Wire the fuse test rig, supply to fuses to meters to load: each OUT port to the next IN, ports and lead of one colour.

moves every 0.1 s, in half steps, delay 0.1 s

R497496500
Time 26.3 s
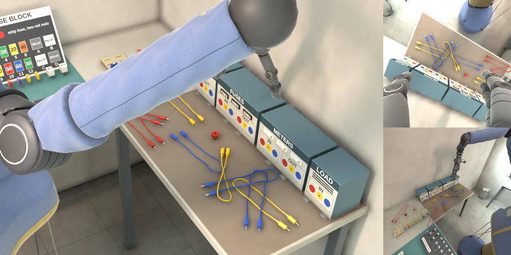C539 R550719571499600500417500556152t500408677i515590678m485590678e535608464

R497498500
hold
Re507500502
Re510494502
Re513492502
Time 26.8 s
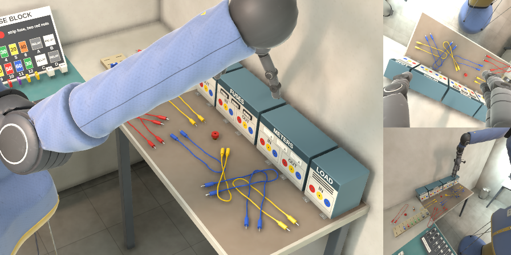C539 R550719571499600500417500556152t500408677i515590678m485590678e536607465

Re513492502
Re514490504
Re515488505
Re515484505
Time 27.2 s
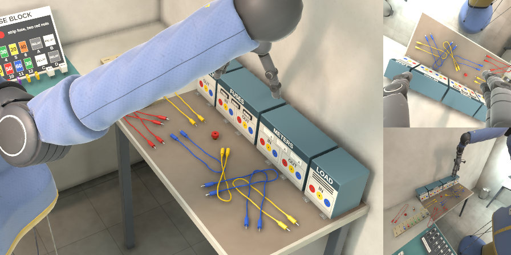C539 R550719571499600500417500556152t500408677i515590678m485590678e538604465

Re515484505
R496498498e515482505
Re517482507
R497498500e517482507
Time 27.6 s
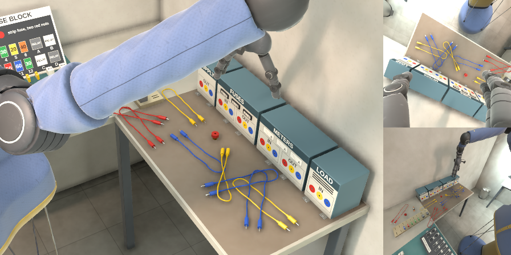C539 R550719570499600499417500556152t500408677i515590678m485590678e540600466

Re517482507
Re517484507
Re517482507
Re515482508
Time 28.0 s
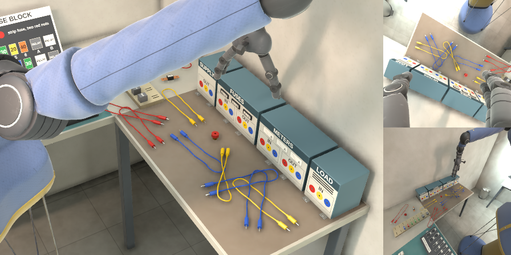C539 R550719571499600500417500556152t500408677i515590678m485590678e543594469

Re515482508
Re515482508
Re514482509
R497496500e512486508
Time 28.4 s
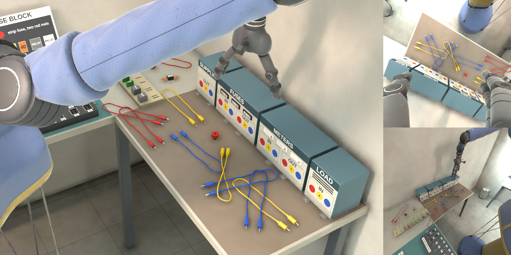C539 R550719570499600500417500556152t500408677i515590678m485590678e546588471

Re511490506
Re510492505
R497494500e508492503
Re507496505
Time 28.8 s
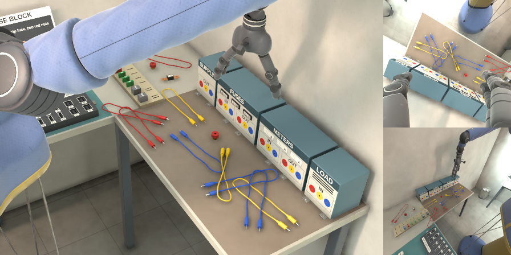C539 R550719571499600500417500556152t500408677i515590678m485590678e547585472

hold
hold
hold
hold
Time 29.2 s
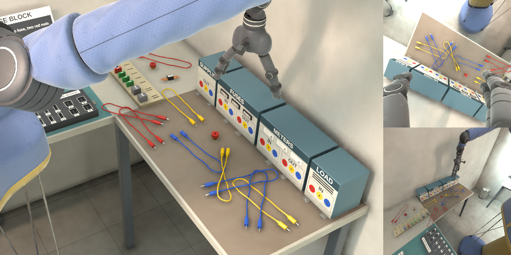C539 R550719571499600500417500556152t500408677i515590678m485590678e548585472

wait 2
R498496494 B500500501
R501496489500502500500 B500500503
R504496480 B501501506
R506496473500504500500 B501501509
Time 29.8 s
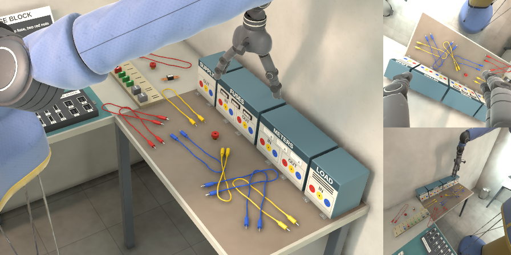C539 R550719570499600500417499556152t500408677i515590678m485590678e548585472

R509496468 B501501511
R511496461499506499500 B501501514
R513496454499508499500 B501502516
R516496451500506500500 B502502517
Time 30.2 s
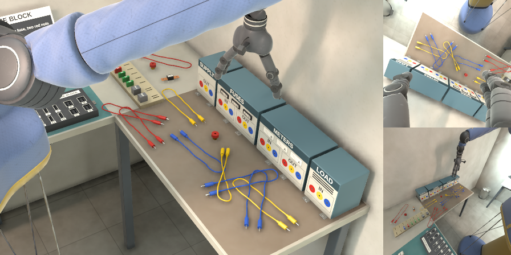C539 R550719570499600500417499556152t500408677i515590678m485590678e549587471

R517496444500506500500 B502502519
R519496443499508499500 B502502520
R519498440499510499500 B502502521
R518496439500510500500 B502502521
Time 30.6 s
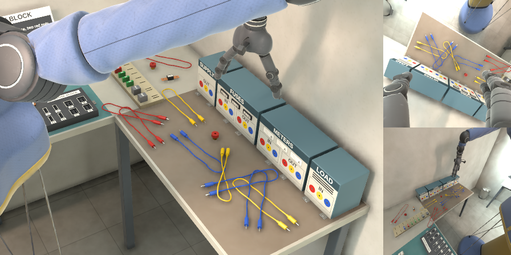C539 R550719570499600500417500556152t500408677i515590678m485590678e551592469

R519496440500508500500 B502502522
R519496437499508499500 B502503522
R518496442499508499500e508540440 B501502521
R516496446499508499500e508542442 B501502519
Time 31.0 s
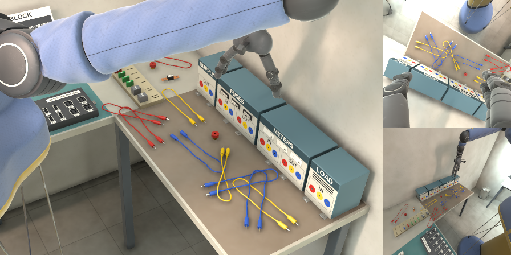C539 R550719571499600501417499556152t500408677i515590678m485590678e553597468

R516496449499506499500e506542447 B502502518
R514498453497506500500e506544449 B502502516
R514496461497506500500 B501501514
R510496467499506499500 B501501512
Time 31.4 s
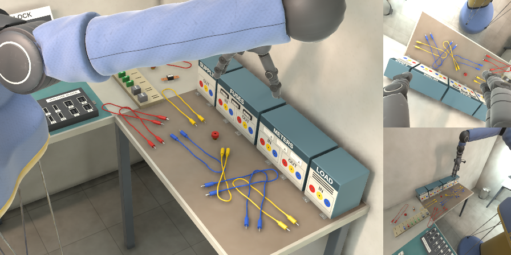C539 R550719571499600500417499556152t500408677i515590678m485590678e556607466

R506496471 B501501510
R503498479500502500500 B501501507
R501496486 B500501505
hold
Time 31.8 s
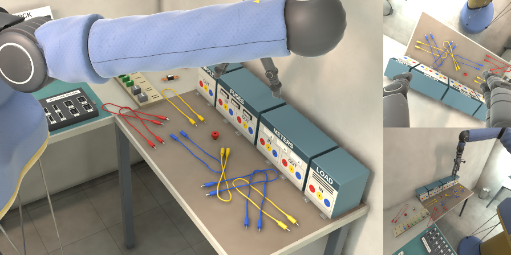C539 R550719571499600500417499556152t500408677i515590678m485590678e557614465

hold
hold
hold
hold
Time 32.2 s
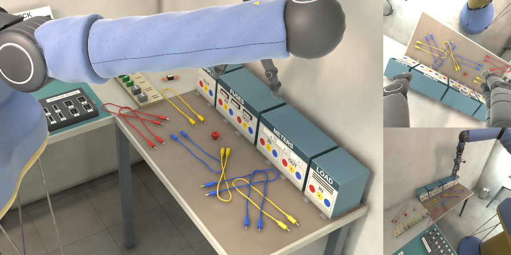C539 R550719571499600500417499555152t500408677i515590678m485590678e557614466

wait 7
Rt500501500i500499500m500499500
Rt500509500i500491500m500491500
Rt500512500i500488500m500488500
Rt500511500i500489500m500489500
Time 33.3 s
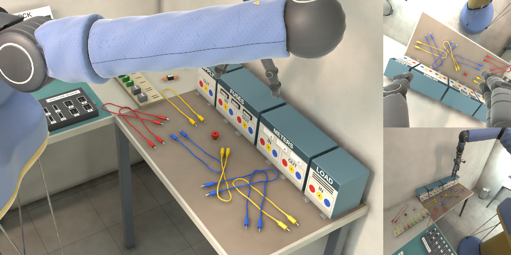C539 R550719571499600500417499555148t500414677i515584679m485584679e557614466

Rt500509499i500490499m500490499
Rt500507500i500489500m500489500
Rt500506500i500489500m500489500
Rt500506500i500489500m500489500
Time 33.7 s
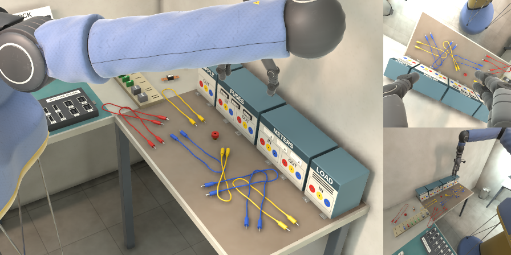C539 R550719571499600500417499555120t500426677i515569678m485569678e557614466

Rt500507500i500489500m500489500
Rt500507500i500489500m500489500
Rt500508500i500489500m500489500
Rt500508500i500488500m500488500
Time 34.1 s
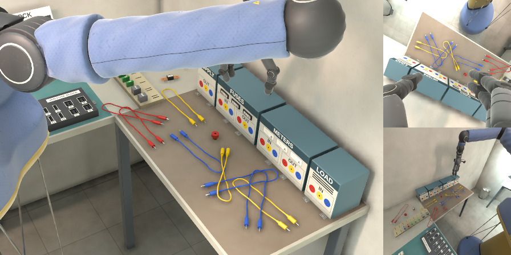C539 R550719571499600500417499555099t500434677i515556678m485556678e557614466

Rt500509499i500488496m500488496
Rt500509500i500488491m500488491
Rt500509500i500488485m500488485
Rt500509500i500489486m500489486
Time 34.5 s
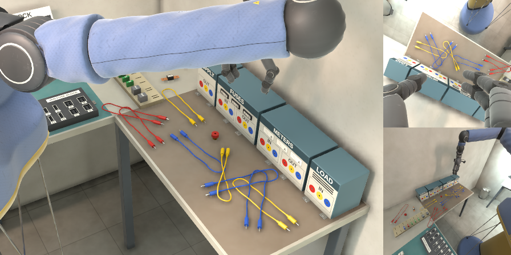C539 R550719571499600500417499555072t500445677i515539670m485539670e557614466

Rt500511493i500489490m500489490
Rt500512489i500490496m500490496
Rt500512485i500491499m500491499
Rt500512488i500495500m500495500
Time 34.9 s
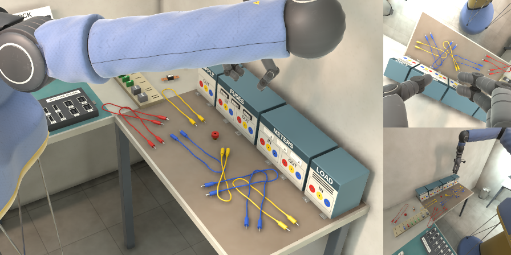C539 R550719571499600500417499555044t500460666i515527660m485527660e557614466

Rt500509492i500495500m500495500
Rt500507497i500496500m500496500
Rt500506499
Rt500505500
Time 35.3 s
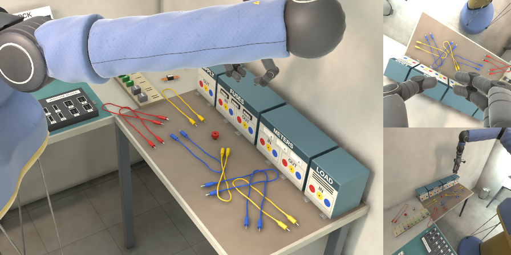C539 R550719571499600500417499555029t500470659i515522660m485522660e557614466

Rt500503500
Rt500504499i500498499m500498499
Rt500504500i500500499m500500499
Rt500503499i500498499m500498499
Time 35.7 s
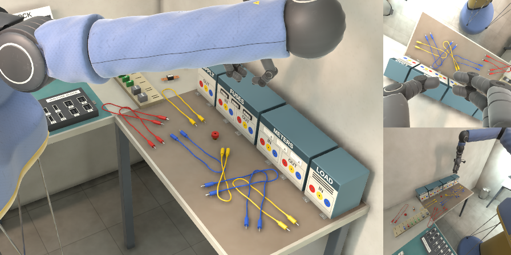C539 R550719571499600500417499555024t500474658i515521660m485521660e557614466

Rt500502500i500501500m500501500
hold
Rt500500501
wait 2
R496496498
R493494498
hold
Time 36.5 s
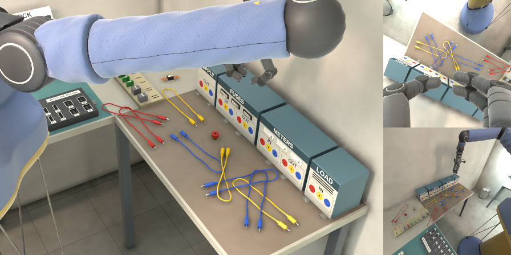C539 R549719571499600500417499555022t500477659i515521660m485521660e557614466

hold
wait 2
R497498497500502500500
R499502496500506500500
R502506493500510500500e502512493
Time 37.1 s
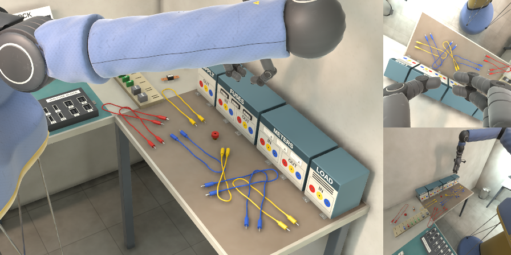C539 R549719571499600500417499556022t500477659i515521660m485521660e557614465

R505510490500512500500e501508492
R506514489500516500500e499506490
R509518486499522501500e501510489
R511522482499526501500e501516486
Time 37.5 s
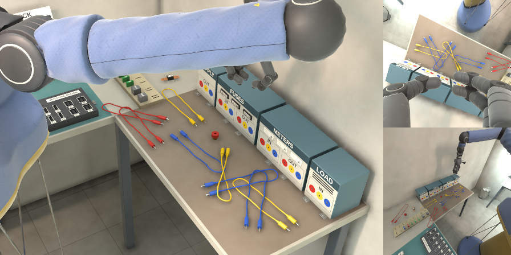C539 R551722570499600500423499563022t500477659i515521660m485521660e557614464

R512526481499530501500e501516480
R513530478499534501500e501518480
R516534475499538501500e501520483
R514540471499540501500e500520482
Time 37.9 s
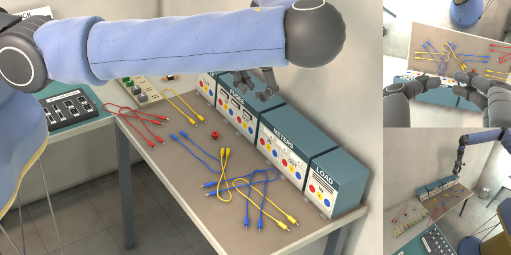C539 R554728566497600499439499579022t500477659i515521660m485521660e557617461

R514542471499542501500e498516480
R515544468499544501500e498518480
R515548465499546501500e498520480
R515552465497550503500e500522482
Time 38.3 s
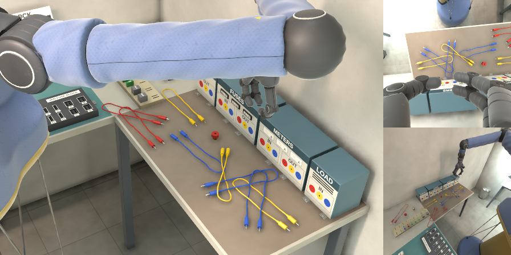C539 R558738560495600499467499594022t500477659i515521660m485521660e556620457

R515554463496552501500e500522482
R514556461496552501500e500524482
R509556459496552501500e498522480
R508558458496552501500e498524480
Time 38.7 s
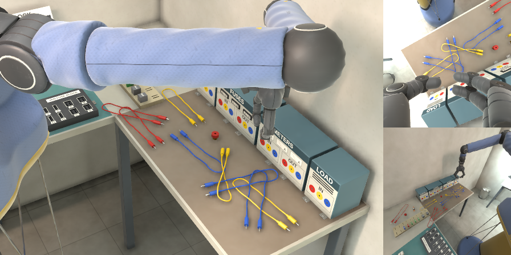C539 R561750552492600498505502600022t500477659i515521660m485521660e556624453

R508560458494552500500e500526482
R507560456494552500500e500524484
R503560458493552501500e501524489
R501560456493550501500e501526492
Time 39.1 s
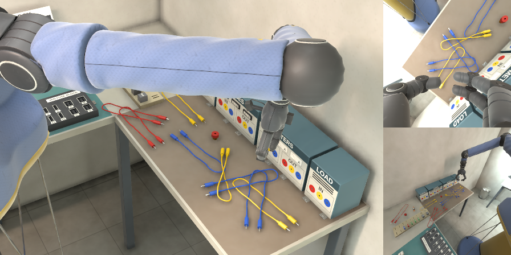C539 R564764543490600497543506590022t500477659i515521660m485521660e556629449

R500558457494550500500e499526490
R498554459494548500500e499524490
R498552459493546498500e501524492
R497552460493542498500e501524492
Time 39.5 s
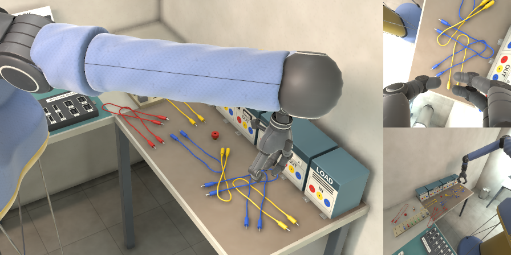C539 R564777534488599496573511567022t500477659i515521660m485521660e556633447

R497548463493540498500e501522492
R495544464493538498500e501522499
R494540466494536500500e500522497
R493538468494532500500e500518494
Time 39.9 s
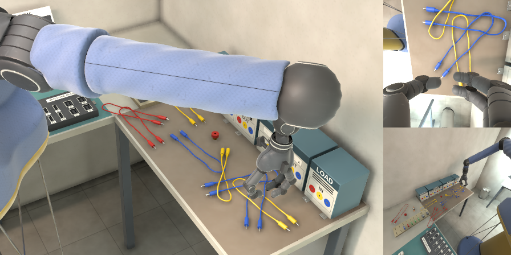C539 R564789526487599494590514541022t500477659i515521660m485521660e556638445

R495532473496528498500e501516501
R493528474495526497500e501512499
R493524477496522498500e501514501
R494518481496518498500e501516501
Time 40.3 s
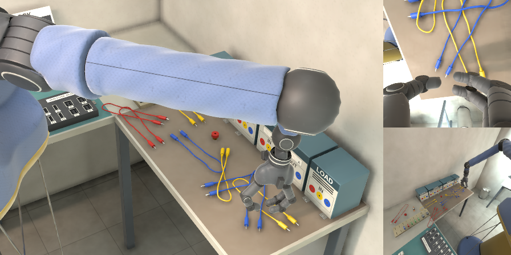C539 R563797520487599493597514519022t500477659i515521660m485521660e555640444

R495514486496514498500
R496510490499512499500
R496506490
R498500494500504500500
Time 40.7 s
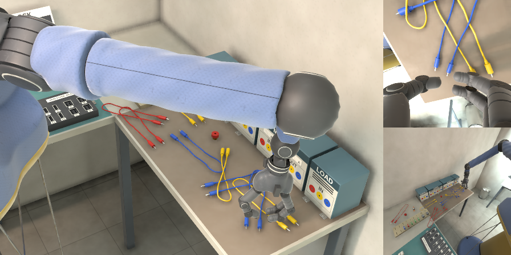C539 R562801517486599492599514507022t500477659i515521660m485521660e555642444

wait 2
R497498500
hold
R497498500
hold
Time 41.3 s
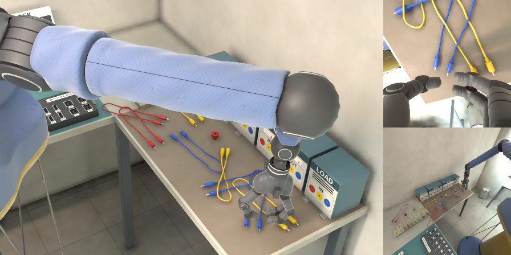C539 R562801517486599492599514506022t500477659i515521660m485521660e555642444

hold
R498508510501500499500
R496520520501502499500
R494530524503504500500
R494532524504504499500
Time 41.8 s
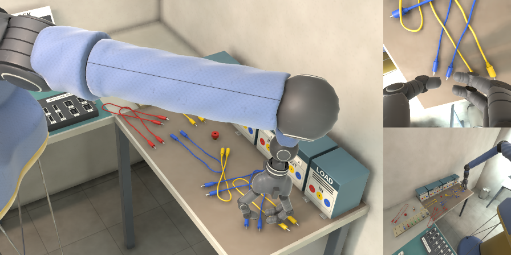C539 R562805520486599493599514505022t500477659i515521660m485521660e556644446

R496530517
R497526511
R497520505
R497514500501500499500t500503500i500497501m500497501
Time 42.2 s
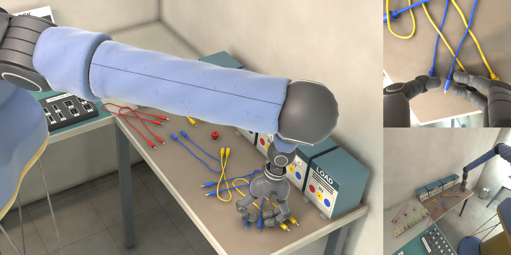C539 R562812523486599495599514504022t500477659i515521660m485521660e558650449

R501508499t500502499i500499500m500499500
R507506499500500494500t500503499i500498499m500498499
R507510499501500492500t500504498i500497498m500497498
R507512499501500492500t500504499i500498499
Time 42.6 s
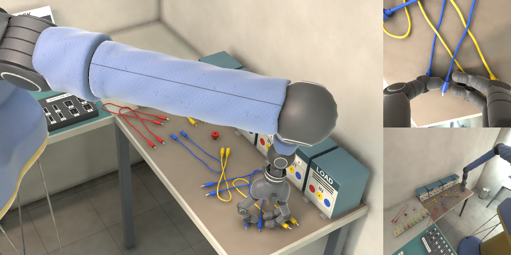C539 R563813523489599495599512504017t500480657i515519659m485519659e558651450

Rt500502501i500500501m500499500
Rt500502501i500499501m500499500
Rt500502501m500498500
R497512500500502494500t500503500i500498500
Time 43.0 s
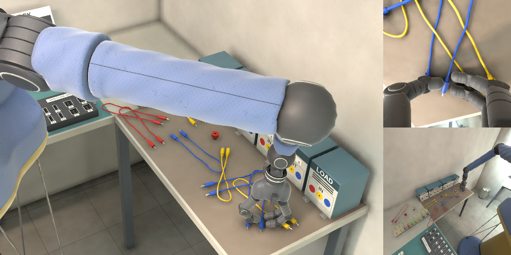C539 R564813523489599496599511504012t500482656i515517659m485517658e558651450

Rm500498500
Rt500503501i500498500m500498500
hold
Ri500498500
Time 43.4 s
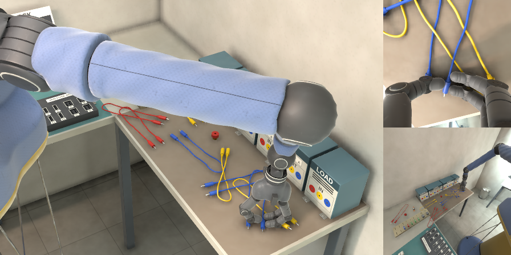C539 R564813523490599496599510504007t500485655i515515658m485515658e558651450

Rt500502501i500498500m500498500
hold
Rt500502501i500498500
Rt500503501m500498500
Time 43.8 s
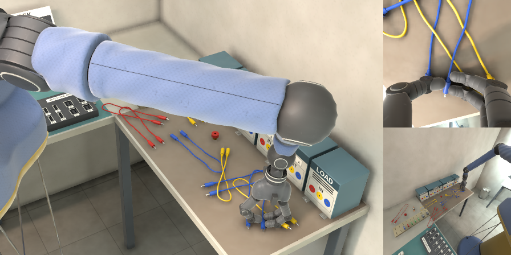C539 R564813523490599496599510504006t500485656i515514659m485514659e558651450

hold
Ri500497499
Rt500503500m500497499
R496510498t500505498i500495498m500495498
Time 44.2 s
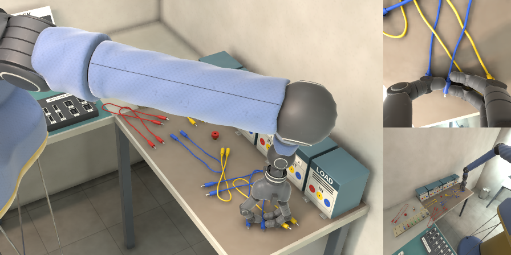C539 R564813523490599496599510504005t500486656i515514659m485514659e558651450

R496500498t500511495i500490496m500490496
R496488498499500496500t500517490i500486492m500486492
R496472501499494496500t500518489i500486493m500485492
R497456503500488497500t500518488m500484492
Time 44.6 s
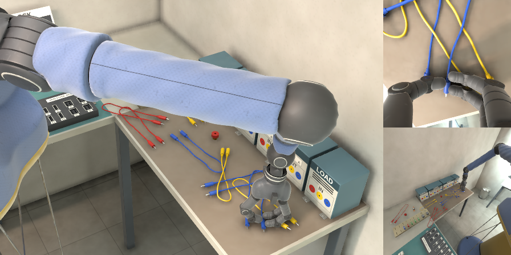C539 R564812523491599496599509504003t500487658i515511658m485514659e558650449

R501450507500476497500t500515491i500489495m500486494
R502452511499460499500t500513492i500491495m500488494
R506458519497448497500t500515491i500490495m500487494
R511464522497440497500t500517489i500488493m500485492
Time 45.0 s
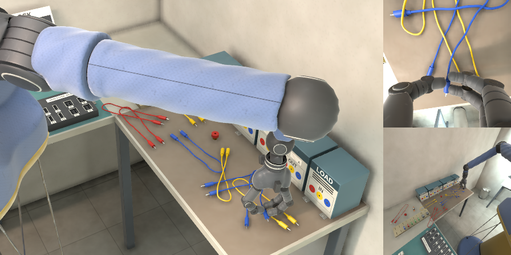C539 R566801526495600494594507532003t500487658i515511659m485514660e557646448

R514468525499434499500t500519487i500487492m500483491
R515470529499428499500i500485491m500482490
R515472532499426496500t500519486
R515476532500424494500
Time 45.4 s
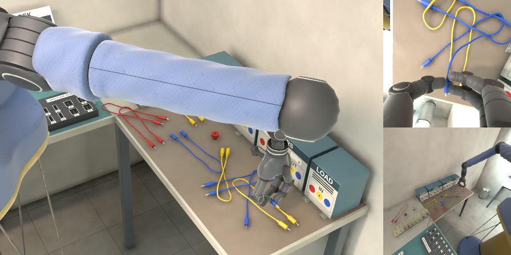C539 R570795532501600492565506576003t500487659i515511659m485514660e558648450

R515480532500426497500
R518484532500424497500
R519486534503424497500
R519490534503426497500
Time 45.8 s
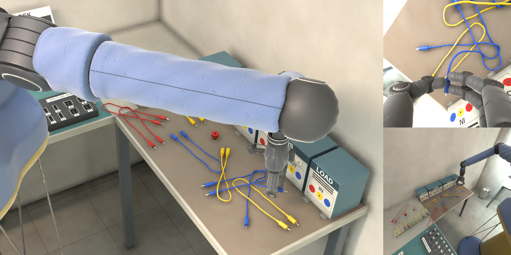C539 R574793539506600495522504598003t500487659i515511659m485514660e558649451

R522492537501426499500
R523496538501428499500
R525504540503430497500
R525516540503434497500
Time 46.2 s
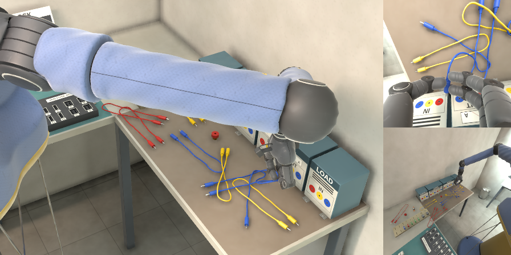C539 R580793548508600501462502592003t500487659i515511659m485514660e559652453

R522532534501450499500
R518542524501470499500
R511542512501486499500
R505530503
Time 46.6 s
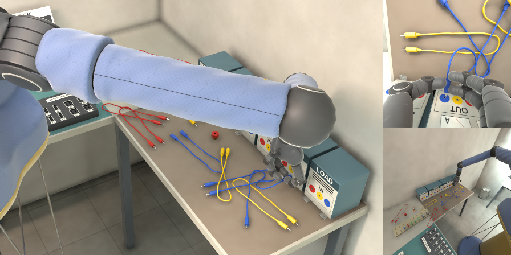C539 R584800554507600504439501579003t500487659i515511659m485514660e560658457

R500514500t500518488i500487492m500483491
Rt500515490i500489494m500486493
Rt500514491i500490495
hold
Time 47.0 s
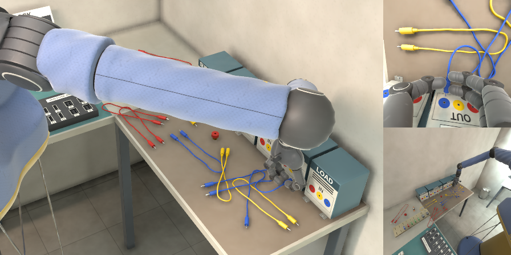C539 R585803554508600504439501579003t500487659i515511659m485514660e560661458

Ri500490494
hold
R497496500
R497494500
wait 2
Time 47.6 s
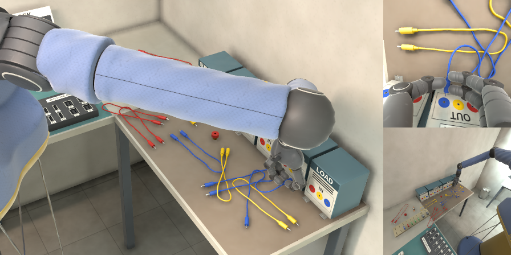C539 R585803555508600505439501579003t500487659i515511660m485514660e560660458

hold
R500494503500506503500
R505492506500512506500
R508492506500510503500
R508494506500508500500
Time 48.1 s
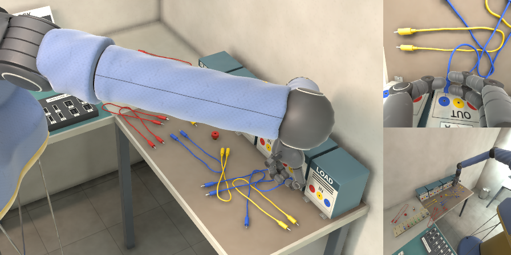C539 R585803555506600504442500582003t500487659i515511660m485514660e560661459

R505496506500504500500
R507496505
R508498503e503506513
R507498505
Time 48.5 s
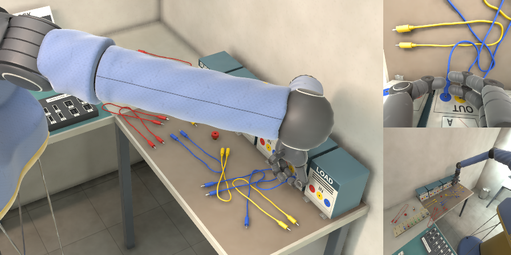C539 R588802557506600504445500584003t500487659i515511660m485514660e561662461

R507496505t500516490i500489494
R501498501t500517489i500487493m500484492
Rt500519487i500486492m500483491
Rt500520486i500485491m500482490
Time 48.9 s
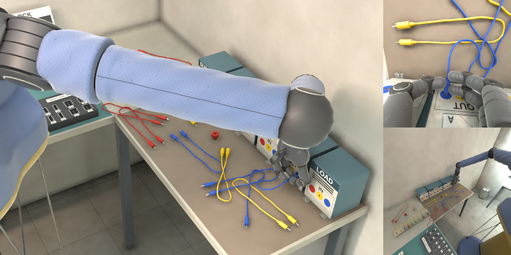C539 R589802557506600504445500584002t500487659i515511660m485514660e561663461

hold
R501496501
R505496503
R512496508
R518496511
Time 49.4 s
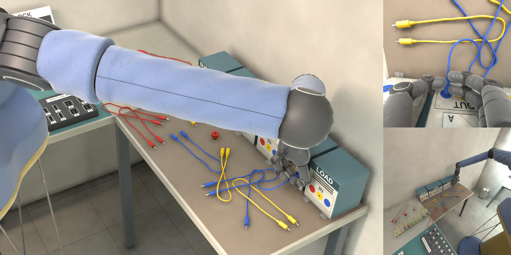C539 R590802558506600504445500584002t500487659i515511660m485514660e561663462

R519496512
R516496512
hold
hold
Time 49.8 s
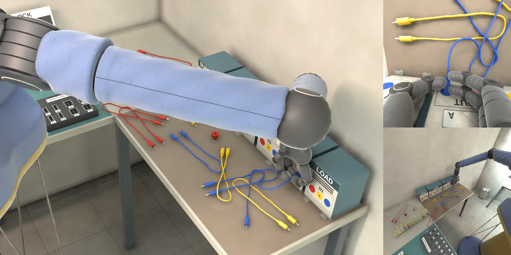C539 R591802559505600503445500583002t500487659i515511660m485514660e561664463

R510496505
R504496502
R501496501
hold
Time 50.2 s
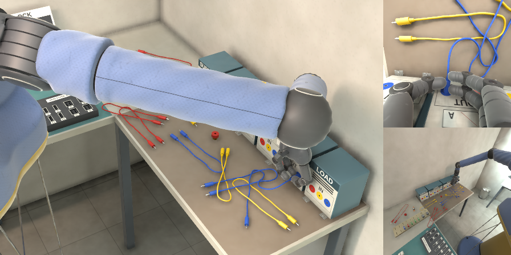C539 R591802559506600504445500584002t500487659i515511660m485514660e561664463

R503496503
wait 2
R499496501
R496496498
Rt500513490i500491494m500488493
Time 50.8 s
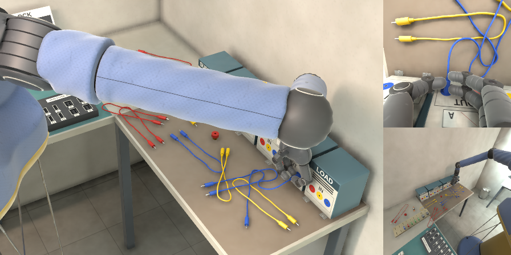C539 R590802559506600504445500584002t500487659i515510660m485514660e561663462

R494496500t500500496i500502498m500499497
Rt500491500i500510500m500507500
Rt500490500i500512501m500509500
Rt500489501m500509501
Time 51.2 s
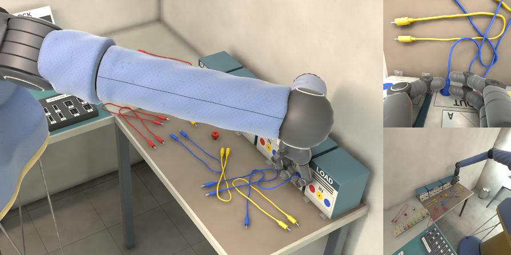C539 R590802559506600504445500584010t500483658i515515659m485516659e561663462

Rt500496501i500504501m500504501
Rt500499500i500501500m500501500
Rt500501500
hold
R497496500
R496494501
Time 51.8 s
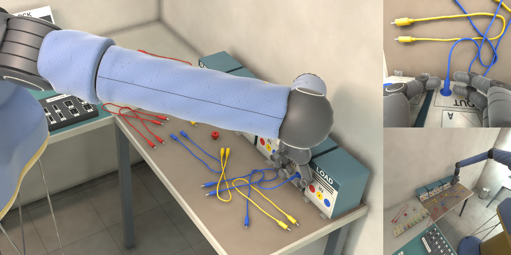C539 R590802559506600504445500584023t500477658i515522660m485522660e561663462

R494490500
R493482498
R492470494
R481456482
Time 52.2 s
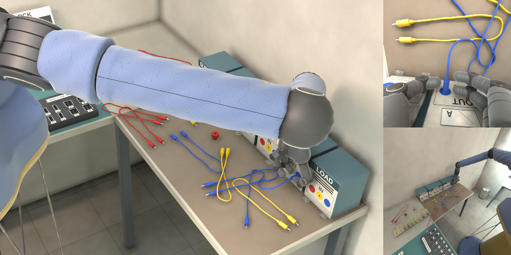C539 R590801559506600504445500584023t500477658i515522660m485522660e561663462

R471446467500502500500
R460446449499514501500
R453454438497528500500
R451462436496544498500
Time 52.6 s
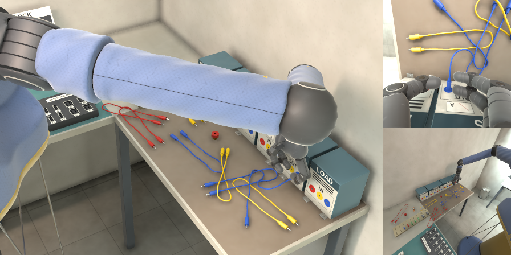C539 R583790550506600503451501587023t500477658i515522660m485522660e558651452

R456472438494556500500
R460480440496564501500
R468484440494566500500
R482492438493566501500
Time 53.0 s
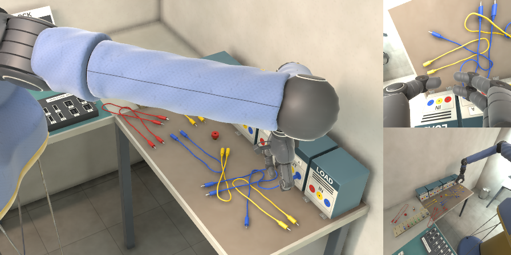C539 R575785538508600498486503599023t500477658i515522660m485522660e556644447

R499500439494566502500
R521510452494566502500
R543520467494566502500
R555532478494566505500
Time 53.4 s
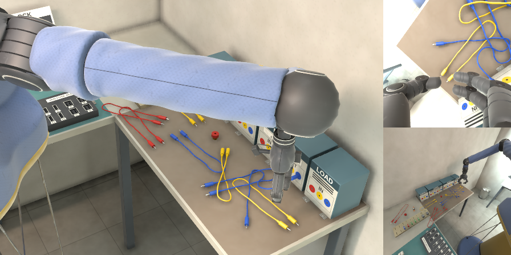C539 R575785526504599490534508594023t500477658i515522660m485522660e555641444

R555542483496562504500
R543548488496552501500
R530550492497542500500
R516542494499526501500
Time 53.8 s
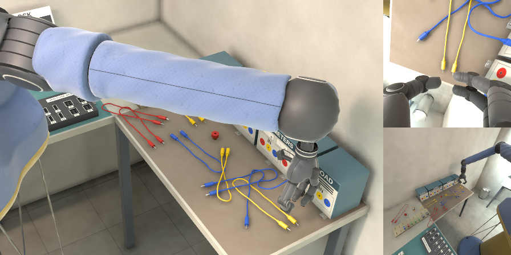C539 R588796522494599486575514565023t500477658i515522660m485522660e558650451

R503532497500512500500
R499516499
R496504498
hold
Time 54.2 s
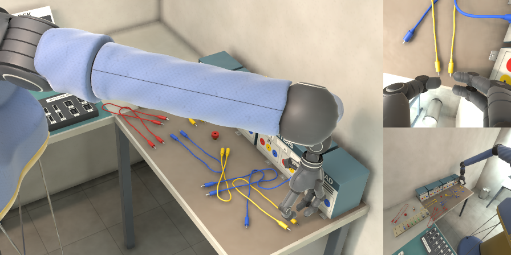C539 R589803522492599486580514558023t500477658i515522660m485522660e559653452

R497496500
hold
hold
R492504509
R486514520503498500500
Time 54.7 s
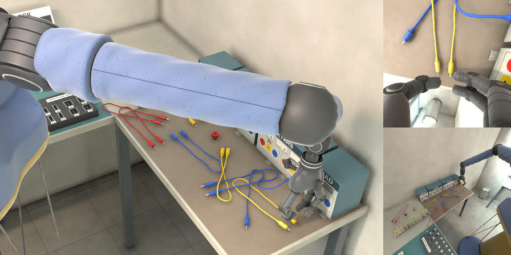C539 R589803522492599486580514558023t500477658i515522660m485522660e559654453

R484522525504498502500
R485526522505498503500
R488526516
R492524509
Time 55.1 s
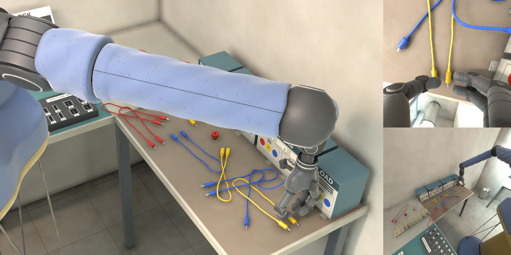C539 R586808527491599489579514560023t500477658i515522660m485522660e559657455

R496520504
R499514501t500503500i500497500m500496500
R503506503501500499500t500501499i500499499m500499499
R509502508503500497500t500503500i500497500m500497500
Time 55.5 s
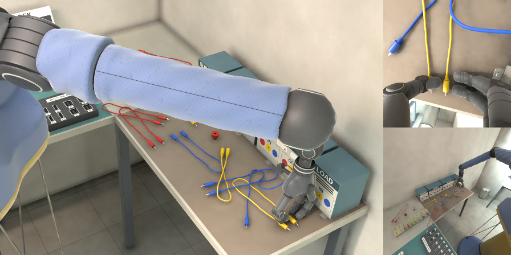C539 R586813528491599489579514560022t500477658i515521660m485522660e560660457

R512500511506500492500t500501500i500499500m500499500
R511500509508500488500t500502499i500499500m500498500
R507506505509500486500
R504510502511498485500t500502499i500498499m500498499
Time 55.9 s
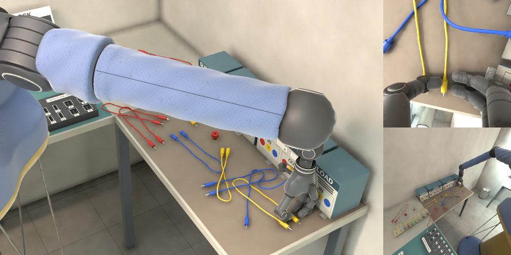C539 R589813531497600493580507560016t500480657i515519660m485519660e559659456

R500510500t500502500i500497499m500498499
Rt500502501m500497499
Rt500502500i500498501
R495502497501500499500t500502500m500498500
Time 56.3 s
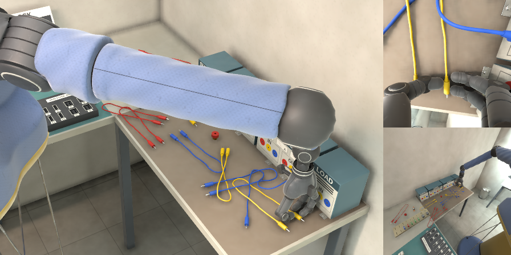C539 R590814531501600497579501561011t500482656i515516657m485517658e559657455

Rt500502500i500498501
Rm500498500
Rt500502500i500498501m500498500
Rm500497500
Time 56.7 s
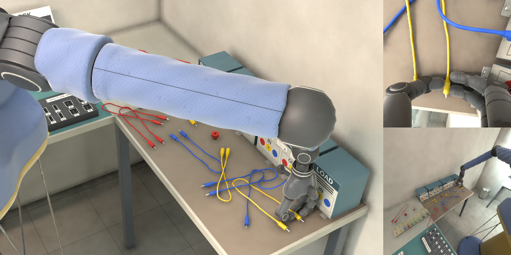C539 R590814531502600498579500561008t500484656i515514658m485516658e559657454

Rt500502500
Ri500499501
R495502497t500503500
R488502492i500498500m500497499
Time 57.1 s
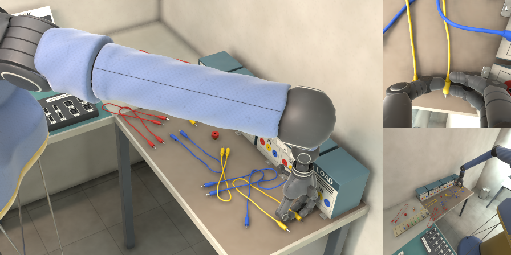C539 R590814531502600498579500561007t500485657i515513658m485515659e559657454

R479498489
R471488483499498501500t500503499i500497500m500496499
R467476481499494501500
R473460484499484501500t500505498i500496499m500495498
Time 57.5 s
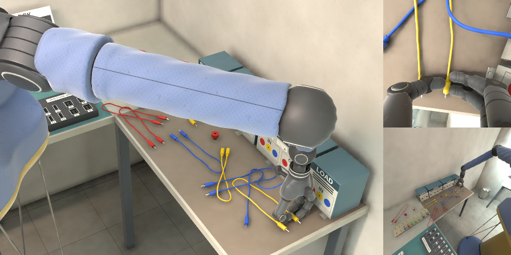C539 R587814529502600498579500561006t500485657i515513659m485515659e559655453

R478448490497472503500m500494498
R485438495496462504500t500506497i500495498
R487438501494454505500t500506497m500493498
R491438514491446505500t500507497i500494498m500493497
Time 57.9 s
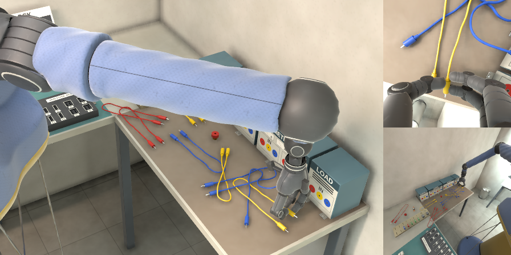C539 R582802527501600496562503578005t500486657i515513659m485514660e557646448

R491444529490442504500i500494497
R490458546490438504500t500508496i500493497m500492496
R491472556489436502500t500509496
R491484562487436501500
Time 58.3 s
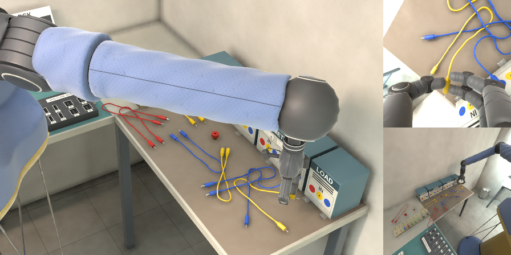C539 R581792534501599490522509597004t500486658i515512659m485513660e559652453

R493490565489438499500t500510495i500492496m500491495
R492498566490438498500e513558560
R492502566489440497500t500510494i500490495m500489495
R491512575490438495500
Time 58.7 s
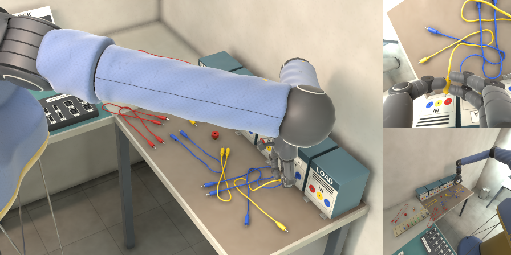C539 R580791547508599485478517596003t500487658i515512660m485514660e561663464

R492526569492446494500t500511493m500489494
R498540549493464495500
R502548533497480497500t500512493i500489495m500488494
R503544516
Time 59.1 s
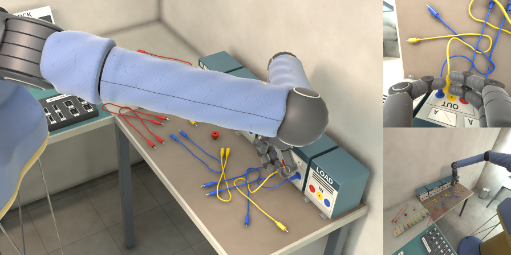C539 R580798561516597483447523581003t500487658i515512660m485513660e562674476

R501532504t500513492i500489494m500487493
R500514500501500499500
Rt500515491i500488493m500486492
hold
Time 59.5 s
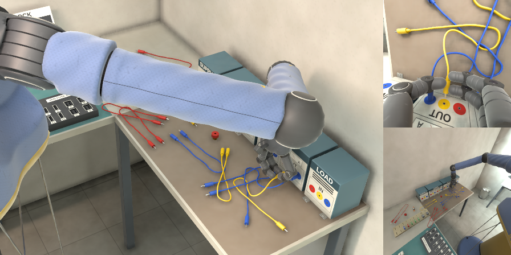C539 R581804562517597484445523580003t500487658i515511660m485513660e562677477

hold
R503494503497500503500t500516490i500486492m500485492
R507490505495500507500
R509490508495502507500
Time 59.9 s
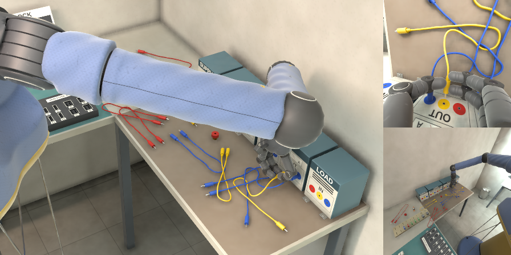C539 R581804563515597483444523580002t500487658i515511660m485513660e562677479

R511492506t500517489i500486492m500484491
R510494505499500501500
R508496503t500518488i500485491m500483490
R511496506
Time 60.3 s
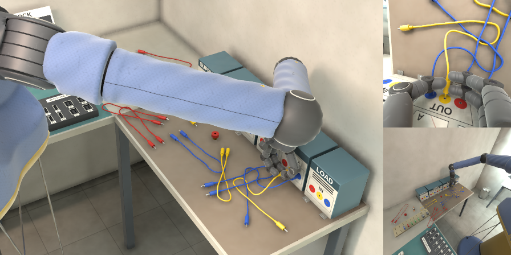C539 R584803564512597481444523580002t500487658i515511660m485513660e562678481

R512498508e502500517
R516498512e502498517
R520498514e502500520
R522498513
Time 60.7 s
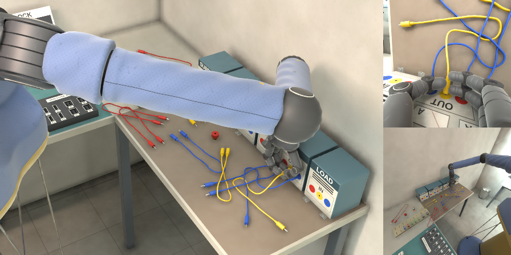C539 R586803566512597481444523580002t500487658i515511660m485513660e562678484

R523496514
R519500512
hold
R511498506
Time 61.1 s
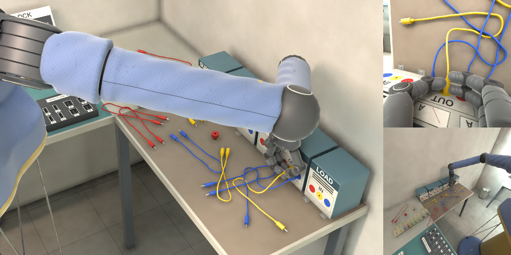C539 R587803566513597481443523579002t500487658i515511659m485513660e562678484

R505498503
R503500503
hold
hold
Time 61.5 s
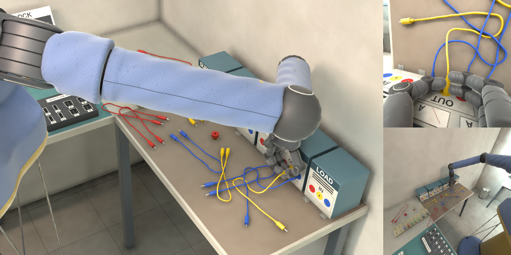C539 R587803566513597481444523579002t500487658i515511659m485513660e562677483

R500498503
R497496500i500485492
R497496500t500513492i500490495m500488493
Rt500501497i500500498m500498497
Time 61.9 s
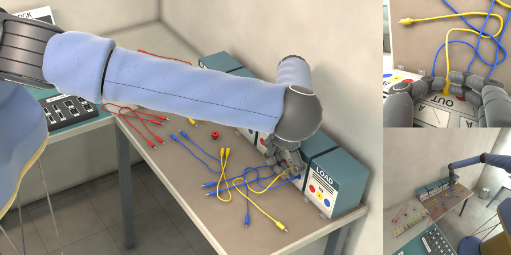C539 R587803566513597481444523580002t500487658i515511659m485513660e562677483

Rt500493501i500507501m500505500
Rt500492501i500509501m500506500
Rt500493501i500509502m500506500
Rt500494501i500504501m500503500
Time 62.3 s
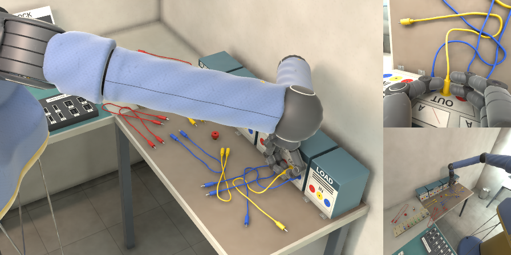C539 R587803566513597481444523580013t500481658i515517660m485518660e562677483

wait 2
R497498500
Rt500498502
R497496500
R496492501t500496502i500502500m500502500
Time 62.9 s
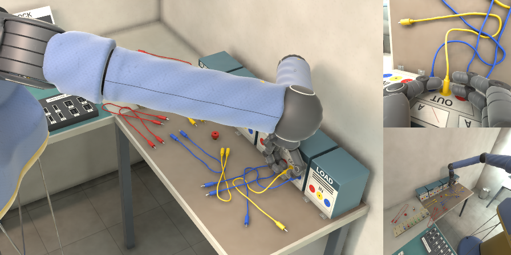C539 R586802566513597481444523580019t500478659i515520660m485520660e562677483

R493484501
R489470499t500498500e503486500
R478454487t500501499e504470486
R466444471500504500500t500502499e502466469
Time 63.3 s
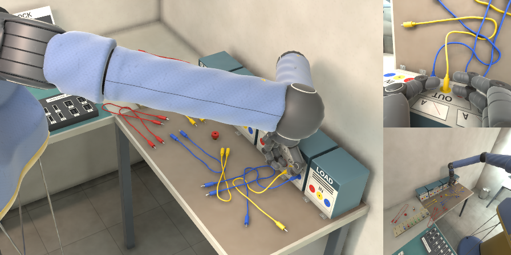C539 R585799566513597481444523580024t500475660i515521660m485521660e563675483

R459446448501514501500e499462448
R454452434504528502500e497454436
R456462427507542502500
R459470427510554502500
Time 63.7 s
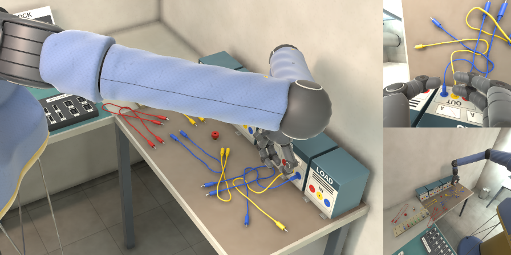C539 R576787553510598482460520590022t500476659i515521660m485521660e562663468

R463478426510562502500
R470482430511562501500
R477488426511566498500
R487494426510566496500
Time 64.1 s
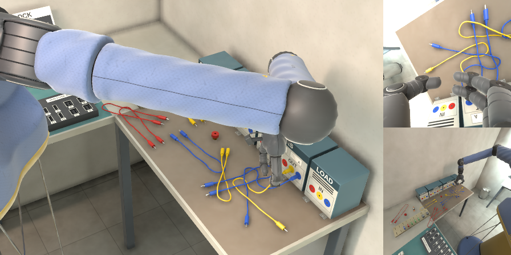C539 R570784540504599487499513599022t500476659i515521660m485521660e559654455

R504506429510564496500
R521518436510564496500
R535532443509562495500
R541542453509558492500
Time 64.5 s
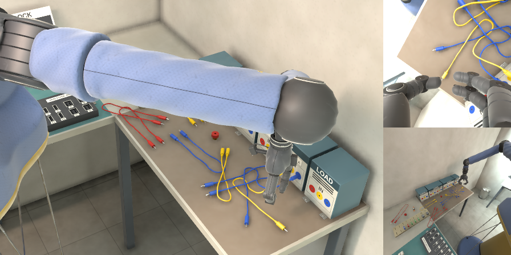C539 R573788524502600493551506586022t500476659i515521660m485521660e554642441

R535552461506552492500
R524554473505540493500
R512546487502524496500
R502534493500512497500
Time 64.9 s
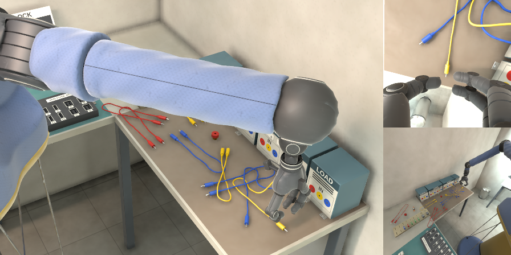C539 R579799518504600494574501567022t500476659i515521660m485521660e554642441

R497516497
R496504498
hold
hold
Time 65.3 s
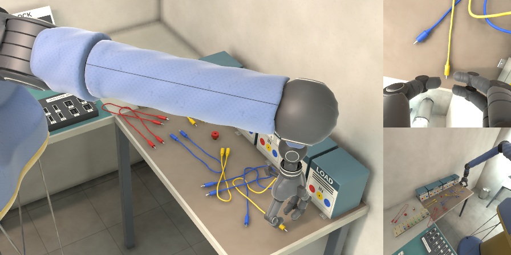C539 R580803518504600494576500565022t500476659i515521660m485521660e555644442

R493508507501500499500
R487520512503502500500
R484530515
R485534513501502501500
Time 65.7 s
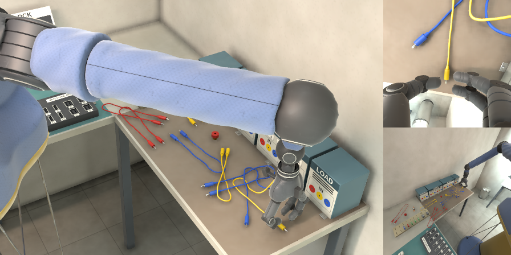C539 R578807520504600495577500564022t500476659i515521660m485521660e556647445

R488532511503502500500
R491526505503502500500
R496518501
R497512500
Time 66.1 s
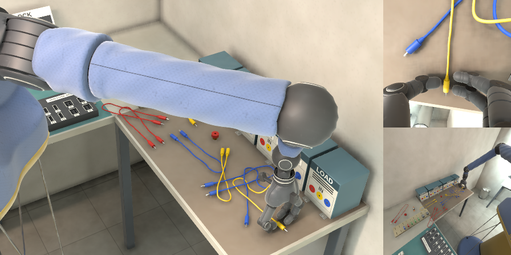C539 R576813522503600496578500563022t500476659i515521660m485521660e557650447

R496506498
R496506498t500504500i500497501m500496500
Ri500496501m500495500
Rm500495500
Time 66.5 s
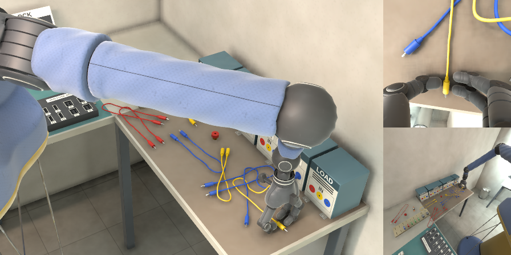C539 R576814522503600497578499563017t500479658i515519659m485519660e557650448

Rt500503501i500497501m500495500
Ri500497501m500495500
Rt500502501m500495500
Rt500503501i500497501m500495500
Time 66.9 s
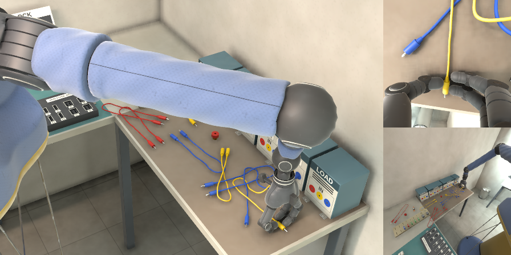C539 R576814522503600497578499563010t500482658i515516658m485514660e557650448

Rt500498501i500497501m500501500
Ri500497502
Ri500497501m500502500
Ri500497501
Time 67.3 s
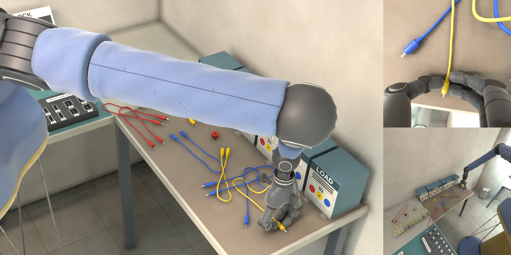C539 R576814522503600497578499563008t500482657i515512658m485513660e557651448

Ri500497501
hold
Rt500500501i500502501
Rt500502501i500501501m500498500
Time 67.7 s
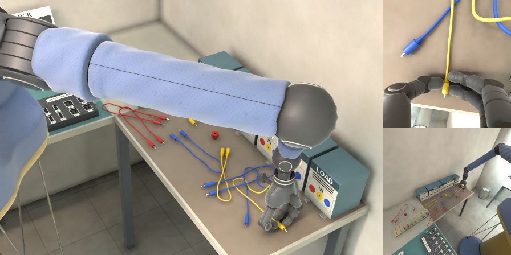C539 R576814522503600497578499563008t500482657i515510658m485514660e557651448

Rt500504499i500499500m500497499
Rt500504499m500496499
Rt500504499i500497500
hold
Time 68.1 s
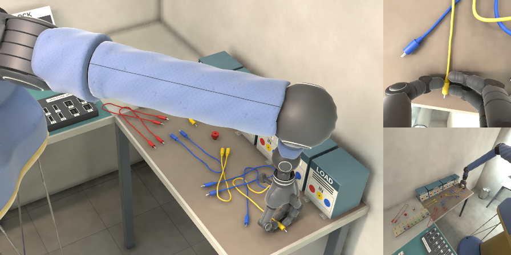C539 R576814522504600497578499563006t500483657i515511658m485513660e557651448

hold
R495494497t500508497i500494498m500493497
R495482497t500514492i500489495m500488493
R496468498500496500500t500518489i500485492m500484491
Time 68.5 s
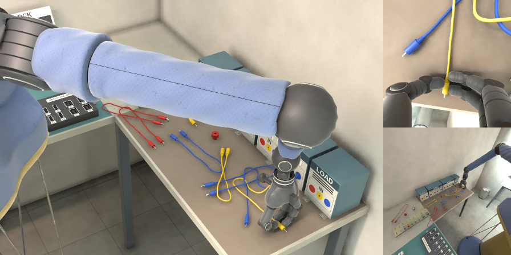C539 R576813522503600497578499563004t500485657i515510659m485512660e557650447

R497454500500490500500t500518489i500485492
R499448501500478500500i500485492m500484491
R500450503499466499500
R503452500497454500500i500484491
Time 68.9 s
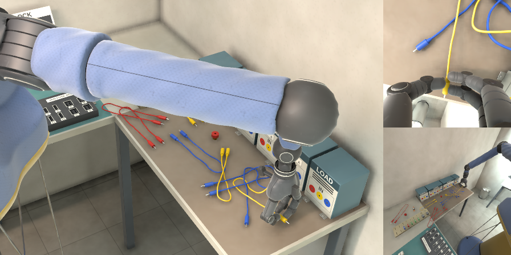C539 R576805522504600497569499572002t500486657i515510659m485512660e556646444

R504450504497446500500t500518489m500483491
R511452506499438499500
R521456511500432500500
R527468516499430501500
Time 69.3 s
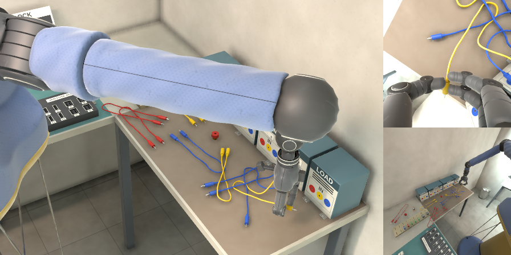C539 R579794524506600499527500596002t500486657i515510660m485511660e554640440

R536480522499430499500
R540490524499430499500
R541496525499430499500
R543506524500434497500
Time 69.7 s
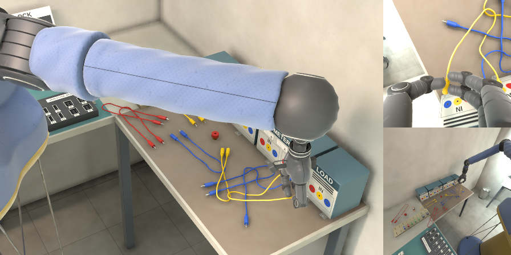C539 R588792529506600501474500597002t500486657i515510660m485512660e555642443

R543516524500438497500
R533534519499454499500
R523546514500472500500
R514542509501486499500
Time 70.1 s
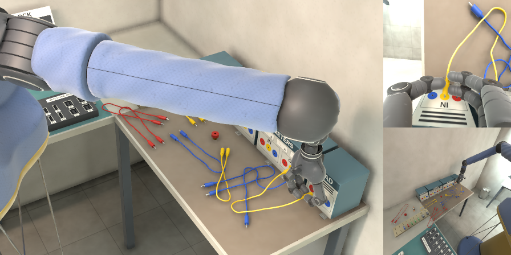C539 R595798533505600503444500583002t500486657i515510660m485512660e557646447

R505530503t500517490i500485492m500484491
R500514500t500519489i500484491m500483490
Rt500516491i500486492m500485492
R496496498t500513492i500488493m500487493
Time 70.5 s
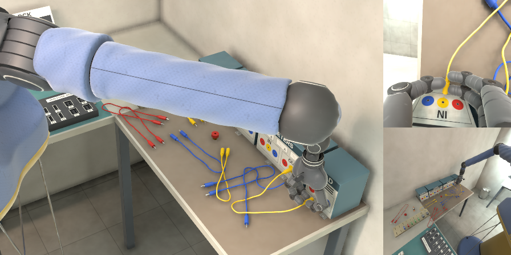C539 R597804534506600504441500581002t500486658i515510660m485512660e558650450

hold
hold
R504496502497500503500
R508494503495502507500
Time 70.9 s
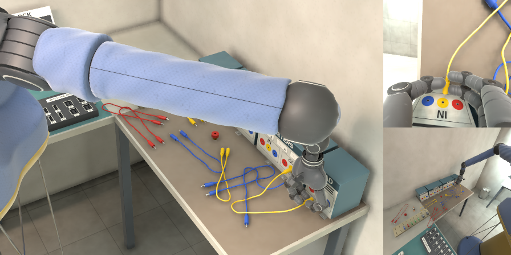C539 R597804534505600503441500581002t500486658i515510660m485512661e558651451

R510494505495502507500
R507494505
R507494505499500501500
R508496506
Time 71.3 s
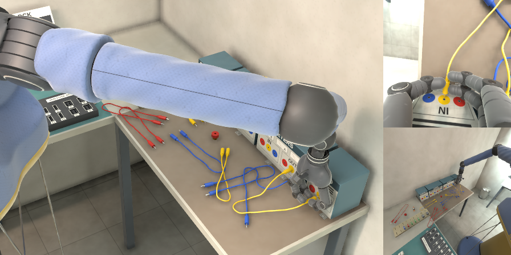C539 R600803536502600501442500581002t500486658i515510660m485512661e559654453

R511496506
R514496506
R518496511t500515491i500486492m500485492
R519498512t500517489i500484490m500483490
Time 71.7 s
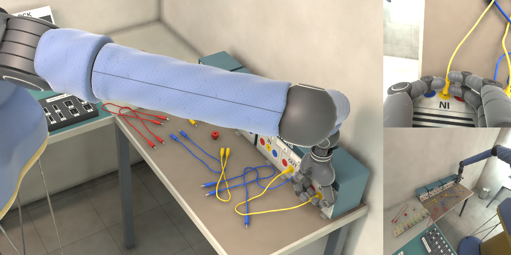C539 R602803537501600501442500581002t500486658i515510660m485512661e559656455

R520496514t500519488i500483490m500482490
R519496512m500482489
hold
hold
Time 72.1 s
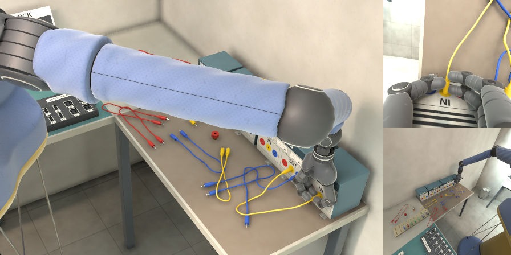C539 R603803537501600501442500581002t500486658i515510660m485512661e559657456

R508498506
R503496503
R503498503
hold
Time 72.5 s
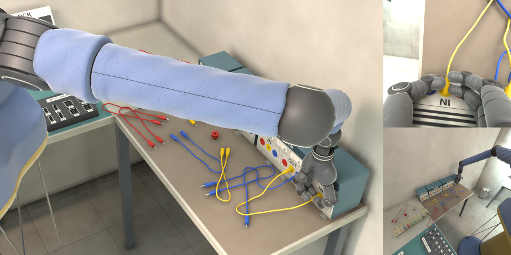C539 R603803537502600501442500581002t500486658i515510660m485512661e559657455

hold
R500496503
R496496501
R496498498t500512492i500490494m500488493
R497498500t500500498i500502498m500500497
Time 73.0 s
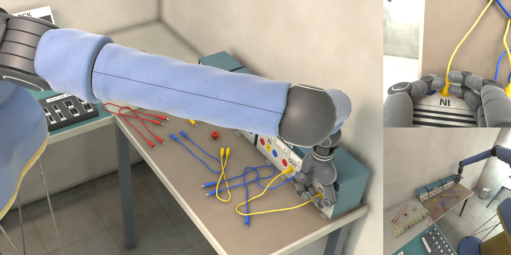C539 R603803537502600501442500581002t500486658i515509660m485512661e559656455

Rt500492501i500511500m500509499
Rt500491501i500512500m500510499
Rt500491502i500511501m500510500
Rt500496501i500505501m500504501
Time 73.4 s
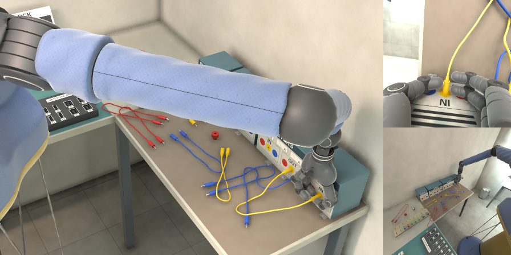C539 R603803538502600501442500581021t500477659i515521660m485521660e559656455

Rt500499500i500501500
hold
Rm500499500
hold
R496494498
R496490498
R495480497
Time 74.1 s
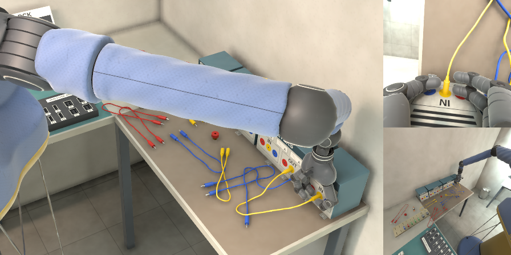C539 R603803537502600501442500581023t500476659i515522660m485522660e559656455

R490470495
R481456490
R467448484500502500500
R449446473500514500500
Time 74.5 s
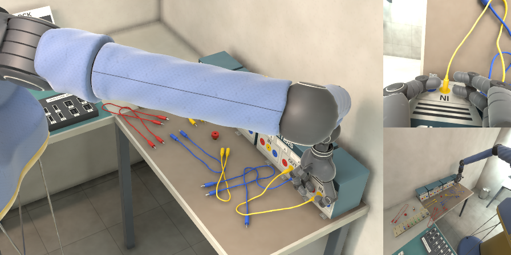C539 R601798536502600501442500581023t500476659i515522660m485522660e558652452

R435450466500528500500e484464455
R433462466503544500500e483470459
R430468469503560500500e482468462
R438476469503564500500
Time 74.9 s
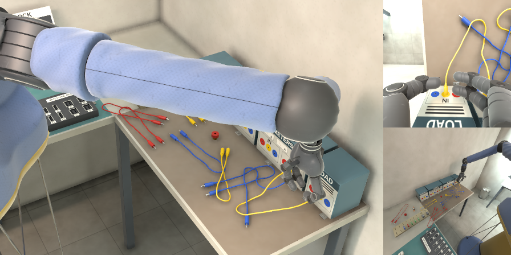C539 R590788531503600501458500591023t500476659i515522660m485522660e555643443

R445482474503564500500
R447482480503568500500
R447482483503568500500
R447482486501568499500
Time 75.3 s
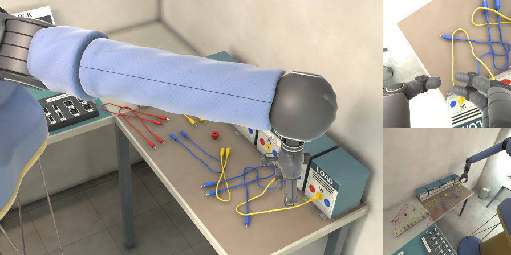C539 R576783525504600501513498599023t500476659i515522660m485522660e551635435

R445486490501568499500
R445498501501568499500
R449512508501570499500
R453526507500568497500
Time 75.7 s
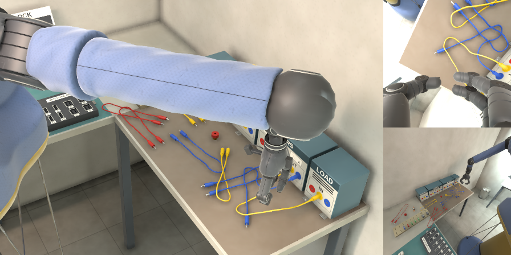C539 R565782524506600499560497580023t500476659i515522660m485522660e551635435

R456536499500566497500
R459544491500566497500
R464548489500564497500
R472552493500554497500
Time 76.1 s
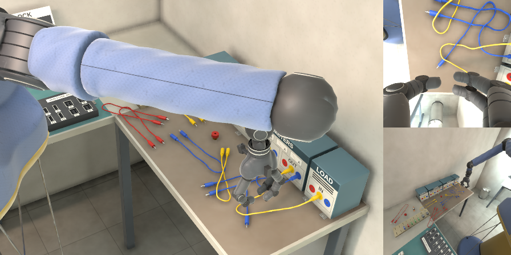C539 R556791523507600496591495541023t500476659i515522660m485522660e554640440

R482552495501544499500
R489544497500528500500
R495532497500512500500
R497516500500504500500
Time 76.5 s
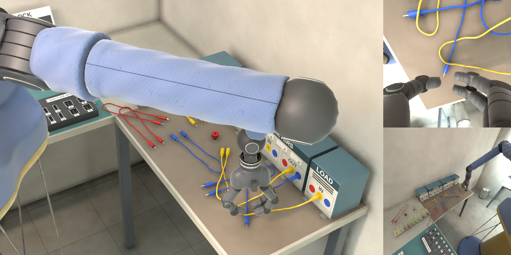C539 R553802522506600493599495514023t500476659i515522660m485522660e556646444

hold
hold
hold
hold
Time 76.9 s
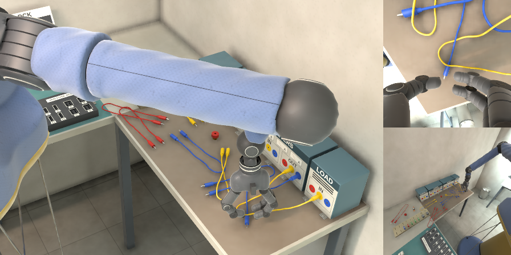C539 R553803522506600493599495513023t500476659i515522660m485522660e556646445

R496510496500496503500
R494522490500494506500
R494526490500494506500
R493528493500494506500
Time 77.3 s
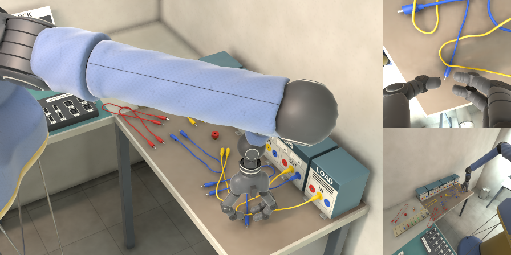C539 R553806521504600493599497516023t500476659i515522660m485522660e556647445

R496524496
R497516500
R499506508
R499498517
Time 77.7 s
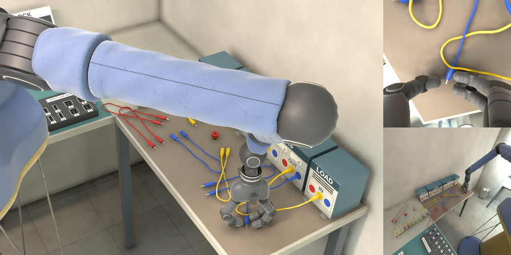C539 R552812520501600493598500518023t500476659i515522660m485522660e557650447

R500496521
R500498524
R499502523
R500502521
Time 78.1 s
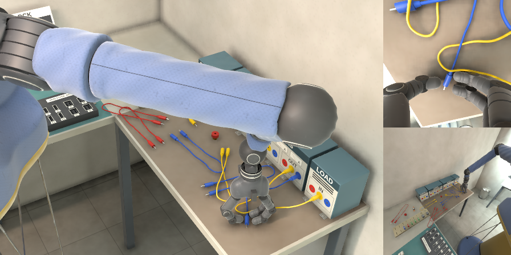C539 R553812525501600493598500518023t500476659i515522660m485522660e558652450

R501500523
R500500521
R498500513
R499500501
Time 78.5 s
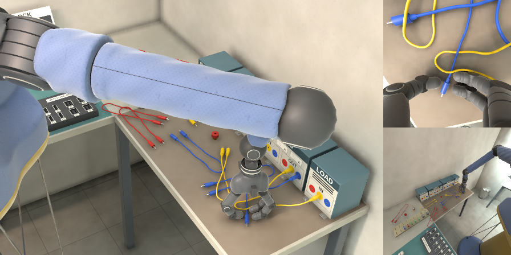C539 R553813529501600493598500518023t500476659i515522660m485522660e559656453

R498500491
R497500484
R495502483
R497504487i500501501
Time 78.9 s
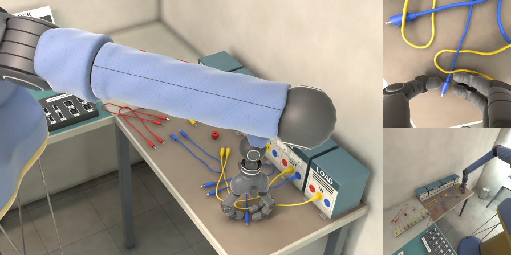C539 R553813529502600493598500518022t500477658i515521659m485522660e559655452

R496504493i500501502
Rt500500501
Rt500504501i500497502m500495500
hold
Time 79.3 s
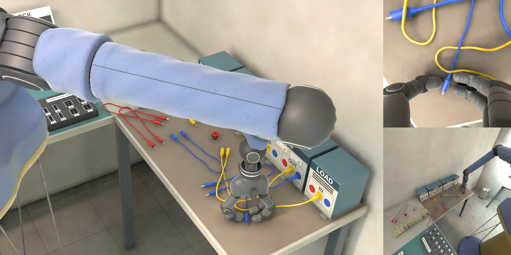C539 R553814527502600494598499518021t500477658i515521659m485522660e558654452

Rt500504501i500496502m500495500
Rt500503500i500496501m500495499
Rt500503500i500496501m500495500
Ri500496501m500495500
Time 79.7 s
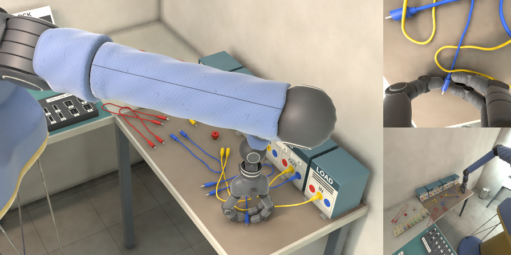C539 R553814527502600494598499518012t500482658i515517659m485516660e558654451

Rt500503500m500495500
Rt500498501i500502501m500498500
Rt500501500i500500501m500498499
Rt500503499i500498500m500497498
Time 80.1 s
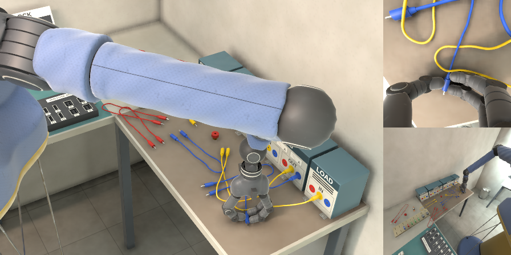C539 R553814527502600494598499518007t500483658i515514659m485512661e558654451

Rt500504499i500497500m500496498
hold
Rt500504498
hold
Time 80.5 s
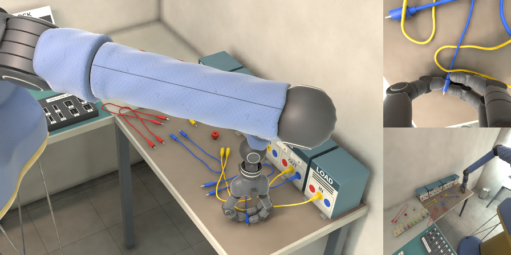C539 R553814527502600493598499518006t500484658i515514659m485512660e558654451

hold
R496500498t500503499m500497498
R497496500t500500499i500501501m500501499
Rt500497501i500504501m500506500
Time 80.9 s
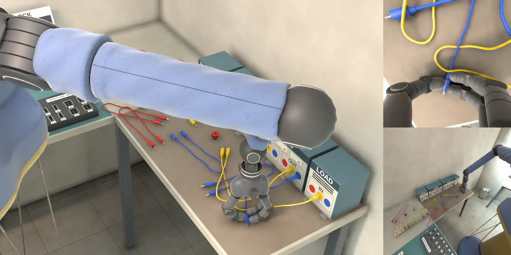C539 R553814527502600493598499518006t500484658i515514659m485512660e558654451

Rt500496501i500505501m500507500
R494498502t500496501i500505501m500506500
R494500505i500505501
R494502505i500504501
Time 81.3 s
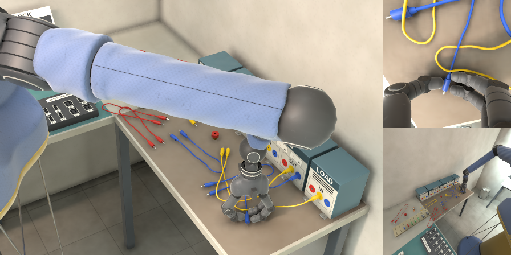C539 R553814527502600493598500518014t500481658i515517659m485518660e558654452

R496504504t500498501i500503502
hold
Rt500503501i500499502m500496500
Rt500504501i500497502
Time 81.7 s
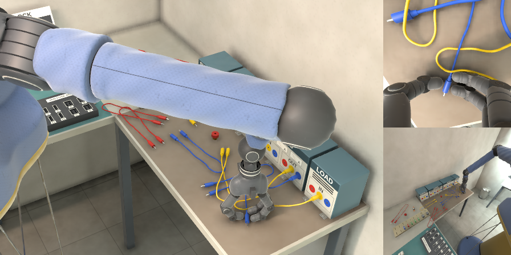C539 R553814528502600493598500518016t500480658i515519658m485519660e558655452

Rm500495500
Rt500503500i500497501m500495500
Rt500503500i500497501m500495500
Rt500498500i500497501m500495500
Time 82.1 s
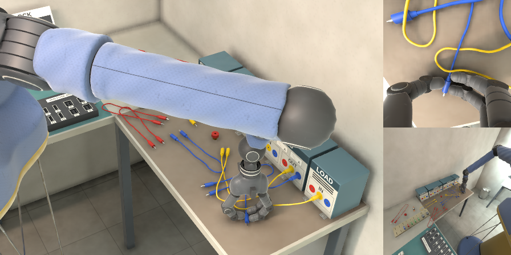C539 R553814528502600493598500518007t500484658i515516659m485513660e558655452

Rt500497501i500500502m500501500
Rt500501500i500500501m500499499
Rt500504499i500499500m500498498
Rt500505498i500498499m500496498
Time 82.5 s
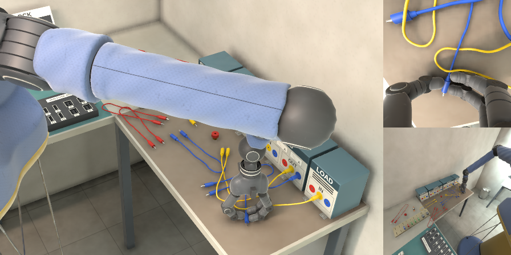C539 R553814528502600494598499518007t500484658i515515659m485513660e558655452

hold
hold
Rt500503499i500498500
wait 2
R498496491t500507496i500494498m500493496
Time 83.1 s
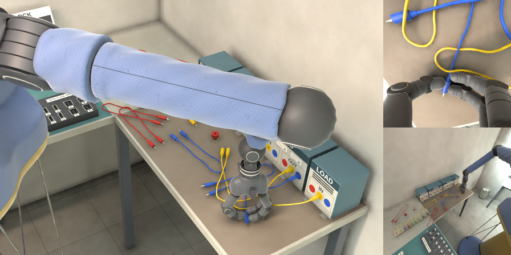C539 R553814528502600493598499518006t500485657i515515658m485512660e559655452

R500490482500498500500t500514492i500489495m500487493
R502478475500496500500t500517489i500486493m500484491
R500464473500492500500i500486493
R500454479500482497500t500517489
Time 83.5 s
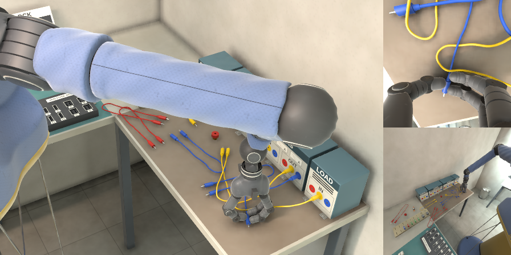C539 R554810524502600493598499521003t500486657i515513658m485511659e557650448

R498448486500470497500m500484492e490476471
R503442489499460496500i500487493
R509442492500450494500i500486493
R522450486500444494500
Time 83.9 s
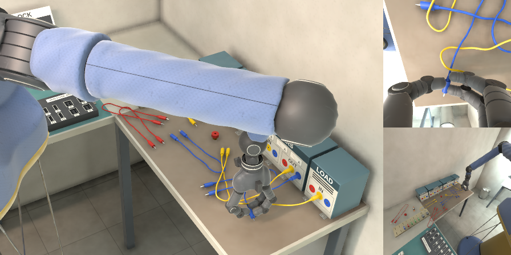C539 R555800522506600495590497543003t500486657i515513658m485511660e555645443

R537462481500438494500
R547474477502434493500
R551484476503432495500
R551490479503432495500t500518489m500483491
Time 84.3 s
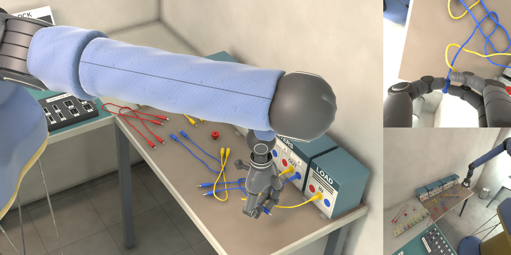C539 R563793518512599500560492579003t500486657i515513659m485511660e551636436

R552492483506432495500e483474475
R553494490507434496500
R554494498507432496500
R555494505507432496500
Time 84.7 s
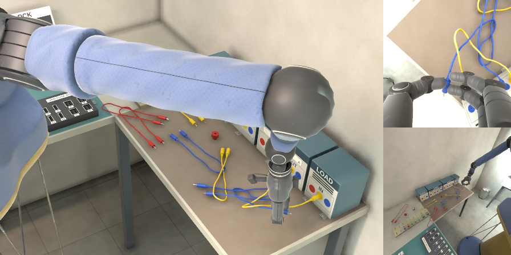C539 R575793516512599511513488598003t500487658i515513659m485511660e548630431

R554494513506434498500
R555496520507434499500
R557498525507436499500
R558504526506440500500
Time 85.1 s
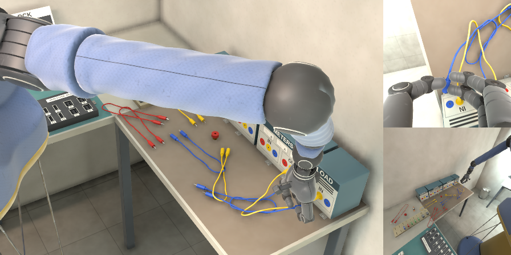C539 R590793520504598522459482589003t500487658i515513659m485511660e549630433

R558514529506446500500
R548530527504460499500
R537540521501476499500
R521538511501490499500
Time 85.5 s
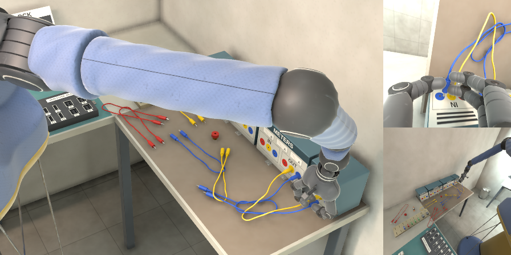C539 R600799526496597524434479572003t500487658i515513659m485511660e553639440

R508528503
R499512499
R496502498499500499500
hold
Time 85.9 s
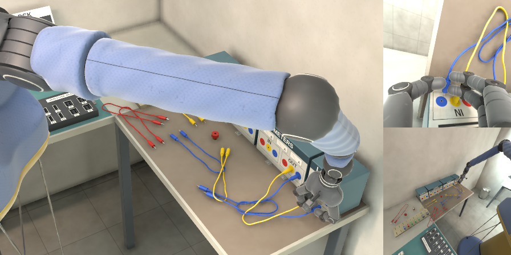C539 R602804527496597525433479571003t500487658i515513659m485511660e555642442

hold
R504496502498502504500
R508494503495502507500
R508492506495502507500
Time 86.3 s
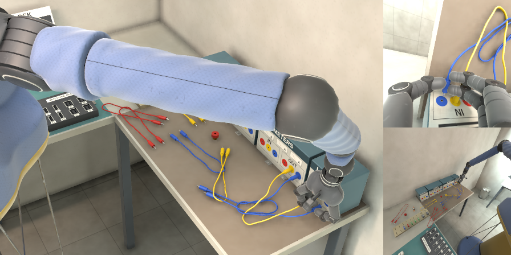C539 R603803527494597524434479572003t500487658i515513659m485511660e555642443

R508494506497502505500
R508496506
R510496505
R511496506
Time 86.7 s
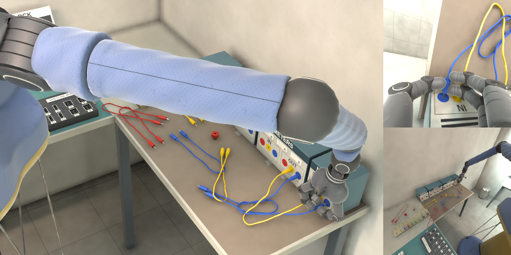C539 R605803529491597522435478573003t500487658i515513659m485511660e556645445

R512496508
R516496509
R519496512t500519488i500485493m500482490
R519496512
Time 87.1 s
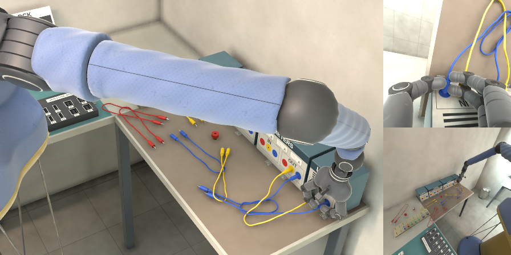C539 R608803530491597522435478573003t500487658i515513659m485511660e557648447

R515496511
R516496509
R514496509
R507496505
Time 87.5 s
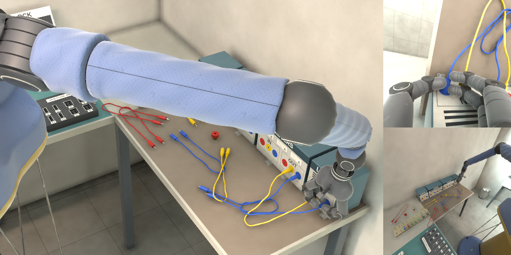C539 R608803530491597521435478573003t500487659i515513659m485512661e557649448

R501496501
hold
hold
R499496501
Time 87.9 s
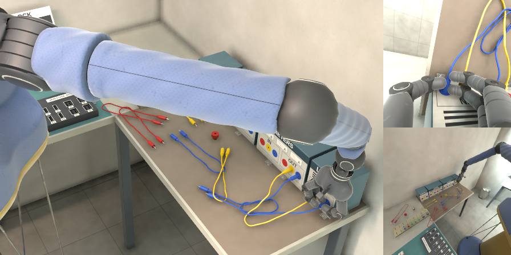C539 R608803530491597521435478573003t500487659i515513659m485512661e557648447

R497498500t500519487i500484492
R497498500t500513490i500489494m500488492
Rt500502497i500499498m500499497
Rt500493500i500505500m500506499
Rt500492501i500506501m500508500
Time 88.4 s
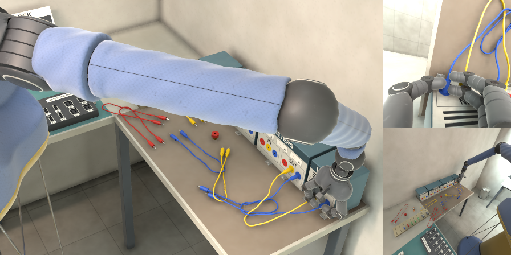C539 R608803530492597522435478573006t500485658i515514659m485513660e557648447

Rt500492501i500506501m500508500
Rt500496500i500503501
Rt500500499
Rt500501500
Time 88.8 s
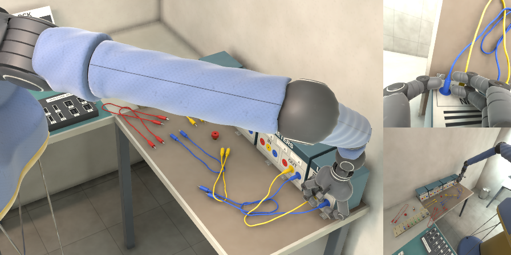C539 R608803530492597522435478573018t500479658i515519660m485520659e557648447

Rm500502501
hold
R496496498
R497492497t500495500i500504500m500506502
R495482494t500487501i500513500m500516501
R495470491t500485501i500515501m500516501
R488452487i500512501m500511501
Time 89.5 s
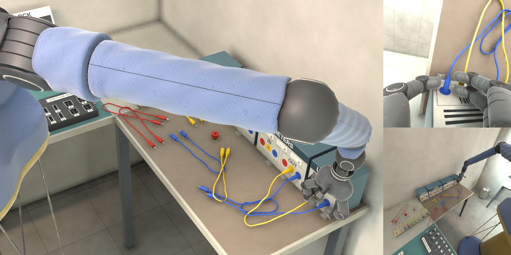C539 R608801530492597522435478573034t500471659i515526660m485529661e556645445

R480436480m500504501e486470469
R466418474
R452406470m500499500
R442402468
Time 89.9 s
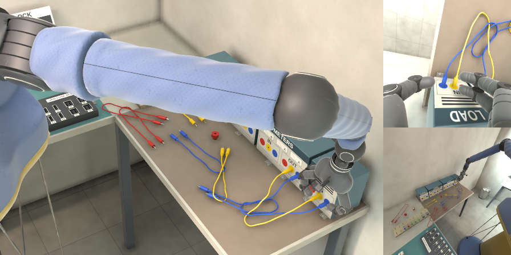C539 R604789526492597522435478573049t500463660i515535661m485536662e553637438

R437406468
R441418472e466452455
R452432479
R465450485
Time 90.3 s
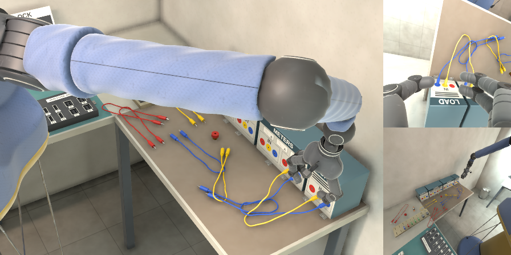C539 R590768519493597522435479573049t500463660i515535661m485535662e542620424

R476468492
R486484496
hold
R499496499
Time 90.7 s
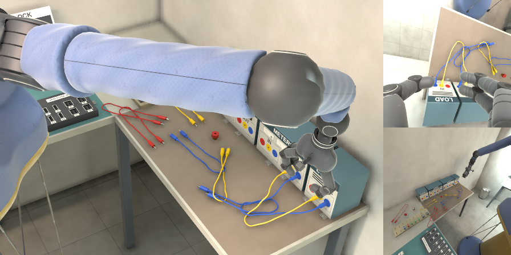C539 R587763517492597522435478573049t500463660i515535661m485535662e540617422

hold
hold
hold
R487500506t500508499i500492499m500492499
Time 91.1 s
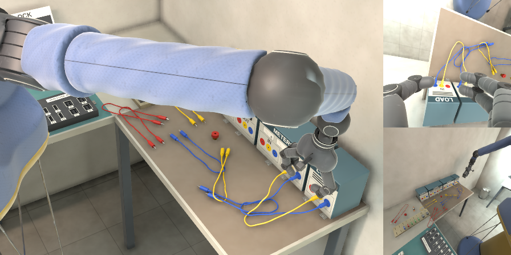C539 R587763517492597522435478573049t500463660i515535661m485535662e540617422

R475504517t500512499i500488499m500488499
R461508529
R449510540500498500500t500505499i500494499m500494499
R440514550500486500500t500502500i500496500m500496500
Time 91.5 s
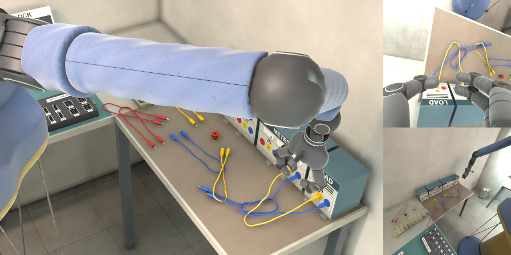C539 R581764522492597522435478573028t500474659i515524660m485525661e541618423

R432516555500472500500t500501500m500497500
R432516555500460500500t500502500
R436516551499450501500t500500499i500498499m500498499e532546539
R440514550499442501500t500503498i500496498m500496498
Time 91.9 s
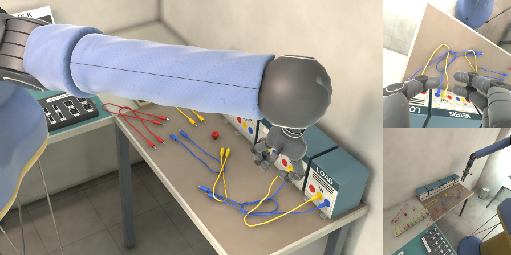C539 R565769534486597518417478552023t500476659i515522660m485522660e547626430

R443512548500438500500t500501500i500500499m500500499
R445512543500438500500i500501501
R447512542499436501500i500502501m500502501
R448510541499436501500
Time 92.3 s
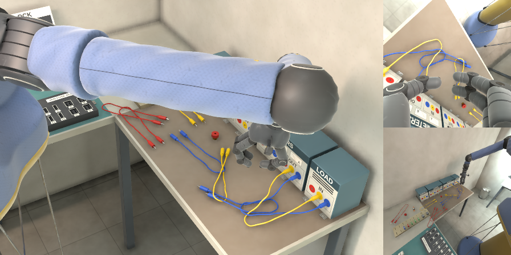C539 R554772544479597510403478508021t500477658i515521660m485521659e553636440

R449510542500436500500
R451510541500434500500
R454510538499434499500
R452510537497434500500
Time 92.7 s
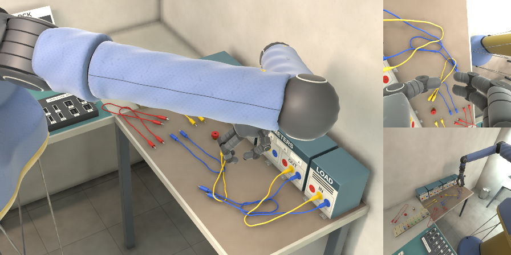C539 R544775553477597499411479461022t500477659i515521660m485522660e559650452

R452510537497434500500
R458508532500444500500
R466506525500452500500
R468506521499458499500e508532551
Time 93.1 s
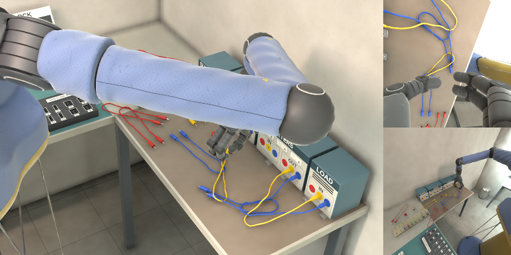C539 R536777559479597490433479429022t500477659i515521660m485522660e561661462

R473504518499466499500e507516544
R479502516500472500500e506504537
R482502510500478500500e505498530
R485500508500480500500e505494530
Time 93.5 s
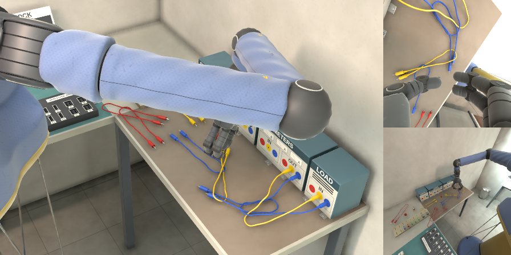C539 R532778563483597485453479414022t500477659i515521660m485522660e563665473

R484500509500482500500e504496526
R482500510500482500500e504496529
R482502510500478500500e504496531
R479502516500470500500e505496541
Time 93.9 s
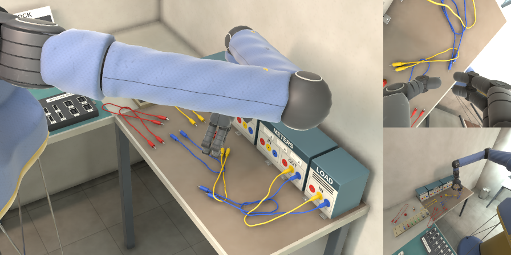C539 R529779565485597483467479408022t500477659i515521660m485522660e564664479

R472504520500462500500e505494554
R469504522500456497500e505492560
R463506528501448499500e503494570
R456508531500438500500e502490578
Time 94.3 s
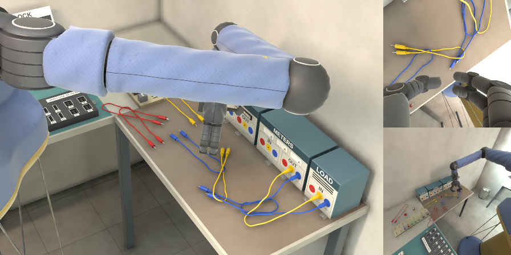C539 R524780569491597479493479403022t500477659i515521660m485522660e565663489

R451508535500432500500e499488592
R451508535500432500500e496476595
R451510535500432500500e493460600
R451510535501434499500e488452601
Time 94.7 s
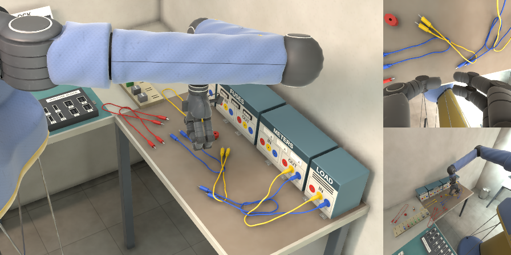C539 R513783577503597478547479414022t500477659i515521660m485522660e564657514

R451508535501434499500e484456600
R451508533500434500500e482478585
R450508534500434500500
R448510535500434500500
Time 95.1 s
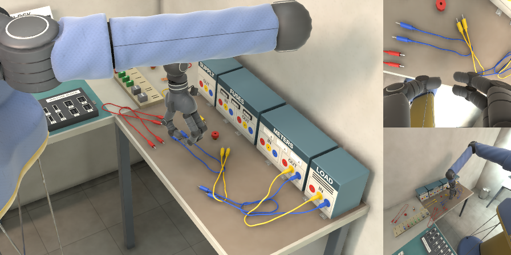C539 R504786585514597482582479447022t500477659i515521660m485522660e560651535

R448510538500434500500
R447512539501436501500
R444512542501436501500e477506561
R444514539500438500500
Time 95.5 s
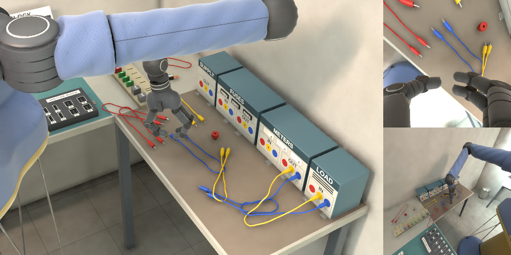C539 R494789593519598490597479487022t500477659i515521660m485522660e556653546

R442518541501440499500
R442526541501442501500
R451534535501450501500
R466542525501462501500
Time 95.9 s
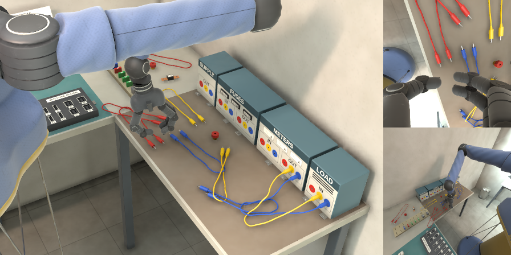C539 R482795603522598500592479534022t500477659i515521660m485522660e547657564

R478542514503474500500
R490534504503486500500e496518504
R496518498e503508495
Re508504488
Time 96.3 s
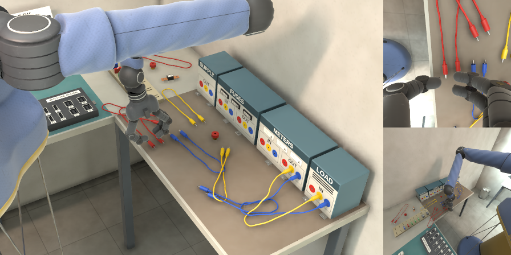C539 R479802605522598503587479545022t500477659i515521660m485522660e545662567

R499496499500500500500
hold
R497498500
R495506507500502506500
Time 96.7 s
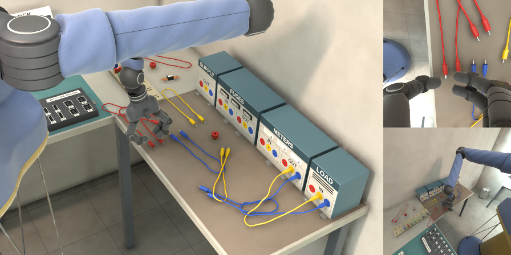C539 R479803605522598503587479545022t500477659i515521660m485522660e545662567

R492512515501502513500
R493518519503502519500
R492524518503502521500
R496526514503502516500
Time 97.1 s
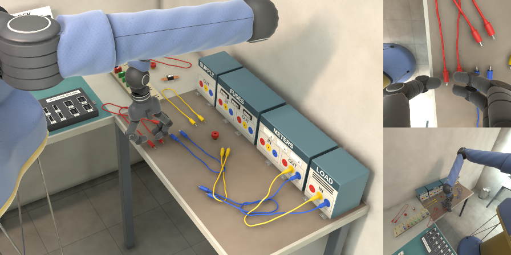C539 R478807609510599504589489544022t500477659i515521660m485522660e549665559

R495524510504500510500
R496520504
R496514501501500501500
R496508498
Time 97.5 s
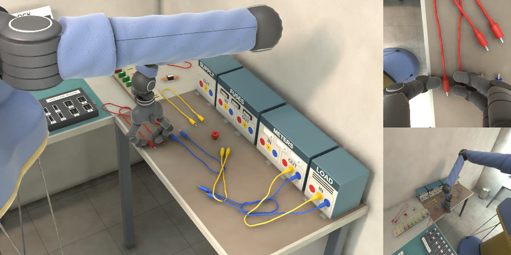C539 R477812611506600505590493543021t500477659i515521659m485521660e550668557

hold
Ri500501501
Rt500506500i500496501m500496501
hold
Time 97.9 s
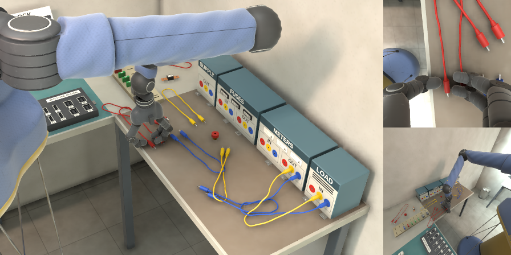C539 R477812611506600505590492543021t500477659i515520659m485520659e550668557

Ri500496501m500496501
Rt500503500i500496501m500496501
Rt500503500i500496501m500496501
Rt500499500i500496501m500496501
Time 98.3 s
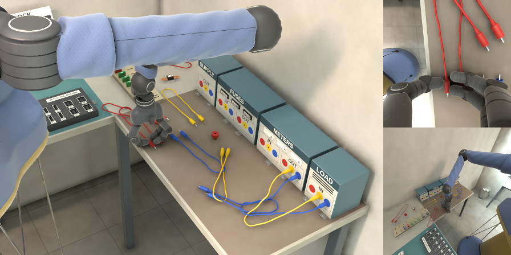C539 R477812611506600505590492543009t500483659i515514660m485515660e550668557

Rt500498500i500496501m500501501
Ri500495500m500502500
Ri500495500
Rt500503499i500500499m500498500
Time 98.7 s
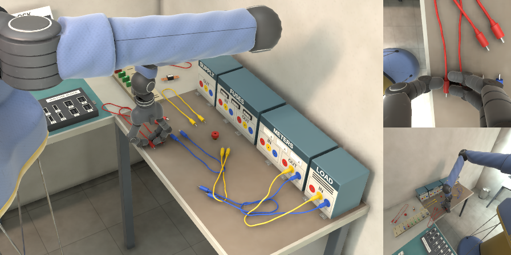C539 R477812611506600505590492543007t500482659i515509660m485515659e550668557

Rt500505498i500500498m500496499
Rt500506498i500499498m500495499
Ri500498499
Ri500497498m500496499
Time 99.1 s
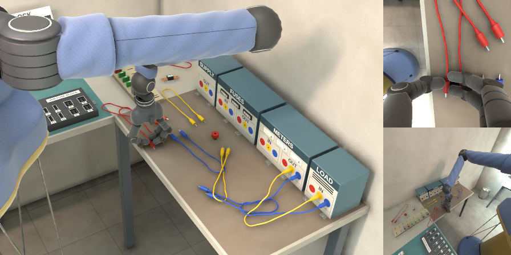C539 R477812611506600505590492543004t500485658i515510659m485513659e550668557

Ri500496498
Rt500504498
Rm500496499
R497498497t500506496i500494497m500494498
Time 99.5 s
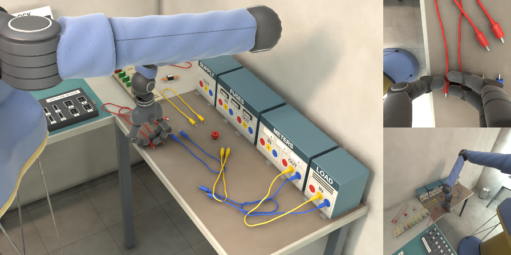C539 R477812611506600505590492543004t500485658i515510659m485513659e550668557

R497488497t500507496m500493498
R499476496499502501500i500493497m500493497
R503462492499506501500t500508496m500492497
R509456484500512500500t500509495i500492496m500492496
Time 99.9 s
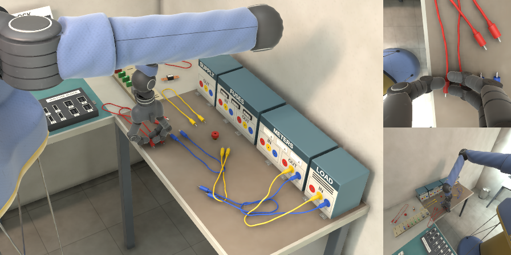C539 R477809610505600505590493542003t500485658i515509660m485512660e550667556

R520460471500520500500t500510495m500491496
R528466459499528501500t500511494i500491495
R537472451497538503500e528480435
R540480446498546504500t500511493m500490494
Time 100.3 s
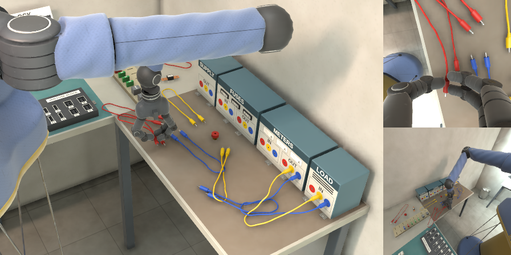C539 R484801602505600503597495522003t500485659i515509660m485512660e556661544

R543486443500552503500
R545486442499556501500t500512493i500490494m500489494
R544484445497558503500
R546482449498560504500t500513492i500489494m500488494
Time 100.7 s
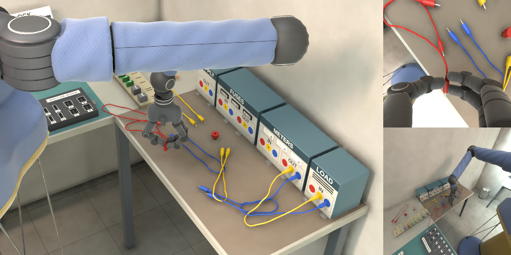C539 R494798590503600500598497480003t500485659i515509660m485512660e562660525

R545478452500560503500e518488406
R545476455500562503500t500515491i500489493m500487493e514484410
R545474457500562503500e511488407
R546472462501564504500i500488493m500486493e506488407
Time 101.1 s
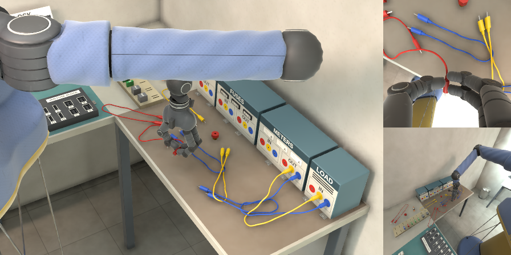C539 R503794581500600500582499443002t500485659i515509660m485512660e564658511

R543470464503564503500t500516490i500487492
R545468466503564503500
R543466467503564503500t500517489i500486492m500485492
R543466470501564501500
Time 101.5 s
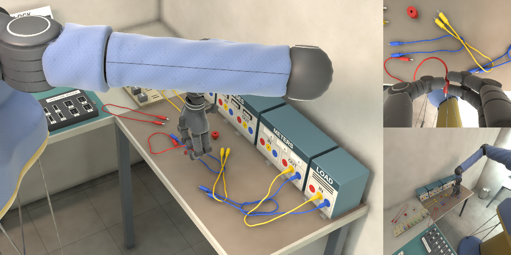C539 R515787573497600502540503409002t500485659i515509661m485512661e565655485

R542466468501566501500t500518488i500485491m500484491
R540466470504566502500
R540468470504566499500
R541468471504564499500t500520487i500484490m500483490
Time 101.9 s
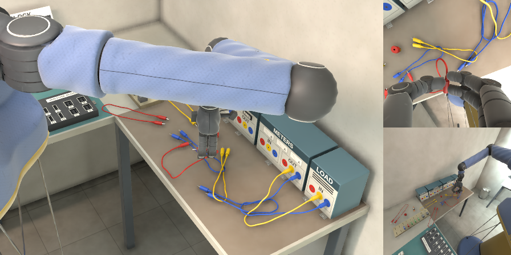C539 R524780567498600506492506400002t500485659i515508661m485512661e563655468

R541466471503566500500
R541468471503566500500
R543470470504566499500t500521486i500483489m500482490
R546474470504566496500
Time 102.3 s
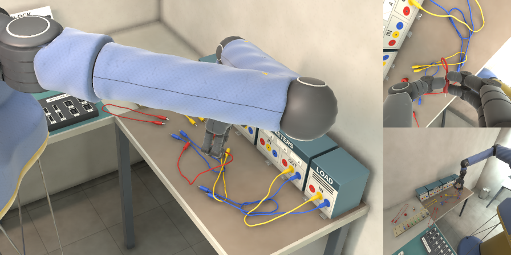C539 R534774561502600509445508417002t500486659i515508661m485512661e559654454

R546480470503566497500
R548486473503566497500
R550492472503564497500t500521485m500481489e485506462
R551498473503564495500e488506471
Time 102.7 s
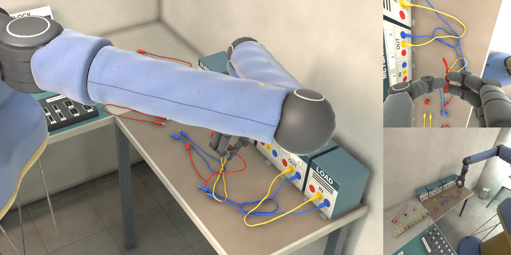C539 R544771556507599509415511448002t500486660i515509661m485512661e557654447

R554504476503564495500e491506484
R554510479502564496500
R554518479502564496500
R552522480500562494500
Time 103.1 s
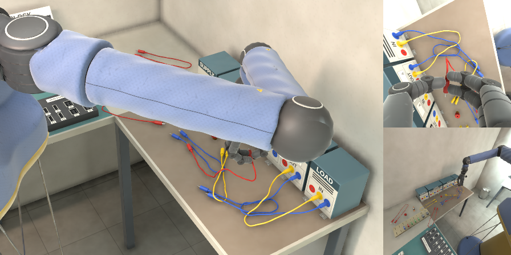C539 R558774550514599505401514499002t500486660i515509661m485512661e555655444

R555526481500562494500
R555528481500562494500
R558530481500562494500
R561532481500560494500
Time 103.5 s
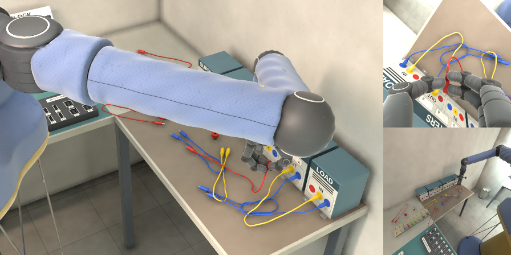C539 R569780547517598499410517539002t500486660i515509661m485512661e557655447

R561534481499556496500
R562538480498554494500
R560544484498552494500
R555550486499542496500
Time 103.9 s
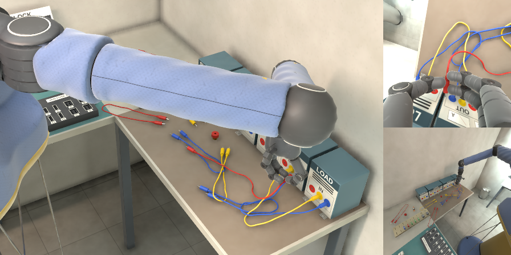C539 R584789543518598490434520573002t500486660i515509661m485512661e559655454

R542552490500528497500
R526548493500516497500
R513538499
R504524499e508500527
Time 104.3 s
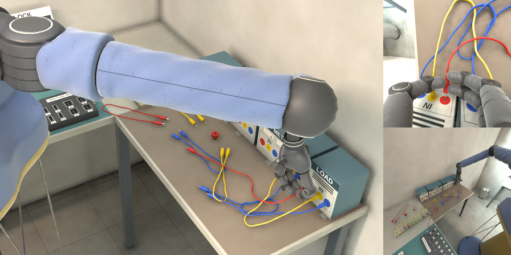C539 R592801541517598486450521584002t500486660i515509661m485512661e561656462

R499508501500500500500e503498516
Re502500509
hold
hold
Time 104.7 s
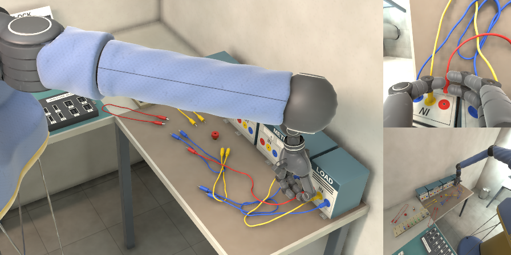C539 R593803541517598486450521584002t500486660i515509661m485512661e562656465

hold
hold
R504492502499500501500
R511490503497500505500
R514490506
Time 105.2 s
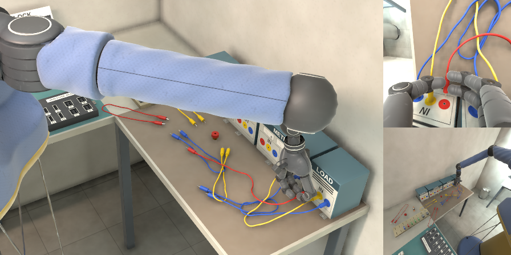C539 R593803541516598485450521584002t500486660i515509661m485512661e562656466

R512492508498500504500
R511494506
R511496506
R511496506
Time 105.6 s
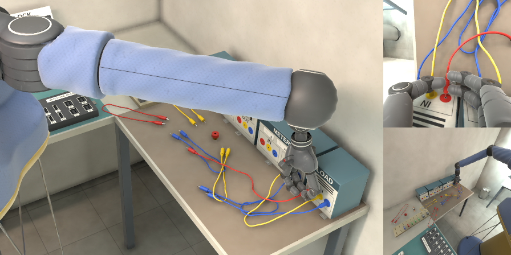C539 R596802543513598484449520584002t500486660i515509661m485512661e563656469

R512498508
R518498511
R522498513
R523496514
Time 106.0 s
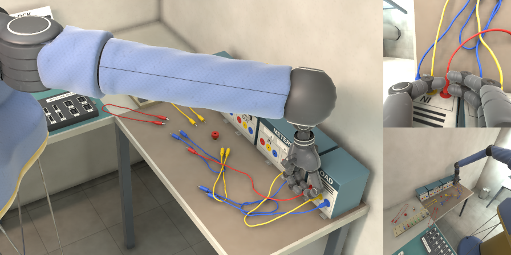C539 R598802544513598484449521584002t500486660i515509661m485512661e563657471

R522498513
hold
hold
R512500508
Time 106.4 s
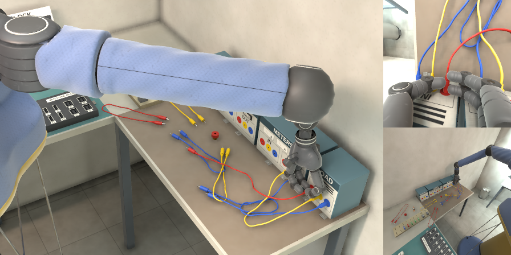C539 R599802545513598483449521583002t500486660i515509661m485512661e563657473

R507500505
R505500503
hold
hold
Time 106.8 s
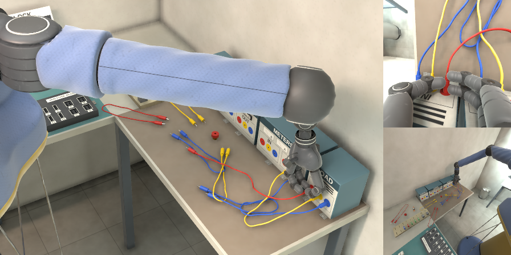C539 R599802545513598484449521583002t500486660i515509661m485512661e563657472

R512498508500502497500
R516496509502502496500
R519496512500502500500
R523494514498502504500
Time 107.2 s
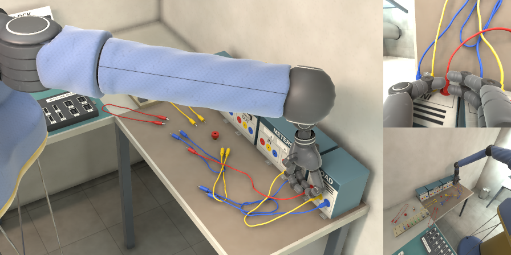C539 R599802545514598484449521583002t500486660i515509661m485512661e563657473

R522496515501502501500
R520496514503502497500
R514496506
R505496503
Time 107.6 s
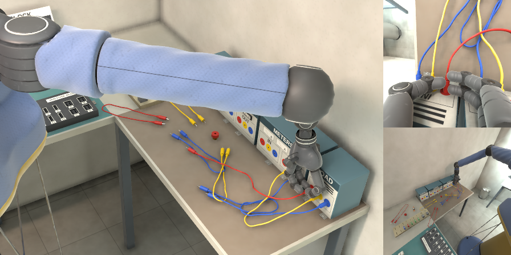C539 R600802545513598483448521583002t500486660i515509661m485512661e563657473

hold
R504496504
R504496504501502499500
hold
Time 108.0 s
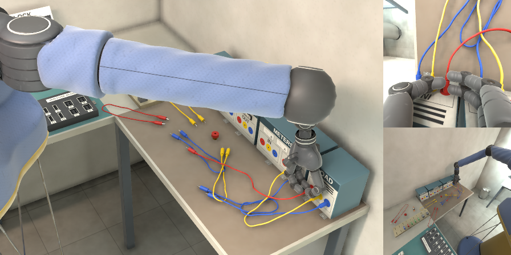C539 R599802545513598483449521583002t500486660i515509661m485512661e563657472

hold
R501496501
R497496500
R496496498t500515489i500489492m500487491
Rt500503496i500501497m500498496
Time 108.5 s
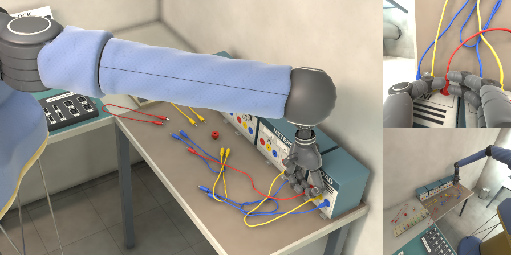C539 R599802545513598484449521583002t500486660i515509661m485512661e563657471

Rt500495499i500509499m500506499
Rt500493499i500511499m500507499
Rt500492501i500510501m500508500
Rt500496500i500505500m500506500
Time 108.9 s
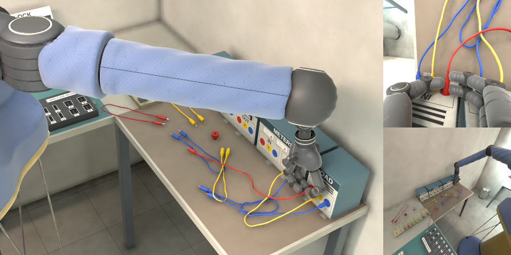C539 R599802545513598484449521584013t500481658i515517659m485517660e563657471

Rt500499500i500501500m500504500
Rt500501500
hold
Rm500502501
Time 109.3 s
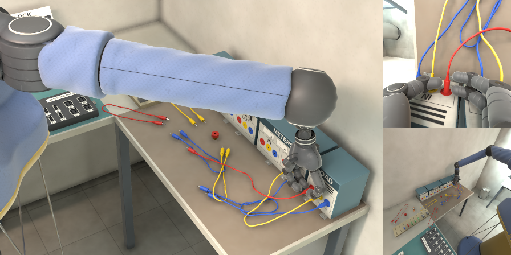C539 R599802545513598484449521584018t500479659i515520660m485520659e563657471

R497494500
R496492501t500498500i500502500m500504501
R493482501m500504501
R487470501500498500500t500498500m500504501
R473458500500494500500m500501500
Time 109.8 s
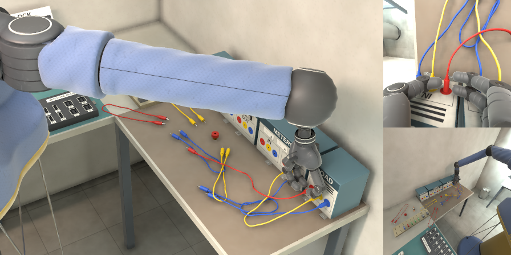C539 R599799545513598484449521584022t500478659i515521660m485523660e563656469

R456450502500488500500m500499500
R433450503500480500500m500498500
R415454501500472500500
R404462500501464501500
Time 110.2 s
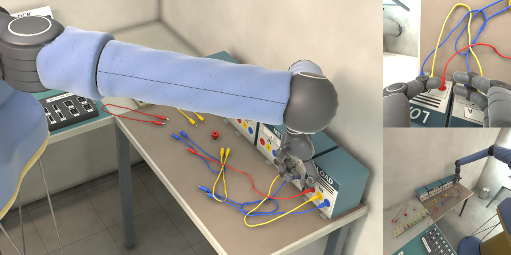C539 R590791546515598486442520579022t500477659i515521660m485523660e561655463

R401468500501460501500
R400474508501456501500
R403478517503454503500
R407482531501452504500
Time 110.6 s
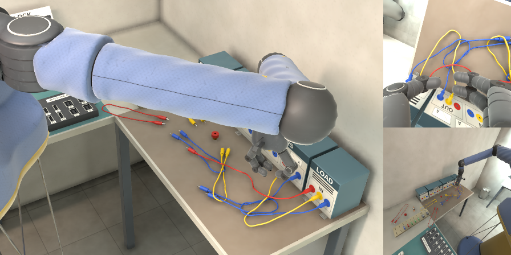C539 R570784546518598492422520559022t500477659i515521660m485522660e559655455

R415484543501450504500
R424488559501448504500
R435492566501450504500
R442494570501450504500e514496555
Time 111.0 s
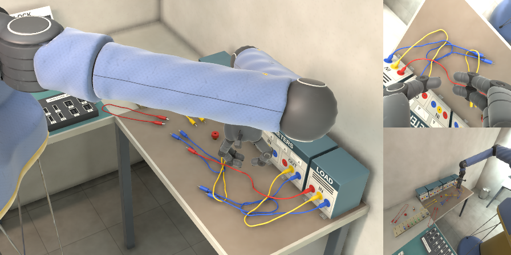C539 R552781556518598500405517526022t500477659i515521660m485522660e561655459

R449496575503450503500e513492560
R449496578503450503500
R446498580501448504500
R444502579501450504500
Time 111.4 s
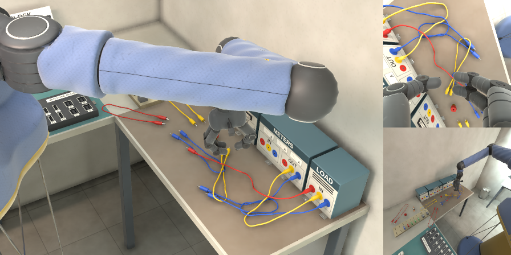C539 R540781572515599507402515489022t500477659i515521660m485522660e563654473

R444508576501454504500
R439514573500454503500
R434520570501456501500
R427534562501458501500e499508586
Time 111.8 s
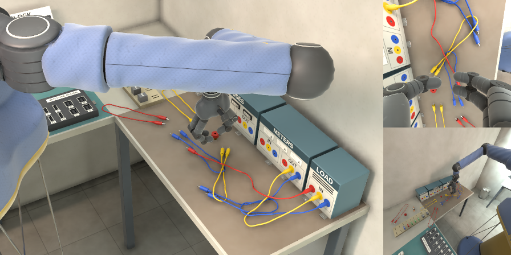C539 R528783589509599510412512454022t500477659i515521660m485522660e565654492

R429546552500460503500
R441556542501466504500
R459562526503476503500
R478552511501486501500
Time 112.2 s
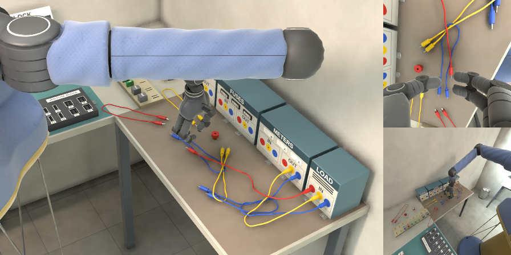C539 R513795601503599512430511429022t500477659i515521660m485522660e564659513

R491538502501494501500
R497518497
hold
R499496499501500499500
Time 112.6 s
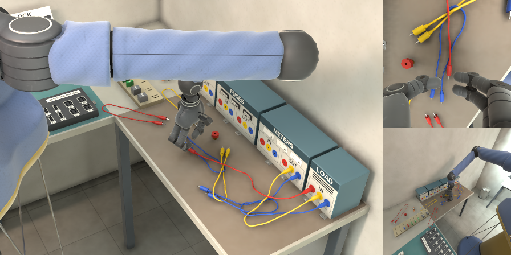C539 R511803602502599512434510426022t500477659i515521660m485522660e563661515

hold
R497498500
hold
hold
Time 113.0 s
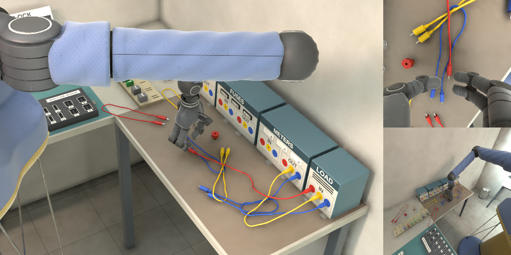C539 R511803603502599513434511426022t500477659i515521660m485522660e563661515

R505506490501500499500
R509516484503500497500
R512522481506502495500e501506480
R511526482507502493500
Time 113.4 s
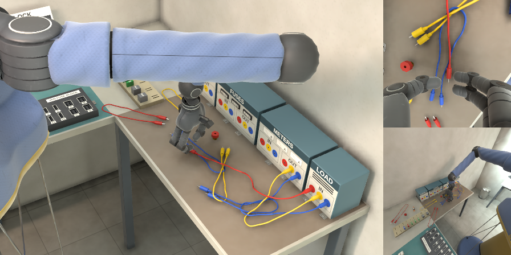C539 R513805601503599514434513426022t500477659i515521660m485522660e564662512

R506526489
R502524493
R500518497501500499500
R497514497t500503500i500497501m500497500
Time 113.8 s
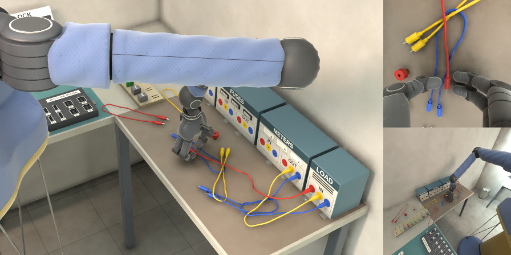C539 R515811599506598517434516427022t500477659i515521660m485522660e564665511

R489506491499498501500t500502499i500499500m500498499
R484504482497498503500t500503498i500498500m500497498
R481504479493498507500t500504498i500499500m500496498
R480502480487500512500
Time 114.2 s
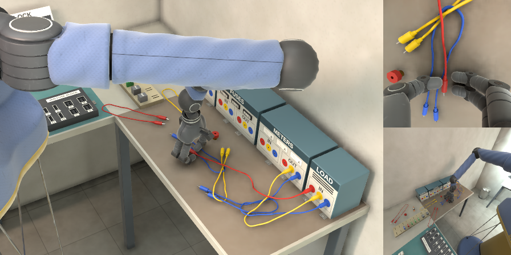C539 R513813596505599515434515426015t500480657i515516657m485519659e564665511

R484504488484500515500m500498500
R489504491485500513500t500498502i500503503m500501502
R493502495491500508500i500505504m500502502
Rm500503502
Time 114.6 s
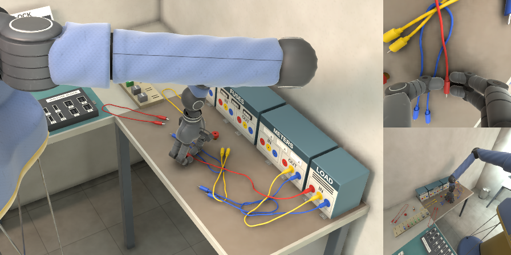C539 R510814594496600506434502425010t500482657i515514657m485516658e563665514

Rt500504502i500499503m500496501
hold
Ri500498502
Rt500498501i500497502m500501500
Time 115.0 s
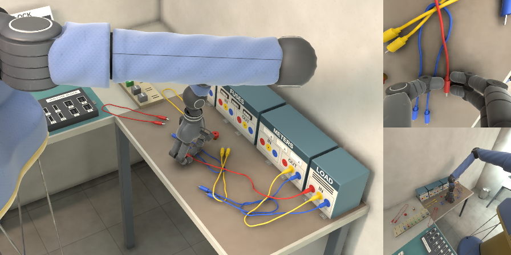C539 R510813594495600504433500425008t500484658i515514658m485515660e563665515

Ri500497501
Rt500501500i500501501m500498499
R499504499t500503499i500501500m500496499
Rt500505498i500499500m500495498
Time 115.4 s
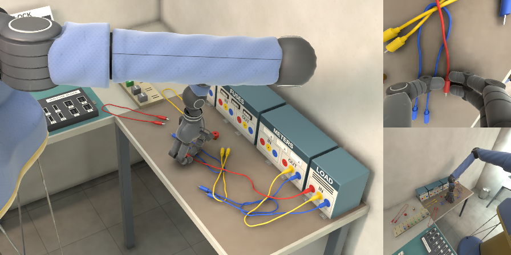C539 R510813594495600504433500425007t500484658i515513658m485515660e563665515

hold
hold
hold
R499492499t500508497i500495499m500492497
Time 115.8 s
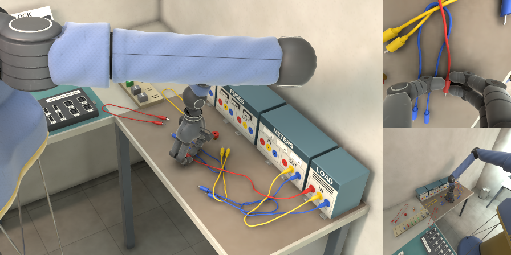C539 R510813594495600504433500425006t500485657i515513658m485514660e563665515

R499482499t500514492i500490496m500487494
R497464500500502500500t500518489i500486493m500484491e503482489
R496448498500506500500i500486492m500484491e504478483
R498436494501512499500t500517489m500483491e506472471
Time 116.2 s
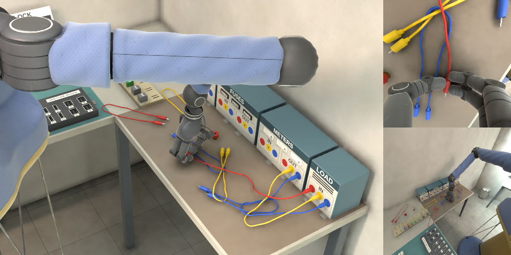C539 R510809594495600504433500426003t500487657i515512659m485513660e564662513

R501426492501520499500t500517489i500486493
R504418486503528497500
R508414476502536496500
R515410468502542496500
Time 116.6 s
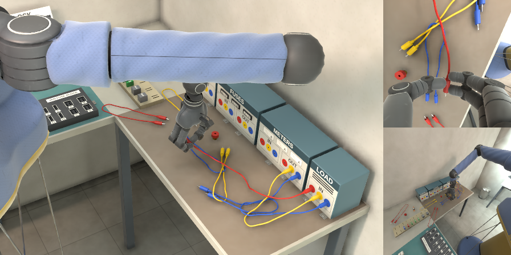C539 R511793591498600507421503439003t500487657i515512659m485513660e565656502

R521414460500548494500
R533426452500552494500
R544440445500552494500
R556460442499552493500
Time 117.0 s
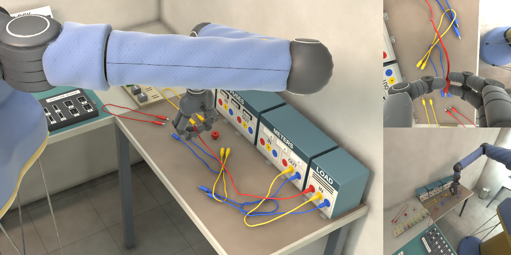C539 R517777584503600509406506466003t500487658i515511659m485513660e565653490

R563476444499554493500
R568490447498556491500
R572500449498556491500
R575510455498554491500
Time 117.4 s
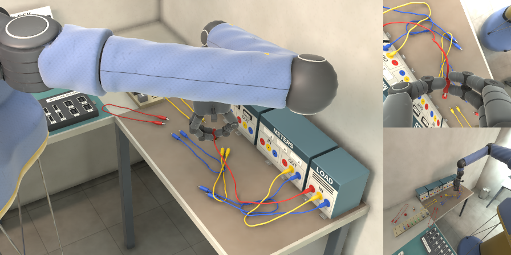C539 R533772571512599505401511511003t500487658i515511659m485513660e563653472

R577516463498552491500
R581524476496552493500e501498501
R581532489496552493500e504498523
R582540502496550493500e507498542
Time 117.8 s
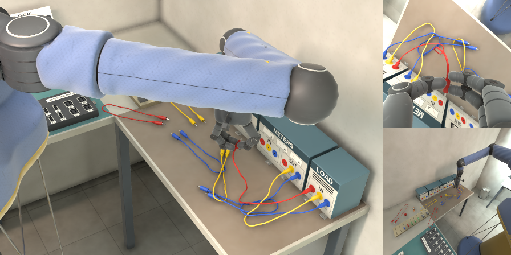C539 R551777564517599497414516548003t500487658i515511659m485513660e563653471

R580548512496548493500e507506553
R577554520496544493500e509510564
R570564518496538496500e507512571
R557564516497526497500
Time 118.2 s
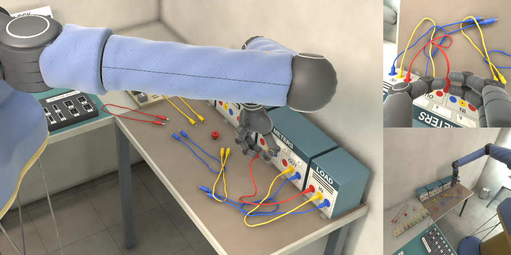C539 R568789567518598488436521574003t500487658i515511659m485513660e565654485

R540560512499516496500
R519548507
R505534503
R499516499
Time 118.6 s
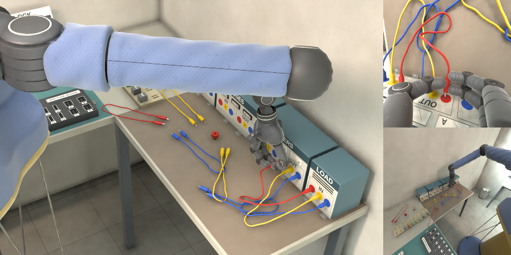C539 R576800570518597484445523580003t500487658i515511659m485513660e565657492

R499502499
hold
hold
R503496503498500504500
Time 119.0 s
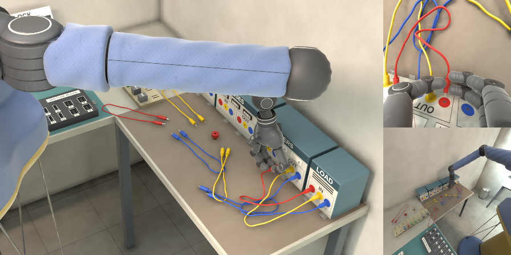C539 R577803570518597485445523580003t500487658i515511659m485513660e565658493

R507494505497500508500
R507492507497502508500
R509494508497502505500
R509494508
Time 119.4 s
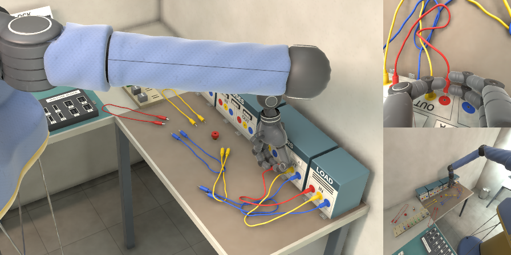C539 R578803571514597483444522580003t500487658i515511659m485513660e565658495

R510496505
R511496506t500518488i500486492
R512496508
R516496509
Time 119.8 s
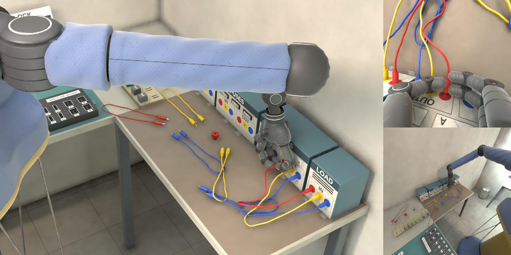C539 R581803572513597482444522580003t500487658i515511659m485512660e565658497

R519496512
R518496514
R516496512
R516496512
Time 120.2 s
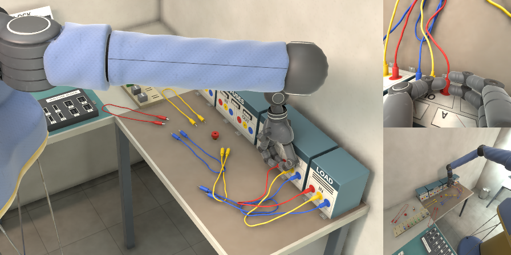C539 R583802573514597482443522579002t500487658i515511659m485513660e565658498

hold
R509496508
R504496504
R501496504
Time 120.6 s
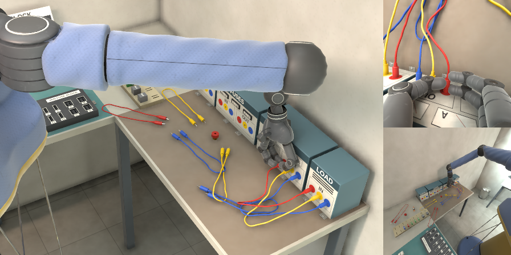C539 R583802573514597482443522579002t500487658i515511659m485513660e565658498

hold
hold
R499496501
R497496500m500483490
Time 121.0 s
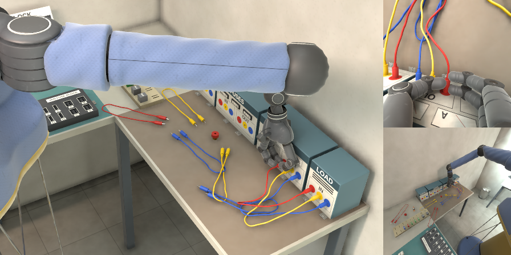C539 R583802573514597482443522579002t500487658i515511659m485513660e565658498

Rt500513492i500491495m500488493
R497496500t500502498i500500499m500498498
Rt500494501i500507501m500505500
Rt500492501i500508501m500507500
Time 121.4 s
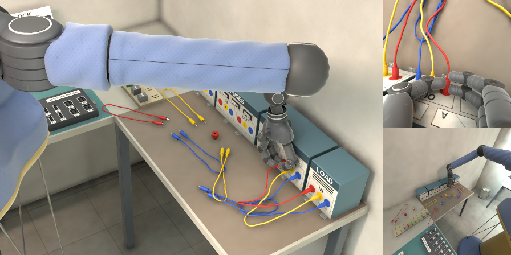C539 R583802573514597482444522580006t500485658i515513659m485514660e565658498

Rt500493501i500508502m500507500
Rt500494501i500504501m500506500
R497498500i500501500
hold
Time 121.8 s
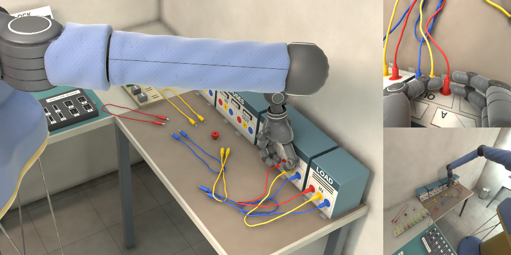C539 R583802574513597482444522580018t500479658i515520660m485520660e565658498

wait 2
R497496500t500498502
R497494500t500496502i500502500m500503500
R493484501t500496501e500492503
R487472501t500496501e500490497
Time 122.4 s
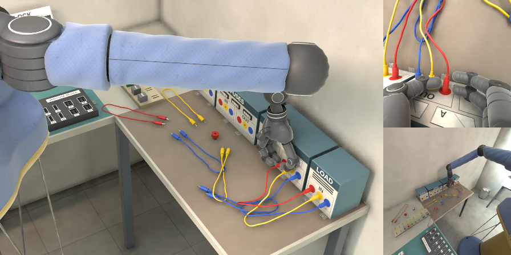C539 R583802574513597482444522580022t500477659i515520660m485522660e565658498

R474458504501498501500t500500499m500500501e501488492
R458452507501496501500t500502499m500498500
R436450512504494504500
R414458515507492505500
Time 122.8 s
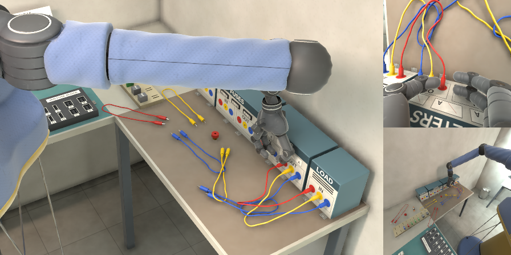C539 R576793575513598484442521579024t500476659i515521660m485523660e565655495

R401466521508488506500t500501500
R396478531509486510500e501494501
R407490555511484512500
R427500578509484510500
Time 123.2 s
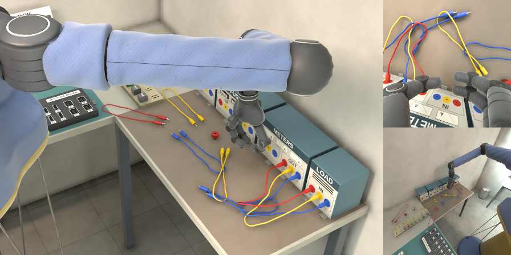C539 R553788583508599493433511573022t500477659i515521660m485522660e565654495

R459518595509486510500
R487534600509488510500
R499548581508490509500e495518566
R502556554505492506500
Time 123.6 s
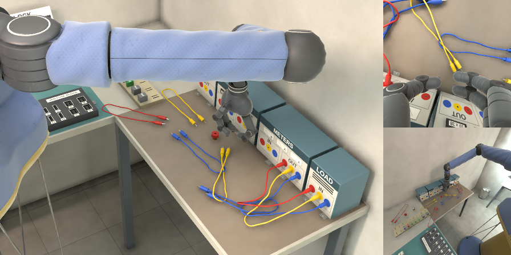C539 R548793601502600498426503568022t500477659i515521660m485522660e565656506

R500548524505494503500
R498536507
R500518497
hold
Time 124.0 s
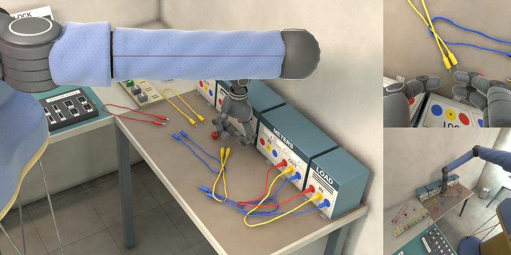C539 R548803606500600500424500565022t500477659i515521660m485522660e564660514

hold
hold
R499510499
R500522497
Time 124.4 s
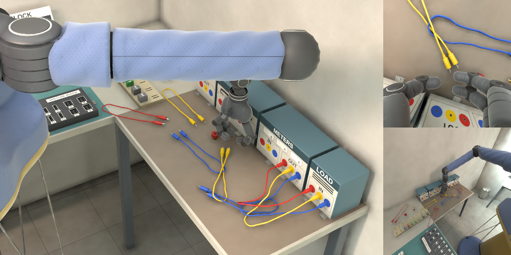C539 R548805606500600500424500565022t500477659i515521660m485522660e564661515

R500532497
R499532499
R499528499
R499518499
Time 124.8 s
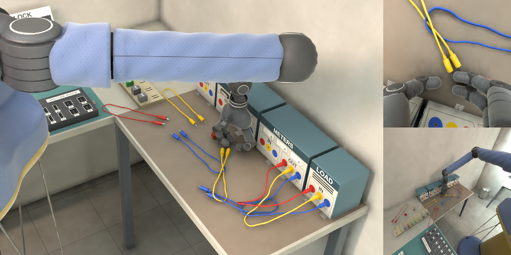C539 R549812606500600500424500565022t500477659i515521660m485522660e563664517

R503506495
R510500491e500496500
R516498488e500496497
R519498486
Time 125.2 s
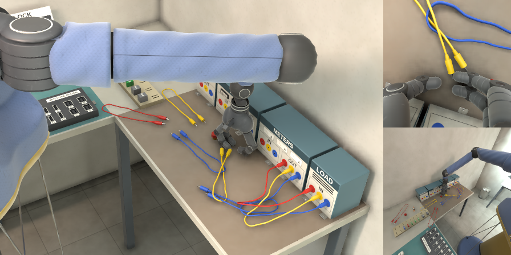C539 R551813605500600500424500565022t500477658i515521660m485522660e563664516

R518498484
R514498485
hold
hold
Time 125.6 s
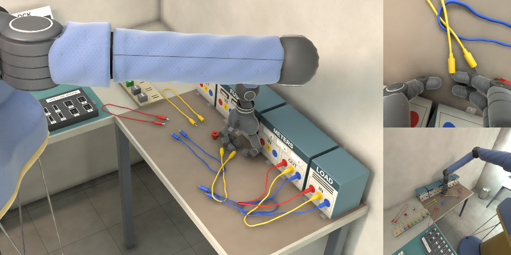C539 R555813602500600500424499565022t500477658i515521660m485522660e564663514

hold
R490496504509500498500
R484496506516500497500
R482498498516502500500
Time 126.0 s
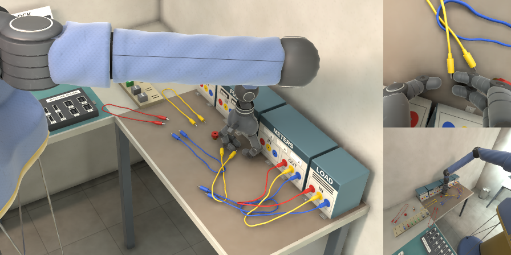C539 R553813603501600505424497565022t500477658i515521660m485522660e564663509

R479500489512500505500i500501501
R483498481509500508500
R482498473508500509500
R486500469t500499502
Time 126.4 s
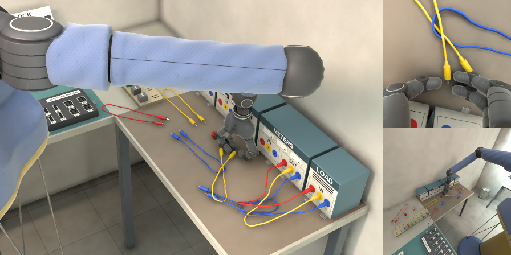C539 R550813600496599512425489565021t500478657i515522660m485522660e565663501

R491500465t500498502
R496502466500500500500
R502504469499500499500i500499499
R504504475497500497500t500500501i500498499m500499500
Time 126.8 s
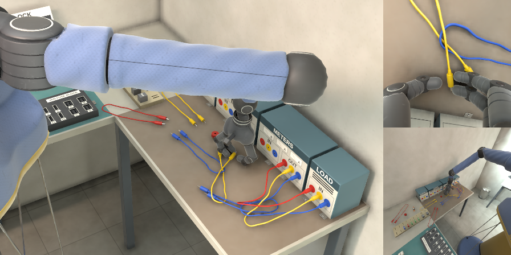C539 R549813594496599513425488565021t500479658i515522661m485522660e565663496

R507506483496500496500t500502500i500497499m500497499
R505506490t500503500i500496499
Rt500501500m500497499
Rt500501500i500497499m500497499
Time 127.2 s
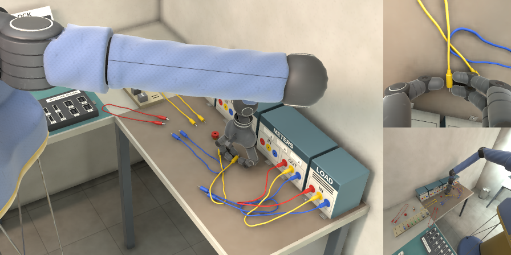C539 R550814591498599511424491565013t500483656i515519659m485519659e565663494

Ri500497500
hold
Rt500501501m500498499
Ri500498501m500498500
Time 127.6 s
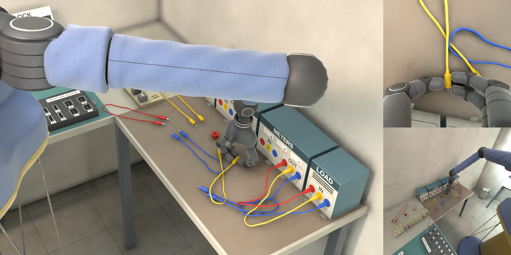C539 R551814591498599511424491565010t500484655i515516658m485517658e565663494

hold
R496498498t500502501i500498500m500498500
R495490497t500503499i500497499m500497499
R490476495t500503499
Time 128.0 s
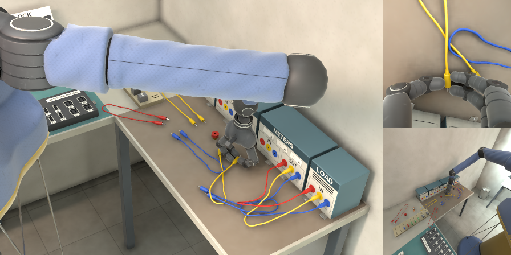C539 R550813591498599511424491565007t500485656i515515658m485515658e565663494

R485456492500494500500t500504499i500496499m500496499e501484483
R477442489500486500500i500496499e501476480
R464438487499476499500t500504499i500496499m500496499
R451438487499468499500t500505498i500495499m500496499
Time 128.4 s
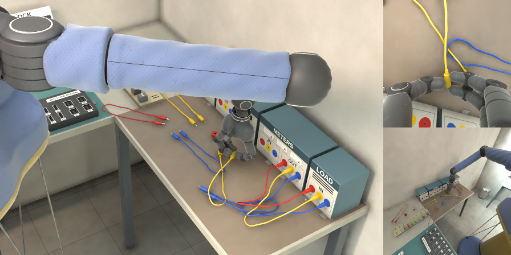C539 R547804589497599511420491559005t500486657i515514658m485514658e565660490

R441448488497462497500
R435458491496458498500m500496499
R431466494496454498500t500505498i500495498
R430470493497452497500m500495499
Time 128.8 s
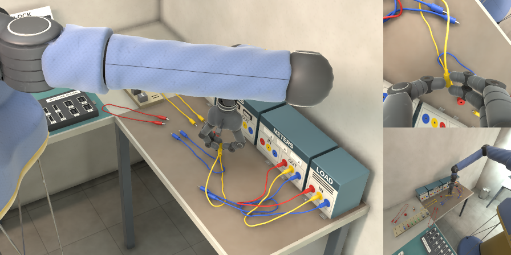C539 R533793587496600508405494529004t500486657i515513659m485513659e565657488

R427478490497452497500t500506497
R427488487497452497500e501496526
R424500487499452499500e499498533
R426508489499452499500
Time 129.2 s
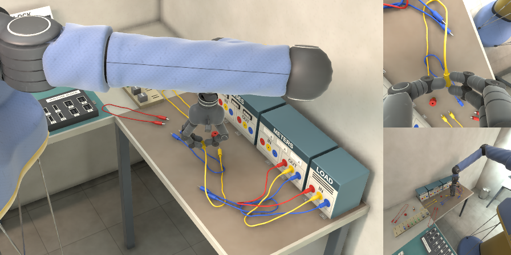C539 R519791584496600506400497497004t500486657i515513659m485513660e565656491

R427518484500454497500
R430526482500456497500
R441536475500458497500
R454544469500462497500
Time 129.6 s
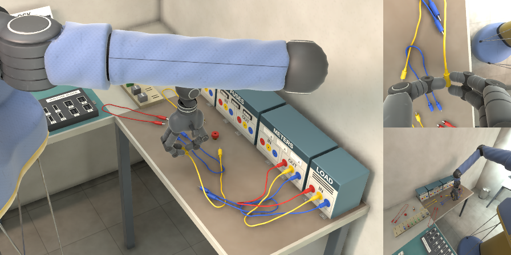C539 R504796581497600505407499464004t500486657i515513659m485513660e565658499

R471550461501470499500
R488550462500480500500e499516490
R496544471500490500500
R498536480
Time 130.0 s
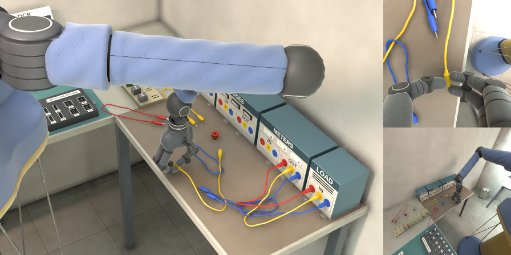C539 R500808573497600504416500446004t500486657i515513659m485513660e565663502

R499528487
R499520493
R499510496
hold
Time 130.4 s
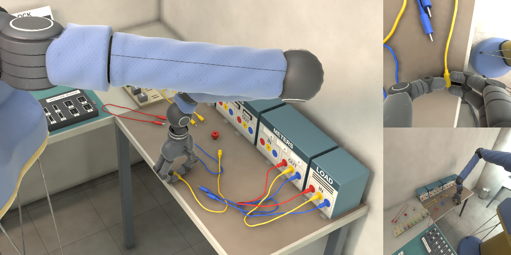C539 R500813571497600504416500445004t500486657i515513659m485513659e564665502

hold
Rt500505497i500496498m500497499
Rt500502499i500498499m500499499
Rt500499500i500501500m500501500
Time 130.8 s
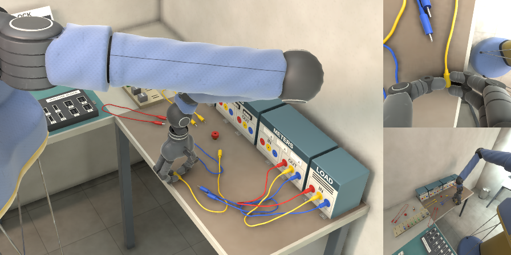C539 R500813571497600505416500445004t500486657i515513659m485513659e564665501

Rt500498500i500502500m500502500
Rt500497500i500504500m500503501
Rt500496500i500505500m500505500
Rt500492501i500508501m500508501
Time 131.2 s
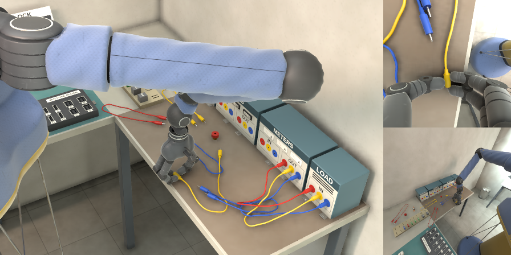C539 R500813571497600504416500446009t500484657i515515659m485515659e564666501

Rt500494501i500509502
Rt500496501i500508502m500504501
R497498500t500498501i500507502
Ri500506502
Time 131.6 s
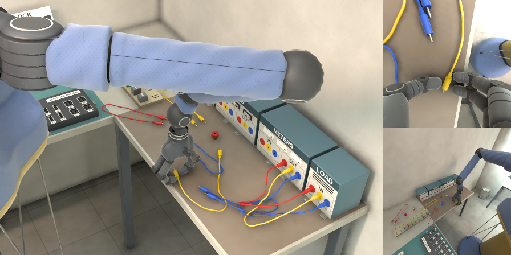C539 R500813571497600504416500446022t500477658i515522659m485522660e564666501

R497498500t500499501i500505503
hold
Ri500503503
hold
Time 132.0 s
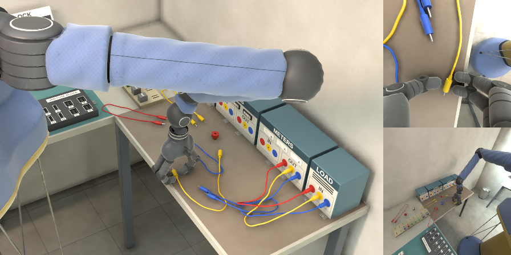C539 R500813571497600504416500446023t500477659i515523659m485522660e564665501

Rt500500501i500502503
hold
Ri500502503
R497496500i500502503
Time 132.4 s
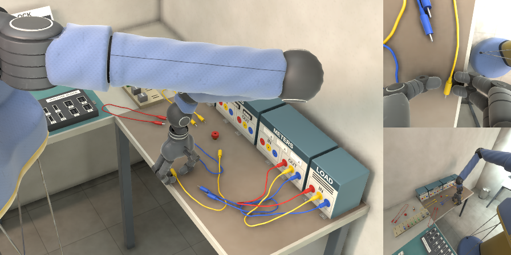C539 R500813571497600504416500446023t500477659i515523660m485522660e564665501

R497486500
R499472499i500501502
R502452496t500500499i500499499
R508432491i500497498
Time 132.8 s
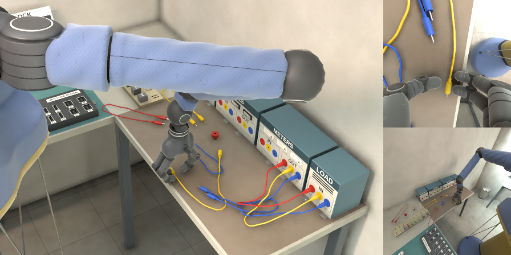C539 R500807571497600505416500446024t500477659i515524662m485522660e565663498

R524420482500498500500e503464431
R544420469e500462404
R568444453500500500500
R578482444500500500500
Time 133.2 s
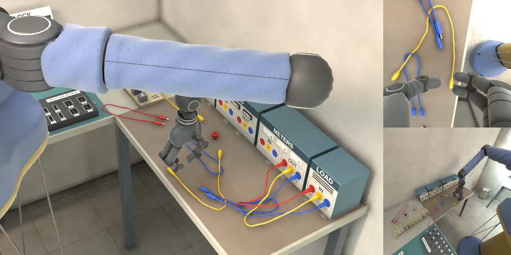C539 R510792565497600505417500445023t500477658i515522661m485522660e564657479

R564528454500500500500
R538558474
R516556491
R503538497
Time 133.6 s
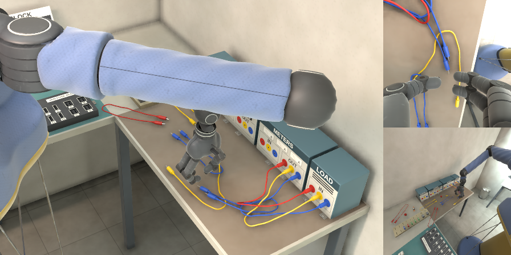C539 R520801558496600505417500445022t500477659i515522661m485522660e563658470

R496516498501500499500
hold
hold
hold
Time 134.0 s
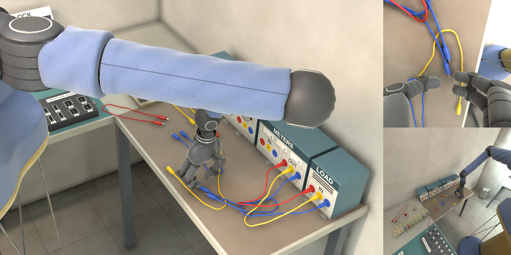C539 R520804558497600506417500445022t500477658i515522661m485522660e563659471

R499512499499502499500
R497528497496504498500t500502499i500498499m500499500
R496534496496504498500t500501500i500499499
R497530497499504499500t500501499i500498499
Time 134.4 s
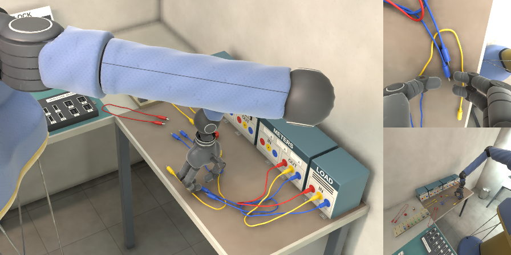C539 R520809558497600503416500446021t500478658i515521660m485521660e564660476

R499524499t500503499i500497499m500497499
R497516497t500500501i500500501m500499500
R497508497t500500501i500501501
Rm500501501
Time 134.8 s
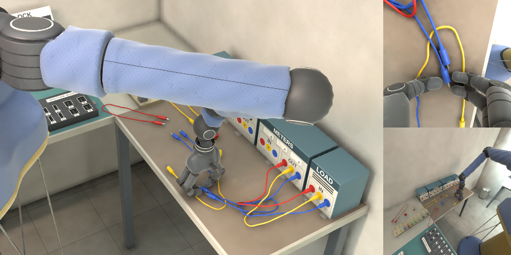C539 R520813558498600504415500447017t500479658i515519658m485520659e564662478

Rt500504501i500497502m500496501
hold
Rm500495500
Rt500503500i500496501m500496500
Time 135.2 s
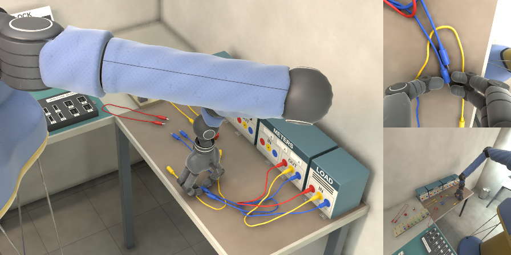C539 R519813558498600503415500447011t500483658i515516659m485516660e564662478

Rt500500499i500500501m500499500
Rt500502499i500499500m500498499
Rt500504498i500498499m500497498
Ri500498500m500497499
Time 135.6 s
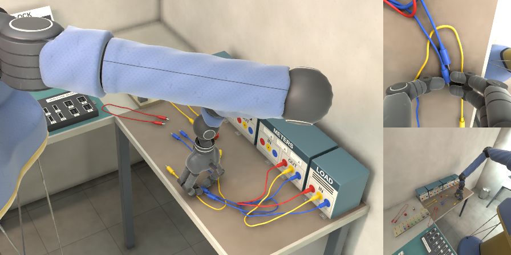C539 R519813558498600503415500447007t500484657i515515658m485514659e564662478

hold
Ri500498501
hold
Rm500497499
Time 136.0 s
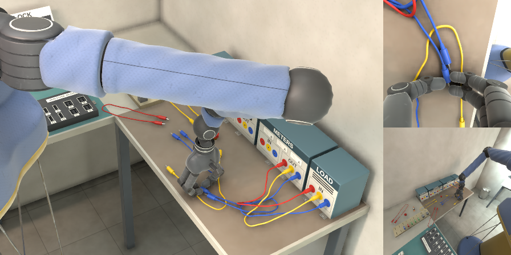C539 R519813558498600503415500447005t500486657i515514658m485513659e564662478

Ri500498500
hold
hold
R495500507
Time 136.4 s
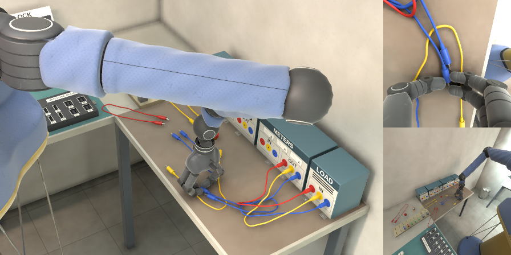C539 R519813558498600503415500447005t500486657i515514658m485513659e564662478

R492500515
R487500525t500502500i500498501
R484500533
R482498537
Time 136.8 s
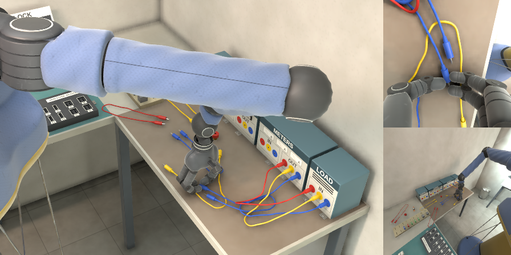C539 R518813561498600503415500447004t500486657i515513658m485512658e564662481

R482498534t500503499i500498500m500498500
R484500527i500498500
R488500519t500502499
R492500509t500499500i500501501m500502501
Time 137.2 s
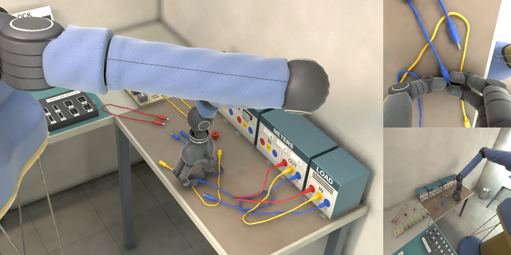C539 R515813568498600503415500447002t500487657i515513658m485510658e565664489

Rt500494501i500505501m500508501
R497500500t500491502i500508502m500511502
Rt500491502i500509502m500510502
Rt500493502i500509502m500506501
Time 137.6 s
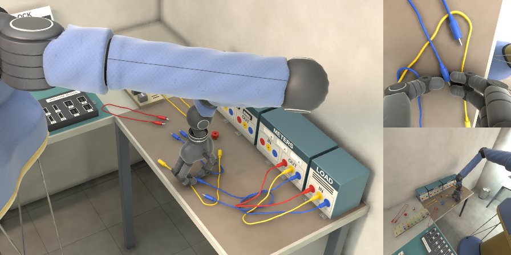C539 R515813569498600503415500447015t500480658i515517659m485519660e565664491

Rt500494502i500508503m500504501
hold
R496500498500498500500m500503501
R496500498500486500500i500505503
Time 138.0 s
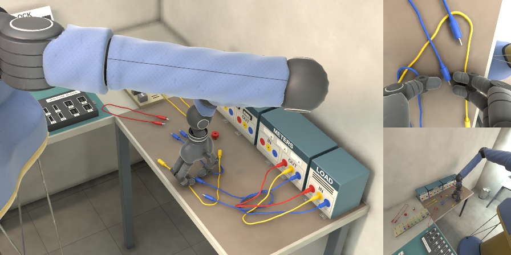C539 R515813569498600503415500447023t500476658i515521659m485522660e565664491

R497500497500472500500e500496503
R500502494500464500500
R505502490500462500500t500500501i500503502
R511502485500466500500t500503499i500498500m500498499
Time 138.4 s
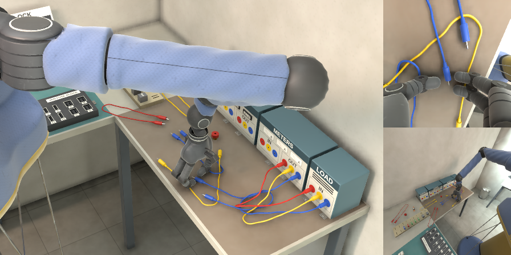C539 R515813568497600502430500428026t500475659i515524660m485523660e565663491

R515502481501472499500t500505498i500496499m500496498
R521504479504482502500t500505498i500496499m500495498
R523502477505494506500m500497499
R515502484
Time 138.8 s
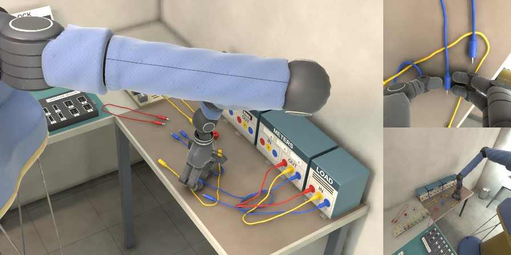C539 R519814565496600503441500419016t500480657i515519657m485519659e565662486

hold
R500500500t500500501i500501502m500500501
hold
Rt500502500i500500502m500498500
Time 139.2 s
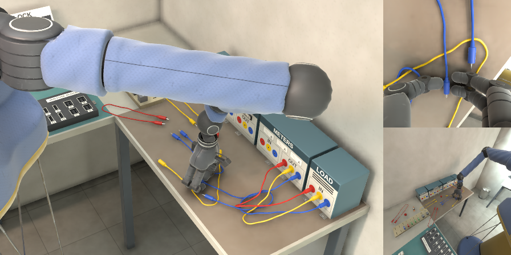C539 R520814564494600504440500420015t500481657i515518657m485519659e564662482

Ri500499501m500497499
Rt500502499i500498501
Rt500502500
Rt500502500i500498501m500498500
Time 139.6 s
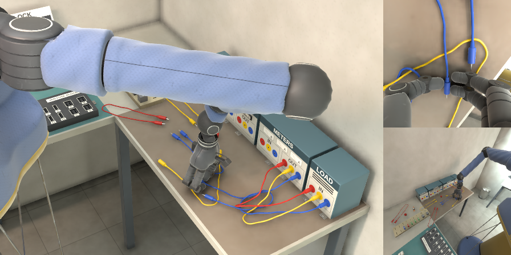C539 R520814564494600504440500420011t500483656i515517657m485517658e564662482

hold
Rt500504499i500497501m500497499
R499490499t500509496i500493499m500492497
R499480499t500516491i500488495m500486493
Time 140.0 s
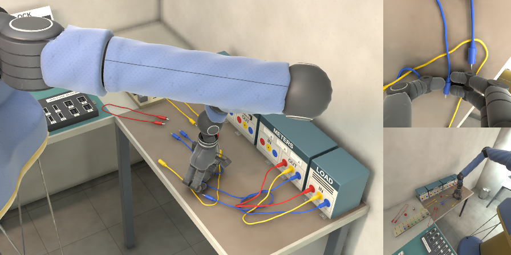C539 R520813564494600504440500420006t500486656i515514658m485515658e564662481

R500464500500502500500t500516491i500487494m500486493
R501454501500508500500i500487494m500486493
R508450503501520499500t500515491i500487494
R519452507501532499500t500516490m500485493
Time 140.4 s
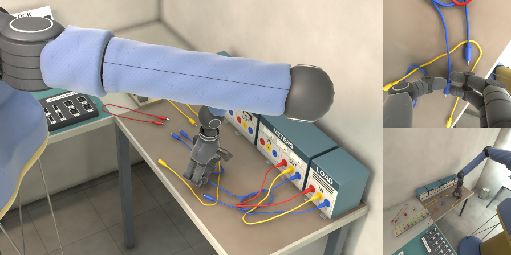C539 R521806564494600505437500423003t500488656i515513658m485514658e564660478

R528456510503542500500i500486493
R536462513501552499500
R542468517501560499500
R546472518501566499500t500517489m500484492e499492493
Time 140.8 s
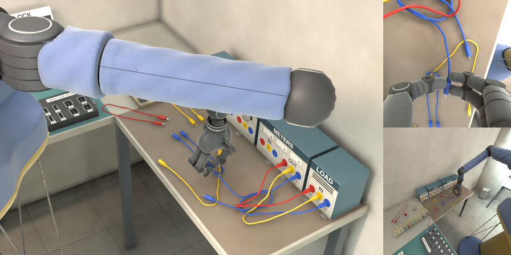C539 R530797567498600508411502454003t500488657i515513659m485514659e563658471

R547478517503568497500e500488497
R547480517502568496500e501492504
R547484517502568496500
R549488516500570497500
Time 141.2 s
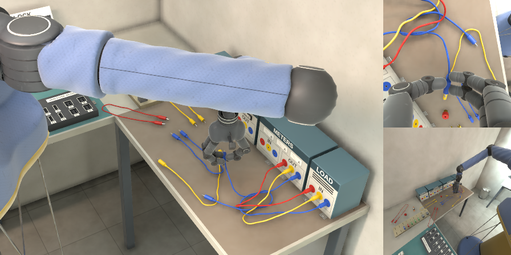C539 R540793571503600509400503497003t500488657i515513659m485513659e563656471

R550490517500570497500
R551492516499568496500
R553494517499568496500
R554498516499568496500
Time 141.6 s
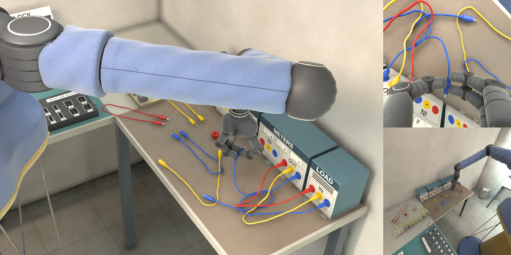C539 R552792575509599505412505547003t500488657i515513659m485513659e564656475

R558504518499564496500
R558514518499558496500e506500546
R551528516499542496500
R539538514500524497500
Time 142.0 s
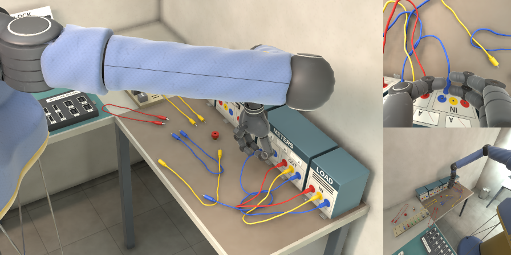C539 R566796579512599499444508583003t500488657i515513659m485513659e565657486

R521538505499512499500
R508528503
R499514501
R497502500
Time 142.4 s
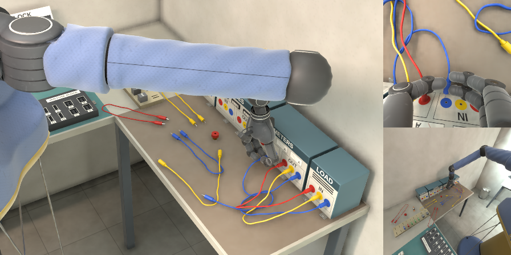C539 R569803580513599497449509586003t500488657i515513659m485513659e565659491

hold
hold
R504492502498490504500
R508490503494484508500
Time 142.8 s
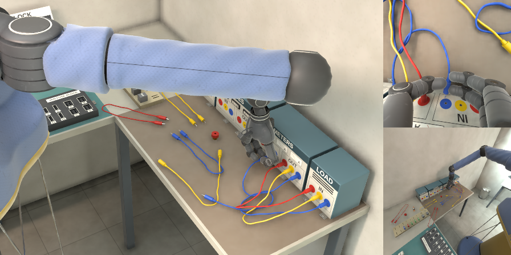C539 R570803581512599497446509584003t500488657i515513659m485513659e565659491

R510490505494486508500
R509492508497490505500
R510494505
R510496505
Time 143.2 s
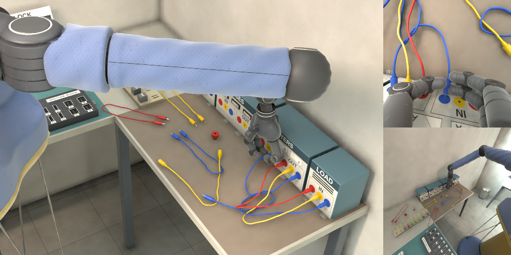C539 R572802582508600495440508579003t500488657i515513659m485513659e565659493

R511496506
R512496508
R515496511
R519496512
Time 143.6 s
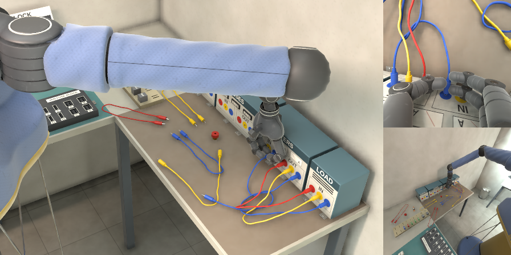C539 R575802583507600495439508579003t500488657i515513659m485514660e565659495

R520494514
R519496512
Ri500485492m500483491
hold
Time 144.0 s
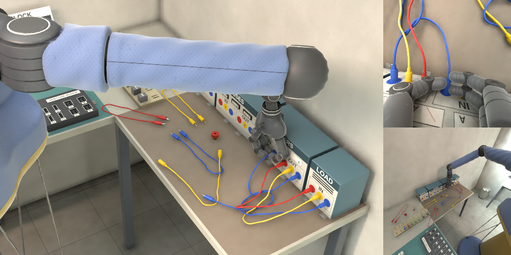C539 R576802584508600495439509579003t500488657i515513659m485514660e565659496

R508496506500500500500
R501496501
hold
R501496501
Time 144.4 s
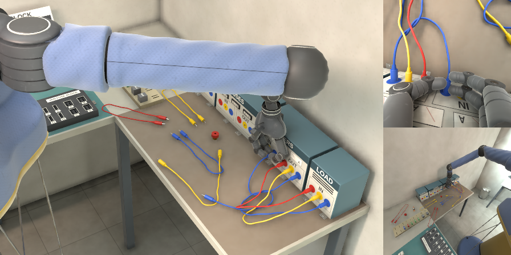C539 R576802584508600495439509579003t500488658i515512659m485513660e565659496

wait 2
R500496500
R497496500
Rt500512492i500490495m500489494
Rt500501498i500499499m500498498
Rt500493501i500506501m500505500
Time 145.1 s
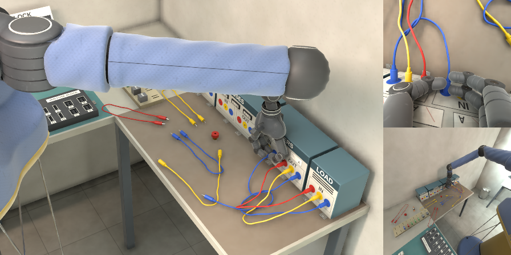C539 R576802584508600495439509579003t500487658i515512659m485513660e565659495

Rt500492501i500507501m500506500
Rt500492501i500507501m500506500
Rt500496501i500504501m500503501
Ri500501500
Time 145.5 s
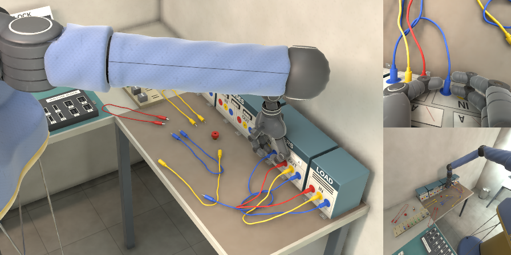C539 R576802584508600495439509579017t500479658i515519660m485519660e565659495

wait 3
R496496498
R494492500t500497500i500502500m500502500
R493482498
R490468498500498500500t500498500
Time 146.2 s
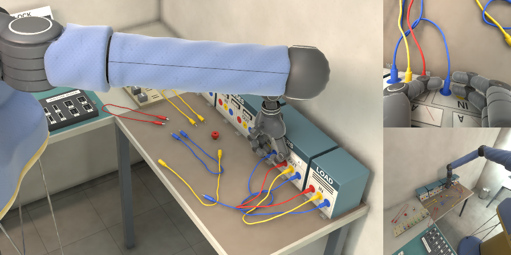C539 R576802584508600495439509579019t500478659i515520660m485520660e565659495

R481454493501490499500e501482483
R470448487503480500500e499484466
R454452472501466501500e499486450
R443466460501452501500t500501500
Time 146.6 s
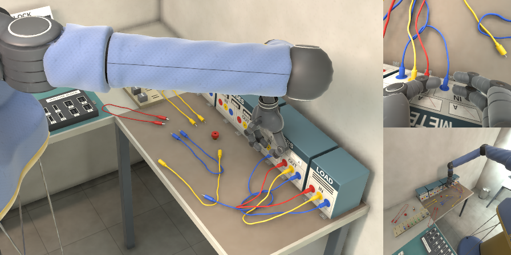C539 R571792582508600497431508572022t500476659i515521660m485521660e565655487

R437478457503442503500
R436486455503438503500
R438492454503436503500
R439496455501434504500
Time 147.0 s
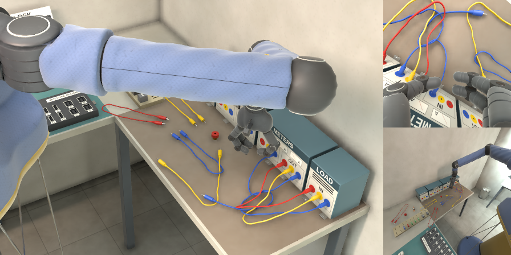C539 R558788573507600503407506536022t500477659i515522660m485522660e563655472

R440496457501434504500
R442496458501434504500
R442498455500432506500
R443500457500434506500
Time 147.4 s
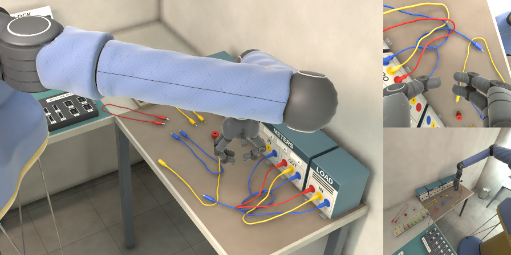C539 R547788565503600506400504493022t500477659i515522660m485522660e562655463

R443502457500436506500
R440506457500436506500
R437514457498436504500
R440524457498440504500
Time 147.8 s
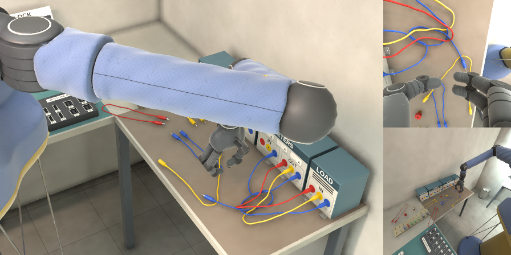C539 R533790554496600505419500441022t500477659i515522660m485522660e559655455

R451538466498448504500
R466550477497460503500
R481548488499474501500
R492538494499486501500
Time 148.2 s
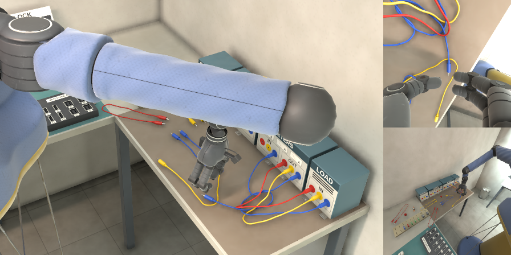C539 R524799548493600501445497417022t500477659i515522660m485522660e560657459

R497518497
R497504500
hold
hold
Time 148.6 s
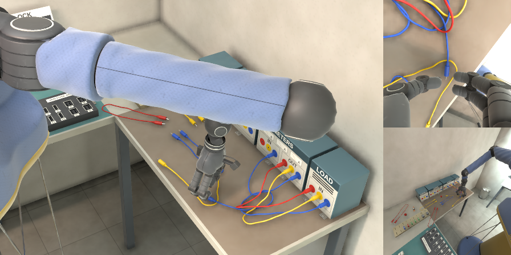C539 R524803547492600501448496415022t500477659i515522660m485522660e561658461

R503504495500502497500
R509514492498502494500
R510524491496502493500e507500520
R509526492498502491500
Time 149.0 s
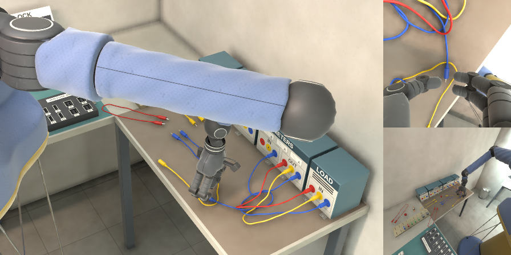C539 R525806546495600500447497415022t500477659i515522660m485522660e561658463

R507524496499502493500
R502522493
R499516496
R497510497
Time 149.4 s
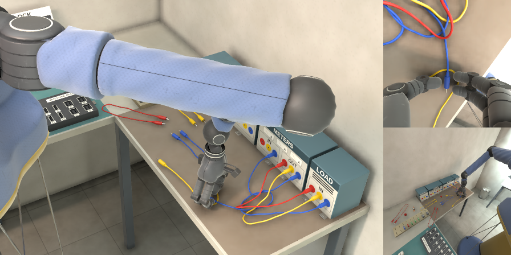C539 R527811545498600499446498416022t500477659i515522660m485522660e562659466

R497504500499500499500
hold
hold
Rt500504500i500497501m500496500
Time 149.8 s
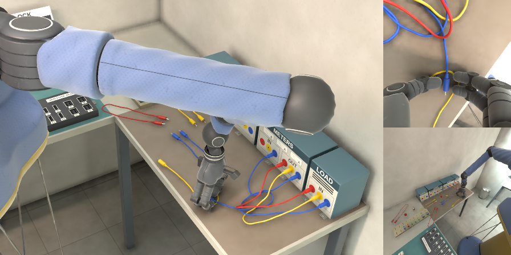C539 R527813545499600498446497416021t500477659i515521659m485521660e562659468

Rt500505500i500496501m500495500
hold
Rt500504500i500495501m500495501
Rt500503500i500495501m500495501
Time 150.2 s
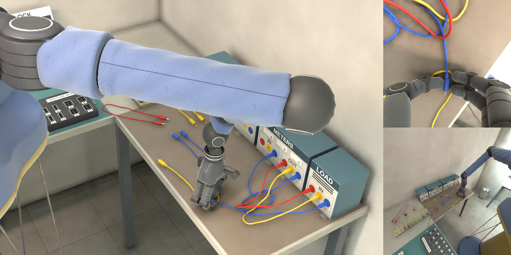C539 R527813545499600498446497416013t500482659i515518660m485517660e562659468

Rt500503500i500495500m500495500
Rt500503500i500495500m500495500
Rt500499500i500495500m500499500
Ri500495500m500501500
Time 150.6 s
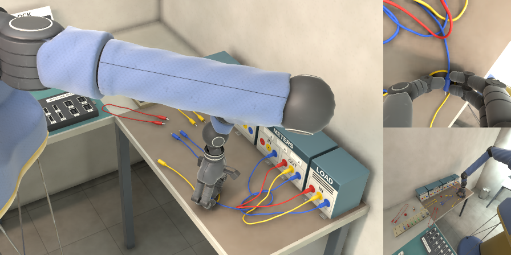C539 R527812545499600498446497416006t500485659i515513660m485513660e562659468

Rt500501499i500499500m500499500
Rt500504498i500499499m500497499
hold
hold
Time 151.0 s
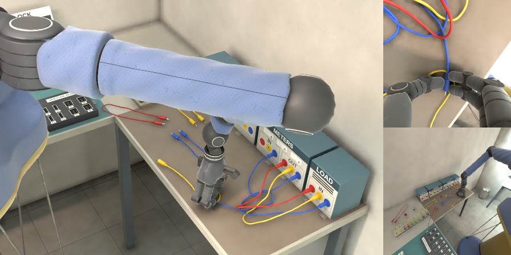C539 R527813545499600498446497416005t500484659i515512660m485513660e562659468

hold
R497498508500502500500
R492498518500504500500
R488498532501506499500
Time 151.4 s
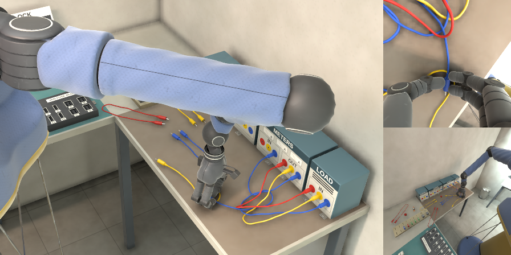C539 R526813547498600498445497417005t500485659i515512659m485513660e563660470

R485498540501510499500
R485498543500510500500
R483498542500510500500
R485498535500508500500
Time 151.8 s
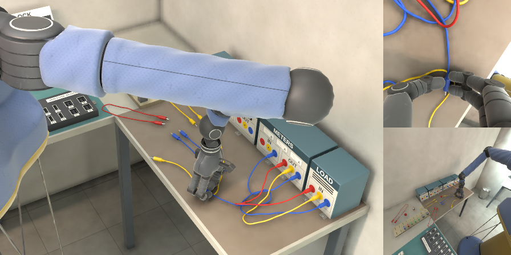C539 R524813554499600498440497420005t500485659i515512659m485513660e564661476

R489498523
R494498511501502499500t500501499i500501500m500500499
Rt500497499i500505500m500504500
R497498500t500494500i500508501m500507501
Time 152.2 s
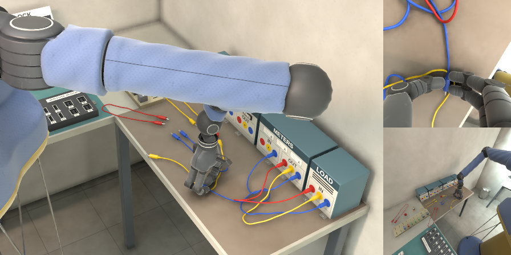C539 R523813558499600498437498422006t500484658i515512659m485513659e564662482

Rt500494500i500508501m500507501
Ri500507501m500506501
Rm500505501
Ri500504501
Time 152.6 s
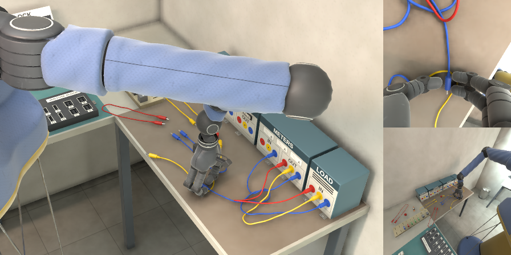C539 R522813559499600498437498422018t500478658i515519659m485520659e564662482

R497498497501500501500
R499500496507500505500m500502501
R500502494512500508500
R502504496510500505500i500502502m500501501
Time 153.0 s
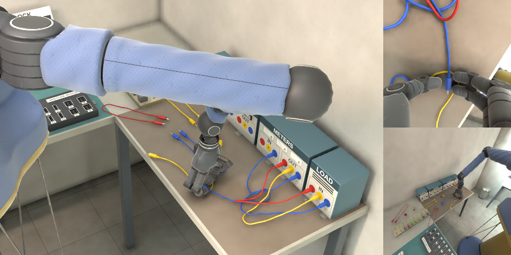C539 R522813559495600502437499422020t500478658i515521659m485521660e564661477

R503506495
R501506499503500500500t500504501i500499503m500497501
Rt500505500i500497502m500496500
Ri500501502m500495500
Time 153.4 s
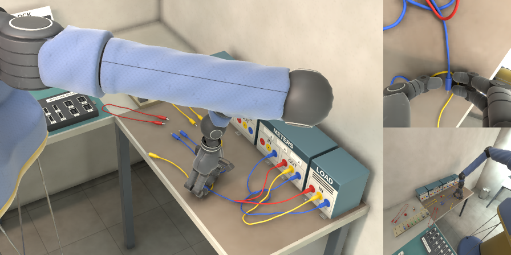C539 R523813558494600504437500422016t500481659i515519658m485520660e563661475

Rt500504500i500503502m500495500
Rt500503500
Rt500503500i500503502m500501500
R500504500t500503500
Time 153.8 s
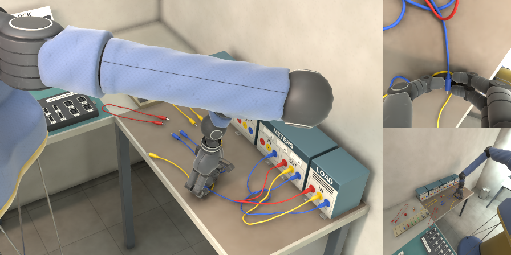C539 R523813558494600504437500422011t500484659i515519658m485518660e563661475

Rt500503500
Rt500503500m500501501
Rt500503500i500503503
Rt500499499i500502502m500500501
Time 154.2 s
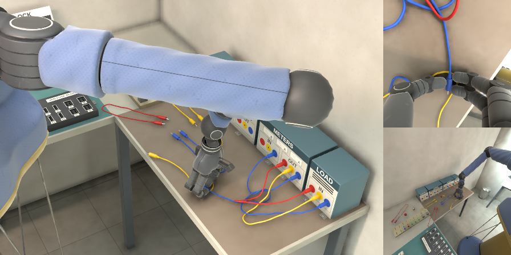C539 R523813558494600505437500422009t500488659i515519657m485519659e563661475

Rt500501498i500500502m500498500
Rt500503497i500498501m500497499
hold
hold
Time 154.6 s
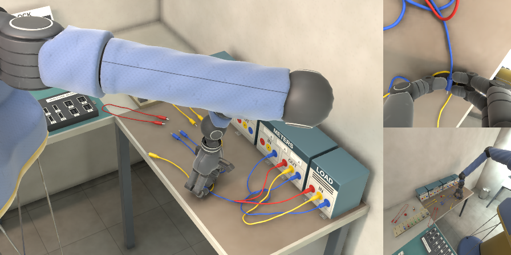C539 R523813558494600505437500422007t500489657i515518657m485518658e563661475

hold
R500496500
R499488499
R497482500
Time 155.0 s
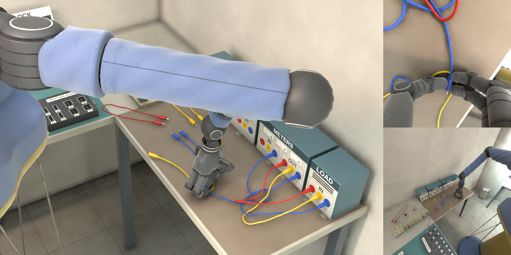C539 R523813558494600505437500422006t500489657i515518658m485518659e563661474

R496480498m500497500
R496482498
R496484498
R497490500i500498500
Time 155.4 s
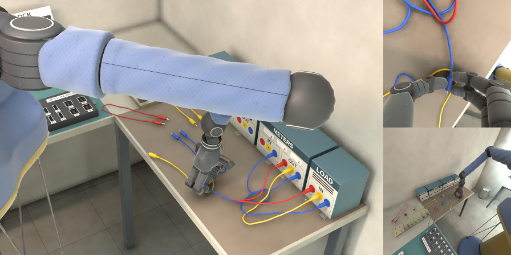C539 R523809558495600505437501422006t500489657i515519659m485517659e563660472

hold
hold
Rt500503499m500497499
R497496500
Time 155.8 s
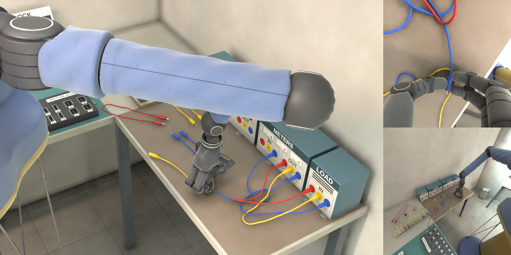C539 R523809558495600505437500422006t500489657i515518659m485517659e563660472

R494496511
R492498524500502500500
R488500538500512500500
R486500547499524499500
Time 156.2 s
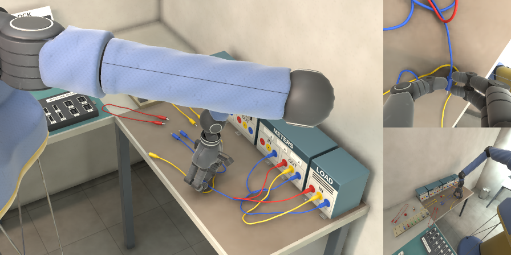C539 R522809561494600505436500423006t500489658i515518659m485517659e563660475

R484502549499530499500
R483506544500528500500
R485510535500516500500
R487512530
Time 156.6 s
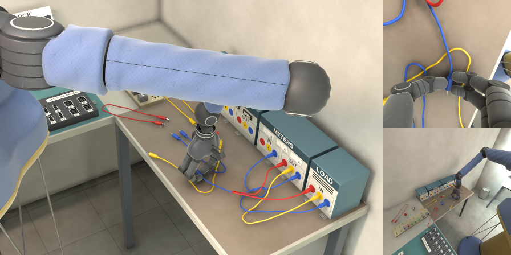C539 R519811572496600505422500437006t500489658i515518659m485517660e564663486

R490512522
R492510515
R495504507
hold
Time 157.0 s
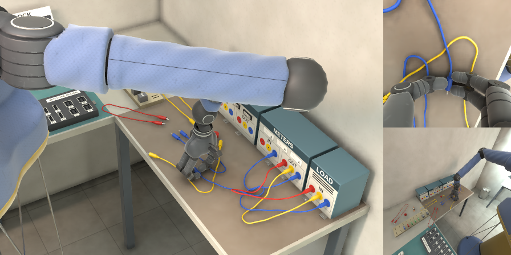C539 R518813576496600505422500438005t500489657i515518659m485517659e565665493

hold
hold
hold
Rt500501500m500498500
R499496499t500499500i500501500m500500501
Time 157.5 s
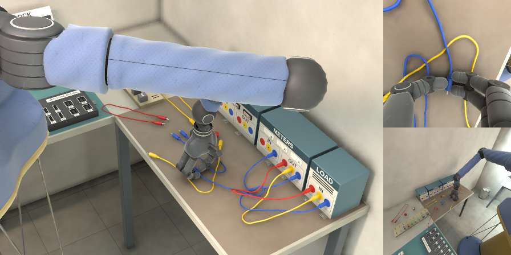C539 R518813576496600505422500438005t500489657i515518659m485517659e565665493

Rt500498500i500502500m500502500
R497498497t500497500i500503500m500503500
R496498493500502500500i500503500
R498500489i500501500m500502500
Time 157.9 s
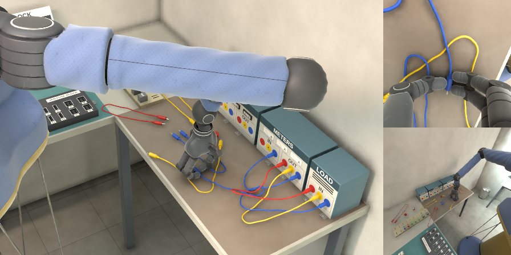C539 R518813576496600505422500438009t500487657i515519659m485519660e565665493

R498502489t500499500i500497500
R498502491
Ri500497501
Rt500497501i500498502m500497500
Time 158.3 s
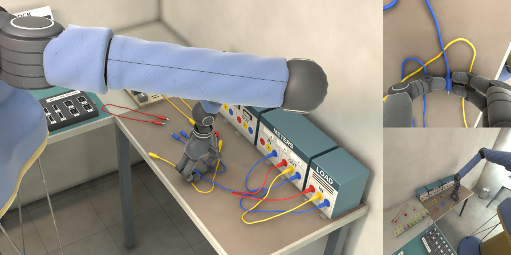C539 R518813574496600505421500438011t500486657i515518658m485520659e564665491

Ri500498502m500496500
Ri500497502
Rm500501501
Ri500497502
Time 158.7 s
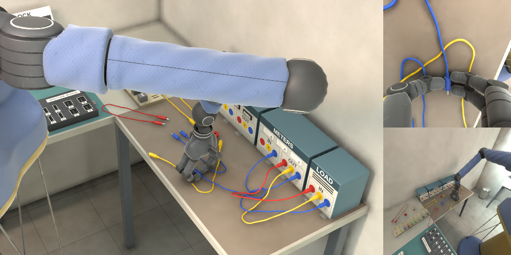C539 R517813574496600505421500438010t500483658i515515658m485517660e564665491

Rt500499501i500497502
Ri500502502m500500501
Rt500501500i500501501m500498500
Rt500503499i500499500m500496499
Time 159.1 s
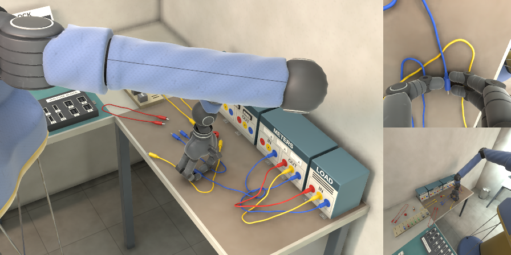C539 R518813574496600505421500438010t500483658i515513659m485519660e565665491

R499502499t500504498m500495498
Rt500504498
Ri500498500
hold
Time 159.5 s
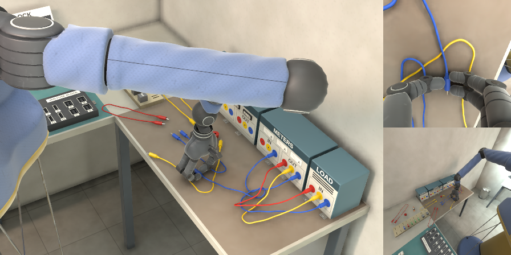C539 R518813574496600505421500438007t500484657i515513658m485516660e565665491

hold
R503498495
R508498491
R508498488
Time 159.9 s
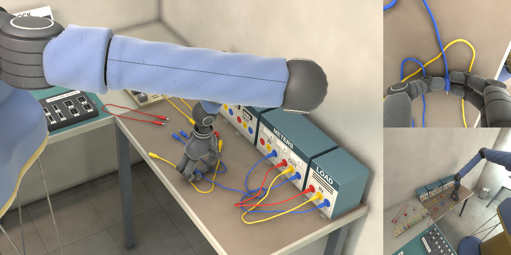C539 R518813573496600505421500438007t500485657i515513658m485516659e564665490

R506498489t500503499i500498500
Rt500501499i500500501m500499499
R500498497t500497500i500504501m500502500
Rt500495501i500507501m500504500
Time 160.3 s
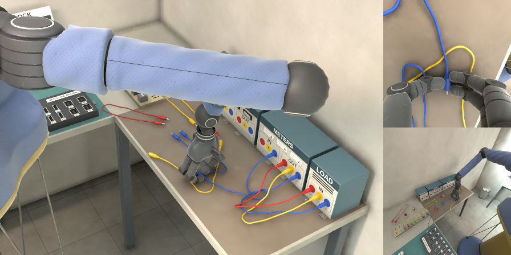C539 R520813572496600505421500438007t500485657i515513658m485516659e564664488

Rt500495502i500507502m500504501
Rt500496501i500507502
Rt500497501
R497498500500496500500i500505502
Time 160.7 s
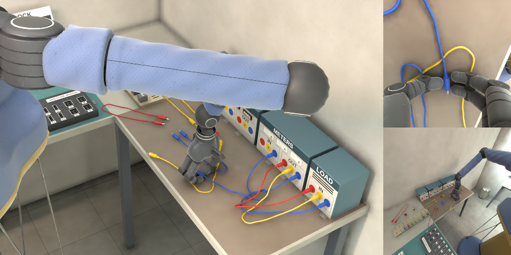C539 R520813572496600505421500438016t500480658i515518659m485520660e564664488

R497498500500492500500t500498501
R499498496i500504503
R502500490
R502502490
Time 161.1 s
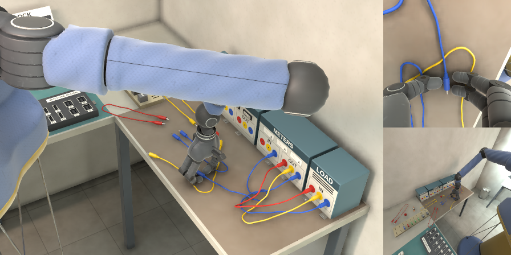C539 R520813572495600505423500436019t500478659i515520659m485520660e564664488

R502504493
Rt500500501
Rt500505500i500497501m500495500
Ri500496501
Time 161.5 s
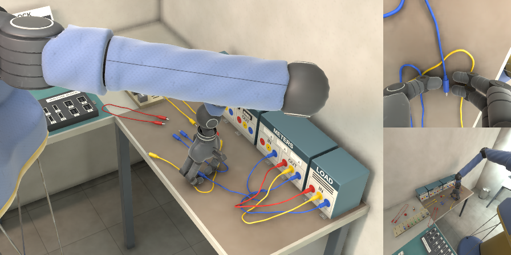C539 R520813571496600505424500436019t500478659i515520659m485520660e564664487

Rm500495500
Rt500503500i500496501m500495500
Rt500498501m500500499
Ri500497502m500501500
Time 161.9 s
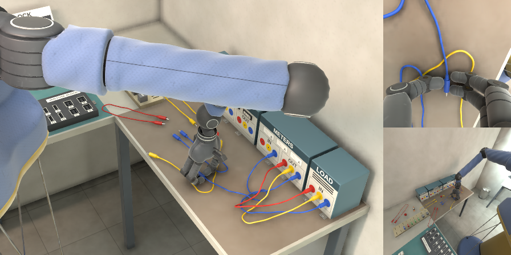C539 R521813571496600505424500436009t500483658i515515659m485515660e564664487

Ri500497502
R499502499i500497501
Ri500496501
Ri500496501
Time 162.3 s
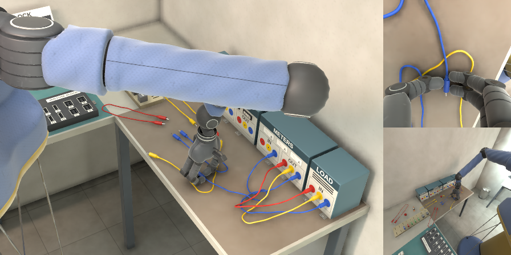C539 R520813570496600505424500436009t500482658i515511659m485516660e564664487

hold
Rt500501500i500502501m500499499
Rt500503499i500501500m500498499
Rt500505498i500500499m500496498
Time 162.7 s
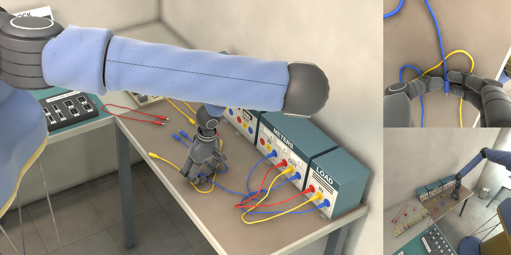C539 R520813570496600505424500436008t500482658i515509659m485516660e564664487

Ri500499500
Ri500498500
hold
hold
R499492499t500508496i500494498m500493497
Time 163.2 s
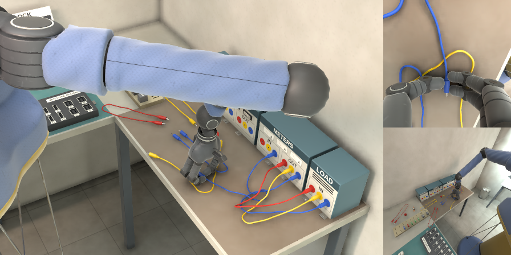C539 R521813570496600505424500436006t500484657i515510658m485515659e564664487

R499480499t500514492i500489495m500488494
R497466500501502499500t500518490i500486493m500484492
R497454500501506499500t500518490
R499448501500516500500i500485492
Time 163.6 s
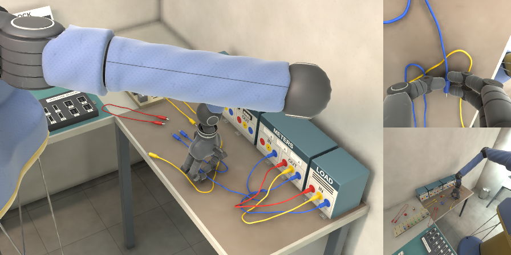C539 R521809570496600505423500436003t500486657i515509659m485513659e564663485

R502446506500528500500t500517489m500484491e500482484
R509446513500538500500t500518489i500484491e501480489
R517450522500546500500
R524460533499554501500
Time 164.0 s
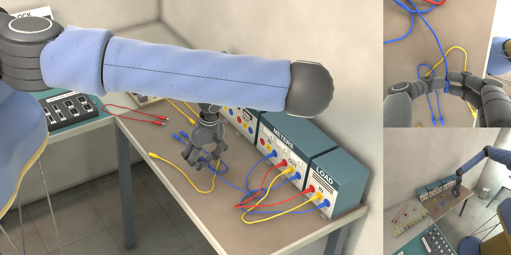C539 R523798573497600507410500456002t500486657i515509659m485513660e564659481

R530474540499560501500
R534486545500562500500
R536494546500564500500
R536494546500566500500
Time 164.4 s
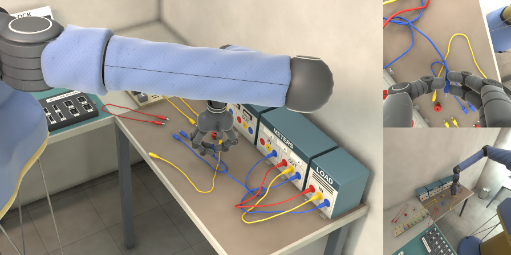C539 R531793583500600507400499506002t500486658i515509659m485513660e565659486

R533494546500566497500e503498540
R533494546500564497500e502500544
R533494549501564499500e500502545
R533494549500564500500
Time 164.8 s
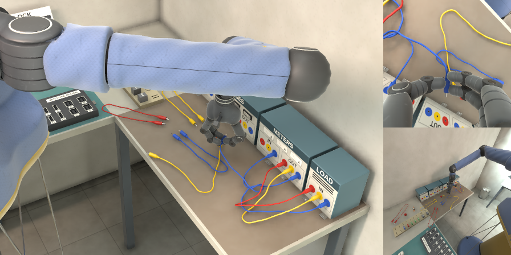C539 R538793592503600506412500547002t500486658i515509659m485513660e565659493

R535494552500562500500
R538500555500560500500
R538512552500552497500
R533526546500538497500
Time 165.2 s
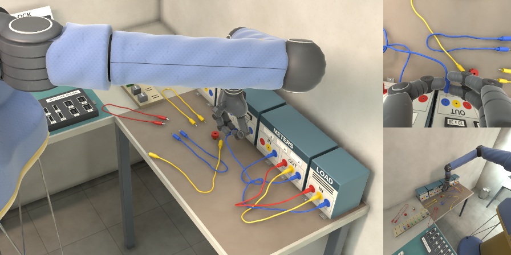C539 R548794605505600503446500584002t500486658i515509659m485513660e564661507

R525538531501520499500
R515538516501508499500e496514528
R505528506
R499512501
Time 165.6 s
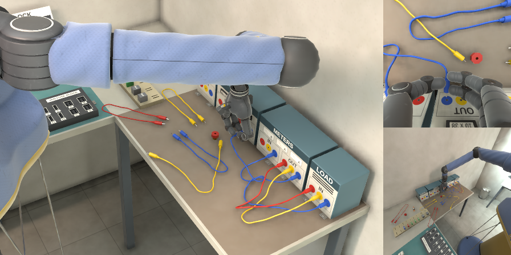C539 R552802610506600503454500589002t500486658i515509659m485513660e564663513

hold
hold
hold
R504494502498498507500
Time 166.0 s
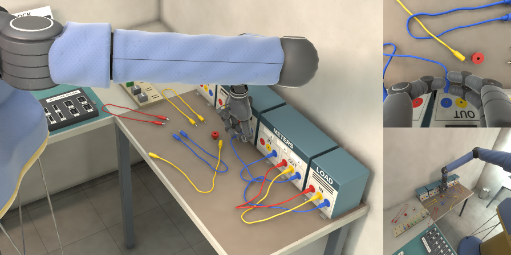C539 R552803610506600503454500589002t500486658i515509659m485513660e563664513

R511494503494496514500
R512494505492498512500
R509494508495498507500
R508494506498498504500
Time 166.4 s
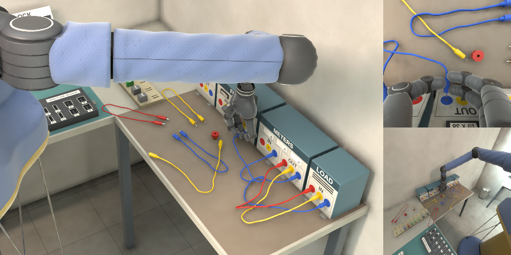C539 R555802612498600499452500588002t500486658i515509659m485513660e563664516

R507494505
R508496503
R508498503
R505496503
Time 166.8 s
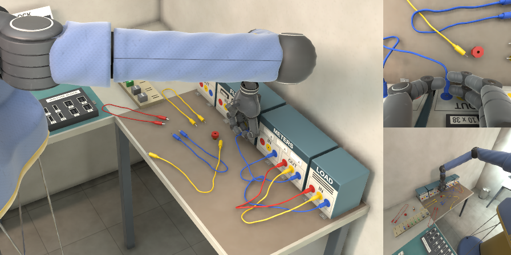C539 R556802612497600499451499587002t500486658i515509659m485514660e563664517

hold
hold
R505496503
R510496505
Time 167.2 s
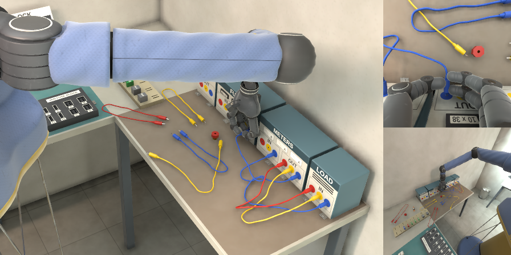C539 R556802613498600499451499587002t500486658i515509659m485513660e563664517

R516496509
R523496514499504501500
R526496517
R527496519
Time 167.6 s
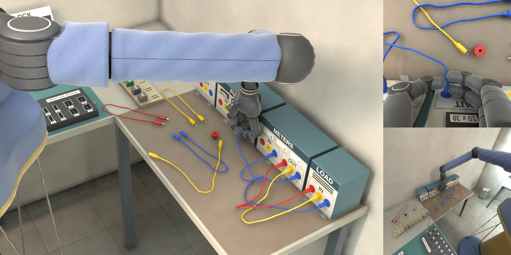C539 R557802613500600501448499585002t500486658i515509659m485513660e563664517

hold
hold
R518494511
R512494508
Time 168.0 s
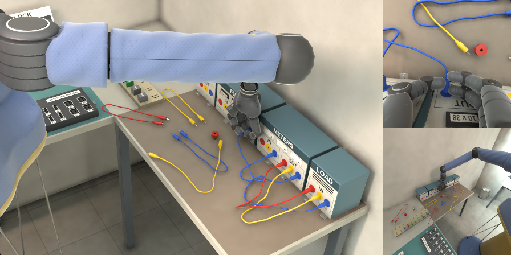C539 R558803613501600502447499585002t500486658i515509659m485513660e563664517

R511494509
R511494509i500484491m500483490
hold
hold
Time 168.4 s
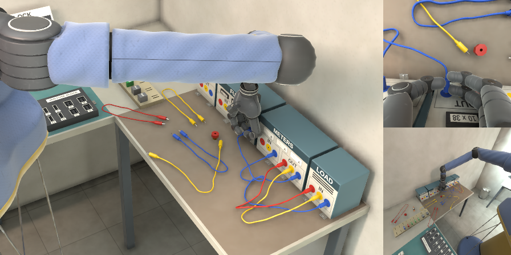C539 R558802613501600502447499585002t500486658i515509659m485513660e563664516

R504494504
R499494501
R504494504
R512496508
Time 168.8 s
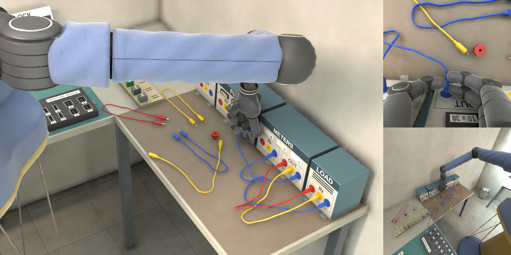C539 R557802613500600501448499586002t500486658i515508659m485513660e563664516

R522496513496508504500
R529496517
R531496520495510507500
R531494520494512511500
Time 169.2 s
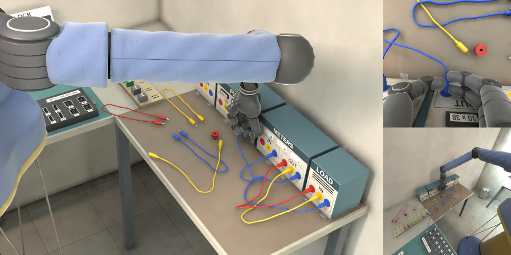C539 R558802613501600501447499585002t500486658i515508659m485513660e563665517

hold
R530494519494516508500
R522494515494516508500
R515494511e496500525
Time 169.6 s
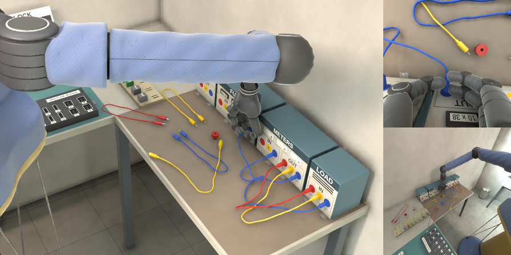C539 R558802613502600502446499584002t500486658i515508659m485513660e563665517

R514494509e496496525
hold
hold
hold
R507496505t500517489i500486492m500485491
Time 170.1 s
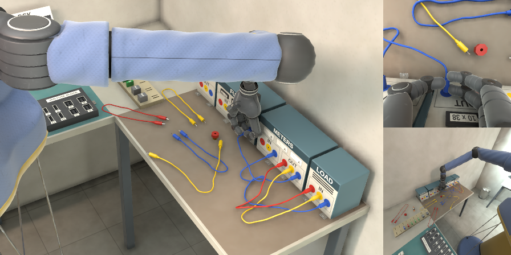C539 R558802613501600502447499585002t500486658i515508659m485513660e563664517

R501496501t500508494i500496496m500493495
R500496500t500497500i500507500m500503499
R500498500t500493501i500511501m500506500
R499500501497508500500t500492501i500512501m500507499
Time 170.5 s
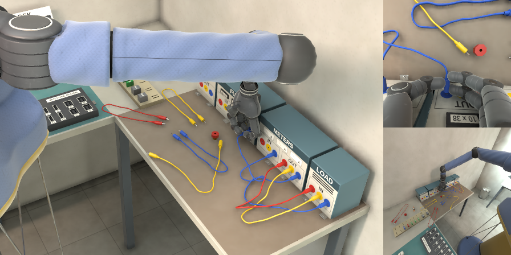C539 R557803613500600501449499586008t500483658i515513659m485515660e563664516

R500504503502508493500i500507501m500507500
R498506504503508492500t500498500m500507500
R496506504503504489500t500508500i500495500m500502501
R496502504502498493500t500508500i500495500
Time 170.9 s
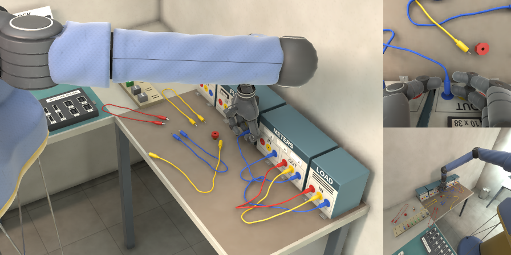C539 R557804613506600505451499587019t500478659i515520660m485520660e563664514

R497496503499494499500t500506500i500495500m500500501
R497494500t500498500i500495500m500500499
Ri500495500m500500499
Rt500498499i500495500
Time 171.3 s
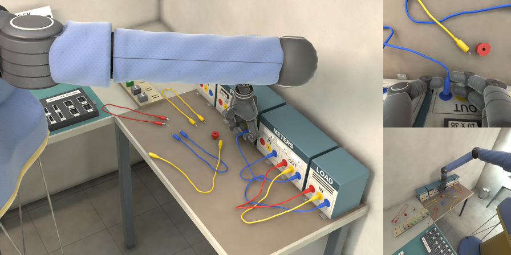C539 R557804613508600505448500585012t500482659i515514660m485520660e563664515

Ri500495500
Rt500501499i500500499
Rt500508496i500495497m500495498
Rt500516491i500490494m500489495
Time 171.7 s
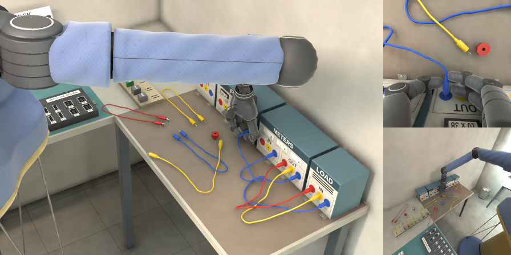C539 R557804613508600505448500586010t500482659i515510659m485519659e563664515

Rt500520488i500486492m500485493
R496496498i500485491m500488494
Rt500518489i500485492m500488495
hold
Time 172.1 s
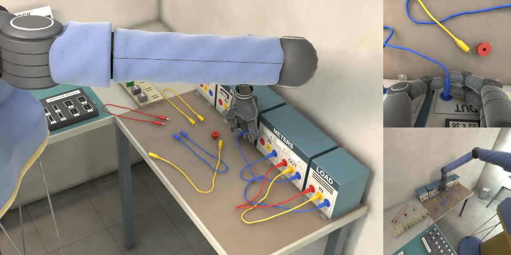C539 R557805613508600505448500586004t500485657i515509659m485514657e563664514

hold
R496494498498500504500t500518489i500484492
R497492500495500507500
R501494504
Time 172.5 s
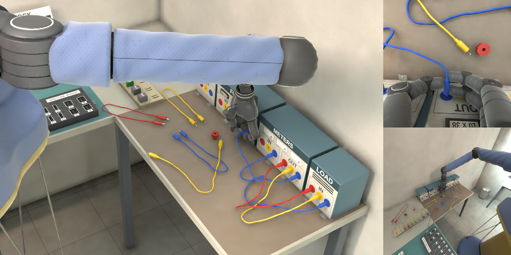C539 R557804613505600503448500586004t500485657i515509659m485514658e563664515

R507496507
R515496511
R522496515501500499500
R523496517500500500500
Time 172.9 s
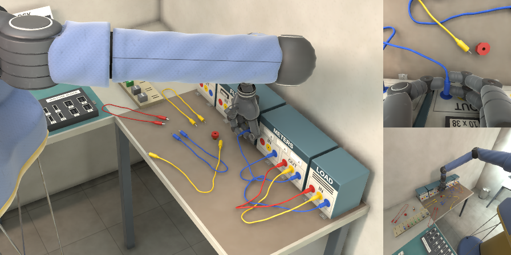C539 R558804613506600503447500585004t500485657i515509659m485514658e563665516

R523494517498502504500
hold
R519494515
R512494511497508503500
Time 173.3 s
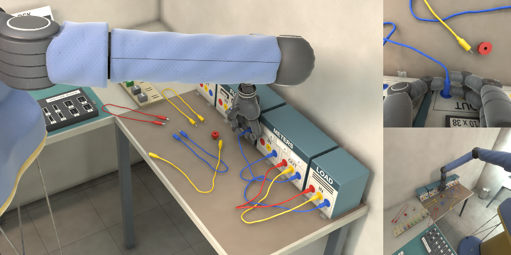C539 R559804614506600504445500584004t500485657i515509660m485514658e563665516

R504494507
R502494506
hold
hold
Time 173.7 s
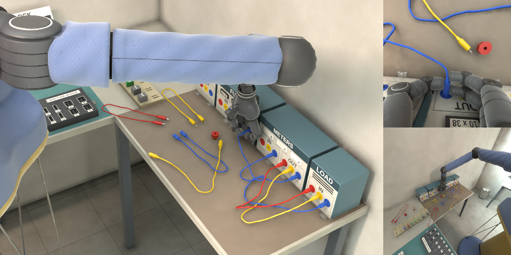C539 R558804614506600504446500584003t500485657i515509660m485514658e563665515

R501494501t500517490i500486492m500489495
R499494499t500508495i500495496m500495498
R497486497497504503500t500498499i500505499m500502501
R495476497499500501500t500495501i500509500m500504502
R488470495500490497500t500495501i500509500m500504501e501488499
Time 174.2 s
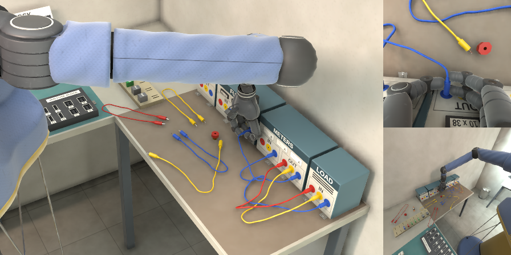C539 R558804613506600504446500584008t500484658i515512660m485515659e563664515

R484470491501478492500t500496501i500507501m500504501e503484489
R478484485501472489500t500498501i500502501e502492490
R478498485502472490500m500501500
R482510489503478492500t500501500i500499500m500499500
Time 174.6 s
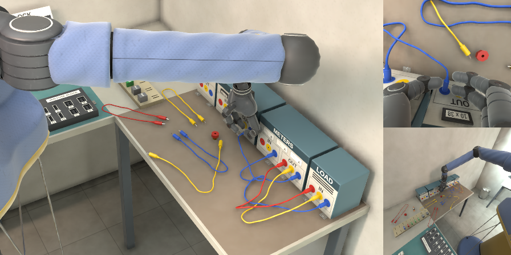C539 R555799611512599506432503574018t500479659i515519660m485519660e564661511

R488516492503486495500m500499500
R492516494500492497500
R496512498
R497506500
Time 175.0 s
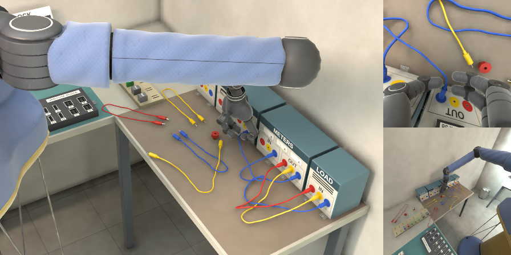C539 R553803610515599509426505567016t500480659i515519660m485519660e564663511

hold
hold
Rt500504500i500496500m500496500
Rt500505500i500495500m500495500
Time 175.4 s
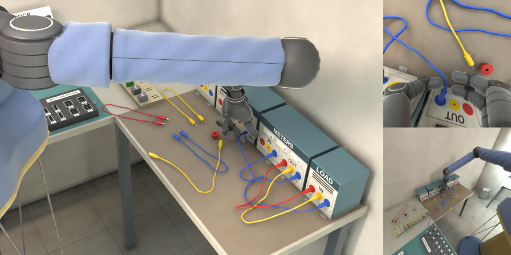C539 R553804610515599509426505567016t500480659i515519660m485518660e564663511

Ri500495500m500495500
Rt500504500i500495500m500495500
Rt500503500i500495500m500495500
Rt500503500i500495500m500495500
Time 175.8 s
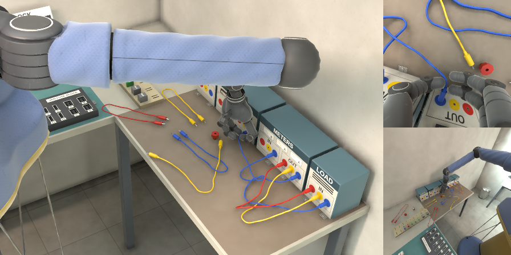C539 R553804610515599509426505567003t500486659i515512660m485512660e564663511

Rt500504500i500495500m500495500
Rt500505500i500495500m500499500
Ri500495499m500500499
Rt500501499i500497499m500498499
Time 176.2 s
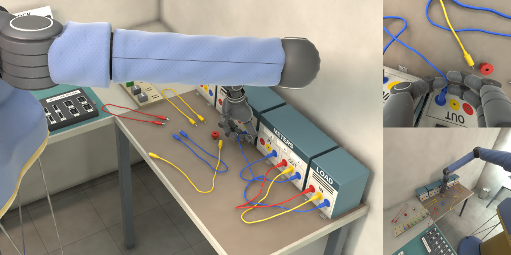C539 R553804610515599509426505567000t500488660i515508661m485510661e564663511

Rt500508495i500493496m500491496
Rt500515489i500488492m500485492
Rt500520485i500484489m500482489
hold
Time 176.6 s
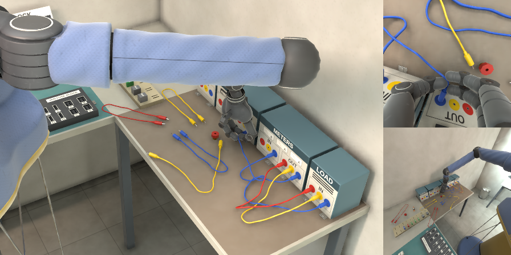C539 R553804610514599509426505567000t500491658i515504658m485509660e564663511

Ri500487492m500483490
R499496499t500517488
R500496500
R503496500
R505496503
R507496505
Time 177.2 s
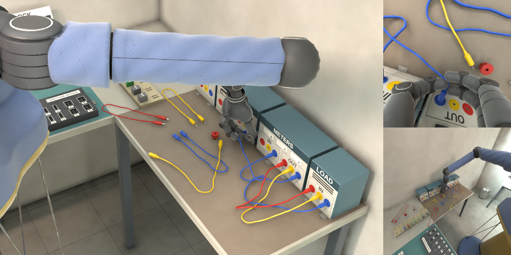C539 R554804610514599509426505567000t500491657i515504658m485509660e564663511

R510496505
R511496506
R512496508
R512494508
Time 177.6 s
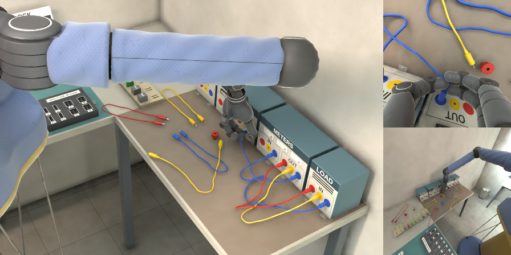C539 R554804611515599509425505566000t500492657i515504658m485509660e564663512

hold
R507494505
R503494503
R503494503
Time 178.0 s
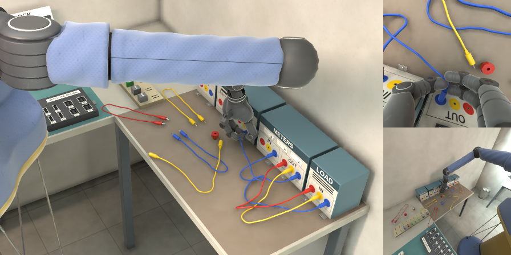C539 R554804611515598509425505566000t500492657i515504658m485509660e564663512

hold
hold
R500496500
R496496498t500516489
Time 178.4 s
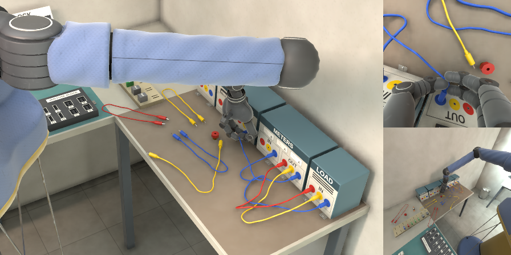C539 R554804610515598509425505566000t500492657i515504658m485509660e564663512

Rt500509493i500495496m500490494
R497496497t500496499i500508500m500503498
Rt500486501i500517502m500512500
Rt500484503i500519503m500513501
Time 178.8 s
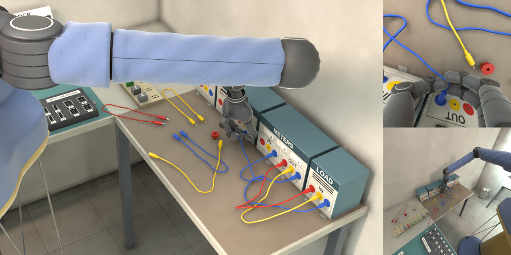C539 R554804610515599509426505567001t500488657i515509658m485512659e564663511

Rt500486502i500514502m500511501
Rt500493501i500506501m500505501
Rt500499500i500501500m500501500
Rt500502500
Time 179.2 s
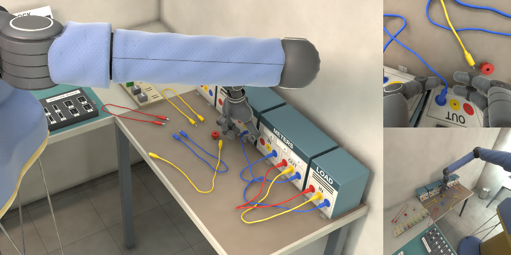C539 R554804610515599509426505567023t500476659i515522660m485522660e564663511

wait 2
R497494500
R496492498
R493484495
R490474495
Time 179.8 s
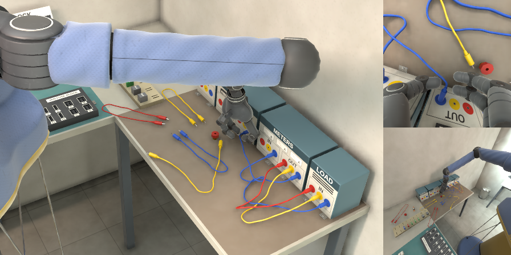C539 R553804610515599509426505567022t500477659i515522660m485522660e564663511

R485460495500494500500
R479450495499486501500
R469446498496474501500e501476499
R457452506493462501500
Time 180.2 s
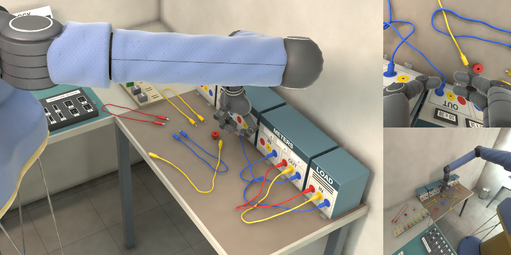C539 R549794609513599509419505558022t500477659i515522660m485522660e564659508

R447476515490454501500
R441506518487452501500
R457534514490458501500
R475548508494466500500
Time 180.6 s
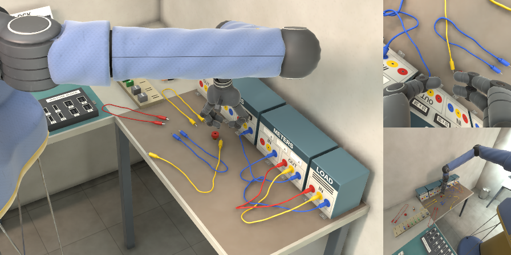C539 R539793612510599506405508531022t500477659i515522660m485522660e564658514

R492544499497480500500
R496530498
R497514497500498500500
hold
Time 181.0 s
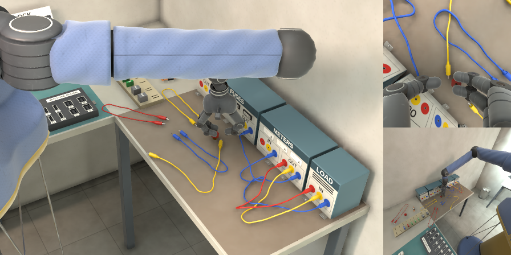C539 R538802612509599505402508518022t500477659i515522660m485522660e563662519

hold
R496508493e500502500
R495520483e500508494
R496528480501502501500e501510492
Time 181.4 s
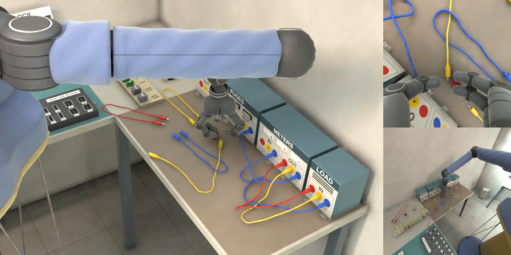C539 R537804612510599505402508518022t500477659i515522660m485522660e563662519

R496530480e501512492
R495528486
R496524490
R497518497
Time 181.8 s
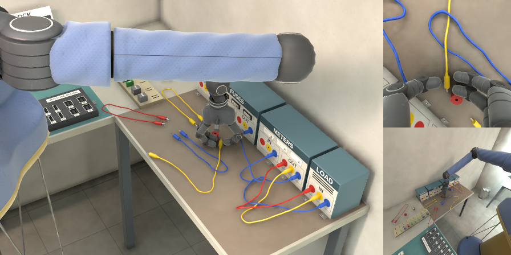C539 R537811608509599505402508519022t500477659i515522660m485522660e563665518

R496514498
hold
hold
R500502497t500504500i500498502m500496500
Rt500505500i500497501m500495500
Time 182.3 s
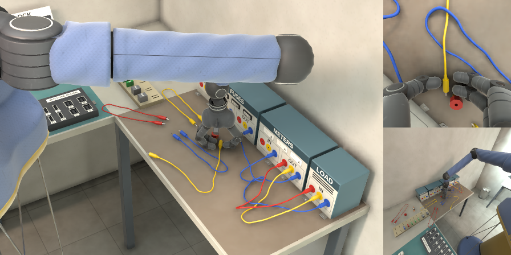C539 R537813608509599506402507519022t500477659i515521659m485522660e562666519

Rm500495500
Rt500504500i500497501m500495500
Rt500503500i500497502m500495500
Rt500503500i500497502m500495500
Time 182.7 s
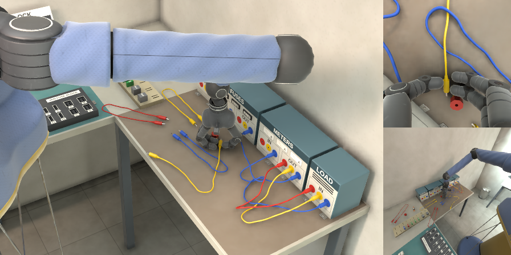C539 R537813608508599506402507519013t500482659i515517658m485517660e562666519

Rt500498500i500497502m500498500
Ri500497502m500501500
Ri500497502
Ri500497501
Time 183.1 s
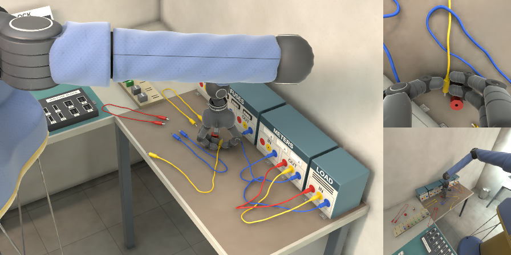C539 R537813608508599506402507519009t500481659i515512659m485514660e562666519

Ri500496501
hold
Ri500497502
Rt500502500i500502502
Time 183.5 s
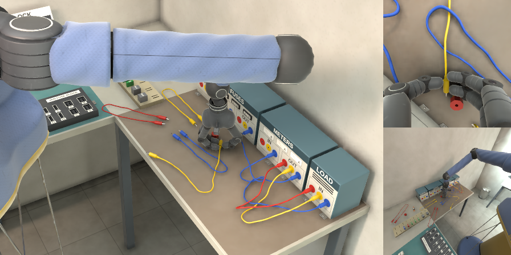C539 R537813608508599506402507519008t500481659i515508659m485515660e562666519

Rt500504498i500501500m500498499
Rt500506498i500499500m500496499
Rt500506497i500498499m500495498
hold
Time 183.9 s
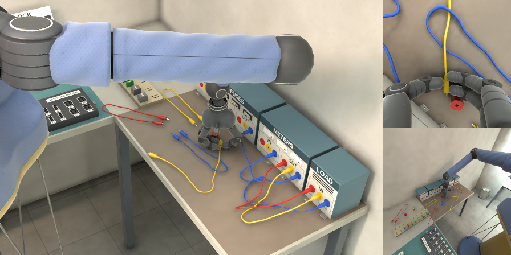C539 R537813608509599506402507519006t500483658i515508658m485514660e562666519

hold
R497490497t500510495i500494498m500492496
R497478497t500516491i500489495m500487493
R499462499t500519488i500485492m500484491
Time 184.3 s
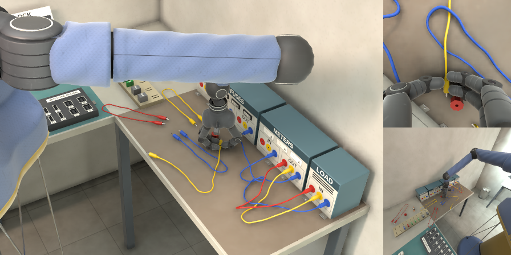C539 R537812608509599506402507519004t500484658i515509659m485513660e563665518

R497452497500504500500i500484491m500484491
R497442497500514497500t500518489
R501436492499524496500
R507436481498534494500t500519488m500484491e503476489
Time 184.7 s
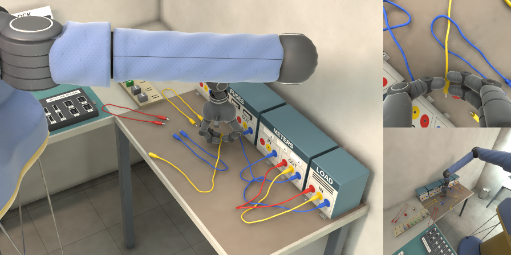C539 R537804608510599506403508524002t500485658i515508659m485512660e563663515

R513440470498542494500e504476483
R525456453496550493500e504486475
R539474444495554491500e504492475
R552486444493558493500
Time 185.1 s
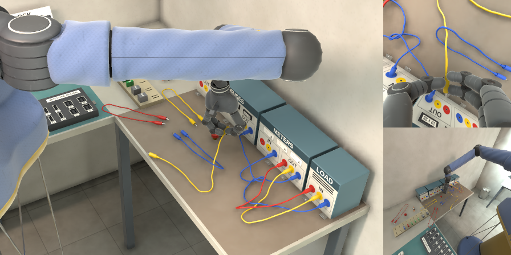C539 R541792601515599501415512551002t500486658i515508660m485512659e564658510

R562494453493556493500
R569504463493552493500
R573516470492548494500
R559534479495534497500
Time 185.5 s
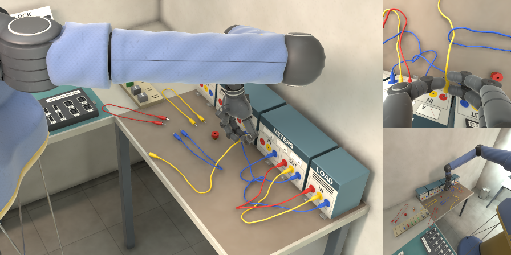C539 R556792590518598488447519583002t500486658i515508660m485512660e565659507

R542546490497518497500e498514518
R523544496
R507530499500502497500
R499514499
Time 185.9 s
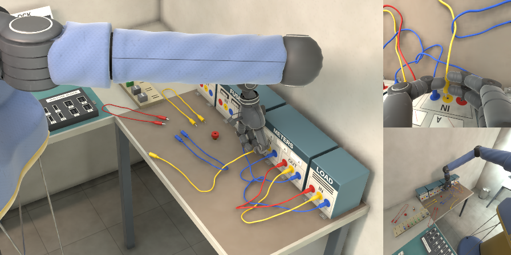C539 R565801588517597484458522588002t500486658i515508660m485512660e564661510

hold
hold
R503496500498494507500
R510494505494490514500
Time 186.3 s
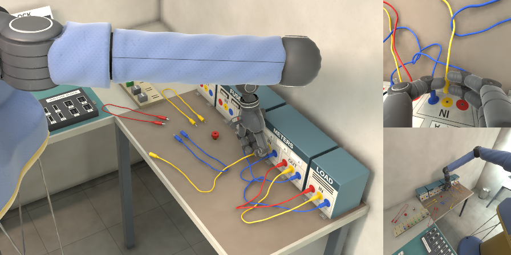C539 R565803588517597484458522588002t500486658i515508660m485512660e564662511

R511494506494490511500
R509494508495494507500
R508496506
R508496506499498501500
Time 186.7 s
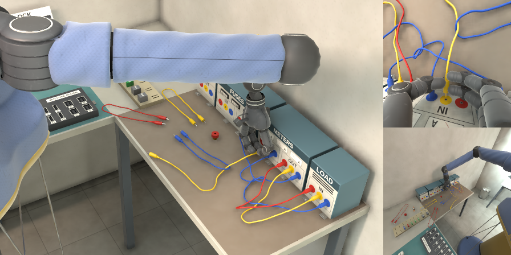C539 R568802590511598481451522584002t500486658i515508660m485512660e564662514

R511496506
R515494508
R519496512t500519487i500483490m500484491
R523498514
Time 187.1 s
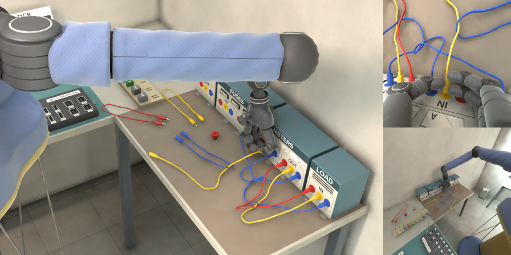C539 R570802591511597480450523584002t500486658i515508660m485512660e563662515

R526496517
R527496519
R526496517
R522496515
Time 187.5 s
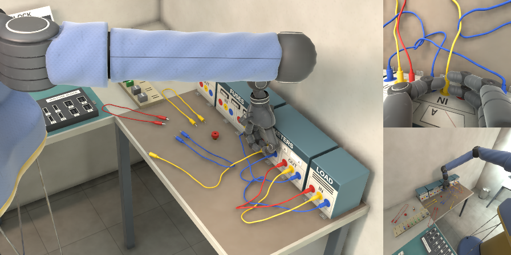C539 R572802592514597482448522582002t500486658i515508660m485512660e563662515

R515496511
R508496506
R505496506
hold
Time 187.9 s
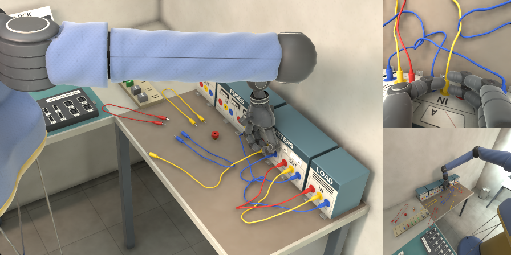C539 R571802592514597482448522583002t500485658i515508660m485512660e563662515

hold
R503496503
R497496500
Rt500514491i500490493m500489494
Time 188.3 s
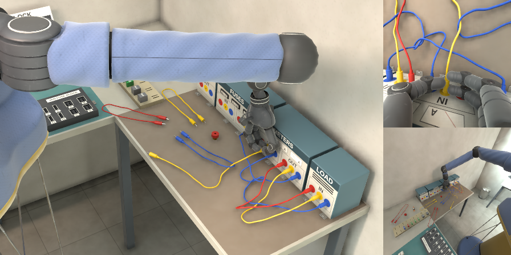C539 R571802592513597482448522583002t500485658i515508660m485512660e564662514

R497496500t500503497i500502498m500499498
Rt500495500i500510500m500507500
Rt500494501i500511501m500508501
Rt500493501i500510501m500508501
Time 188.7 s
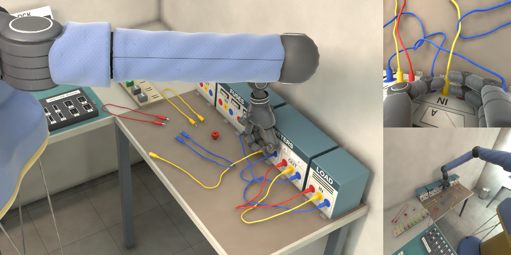C539 R571802592513597482449522583007t500483658i515513659m485514659e564662514

Rt500496501i500504501m500506501
Ri500501500m500505500
Rm500503500
hold
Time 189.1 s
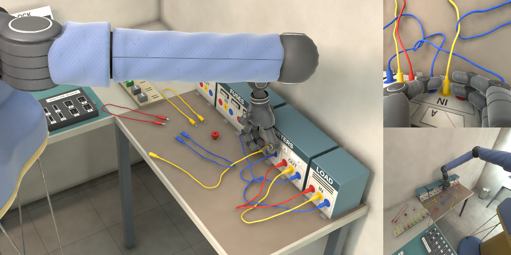C539 R571802592512597481450522583019t500479658i515519660m485521660e563662514

hold
R499496501t500500501m500501501
R499492501t500497501i500502500m500503501
R494482502
R490468504500502503500e501488507
R474456501500496503500m500501500
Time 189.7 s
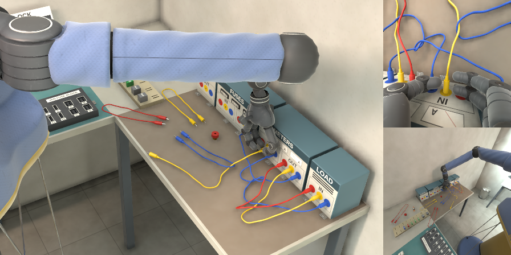C539 R570800592512597481450522583023t500477659i515521660m485523661e564660514

R459446496501488501500t500500499m500500499
R438446488501476501500m500498499
R422452484503464503500
R412462479503456503500
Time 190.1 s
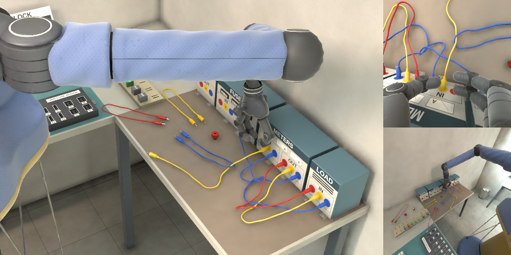C539 R561790591513598484439521576023t500476658i515521660m485523660e565657508

R408466480505450503500e502490463
R410472483505448503500e502488469
R411478488504446504500
R411482493502444506500
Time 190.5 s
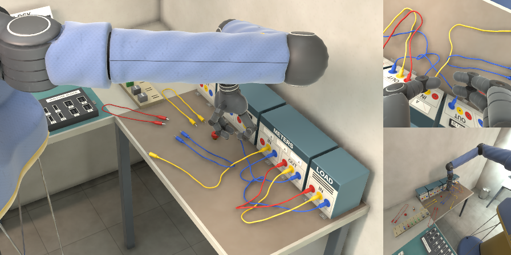C539 R544784587516598493417517553022t500477658i515521660m485522660e565654502

R414484499504444507500
R413488505504444507500
R413492510502442509500
R415494519501442507500e502500520
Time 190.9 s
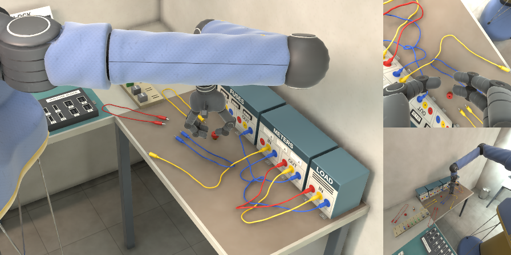C539 R523781587513599502401512509022t500477658i515521660m485522660e565655502

R415496522501442507500e500496530
R416502523501444507500
R415508519499444508500
R413514516499446508500
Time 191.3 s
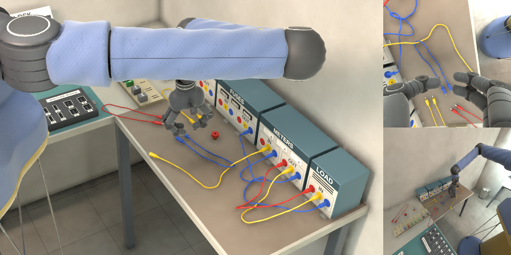C539 R505781592506600507406508466022t500476658i515521660m485522660e564656511

R411520515499446508500
R413534510498448507500e490522557
R419546505498454507500e487526557
R433558503500460506500e486534547
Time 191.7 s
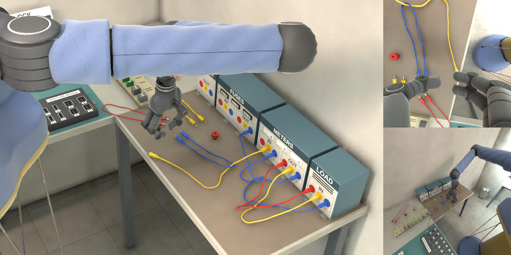C539 R487788595498600506427502432022t500476658i515521660m485522660e562660526

R452564500498468504500e489536536
R475554498500480503500
R490538498501492501500
R497520497
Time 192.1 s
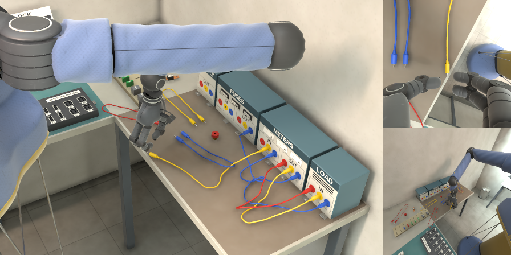C539 R478801595494600504442500419022t500476658i515521660m485522660e559667532

hold
hold
hold
R505508493499498499500
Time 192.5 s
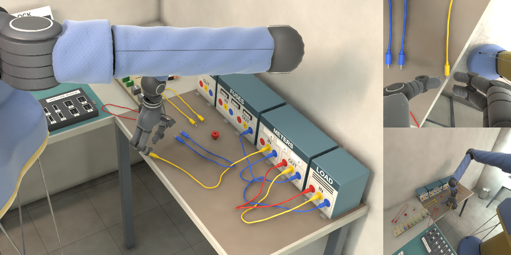C539 R478802595494600504442500419022t500476658i515521660m485522660e559667532

R512520489499496499500
R515528487499494499500
R513530488499492499500
R509528492499494499500
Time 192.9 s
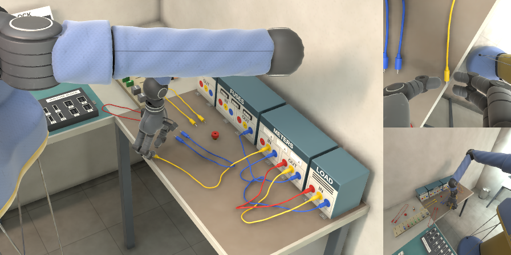C539 R481807593495600503445500417022t500476658i515521660m485522660e559670531

R504526496
R500520497500498497500
R499514499
hold
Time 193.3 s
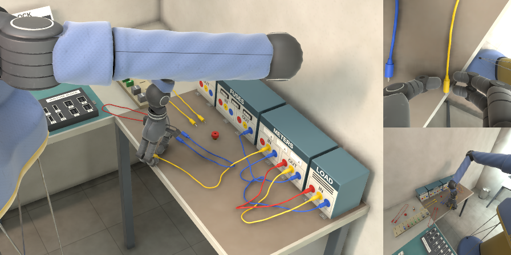C539 R482813592496600502447500415022t500477658i515521659m485522660e559672531

Ri500501501
Rt500504500i500496501m500495500
hold
hold
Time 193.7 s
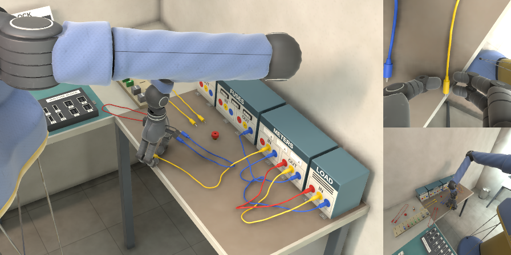C539 R482813592496600502447500415019t500478658i515519659m485520660e559673531

Rt500503501i500497502m500496501
Rt500503501i500497502m500496501
Ri500497501m500495500
Rt500504500i500496501m500495500
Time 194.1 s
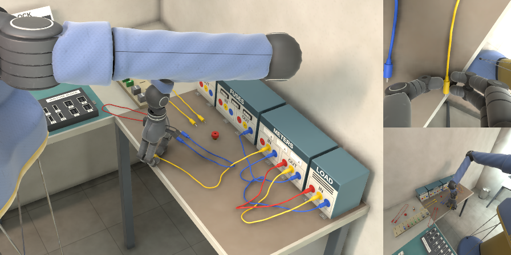C539 R482813592496600502447500415011t500482658i515516659m485515660e559672531

Rt500499500i500496501m500499500
Ri500496501m500501500
Rt500500499i500501501m500499500
Rt500503499i500501500m500497499
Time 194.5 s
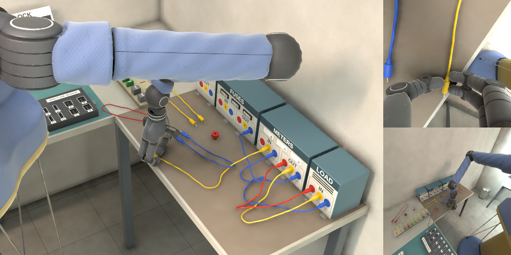C539 R482813592496600502447500415007t500482658i515512659m485513660e559672531

Rt500505498i500499499m500496498
Rt500505498m500495498
hold
hold
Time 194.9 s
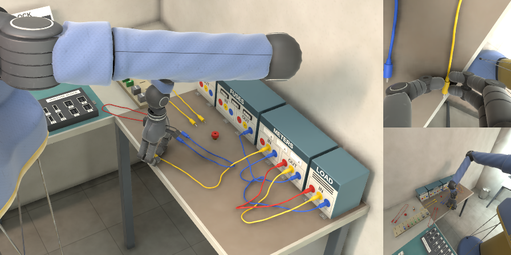C539 R482813592496600502447500415006t500484657i515512658m485512659e559673531

R496492498t500509496i500494498m500493497
R497480500t500515492i500489495m500488494e505486493
R500464500500504500500t500518489i500486492m500484491e506478489
R506452500500508500500t500518489i500485492e510476478
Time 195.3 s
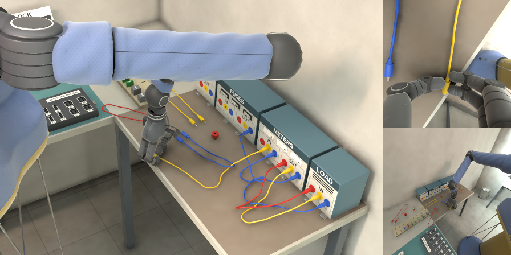C539 R482811593496600502447500415003t500485657i515511659m485512660e559670531

R514446501501516499500m500483491e512472471
R524444506503526497500t500518489
R535444509503534497500
R547446511503544497500
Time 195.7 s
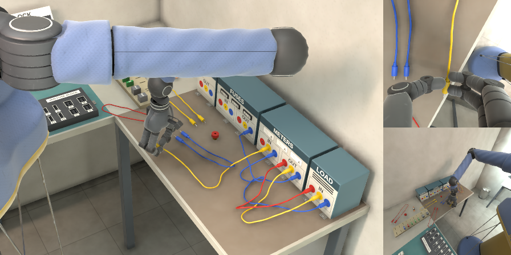C539 R486801593497600504437501422003t500486658i515511659m485511660e561666526

R556450512503552495500
R561452515505558493500e506474468
R560458516503560492500
R561464518502560493500
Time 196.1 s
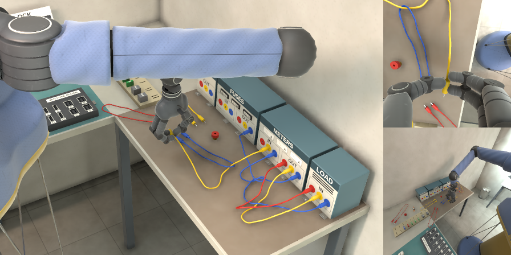C539 R500790597503600508410506456003t500486658i515511659m485511660e563659517

R561472518501560492500
R564476521501564492500
R564484524501562492500e496492517
R562492525499562490500e497492527
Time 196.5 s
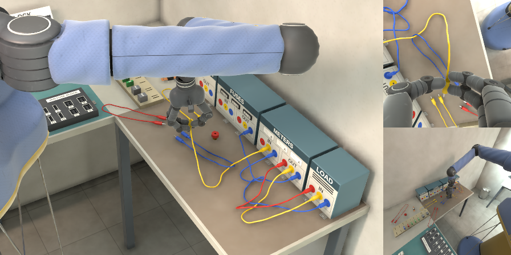C539 R513785601510599505401511495003t500486658i515511659m485511660e563657517

R565500528498562491500e492500536
R565506528496560493500e492500539
R565512531496558493500e490484552
R568518531496558493500e487488557
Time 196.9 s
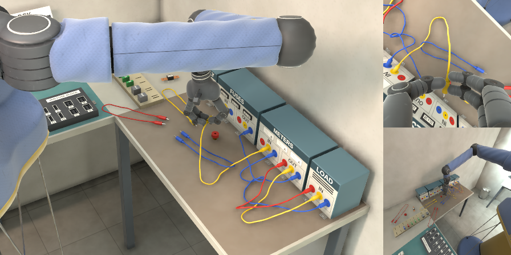C539 R527785607516599497410516540003t500486658i515511659m485511660e562656524

R566528535496554493500
R560540532496548493500
R548552524498534494500
R532554517499520496500
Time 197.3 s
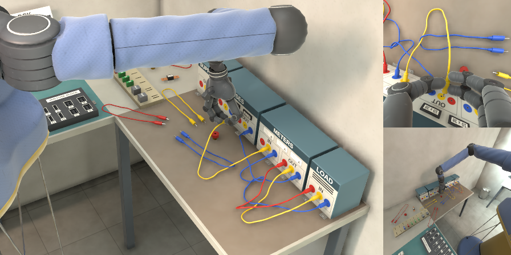C539 R544793615517597486436522574003t500486658i515511659m485511660e558658538

R518546508
R505532503
R500516500
hold
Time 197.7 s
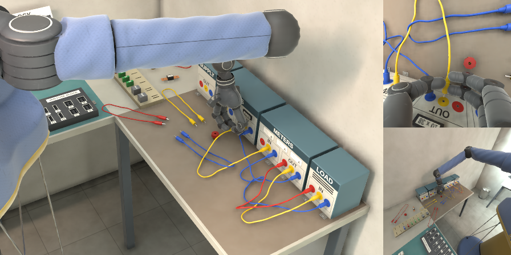C539 R548803617518597484441523577003t500486658i515511659m485511660e557663541

hold
hold
R501494501500500503500
R507492505498498504500
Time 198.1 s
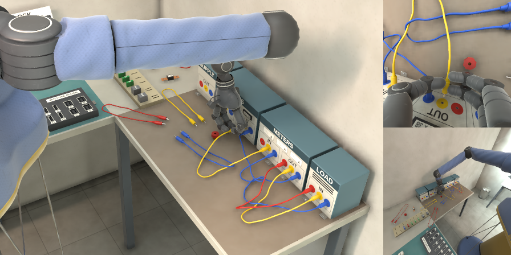C539 R548803617518597484441523577003t500486658i515511659m485511660e557663541

R510492505498498504500e498494507
R510494505500498503500
R510494505
R511494506
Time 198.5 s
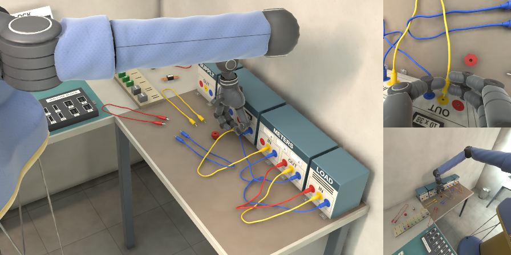C539 R550803618515598484439522576003t500486658i515511659m485511660e557661542

R509496508
R512496508
R519496512
R523496514
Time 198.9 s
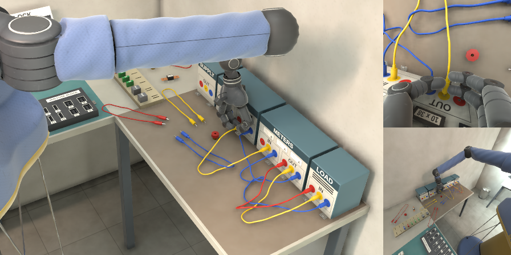C539 R552802620515598484439522576003t500486658i515511659m485511660e557662542

R525496516
R520496514
R522498513
R518498511
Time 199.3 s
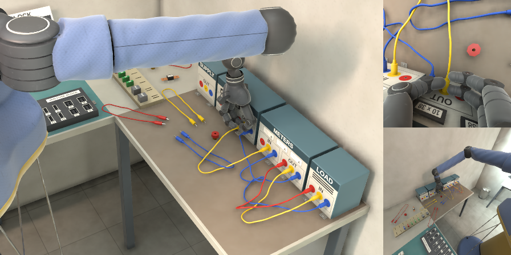C539 R554802621515598484439522576003t500486658i515511659m485511660e556662544

R511498506
R503498500t500519487i500484492m500483490
R503498500
R503498500
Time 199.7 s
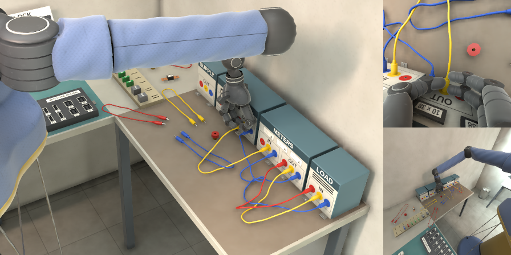C539 R554802621515598484439522576003t500486658i515511659m485511660e556662543

hold
hold
R500498500
R496498498i500485492
Rt500514491i500490495m500489493
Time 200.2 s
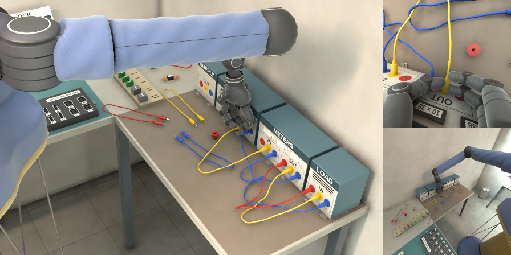C539 R554802621515598484439522576002t500486658i515511659m485511660e557662543

Rt500503497i500500499m500500498
Rt500495501i500508501m500507500
Rt500494501i500509501m500509500
R497496500t500493501i500509501m500508501
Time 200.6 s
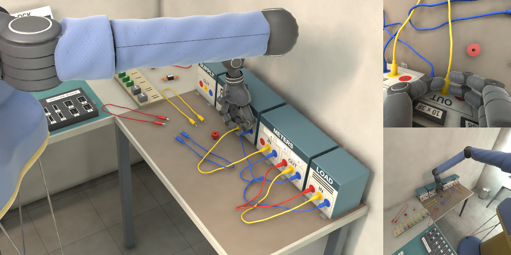C539 R554802621515598484439522576008t500483658i515514659m485514659e557662543

Ri500504500
Rt500496500i500501500m500501500
Ri500499500
Rm500499500
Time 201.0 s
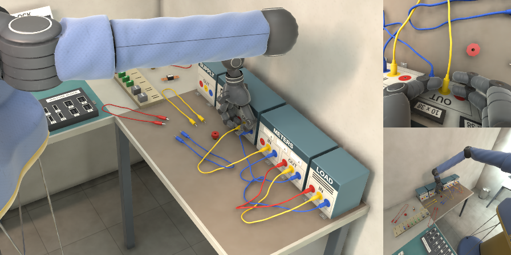C539 R554802621515598484439522576019t500478658i515520660m485520660e557662543

Rt500499501
R497496497
R497492497t500497501i500502500m500502500
R493482498
R487470501t500498500
R473458503t500501500
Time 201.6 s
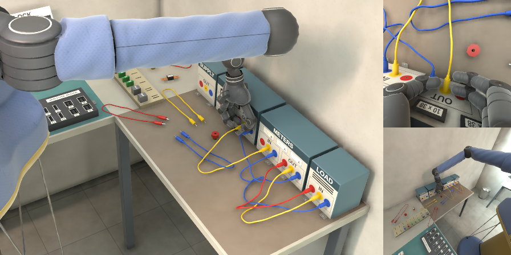C539 R554800621515598484439522576023t500475659i515521660m485521660e557660542

R455450500e500482506
R429448499500508500500e496466514
R408454496500518500500e491460526
R399466501501528501500e488474535
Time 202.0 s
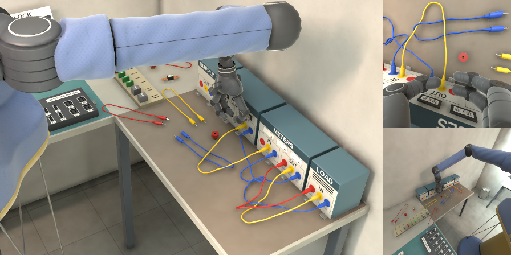C539 R545791621515598484441522578022t500477659i515521660m485521660e557656542

R396478509503538500500e483476544
R402486523503544500500e478486554
R408488538503546500500e475504557
R419492550504548502500e471500561
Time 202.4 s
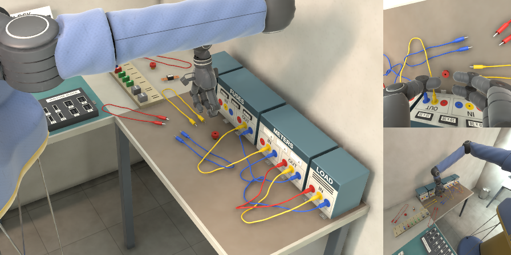C539 R521786624511598483467520592022t500477659i515521660m485521660e552650554

R423498558504550502500e466492567
R424498562504550499500e466502567
R422506556504548499500e468522558
R420514552506546498500
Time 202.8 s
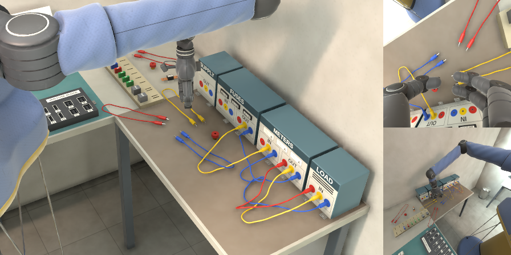C539 R504786636505598483503517598022t500477659i515521660m485521660e545650569

R419526545506542498500
R432546529503536497500
R454556517501526499500
R474554507503516500500e486540515
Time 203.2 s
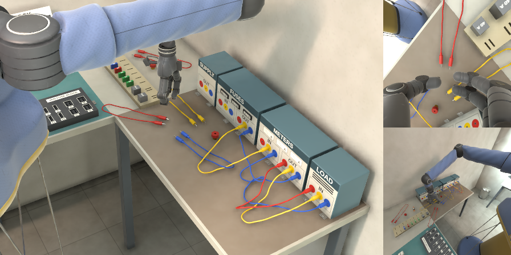C539 R489794645502599484532515594022t500477659i515521660m485521660e538660578

R490538501e494524505
R497518497503502500500
hold
R499496499500500500500
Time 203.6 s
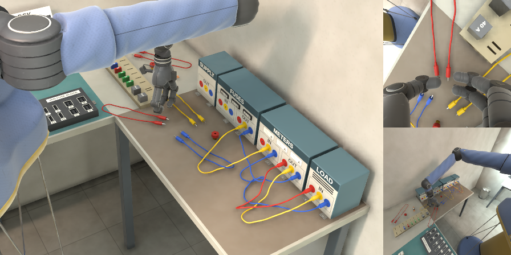C539 R487802646501599485537514592022t500477659i515521660m485521660e537663579

R497496500
R497500500
R492508499
R487518501
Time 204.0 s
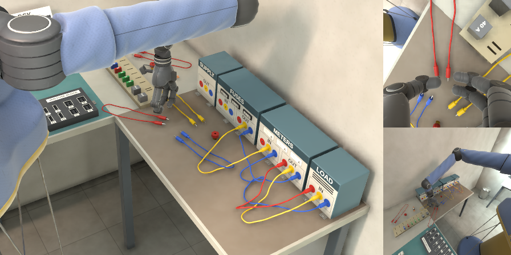C539 R487802646501599485537514592022t500477659i515521660m485521660e537663579

R484526500500498500500
R484530500
R487526501
R493522498
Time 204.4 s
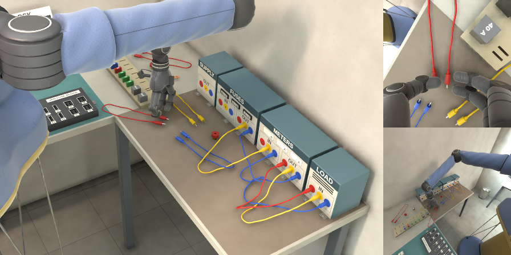C539 R484809646501599484536514592022t500477659i515521660m485521660e534668582

R497516500
R499514501t500503500i500497500m500497500
R501506507501498499500t500502499i500499499m500498499
R503502516503498497500t500504499i500497499m500497499e491500511
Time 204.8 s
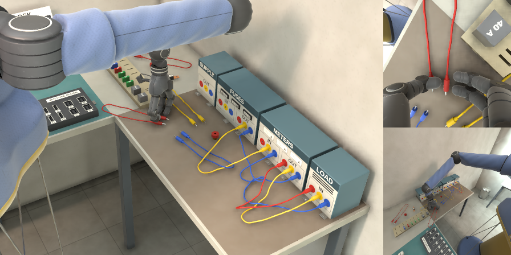C539 R484812646501599485536514592021t500477659i515521660m485521660e534670582

R506502519509498495500t500504498i500497499m500497498e495498507
R506500519513498494500t500503499i500499500m500498499
R505504512516500494500i500499500
R502504506516500494500t500498502i500501501m500501501
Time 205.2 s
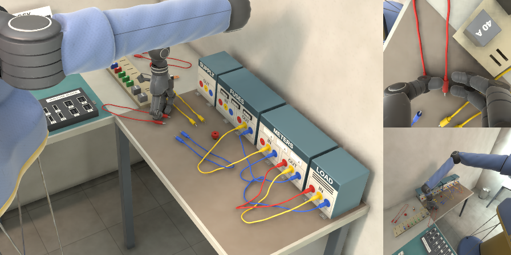C539 R486813651504599491535507594013t500482657i515517659m485517659e534669582

R500504500512500495500t500497503
Ri500497501m500497501
Rt500499501m500496501
hold
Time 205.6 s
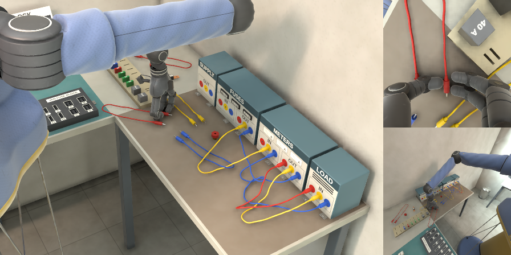C539 R486813652507600497535500594014t500481658i515517659m485518659e535669580

Ri500497501m500495500
Ri500497501m500495500
Ri500497501m500501500
Ri500496501m500502500
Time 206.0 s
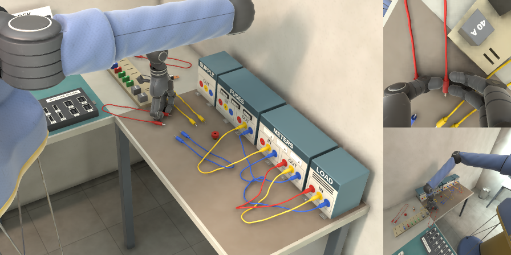C539 R486813652507600498535500594009t500481658i515513659m485513660e535669580

hold
Ri500496501
Rt500501500i500501501m500499500
Rt500503499i500501500m500498499
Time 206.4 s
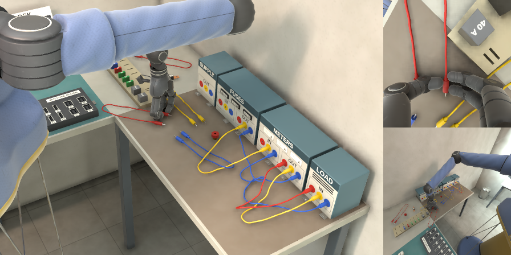C539 R486813652507600498535500594008t500481658i515509659m485514660e535669580

Rt500505499i500500499m500496499
Rt500505498i500498499m500496498
hold
Rm500496498
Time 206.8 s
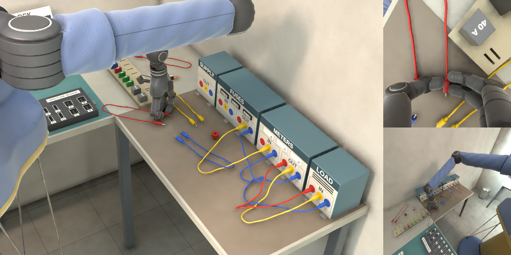C539 R486813652507600498535500594006t500483658i515510658m485513660e535669580

Rt500504499
hold
hold
R497490497t500509496i500493498m500492496
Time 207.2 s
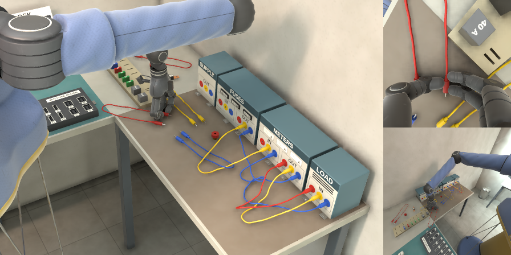C539 R486813652507600498535500594005t500483658i515510658m485513660e535669580

R497478497t500515492i500488495m500487493
R496462498t500518489i500485492m500484491
R496448498499498501500t500518488i500485491m500484491e506472498
R497434497499492501500i500485491m500484491e509460495
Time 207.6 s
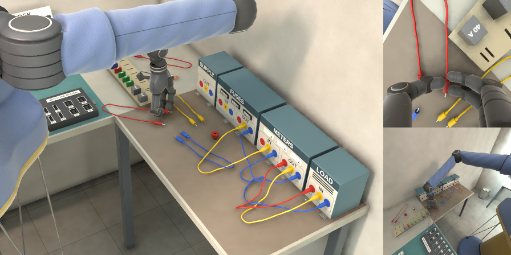C539 R486807652506600497534500594002t500485657i515509659m485512659e537665579

R499422493497488500500e512456489
R501410486494484500500t500518489e514450485
R504402480493478501500e514442485
R513400470491472502500t500515491i500487493m500486493e520436474
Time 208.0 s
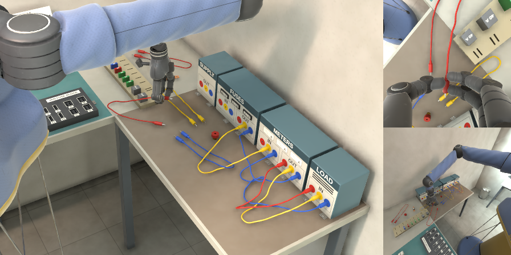C539 R487788649507600496522502597002t500485658i515509659m485512660e540653576

R525404456490470501500t500513493i500489495m500487494e523442463
R550422448490468501500t500511494i500490495m500489495e530450449
R573454441489466499500t500509495i500492496m500491495e530462447
R588478443489464499500t500507496i500493497m500492496e524452452
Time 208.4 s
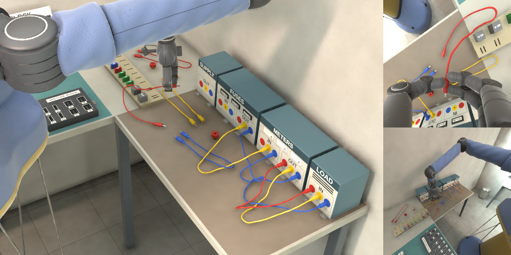C539 R498773638508599491498509600003t500485658i515509660m485512661e547642565

R592496447489464499500t500505498i500495498m500494497e518460460
R596510452490466498500t500503499i500497499m500496498e518484460
R596520458492468497500e519508461
R594538462490468495500t500504498e519532467
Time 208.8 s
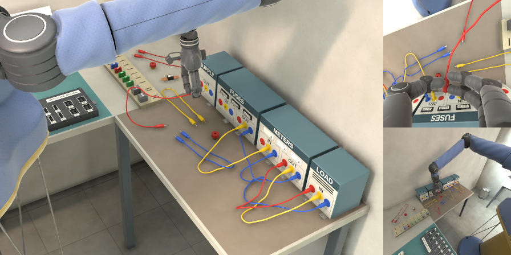C539 R519775628511599487473516595003t500484659i515509661m485512661e551637555

R591552470493470495500i500496498m500496498e513532478
R582568481493472495500t500505498m500495498e504536496
R570576491495476494500e496542514
R551578497496484496500t500506497i500495497m500495497e498550513
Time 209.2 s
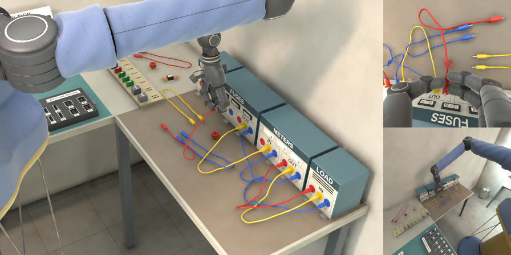C539 R536787624516598484456521587003t500484659i515509661m485511661e553642552

R533572501500490497500e499558508
R517554501e500556503
R506536500t500507496i500494497m500494497e502554496
R500514500t500508495i500493496e502538496
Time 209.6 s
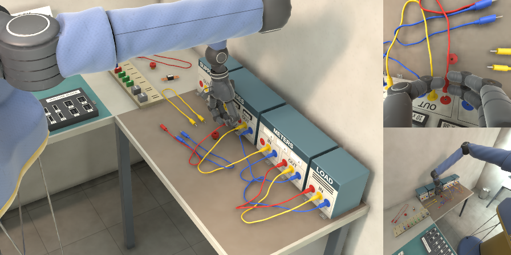C539 R543801624518597484451523584003t500484659i515509661m485511660e553652554

R497502500m500493497
Rt500509495i500492496
Rm500492496
R497496500499500501500t500510494i500492495
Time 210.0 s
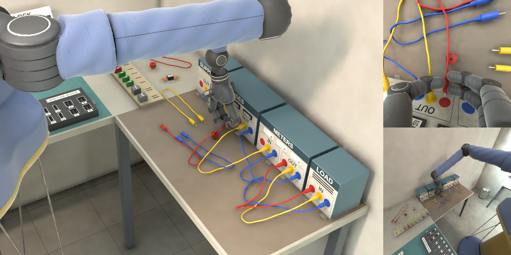C539 R543803625518597485451522584003t500485659i515509661m485511661e553656552

R504496502494498505500
R508494506492496509500t500511494i500491495m500491495
R508494506495496510500
R508494506497496508500t500512493i500490494m500490495
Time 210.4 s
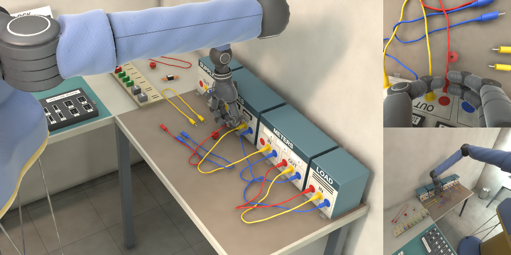C539 R545802626513597481448523582002t500485659i515509661m485511660e552656554

R510494505
R510494505t500513492m500489494
R511496506i500489493
R514496509
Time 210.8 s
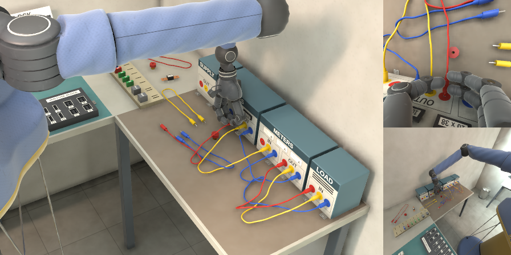C539 R547802627511597480446522581002t500485659i515509661m485511660e552656555

R519496512t500514492i500488493m500488494
R523498514t500515491m500488493
R526496517i500487492m500487493
R529496520t500516490
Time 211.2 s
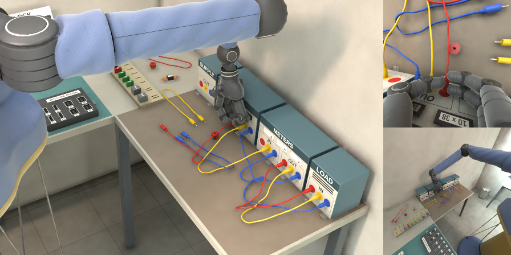C539 R549802628513597481445523580002t500485659i515509661m485511660e551657556

R527496519i500486492
Rm500486492
R516496512t500517489
R509496508
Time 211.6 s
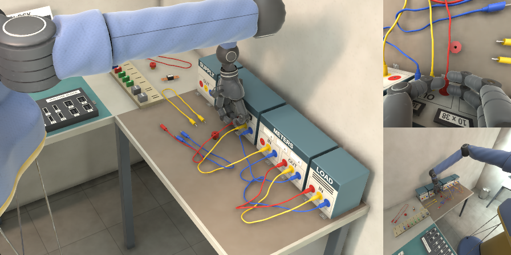C539 R550802628514597482444522580002t500485659i515509661m485510661e551657556

R507496507t500518488i500485491
hold
Rt500519488i500484491m500485491
hold
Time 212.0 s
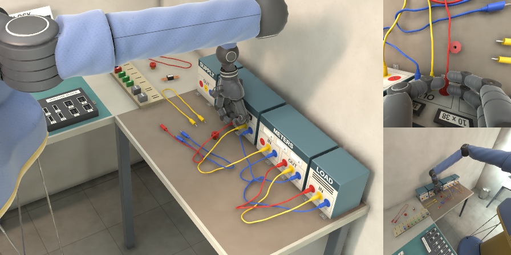C539 R549802628514597482444522580002t500485659i515509660m485510661e552657555

hold
R503496503t500520487i500483490m500484490
R499496501
R500496503t500521486i500483489m500483489
R505496506
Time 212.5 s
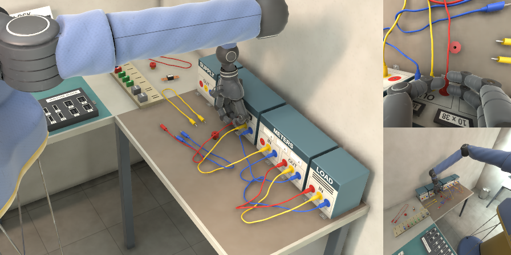C539 R549802628514597482444522580002t500485659i515508660m485510661e552656555

R512496511499506501500
R520498514
R523496517496506504500e487506525
R524496518495506507500e487502528
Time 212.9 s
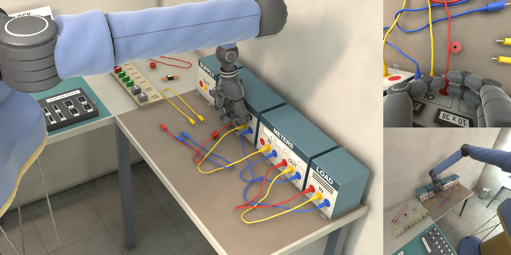C539 R550802628514597482444523580002t500485659i515509660m485510661e551657556

R526496520497508505500
R523496517497510503500
R516496512
R509496508
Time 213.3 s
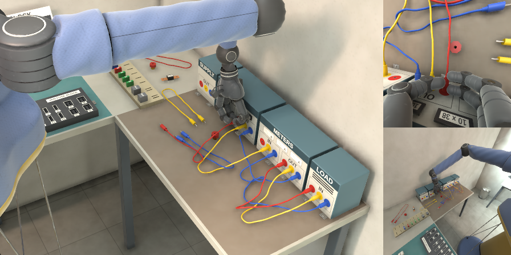C539 R550802628514597482444523580002t500485659i515509660m485510661e551656556

hold
R509496508
hold
hold
R504498504t500519488i500485491m500485491
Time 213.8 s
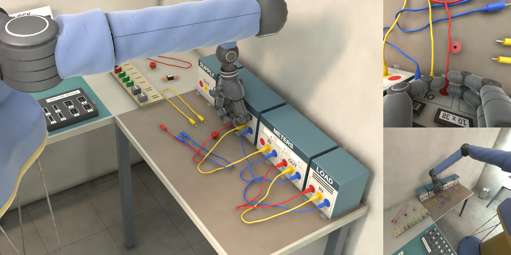C539 R550802628514597482444523580002t500485659i515509660m485510661e552656555

R499498501t500509493i500495495m500495495
R497498500t500498499i500507499m500505499
R496498498496506504500t500494500i500511500m500509499
R494500500490506495500t500493501i500512501m500510500
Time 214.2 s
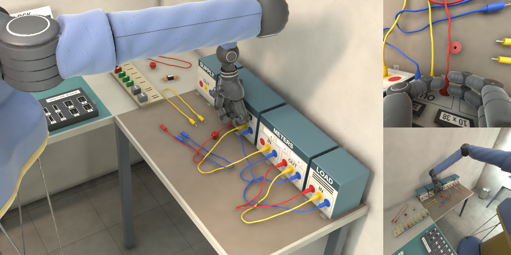C539 R549802628513597482445522580008t500483658i515513659m485514659e552656555

R496502501485506486500t500494501i500507501m500509501
R496504501483506481500m500506501
R496504498481506479500t500499500
R496502496481504479500t500501500i500499500
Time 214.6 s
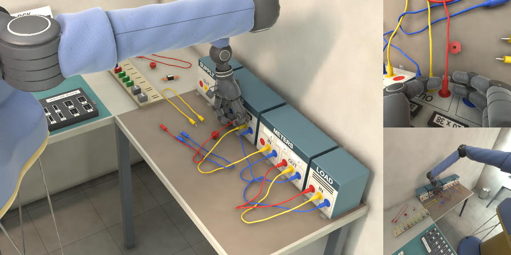C539 R549803628523594473450535579021t500478659i515520660m485522660e548657563

R497502497486502481500t500506500i500496500m500497500
R497500497491504487500i500495500m500495500
R497498497496508496500t500499500i500495500m500495500
Rt500498500i500495500m500495500
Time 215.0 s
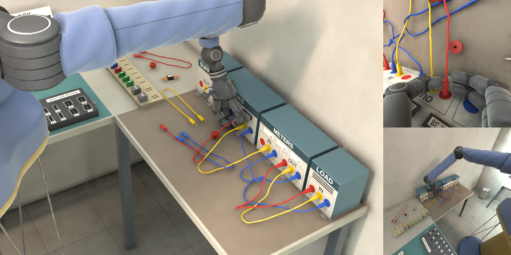C539 R550804627532588465457547577014t500481659i515517660m485519660e541660574

Ri500495500m500495500
Ri500495500m500495500
Ri500495500m500495500
Ri500495500m500495500
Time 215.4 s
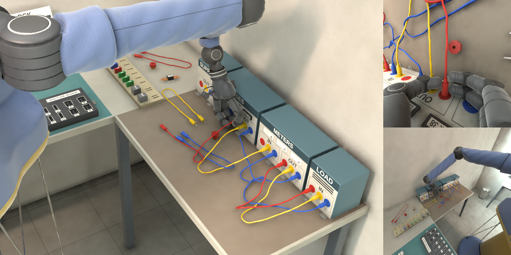C539 R549804627531588464458547577010t500479659i515510660m485514660e540661575

Rm500495500
Rt500504498i500498499m500498498
R497496497499500501500t500510495i500495496m500494496
R499496499497500505500t500517491i500489493m500488492
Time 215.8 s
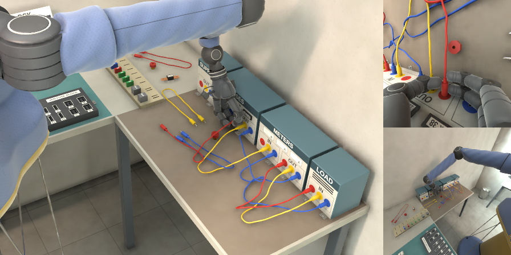C539 R549804627531588464457547577007t500480658i515507659m485512660e540661575

R501496501t500521488i500485491m500483490
R507494505
R514496509
R522496513500502497500
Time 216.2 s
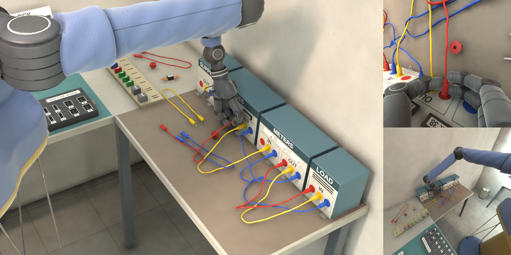C539 R550804627529588463456547576004t500482658i515507659m485511659e540661575

R523494514500502500500
R525494516497504505500e488506516
R525494516498506504500e488502519
R522494515500506500500e491504514
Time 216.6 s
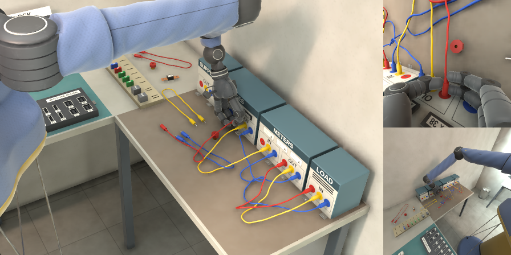C539 R550804627530588463454547575004t500482658i515507659m485511660e539661576

R515494511
R508494506
R505494506
hold
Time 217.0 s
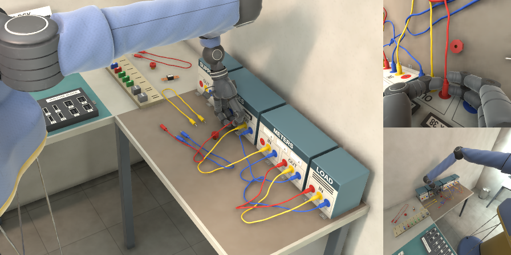C539 R550804627530588463455547576004t500482658i515507659m485511659e539661576

hold
R501496501
R496498498m500484491
Rt500514492i500492495m500489494
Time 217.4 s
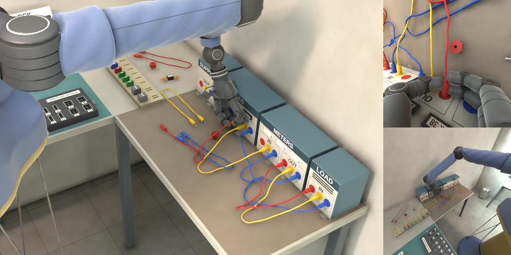C539 R550804627530588463455547576004t500482658i515507659m485511659e540660576

Rt500505498i500503499m500500498
Rt500498501i500511501m500507501
Rt500497501i500512501m500508501
Ri500511501m500508501
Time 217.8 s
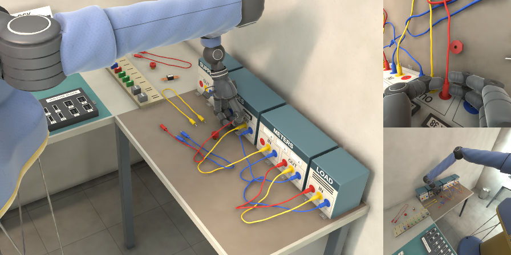C539 R550804627530588463456547576009t500482658i515513659m485515660e540660576

Rt500497501i500505501
Ri500501500m500504500
Ri500499500
hold
hold
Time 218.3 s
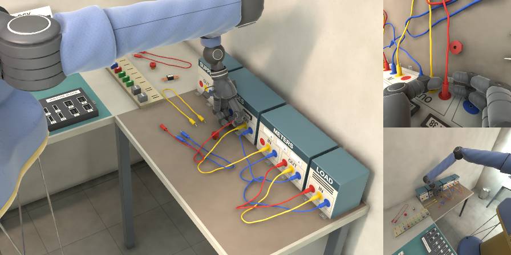C539 R550804627529588463456547576019t500479658i515519660m485521660e539661576

R497494500m500500499
R496492501t500496501i500502500m500502500
R491482505t500496501
R484472506t500498500
R470460505501494501500t500501499
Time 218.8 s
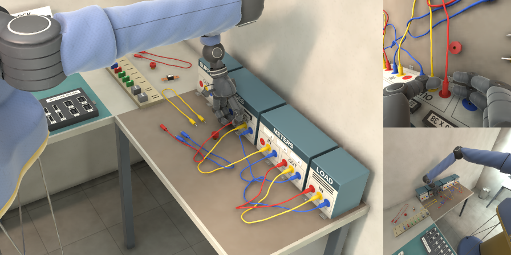C539 R548801628529588462456547576024t500476659i515521660m485523660e539659576

R455452500505484503500
R440448492507472505500t500501500m500499500e519458473
R429450483508460506500e525454465
R422454478509452510500e528458454
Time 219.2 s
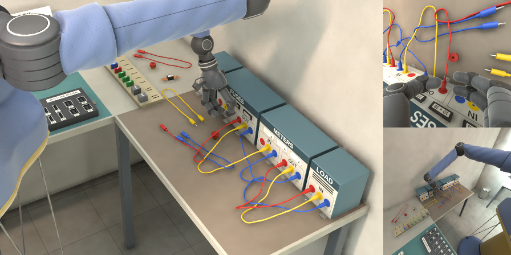C539 R539793628532590471443543570022t500477659i515521660m485523660e542652572

R421460474509448513500m500499500
R422466476509446513500
R422470481508444515500
R424472490506442516500
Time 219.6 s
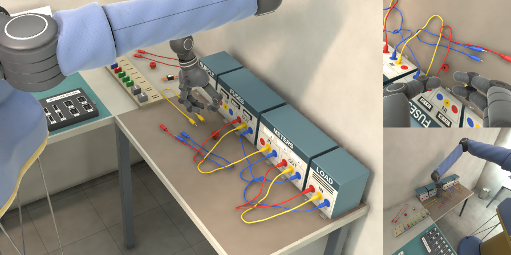C539 R520784623531595493414531540022t500477659i515521660m485522660e550643559

R426476501505442517500e518486460
R428484521503442519500
R434492537502442520500
R437506543499442520500
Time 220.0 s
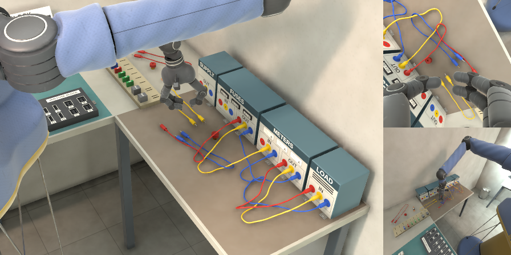C539 R506781625520598505402520505022t500477659i515521660m485522660e552641554

R435520541498444518500e497518511
R435538529496446517500e492524521
R437554516496448517500e492534521
R450568507496456514500
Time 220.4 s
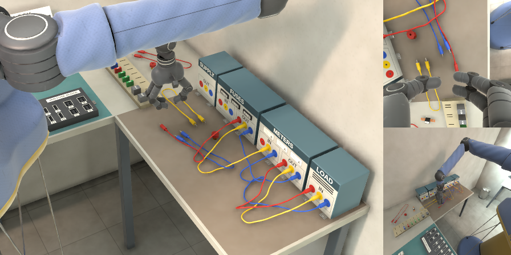C539 R492787633505600508407507464022t500477659i515521660m485522660e551644557

R467568502498466510500
R485558498498480507500e503570492
R493540498498490504500e506558486
R500522497e503530492
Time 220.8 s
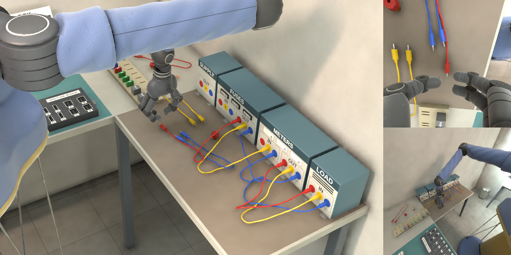C539 R486801633497600505417500444022t500477659i515521660m485522660e549654561

R499504501e500504500
hold
hold
R503506492
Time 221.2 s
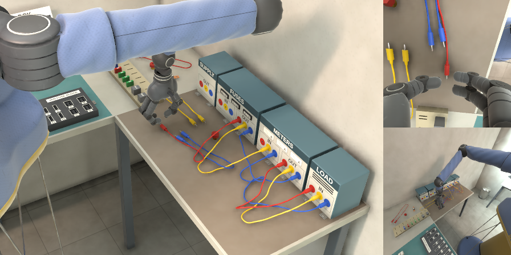C539 R486803633496600505418500443022t500477659i515521660m485522660e549657560

R509518484499498499500
R511526479
R510530481497498497500
R507530483497498497500
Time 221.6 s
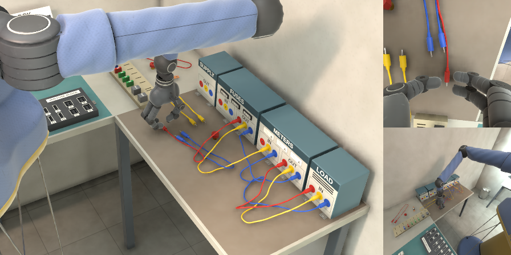C539 R488808630497600504418500442022t500477659i515521660m485522660e550660559

R502526490
R499520496
R499514499
R499506499
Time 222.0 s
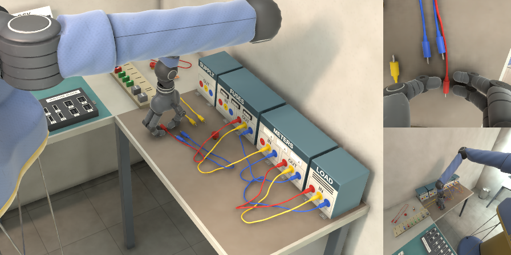C539 R489813629498600503419500442022t500477659i515521659m485522660e549663560

hold
Rt500504500i500497501m500496500
R499502499i500496501m500495500
Rt500504500
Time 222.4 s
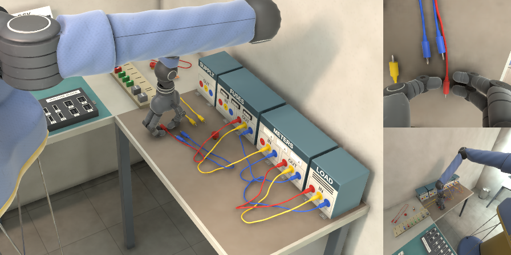C539 R489813629498600503419500442016t500480658i515519659m485519660e549663560

Rt500503500i500496501m500495500
Rt500503500i500496501m500495500
Rm500495500
Rt500498500i500496501m500495500
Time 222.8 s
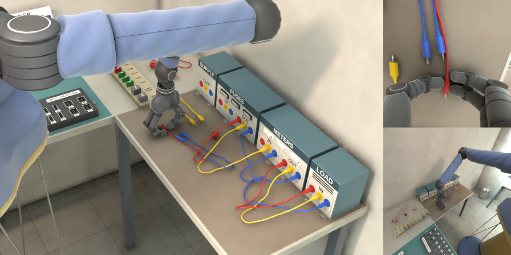C539 R489813629498600503419500442009t500483658i515515659m485514660e549663560

Ri500496501m500501500
Rt500498501
Ri500497501
Ri500497502
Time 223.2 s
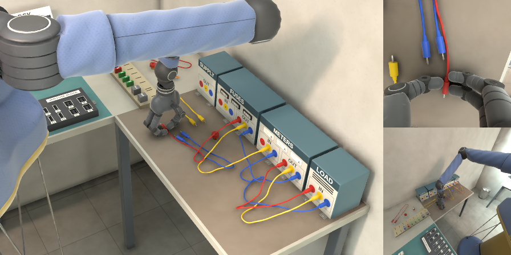C539 R489813629498600503419500442008t500481658i515511659m485514660e549663560

Ri500497501
Rt500502500i500501501m500499500
Rt500504499i500500499m500497499
Rt500506498i500499499m500495498
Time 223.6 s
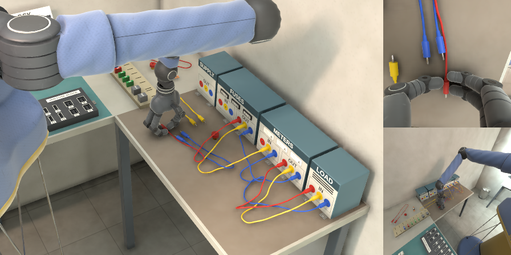C539 R489813629498600503419500442007t500482658i515509659m485514660e549663560

hold
hold
R497492497t500509496i500494498m500493497e501494499
R497480497t500515492i500489495m500488494e501488499
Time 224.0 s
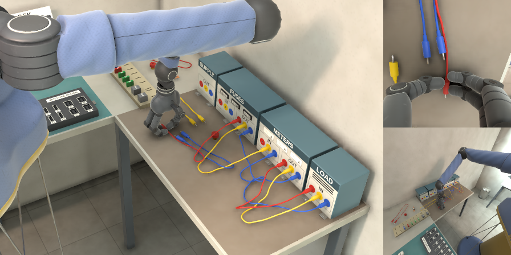C539 R489813628498600503419500442005t500484658i515510659m485513659e549663560

R497464500t500518489i500485492m500484492e505484493
R497452500501502499500t500518488i500485491m500484491e508478488
R496438498501508499500t500518489i500484491e508468488
R495428497501514499500m500484491
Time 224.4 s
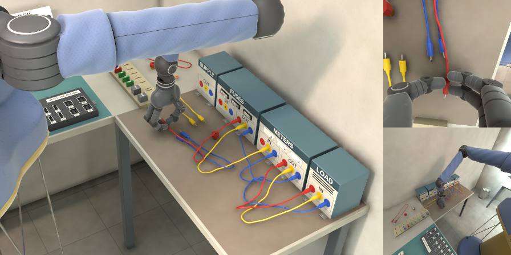C539 R489806629498600504418501443002t500486657i515509659m485512659e550659558

R490418495501520499500
R491410492500524497500
R489404488500530497500e507456481
R490400480500534497500e510452475
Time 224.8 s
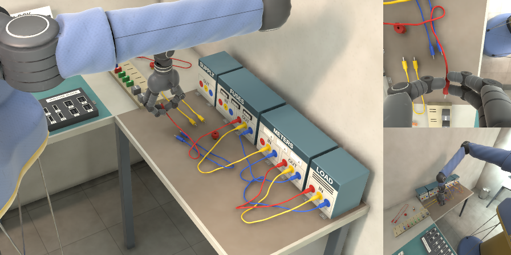C539 R488785627501600506408503460002t500486658i515509659m485512660e553648553

R505410463502538496500e515456460
R527424446500540494500
R548444436499542496500
R558462430499542496500
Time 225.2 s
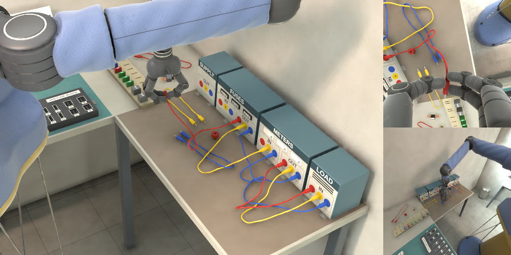C539 R492770619505600507401506484002t500486658i515509659m485512660e556641545

R564474427500542494500
R565478432500544494500e521496415
R566482433498544494500e519494416
R566486436498544494500e516504419
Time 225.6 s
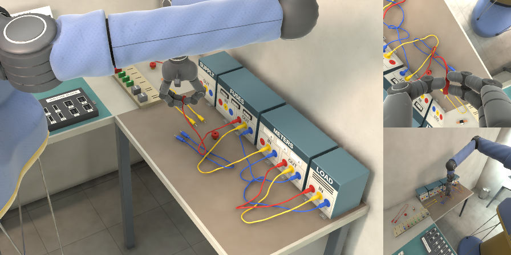C539 R507765604510599505402509517002t500486658i515509659m485512660e561640526

R571498442498544494500e511510428
R578510449498544494500e508514437
R581524465498542494500e506516455
R582536478498542494500
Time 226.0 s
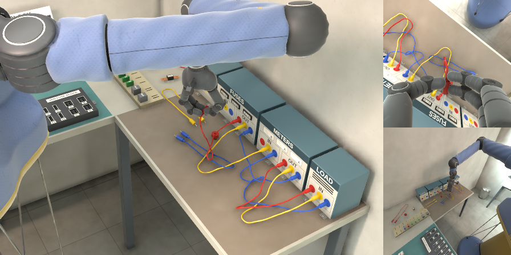C539 R526767592514599499415513551002t500486658i515509659m485512660e564642508

R581548492496542493500
R576556502498538494500
R577562509498536494500
R576566510498534494500
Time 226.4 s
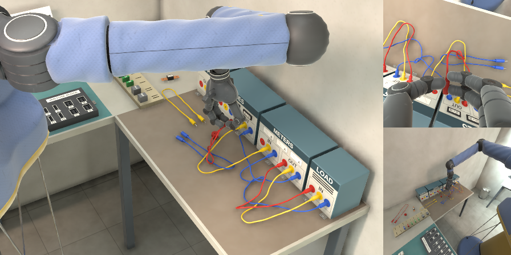C539 R544779592516598491434517573002t500486658i515509659m485512660e565646509

R570570510499530496500e496524535
R565572509499526496500e496526535
R550566509500518497500e495526534
R535560506500510497500
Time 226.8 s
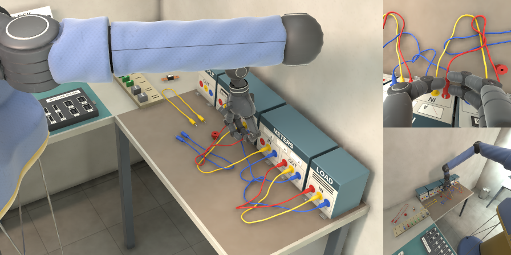C539 R558795594516598486450520584002t500486658i515509659m485512660e564651517

R518548505
R505532503
R499514501501500499500
hold
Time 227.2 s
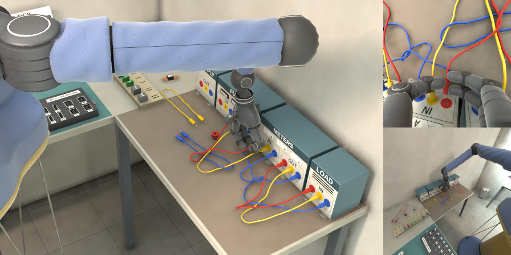C539 R561803595516598486452521585002t500486658i515509659m485512660e563655520

hold
hold
R501494501497496505500
R505492506492492512500
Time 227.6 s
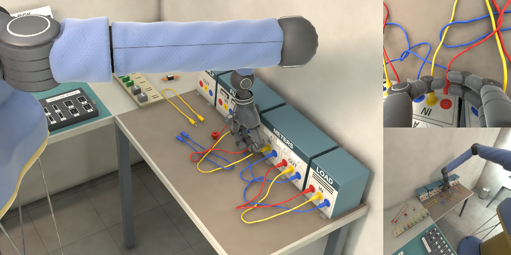C539 R561803595516598486452520585002t500486658i515509659m485512660e563655520

R508492509492492512500
R509492508495496507500
R510494505
R510494505
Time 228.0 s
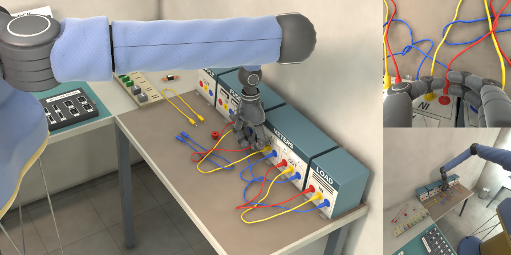C539 R564803597510598482446520582002t500486658i515509659m485512660e562655524

R511496506500500500500
R512496508
R519496512
R522496515
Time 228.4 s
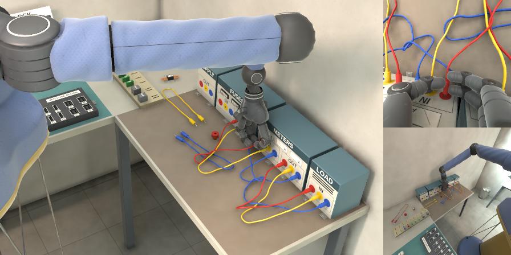C539 R566802598509598482446521582002t500486658i515509659m485512660e562655525

R523496517
R526496517
hold
hold
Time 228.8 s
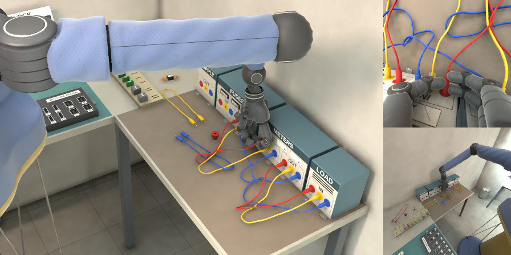C539 R567802599512598483444521580002t500486658i515509659m485512660e562655525

R514496509
R507496505t500516490i500486493m500486492e498496513
R505496506e498498515
R505496506
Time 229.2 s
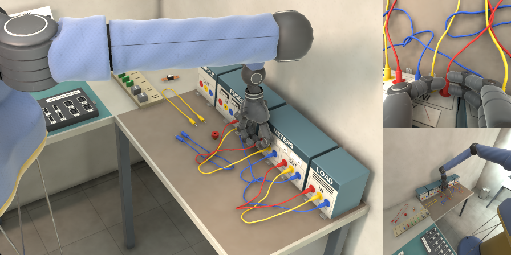C539 R567803599512598483445521581002t500486658i515509659m485512660e562654526

hold
hold
R501496501
R497496500
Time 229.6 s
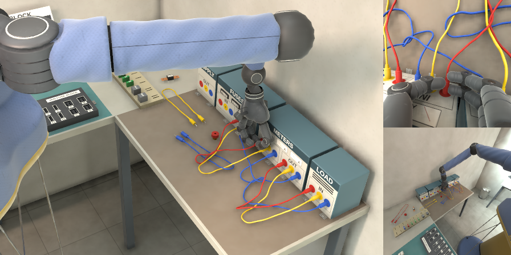C539 R567802599512598483445521581002t500486658i515509659m485512660e562654525

R497496497t500511493i500492495m500490494
Rt500502498i500502499m500500498
R497496500t500495501i500509501m500506500
R497496500t500493501i500510501m500507500
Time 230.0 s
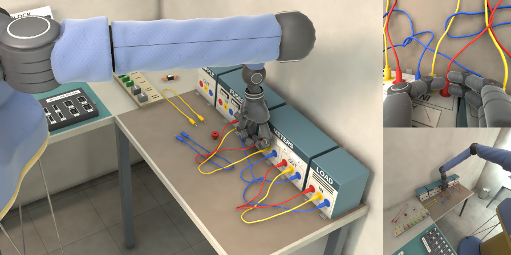C539 R567802598511598483445521581005t500485657i515511659m485514660e562654525

Rt500493501i500510501m500507500
Rt500494501i500504500
Rt500495502m500504500
hold
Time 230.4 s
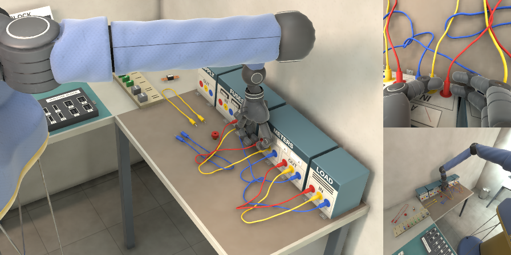C539 R567802598511598482445521581017t500480657i515520660m485519660e562654525

hold
Rt500497503
R499496501m500503501
R499494501t500494503i500502500m500506501
R496484501m500506501
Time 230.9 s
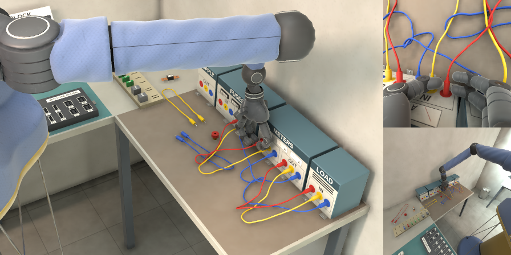C539 R566802598511598482445521581018t500479658i515520660m485519660e562654525

R489470502500500503500m500506501
R476456503501494504500t500499500
R460448500504486504500t500502499m500501500
R441450494507472505500t500503498m500497500
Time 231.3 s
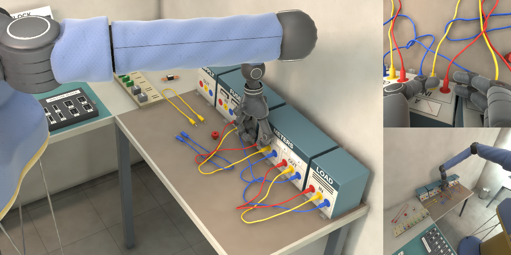C539 R564797599510598483443520580027t500474660i515521660m485525660e563652523

R425458491510460505500e507484456
R417468494511452509500e505486461
R415476498511446512500t500501500e505492461
R422484508510444515500e503500470
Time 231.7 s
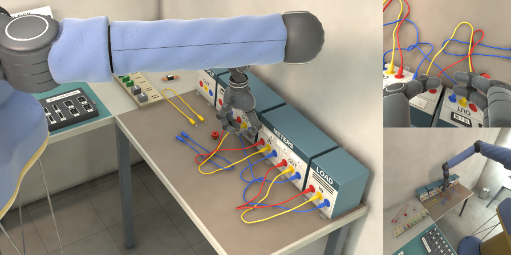C539 R550788598509599493423512562023t500476658i515521660m485522660e564648513

R425488521510442515500e502498485
R430492533509442516500
R434492543507440517500
R439496552506440519500
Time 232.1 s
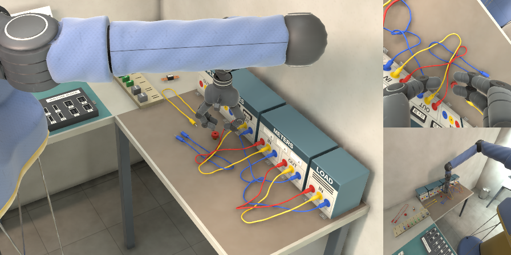C539 R532786603498600502402498519022t500477659i515521660m485522660e564647512

R444498555504440520500
R444502555502442520500e487498570
R439506554500442518500e482496585
R432514550499446517500e476506593
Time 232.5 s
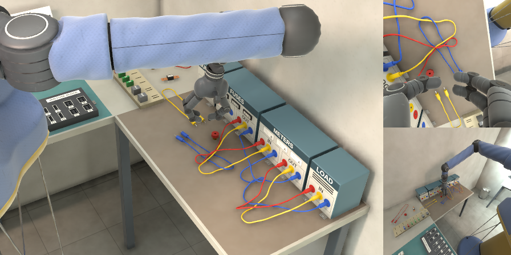C539 R519787615483599500405484474022t500477659i515522660m485522660e561647527

R430528541496448517500e471516600
R440544529496454514500e472520595
R459556517497466508500e473530578
R478552506498480504500e483544542
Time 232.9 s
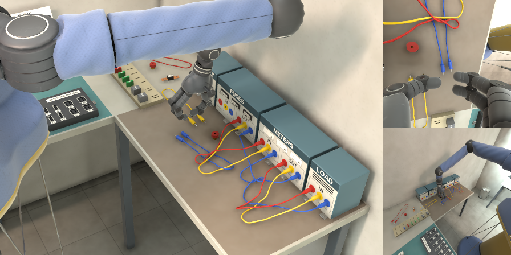C539 R507793623475596490421474445022t500477659i515522660m485522660e557649543

R492536499500490503500e494546511
R499518496e500536500
R499502499e500514503
Re500508500
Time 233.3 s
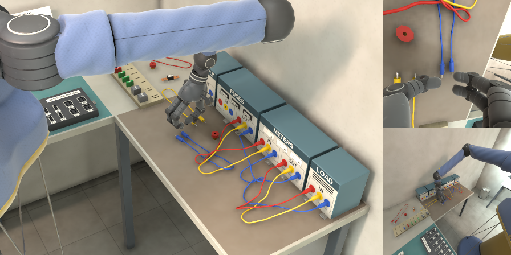C539 R505802623473595486428471438022t500477659i515522660m485522660e555657548

hold
hold
R506506495503498497500
R513518488505496493500
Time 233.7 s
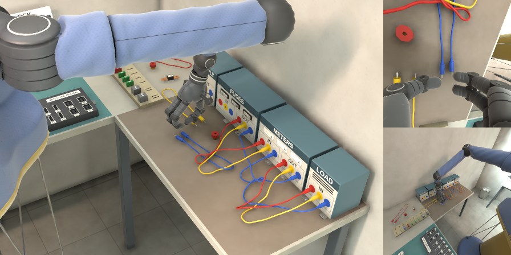C539 R504802624474596487427471437022t500477659i515522660m485522660e555657548

R515526481506496492500
R512528484508496491500
R508528488506496495500
R503526492503496497500
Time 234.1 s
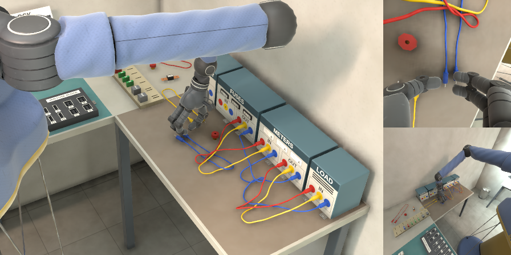C539 R508807621479597490428477434022t500477659i515522660m485522660e556659545

R502520496e497510505
R500514500501500499500t500503500i500497500m500496500e497506508
R505508506501502499500t500501499i500499499m500498499
R508504509503502497500t500502499i500497499m500497499
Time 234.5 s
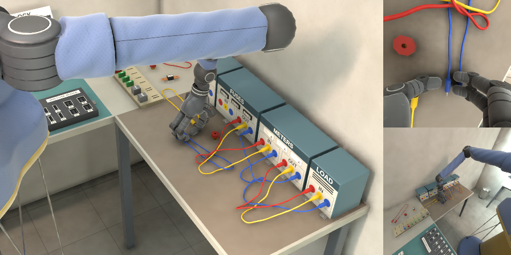C539 R509812620480598491429479433020t500478658i515521660m485521660e555661546

R512504511505502493500t500503499i500496498m500496498
R513504512509500489500t500501500i500498499m500498499
R508504509511500488500t500500501i500499500
R504504504511500488500t500497503i500501502m500501502
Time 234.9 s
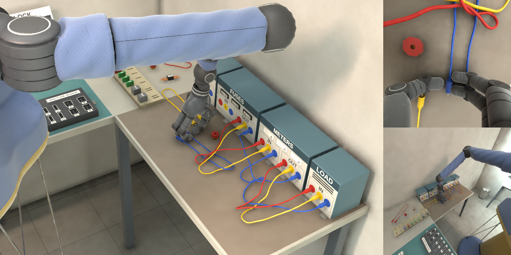C539 R512813623486599497427487433012t500483656i515517658m485518658e556661545

Rt500496504
Rt500500503i500498502m500498502
Rt500503502i500496501m500496501
Rm500495500
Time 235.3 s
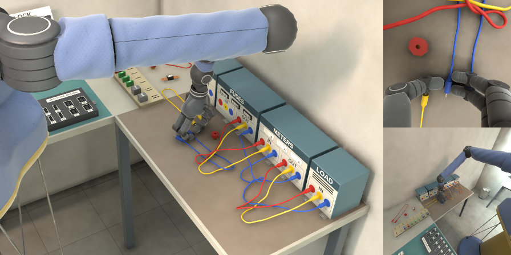C539 R513813624490599500427493432012t500483657i515517659m485517660e556661544

Rt500503501i500496501m500494500
Rt500498501i500499501m500499500
Rt500499500i500499500m500498499
Rt500502499i500498499m500497498
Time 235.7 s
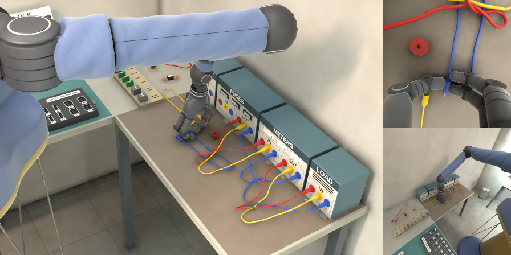C539 R513813624490600500427493432006t500485658i515514660m485514661e556661544

Rt500504499i500497499m500495497
hold
Rm500496498
hold
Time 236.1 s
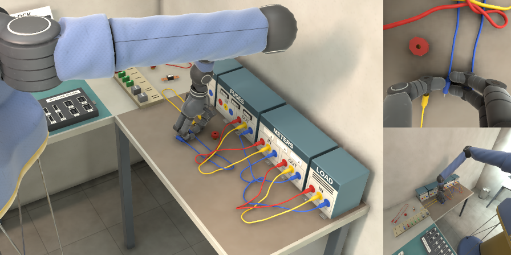C539 R513813624490600500427493432005t500485657i515514659m485513660e556661544

hold
R497494497t500507497i500493498m500492497
R497484497500502500500t500514493i500488495m500487493
R496468498t500517489i500485492m500484491
R497454500501506499500t500518489i500485492m500484491
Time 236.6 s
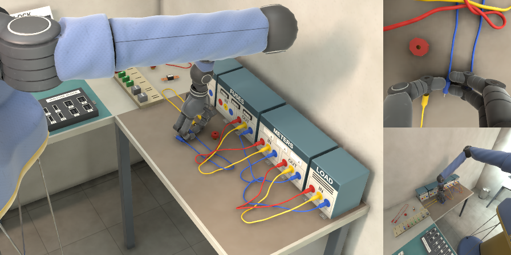C539 R513812624490600500426493433003t500486657i515512659m485513660e557659543

R499452499501518499500m500483491
R499454499501532499500e508484476
R503454500502542496500i500485492e507484481
R506454500502550496500e507490478
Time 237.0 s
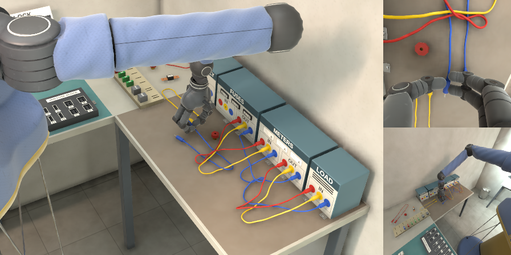C539 R513803624491600503418494443003t500487658i515512659m485512660e558656539

R510456502502558496500e507492478
R514458504502564493500t500519488m500483490
R524464508501568492500
R532474512500570494500
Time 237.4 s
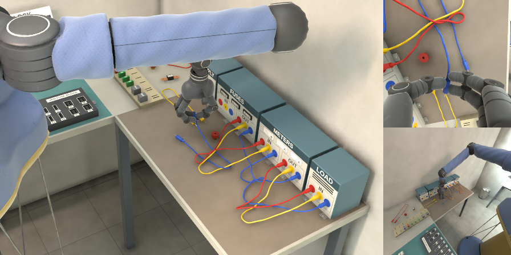C539 R516794624497600507402499482002t500487658i515511659m485512660e560654534

R536486513499568496500e497502511
R537490515498568494500e495498521
R537494521498566491500
R538498522496566493500
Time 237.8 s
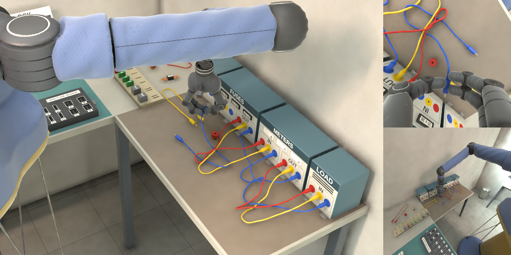C539 R524791628505600506406503533002t500487658i515511660m485512660e559653535

R538508525496564496500
R537520523496558496500
R529536517498540494500e485524537
R520544514499524496500e487524530
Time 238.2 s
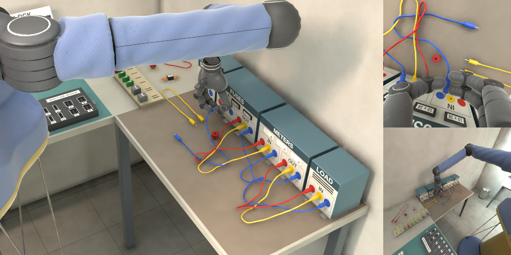C539 R533793633510600499431508572002t500487658i515511660m485512660e557657543

R512540508
R505528503
R500512500501500499500
hold
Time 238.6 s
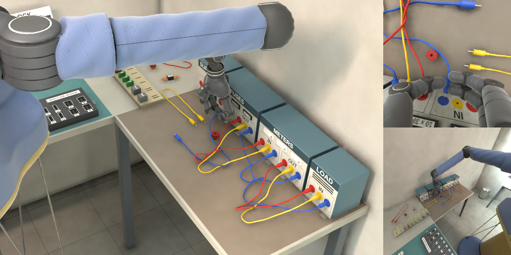C539 R537803635511599497440509579002t500487658i515511660m485512660e555662548

hold
hold
R503496500498502504500
R508494503495504507500
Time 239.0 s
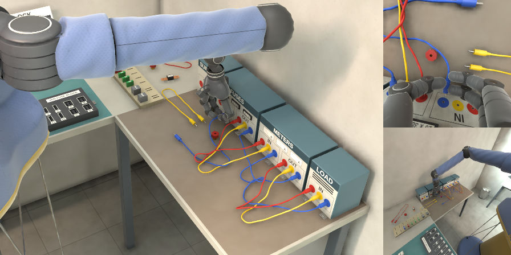C539 R537803635511599497440509579002t500487658i515511660m485512660e555662548

R510492505495504507500
R508492506497502505500
R508494506
R509496508
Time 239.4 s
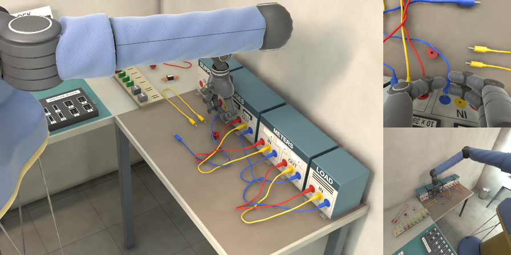C539 R539802636506600494441509581002t500487658i515511660m485512660e554662549

R509496508
R512496508
R518496511
R523496514
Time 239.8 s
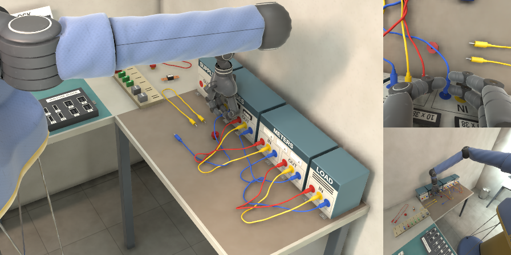C539 R542802638506600494441508580002t500487658i515511660m485512660e554662550

R523496514
R523496514
R523496514
hold
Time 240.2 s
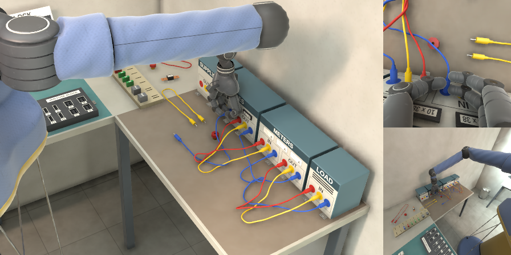C539 R543802639506600494440509580002t500487658i515511659m485512660e553662551

R512496508
R505496503
R504496502
hold
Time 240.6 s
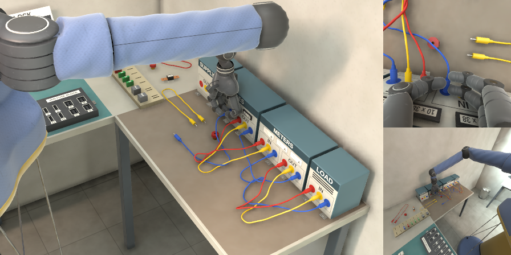C539 R543802639507600494440509580002t500487658i515511659m485512660e553662551

hold
R501496501
R497498500
Rt500513491i500490494m500488493
Rt500502497i500500499m500499498
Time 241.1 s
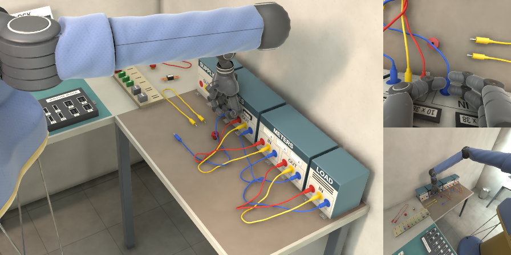C539 R543802639507600494441509580002t500487658i515511659m485512660e554662550

Rt500494501i500507501m500506500
Rt500493501i500508501m500507500
Rt500492501i500509502m500507500
R497496500t500496500i500504501m500506500
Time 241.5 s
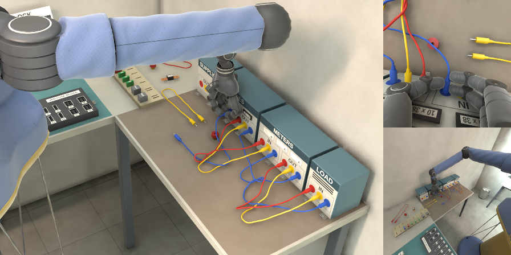C539 R543802639506600494441508580011t500483658i515516659m485516660e554662550

Rt500497500i500501500
hold
hold
hold
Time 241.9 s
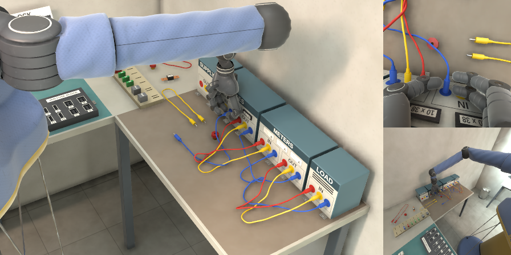C539 R543802639506600494441509580019t500479658i515520660m485521660e553662550

R497496500t500499501m500499500e495496512
R496492498t500497501i500502500m500502500e497496511
R494480500t500496501
R490470495t500499500
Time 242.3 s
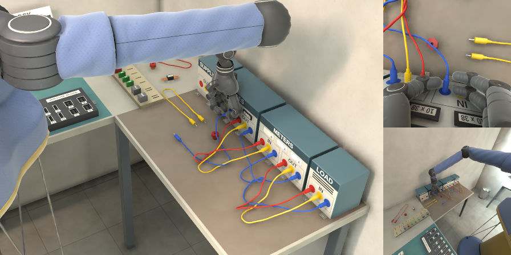C539 R543801639506600494441509580022t500476659i515521660m485522660e553661551

R476454494m500500501
R459446491500504500500m500499500
R443448487501518501500
R432460480504536502500m500499500
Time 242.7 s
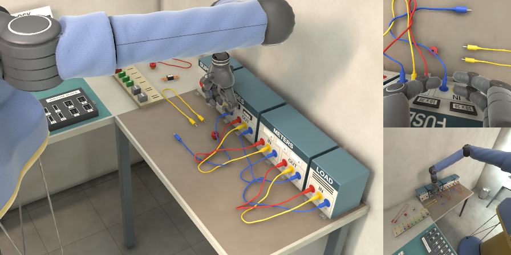C539 R537792638506600495444508582023t500477659i515521660m485523660e555657548

R437476481507554502500e508504476
R446486484510566502500e508508476
R450490489511572501500
R452494492510574499500
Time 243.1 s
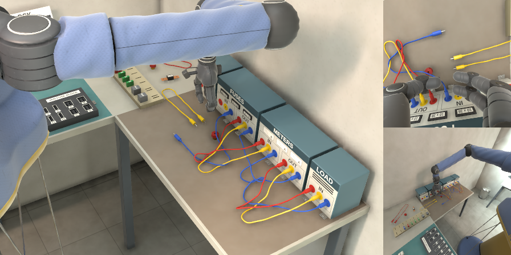C539 R524788634504600499483502598022t500477659i515521660m485522660e557657543

R456500502511574498500
R461512510512574495500e495522510
R473524518510574494500e489524526
R485536522507572493500e484530536
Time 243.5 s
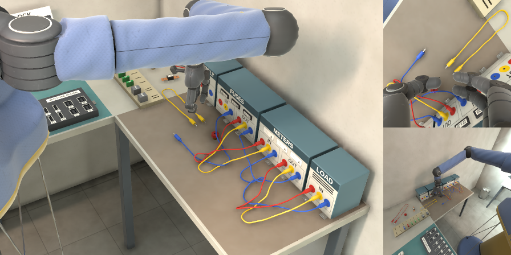C539 R515790636509600505544492590022t500477659i515521660m485522660e556663545

R493544517507562493500
R497542511506552492500
R497538503503534495500
R496530501503516497500
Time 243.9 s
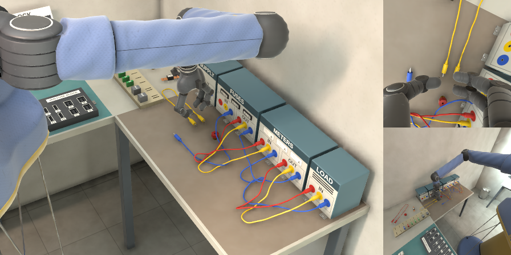C539 R515800639515599503574487566022t500477659i515521660m485522660e552670551

R497516497501506499500
hold
hold
R491506505
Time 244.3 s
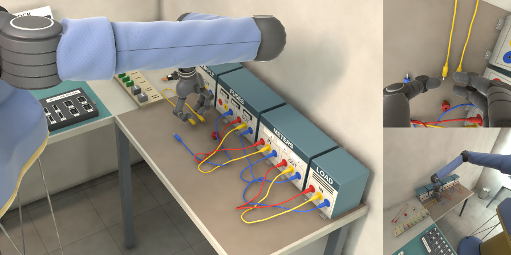C539 R515802639515599503576486564022t500477659i515521660m485522660e552671551

R487518512
R485526513
R487528512e489516518
R491526508501502499500e491514514
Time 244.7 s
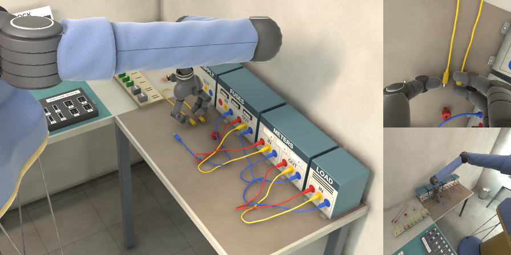C539 R512808642515599503575486564022t500477659i515521660m485522660e550674555

R494522502e494512508
R494518500
R495512497t500503500i500497500m500497500
R491506492500500503500t500502499i500498499m500498499
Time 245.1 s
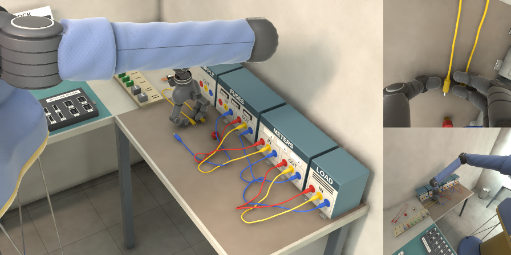C539 R512813642515599504576486563021t500478658i515521660m485522660e548676557

R485504489498502504500t500503499i500497499m500497499
R484502488495502507500t500503499i500496498m500496498
R484502488491500511500i500497499m500497499
R488500489489500512500i500497499m500497499
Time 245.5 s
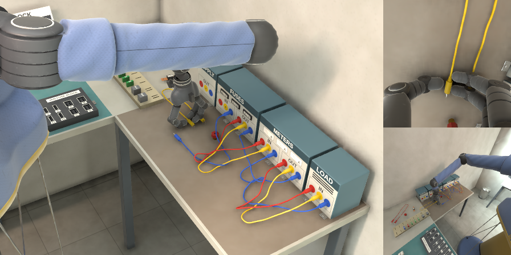C539 R509813640511599501577491563013t500482656i515518659m485518659e548677556

R492498494491500511500t500497503i500502502m500501501
R495498497494500508500t500496503
Rt500496503i500503503
Rt500496503i500503503
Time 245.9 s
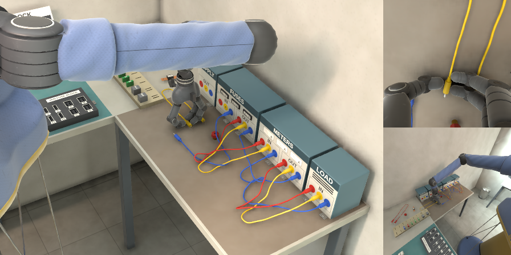C539 R508813639504600495577500563013t500481658i515517658m485518659e548678557

Rt500503501i500498502m500496500
Rt500505501i500497502
Rt500505500i500496501m500496500
Rt500504500i500496501m500496501
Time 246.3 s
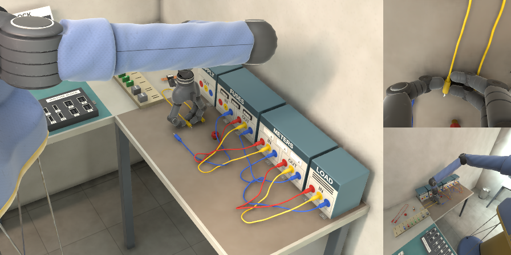C539 R508813639504600495577500563007t500485659i515515659m485515660e548678557

Rt500498500i500496501m500496501
Rt500500499i500500501m500499499
Rt500503498i500498499m500498498
Rt500506498i500497499m500497498
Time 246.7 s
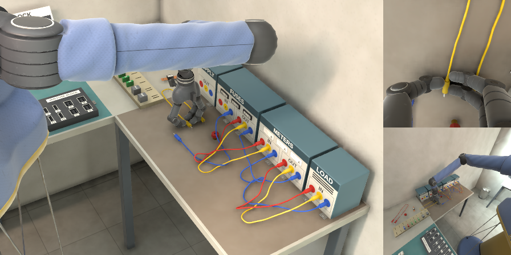C539 R508813639504600495577500563007t500484658i515513659m485513660e548677557

Rt500506498
hold
hold
R497490497t500509495i500493497m500493496
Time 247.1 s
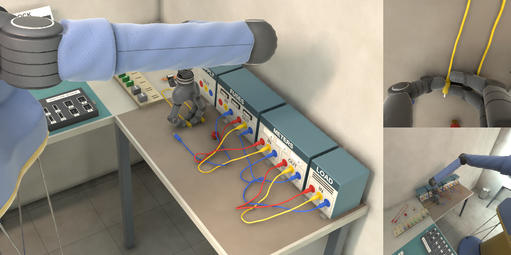C539 R508813639504600495577500563005t500486658i515513659m485513660e548678557

R497480497t500515491i500488494m500487493
R497464500500496500500t500518488i500485491m500484491
R497454500499490501500t500518488i500485491
R499450499497478503500e502472506
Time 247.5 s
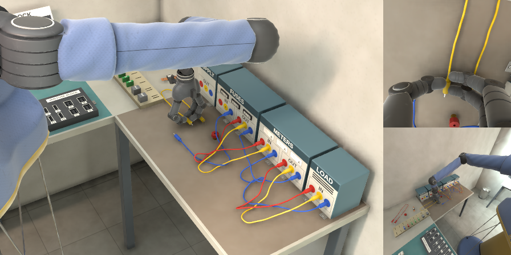C539 R508808639504600495576500565003t500487658i515512659m485513659e549676556

R500450500494464502500i500485492e502468506
R504450502494452502500m500484491e501464510
R505452503493444504500
R514452506491436505500
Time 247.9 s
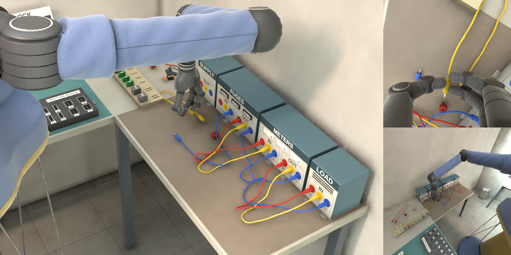C539 R509797639504600493549505587002t500487658i515512659m485512659e550667557

R521456508490432504500e492466524
R528468510489430502500e483446542
R536480511489428499500e480444544
R544488507489430499500
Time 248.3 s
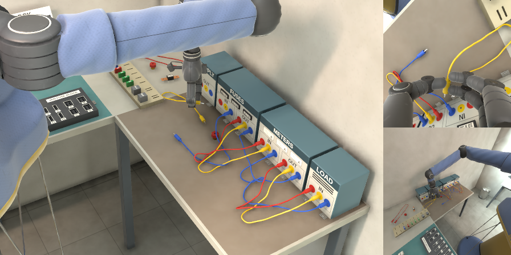C539 R515791641506599488505512599002t500487658i515512659m485512659e548659561

R548494503489430497500
R548508497490432495500
R544518496492438497500e492498515
R537534497493454495500e489506518
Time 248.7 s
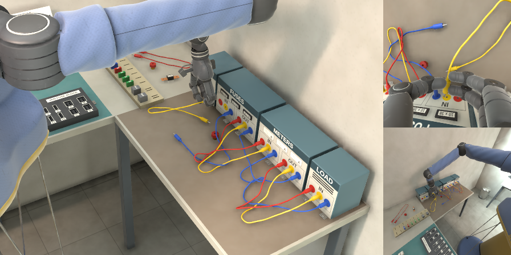C539 R527793642515598485451520585002t500487658i515512659m485512659e546653566

R527546500496470496500e491532514
R514544501500486497500e495542507
R508532501501496499500
R501514499
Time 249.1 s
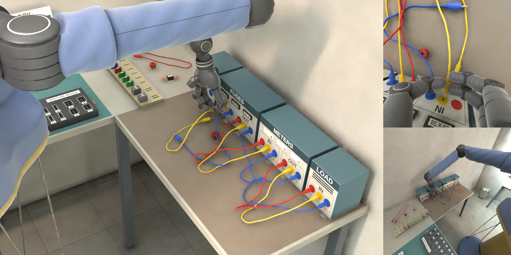C539 R532801642519597486440523577002t500487658i515512659m485512659e545657568

hold
R496498498
hold
hold
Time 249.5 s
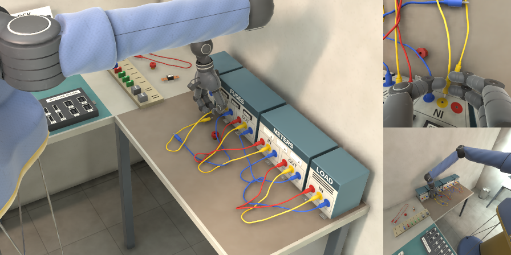C539 R532803642519597487440522577002t500487658i515512659m485512659e545659568

hold
R504494502496502504500
R511492503491502511500
R512492505491502511500
R512494505495502507500
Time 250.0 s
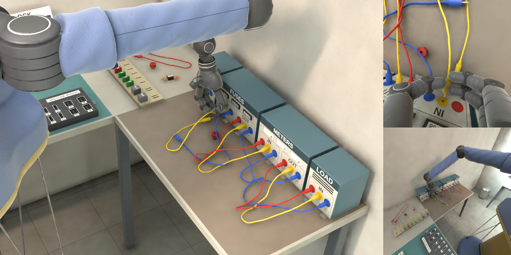C539 R533802643515597483440523577002t500487658i515512659m485512659e544659569

R508494506
R507496505
R507496505
R507496505
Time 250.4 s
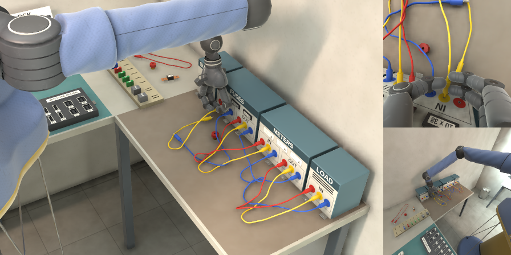C539 R536802644512597481440522577002t500487658i515512659m485512659e543659570

R505496503
hold
hold
hold
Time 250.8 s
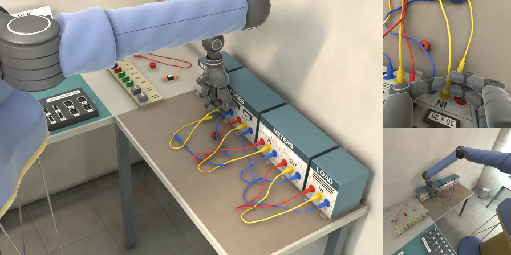C539 R537802645512597481440522577002t500487658i515512659m485512659e543660570

R501496501
R505496503
R514496509
R522496513
R523496514
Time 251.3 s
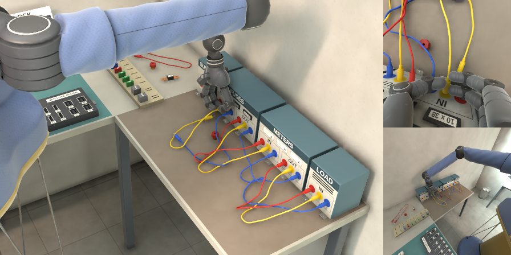C539 R539802646512597481440522577002t500487658i515512659m485512659e543660571

R523496514
R523496514
R522496513
R512496508499500501500
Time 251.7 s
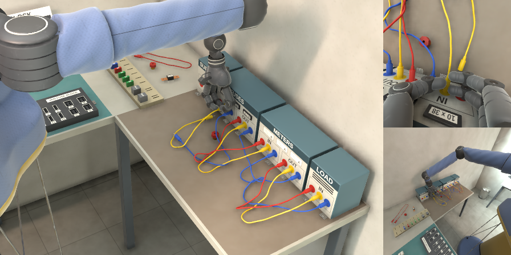C539 R539802646512597481440523577002t500487658i515512659m485512659e542661572

R505496503
R504496502
R504496502
hold
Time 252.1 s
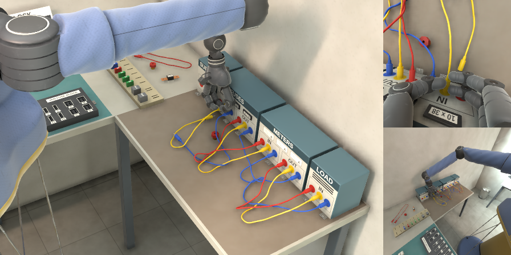C539 R539802646512597481440523577002t500487658i515512659m485512659e543660571

hold
R501496501
R497496500t500518488i500485492
Rt500513491i500490494m500489494
Rt500502497i500500498m500499498
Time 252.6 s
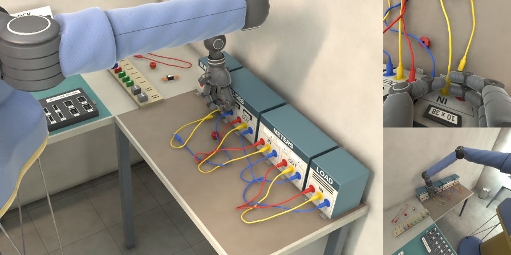C539 R539802646512597481440523577002t500487658i515512659m485512659e543660571

Rt500493501i500507501m500506501
Rt500492501i500508501m500507501
Rt500492501i500507502m500507501
Ri500503501m500504501
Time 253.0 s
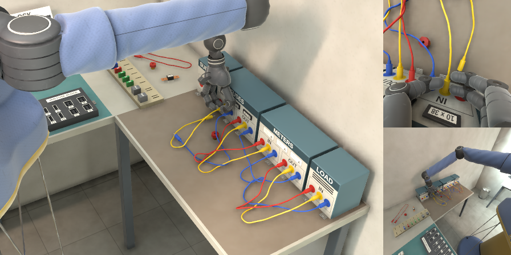C539 R539802646512597481440523577016t500480659i515518660m485518660e543660571

Rt500496500m500501500
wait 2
R499496499t500499501
Rt500500501
R497492500
R494482500t500503499i500498499m500498499
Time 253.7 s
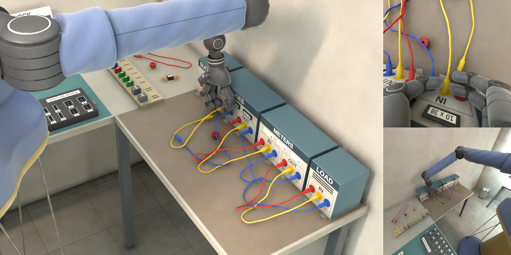C539 R539802646512597481440523577019t500477658i515519660m485520660e542660571

R489470502t500505498i500496499m500496499
R473456500503504503500t500506497i500495498m500495498e504480496
R456450496507508505500t500500501i500501500m500500501
R436460488515514508500m500502501
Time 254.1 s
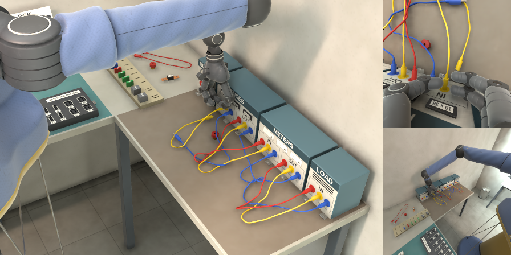C539 R535795647510598482441521578011t500482657i515516659m485516659e545655568

R418480480522520510500i500503501
R418504477522522510500
R426522480519520510500e523526450
R450532486512512508500
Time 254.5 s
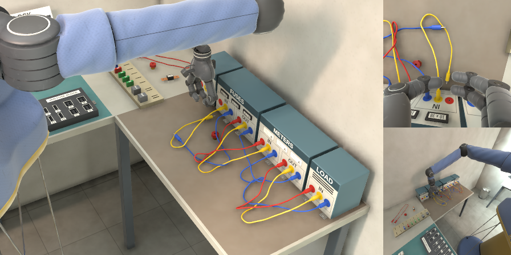C539 R520792643504600494451507587016t500480659i515518660m485518660e550657558

R472532490
R488518495
hold
R497498497
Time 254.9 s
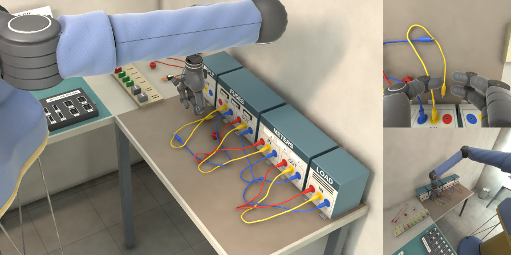C539 R513798642501600499455501589016t500480659i515518660m485518660e552660555

hold
hold
hold
R499512499
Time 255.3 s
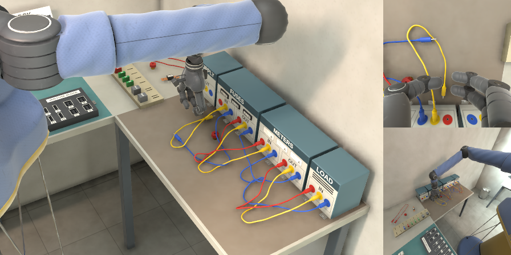C539 R514799641500600499455501589016t500480659i515518660m485518660e552661554

R499528499501500499500
R499540496
R500544494
R500542494e496524504
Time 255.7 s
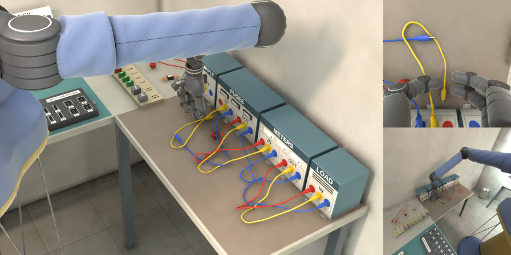C539 R514806641500600500455500589016t500480659i515518660m485518660e551665555

R500534497e494520508
R499524499e496518504
R497516500t500505500i500496500m500496500e496516504
R497506500t500506500i500495500m500495500e499506501
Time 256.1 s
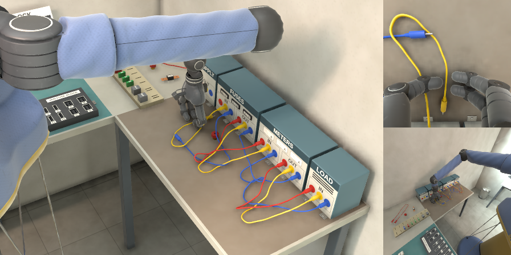C539 R514813641500600500455500589016t500480659i515518660m485518660e550668556

R499502499501502501500
Rt500504500i500496500m500495500
Ri500496500m500495500
R496502498t500503501i500496501
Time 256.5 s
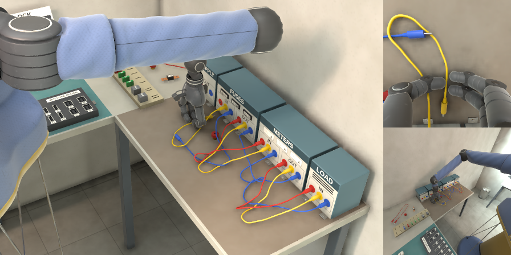C539 R514813641500600500456500590005t500486658i515513659m485513660e550668556

R496502498t500503501i500496501m500496501
Rt500503501i500496501m500496501
Rt500503501i500496501m500496501
R496502498t500504500i500495500m500495500
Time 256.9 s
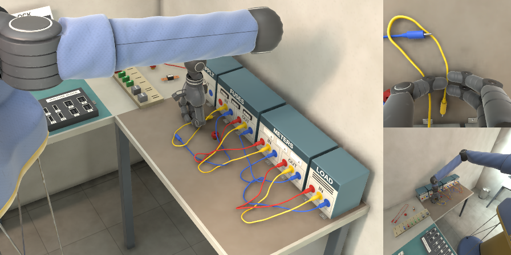C539 R514813641500600500456500590000t500489658i515509660m485508660e550668556

R490500504t500504500i500495500m500495500
R482498513500504500500t500501499i500499499m500498499
R470496524500512500500t500504497i500497498m500496498
R463496530500520500500t500508495i500494496m500494496
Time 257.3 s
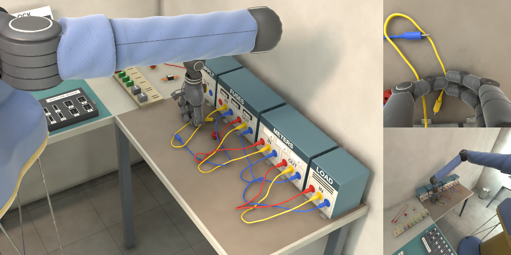C539 R513813642500600500457499590000t500490659i515506661m485506661e550669557

R460496533501522499500
R463496530501520499500
R469496525500514500500e481508530
R479496516i500495497e486502523
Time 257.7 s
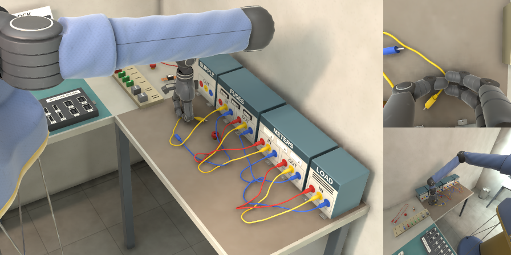C539 R505813649500600501471499596000t500491659i515505660m485506660e546672564

R487496506t500501497i500501498m500500498
Rt500492499i500510500m500510499
Rt500486500i500516500m500515500
Rt500486501m500515501
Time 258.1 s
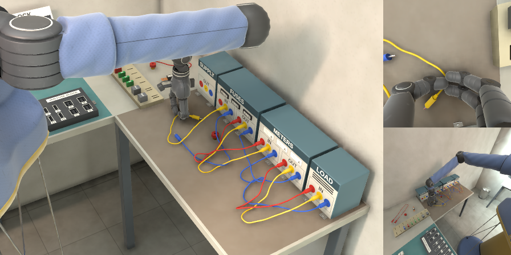C539 R502813651500600500473500596000t500488657i515510659m485510659e544671567

Rt500492501i500509501m500509501
hold
hold
hold
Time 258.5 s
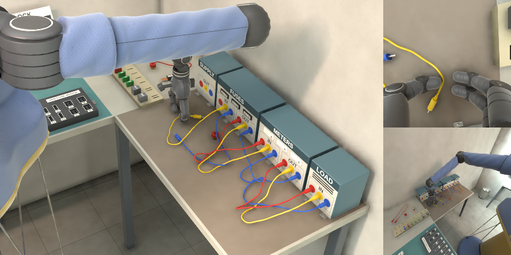C539 R502813651500600500473500596022t500477659i515521660m485521660e544671567

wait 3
R510492496500510497500
R522488494502520496500
R529486490502530496500
R530484489500538494500
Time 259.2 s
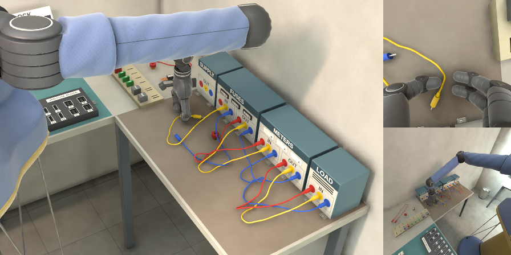C539 R506812651502600501483499599022t500477659i515521660m485522660e546671564

R530486492499536493500
R529492493499532493500e502500496
R524502494500522494500e500500500
R520510496500514497500e500506497
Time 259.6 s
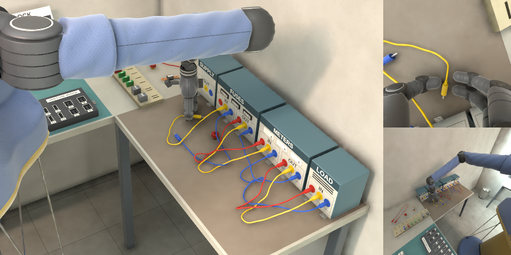C539 R512810649506600500507500600022t500477659i515521660m485522660e546671562

R509514495
R500512497t500506500i500496500m500496500
R497506500t500507500i500495500m500495500
Rm500495500
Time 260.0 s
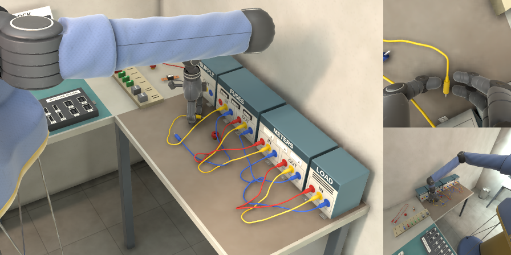C539 R515813649507600500513500599018t500479659i515520659m485520660e546673562

Rt500503500i500496501m500495500
Rt500502500i500496501m500495500
Rt500502500i500496501m500495500
Rt500498500i500496501m500500499
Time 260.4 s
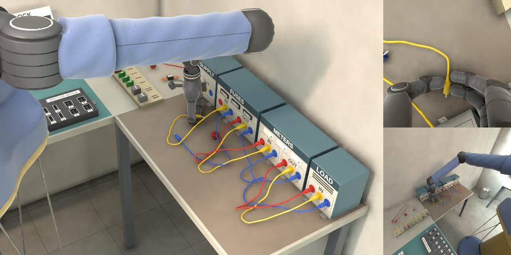C539 R515813649507600500513499599009t500484658i515515659m485515660e546673562

Ri500496501m500501500
Ri500496501
Ri500496501
Ri500496501
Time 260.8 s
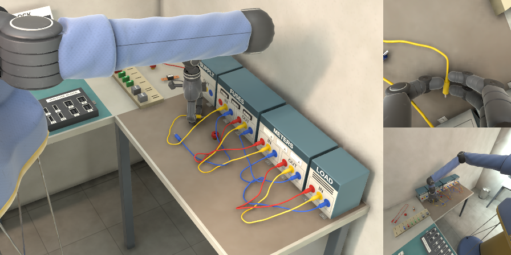C539 R515813649507600500513499599008t500482658i515510659m485515660e546673562

Rt500501500i500501500m500499499
Rt500503499i500500499m500498499
Rt500505498i500499499m500496498
Rt500506498i500497499m500495498
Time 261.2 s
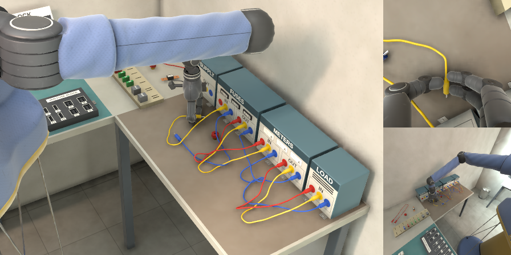C539 R515813649507600500513499599007t500482658i515509659m485515660e546673562

Rt500505498
hold
hold
R497490497t500509495i500493497m500492496
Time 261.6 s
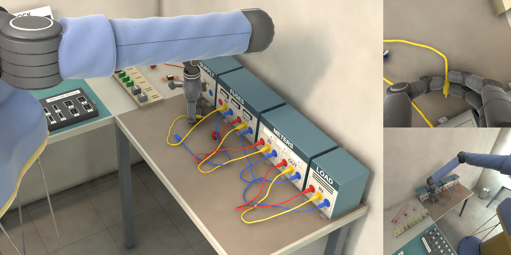C539 R515813649507600500513499599005t500484658i515509659m485514660e546673562

R497480497t500515491i500488494m500487493
R499466499t500519488i500485491m500484491
R497454500500498500500t500518489
R494440500500494500500i500485491
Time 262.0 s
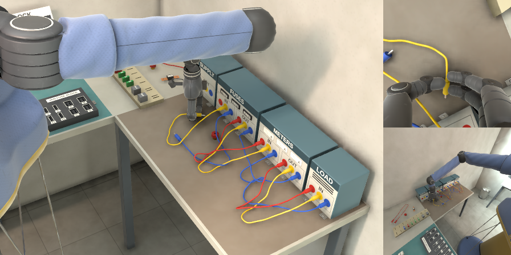C539 R515809649507600500513499599002t500486657i515509659m485512659e548670561

R492432499500490500500t500516490i500485492m500485492
R489422502500486500500t500513492i500488494m500488494e506460498
R486412502499482499500t500515491i500486493m500486493e504450502
R477404504499478499500t500514492i500487493m500488493e504450499
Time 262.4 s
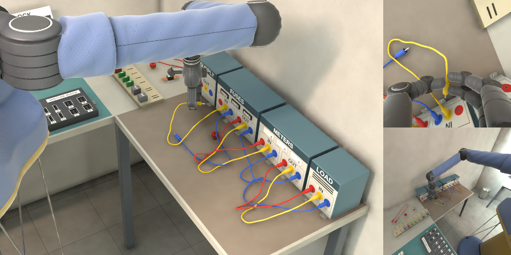C539 R514794649507600501504499600002t500486657i515509660m485512660e550660559

R471400507499474499500t500516491i500486492m500486493e501454501
R468398518499470499500t500518489i500484491m500484491e495450512
R468412531497470500500t500516491i500486492m500486493e487450528
R481458557497470500500t500515491e471454552
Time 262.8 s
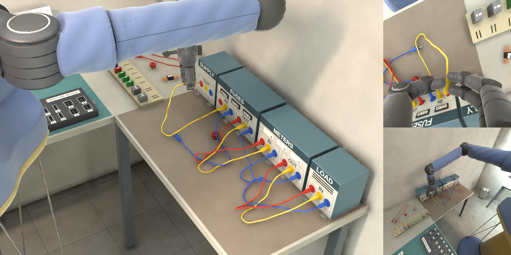C539 R508773652508600503483499599002t500486658i515509660m485512660e549649561

R497502581499470499500e459474571
R510550571499470499500t500516490m500485492e464510562
R520580549501472499500i500485491e478552536
R524598527503476500500t500517489m500485491
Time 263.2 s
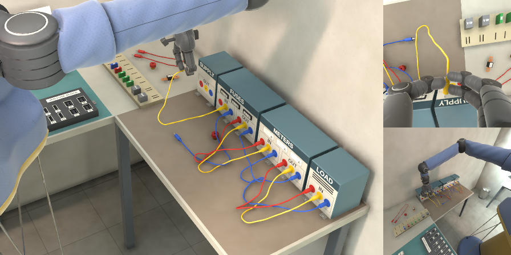C539 R508774665508600502464500593002t500486658i515509660m485512660e543646572

R525594513503480500500i500484491m500484491
R519584507501486499500t500518489
R511572506
R507552505503498497500t500519488i500483490m500483490
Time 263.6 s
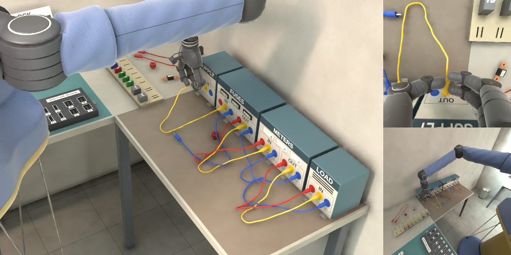C539 R513794670507600503451500587002t500486658i515508660m485512660e540659576

R504534502
R500514497
R497502497t500517490i500485491m500485492
R499496499t500514491i500487492m500487493
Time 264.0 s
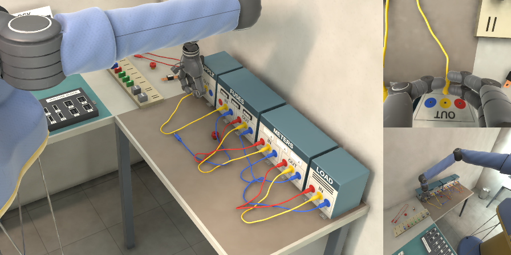C539 R514803671507600505450500586001t500486658i515508661m485512661e539664576

hold
R499496499499500501500
R501496501498496504500
R507494505497490505500e494498508
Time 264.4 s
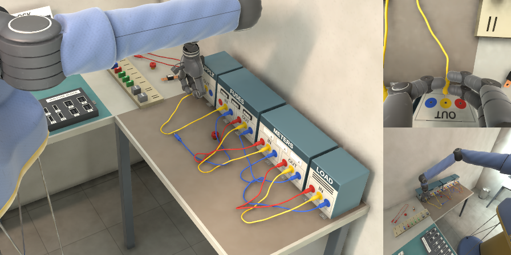C539 R515803671507600504449500586002t500486659i515508661m485512661e539664576

R511494506497490505500e491494514
R511494506496494504500e489500512
R510496505
R508496503
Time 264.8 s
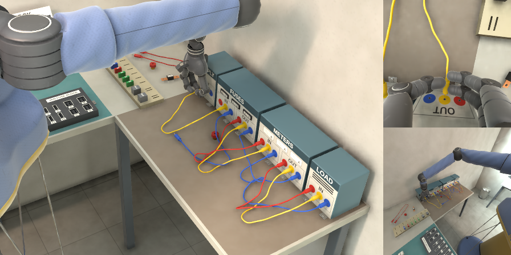C539 R517802673503600502445500583002t500486659i515508661m485512661e538663578

R511496506
R516496509t500516490i500486491m500486492
R521498511t500515491i500487492m500487493
R526498514t500512493i500489494m500489495
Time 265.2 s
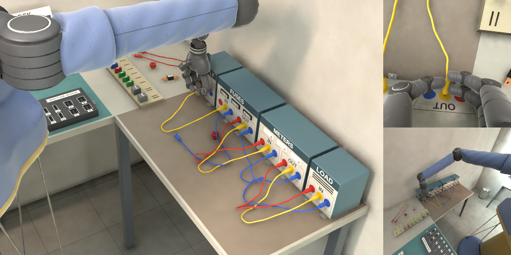C539 R519802674503600501444500583001t500486659i515508661m485512660e537663579

R527496516t500510495i500490495m500491496
R526498514t500509495i500492495m500493496
Rt500509495i500492496
R519502510
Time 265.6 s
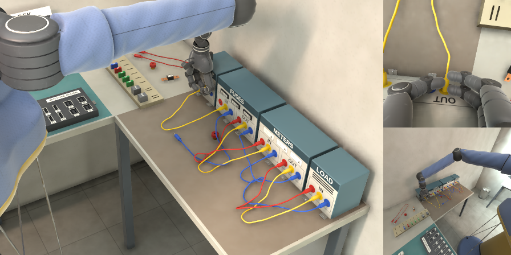C539 R521802676503600501444500583002t500485659i515509660m485511660e536664580

R510502505
R503502500t500511494i500491496m500493496
R501500499
hold
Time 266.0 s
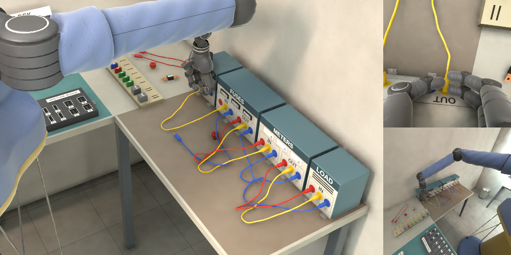C539 R521802676503600502444500583003t500485659i515509660m485511660e536663580

Rt500512493i500490495m500491495
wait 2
Rt500513492i500489494m500490495
R501502499
R500500497t500514492i500488494
R501500499500500500500t500515491m500489494
R507502502501500499500
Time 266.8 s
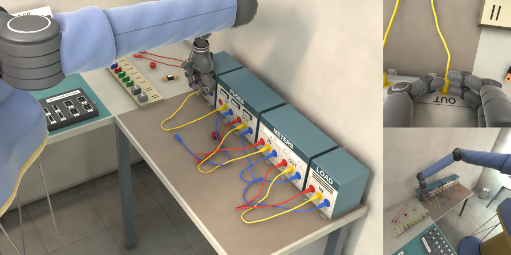C539 R521802675503600502444500583002t500485659i515509660m485511660e537663579

R514502506i500487493
R519500510500502500500
R521500511498502504500t500516490i500486493m500488493
hold
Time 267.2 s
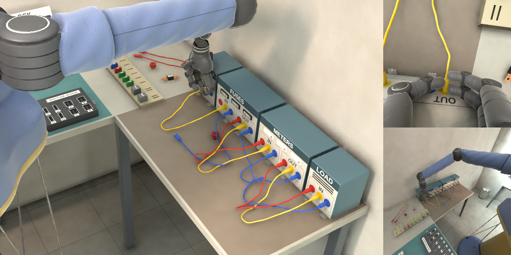C539 R521802676503600502444500583002t500485659i515509660m485511660e536664580

R519500510501502499500t500517489i500485492m500487493
R511500506
R504500502
R503500500t500519488i500484491m500486492
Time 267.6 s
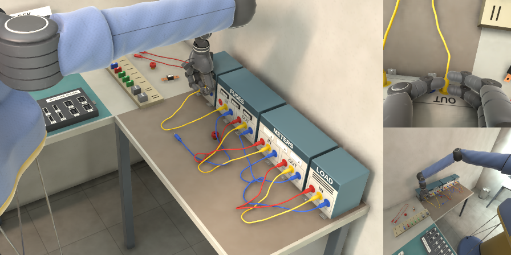C539 R521802676503600502444500583002t500485659i515508660m485511660e537664579

hold
hold
R501498499t500520487i500483490m500485491
R499498499i500484490
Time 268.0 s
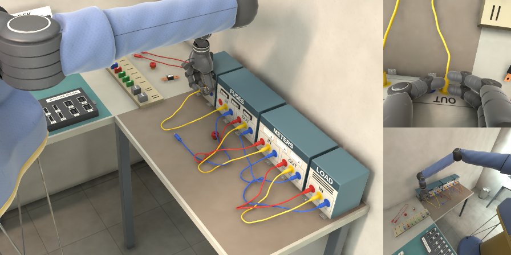C539 R521802675503600502444500583002t500485659i515508660m485511660e537664579

Rt500514491i500490494m500491494
Rt500502496i500503498m500502498
Rt500493499i500512499m500510499
Rt500491500i500513500m500511500
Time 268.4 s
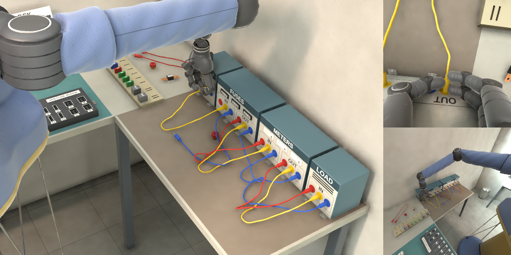C539 R521802675502600502444500583006t500484657i515512659m485513659e537664579

Rt500491501i500512501m500511501
Rt500496501i500505501m500509502
hold
Rt500501500m500505501
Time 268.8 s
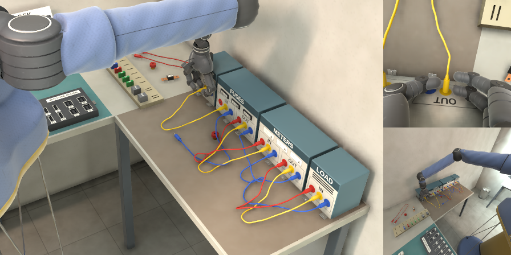C539 R521802675502600502444500583024t500476659i515522660m485523660e537664579

Rm500503501
Rm500502501
R497492500m500501501
R497490500m500500501
R496480498m500499500e497488505
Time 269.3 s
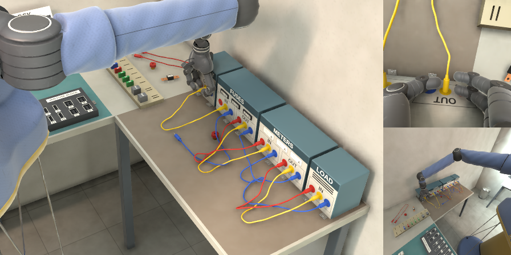C539 R521802675502600502444500583024t500477658i515522660m485525661e537664579

R492468494500498500500m500498500
R482454486500492500500m500497499
R473450473499482499500
R458450459501470499500
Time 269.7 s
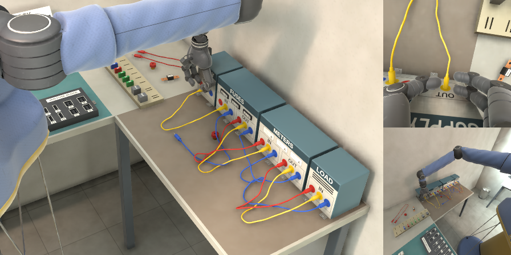C539 R519795673503600502441500580023t500477658i515522660m485523661e539659577

R448462445500458500500
R447470435500448500500m500499500e523470469
R450480432500444500500
R456484429500440500500
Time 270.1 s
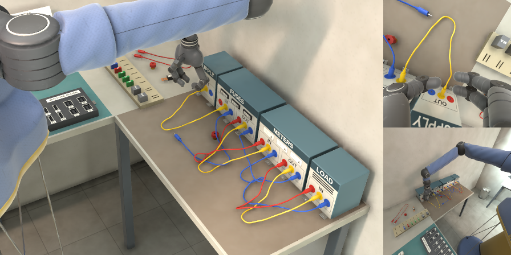C539 R509787661502600504418500557022t500477659i515522660m485522660e544651570

R466490423500438500500
R482492422500440500500e527482449
R492496419500440500500
R496500418500438500500
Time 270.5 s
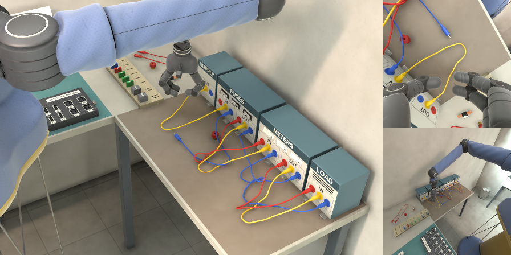C539 R504786645501600506401500514022t500477659i515522660m485522660e550647559

R494508415500440500500
R486520418501442501500e526520436
R482532422500444500500e523538442
R482548441500454500500
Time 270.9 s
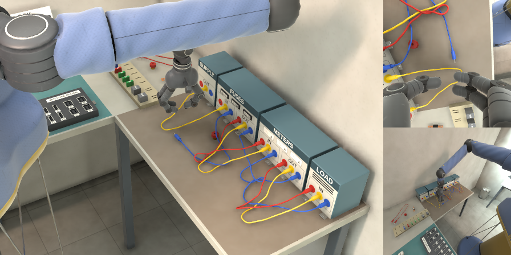C539 R502790625498600506406500465022t500477659i515522660m485522660e557649543

R487558461500464500500
R491552481500478500500
R493538493500490500500
R496520498500496500500
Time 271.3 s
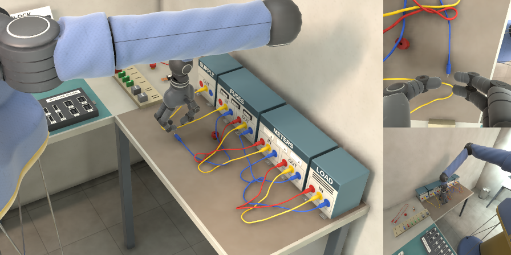C539 R500801620497600506414500449022t500477659i515522660m485522660e557654542

hold
hold
hold
R501506492
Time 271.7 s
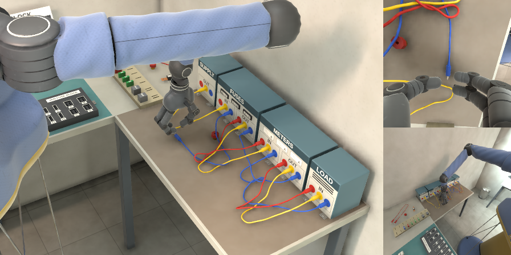C539 R500802620496600506415500448022t500477659i515522660m485522660e557656542

R504518483
R505528479500502500500e502516490
R504532480e503512492
R502530485
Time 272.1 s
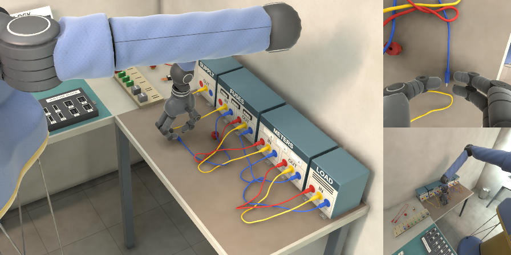C539 R501808616496600506414500448022t500477659i515522660m485522660e557658541

R499526490
R499518496
R499512499e502522490
R499504499e502522487
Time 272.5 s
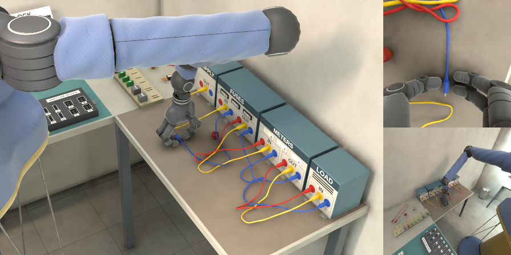C539 R502813615496600506414500448022t500477659i515522659m485522660e557662540

Ri500500501e500512494
hold
Rt500504500i500497501m500496500
Ri500496501m500495500
Rt500504500m500495500
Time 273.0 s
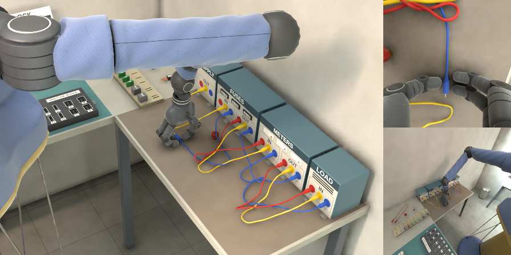C539 R502813615496600506414500448018t500479658i515520659m485520660e557663540

R499500499t500503500i500497501m500495500
Rt500503500i500497501m500495500
Ri500497502m500495500
Rt500503501i500497502m500495500
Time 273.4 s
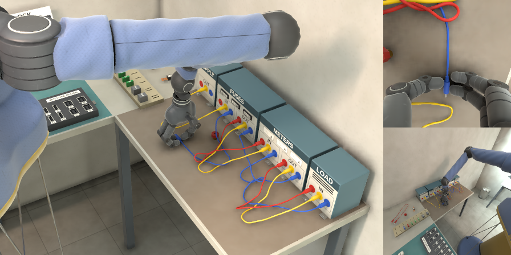C539 R502813615496600506414500448009t500483658i515515659m485514660e557663540

Rt500498500i500497501m500500499
Rt500498500i500496501m500501499
Ri500496501
Ri500496501
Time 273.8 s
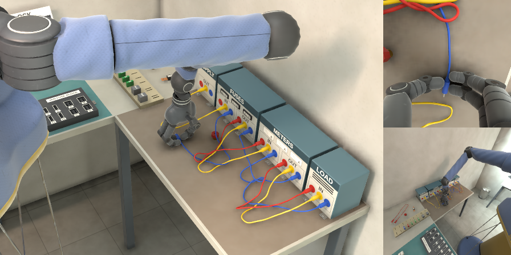C539 R501813615496600506414500448008t500482658i515512659m485513660e557663540

Rt500501500i500501501
Rt500503499i500501500m500498499
Rt500505499i500499500m500497499
Rt500505498i500498499m500496498
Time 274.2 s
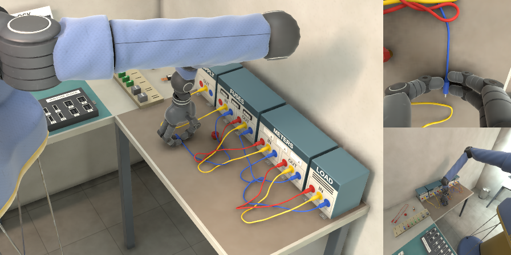C539 R502813615496600506414500448007t500483658i515510659m485514660e557663540

hold
Rt500504498
Rm500496499
hold
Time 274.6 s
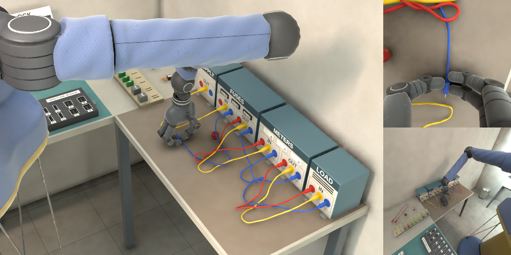C539 R502813615496600506414500448005t500484658i515510658m485513659e557663540

R499498499t500506497i500496499m500495498
R499490499t500512494i500491496m500490495
R499478499t500518489i500486493m500485491
R497462500501504501500t500518489i500485492m500484491
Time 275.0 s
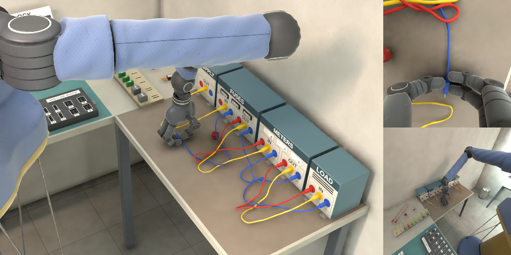C539 R502812615496600506414500448003t500486657i515510659m485512660e558662539

R497450500501508501500i500485492
R498442504499516501500t500518489i500485492m500484491
R499438511497528503500e503474495
R503438524497540505500i500484491m500484491e505472493
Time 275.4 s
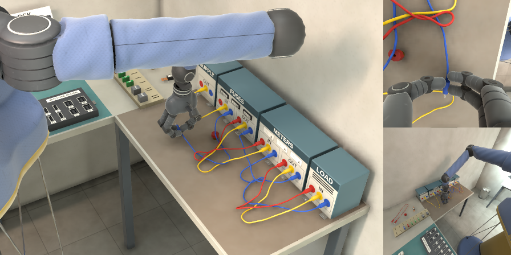C539 R502800616495600506408498460002t500486658i515510659m485512660e559657536

R506442534498548507500
R510456550498554510500
R512472562498558510500
R516482569499562508500e493508522
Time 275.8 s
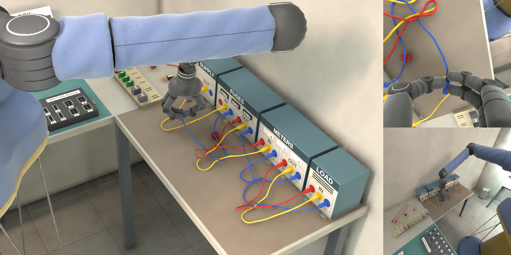C539 R504791627492599507400492498002t500486658i515509659m485512660e559655537

R519490569502564509500e493512519
R520494565505564509500e495512515
R523494565507564507500e495520512
R524498567507564507500e493524517
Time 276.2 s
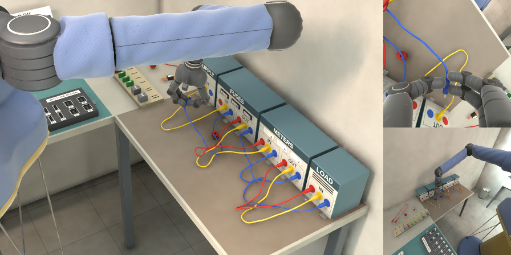C539 R508790640490599512409486539002t500486658i515509659m485512660e558656540

R526502568507562507500
R526512568507558505500
R527518570508552503500
R524534557505536503500
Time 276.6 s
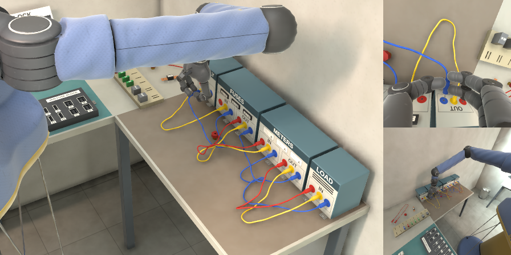C539 R514792656492598520436480574002t500486658i515509659m485512660e556661545

R519544542504522502500
R511542522503510497500e487526522
R507532507503504497500e492518512
R500514500
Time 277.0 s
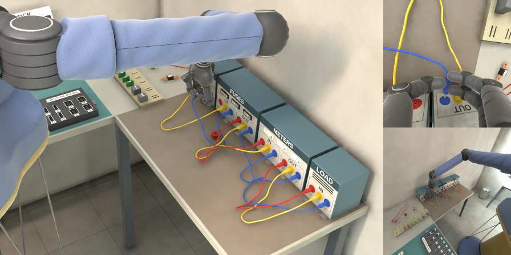C539 R519802664495597523448478582002t500486658i515509659m485512660e553668551

Rt500516490i500487492m500485492
Rt500513492i500489494m500487494
R497496500
hold
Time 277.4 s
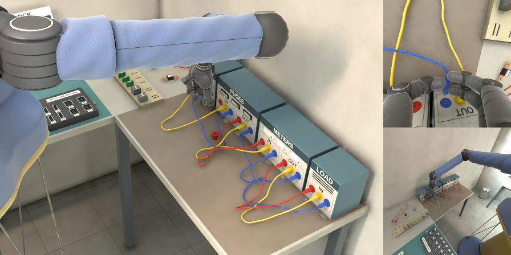C539 R519803664495597524448477582002t500486658i515509660m485512661e553668551

hold
R503496503497496503500
R505494506495492507500
R508494509495492507500
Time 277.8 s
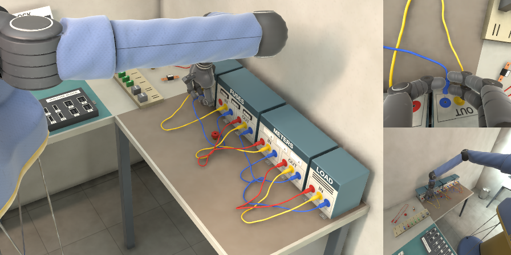C539 R520803665493597522446477581002t500486658i515509660m485512661e552668551

R508494506496496504500
R508494506499498501500
R509496508t500516490i500487493m500486492
R511498506
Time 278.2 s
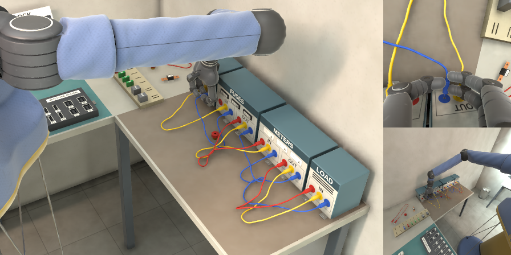C539 R522802666489597520445477580002t500486658i515509660m485512661e552668553

R512496508
R518496511t500517489i500485492m500484491
R522498515t500519487i500484490m500483489
R522498515
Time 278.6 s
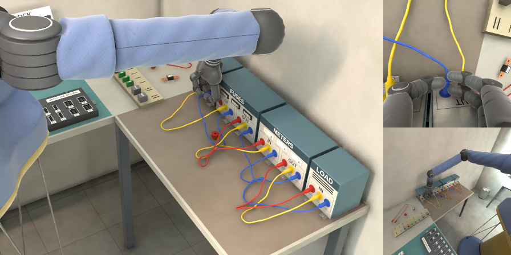C539 R525802668489597520444478580002t500486658i515509660m485511660e551668555

R523498514m500483490
R525498516
R520498514
R514498509
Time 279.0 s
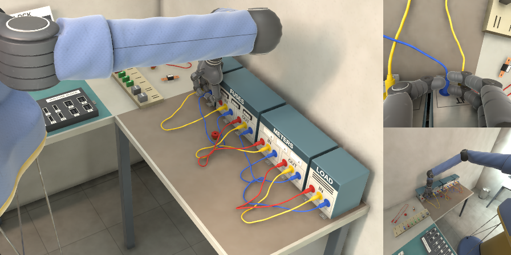C539 R525802668489597520444478580002t500486658i515509659m485511660e550669555

R504498504
hold
R505498503
hold
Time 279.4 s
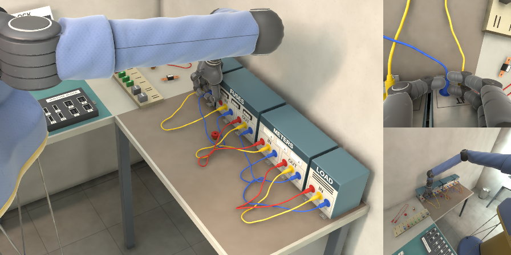C539 R525802668490597520445477580002t500486658i515509659m485511660e551669554

hold
R501498501
R497498500
R496498498t500514491i500490494m500489493
R497498500t500503497i500501498m500499497
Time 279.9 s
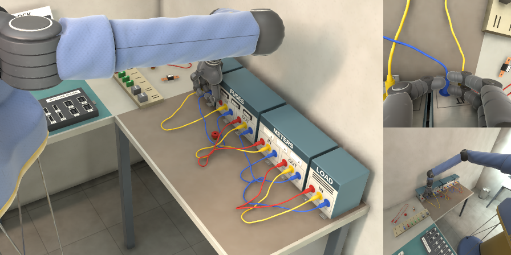C539 R525802668490597520445477580002t500486658i515509659m485511660e551668554

Rt500495501i500509501m500507500
Rt500493501i500510501m500508500
Rt500493501i500511502m500507501
Ri500505501
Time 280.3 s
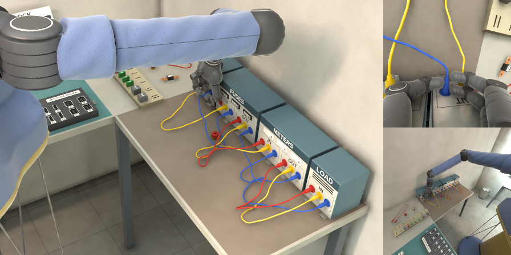C539 R525802668490597520445477580013t500481659i515517660m485517659e551668554

Rt500499500i500501500m500504501
Rt500501500
hold
Rm500503502
R496496498e497496508
R496492498t500498500i500502500m500505502
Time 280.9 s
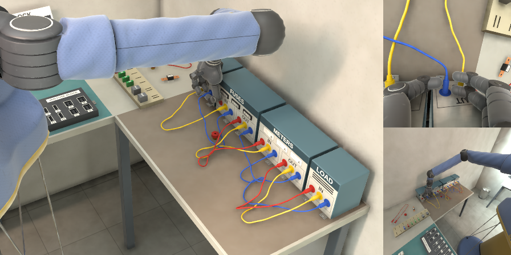C539 R525802668490597520445477580017t500479659i515520660m485519659e551668554

R496482496m500506502
R495472491t500498500
R492454488m500500499
R487438488499498499500m500498499
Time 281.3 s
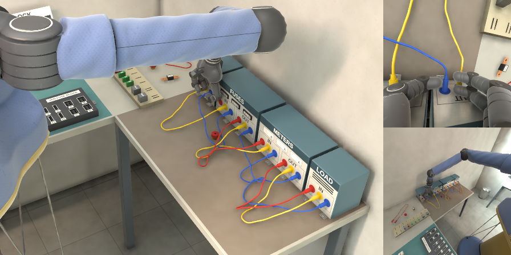C539 R524799667490597520445477580022t500478659i515521660m485524661e552666553

R479422489495490497500m500497499
R471412491491480492500e493446525
R465410496487470485500
R462414499486462481500
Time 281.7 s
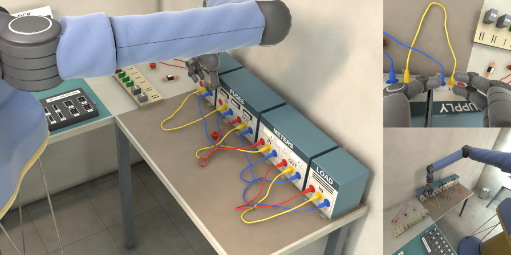C539 R521784665491598517438481576022t500477659i515521660m485522660e553657552

R465420499486464481500
R469430498488470484500
R475446498491480490500
R483464499495490494500e486474523
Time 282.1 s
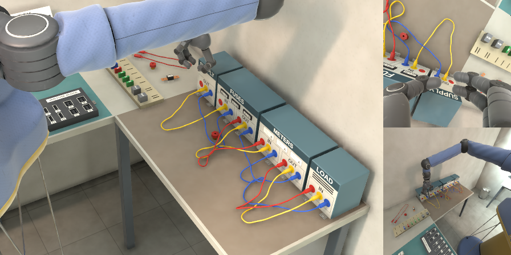C539 R514766664502600507418498558022t500477659i515522660m485522660e548644562

R490482498497496497500
R494492500499498499500
hold
hold
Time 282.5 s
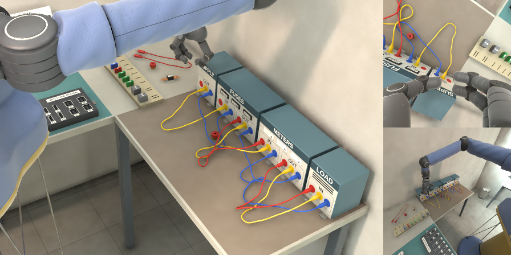C539 R512763664504600506416500555022t500477659i515522660m485522660e547641564

R497496497 B500500501
B501499508
B502498521
B504497535
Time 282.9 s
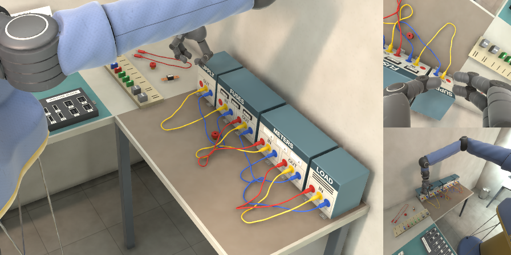C539 R510763667504600506416500554022t500477659i515522660m485522660e546641569

B506495548
B507494558
B508493566
B509493573
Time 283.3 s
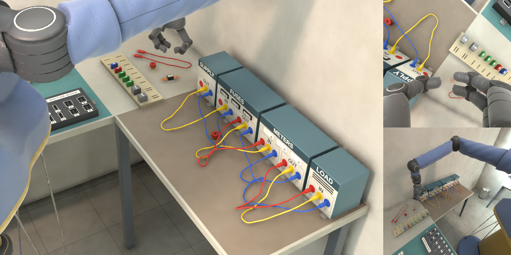C539 R490763686503600506409500542022t500477659i515522660m485522660e538641592

B509493574
B508493570
B508494565
B507495556
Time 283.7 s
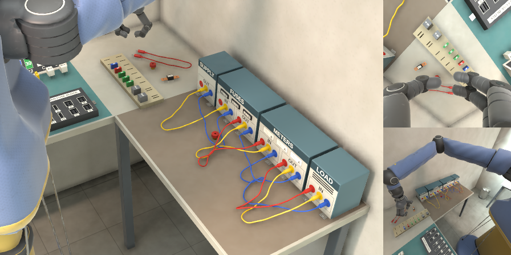C539 R445763714502600506402500519022t500477659i515522660m485522660e512641637

B506495545
B504496534
B502499518
hold
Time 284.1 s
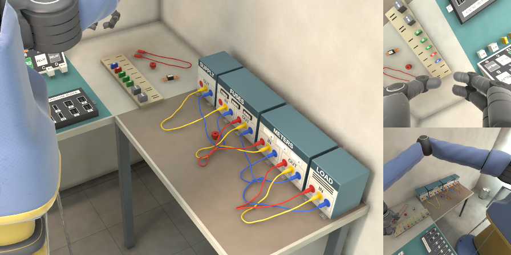C539 R422763723501600506400501508022t500477659i515522660m485522660e501641652

hold
hold
hold
hold
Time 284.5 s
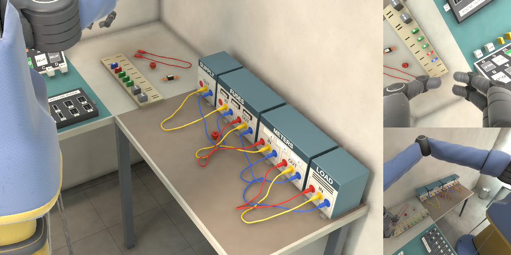C539 R420763723501600507400500507022t500477659i515522660m485522660e499641653

R507504507
R518510514500498500500
R528518523500492500500
R538526533501482501500
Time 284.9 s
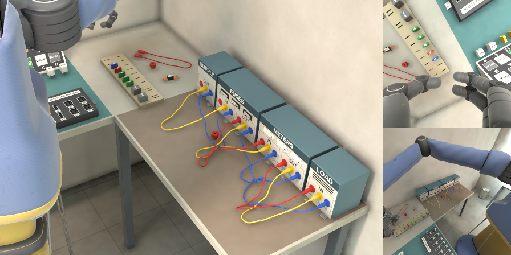C539 R422765725501600506400500506022t500477659i515522660m485522660e500642653

R547532541501470504500
R554536546501458504500
R554538549500448506500e496514504
R554538549500442506500e487512509
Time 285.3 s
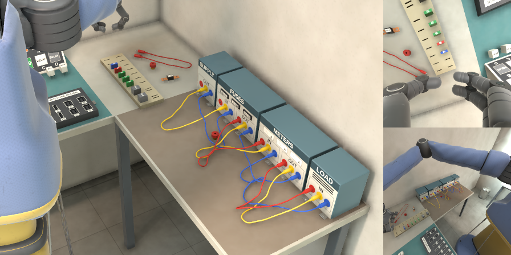C539 R433773736496600505402497480022t500477659i515522660m485522660e501646653

R552534550500440506500e479514516
R551534546500440506500e470516521
R551534546500440506500
R551538546498440504500
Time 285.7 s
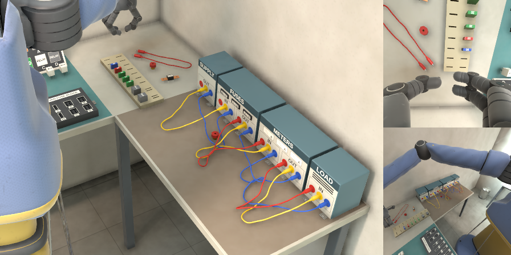C539 R444781745490600501418492444022t500477659i515522660m485522660e497647655

R554540549497440503500e421554538
R551544546497444503500e408568544
R539552535497454503500e400578538
R526556523500462500500e403592530
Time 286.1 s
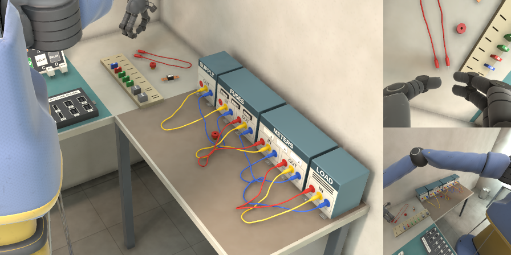C539 R457792757487599491454486412022t500477659i515522660m485522660e477660664

R512550508500478497500e421584519
R503540497500490497500e441564509
R498520494
R498502494
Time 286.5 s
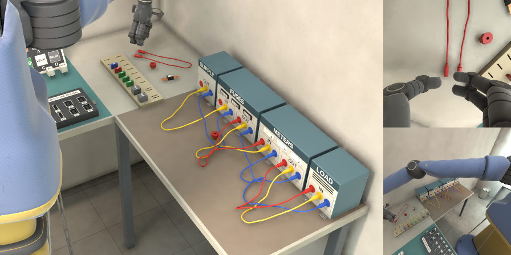C539 R459803760489599489467485407022t500477659i515522660m485522660e469670666

hold
hold
R498496494500500500500
hold
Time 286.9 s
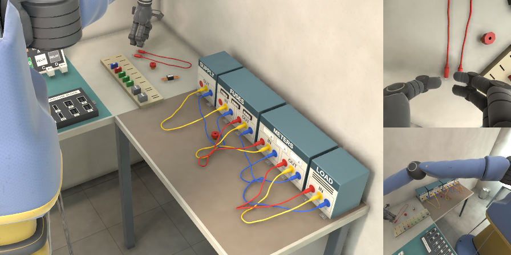C539 R459803760489599489467486407022t500477659i515522660m485522660e469670666

R502502493
R508512488
R511522485
R511528485500500497500
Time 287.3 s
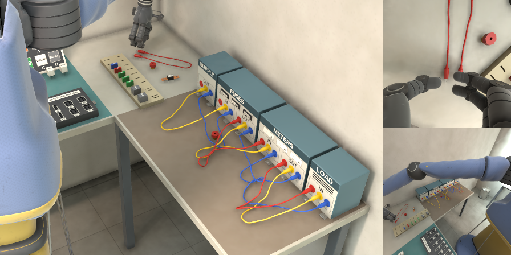C539 R460804760489599489467486407022t500477659i515522660m485522660e469671666

R508528488
R505524490
R501518492
R499514493
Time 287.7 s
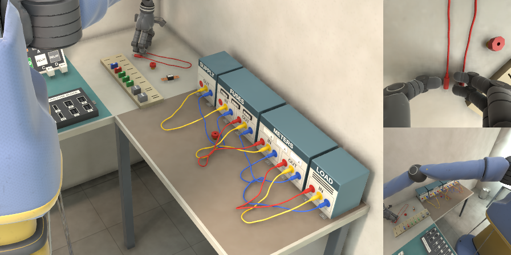C539 R462811758490599489467486407022t500477659i515522660m485522660e468676665

R501508499i500499500m500499500
R504502504501502499500t500502499i500497499m500498499
R505504509506502498500t500503499i500496498m500496498
R506504510512500495500t500503499i500496498
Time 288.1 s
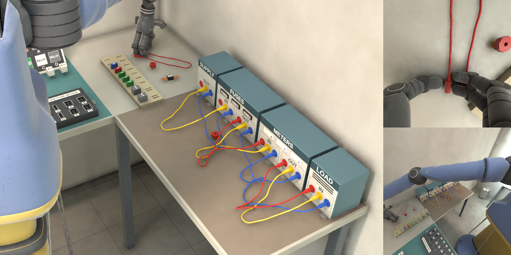C539 R462813759490599489467487407019t500479657i515521660m485521660e465678666

R507502507516500494500i500497499m500497499
R504504504516500494500t500501500m500498500
R500502500513500494500t500501500i500498500m500499501
Rt500502500m500499501
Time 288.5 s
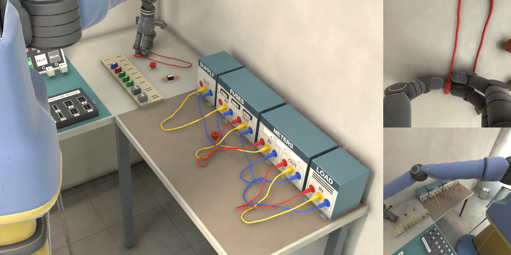C539 R464814762494600500466498406011t500483656i515516658m485517658e475675663

R496500498503500500500
Rt500497502i500504503m500502501
Rt500502503i500499503m500497502
Ri500498503
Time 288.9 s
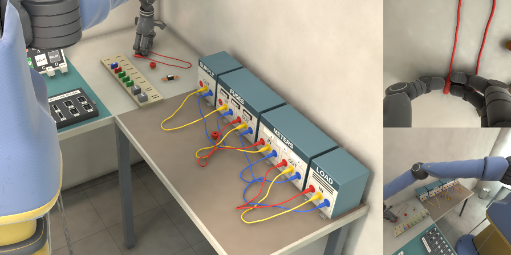C539 R464814763495600501466499406010t500483657i515515657m485516659e476675662

Rt500503502
Rt500499501i500500502m500500499
Rt500501499i500499500m500498499
Rt500503498i500498499m500496498
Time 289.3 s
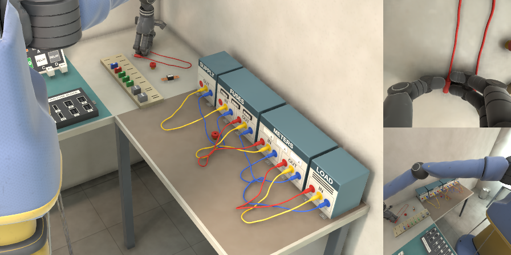C539 R464813763495600501466500406007t500485659i515514659m485514661e476675662

Rt500505498i500497499m500495498
hold
hold
hold
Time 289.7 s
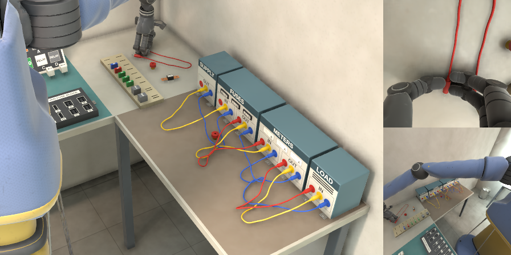C539 R464814763495600501466499406005t500486658i515514658m485514660e476675662

R500492494t500508496i500494498m500492496
R500480494t500514491i500489495m500487493
R499462496t500518488i500486492m500484491
R496446496i500486492
R496430496500502500500t500517489m500484491
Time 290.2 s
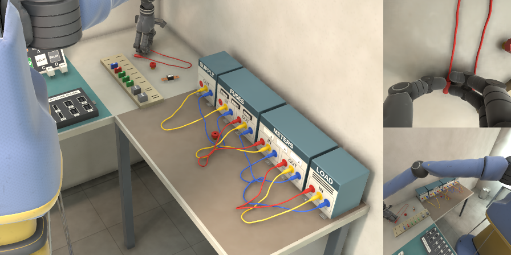C539 R464810763495600502466500406003t500487657i515513659m485513660e479672662

R496420493500506500500t500517489i500486493
R492408494500508500500
R492396494500508500500
R492384494500510500500
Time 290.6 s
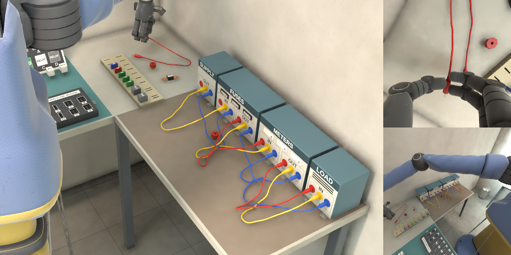C539 R463794762495600503463501407003t500487657i515513659m485513660e487661660

R491376492500514500500
R488368492504516504500
R491370490508518509500
R494372490513518515500e571456453
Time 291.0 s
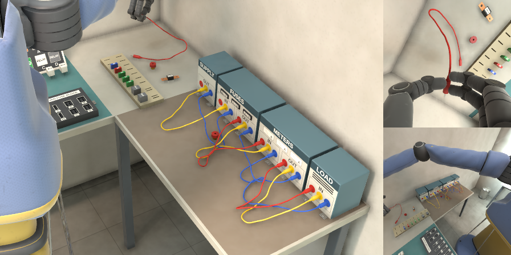C539 R461768761494600506454502411003t500487657i515513659m485513660e496647655

R494372490519520521500e584462438
R495372491525520528500e597480425
R494372490526520533500e602494413
R494370490528522537500
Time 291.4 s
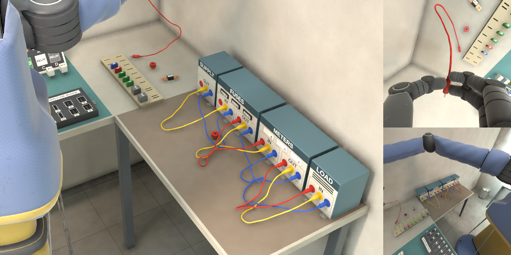C539 R460738760479595524439507421003t500487657i515513659m485513660e522637635

R494376490526522538500
R493374493525520540500
R492376488520520538500e561514427
R496374480515520535500e552506432
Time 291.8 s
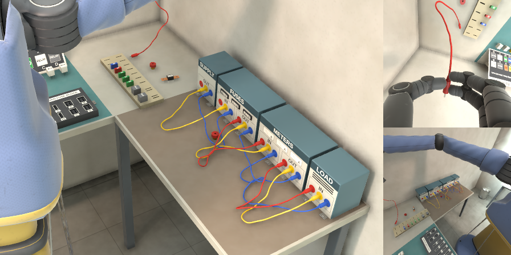C539 R458714759463582543427503431003t500487657i515513659m485513660e535639621

R499378469511520530500e545502436
R506392447503520524500e542500433
R516404427495520518500
R525424405491520514500
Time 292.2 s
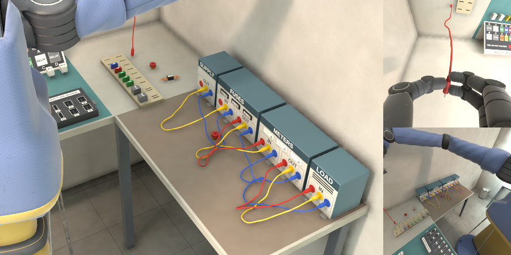C539 R459689752455570555418491444003t500487657i515513659m485513660e546639606

R530448393488520513500
R535476386487520512500
R540490382485520510500
R540502382485520510500e537522406
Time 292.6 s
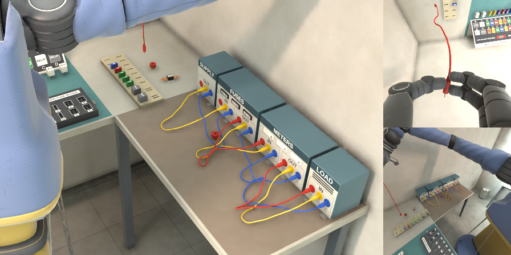C539 R466677731457570557411479459003t500487657i515513659m485513660e555641589

R540504382484520512500
R540504382484518512500
R541506381484518512500
R540506382484520512500
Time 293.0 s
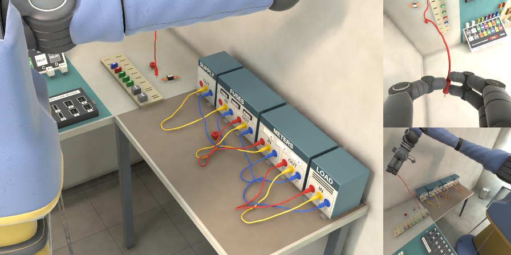C539 R476678703460572557408467478003t500487657i515513659m485513660e564649562

R538504383484520509500
R540504382482520510500e510540406
R540504382484520512500e508544407
R540504382484518512500e503546401
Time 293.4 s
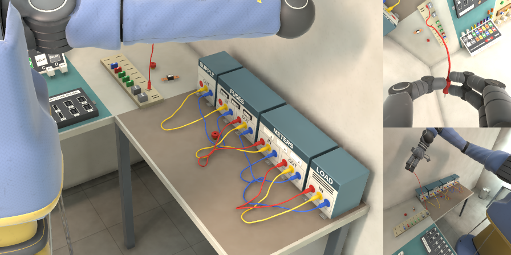C539 R484679681463575555409459494003t500487657i515513659m485513660e567654547

R540504382482518510500e499544405
R540504382482518510500e494544406
R541506383484518509500e490542404
R539504388484518509500e487532404
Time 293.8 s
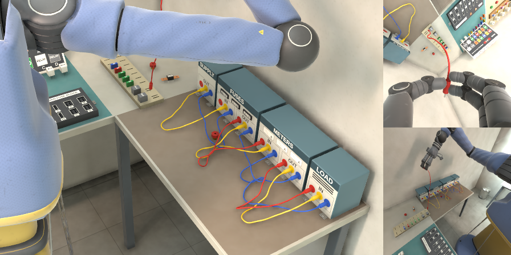C539 R495681653465578553414452514003t500487657i515513659m485513660e566667520

R536502393484516509500e485506396
R536504390484514509500e479488380
R539504385484516509500e470482364
R542514385485516510500e460484359
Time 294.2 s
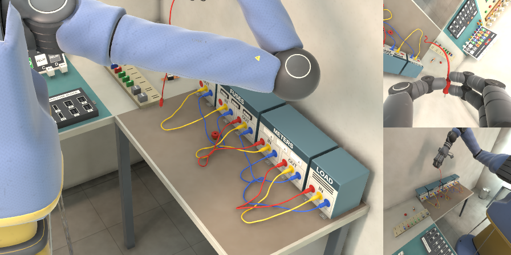C539 R504682630466580549420448530003t500487657i515513659m485513660e561667495

R543530389485516510500e453490363
R537560421484516509500
R528592465485516508500
R512610516485516508500e492510485
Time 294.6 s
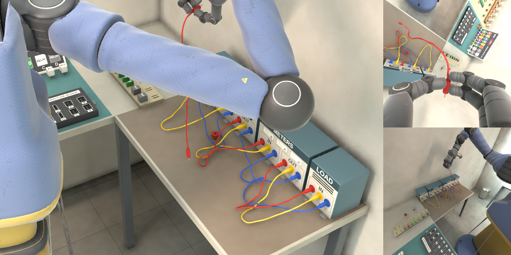C539 R512692610466583545429446545003t500487657i515513659m485513660e553667473

R498608552487514509500e514510533
R490604573487514506500e525508558
R488600577488514505500e527500567
R484596578489514502500e531490580
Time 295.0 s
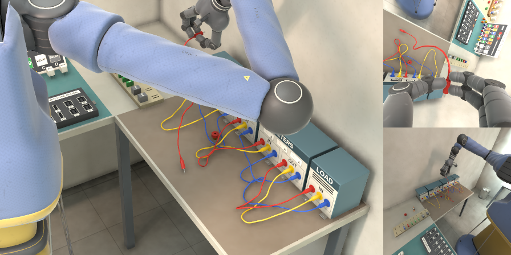C539 R513713619465584541437447556003t500487657i515513659m485513660e556668479

R484598581486514499500e535482600
R484590576483512493500e536472615
R486584571479510489500e533468631
R485576567478508485500e527474642
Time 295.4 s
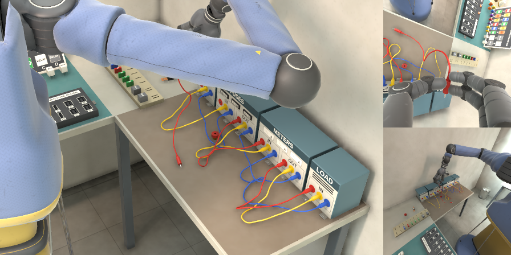C539 R510737637470589533443455569003t500487657i515513659m485513660e565663508

R485568561479506479500e520474648
R484564557477504477500e511472656
R486562553477502477500e502468653
R487558552480502478500e492468654
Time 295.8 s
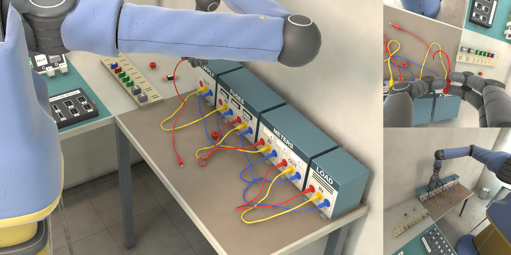C539 R508751648481596520441473576003t500487657i515513659m485513660e567659532

R487562546479502476500
R489558547480500478500
R489564547480500478500
R492570548480500478500e454494656
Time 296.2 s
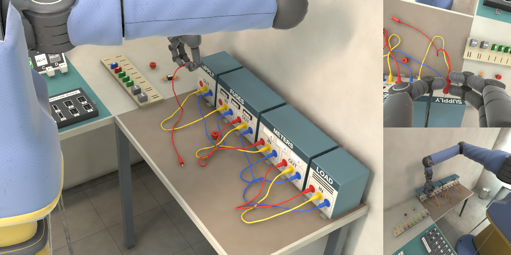C539 R507765659497600504439495579003t500487657i515513659m485513660e564653565

R494576548479500476500e441496654
R499584547481500479500e435500646
R503596546484500482500
R511590536492500488500
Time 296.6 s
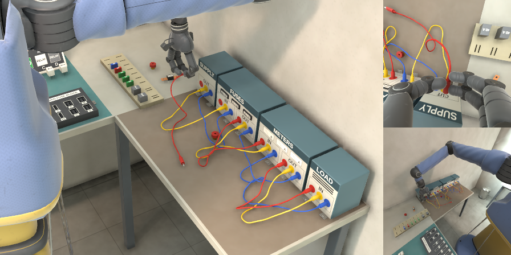C539 R506783669513598489440517579003t500487657i515513659m485513660e551652598

R514578522
R515556508
R510536502
R503518500
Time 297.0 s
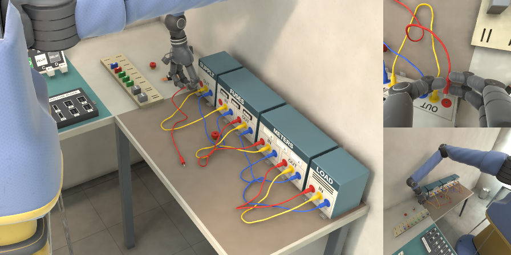C539 R509801675518597484442524578003t500487657i515513659m485513660e543659612

R500504500
hold
hold
hold
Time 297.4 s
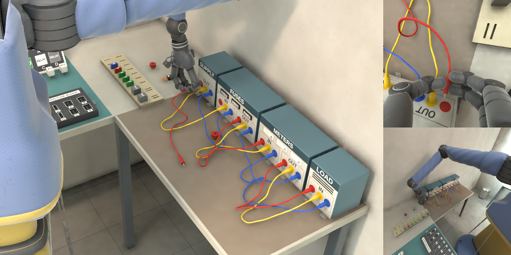C539 R510803676518597485441523578003t500487657i515513659m485513660e543659612

hold
hold
hold
hold
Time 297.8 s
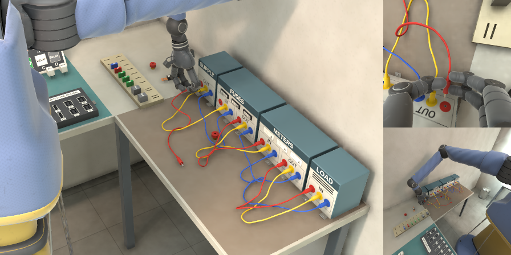C539 R510803676518597485441523578003t500487657i515512659m485513660e543659612

hold
hold
hold
hold
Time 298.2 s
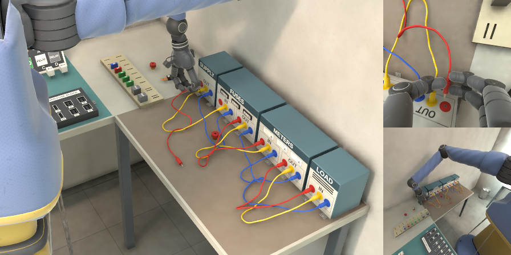C539 R510803676518597485441523578003t500487657i515512659m485513660e543659612

hold
hold
hold
hold
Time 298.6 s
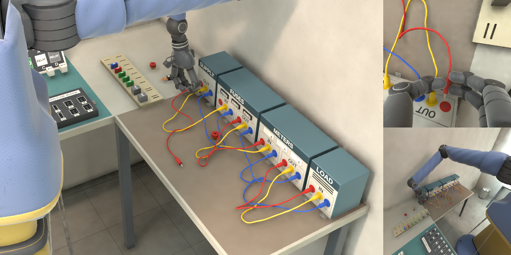C539 R510803676518597485441523578003t500487657i515512659m485513660e543659612

hold
hold
hold
hold
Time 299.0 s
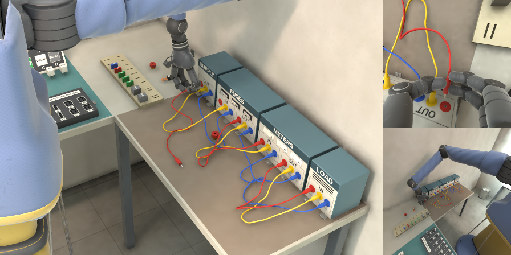C539 R510803676518597485441523578003t500487657i515512659m485513660e543659612

hold
R505494506497500505500
R510492515494500511500
R515492516494500511500
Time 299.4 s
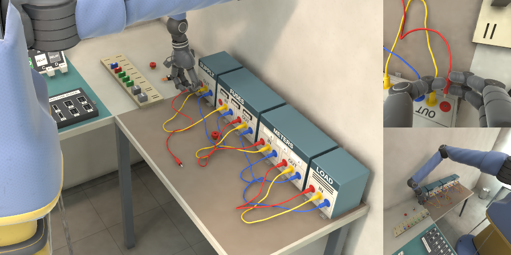C539 R510803676516597484441523578003t500487657i515512659m485513660e543659612

R515494514495500507500e491496514
R514496509e491496514
R512494508e494500508
R512496505e495506507
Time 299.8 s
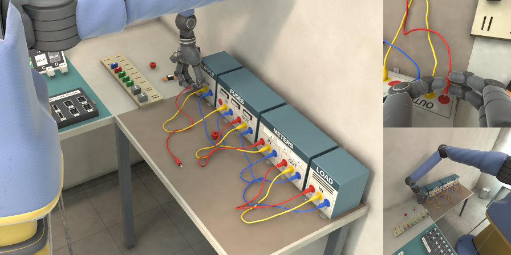C539 R514802680511597480440522577003t500487657i515512659m485513660e542658613

R514496506
R519494510
R525494513
R523496514t500518488i500486492m500483490
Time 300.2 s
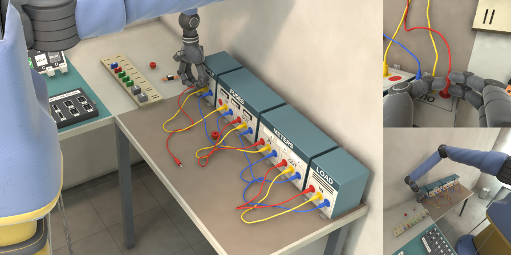C539 R517802681511597480440522577003t500487658i515512659m485513660e542658613

R521496511
R521496511
R518496511
R510496505
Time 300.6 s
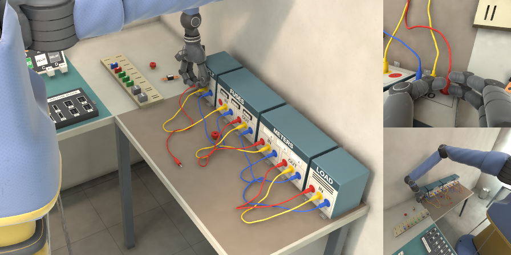C539 R518802682511597480439522576002t500487658i515512659m485512660e541659614

R503496500
R501496499
R503496500
hold
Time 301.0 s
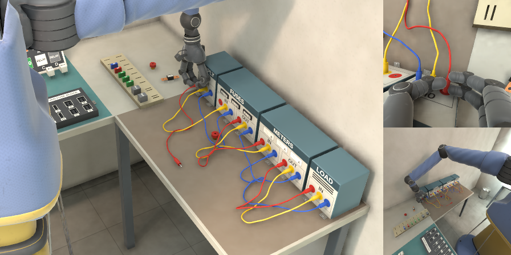C539 R518802682511597481440522577002t500487658i515512659m485512660e542659613

hold
R500496500
R497496497i500486493m500483491
Rt500513491i500490495m500489493
Rt500501497i500500499m500499498
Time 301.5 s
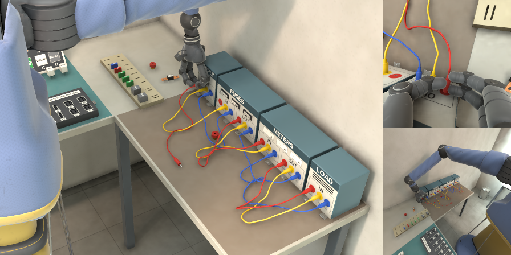C539 R518802682511597481440522577002t500487658i515512659m485512660e542659613

R499496499t500493501i500506501m500506500
Rt500492501i500508501m500507500
Rt500492501i500508502m500507501
Rt500496500i500504501m500505501
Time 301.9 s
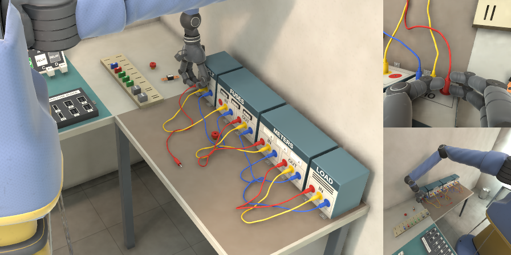C539 R518802682511597481440522577014t500481659i515517659m485517660e542659613

Ri500501500
Ri500499500m500502500
hold
Rt500500501
R496496498
R496492498t500501500m500499500
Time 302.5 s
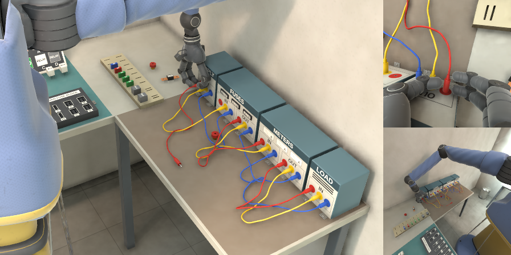C539 R517802682511597481440522577019t500479658i515519660m485521660e542659613

R494482500
R490468498500502500500t500499500i500502500m500499500
R480454486500506500500t500498500m500501500
R472446469503512500500i500502500m500501500
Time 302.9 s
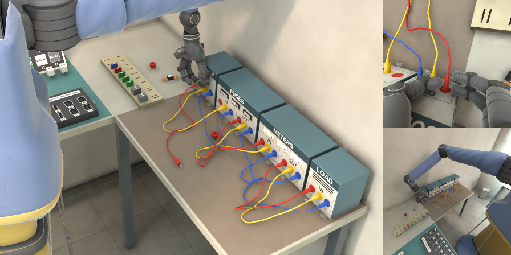C539 R516798682511598481441522577019t500479658i515520660m485521660e543657611

R464452444503520500500e527482458
R459460421504528502500i500501500
R459470405504534502500
R464480399506538500500
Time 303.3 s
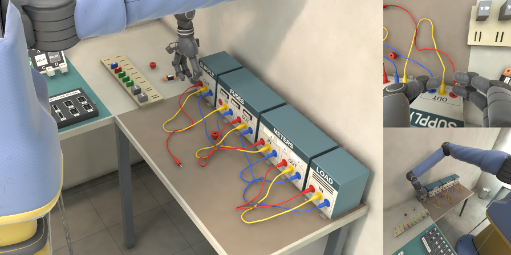C539 R509789671508598482452519585021t500477658i515521660m485522660e549654602

R471486395506542500500
R482490396506544500500
R491494396507546499500
R496496394507548499500
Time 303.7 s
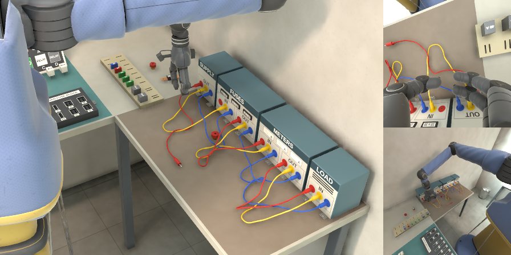C539 R503786647503599486484514598022t500477658i515522660m485522660e560655577

R501496395507548499500
R502498394506548498500
R503498395506546498500e519502389
R502502394504544496500e514508389
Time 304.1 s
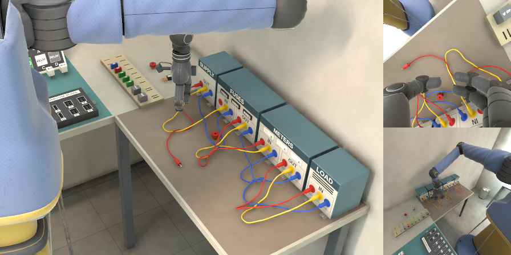C539 R503786627501600491516509598022t500477658i515522660m485522660e565655560

R499506394504544496500
R495510395504544496500
R492520392503540495500
R489528397503536495500e499494426
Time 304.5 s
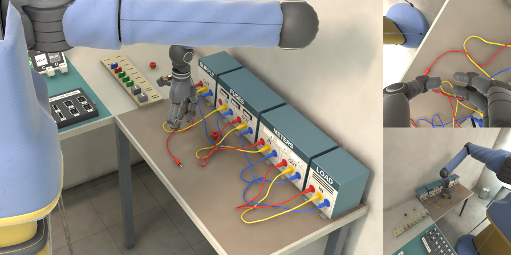C539 R504788602502600495551503586022t500477658i515522660m485522660e567654533

R490544413502530496500e497498452
R492556437502524496500e501498483
R495552467500514497500e500496516
R496540490500506500500e501488531
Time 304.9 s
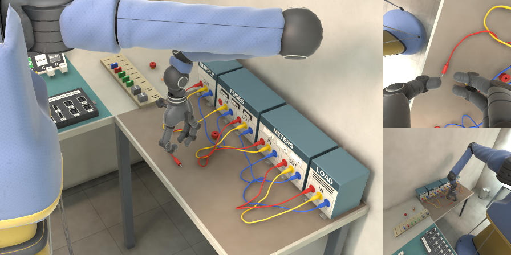C539 R502797586505600496567500574022t500477658i515522660m485522660e567654529

R497520497
R497502500
hold
hold
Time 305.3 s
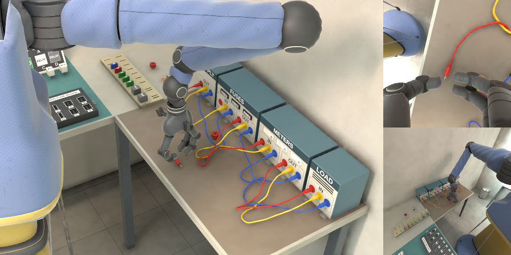C539 R502803585505600495569500572022t500477658i515522660m485522660e567653533

R497498497
hold
R496504504
R491512508e498494534
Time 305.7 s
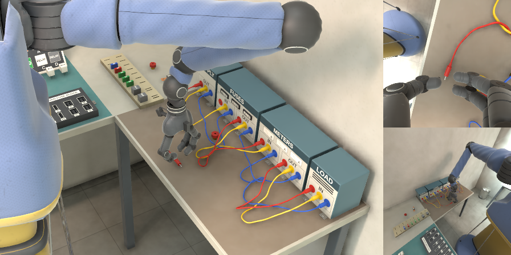C539 R502803585505600495569500572022t500477658i515522660m485522660e567653534

R487522512500502500500e501496550
R488530513
R489532512
R493528507
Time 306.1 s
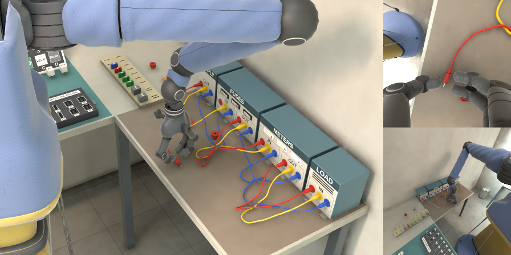C539 R500808587505600495570500572022t500477658i515522660m485522660e567653543

R496522501
R499514499
R497508497
R497504497e500498506
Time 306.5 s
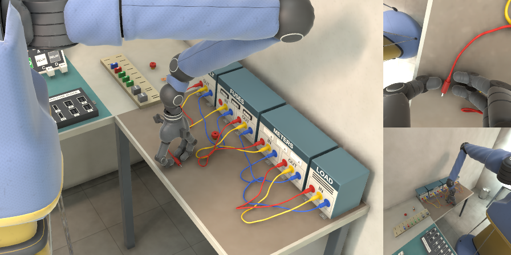C539 R499813589505600495570500572021t500477658i515521659m485522660e566655549

Ri500501502e498498507
Rt500504501i500497502m500495500
hold
Rm500495500
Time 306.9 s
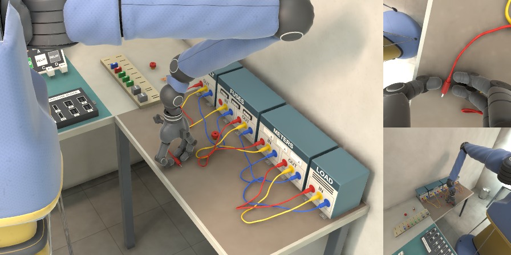C539 R499813589504600495570500572020t500478658i515521658m485521660e566654550

Rt500503501i500497502m500495500
Ri500497502m500495500
Rt500503500i500497501m500495500
Rt500503500i500497501m500495500
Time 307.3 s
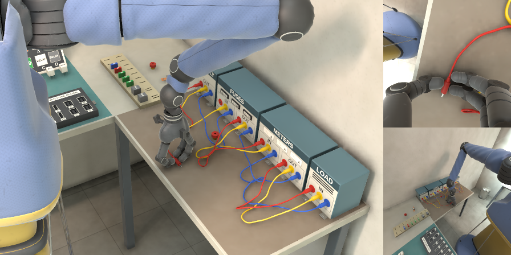C539 R499813589504600495570500572009t500483658i515516659m485514660e566654550

Rt500498500i500497501m500499500
hold
Ri500497502m500501500
Rt500499501i500497502
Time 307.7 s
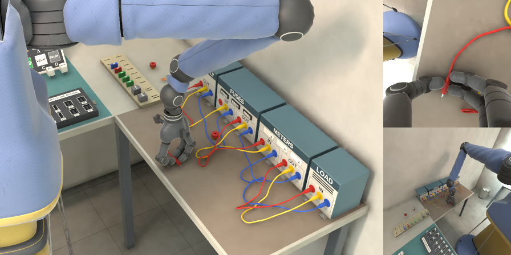C539 R499813589504600496570500572008t500483658i515514659m485512660e566654550

Ri500497502
Ri500497502
Ri500496501
hold
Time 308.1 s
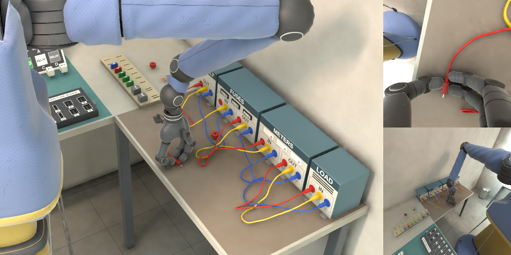C539 R499813589504600496570500571007t500482658i515511659m485513660e566654550

Rt500502500i500501501m500498499
Rt500504499i500499500m500497498
Rt500505498i500498499m500495498
hold
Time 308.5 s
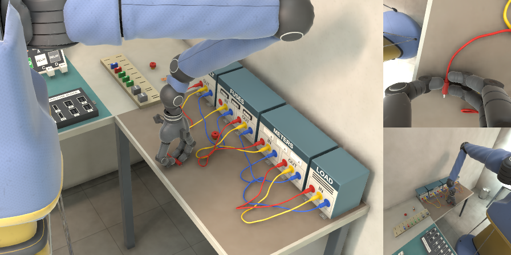C539 R499813589504600496570500571006t500483658i515510659m485513660e566654550

hold
R497492497t500509496i500494498m500493496
R497480497t500515492i500489495m500487493
R499464499t500518489i500485492m500484491
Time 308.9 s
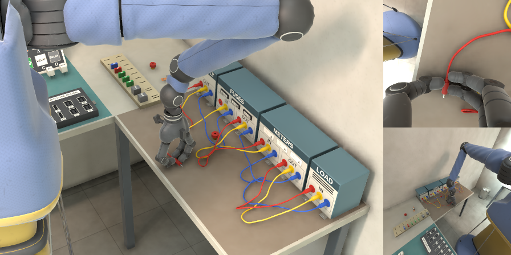C539 R499813589504600495570500572005t500484657i515511659m485512660e566654550

R499450501t500518489
R498438507i500485492m500484491
R498428510500498500500t500518489
R500418518499490501500m500483491
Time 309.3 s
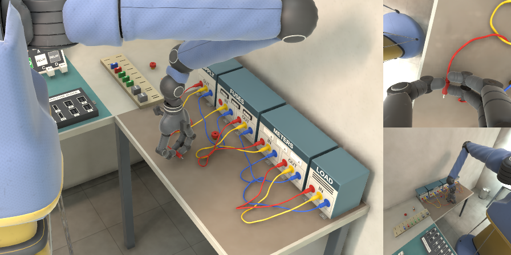C539 R499803590504600496570500572002t500486657i515510659m485511660e567652543

R501410526496480501500i500484491
R505410539496468501500e502500475
R506416549494460502500
R509432564493454504500
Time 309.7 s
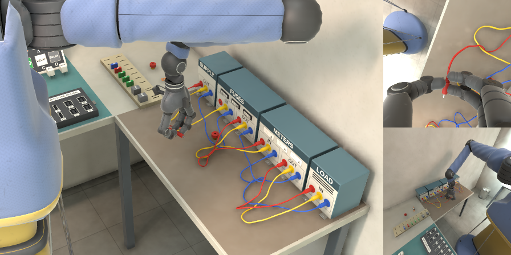C539 R500785595504600495559502581002t500486658i515509660m485511660e567649535

R511452576491450502500t500519488m500483490
R512474586491448502500
R513492587492448499500
R518506586492448499500
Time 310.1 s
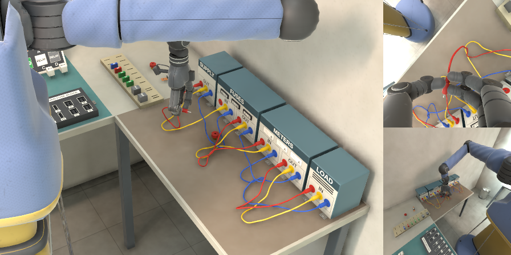C539 R503775611503600491526508596002t500486658i515509660m485511660e567651544

R524514581492448499500
R532522576493448498500
R540528569495448497500
R546534561495452497500
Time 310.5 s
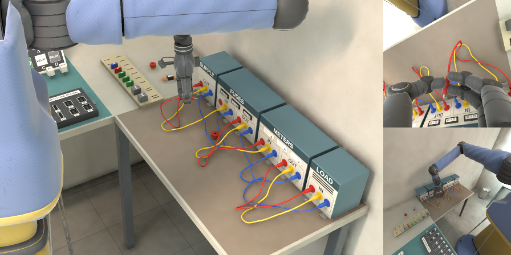C539 R509778629507599486487514598002t500486658i515509660m485511660e564654562

R552542558495452497500
R555552556496456496500
R551558548496464496500
R542560535499474496500e488514538
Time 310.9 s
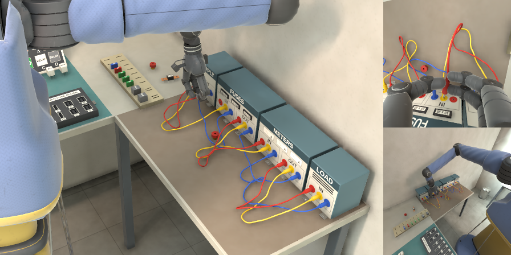C539 R520788643514598485454519587002t500486658i515509660m485511660e561658574

R531558523502484496500e490508531
R516548512
R507532502
R501514499
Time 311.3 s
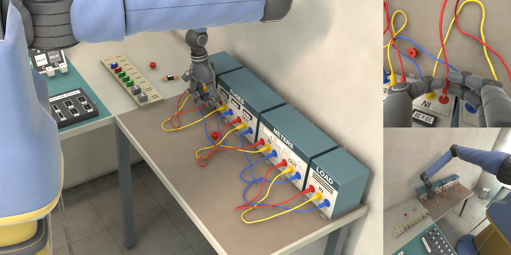C539 R527801650517597486443522579002t500486658i515509660m485511660e558660582

R500502497t500518489
Rt500515491i500488493m500486492
Rt500514492i500488494m500487493
hold
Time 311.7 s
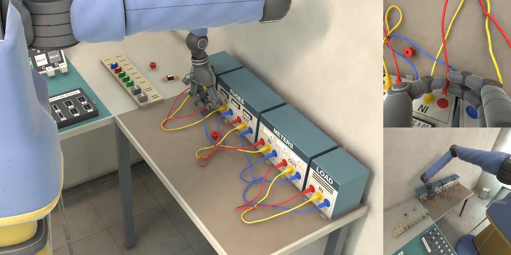C539 R527803650518598486443521579002t500486658i515510660m485511660e558661582

hold
R497498500
hold
hold
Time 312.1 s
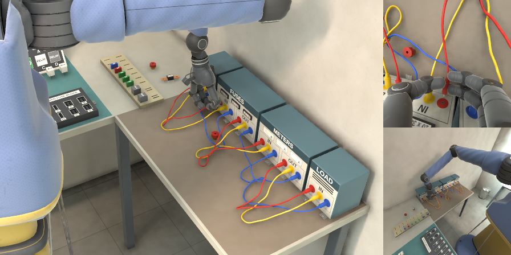C539 R527803650518598487443521580002t500486658i515510660m485511661e558661582

hold
R503492500497498505500
R508490501495496510500
R510490502494496508500
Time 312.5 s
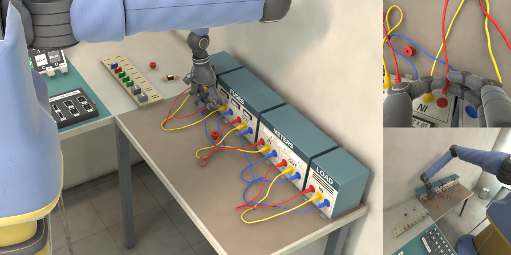C539 R528802650514598485441521578002t500486658i515510660m485511661e558660581

R511494503496498504500
R510496505497498503500
R508496503
R508496503
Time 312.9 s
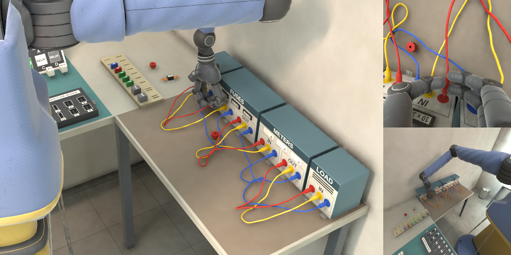C539 R530802651512598483439521577002t500486658i515510660m485511661e558660582

R507496502
R506496500
R503496500t500516490i500486492m500485491
Rt500518489i500485491m500483490
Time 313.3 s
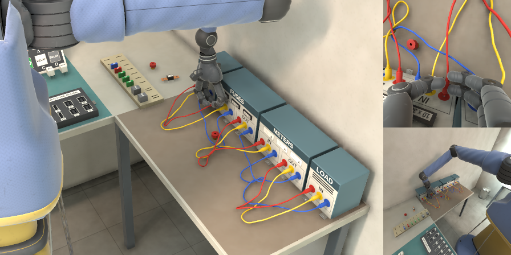C539 R531802652512598482439521577002t500486658i515510660m485511661e558660582

Rt500520487i500483490m500482489
hold
R504496502
R508496503
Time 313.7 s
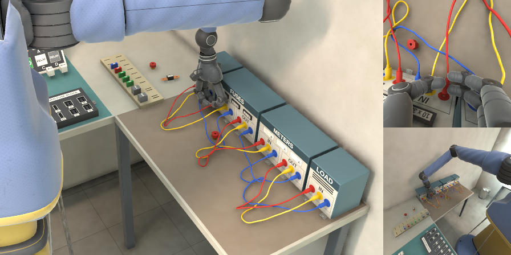C539 R531802652512598482439521577002t500486658i515509660m485511661e558660582

R515496508
R522496513
R523496514
R522496513
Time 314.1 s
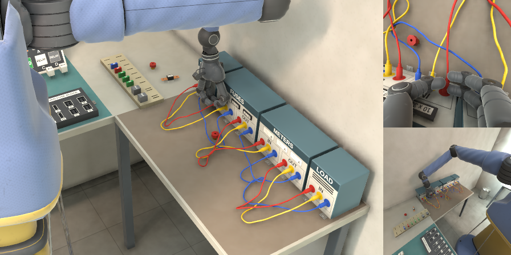C539 R534802653512598482439521576002t500486658i515510660m485511661e558661583

hold
hold
R510498505
R503498500
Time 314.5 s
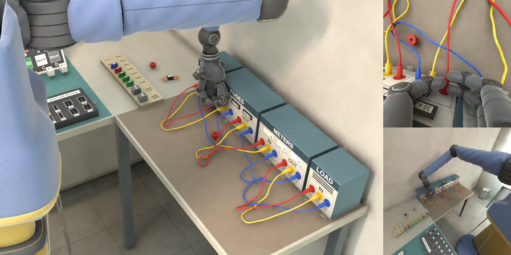C539 R534802654512598482440521577002t500485659i515510660m485510661e558661583

R501498499
hold
hold
R500496497
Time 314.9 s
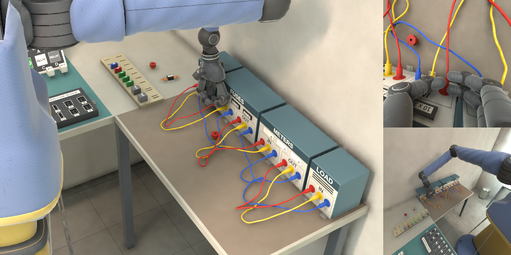C539 R534802653512598483440521577002t500485659i515509660m485510661e558661582

R497496497m500482489
Rt500515490i500489493m500488492
Rt500503497i500501498m500500497
Rt500495499i500509500m500508499
Rt500493500i500510500m500509499
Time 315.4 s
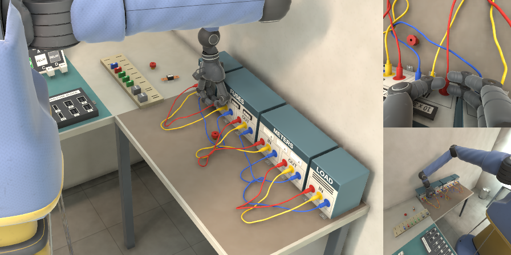C539 R534802653512598483440521577003t500485659i515511660m485512660e558661582

Ri500510500m500508500
Ri500504501
Rt500499500i500501500m500504501
hold
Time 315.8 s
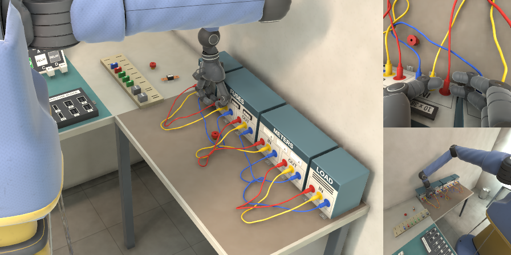C539 R534802653512598483440521577017t500479659i515520660m485518659e558661582

R499498499t500501500i500499500m500503502
hold
R499496499
R496492498t500496500i500504500m500508502
R493482498t500487501i500513500m500518501
R490470498t500484501i500516501m500524501
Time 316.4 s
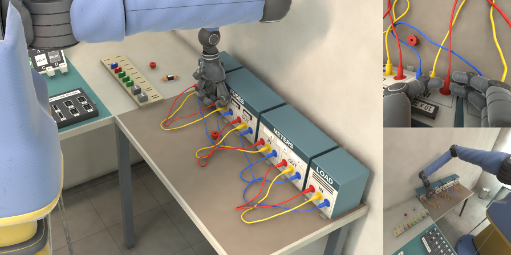C539 R534801653512598483439521577021t500478659i515521660m485521660e558660581

R482452498t500488501m500523501
R472436493
R461420481m500499501
R456416472m500492500
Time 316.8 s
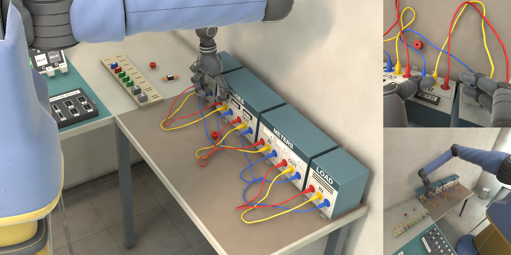C539 R530792653512598483439521577053t500464660i515535661m485544662e559658579

R467438478
R482470486
R491486492
R492488494m500499500
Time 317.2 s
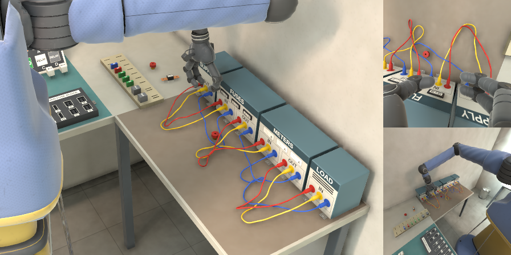C539 R524779648512598483439521577050t500463660i515535661m485537662e561656575

R491486492
R489484491e501492499
R488484492
R489486494
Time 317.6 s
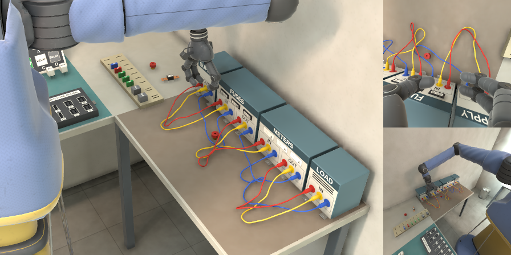C539 R522777647512598483439521577050t500463660i515535661m485536662e561655574

R489486494
R491486492
R491486492
R491486492
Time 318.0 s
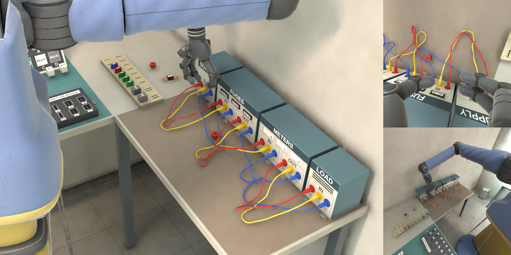C539 R520775646512598483440521577050t500463660i515535661m485536662e561654574

R489484494
R489484494
R491486492
R489486491
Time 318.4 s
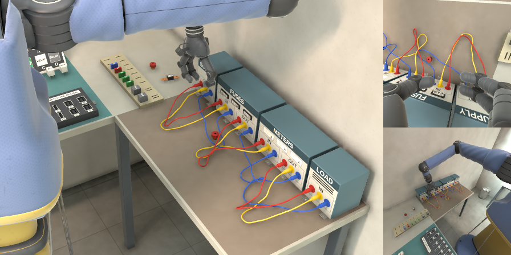C539 R519772645512598483439521577050t500463660i515535661m485536662e561651574

R489484491
R488480492
R489484491
R492490494e497486500
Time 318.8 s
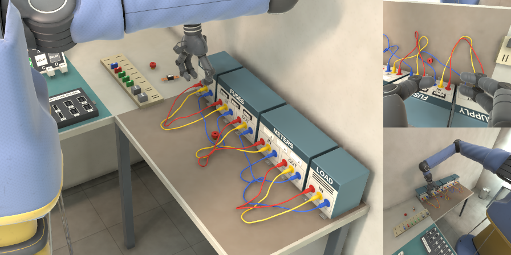C539 R517769644512598483440521577050t500463660i515535661m485536662e561649574

Re499490501
hold
hold
hold
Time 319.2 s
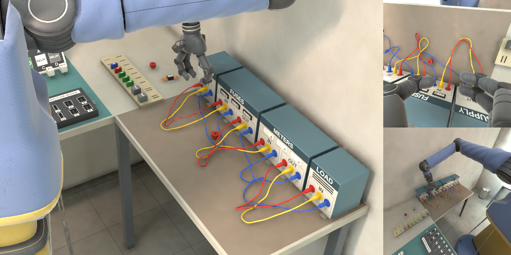C539 R517768644512598483440521577050t500463660i515535661m485536662e561647574

hold
hold
hold
hold
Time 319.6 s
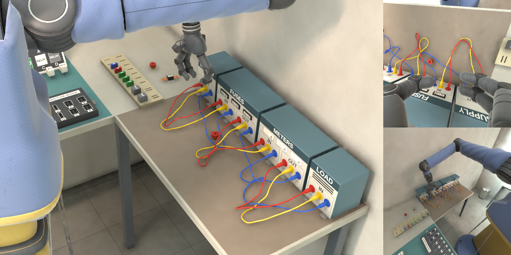C539 R517768644512598483440521577050t500463660i515535661m485536662e561647574

hold
hold
hold
hold
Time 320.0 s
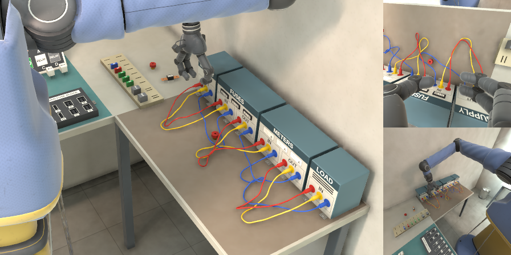C539 R517768644512598483440521577050t500463660i515535661m485536662e561647574

done
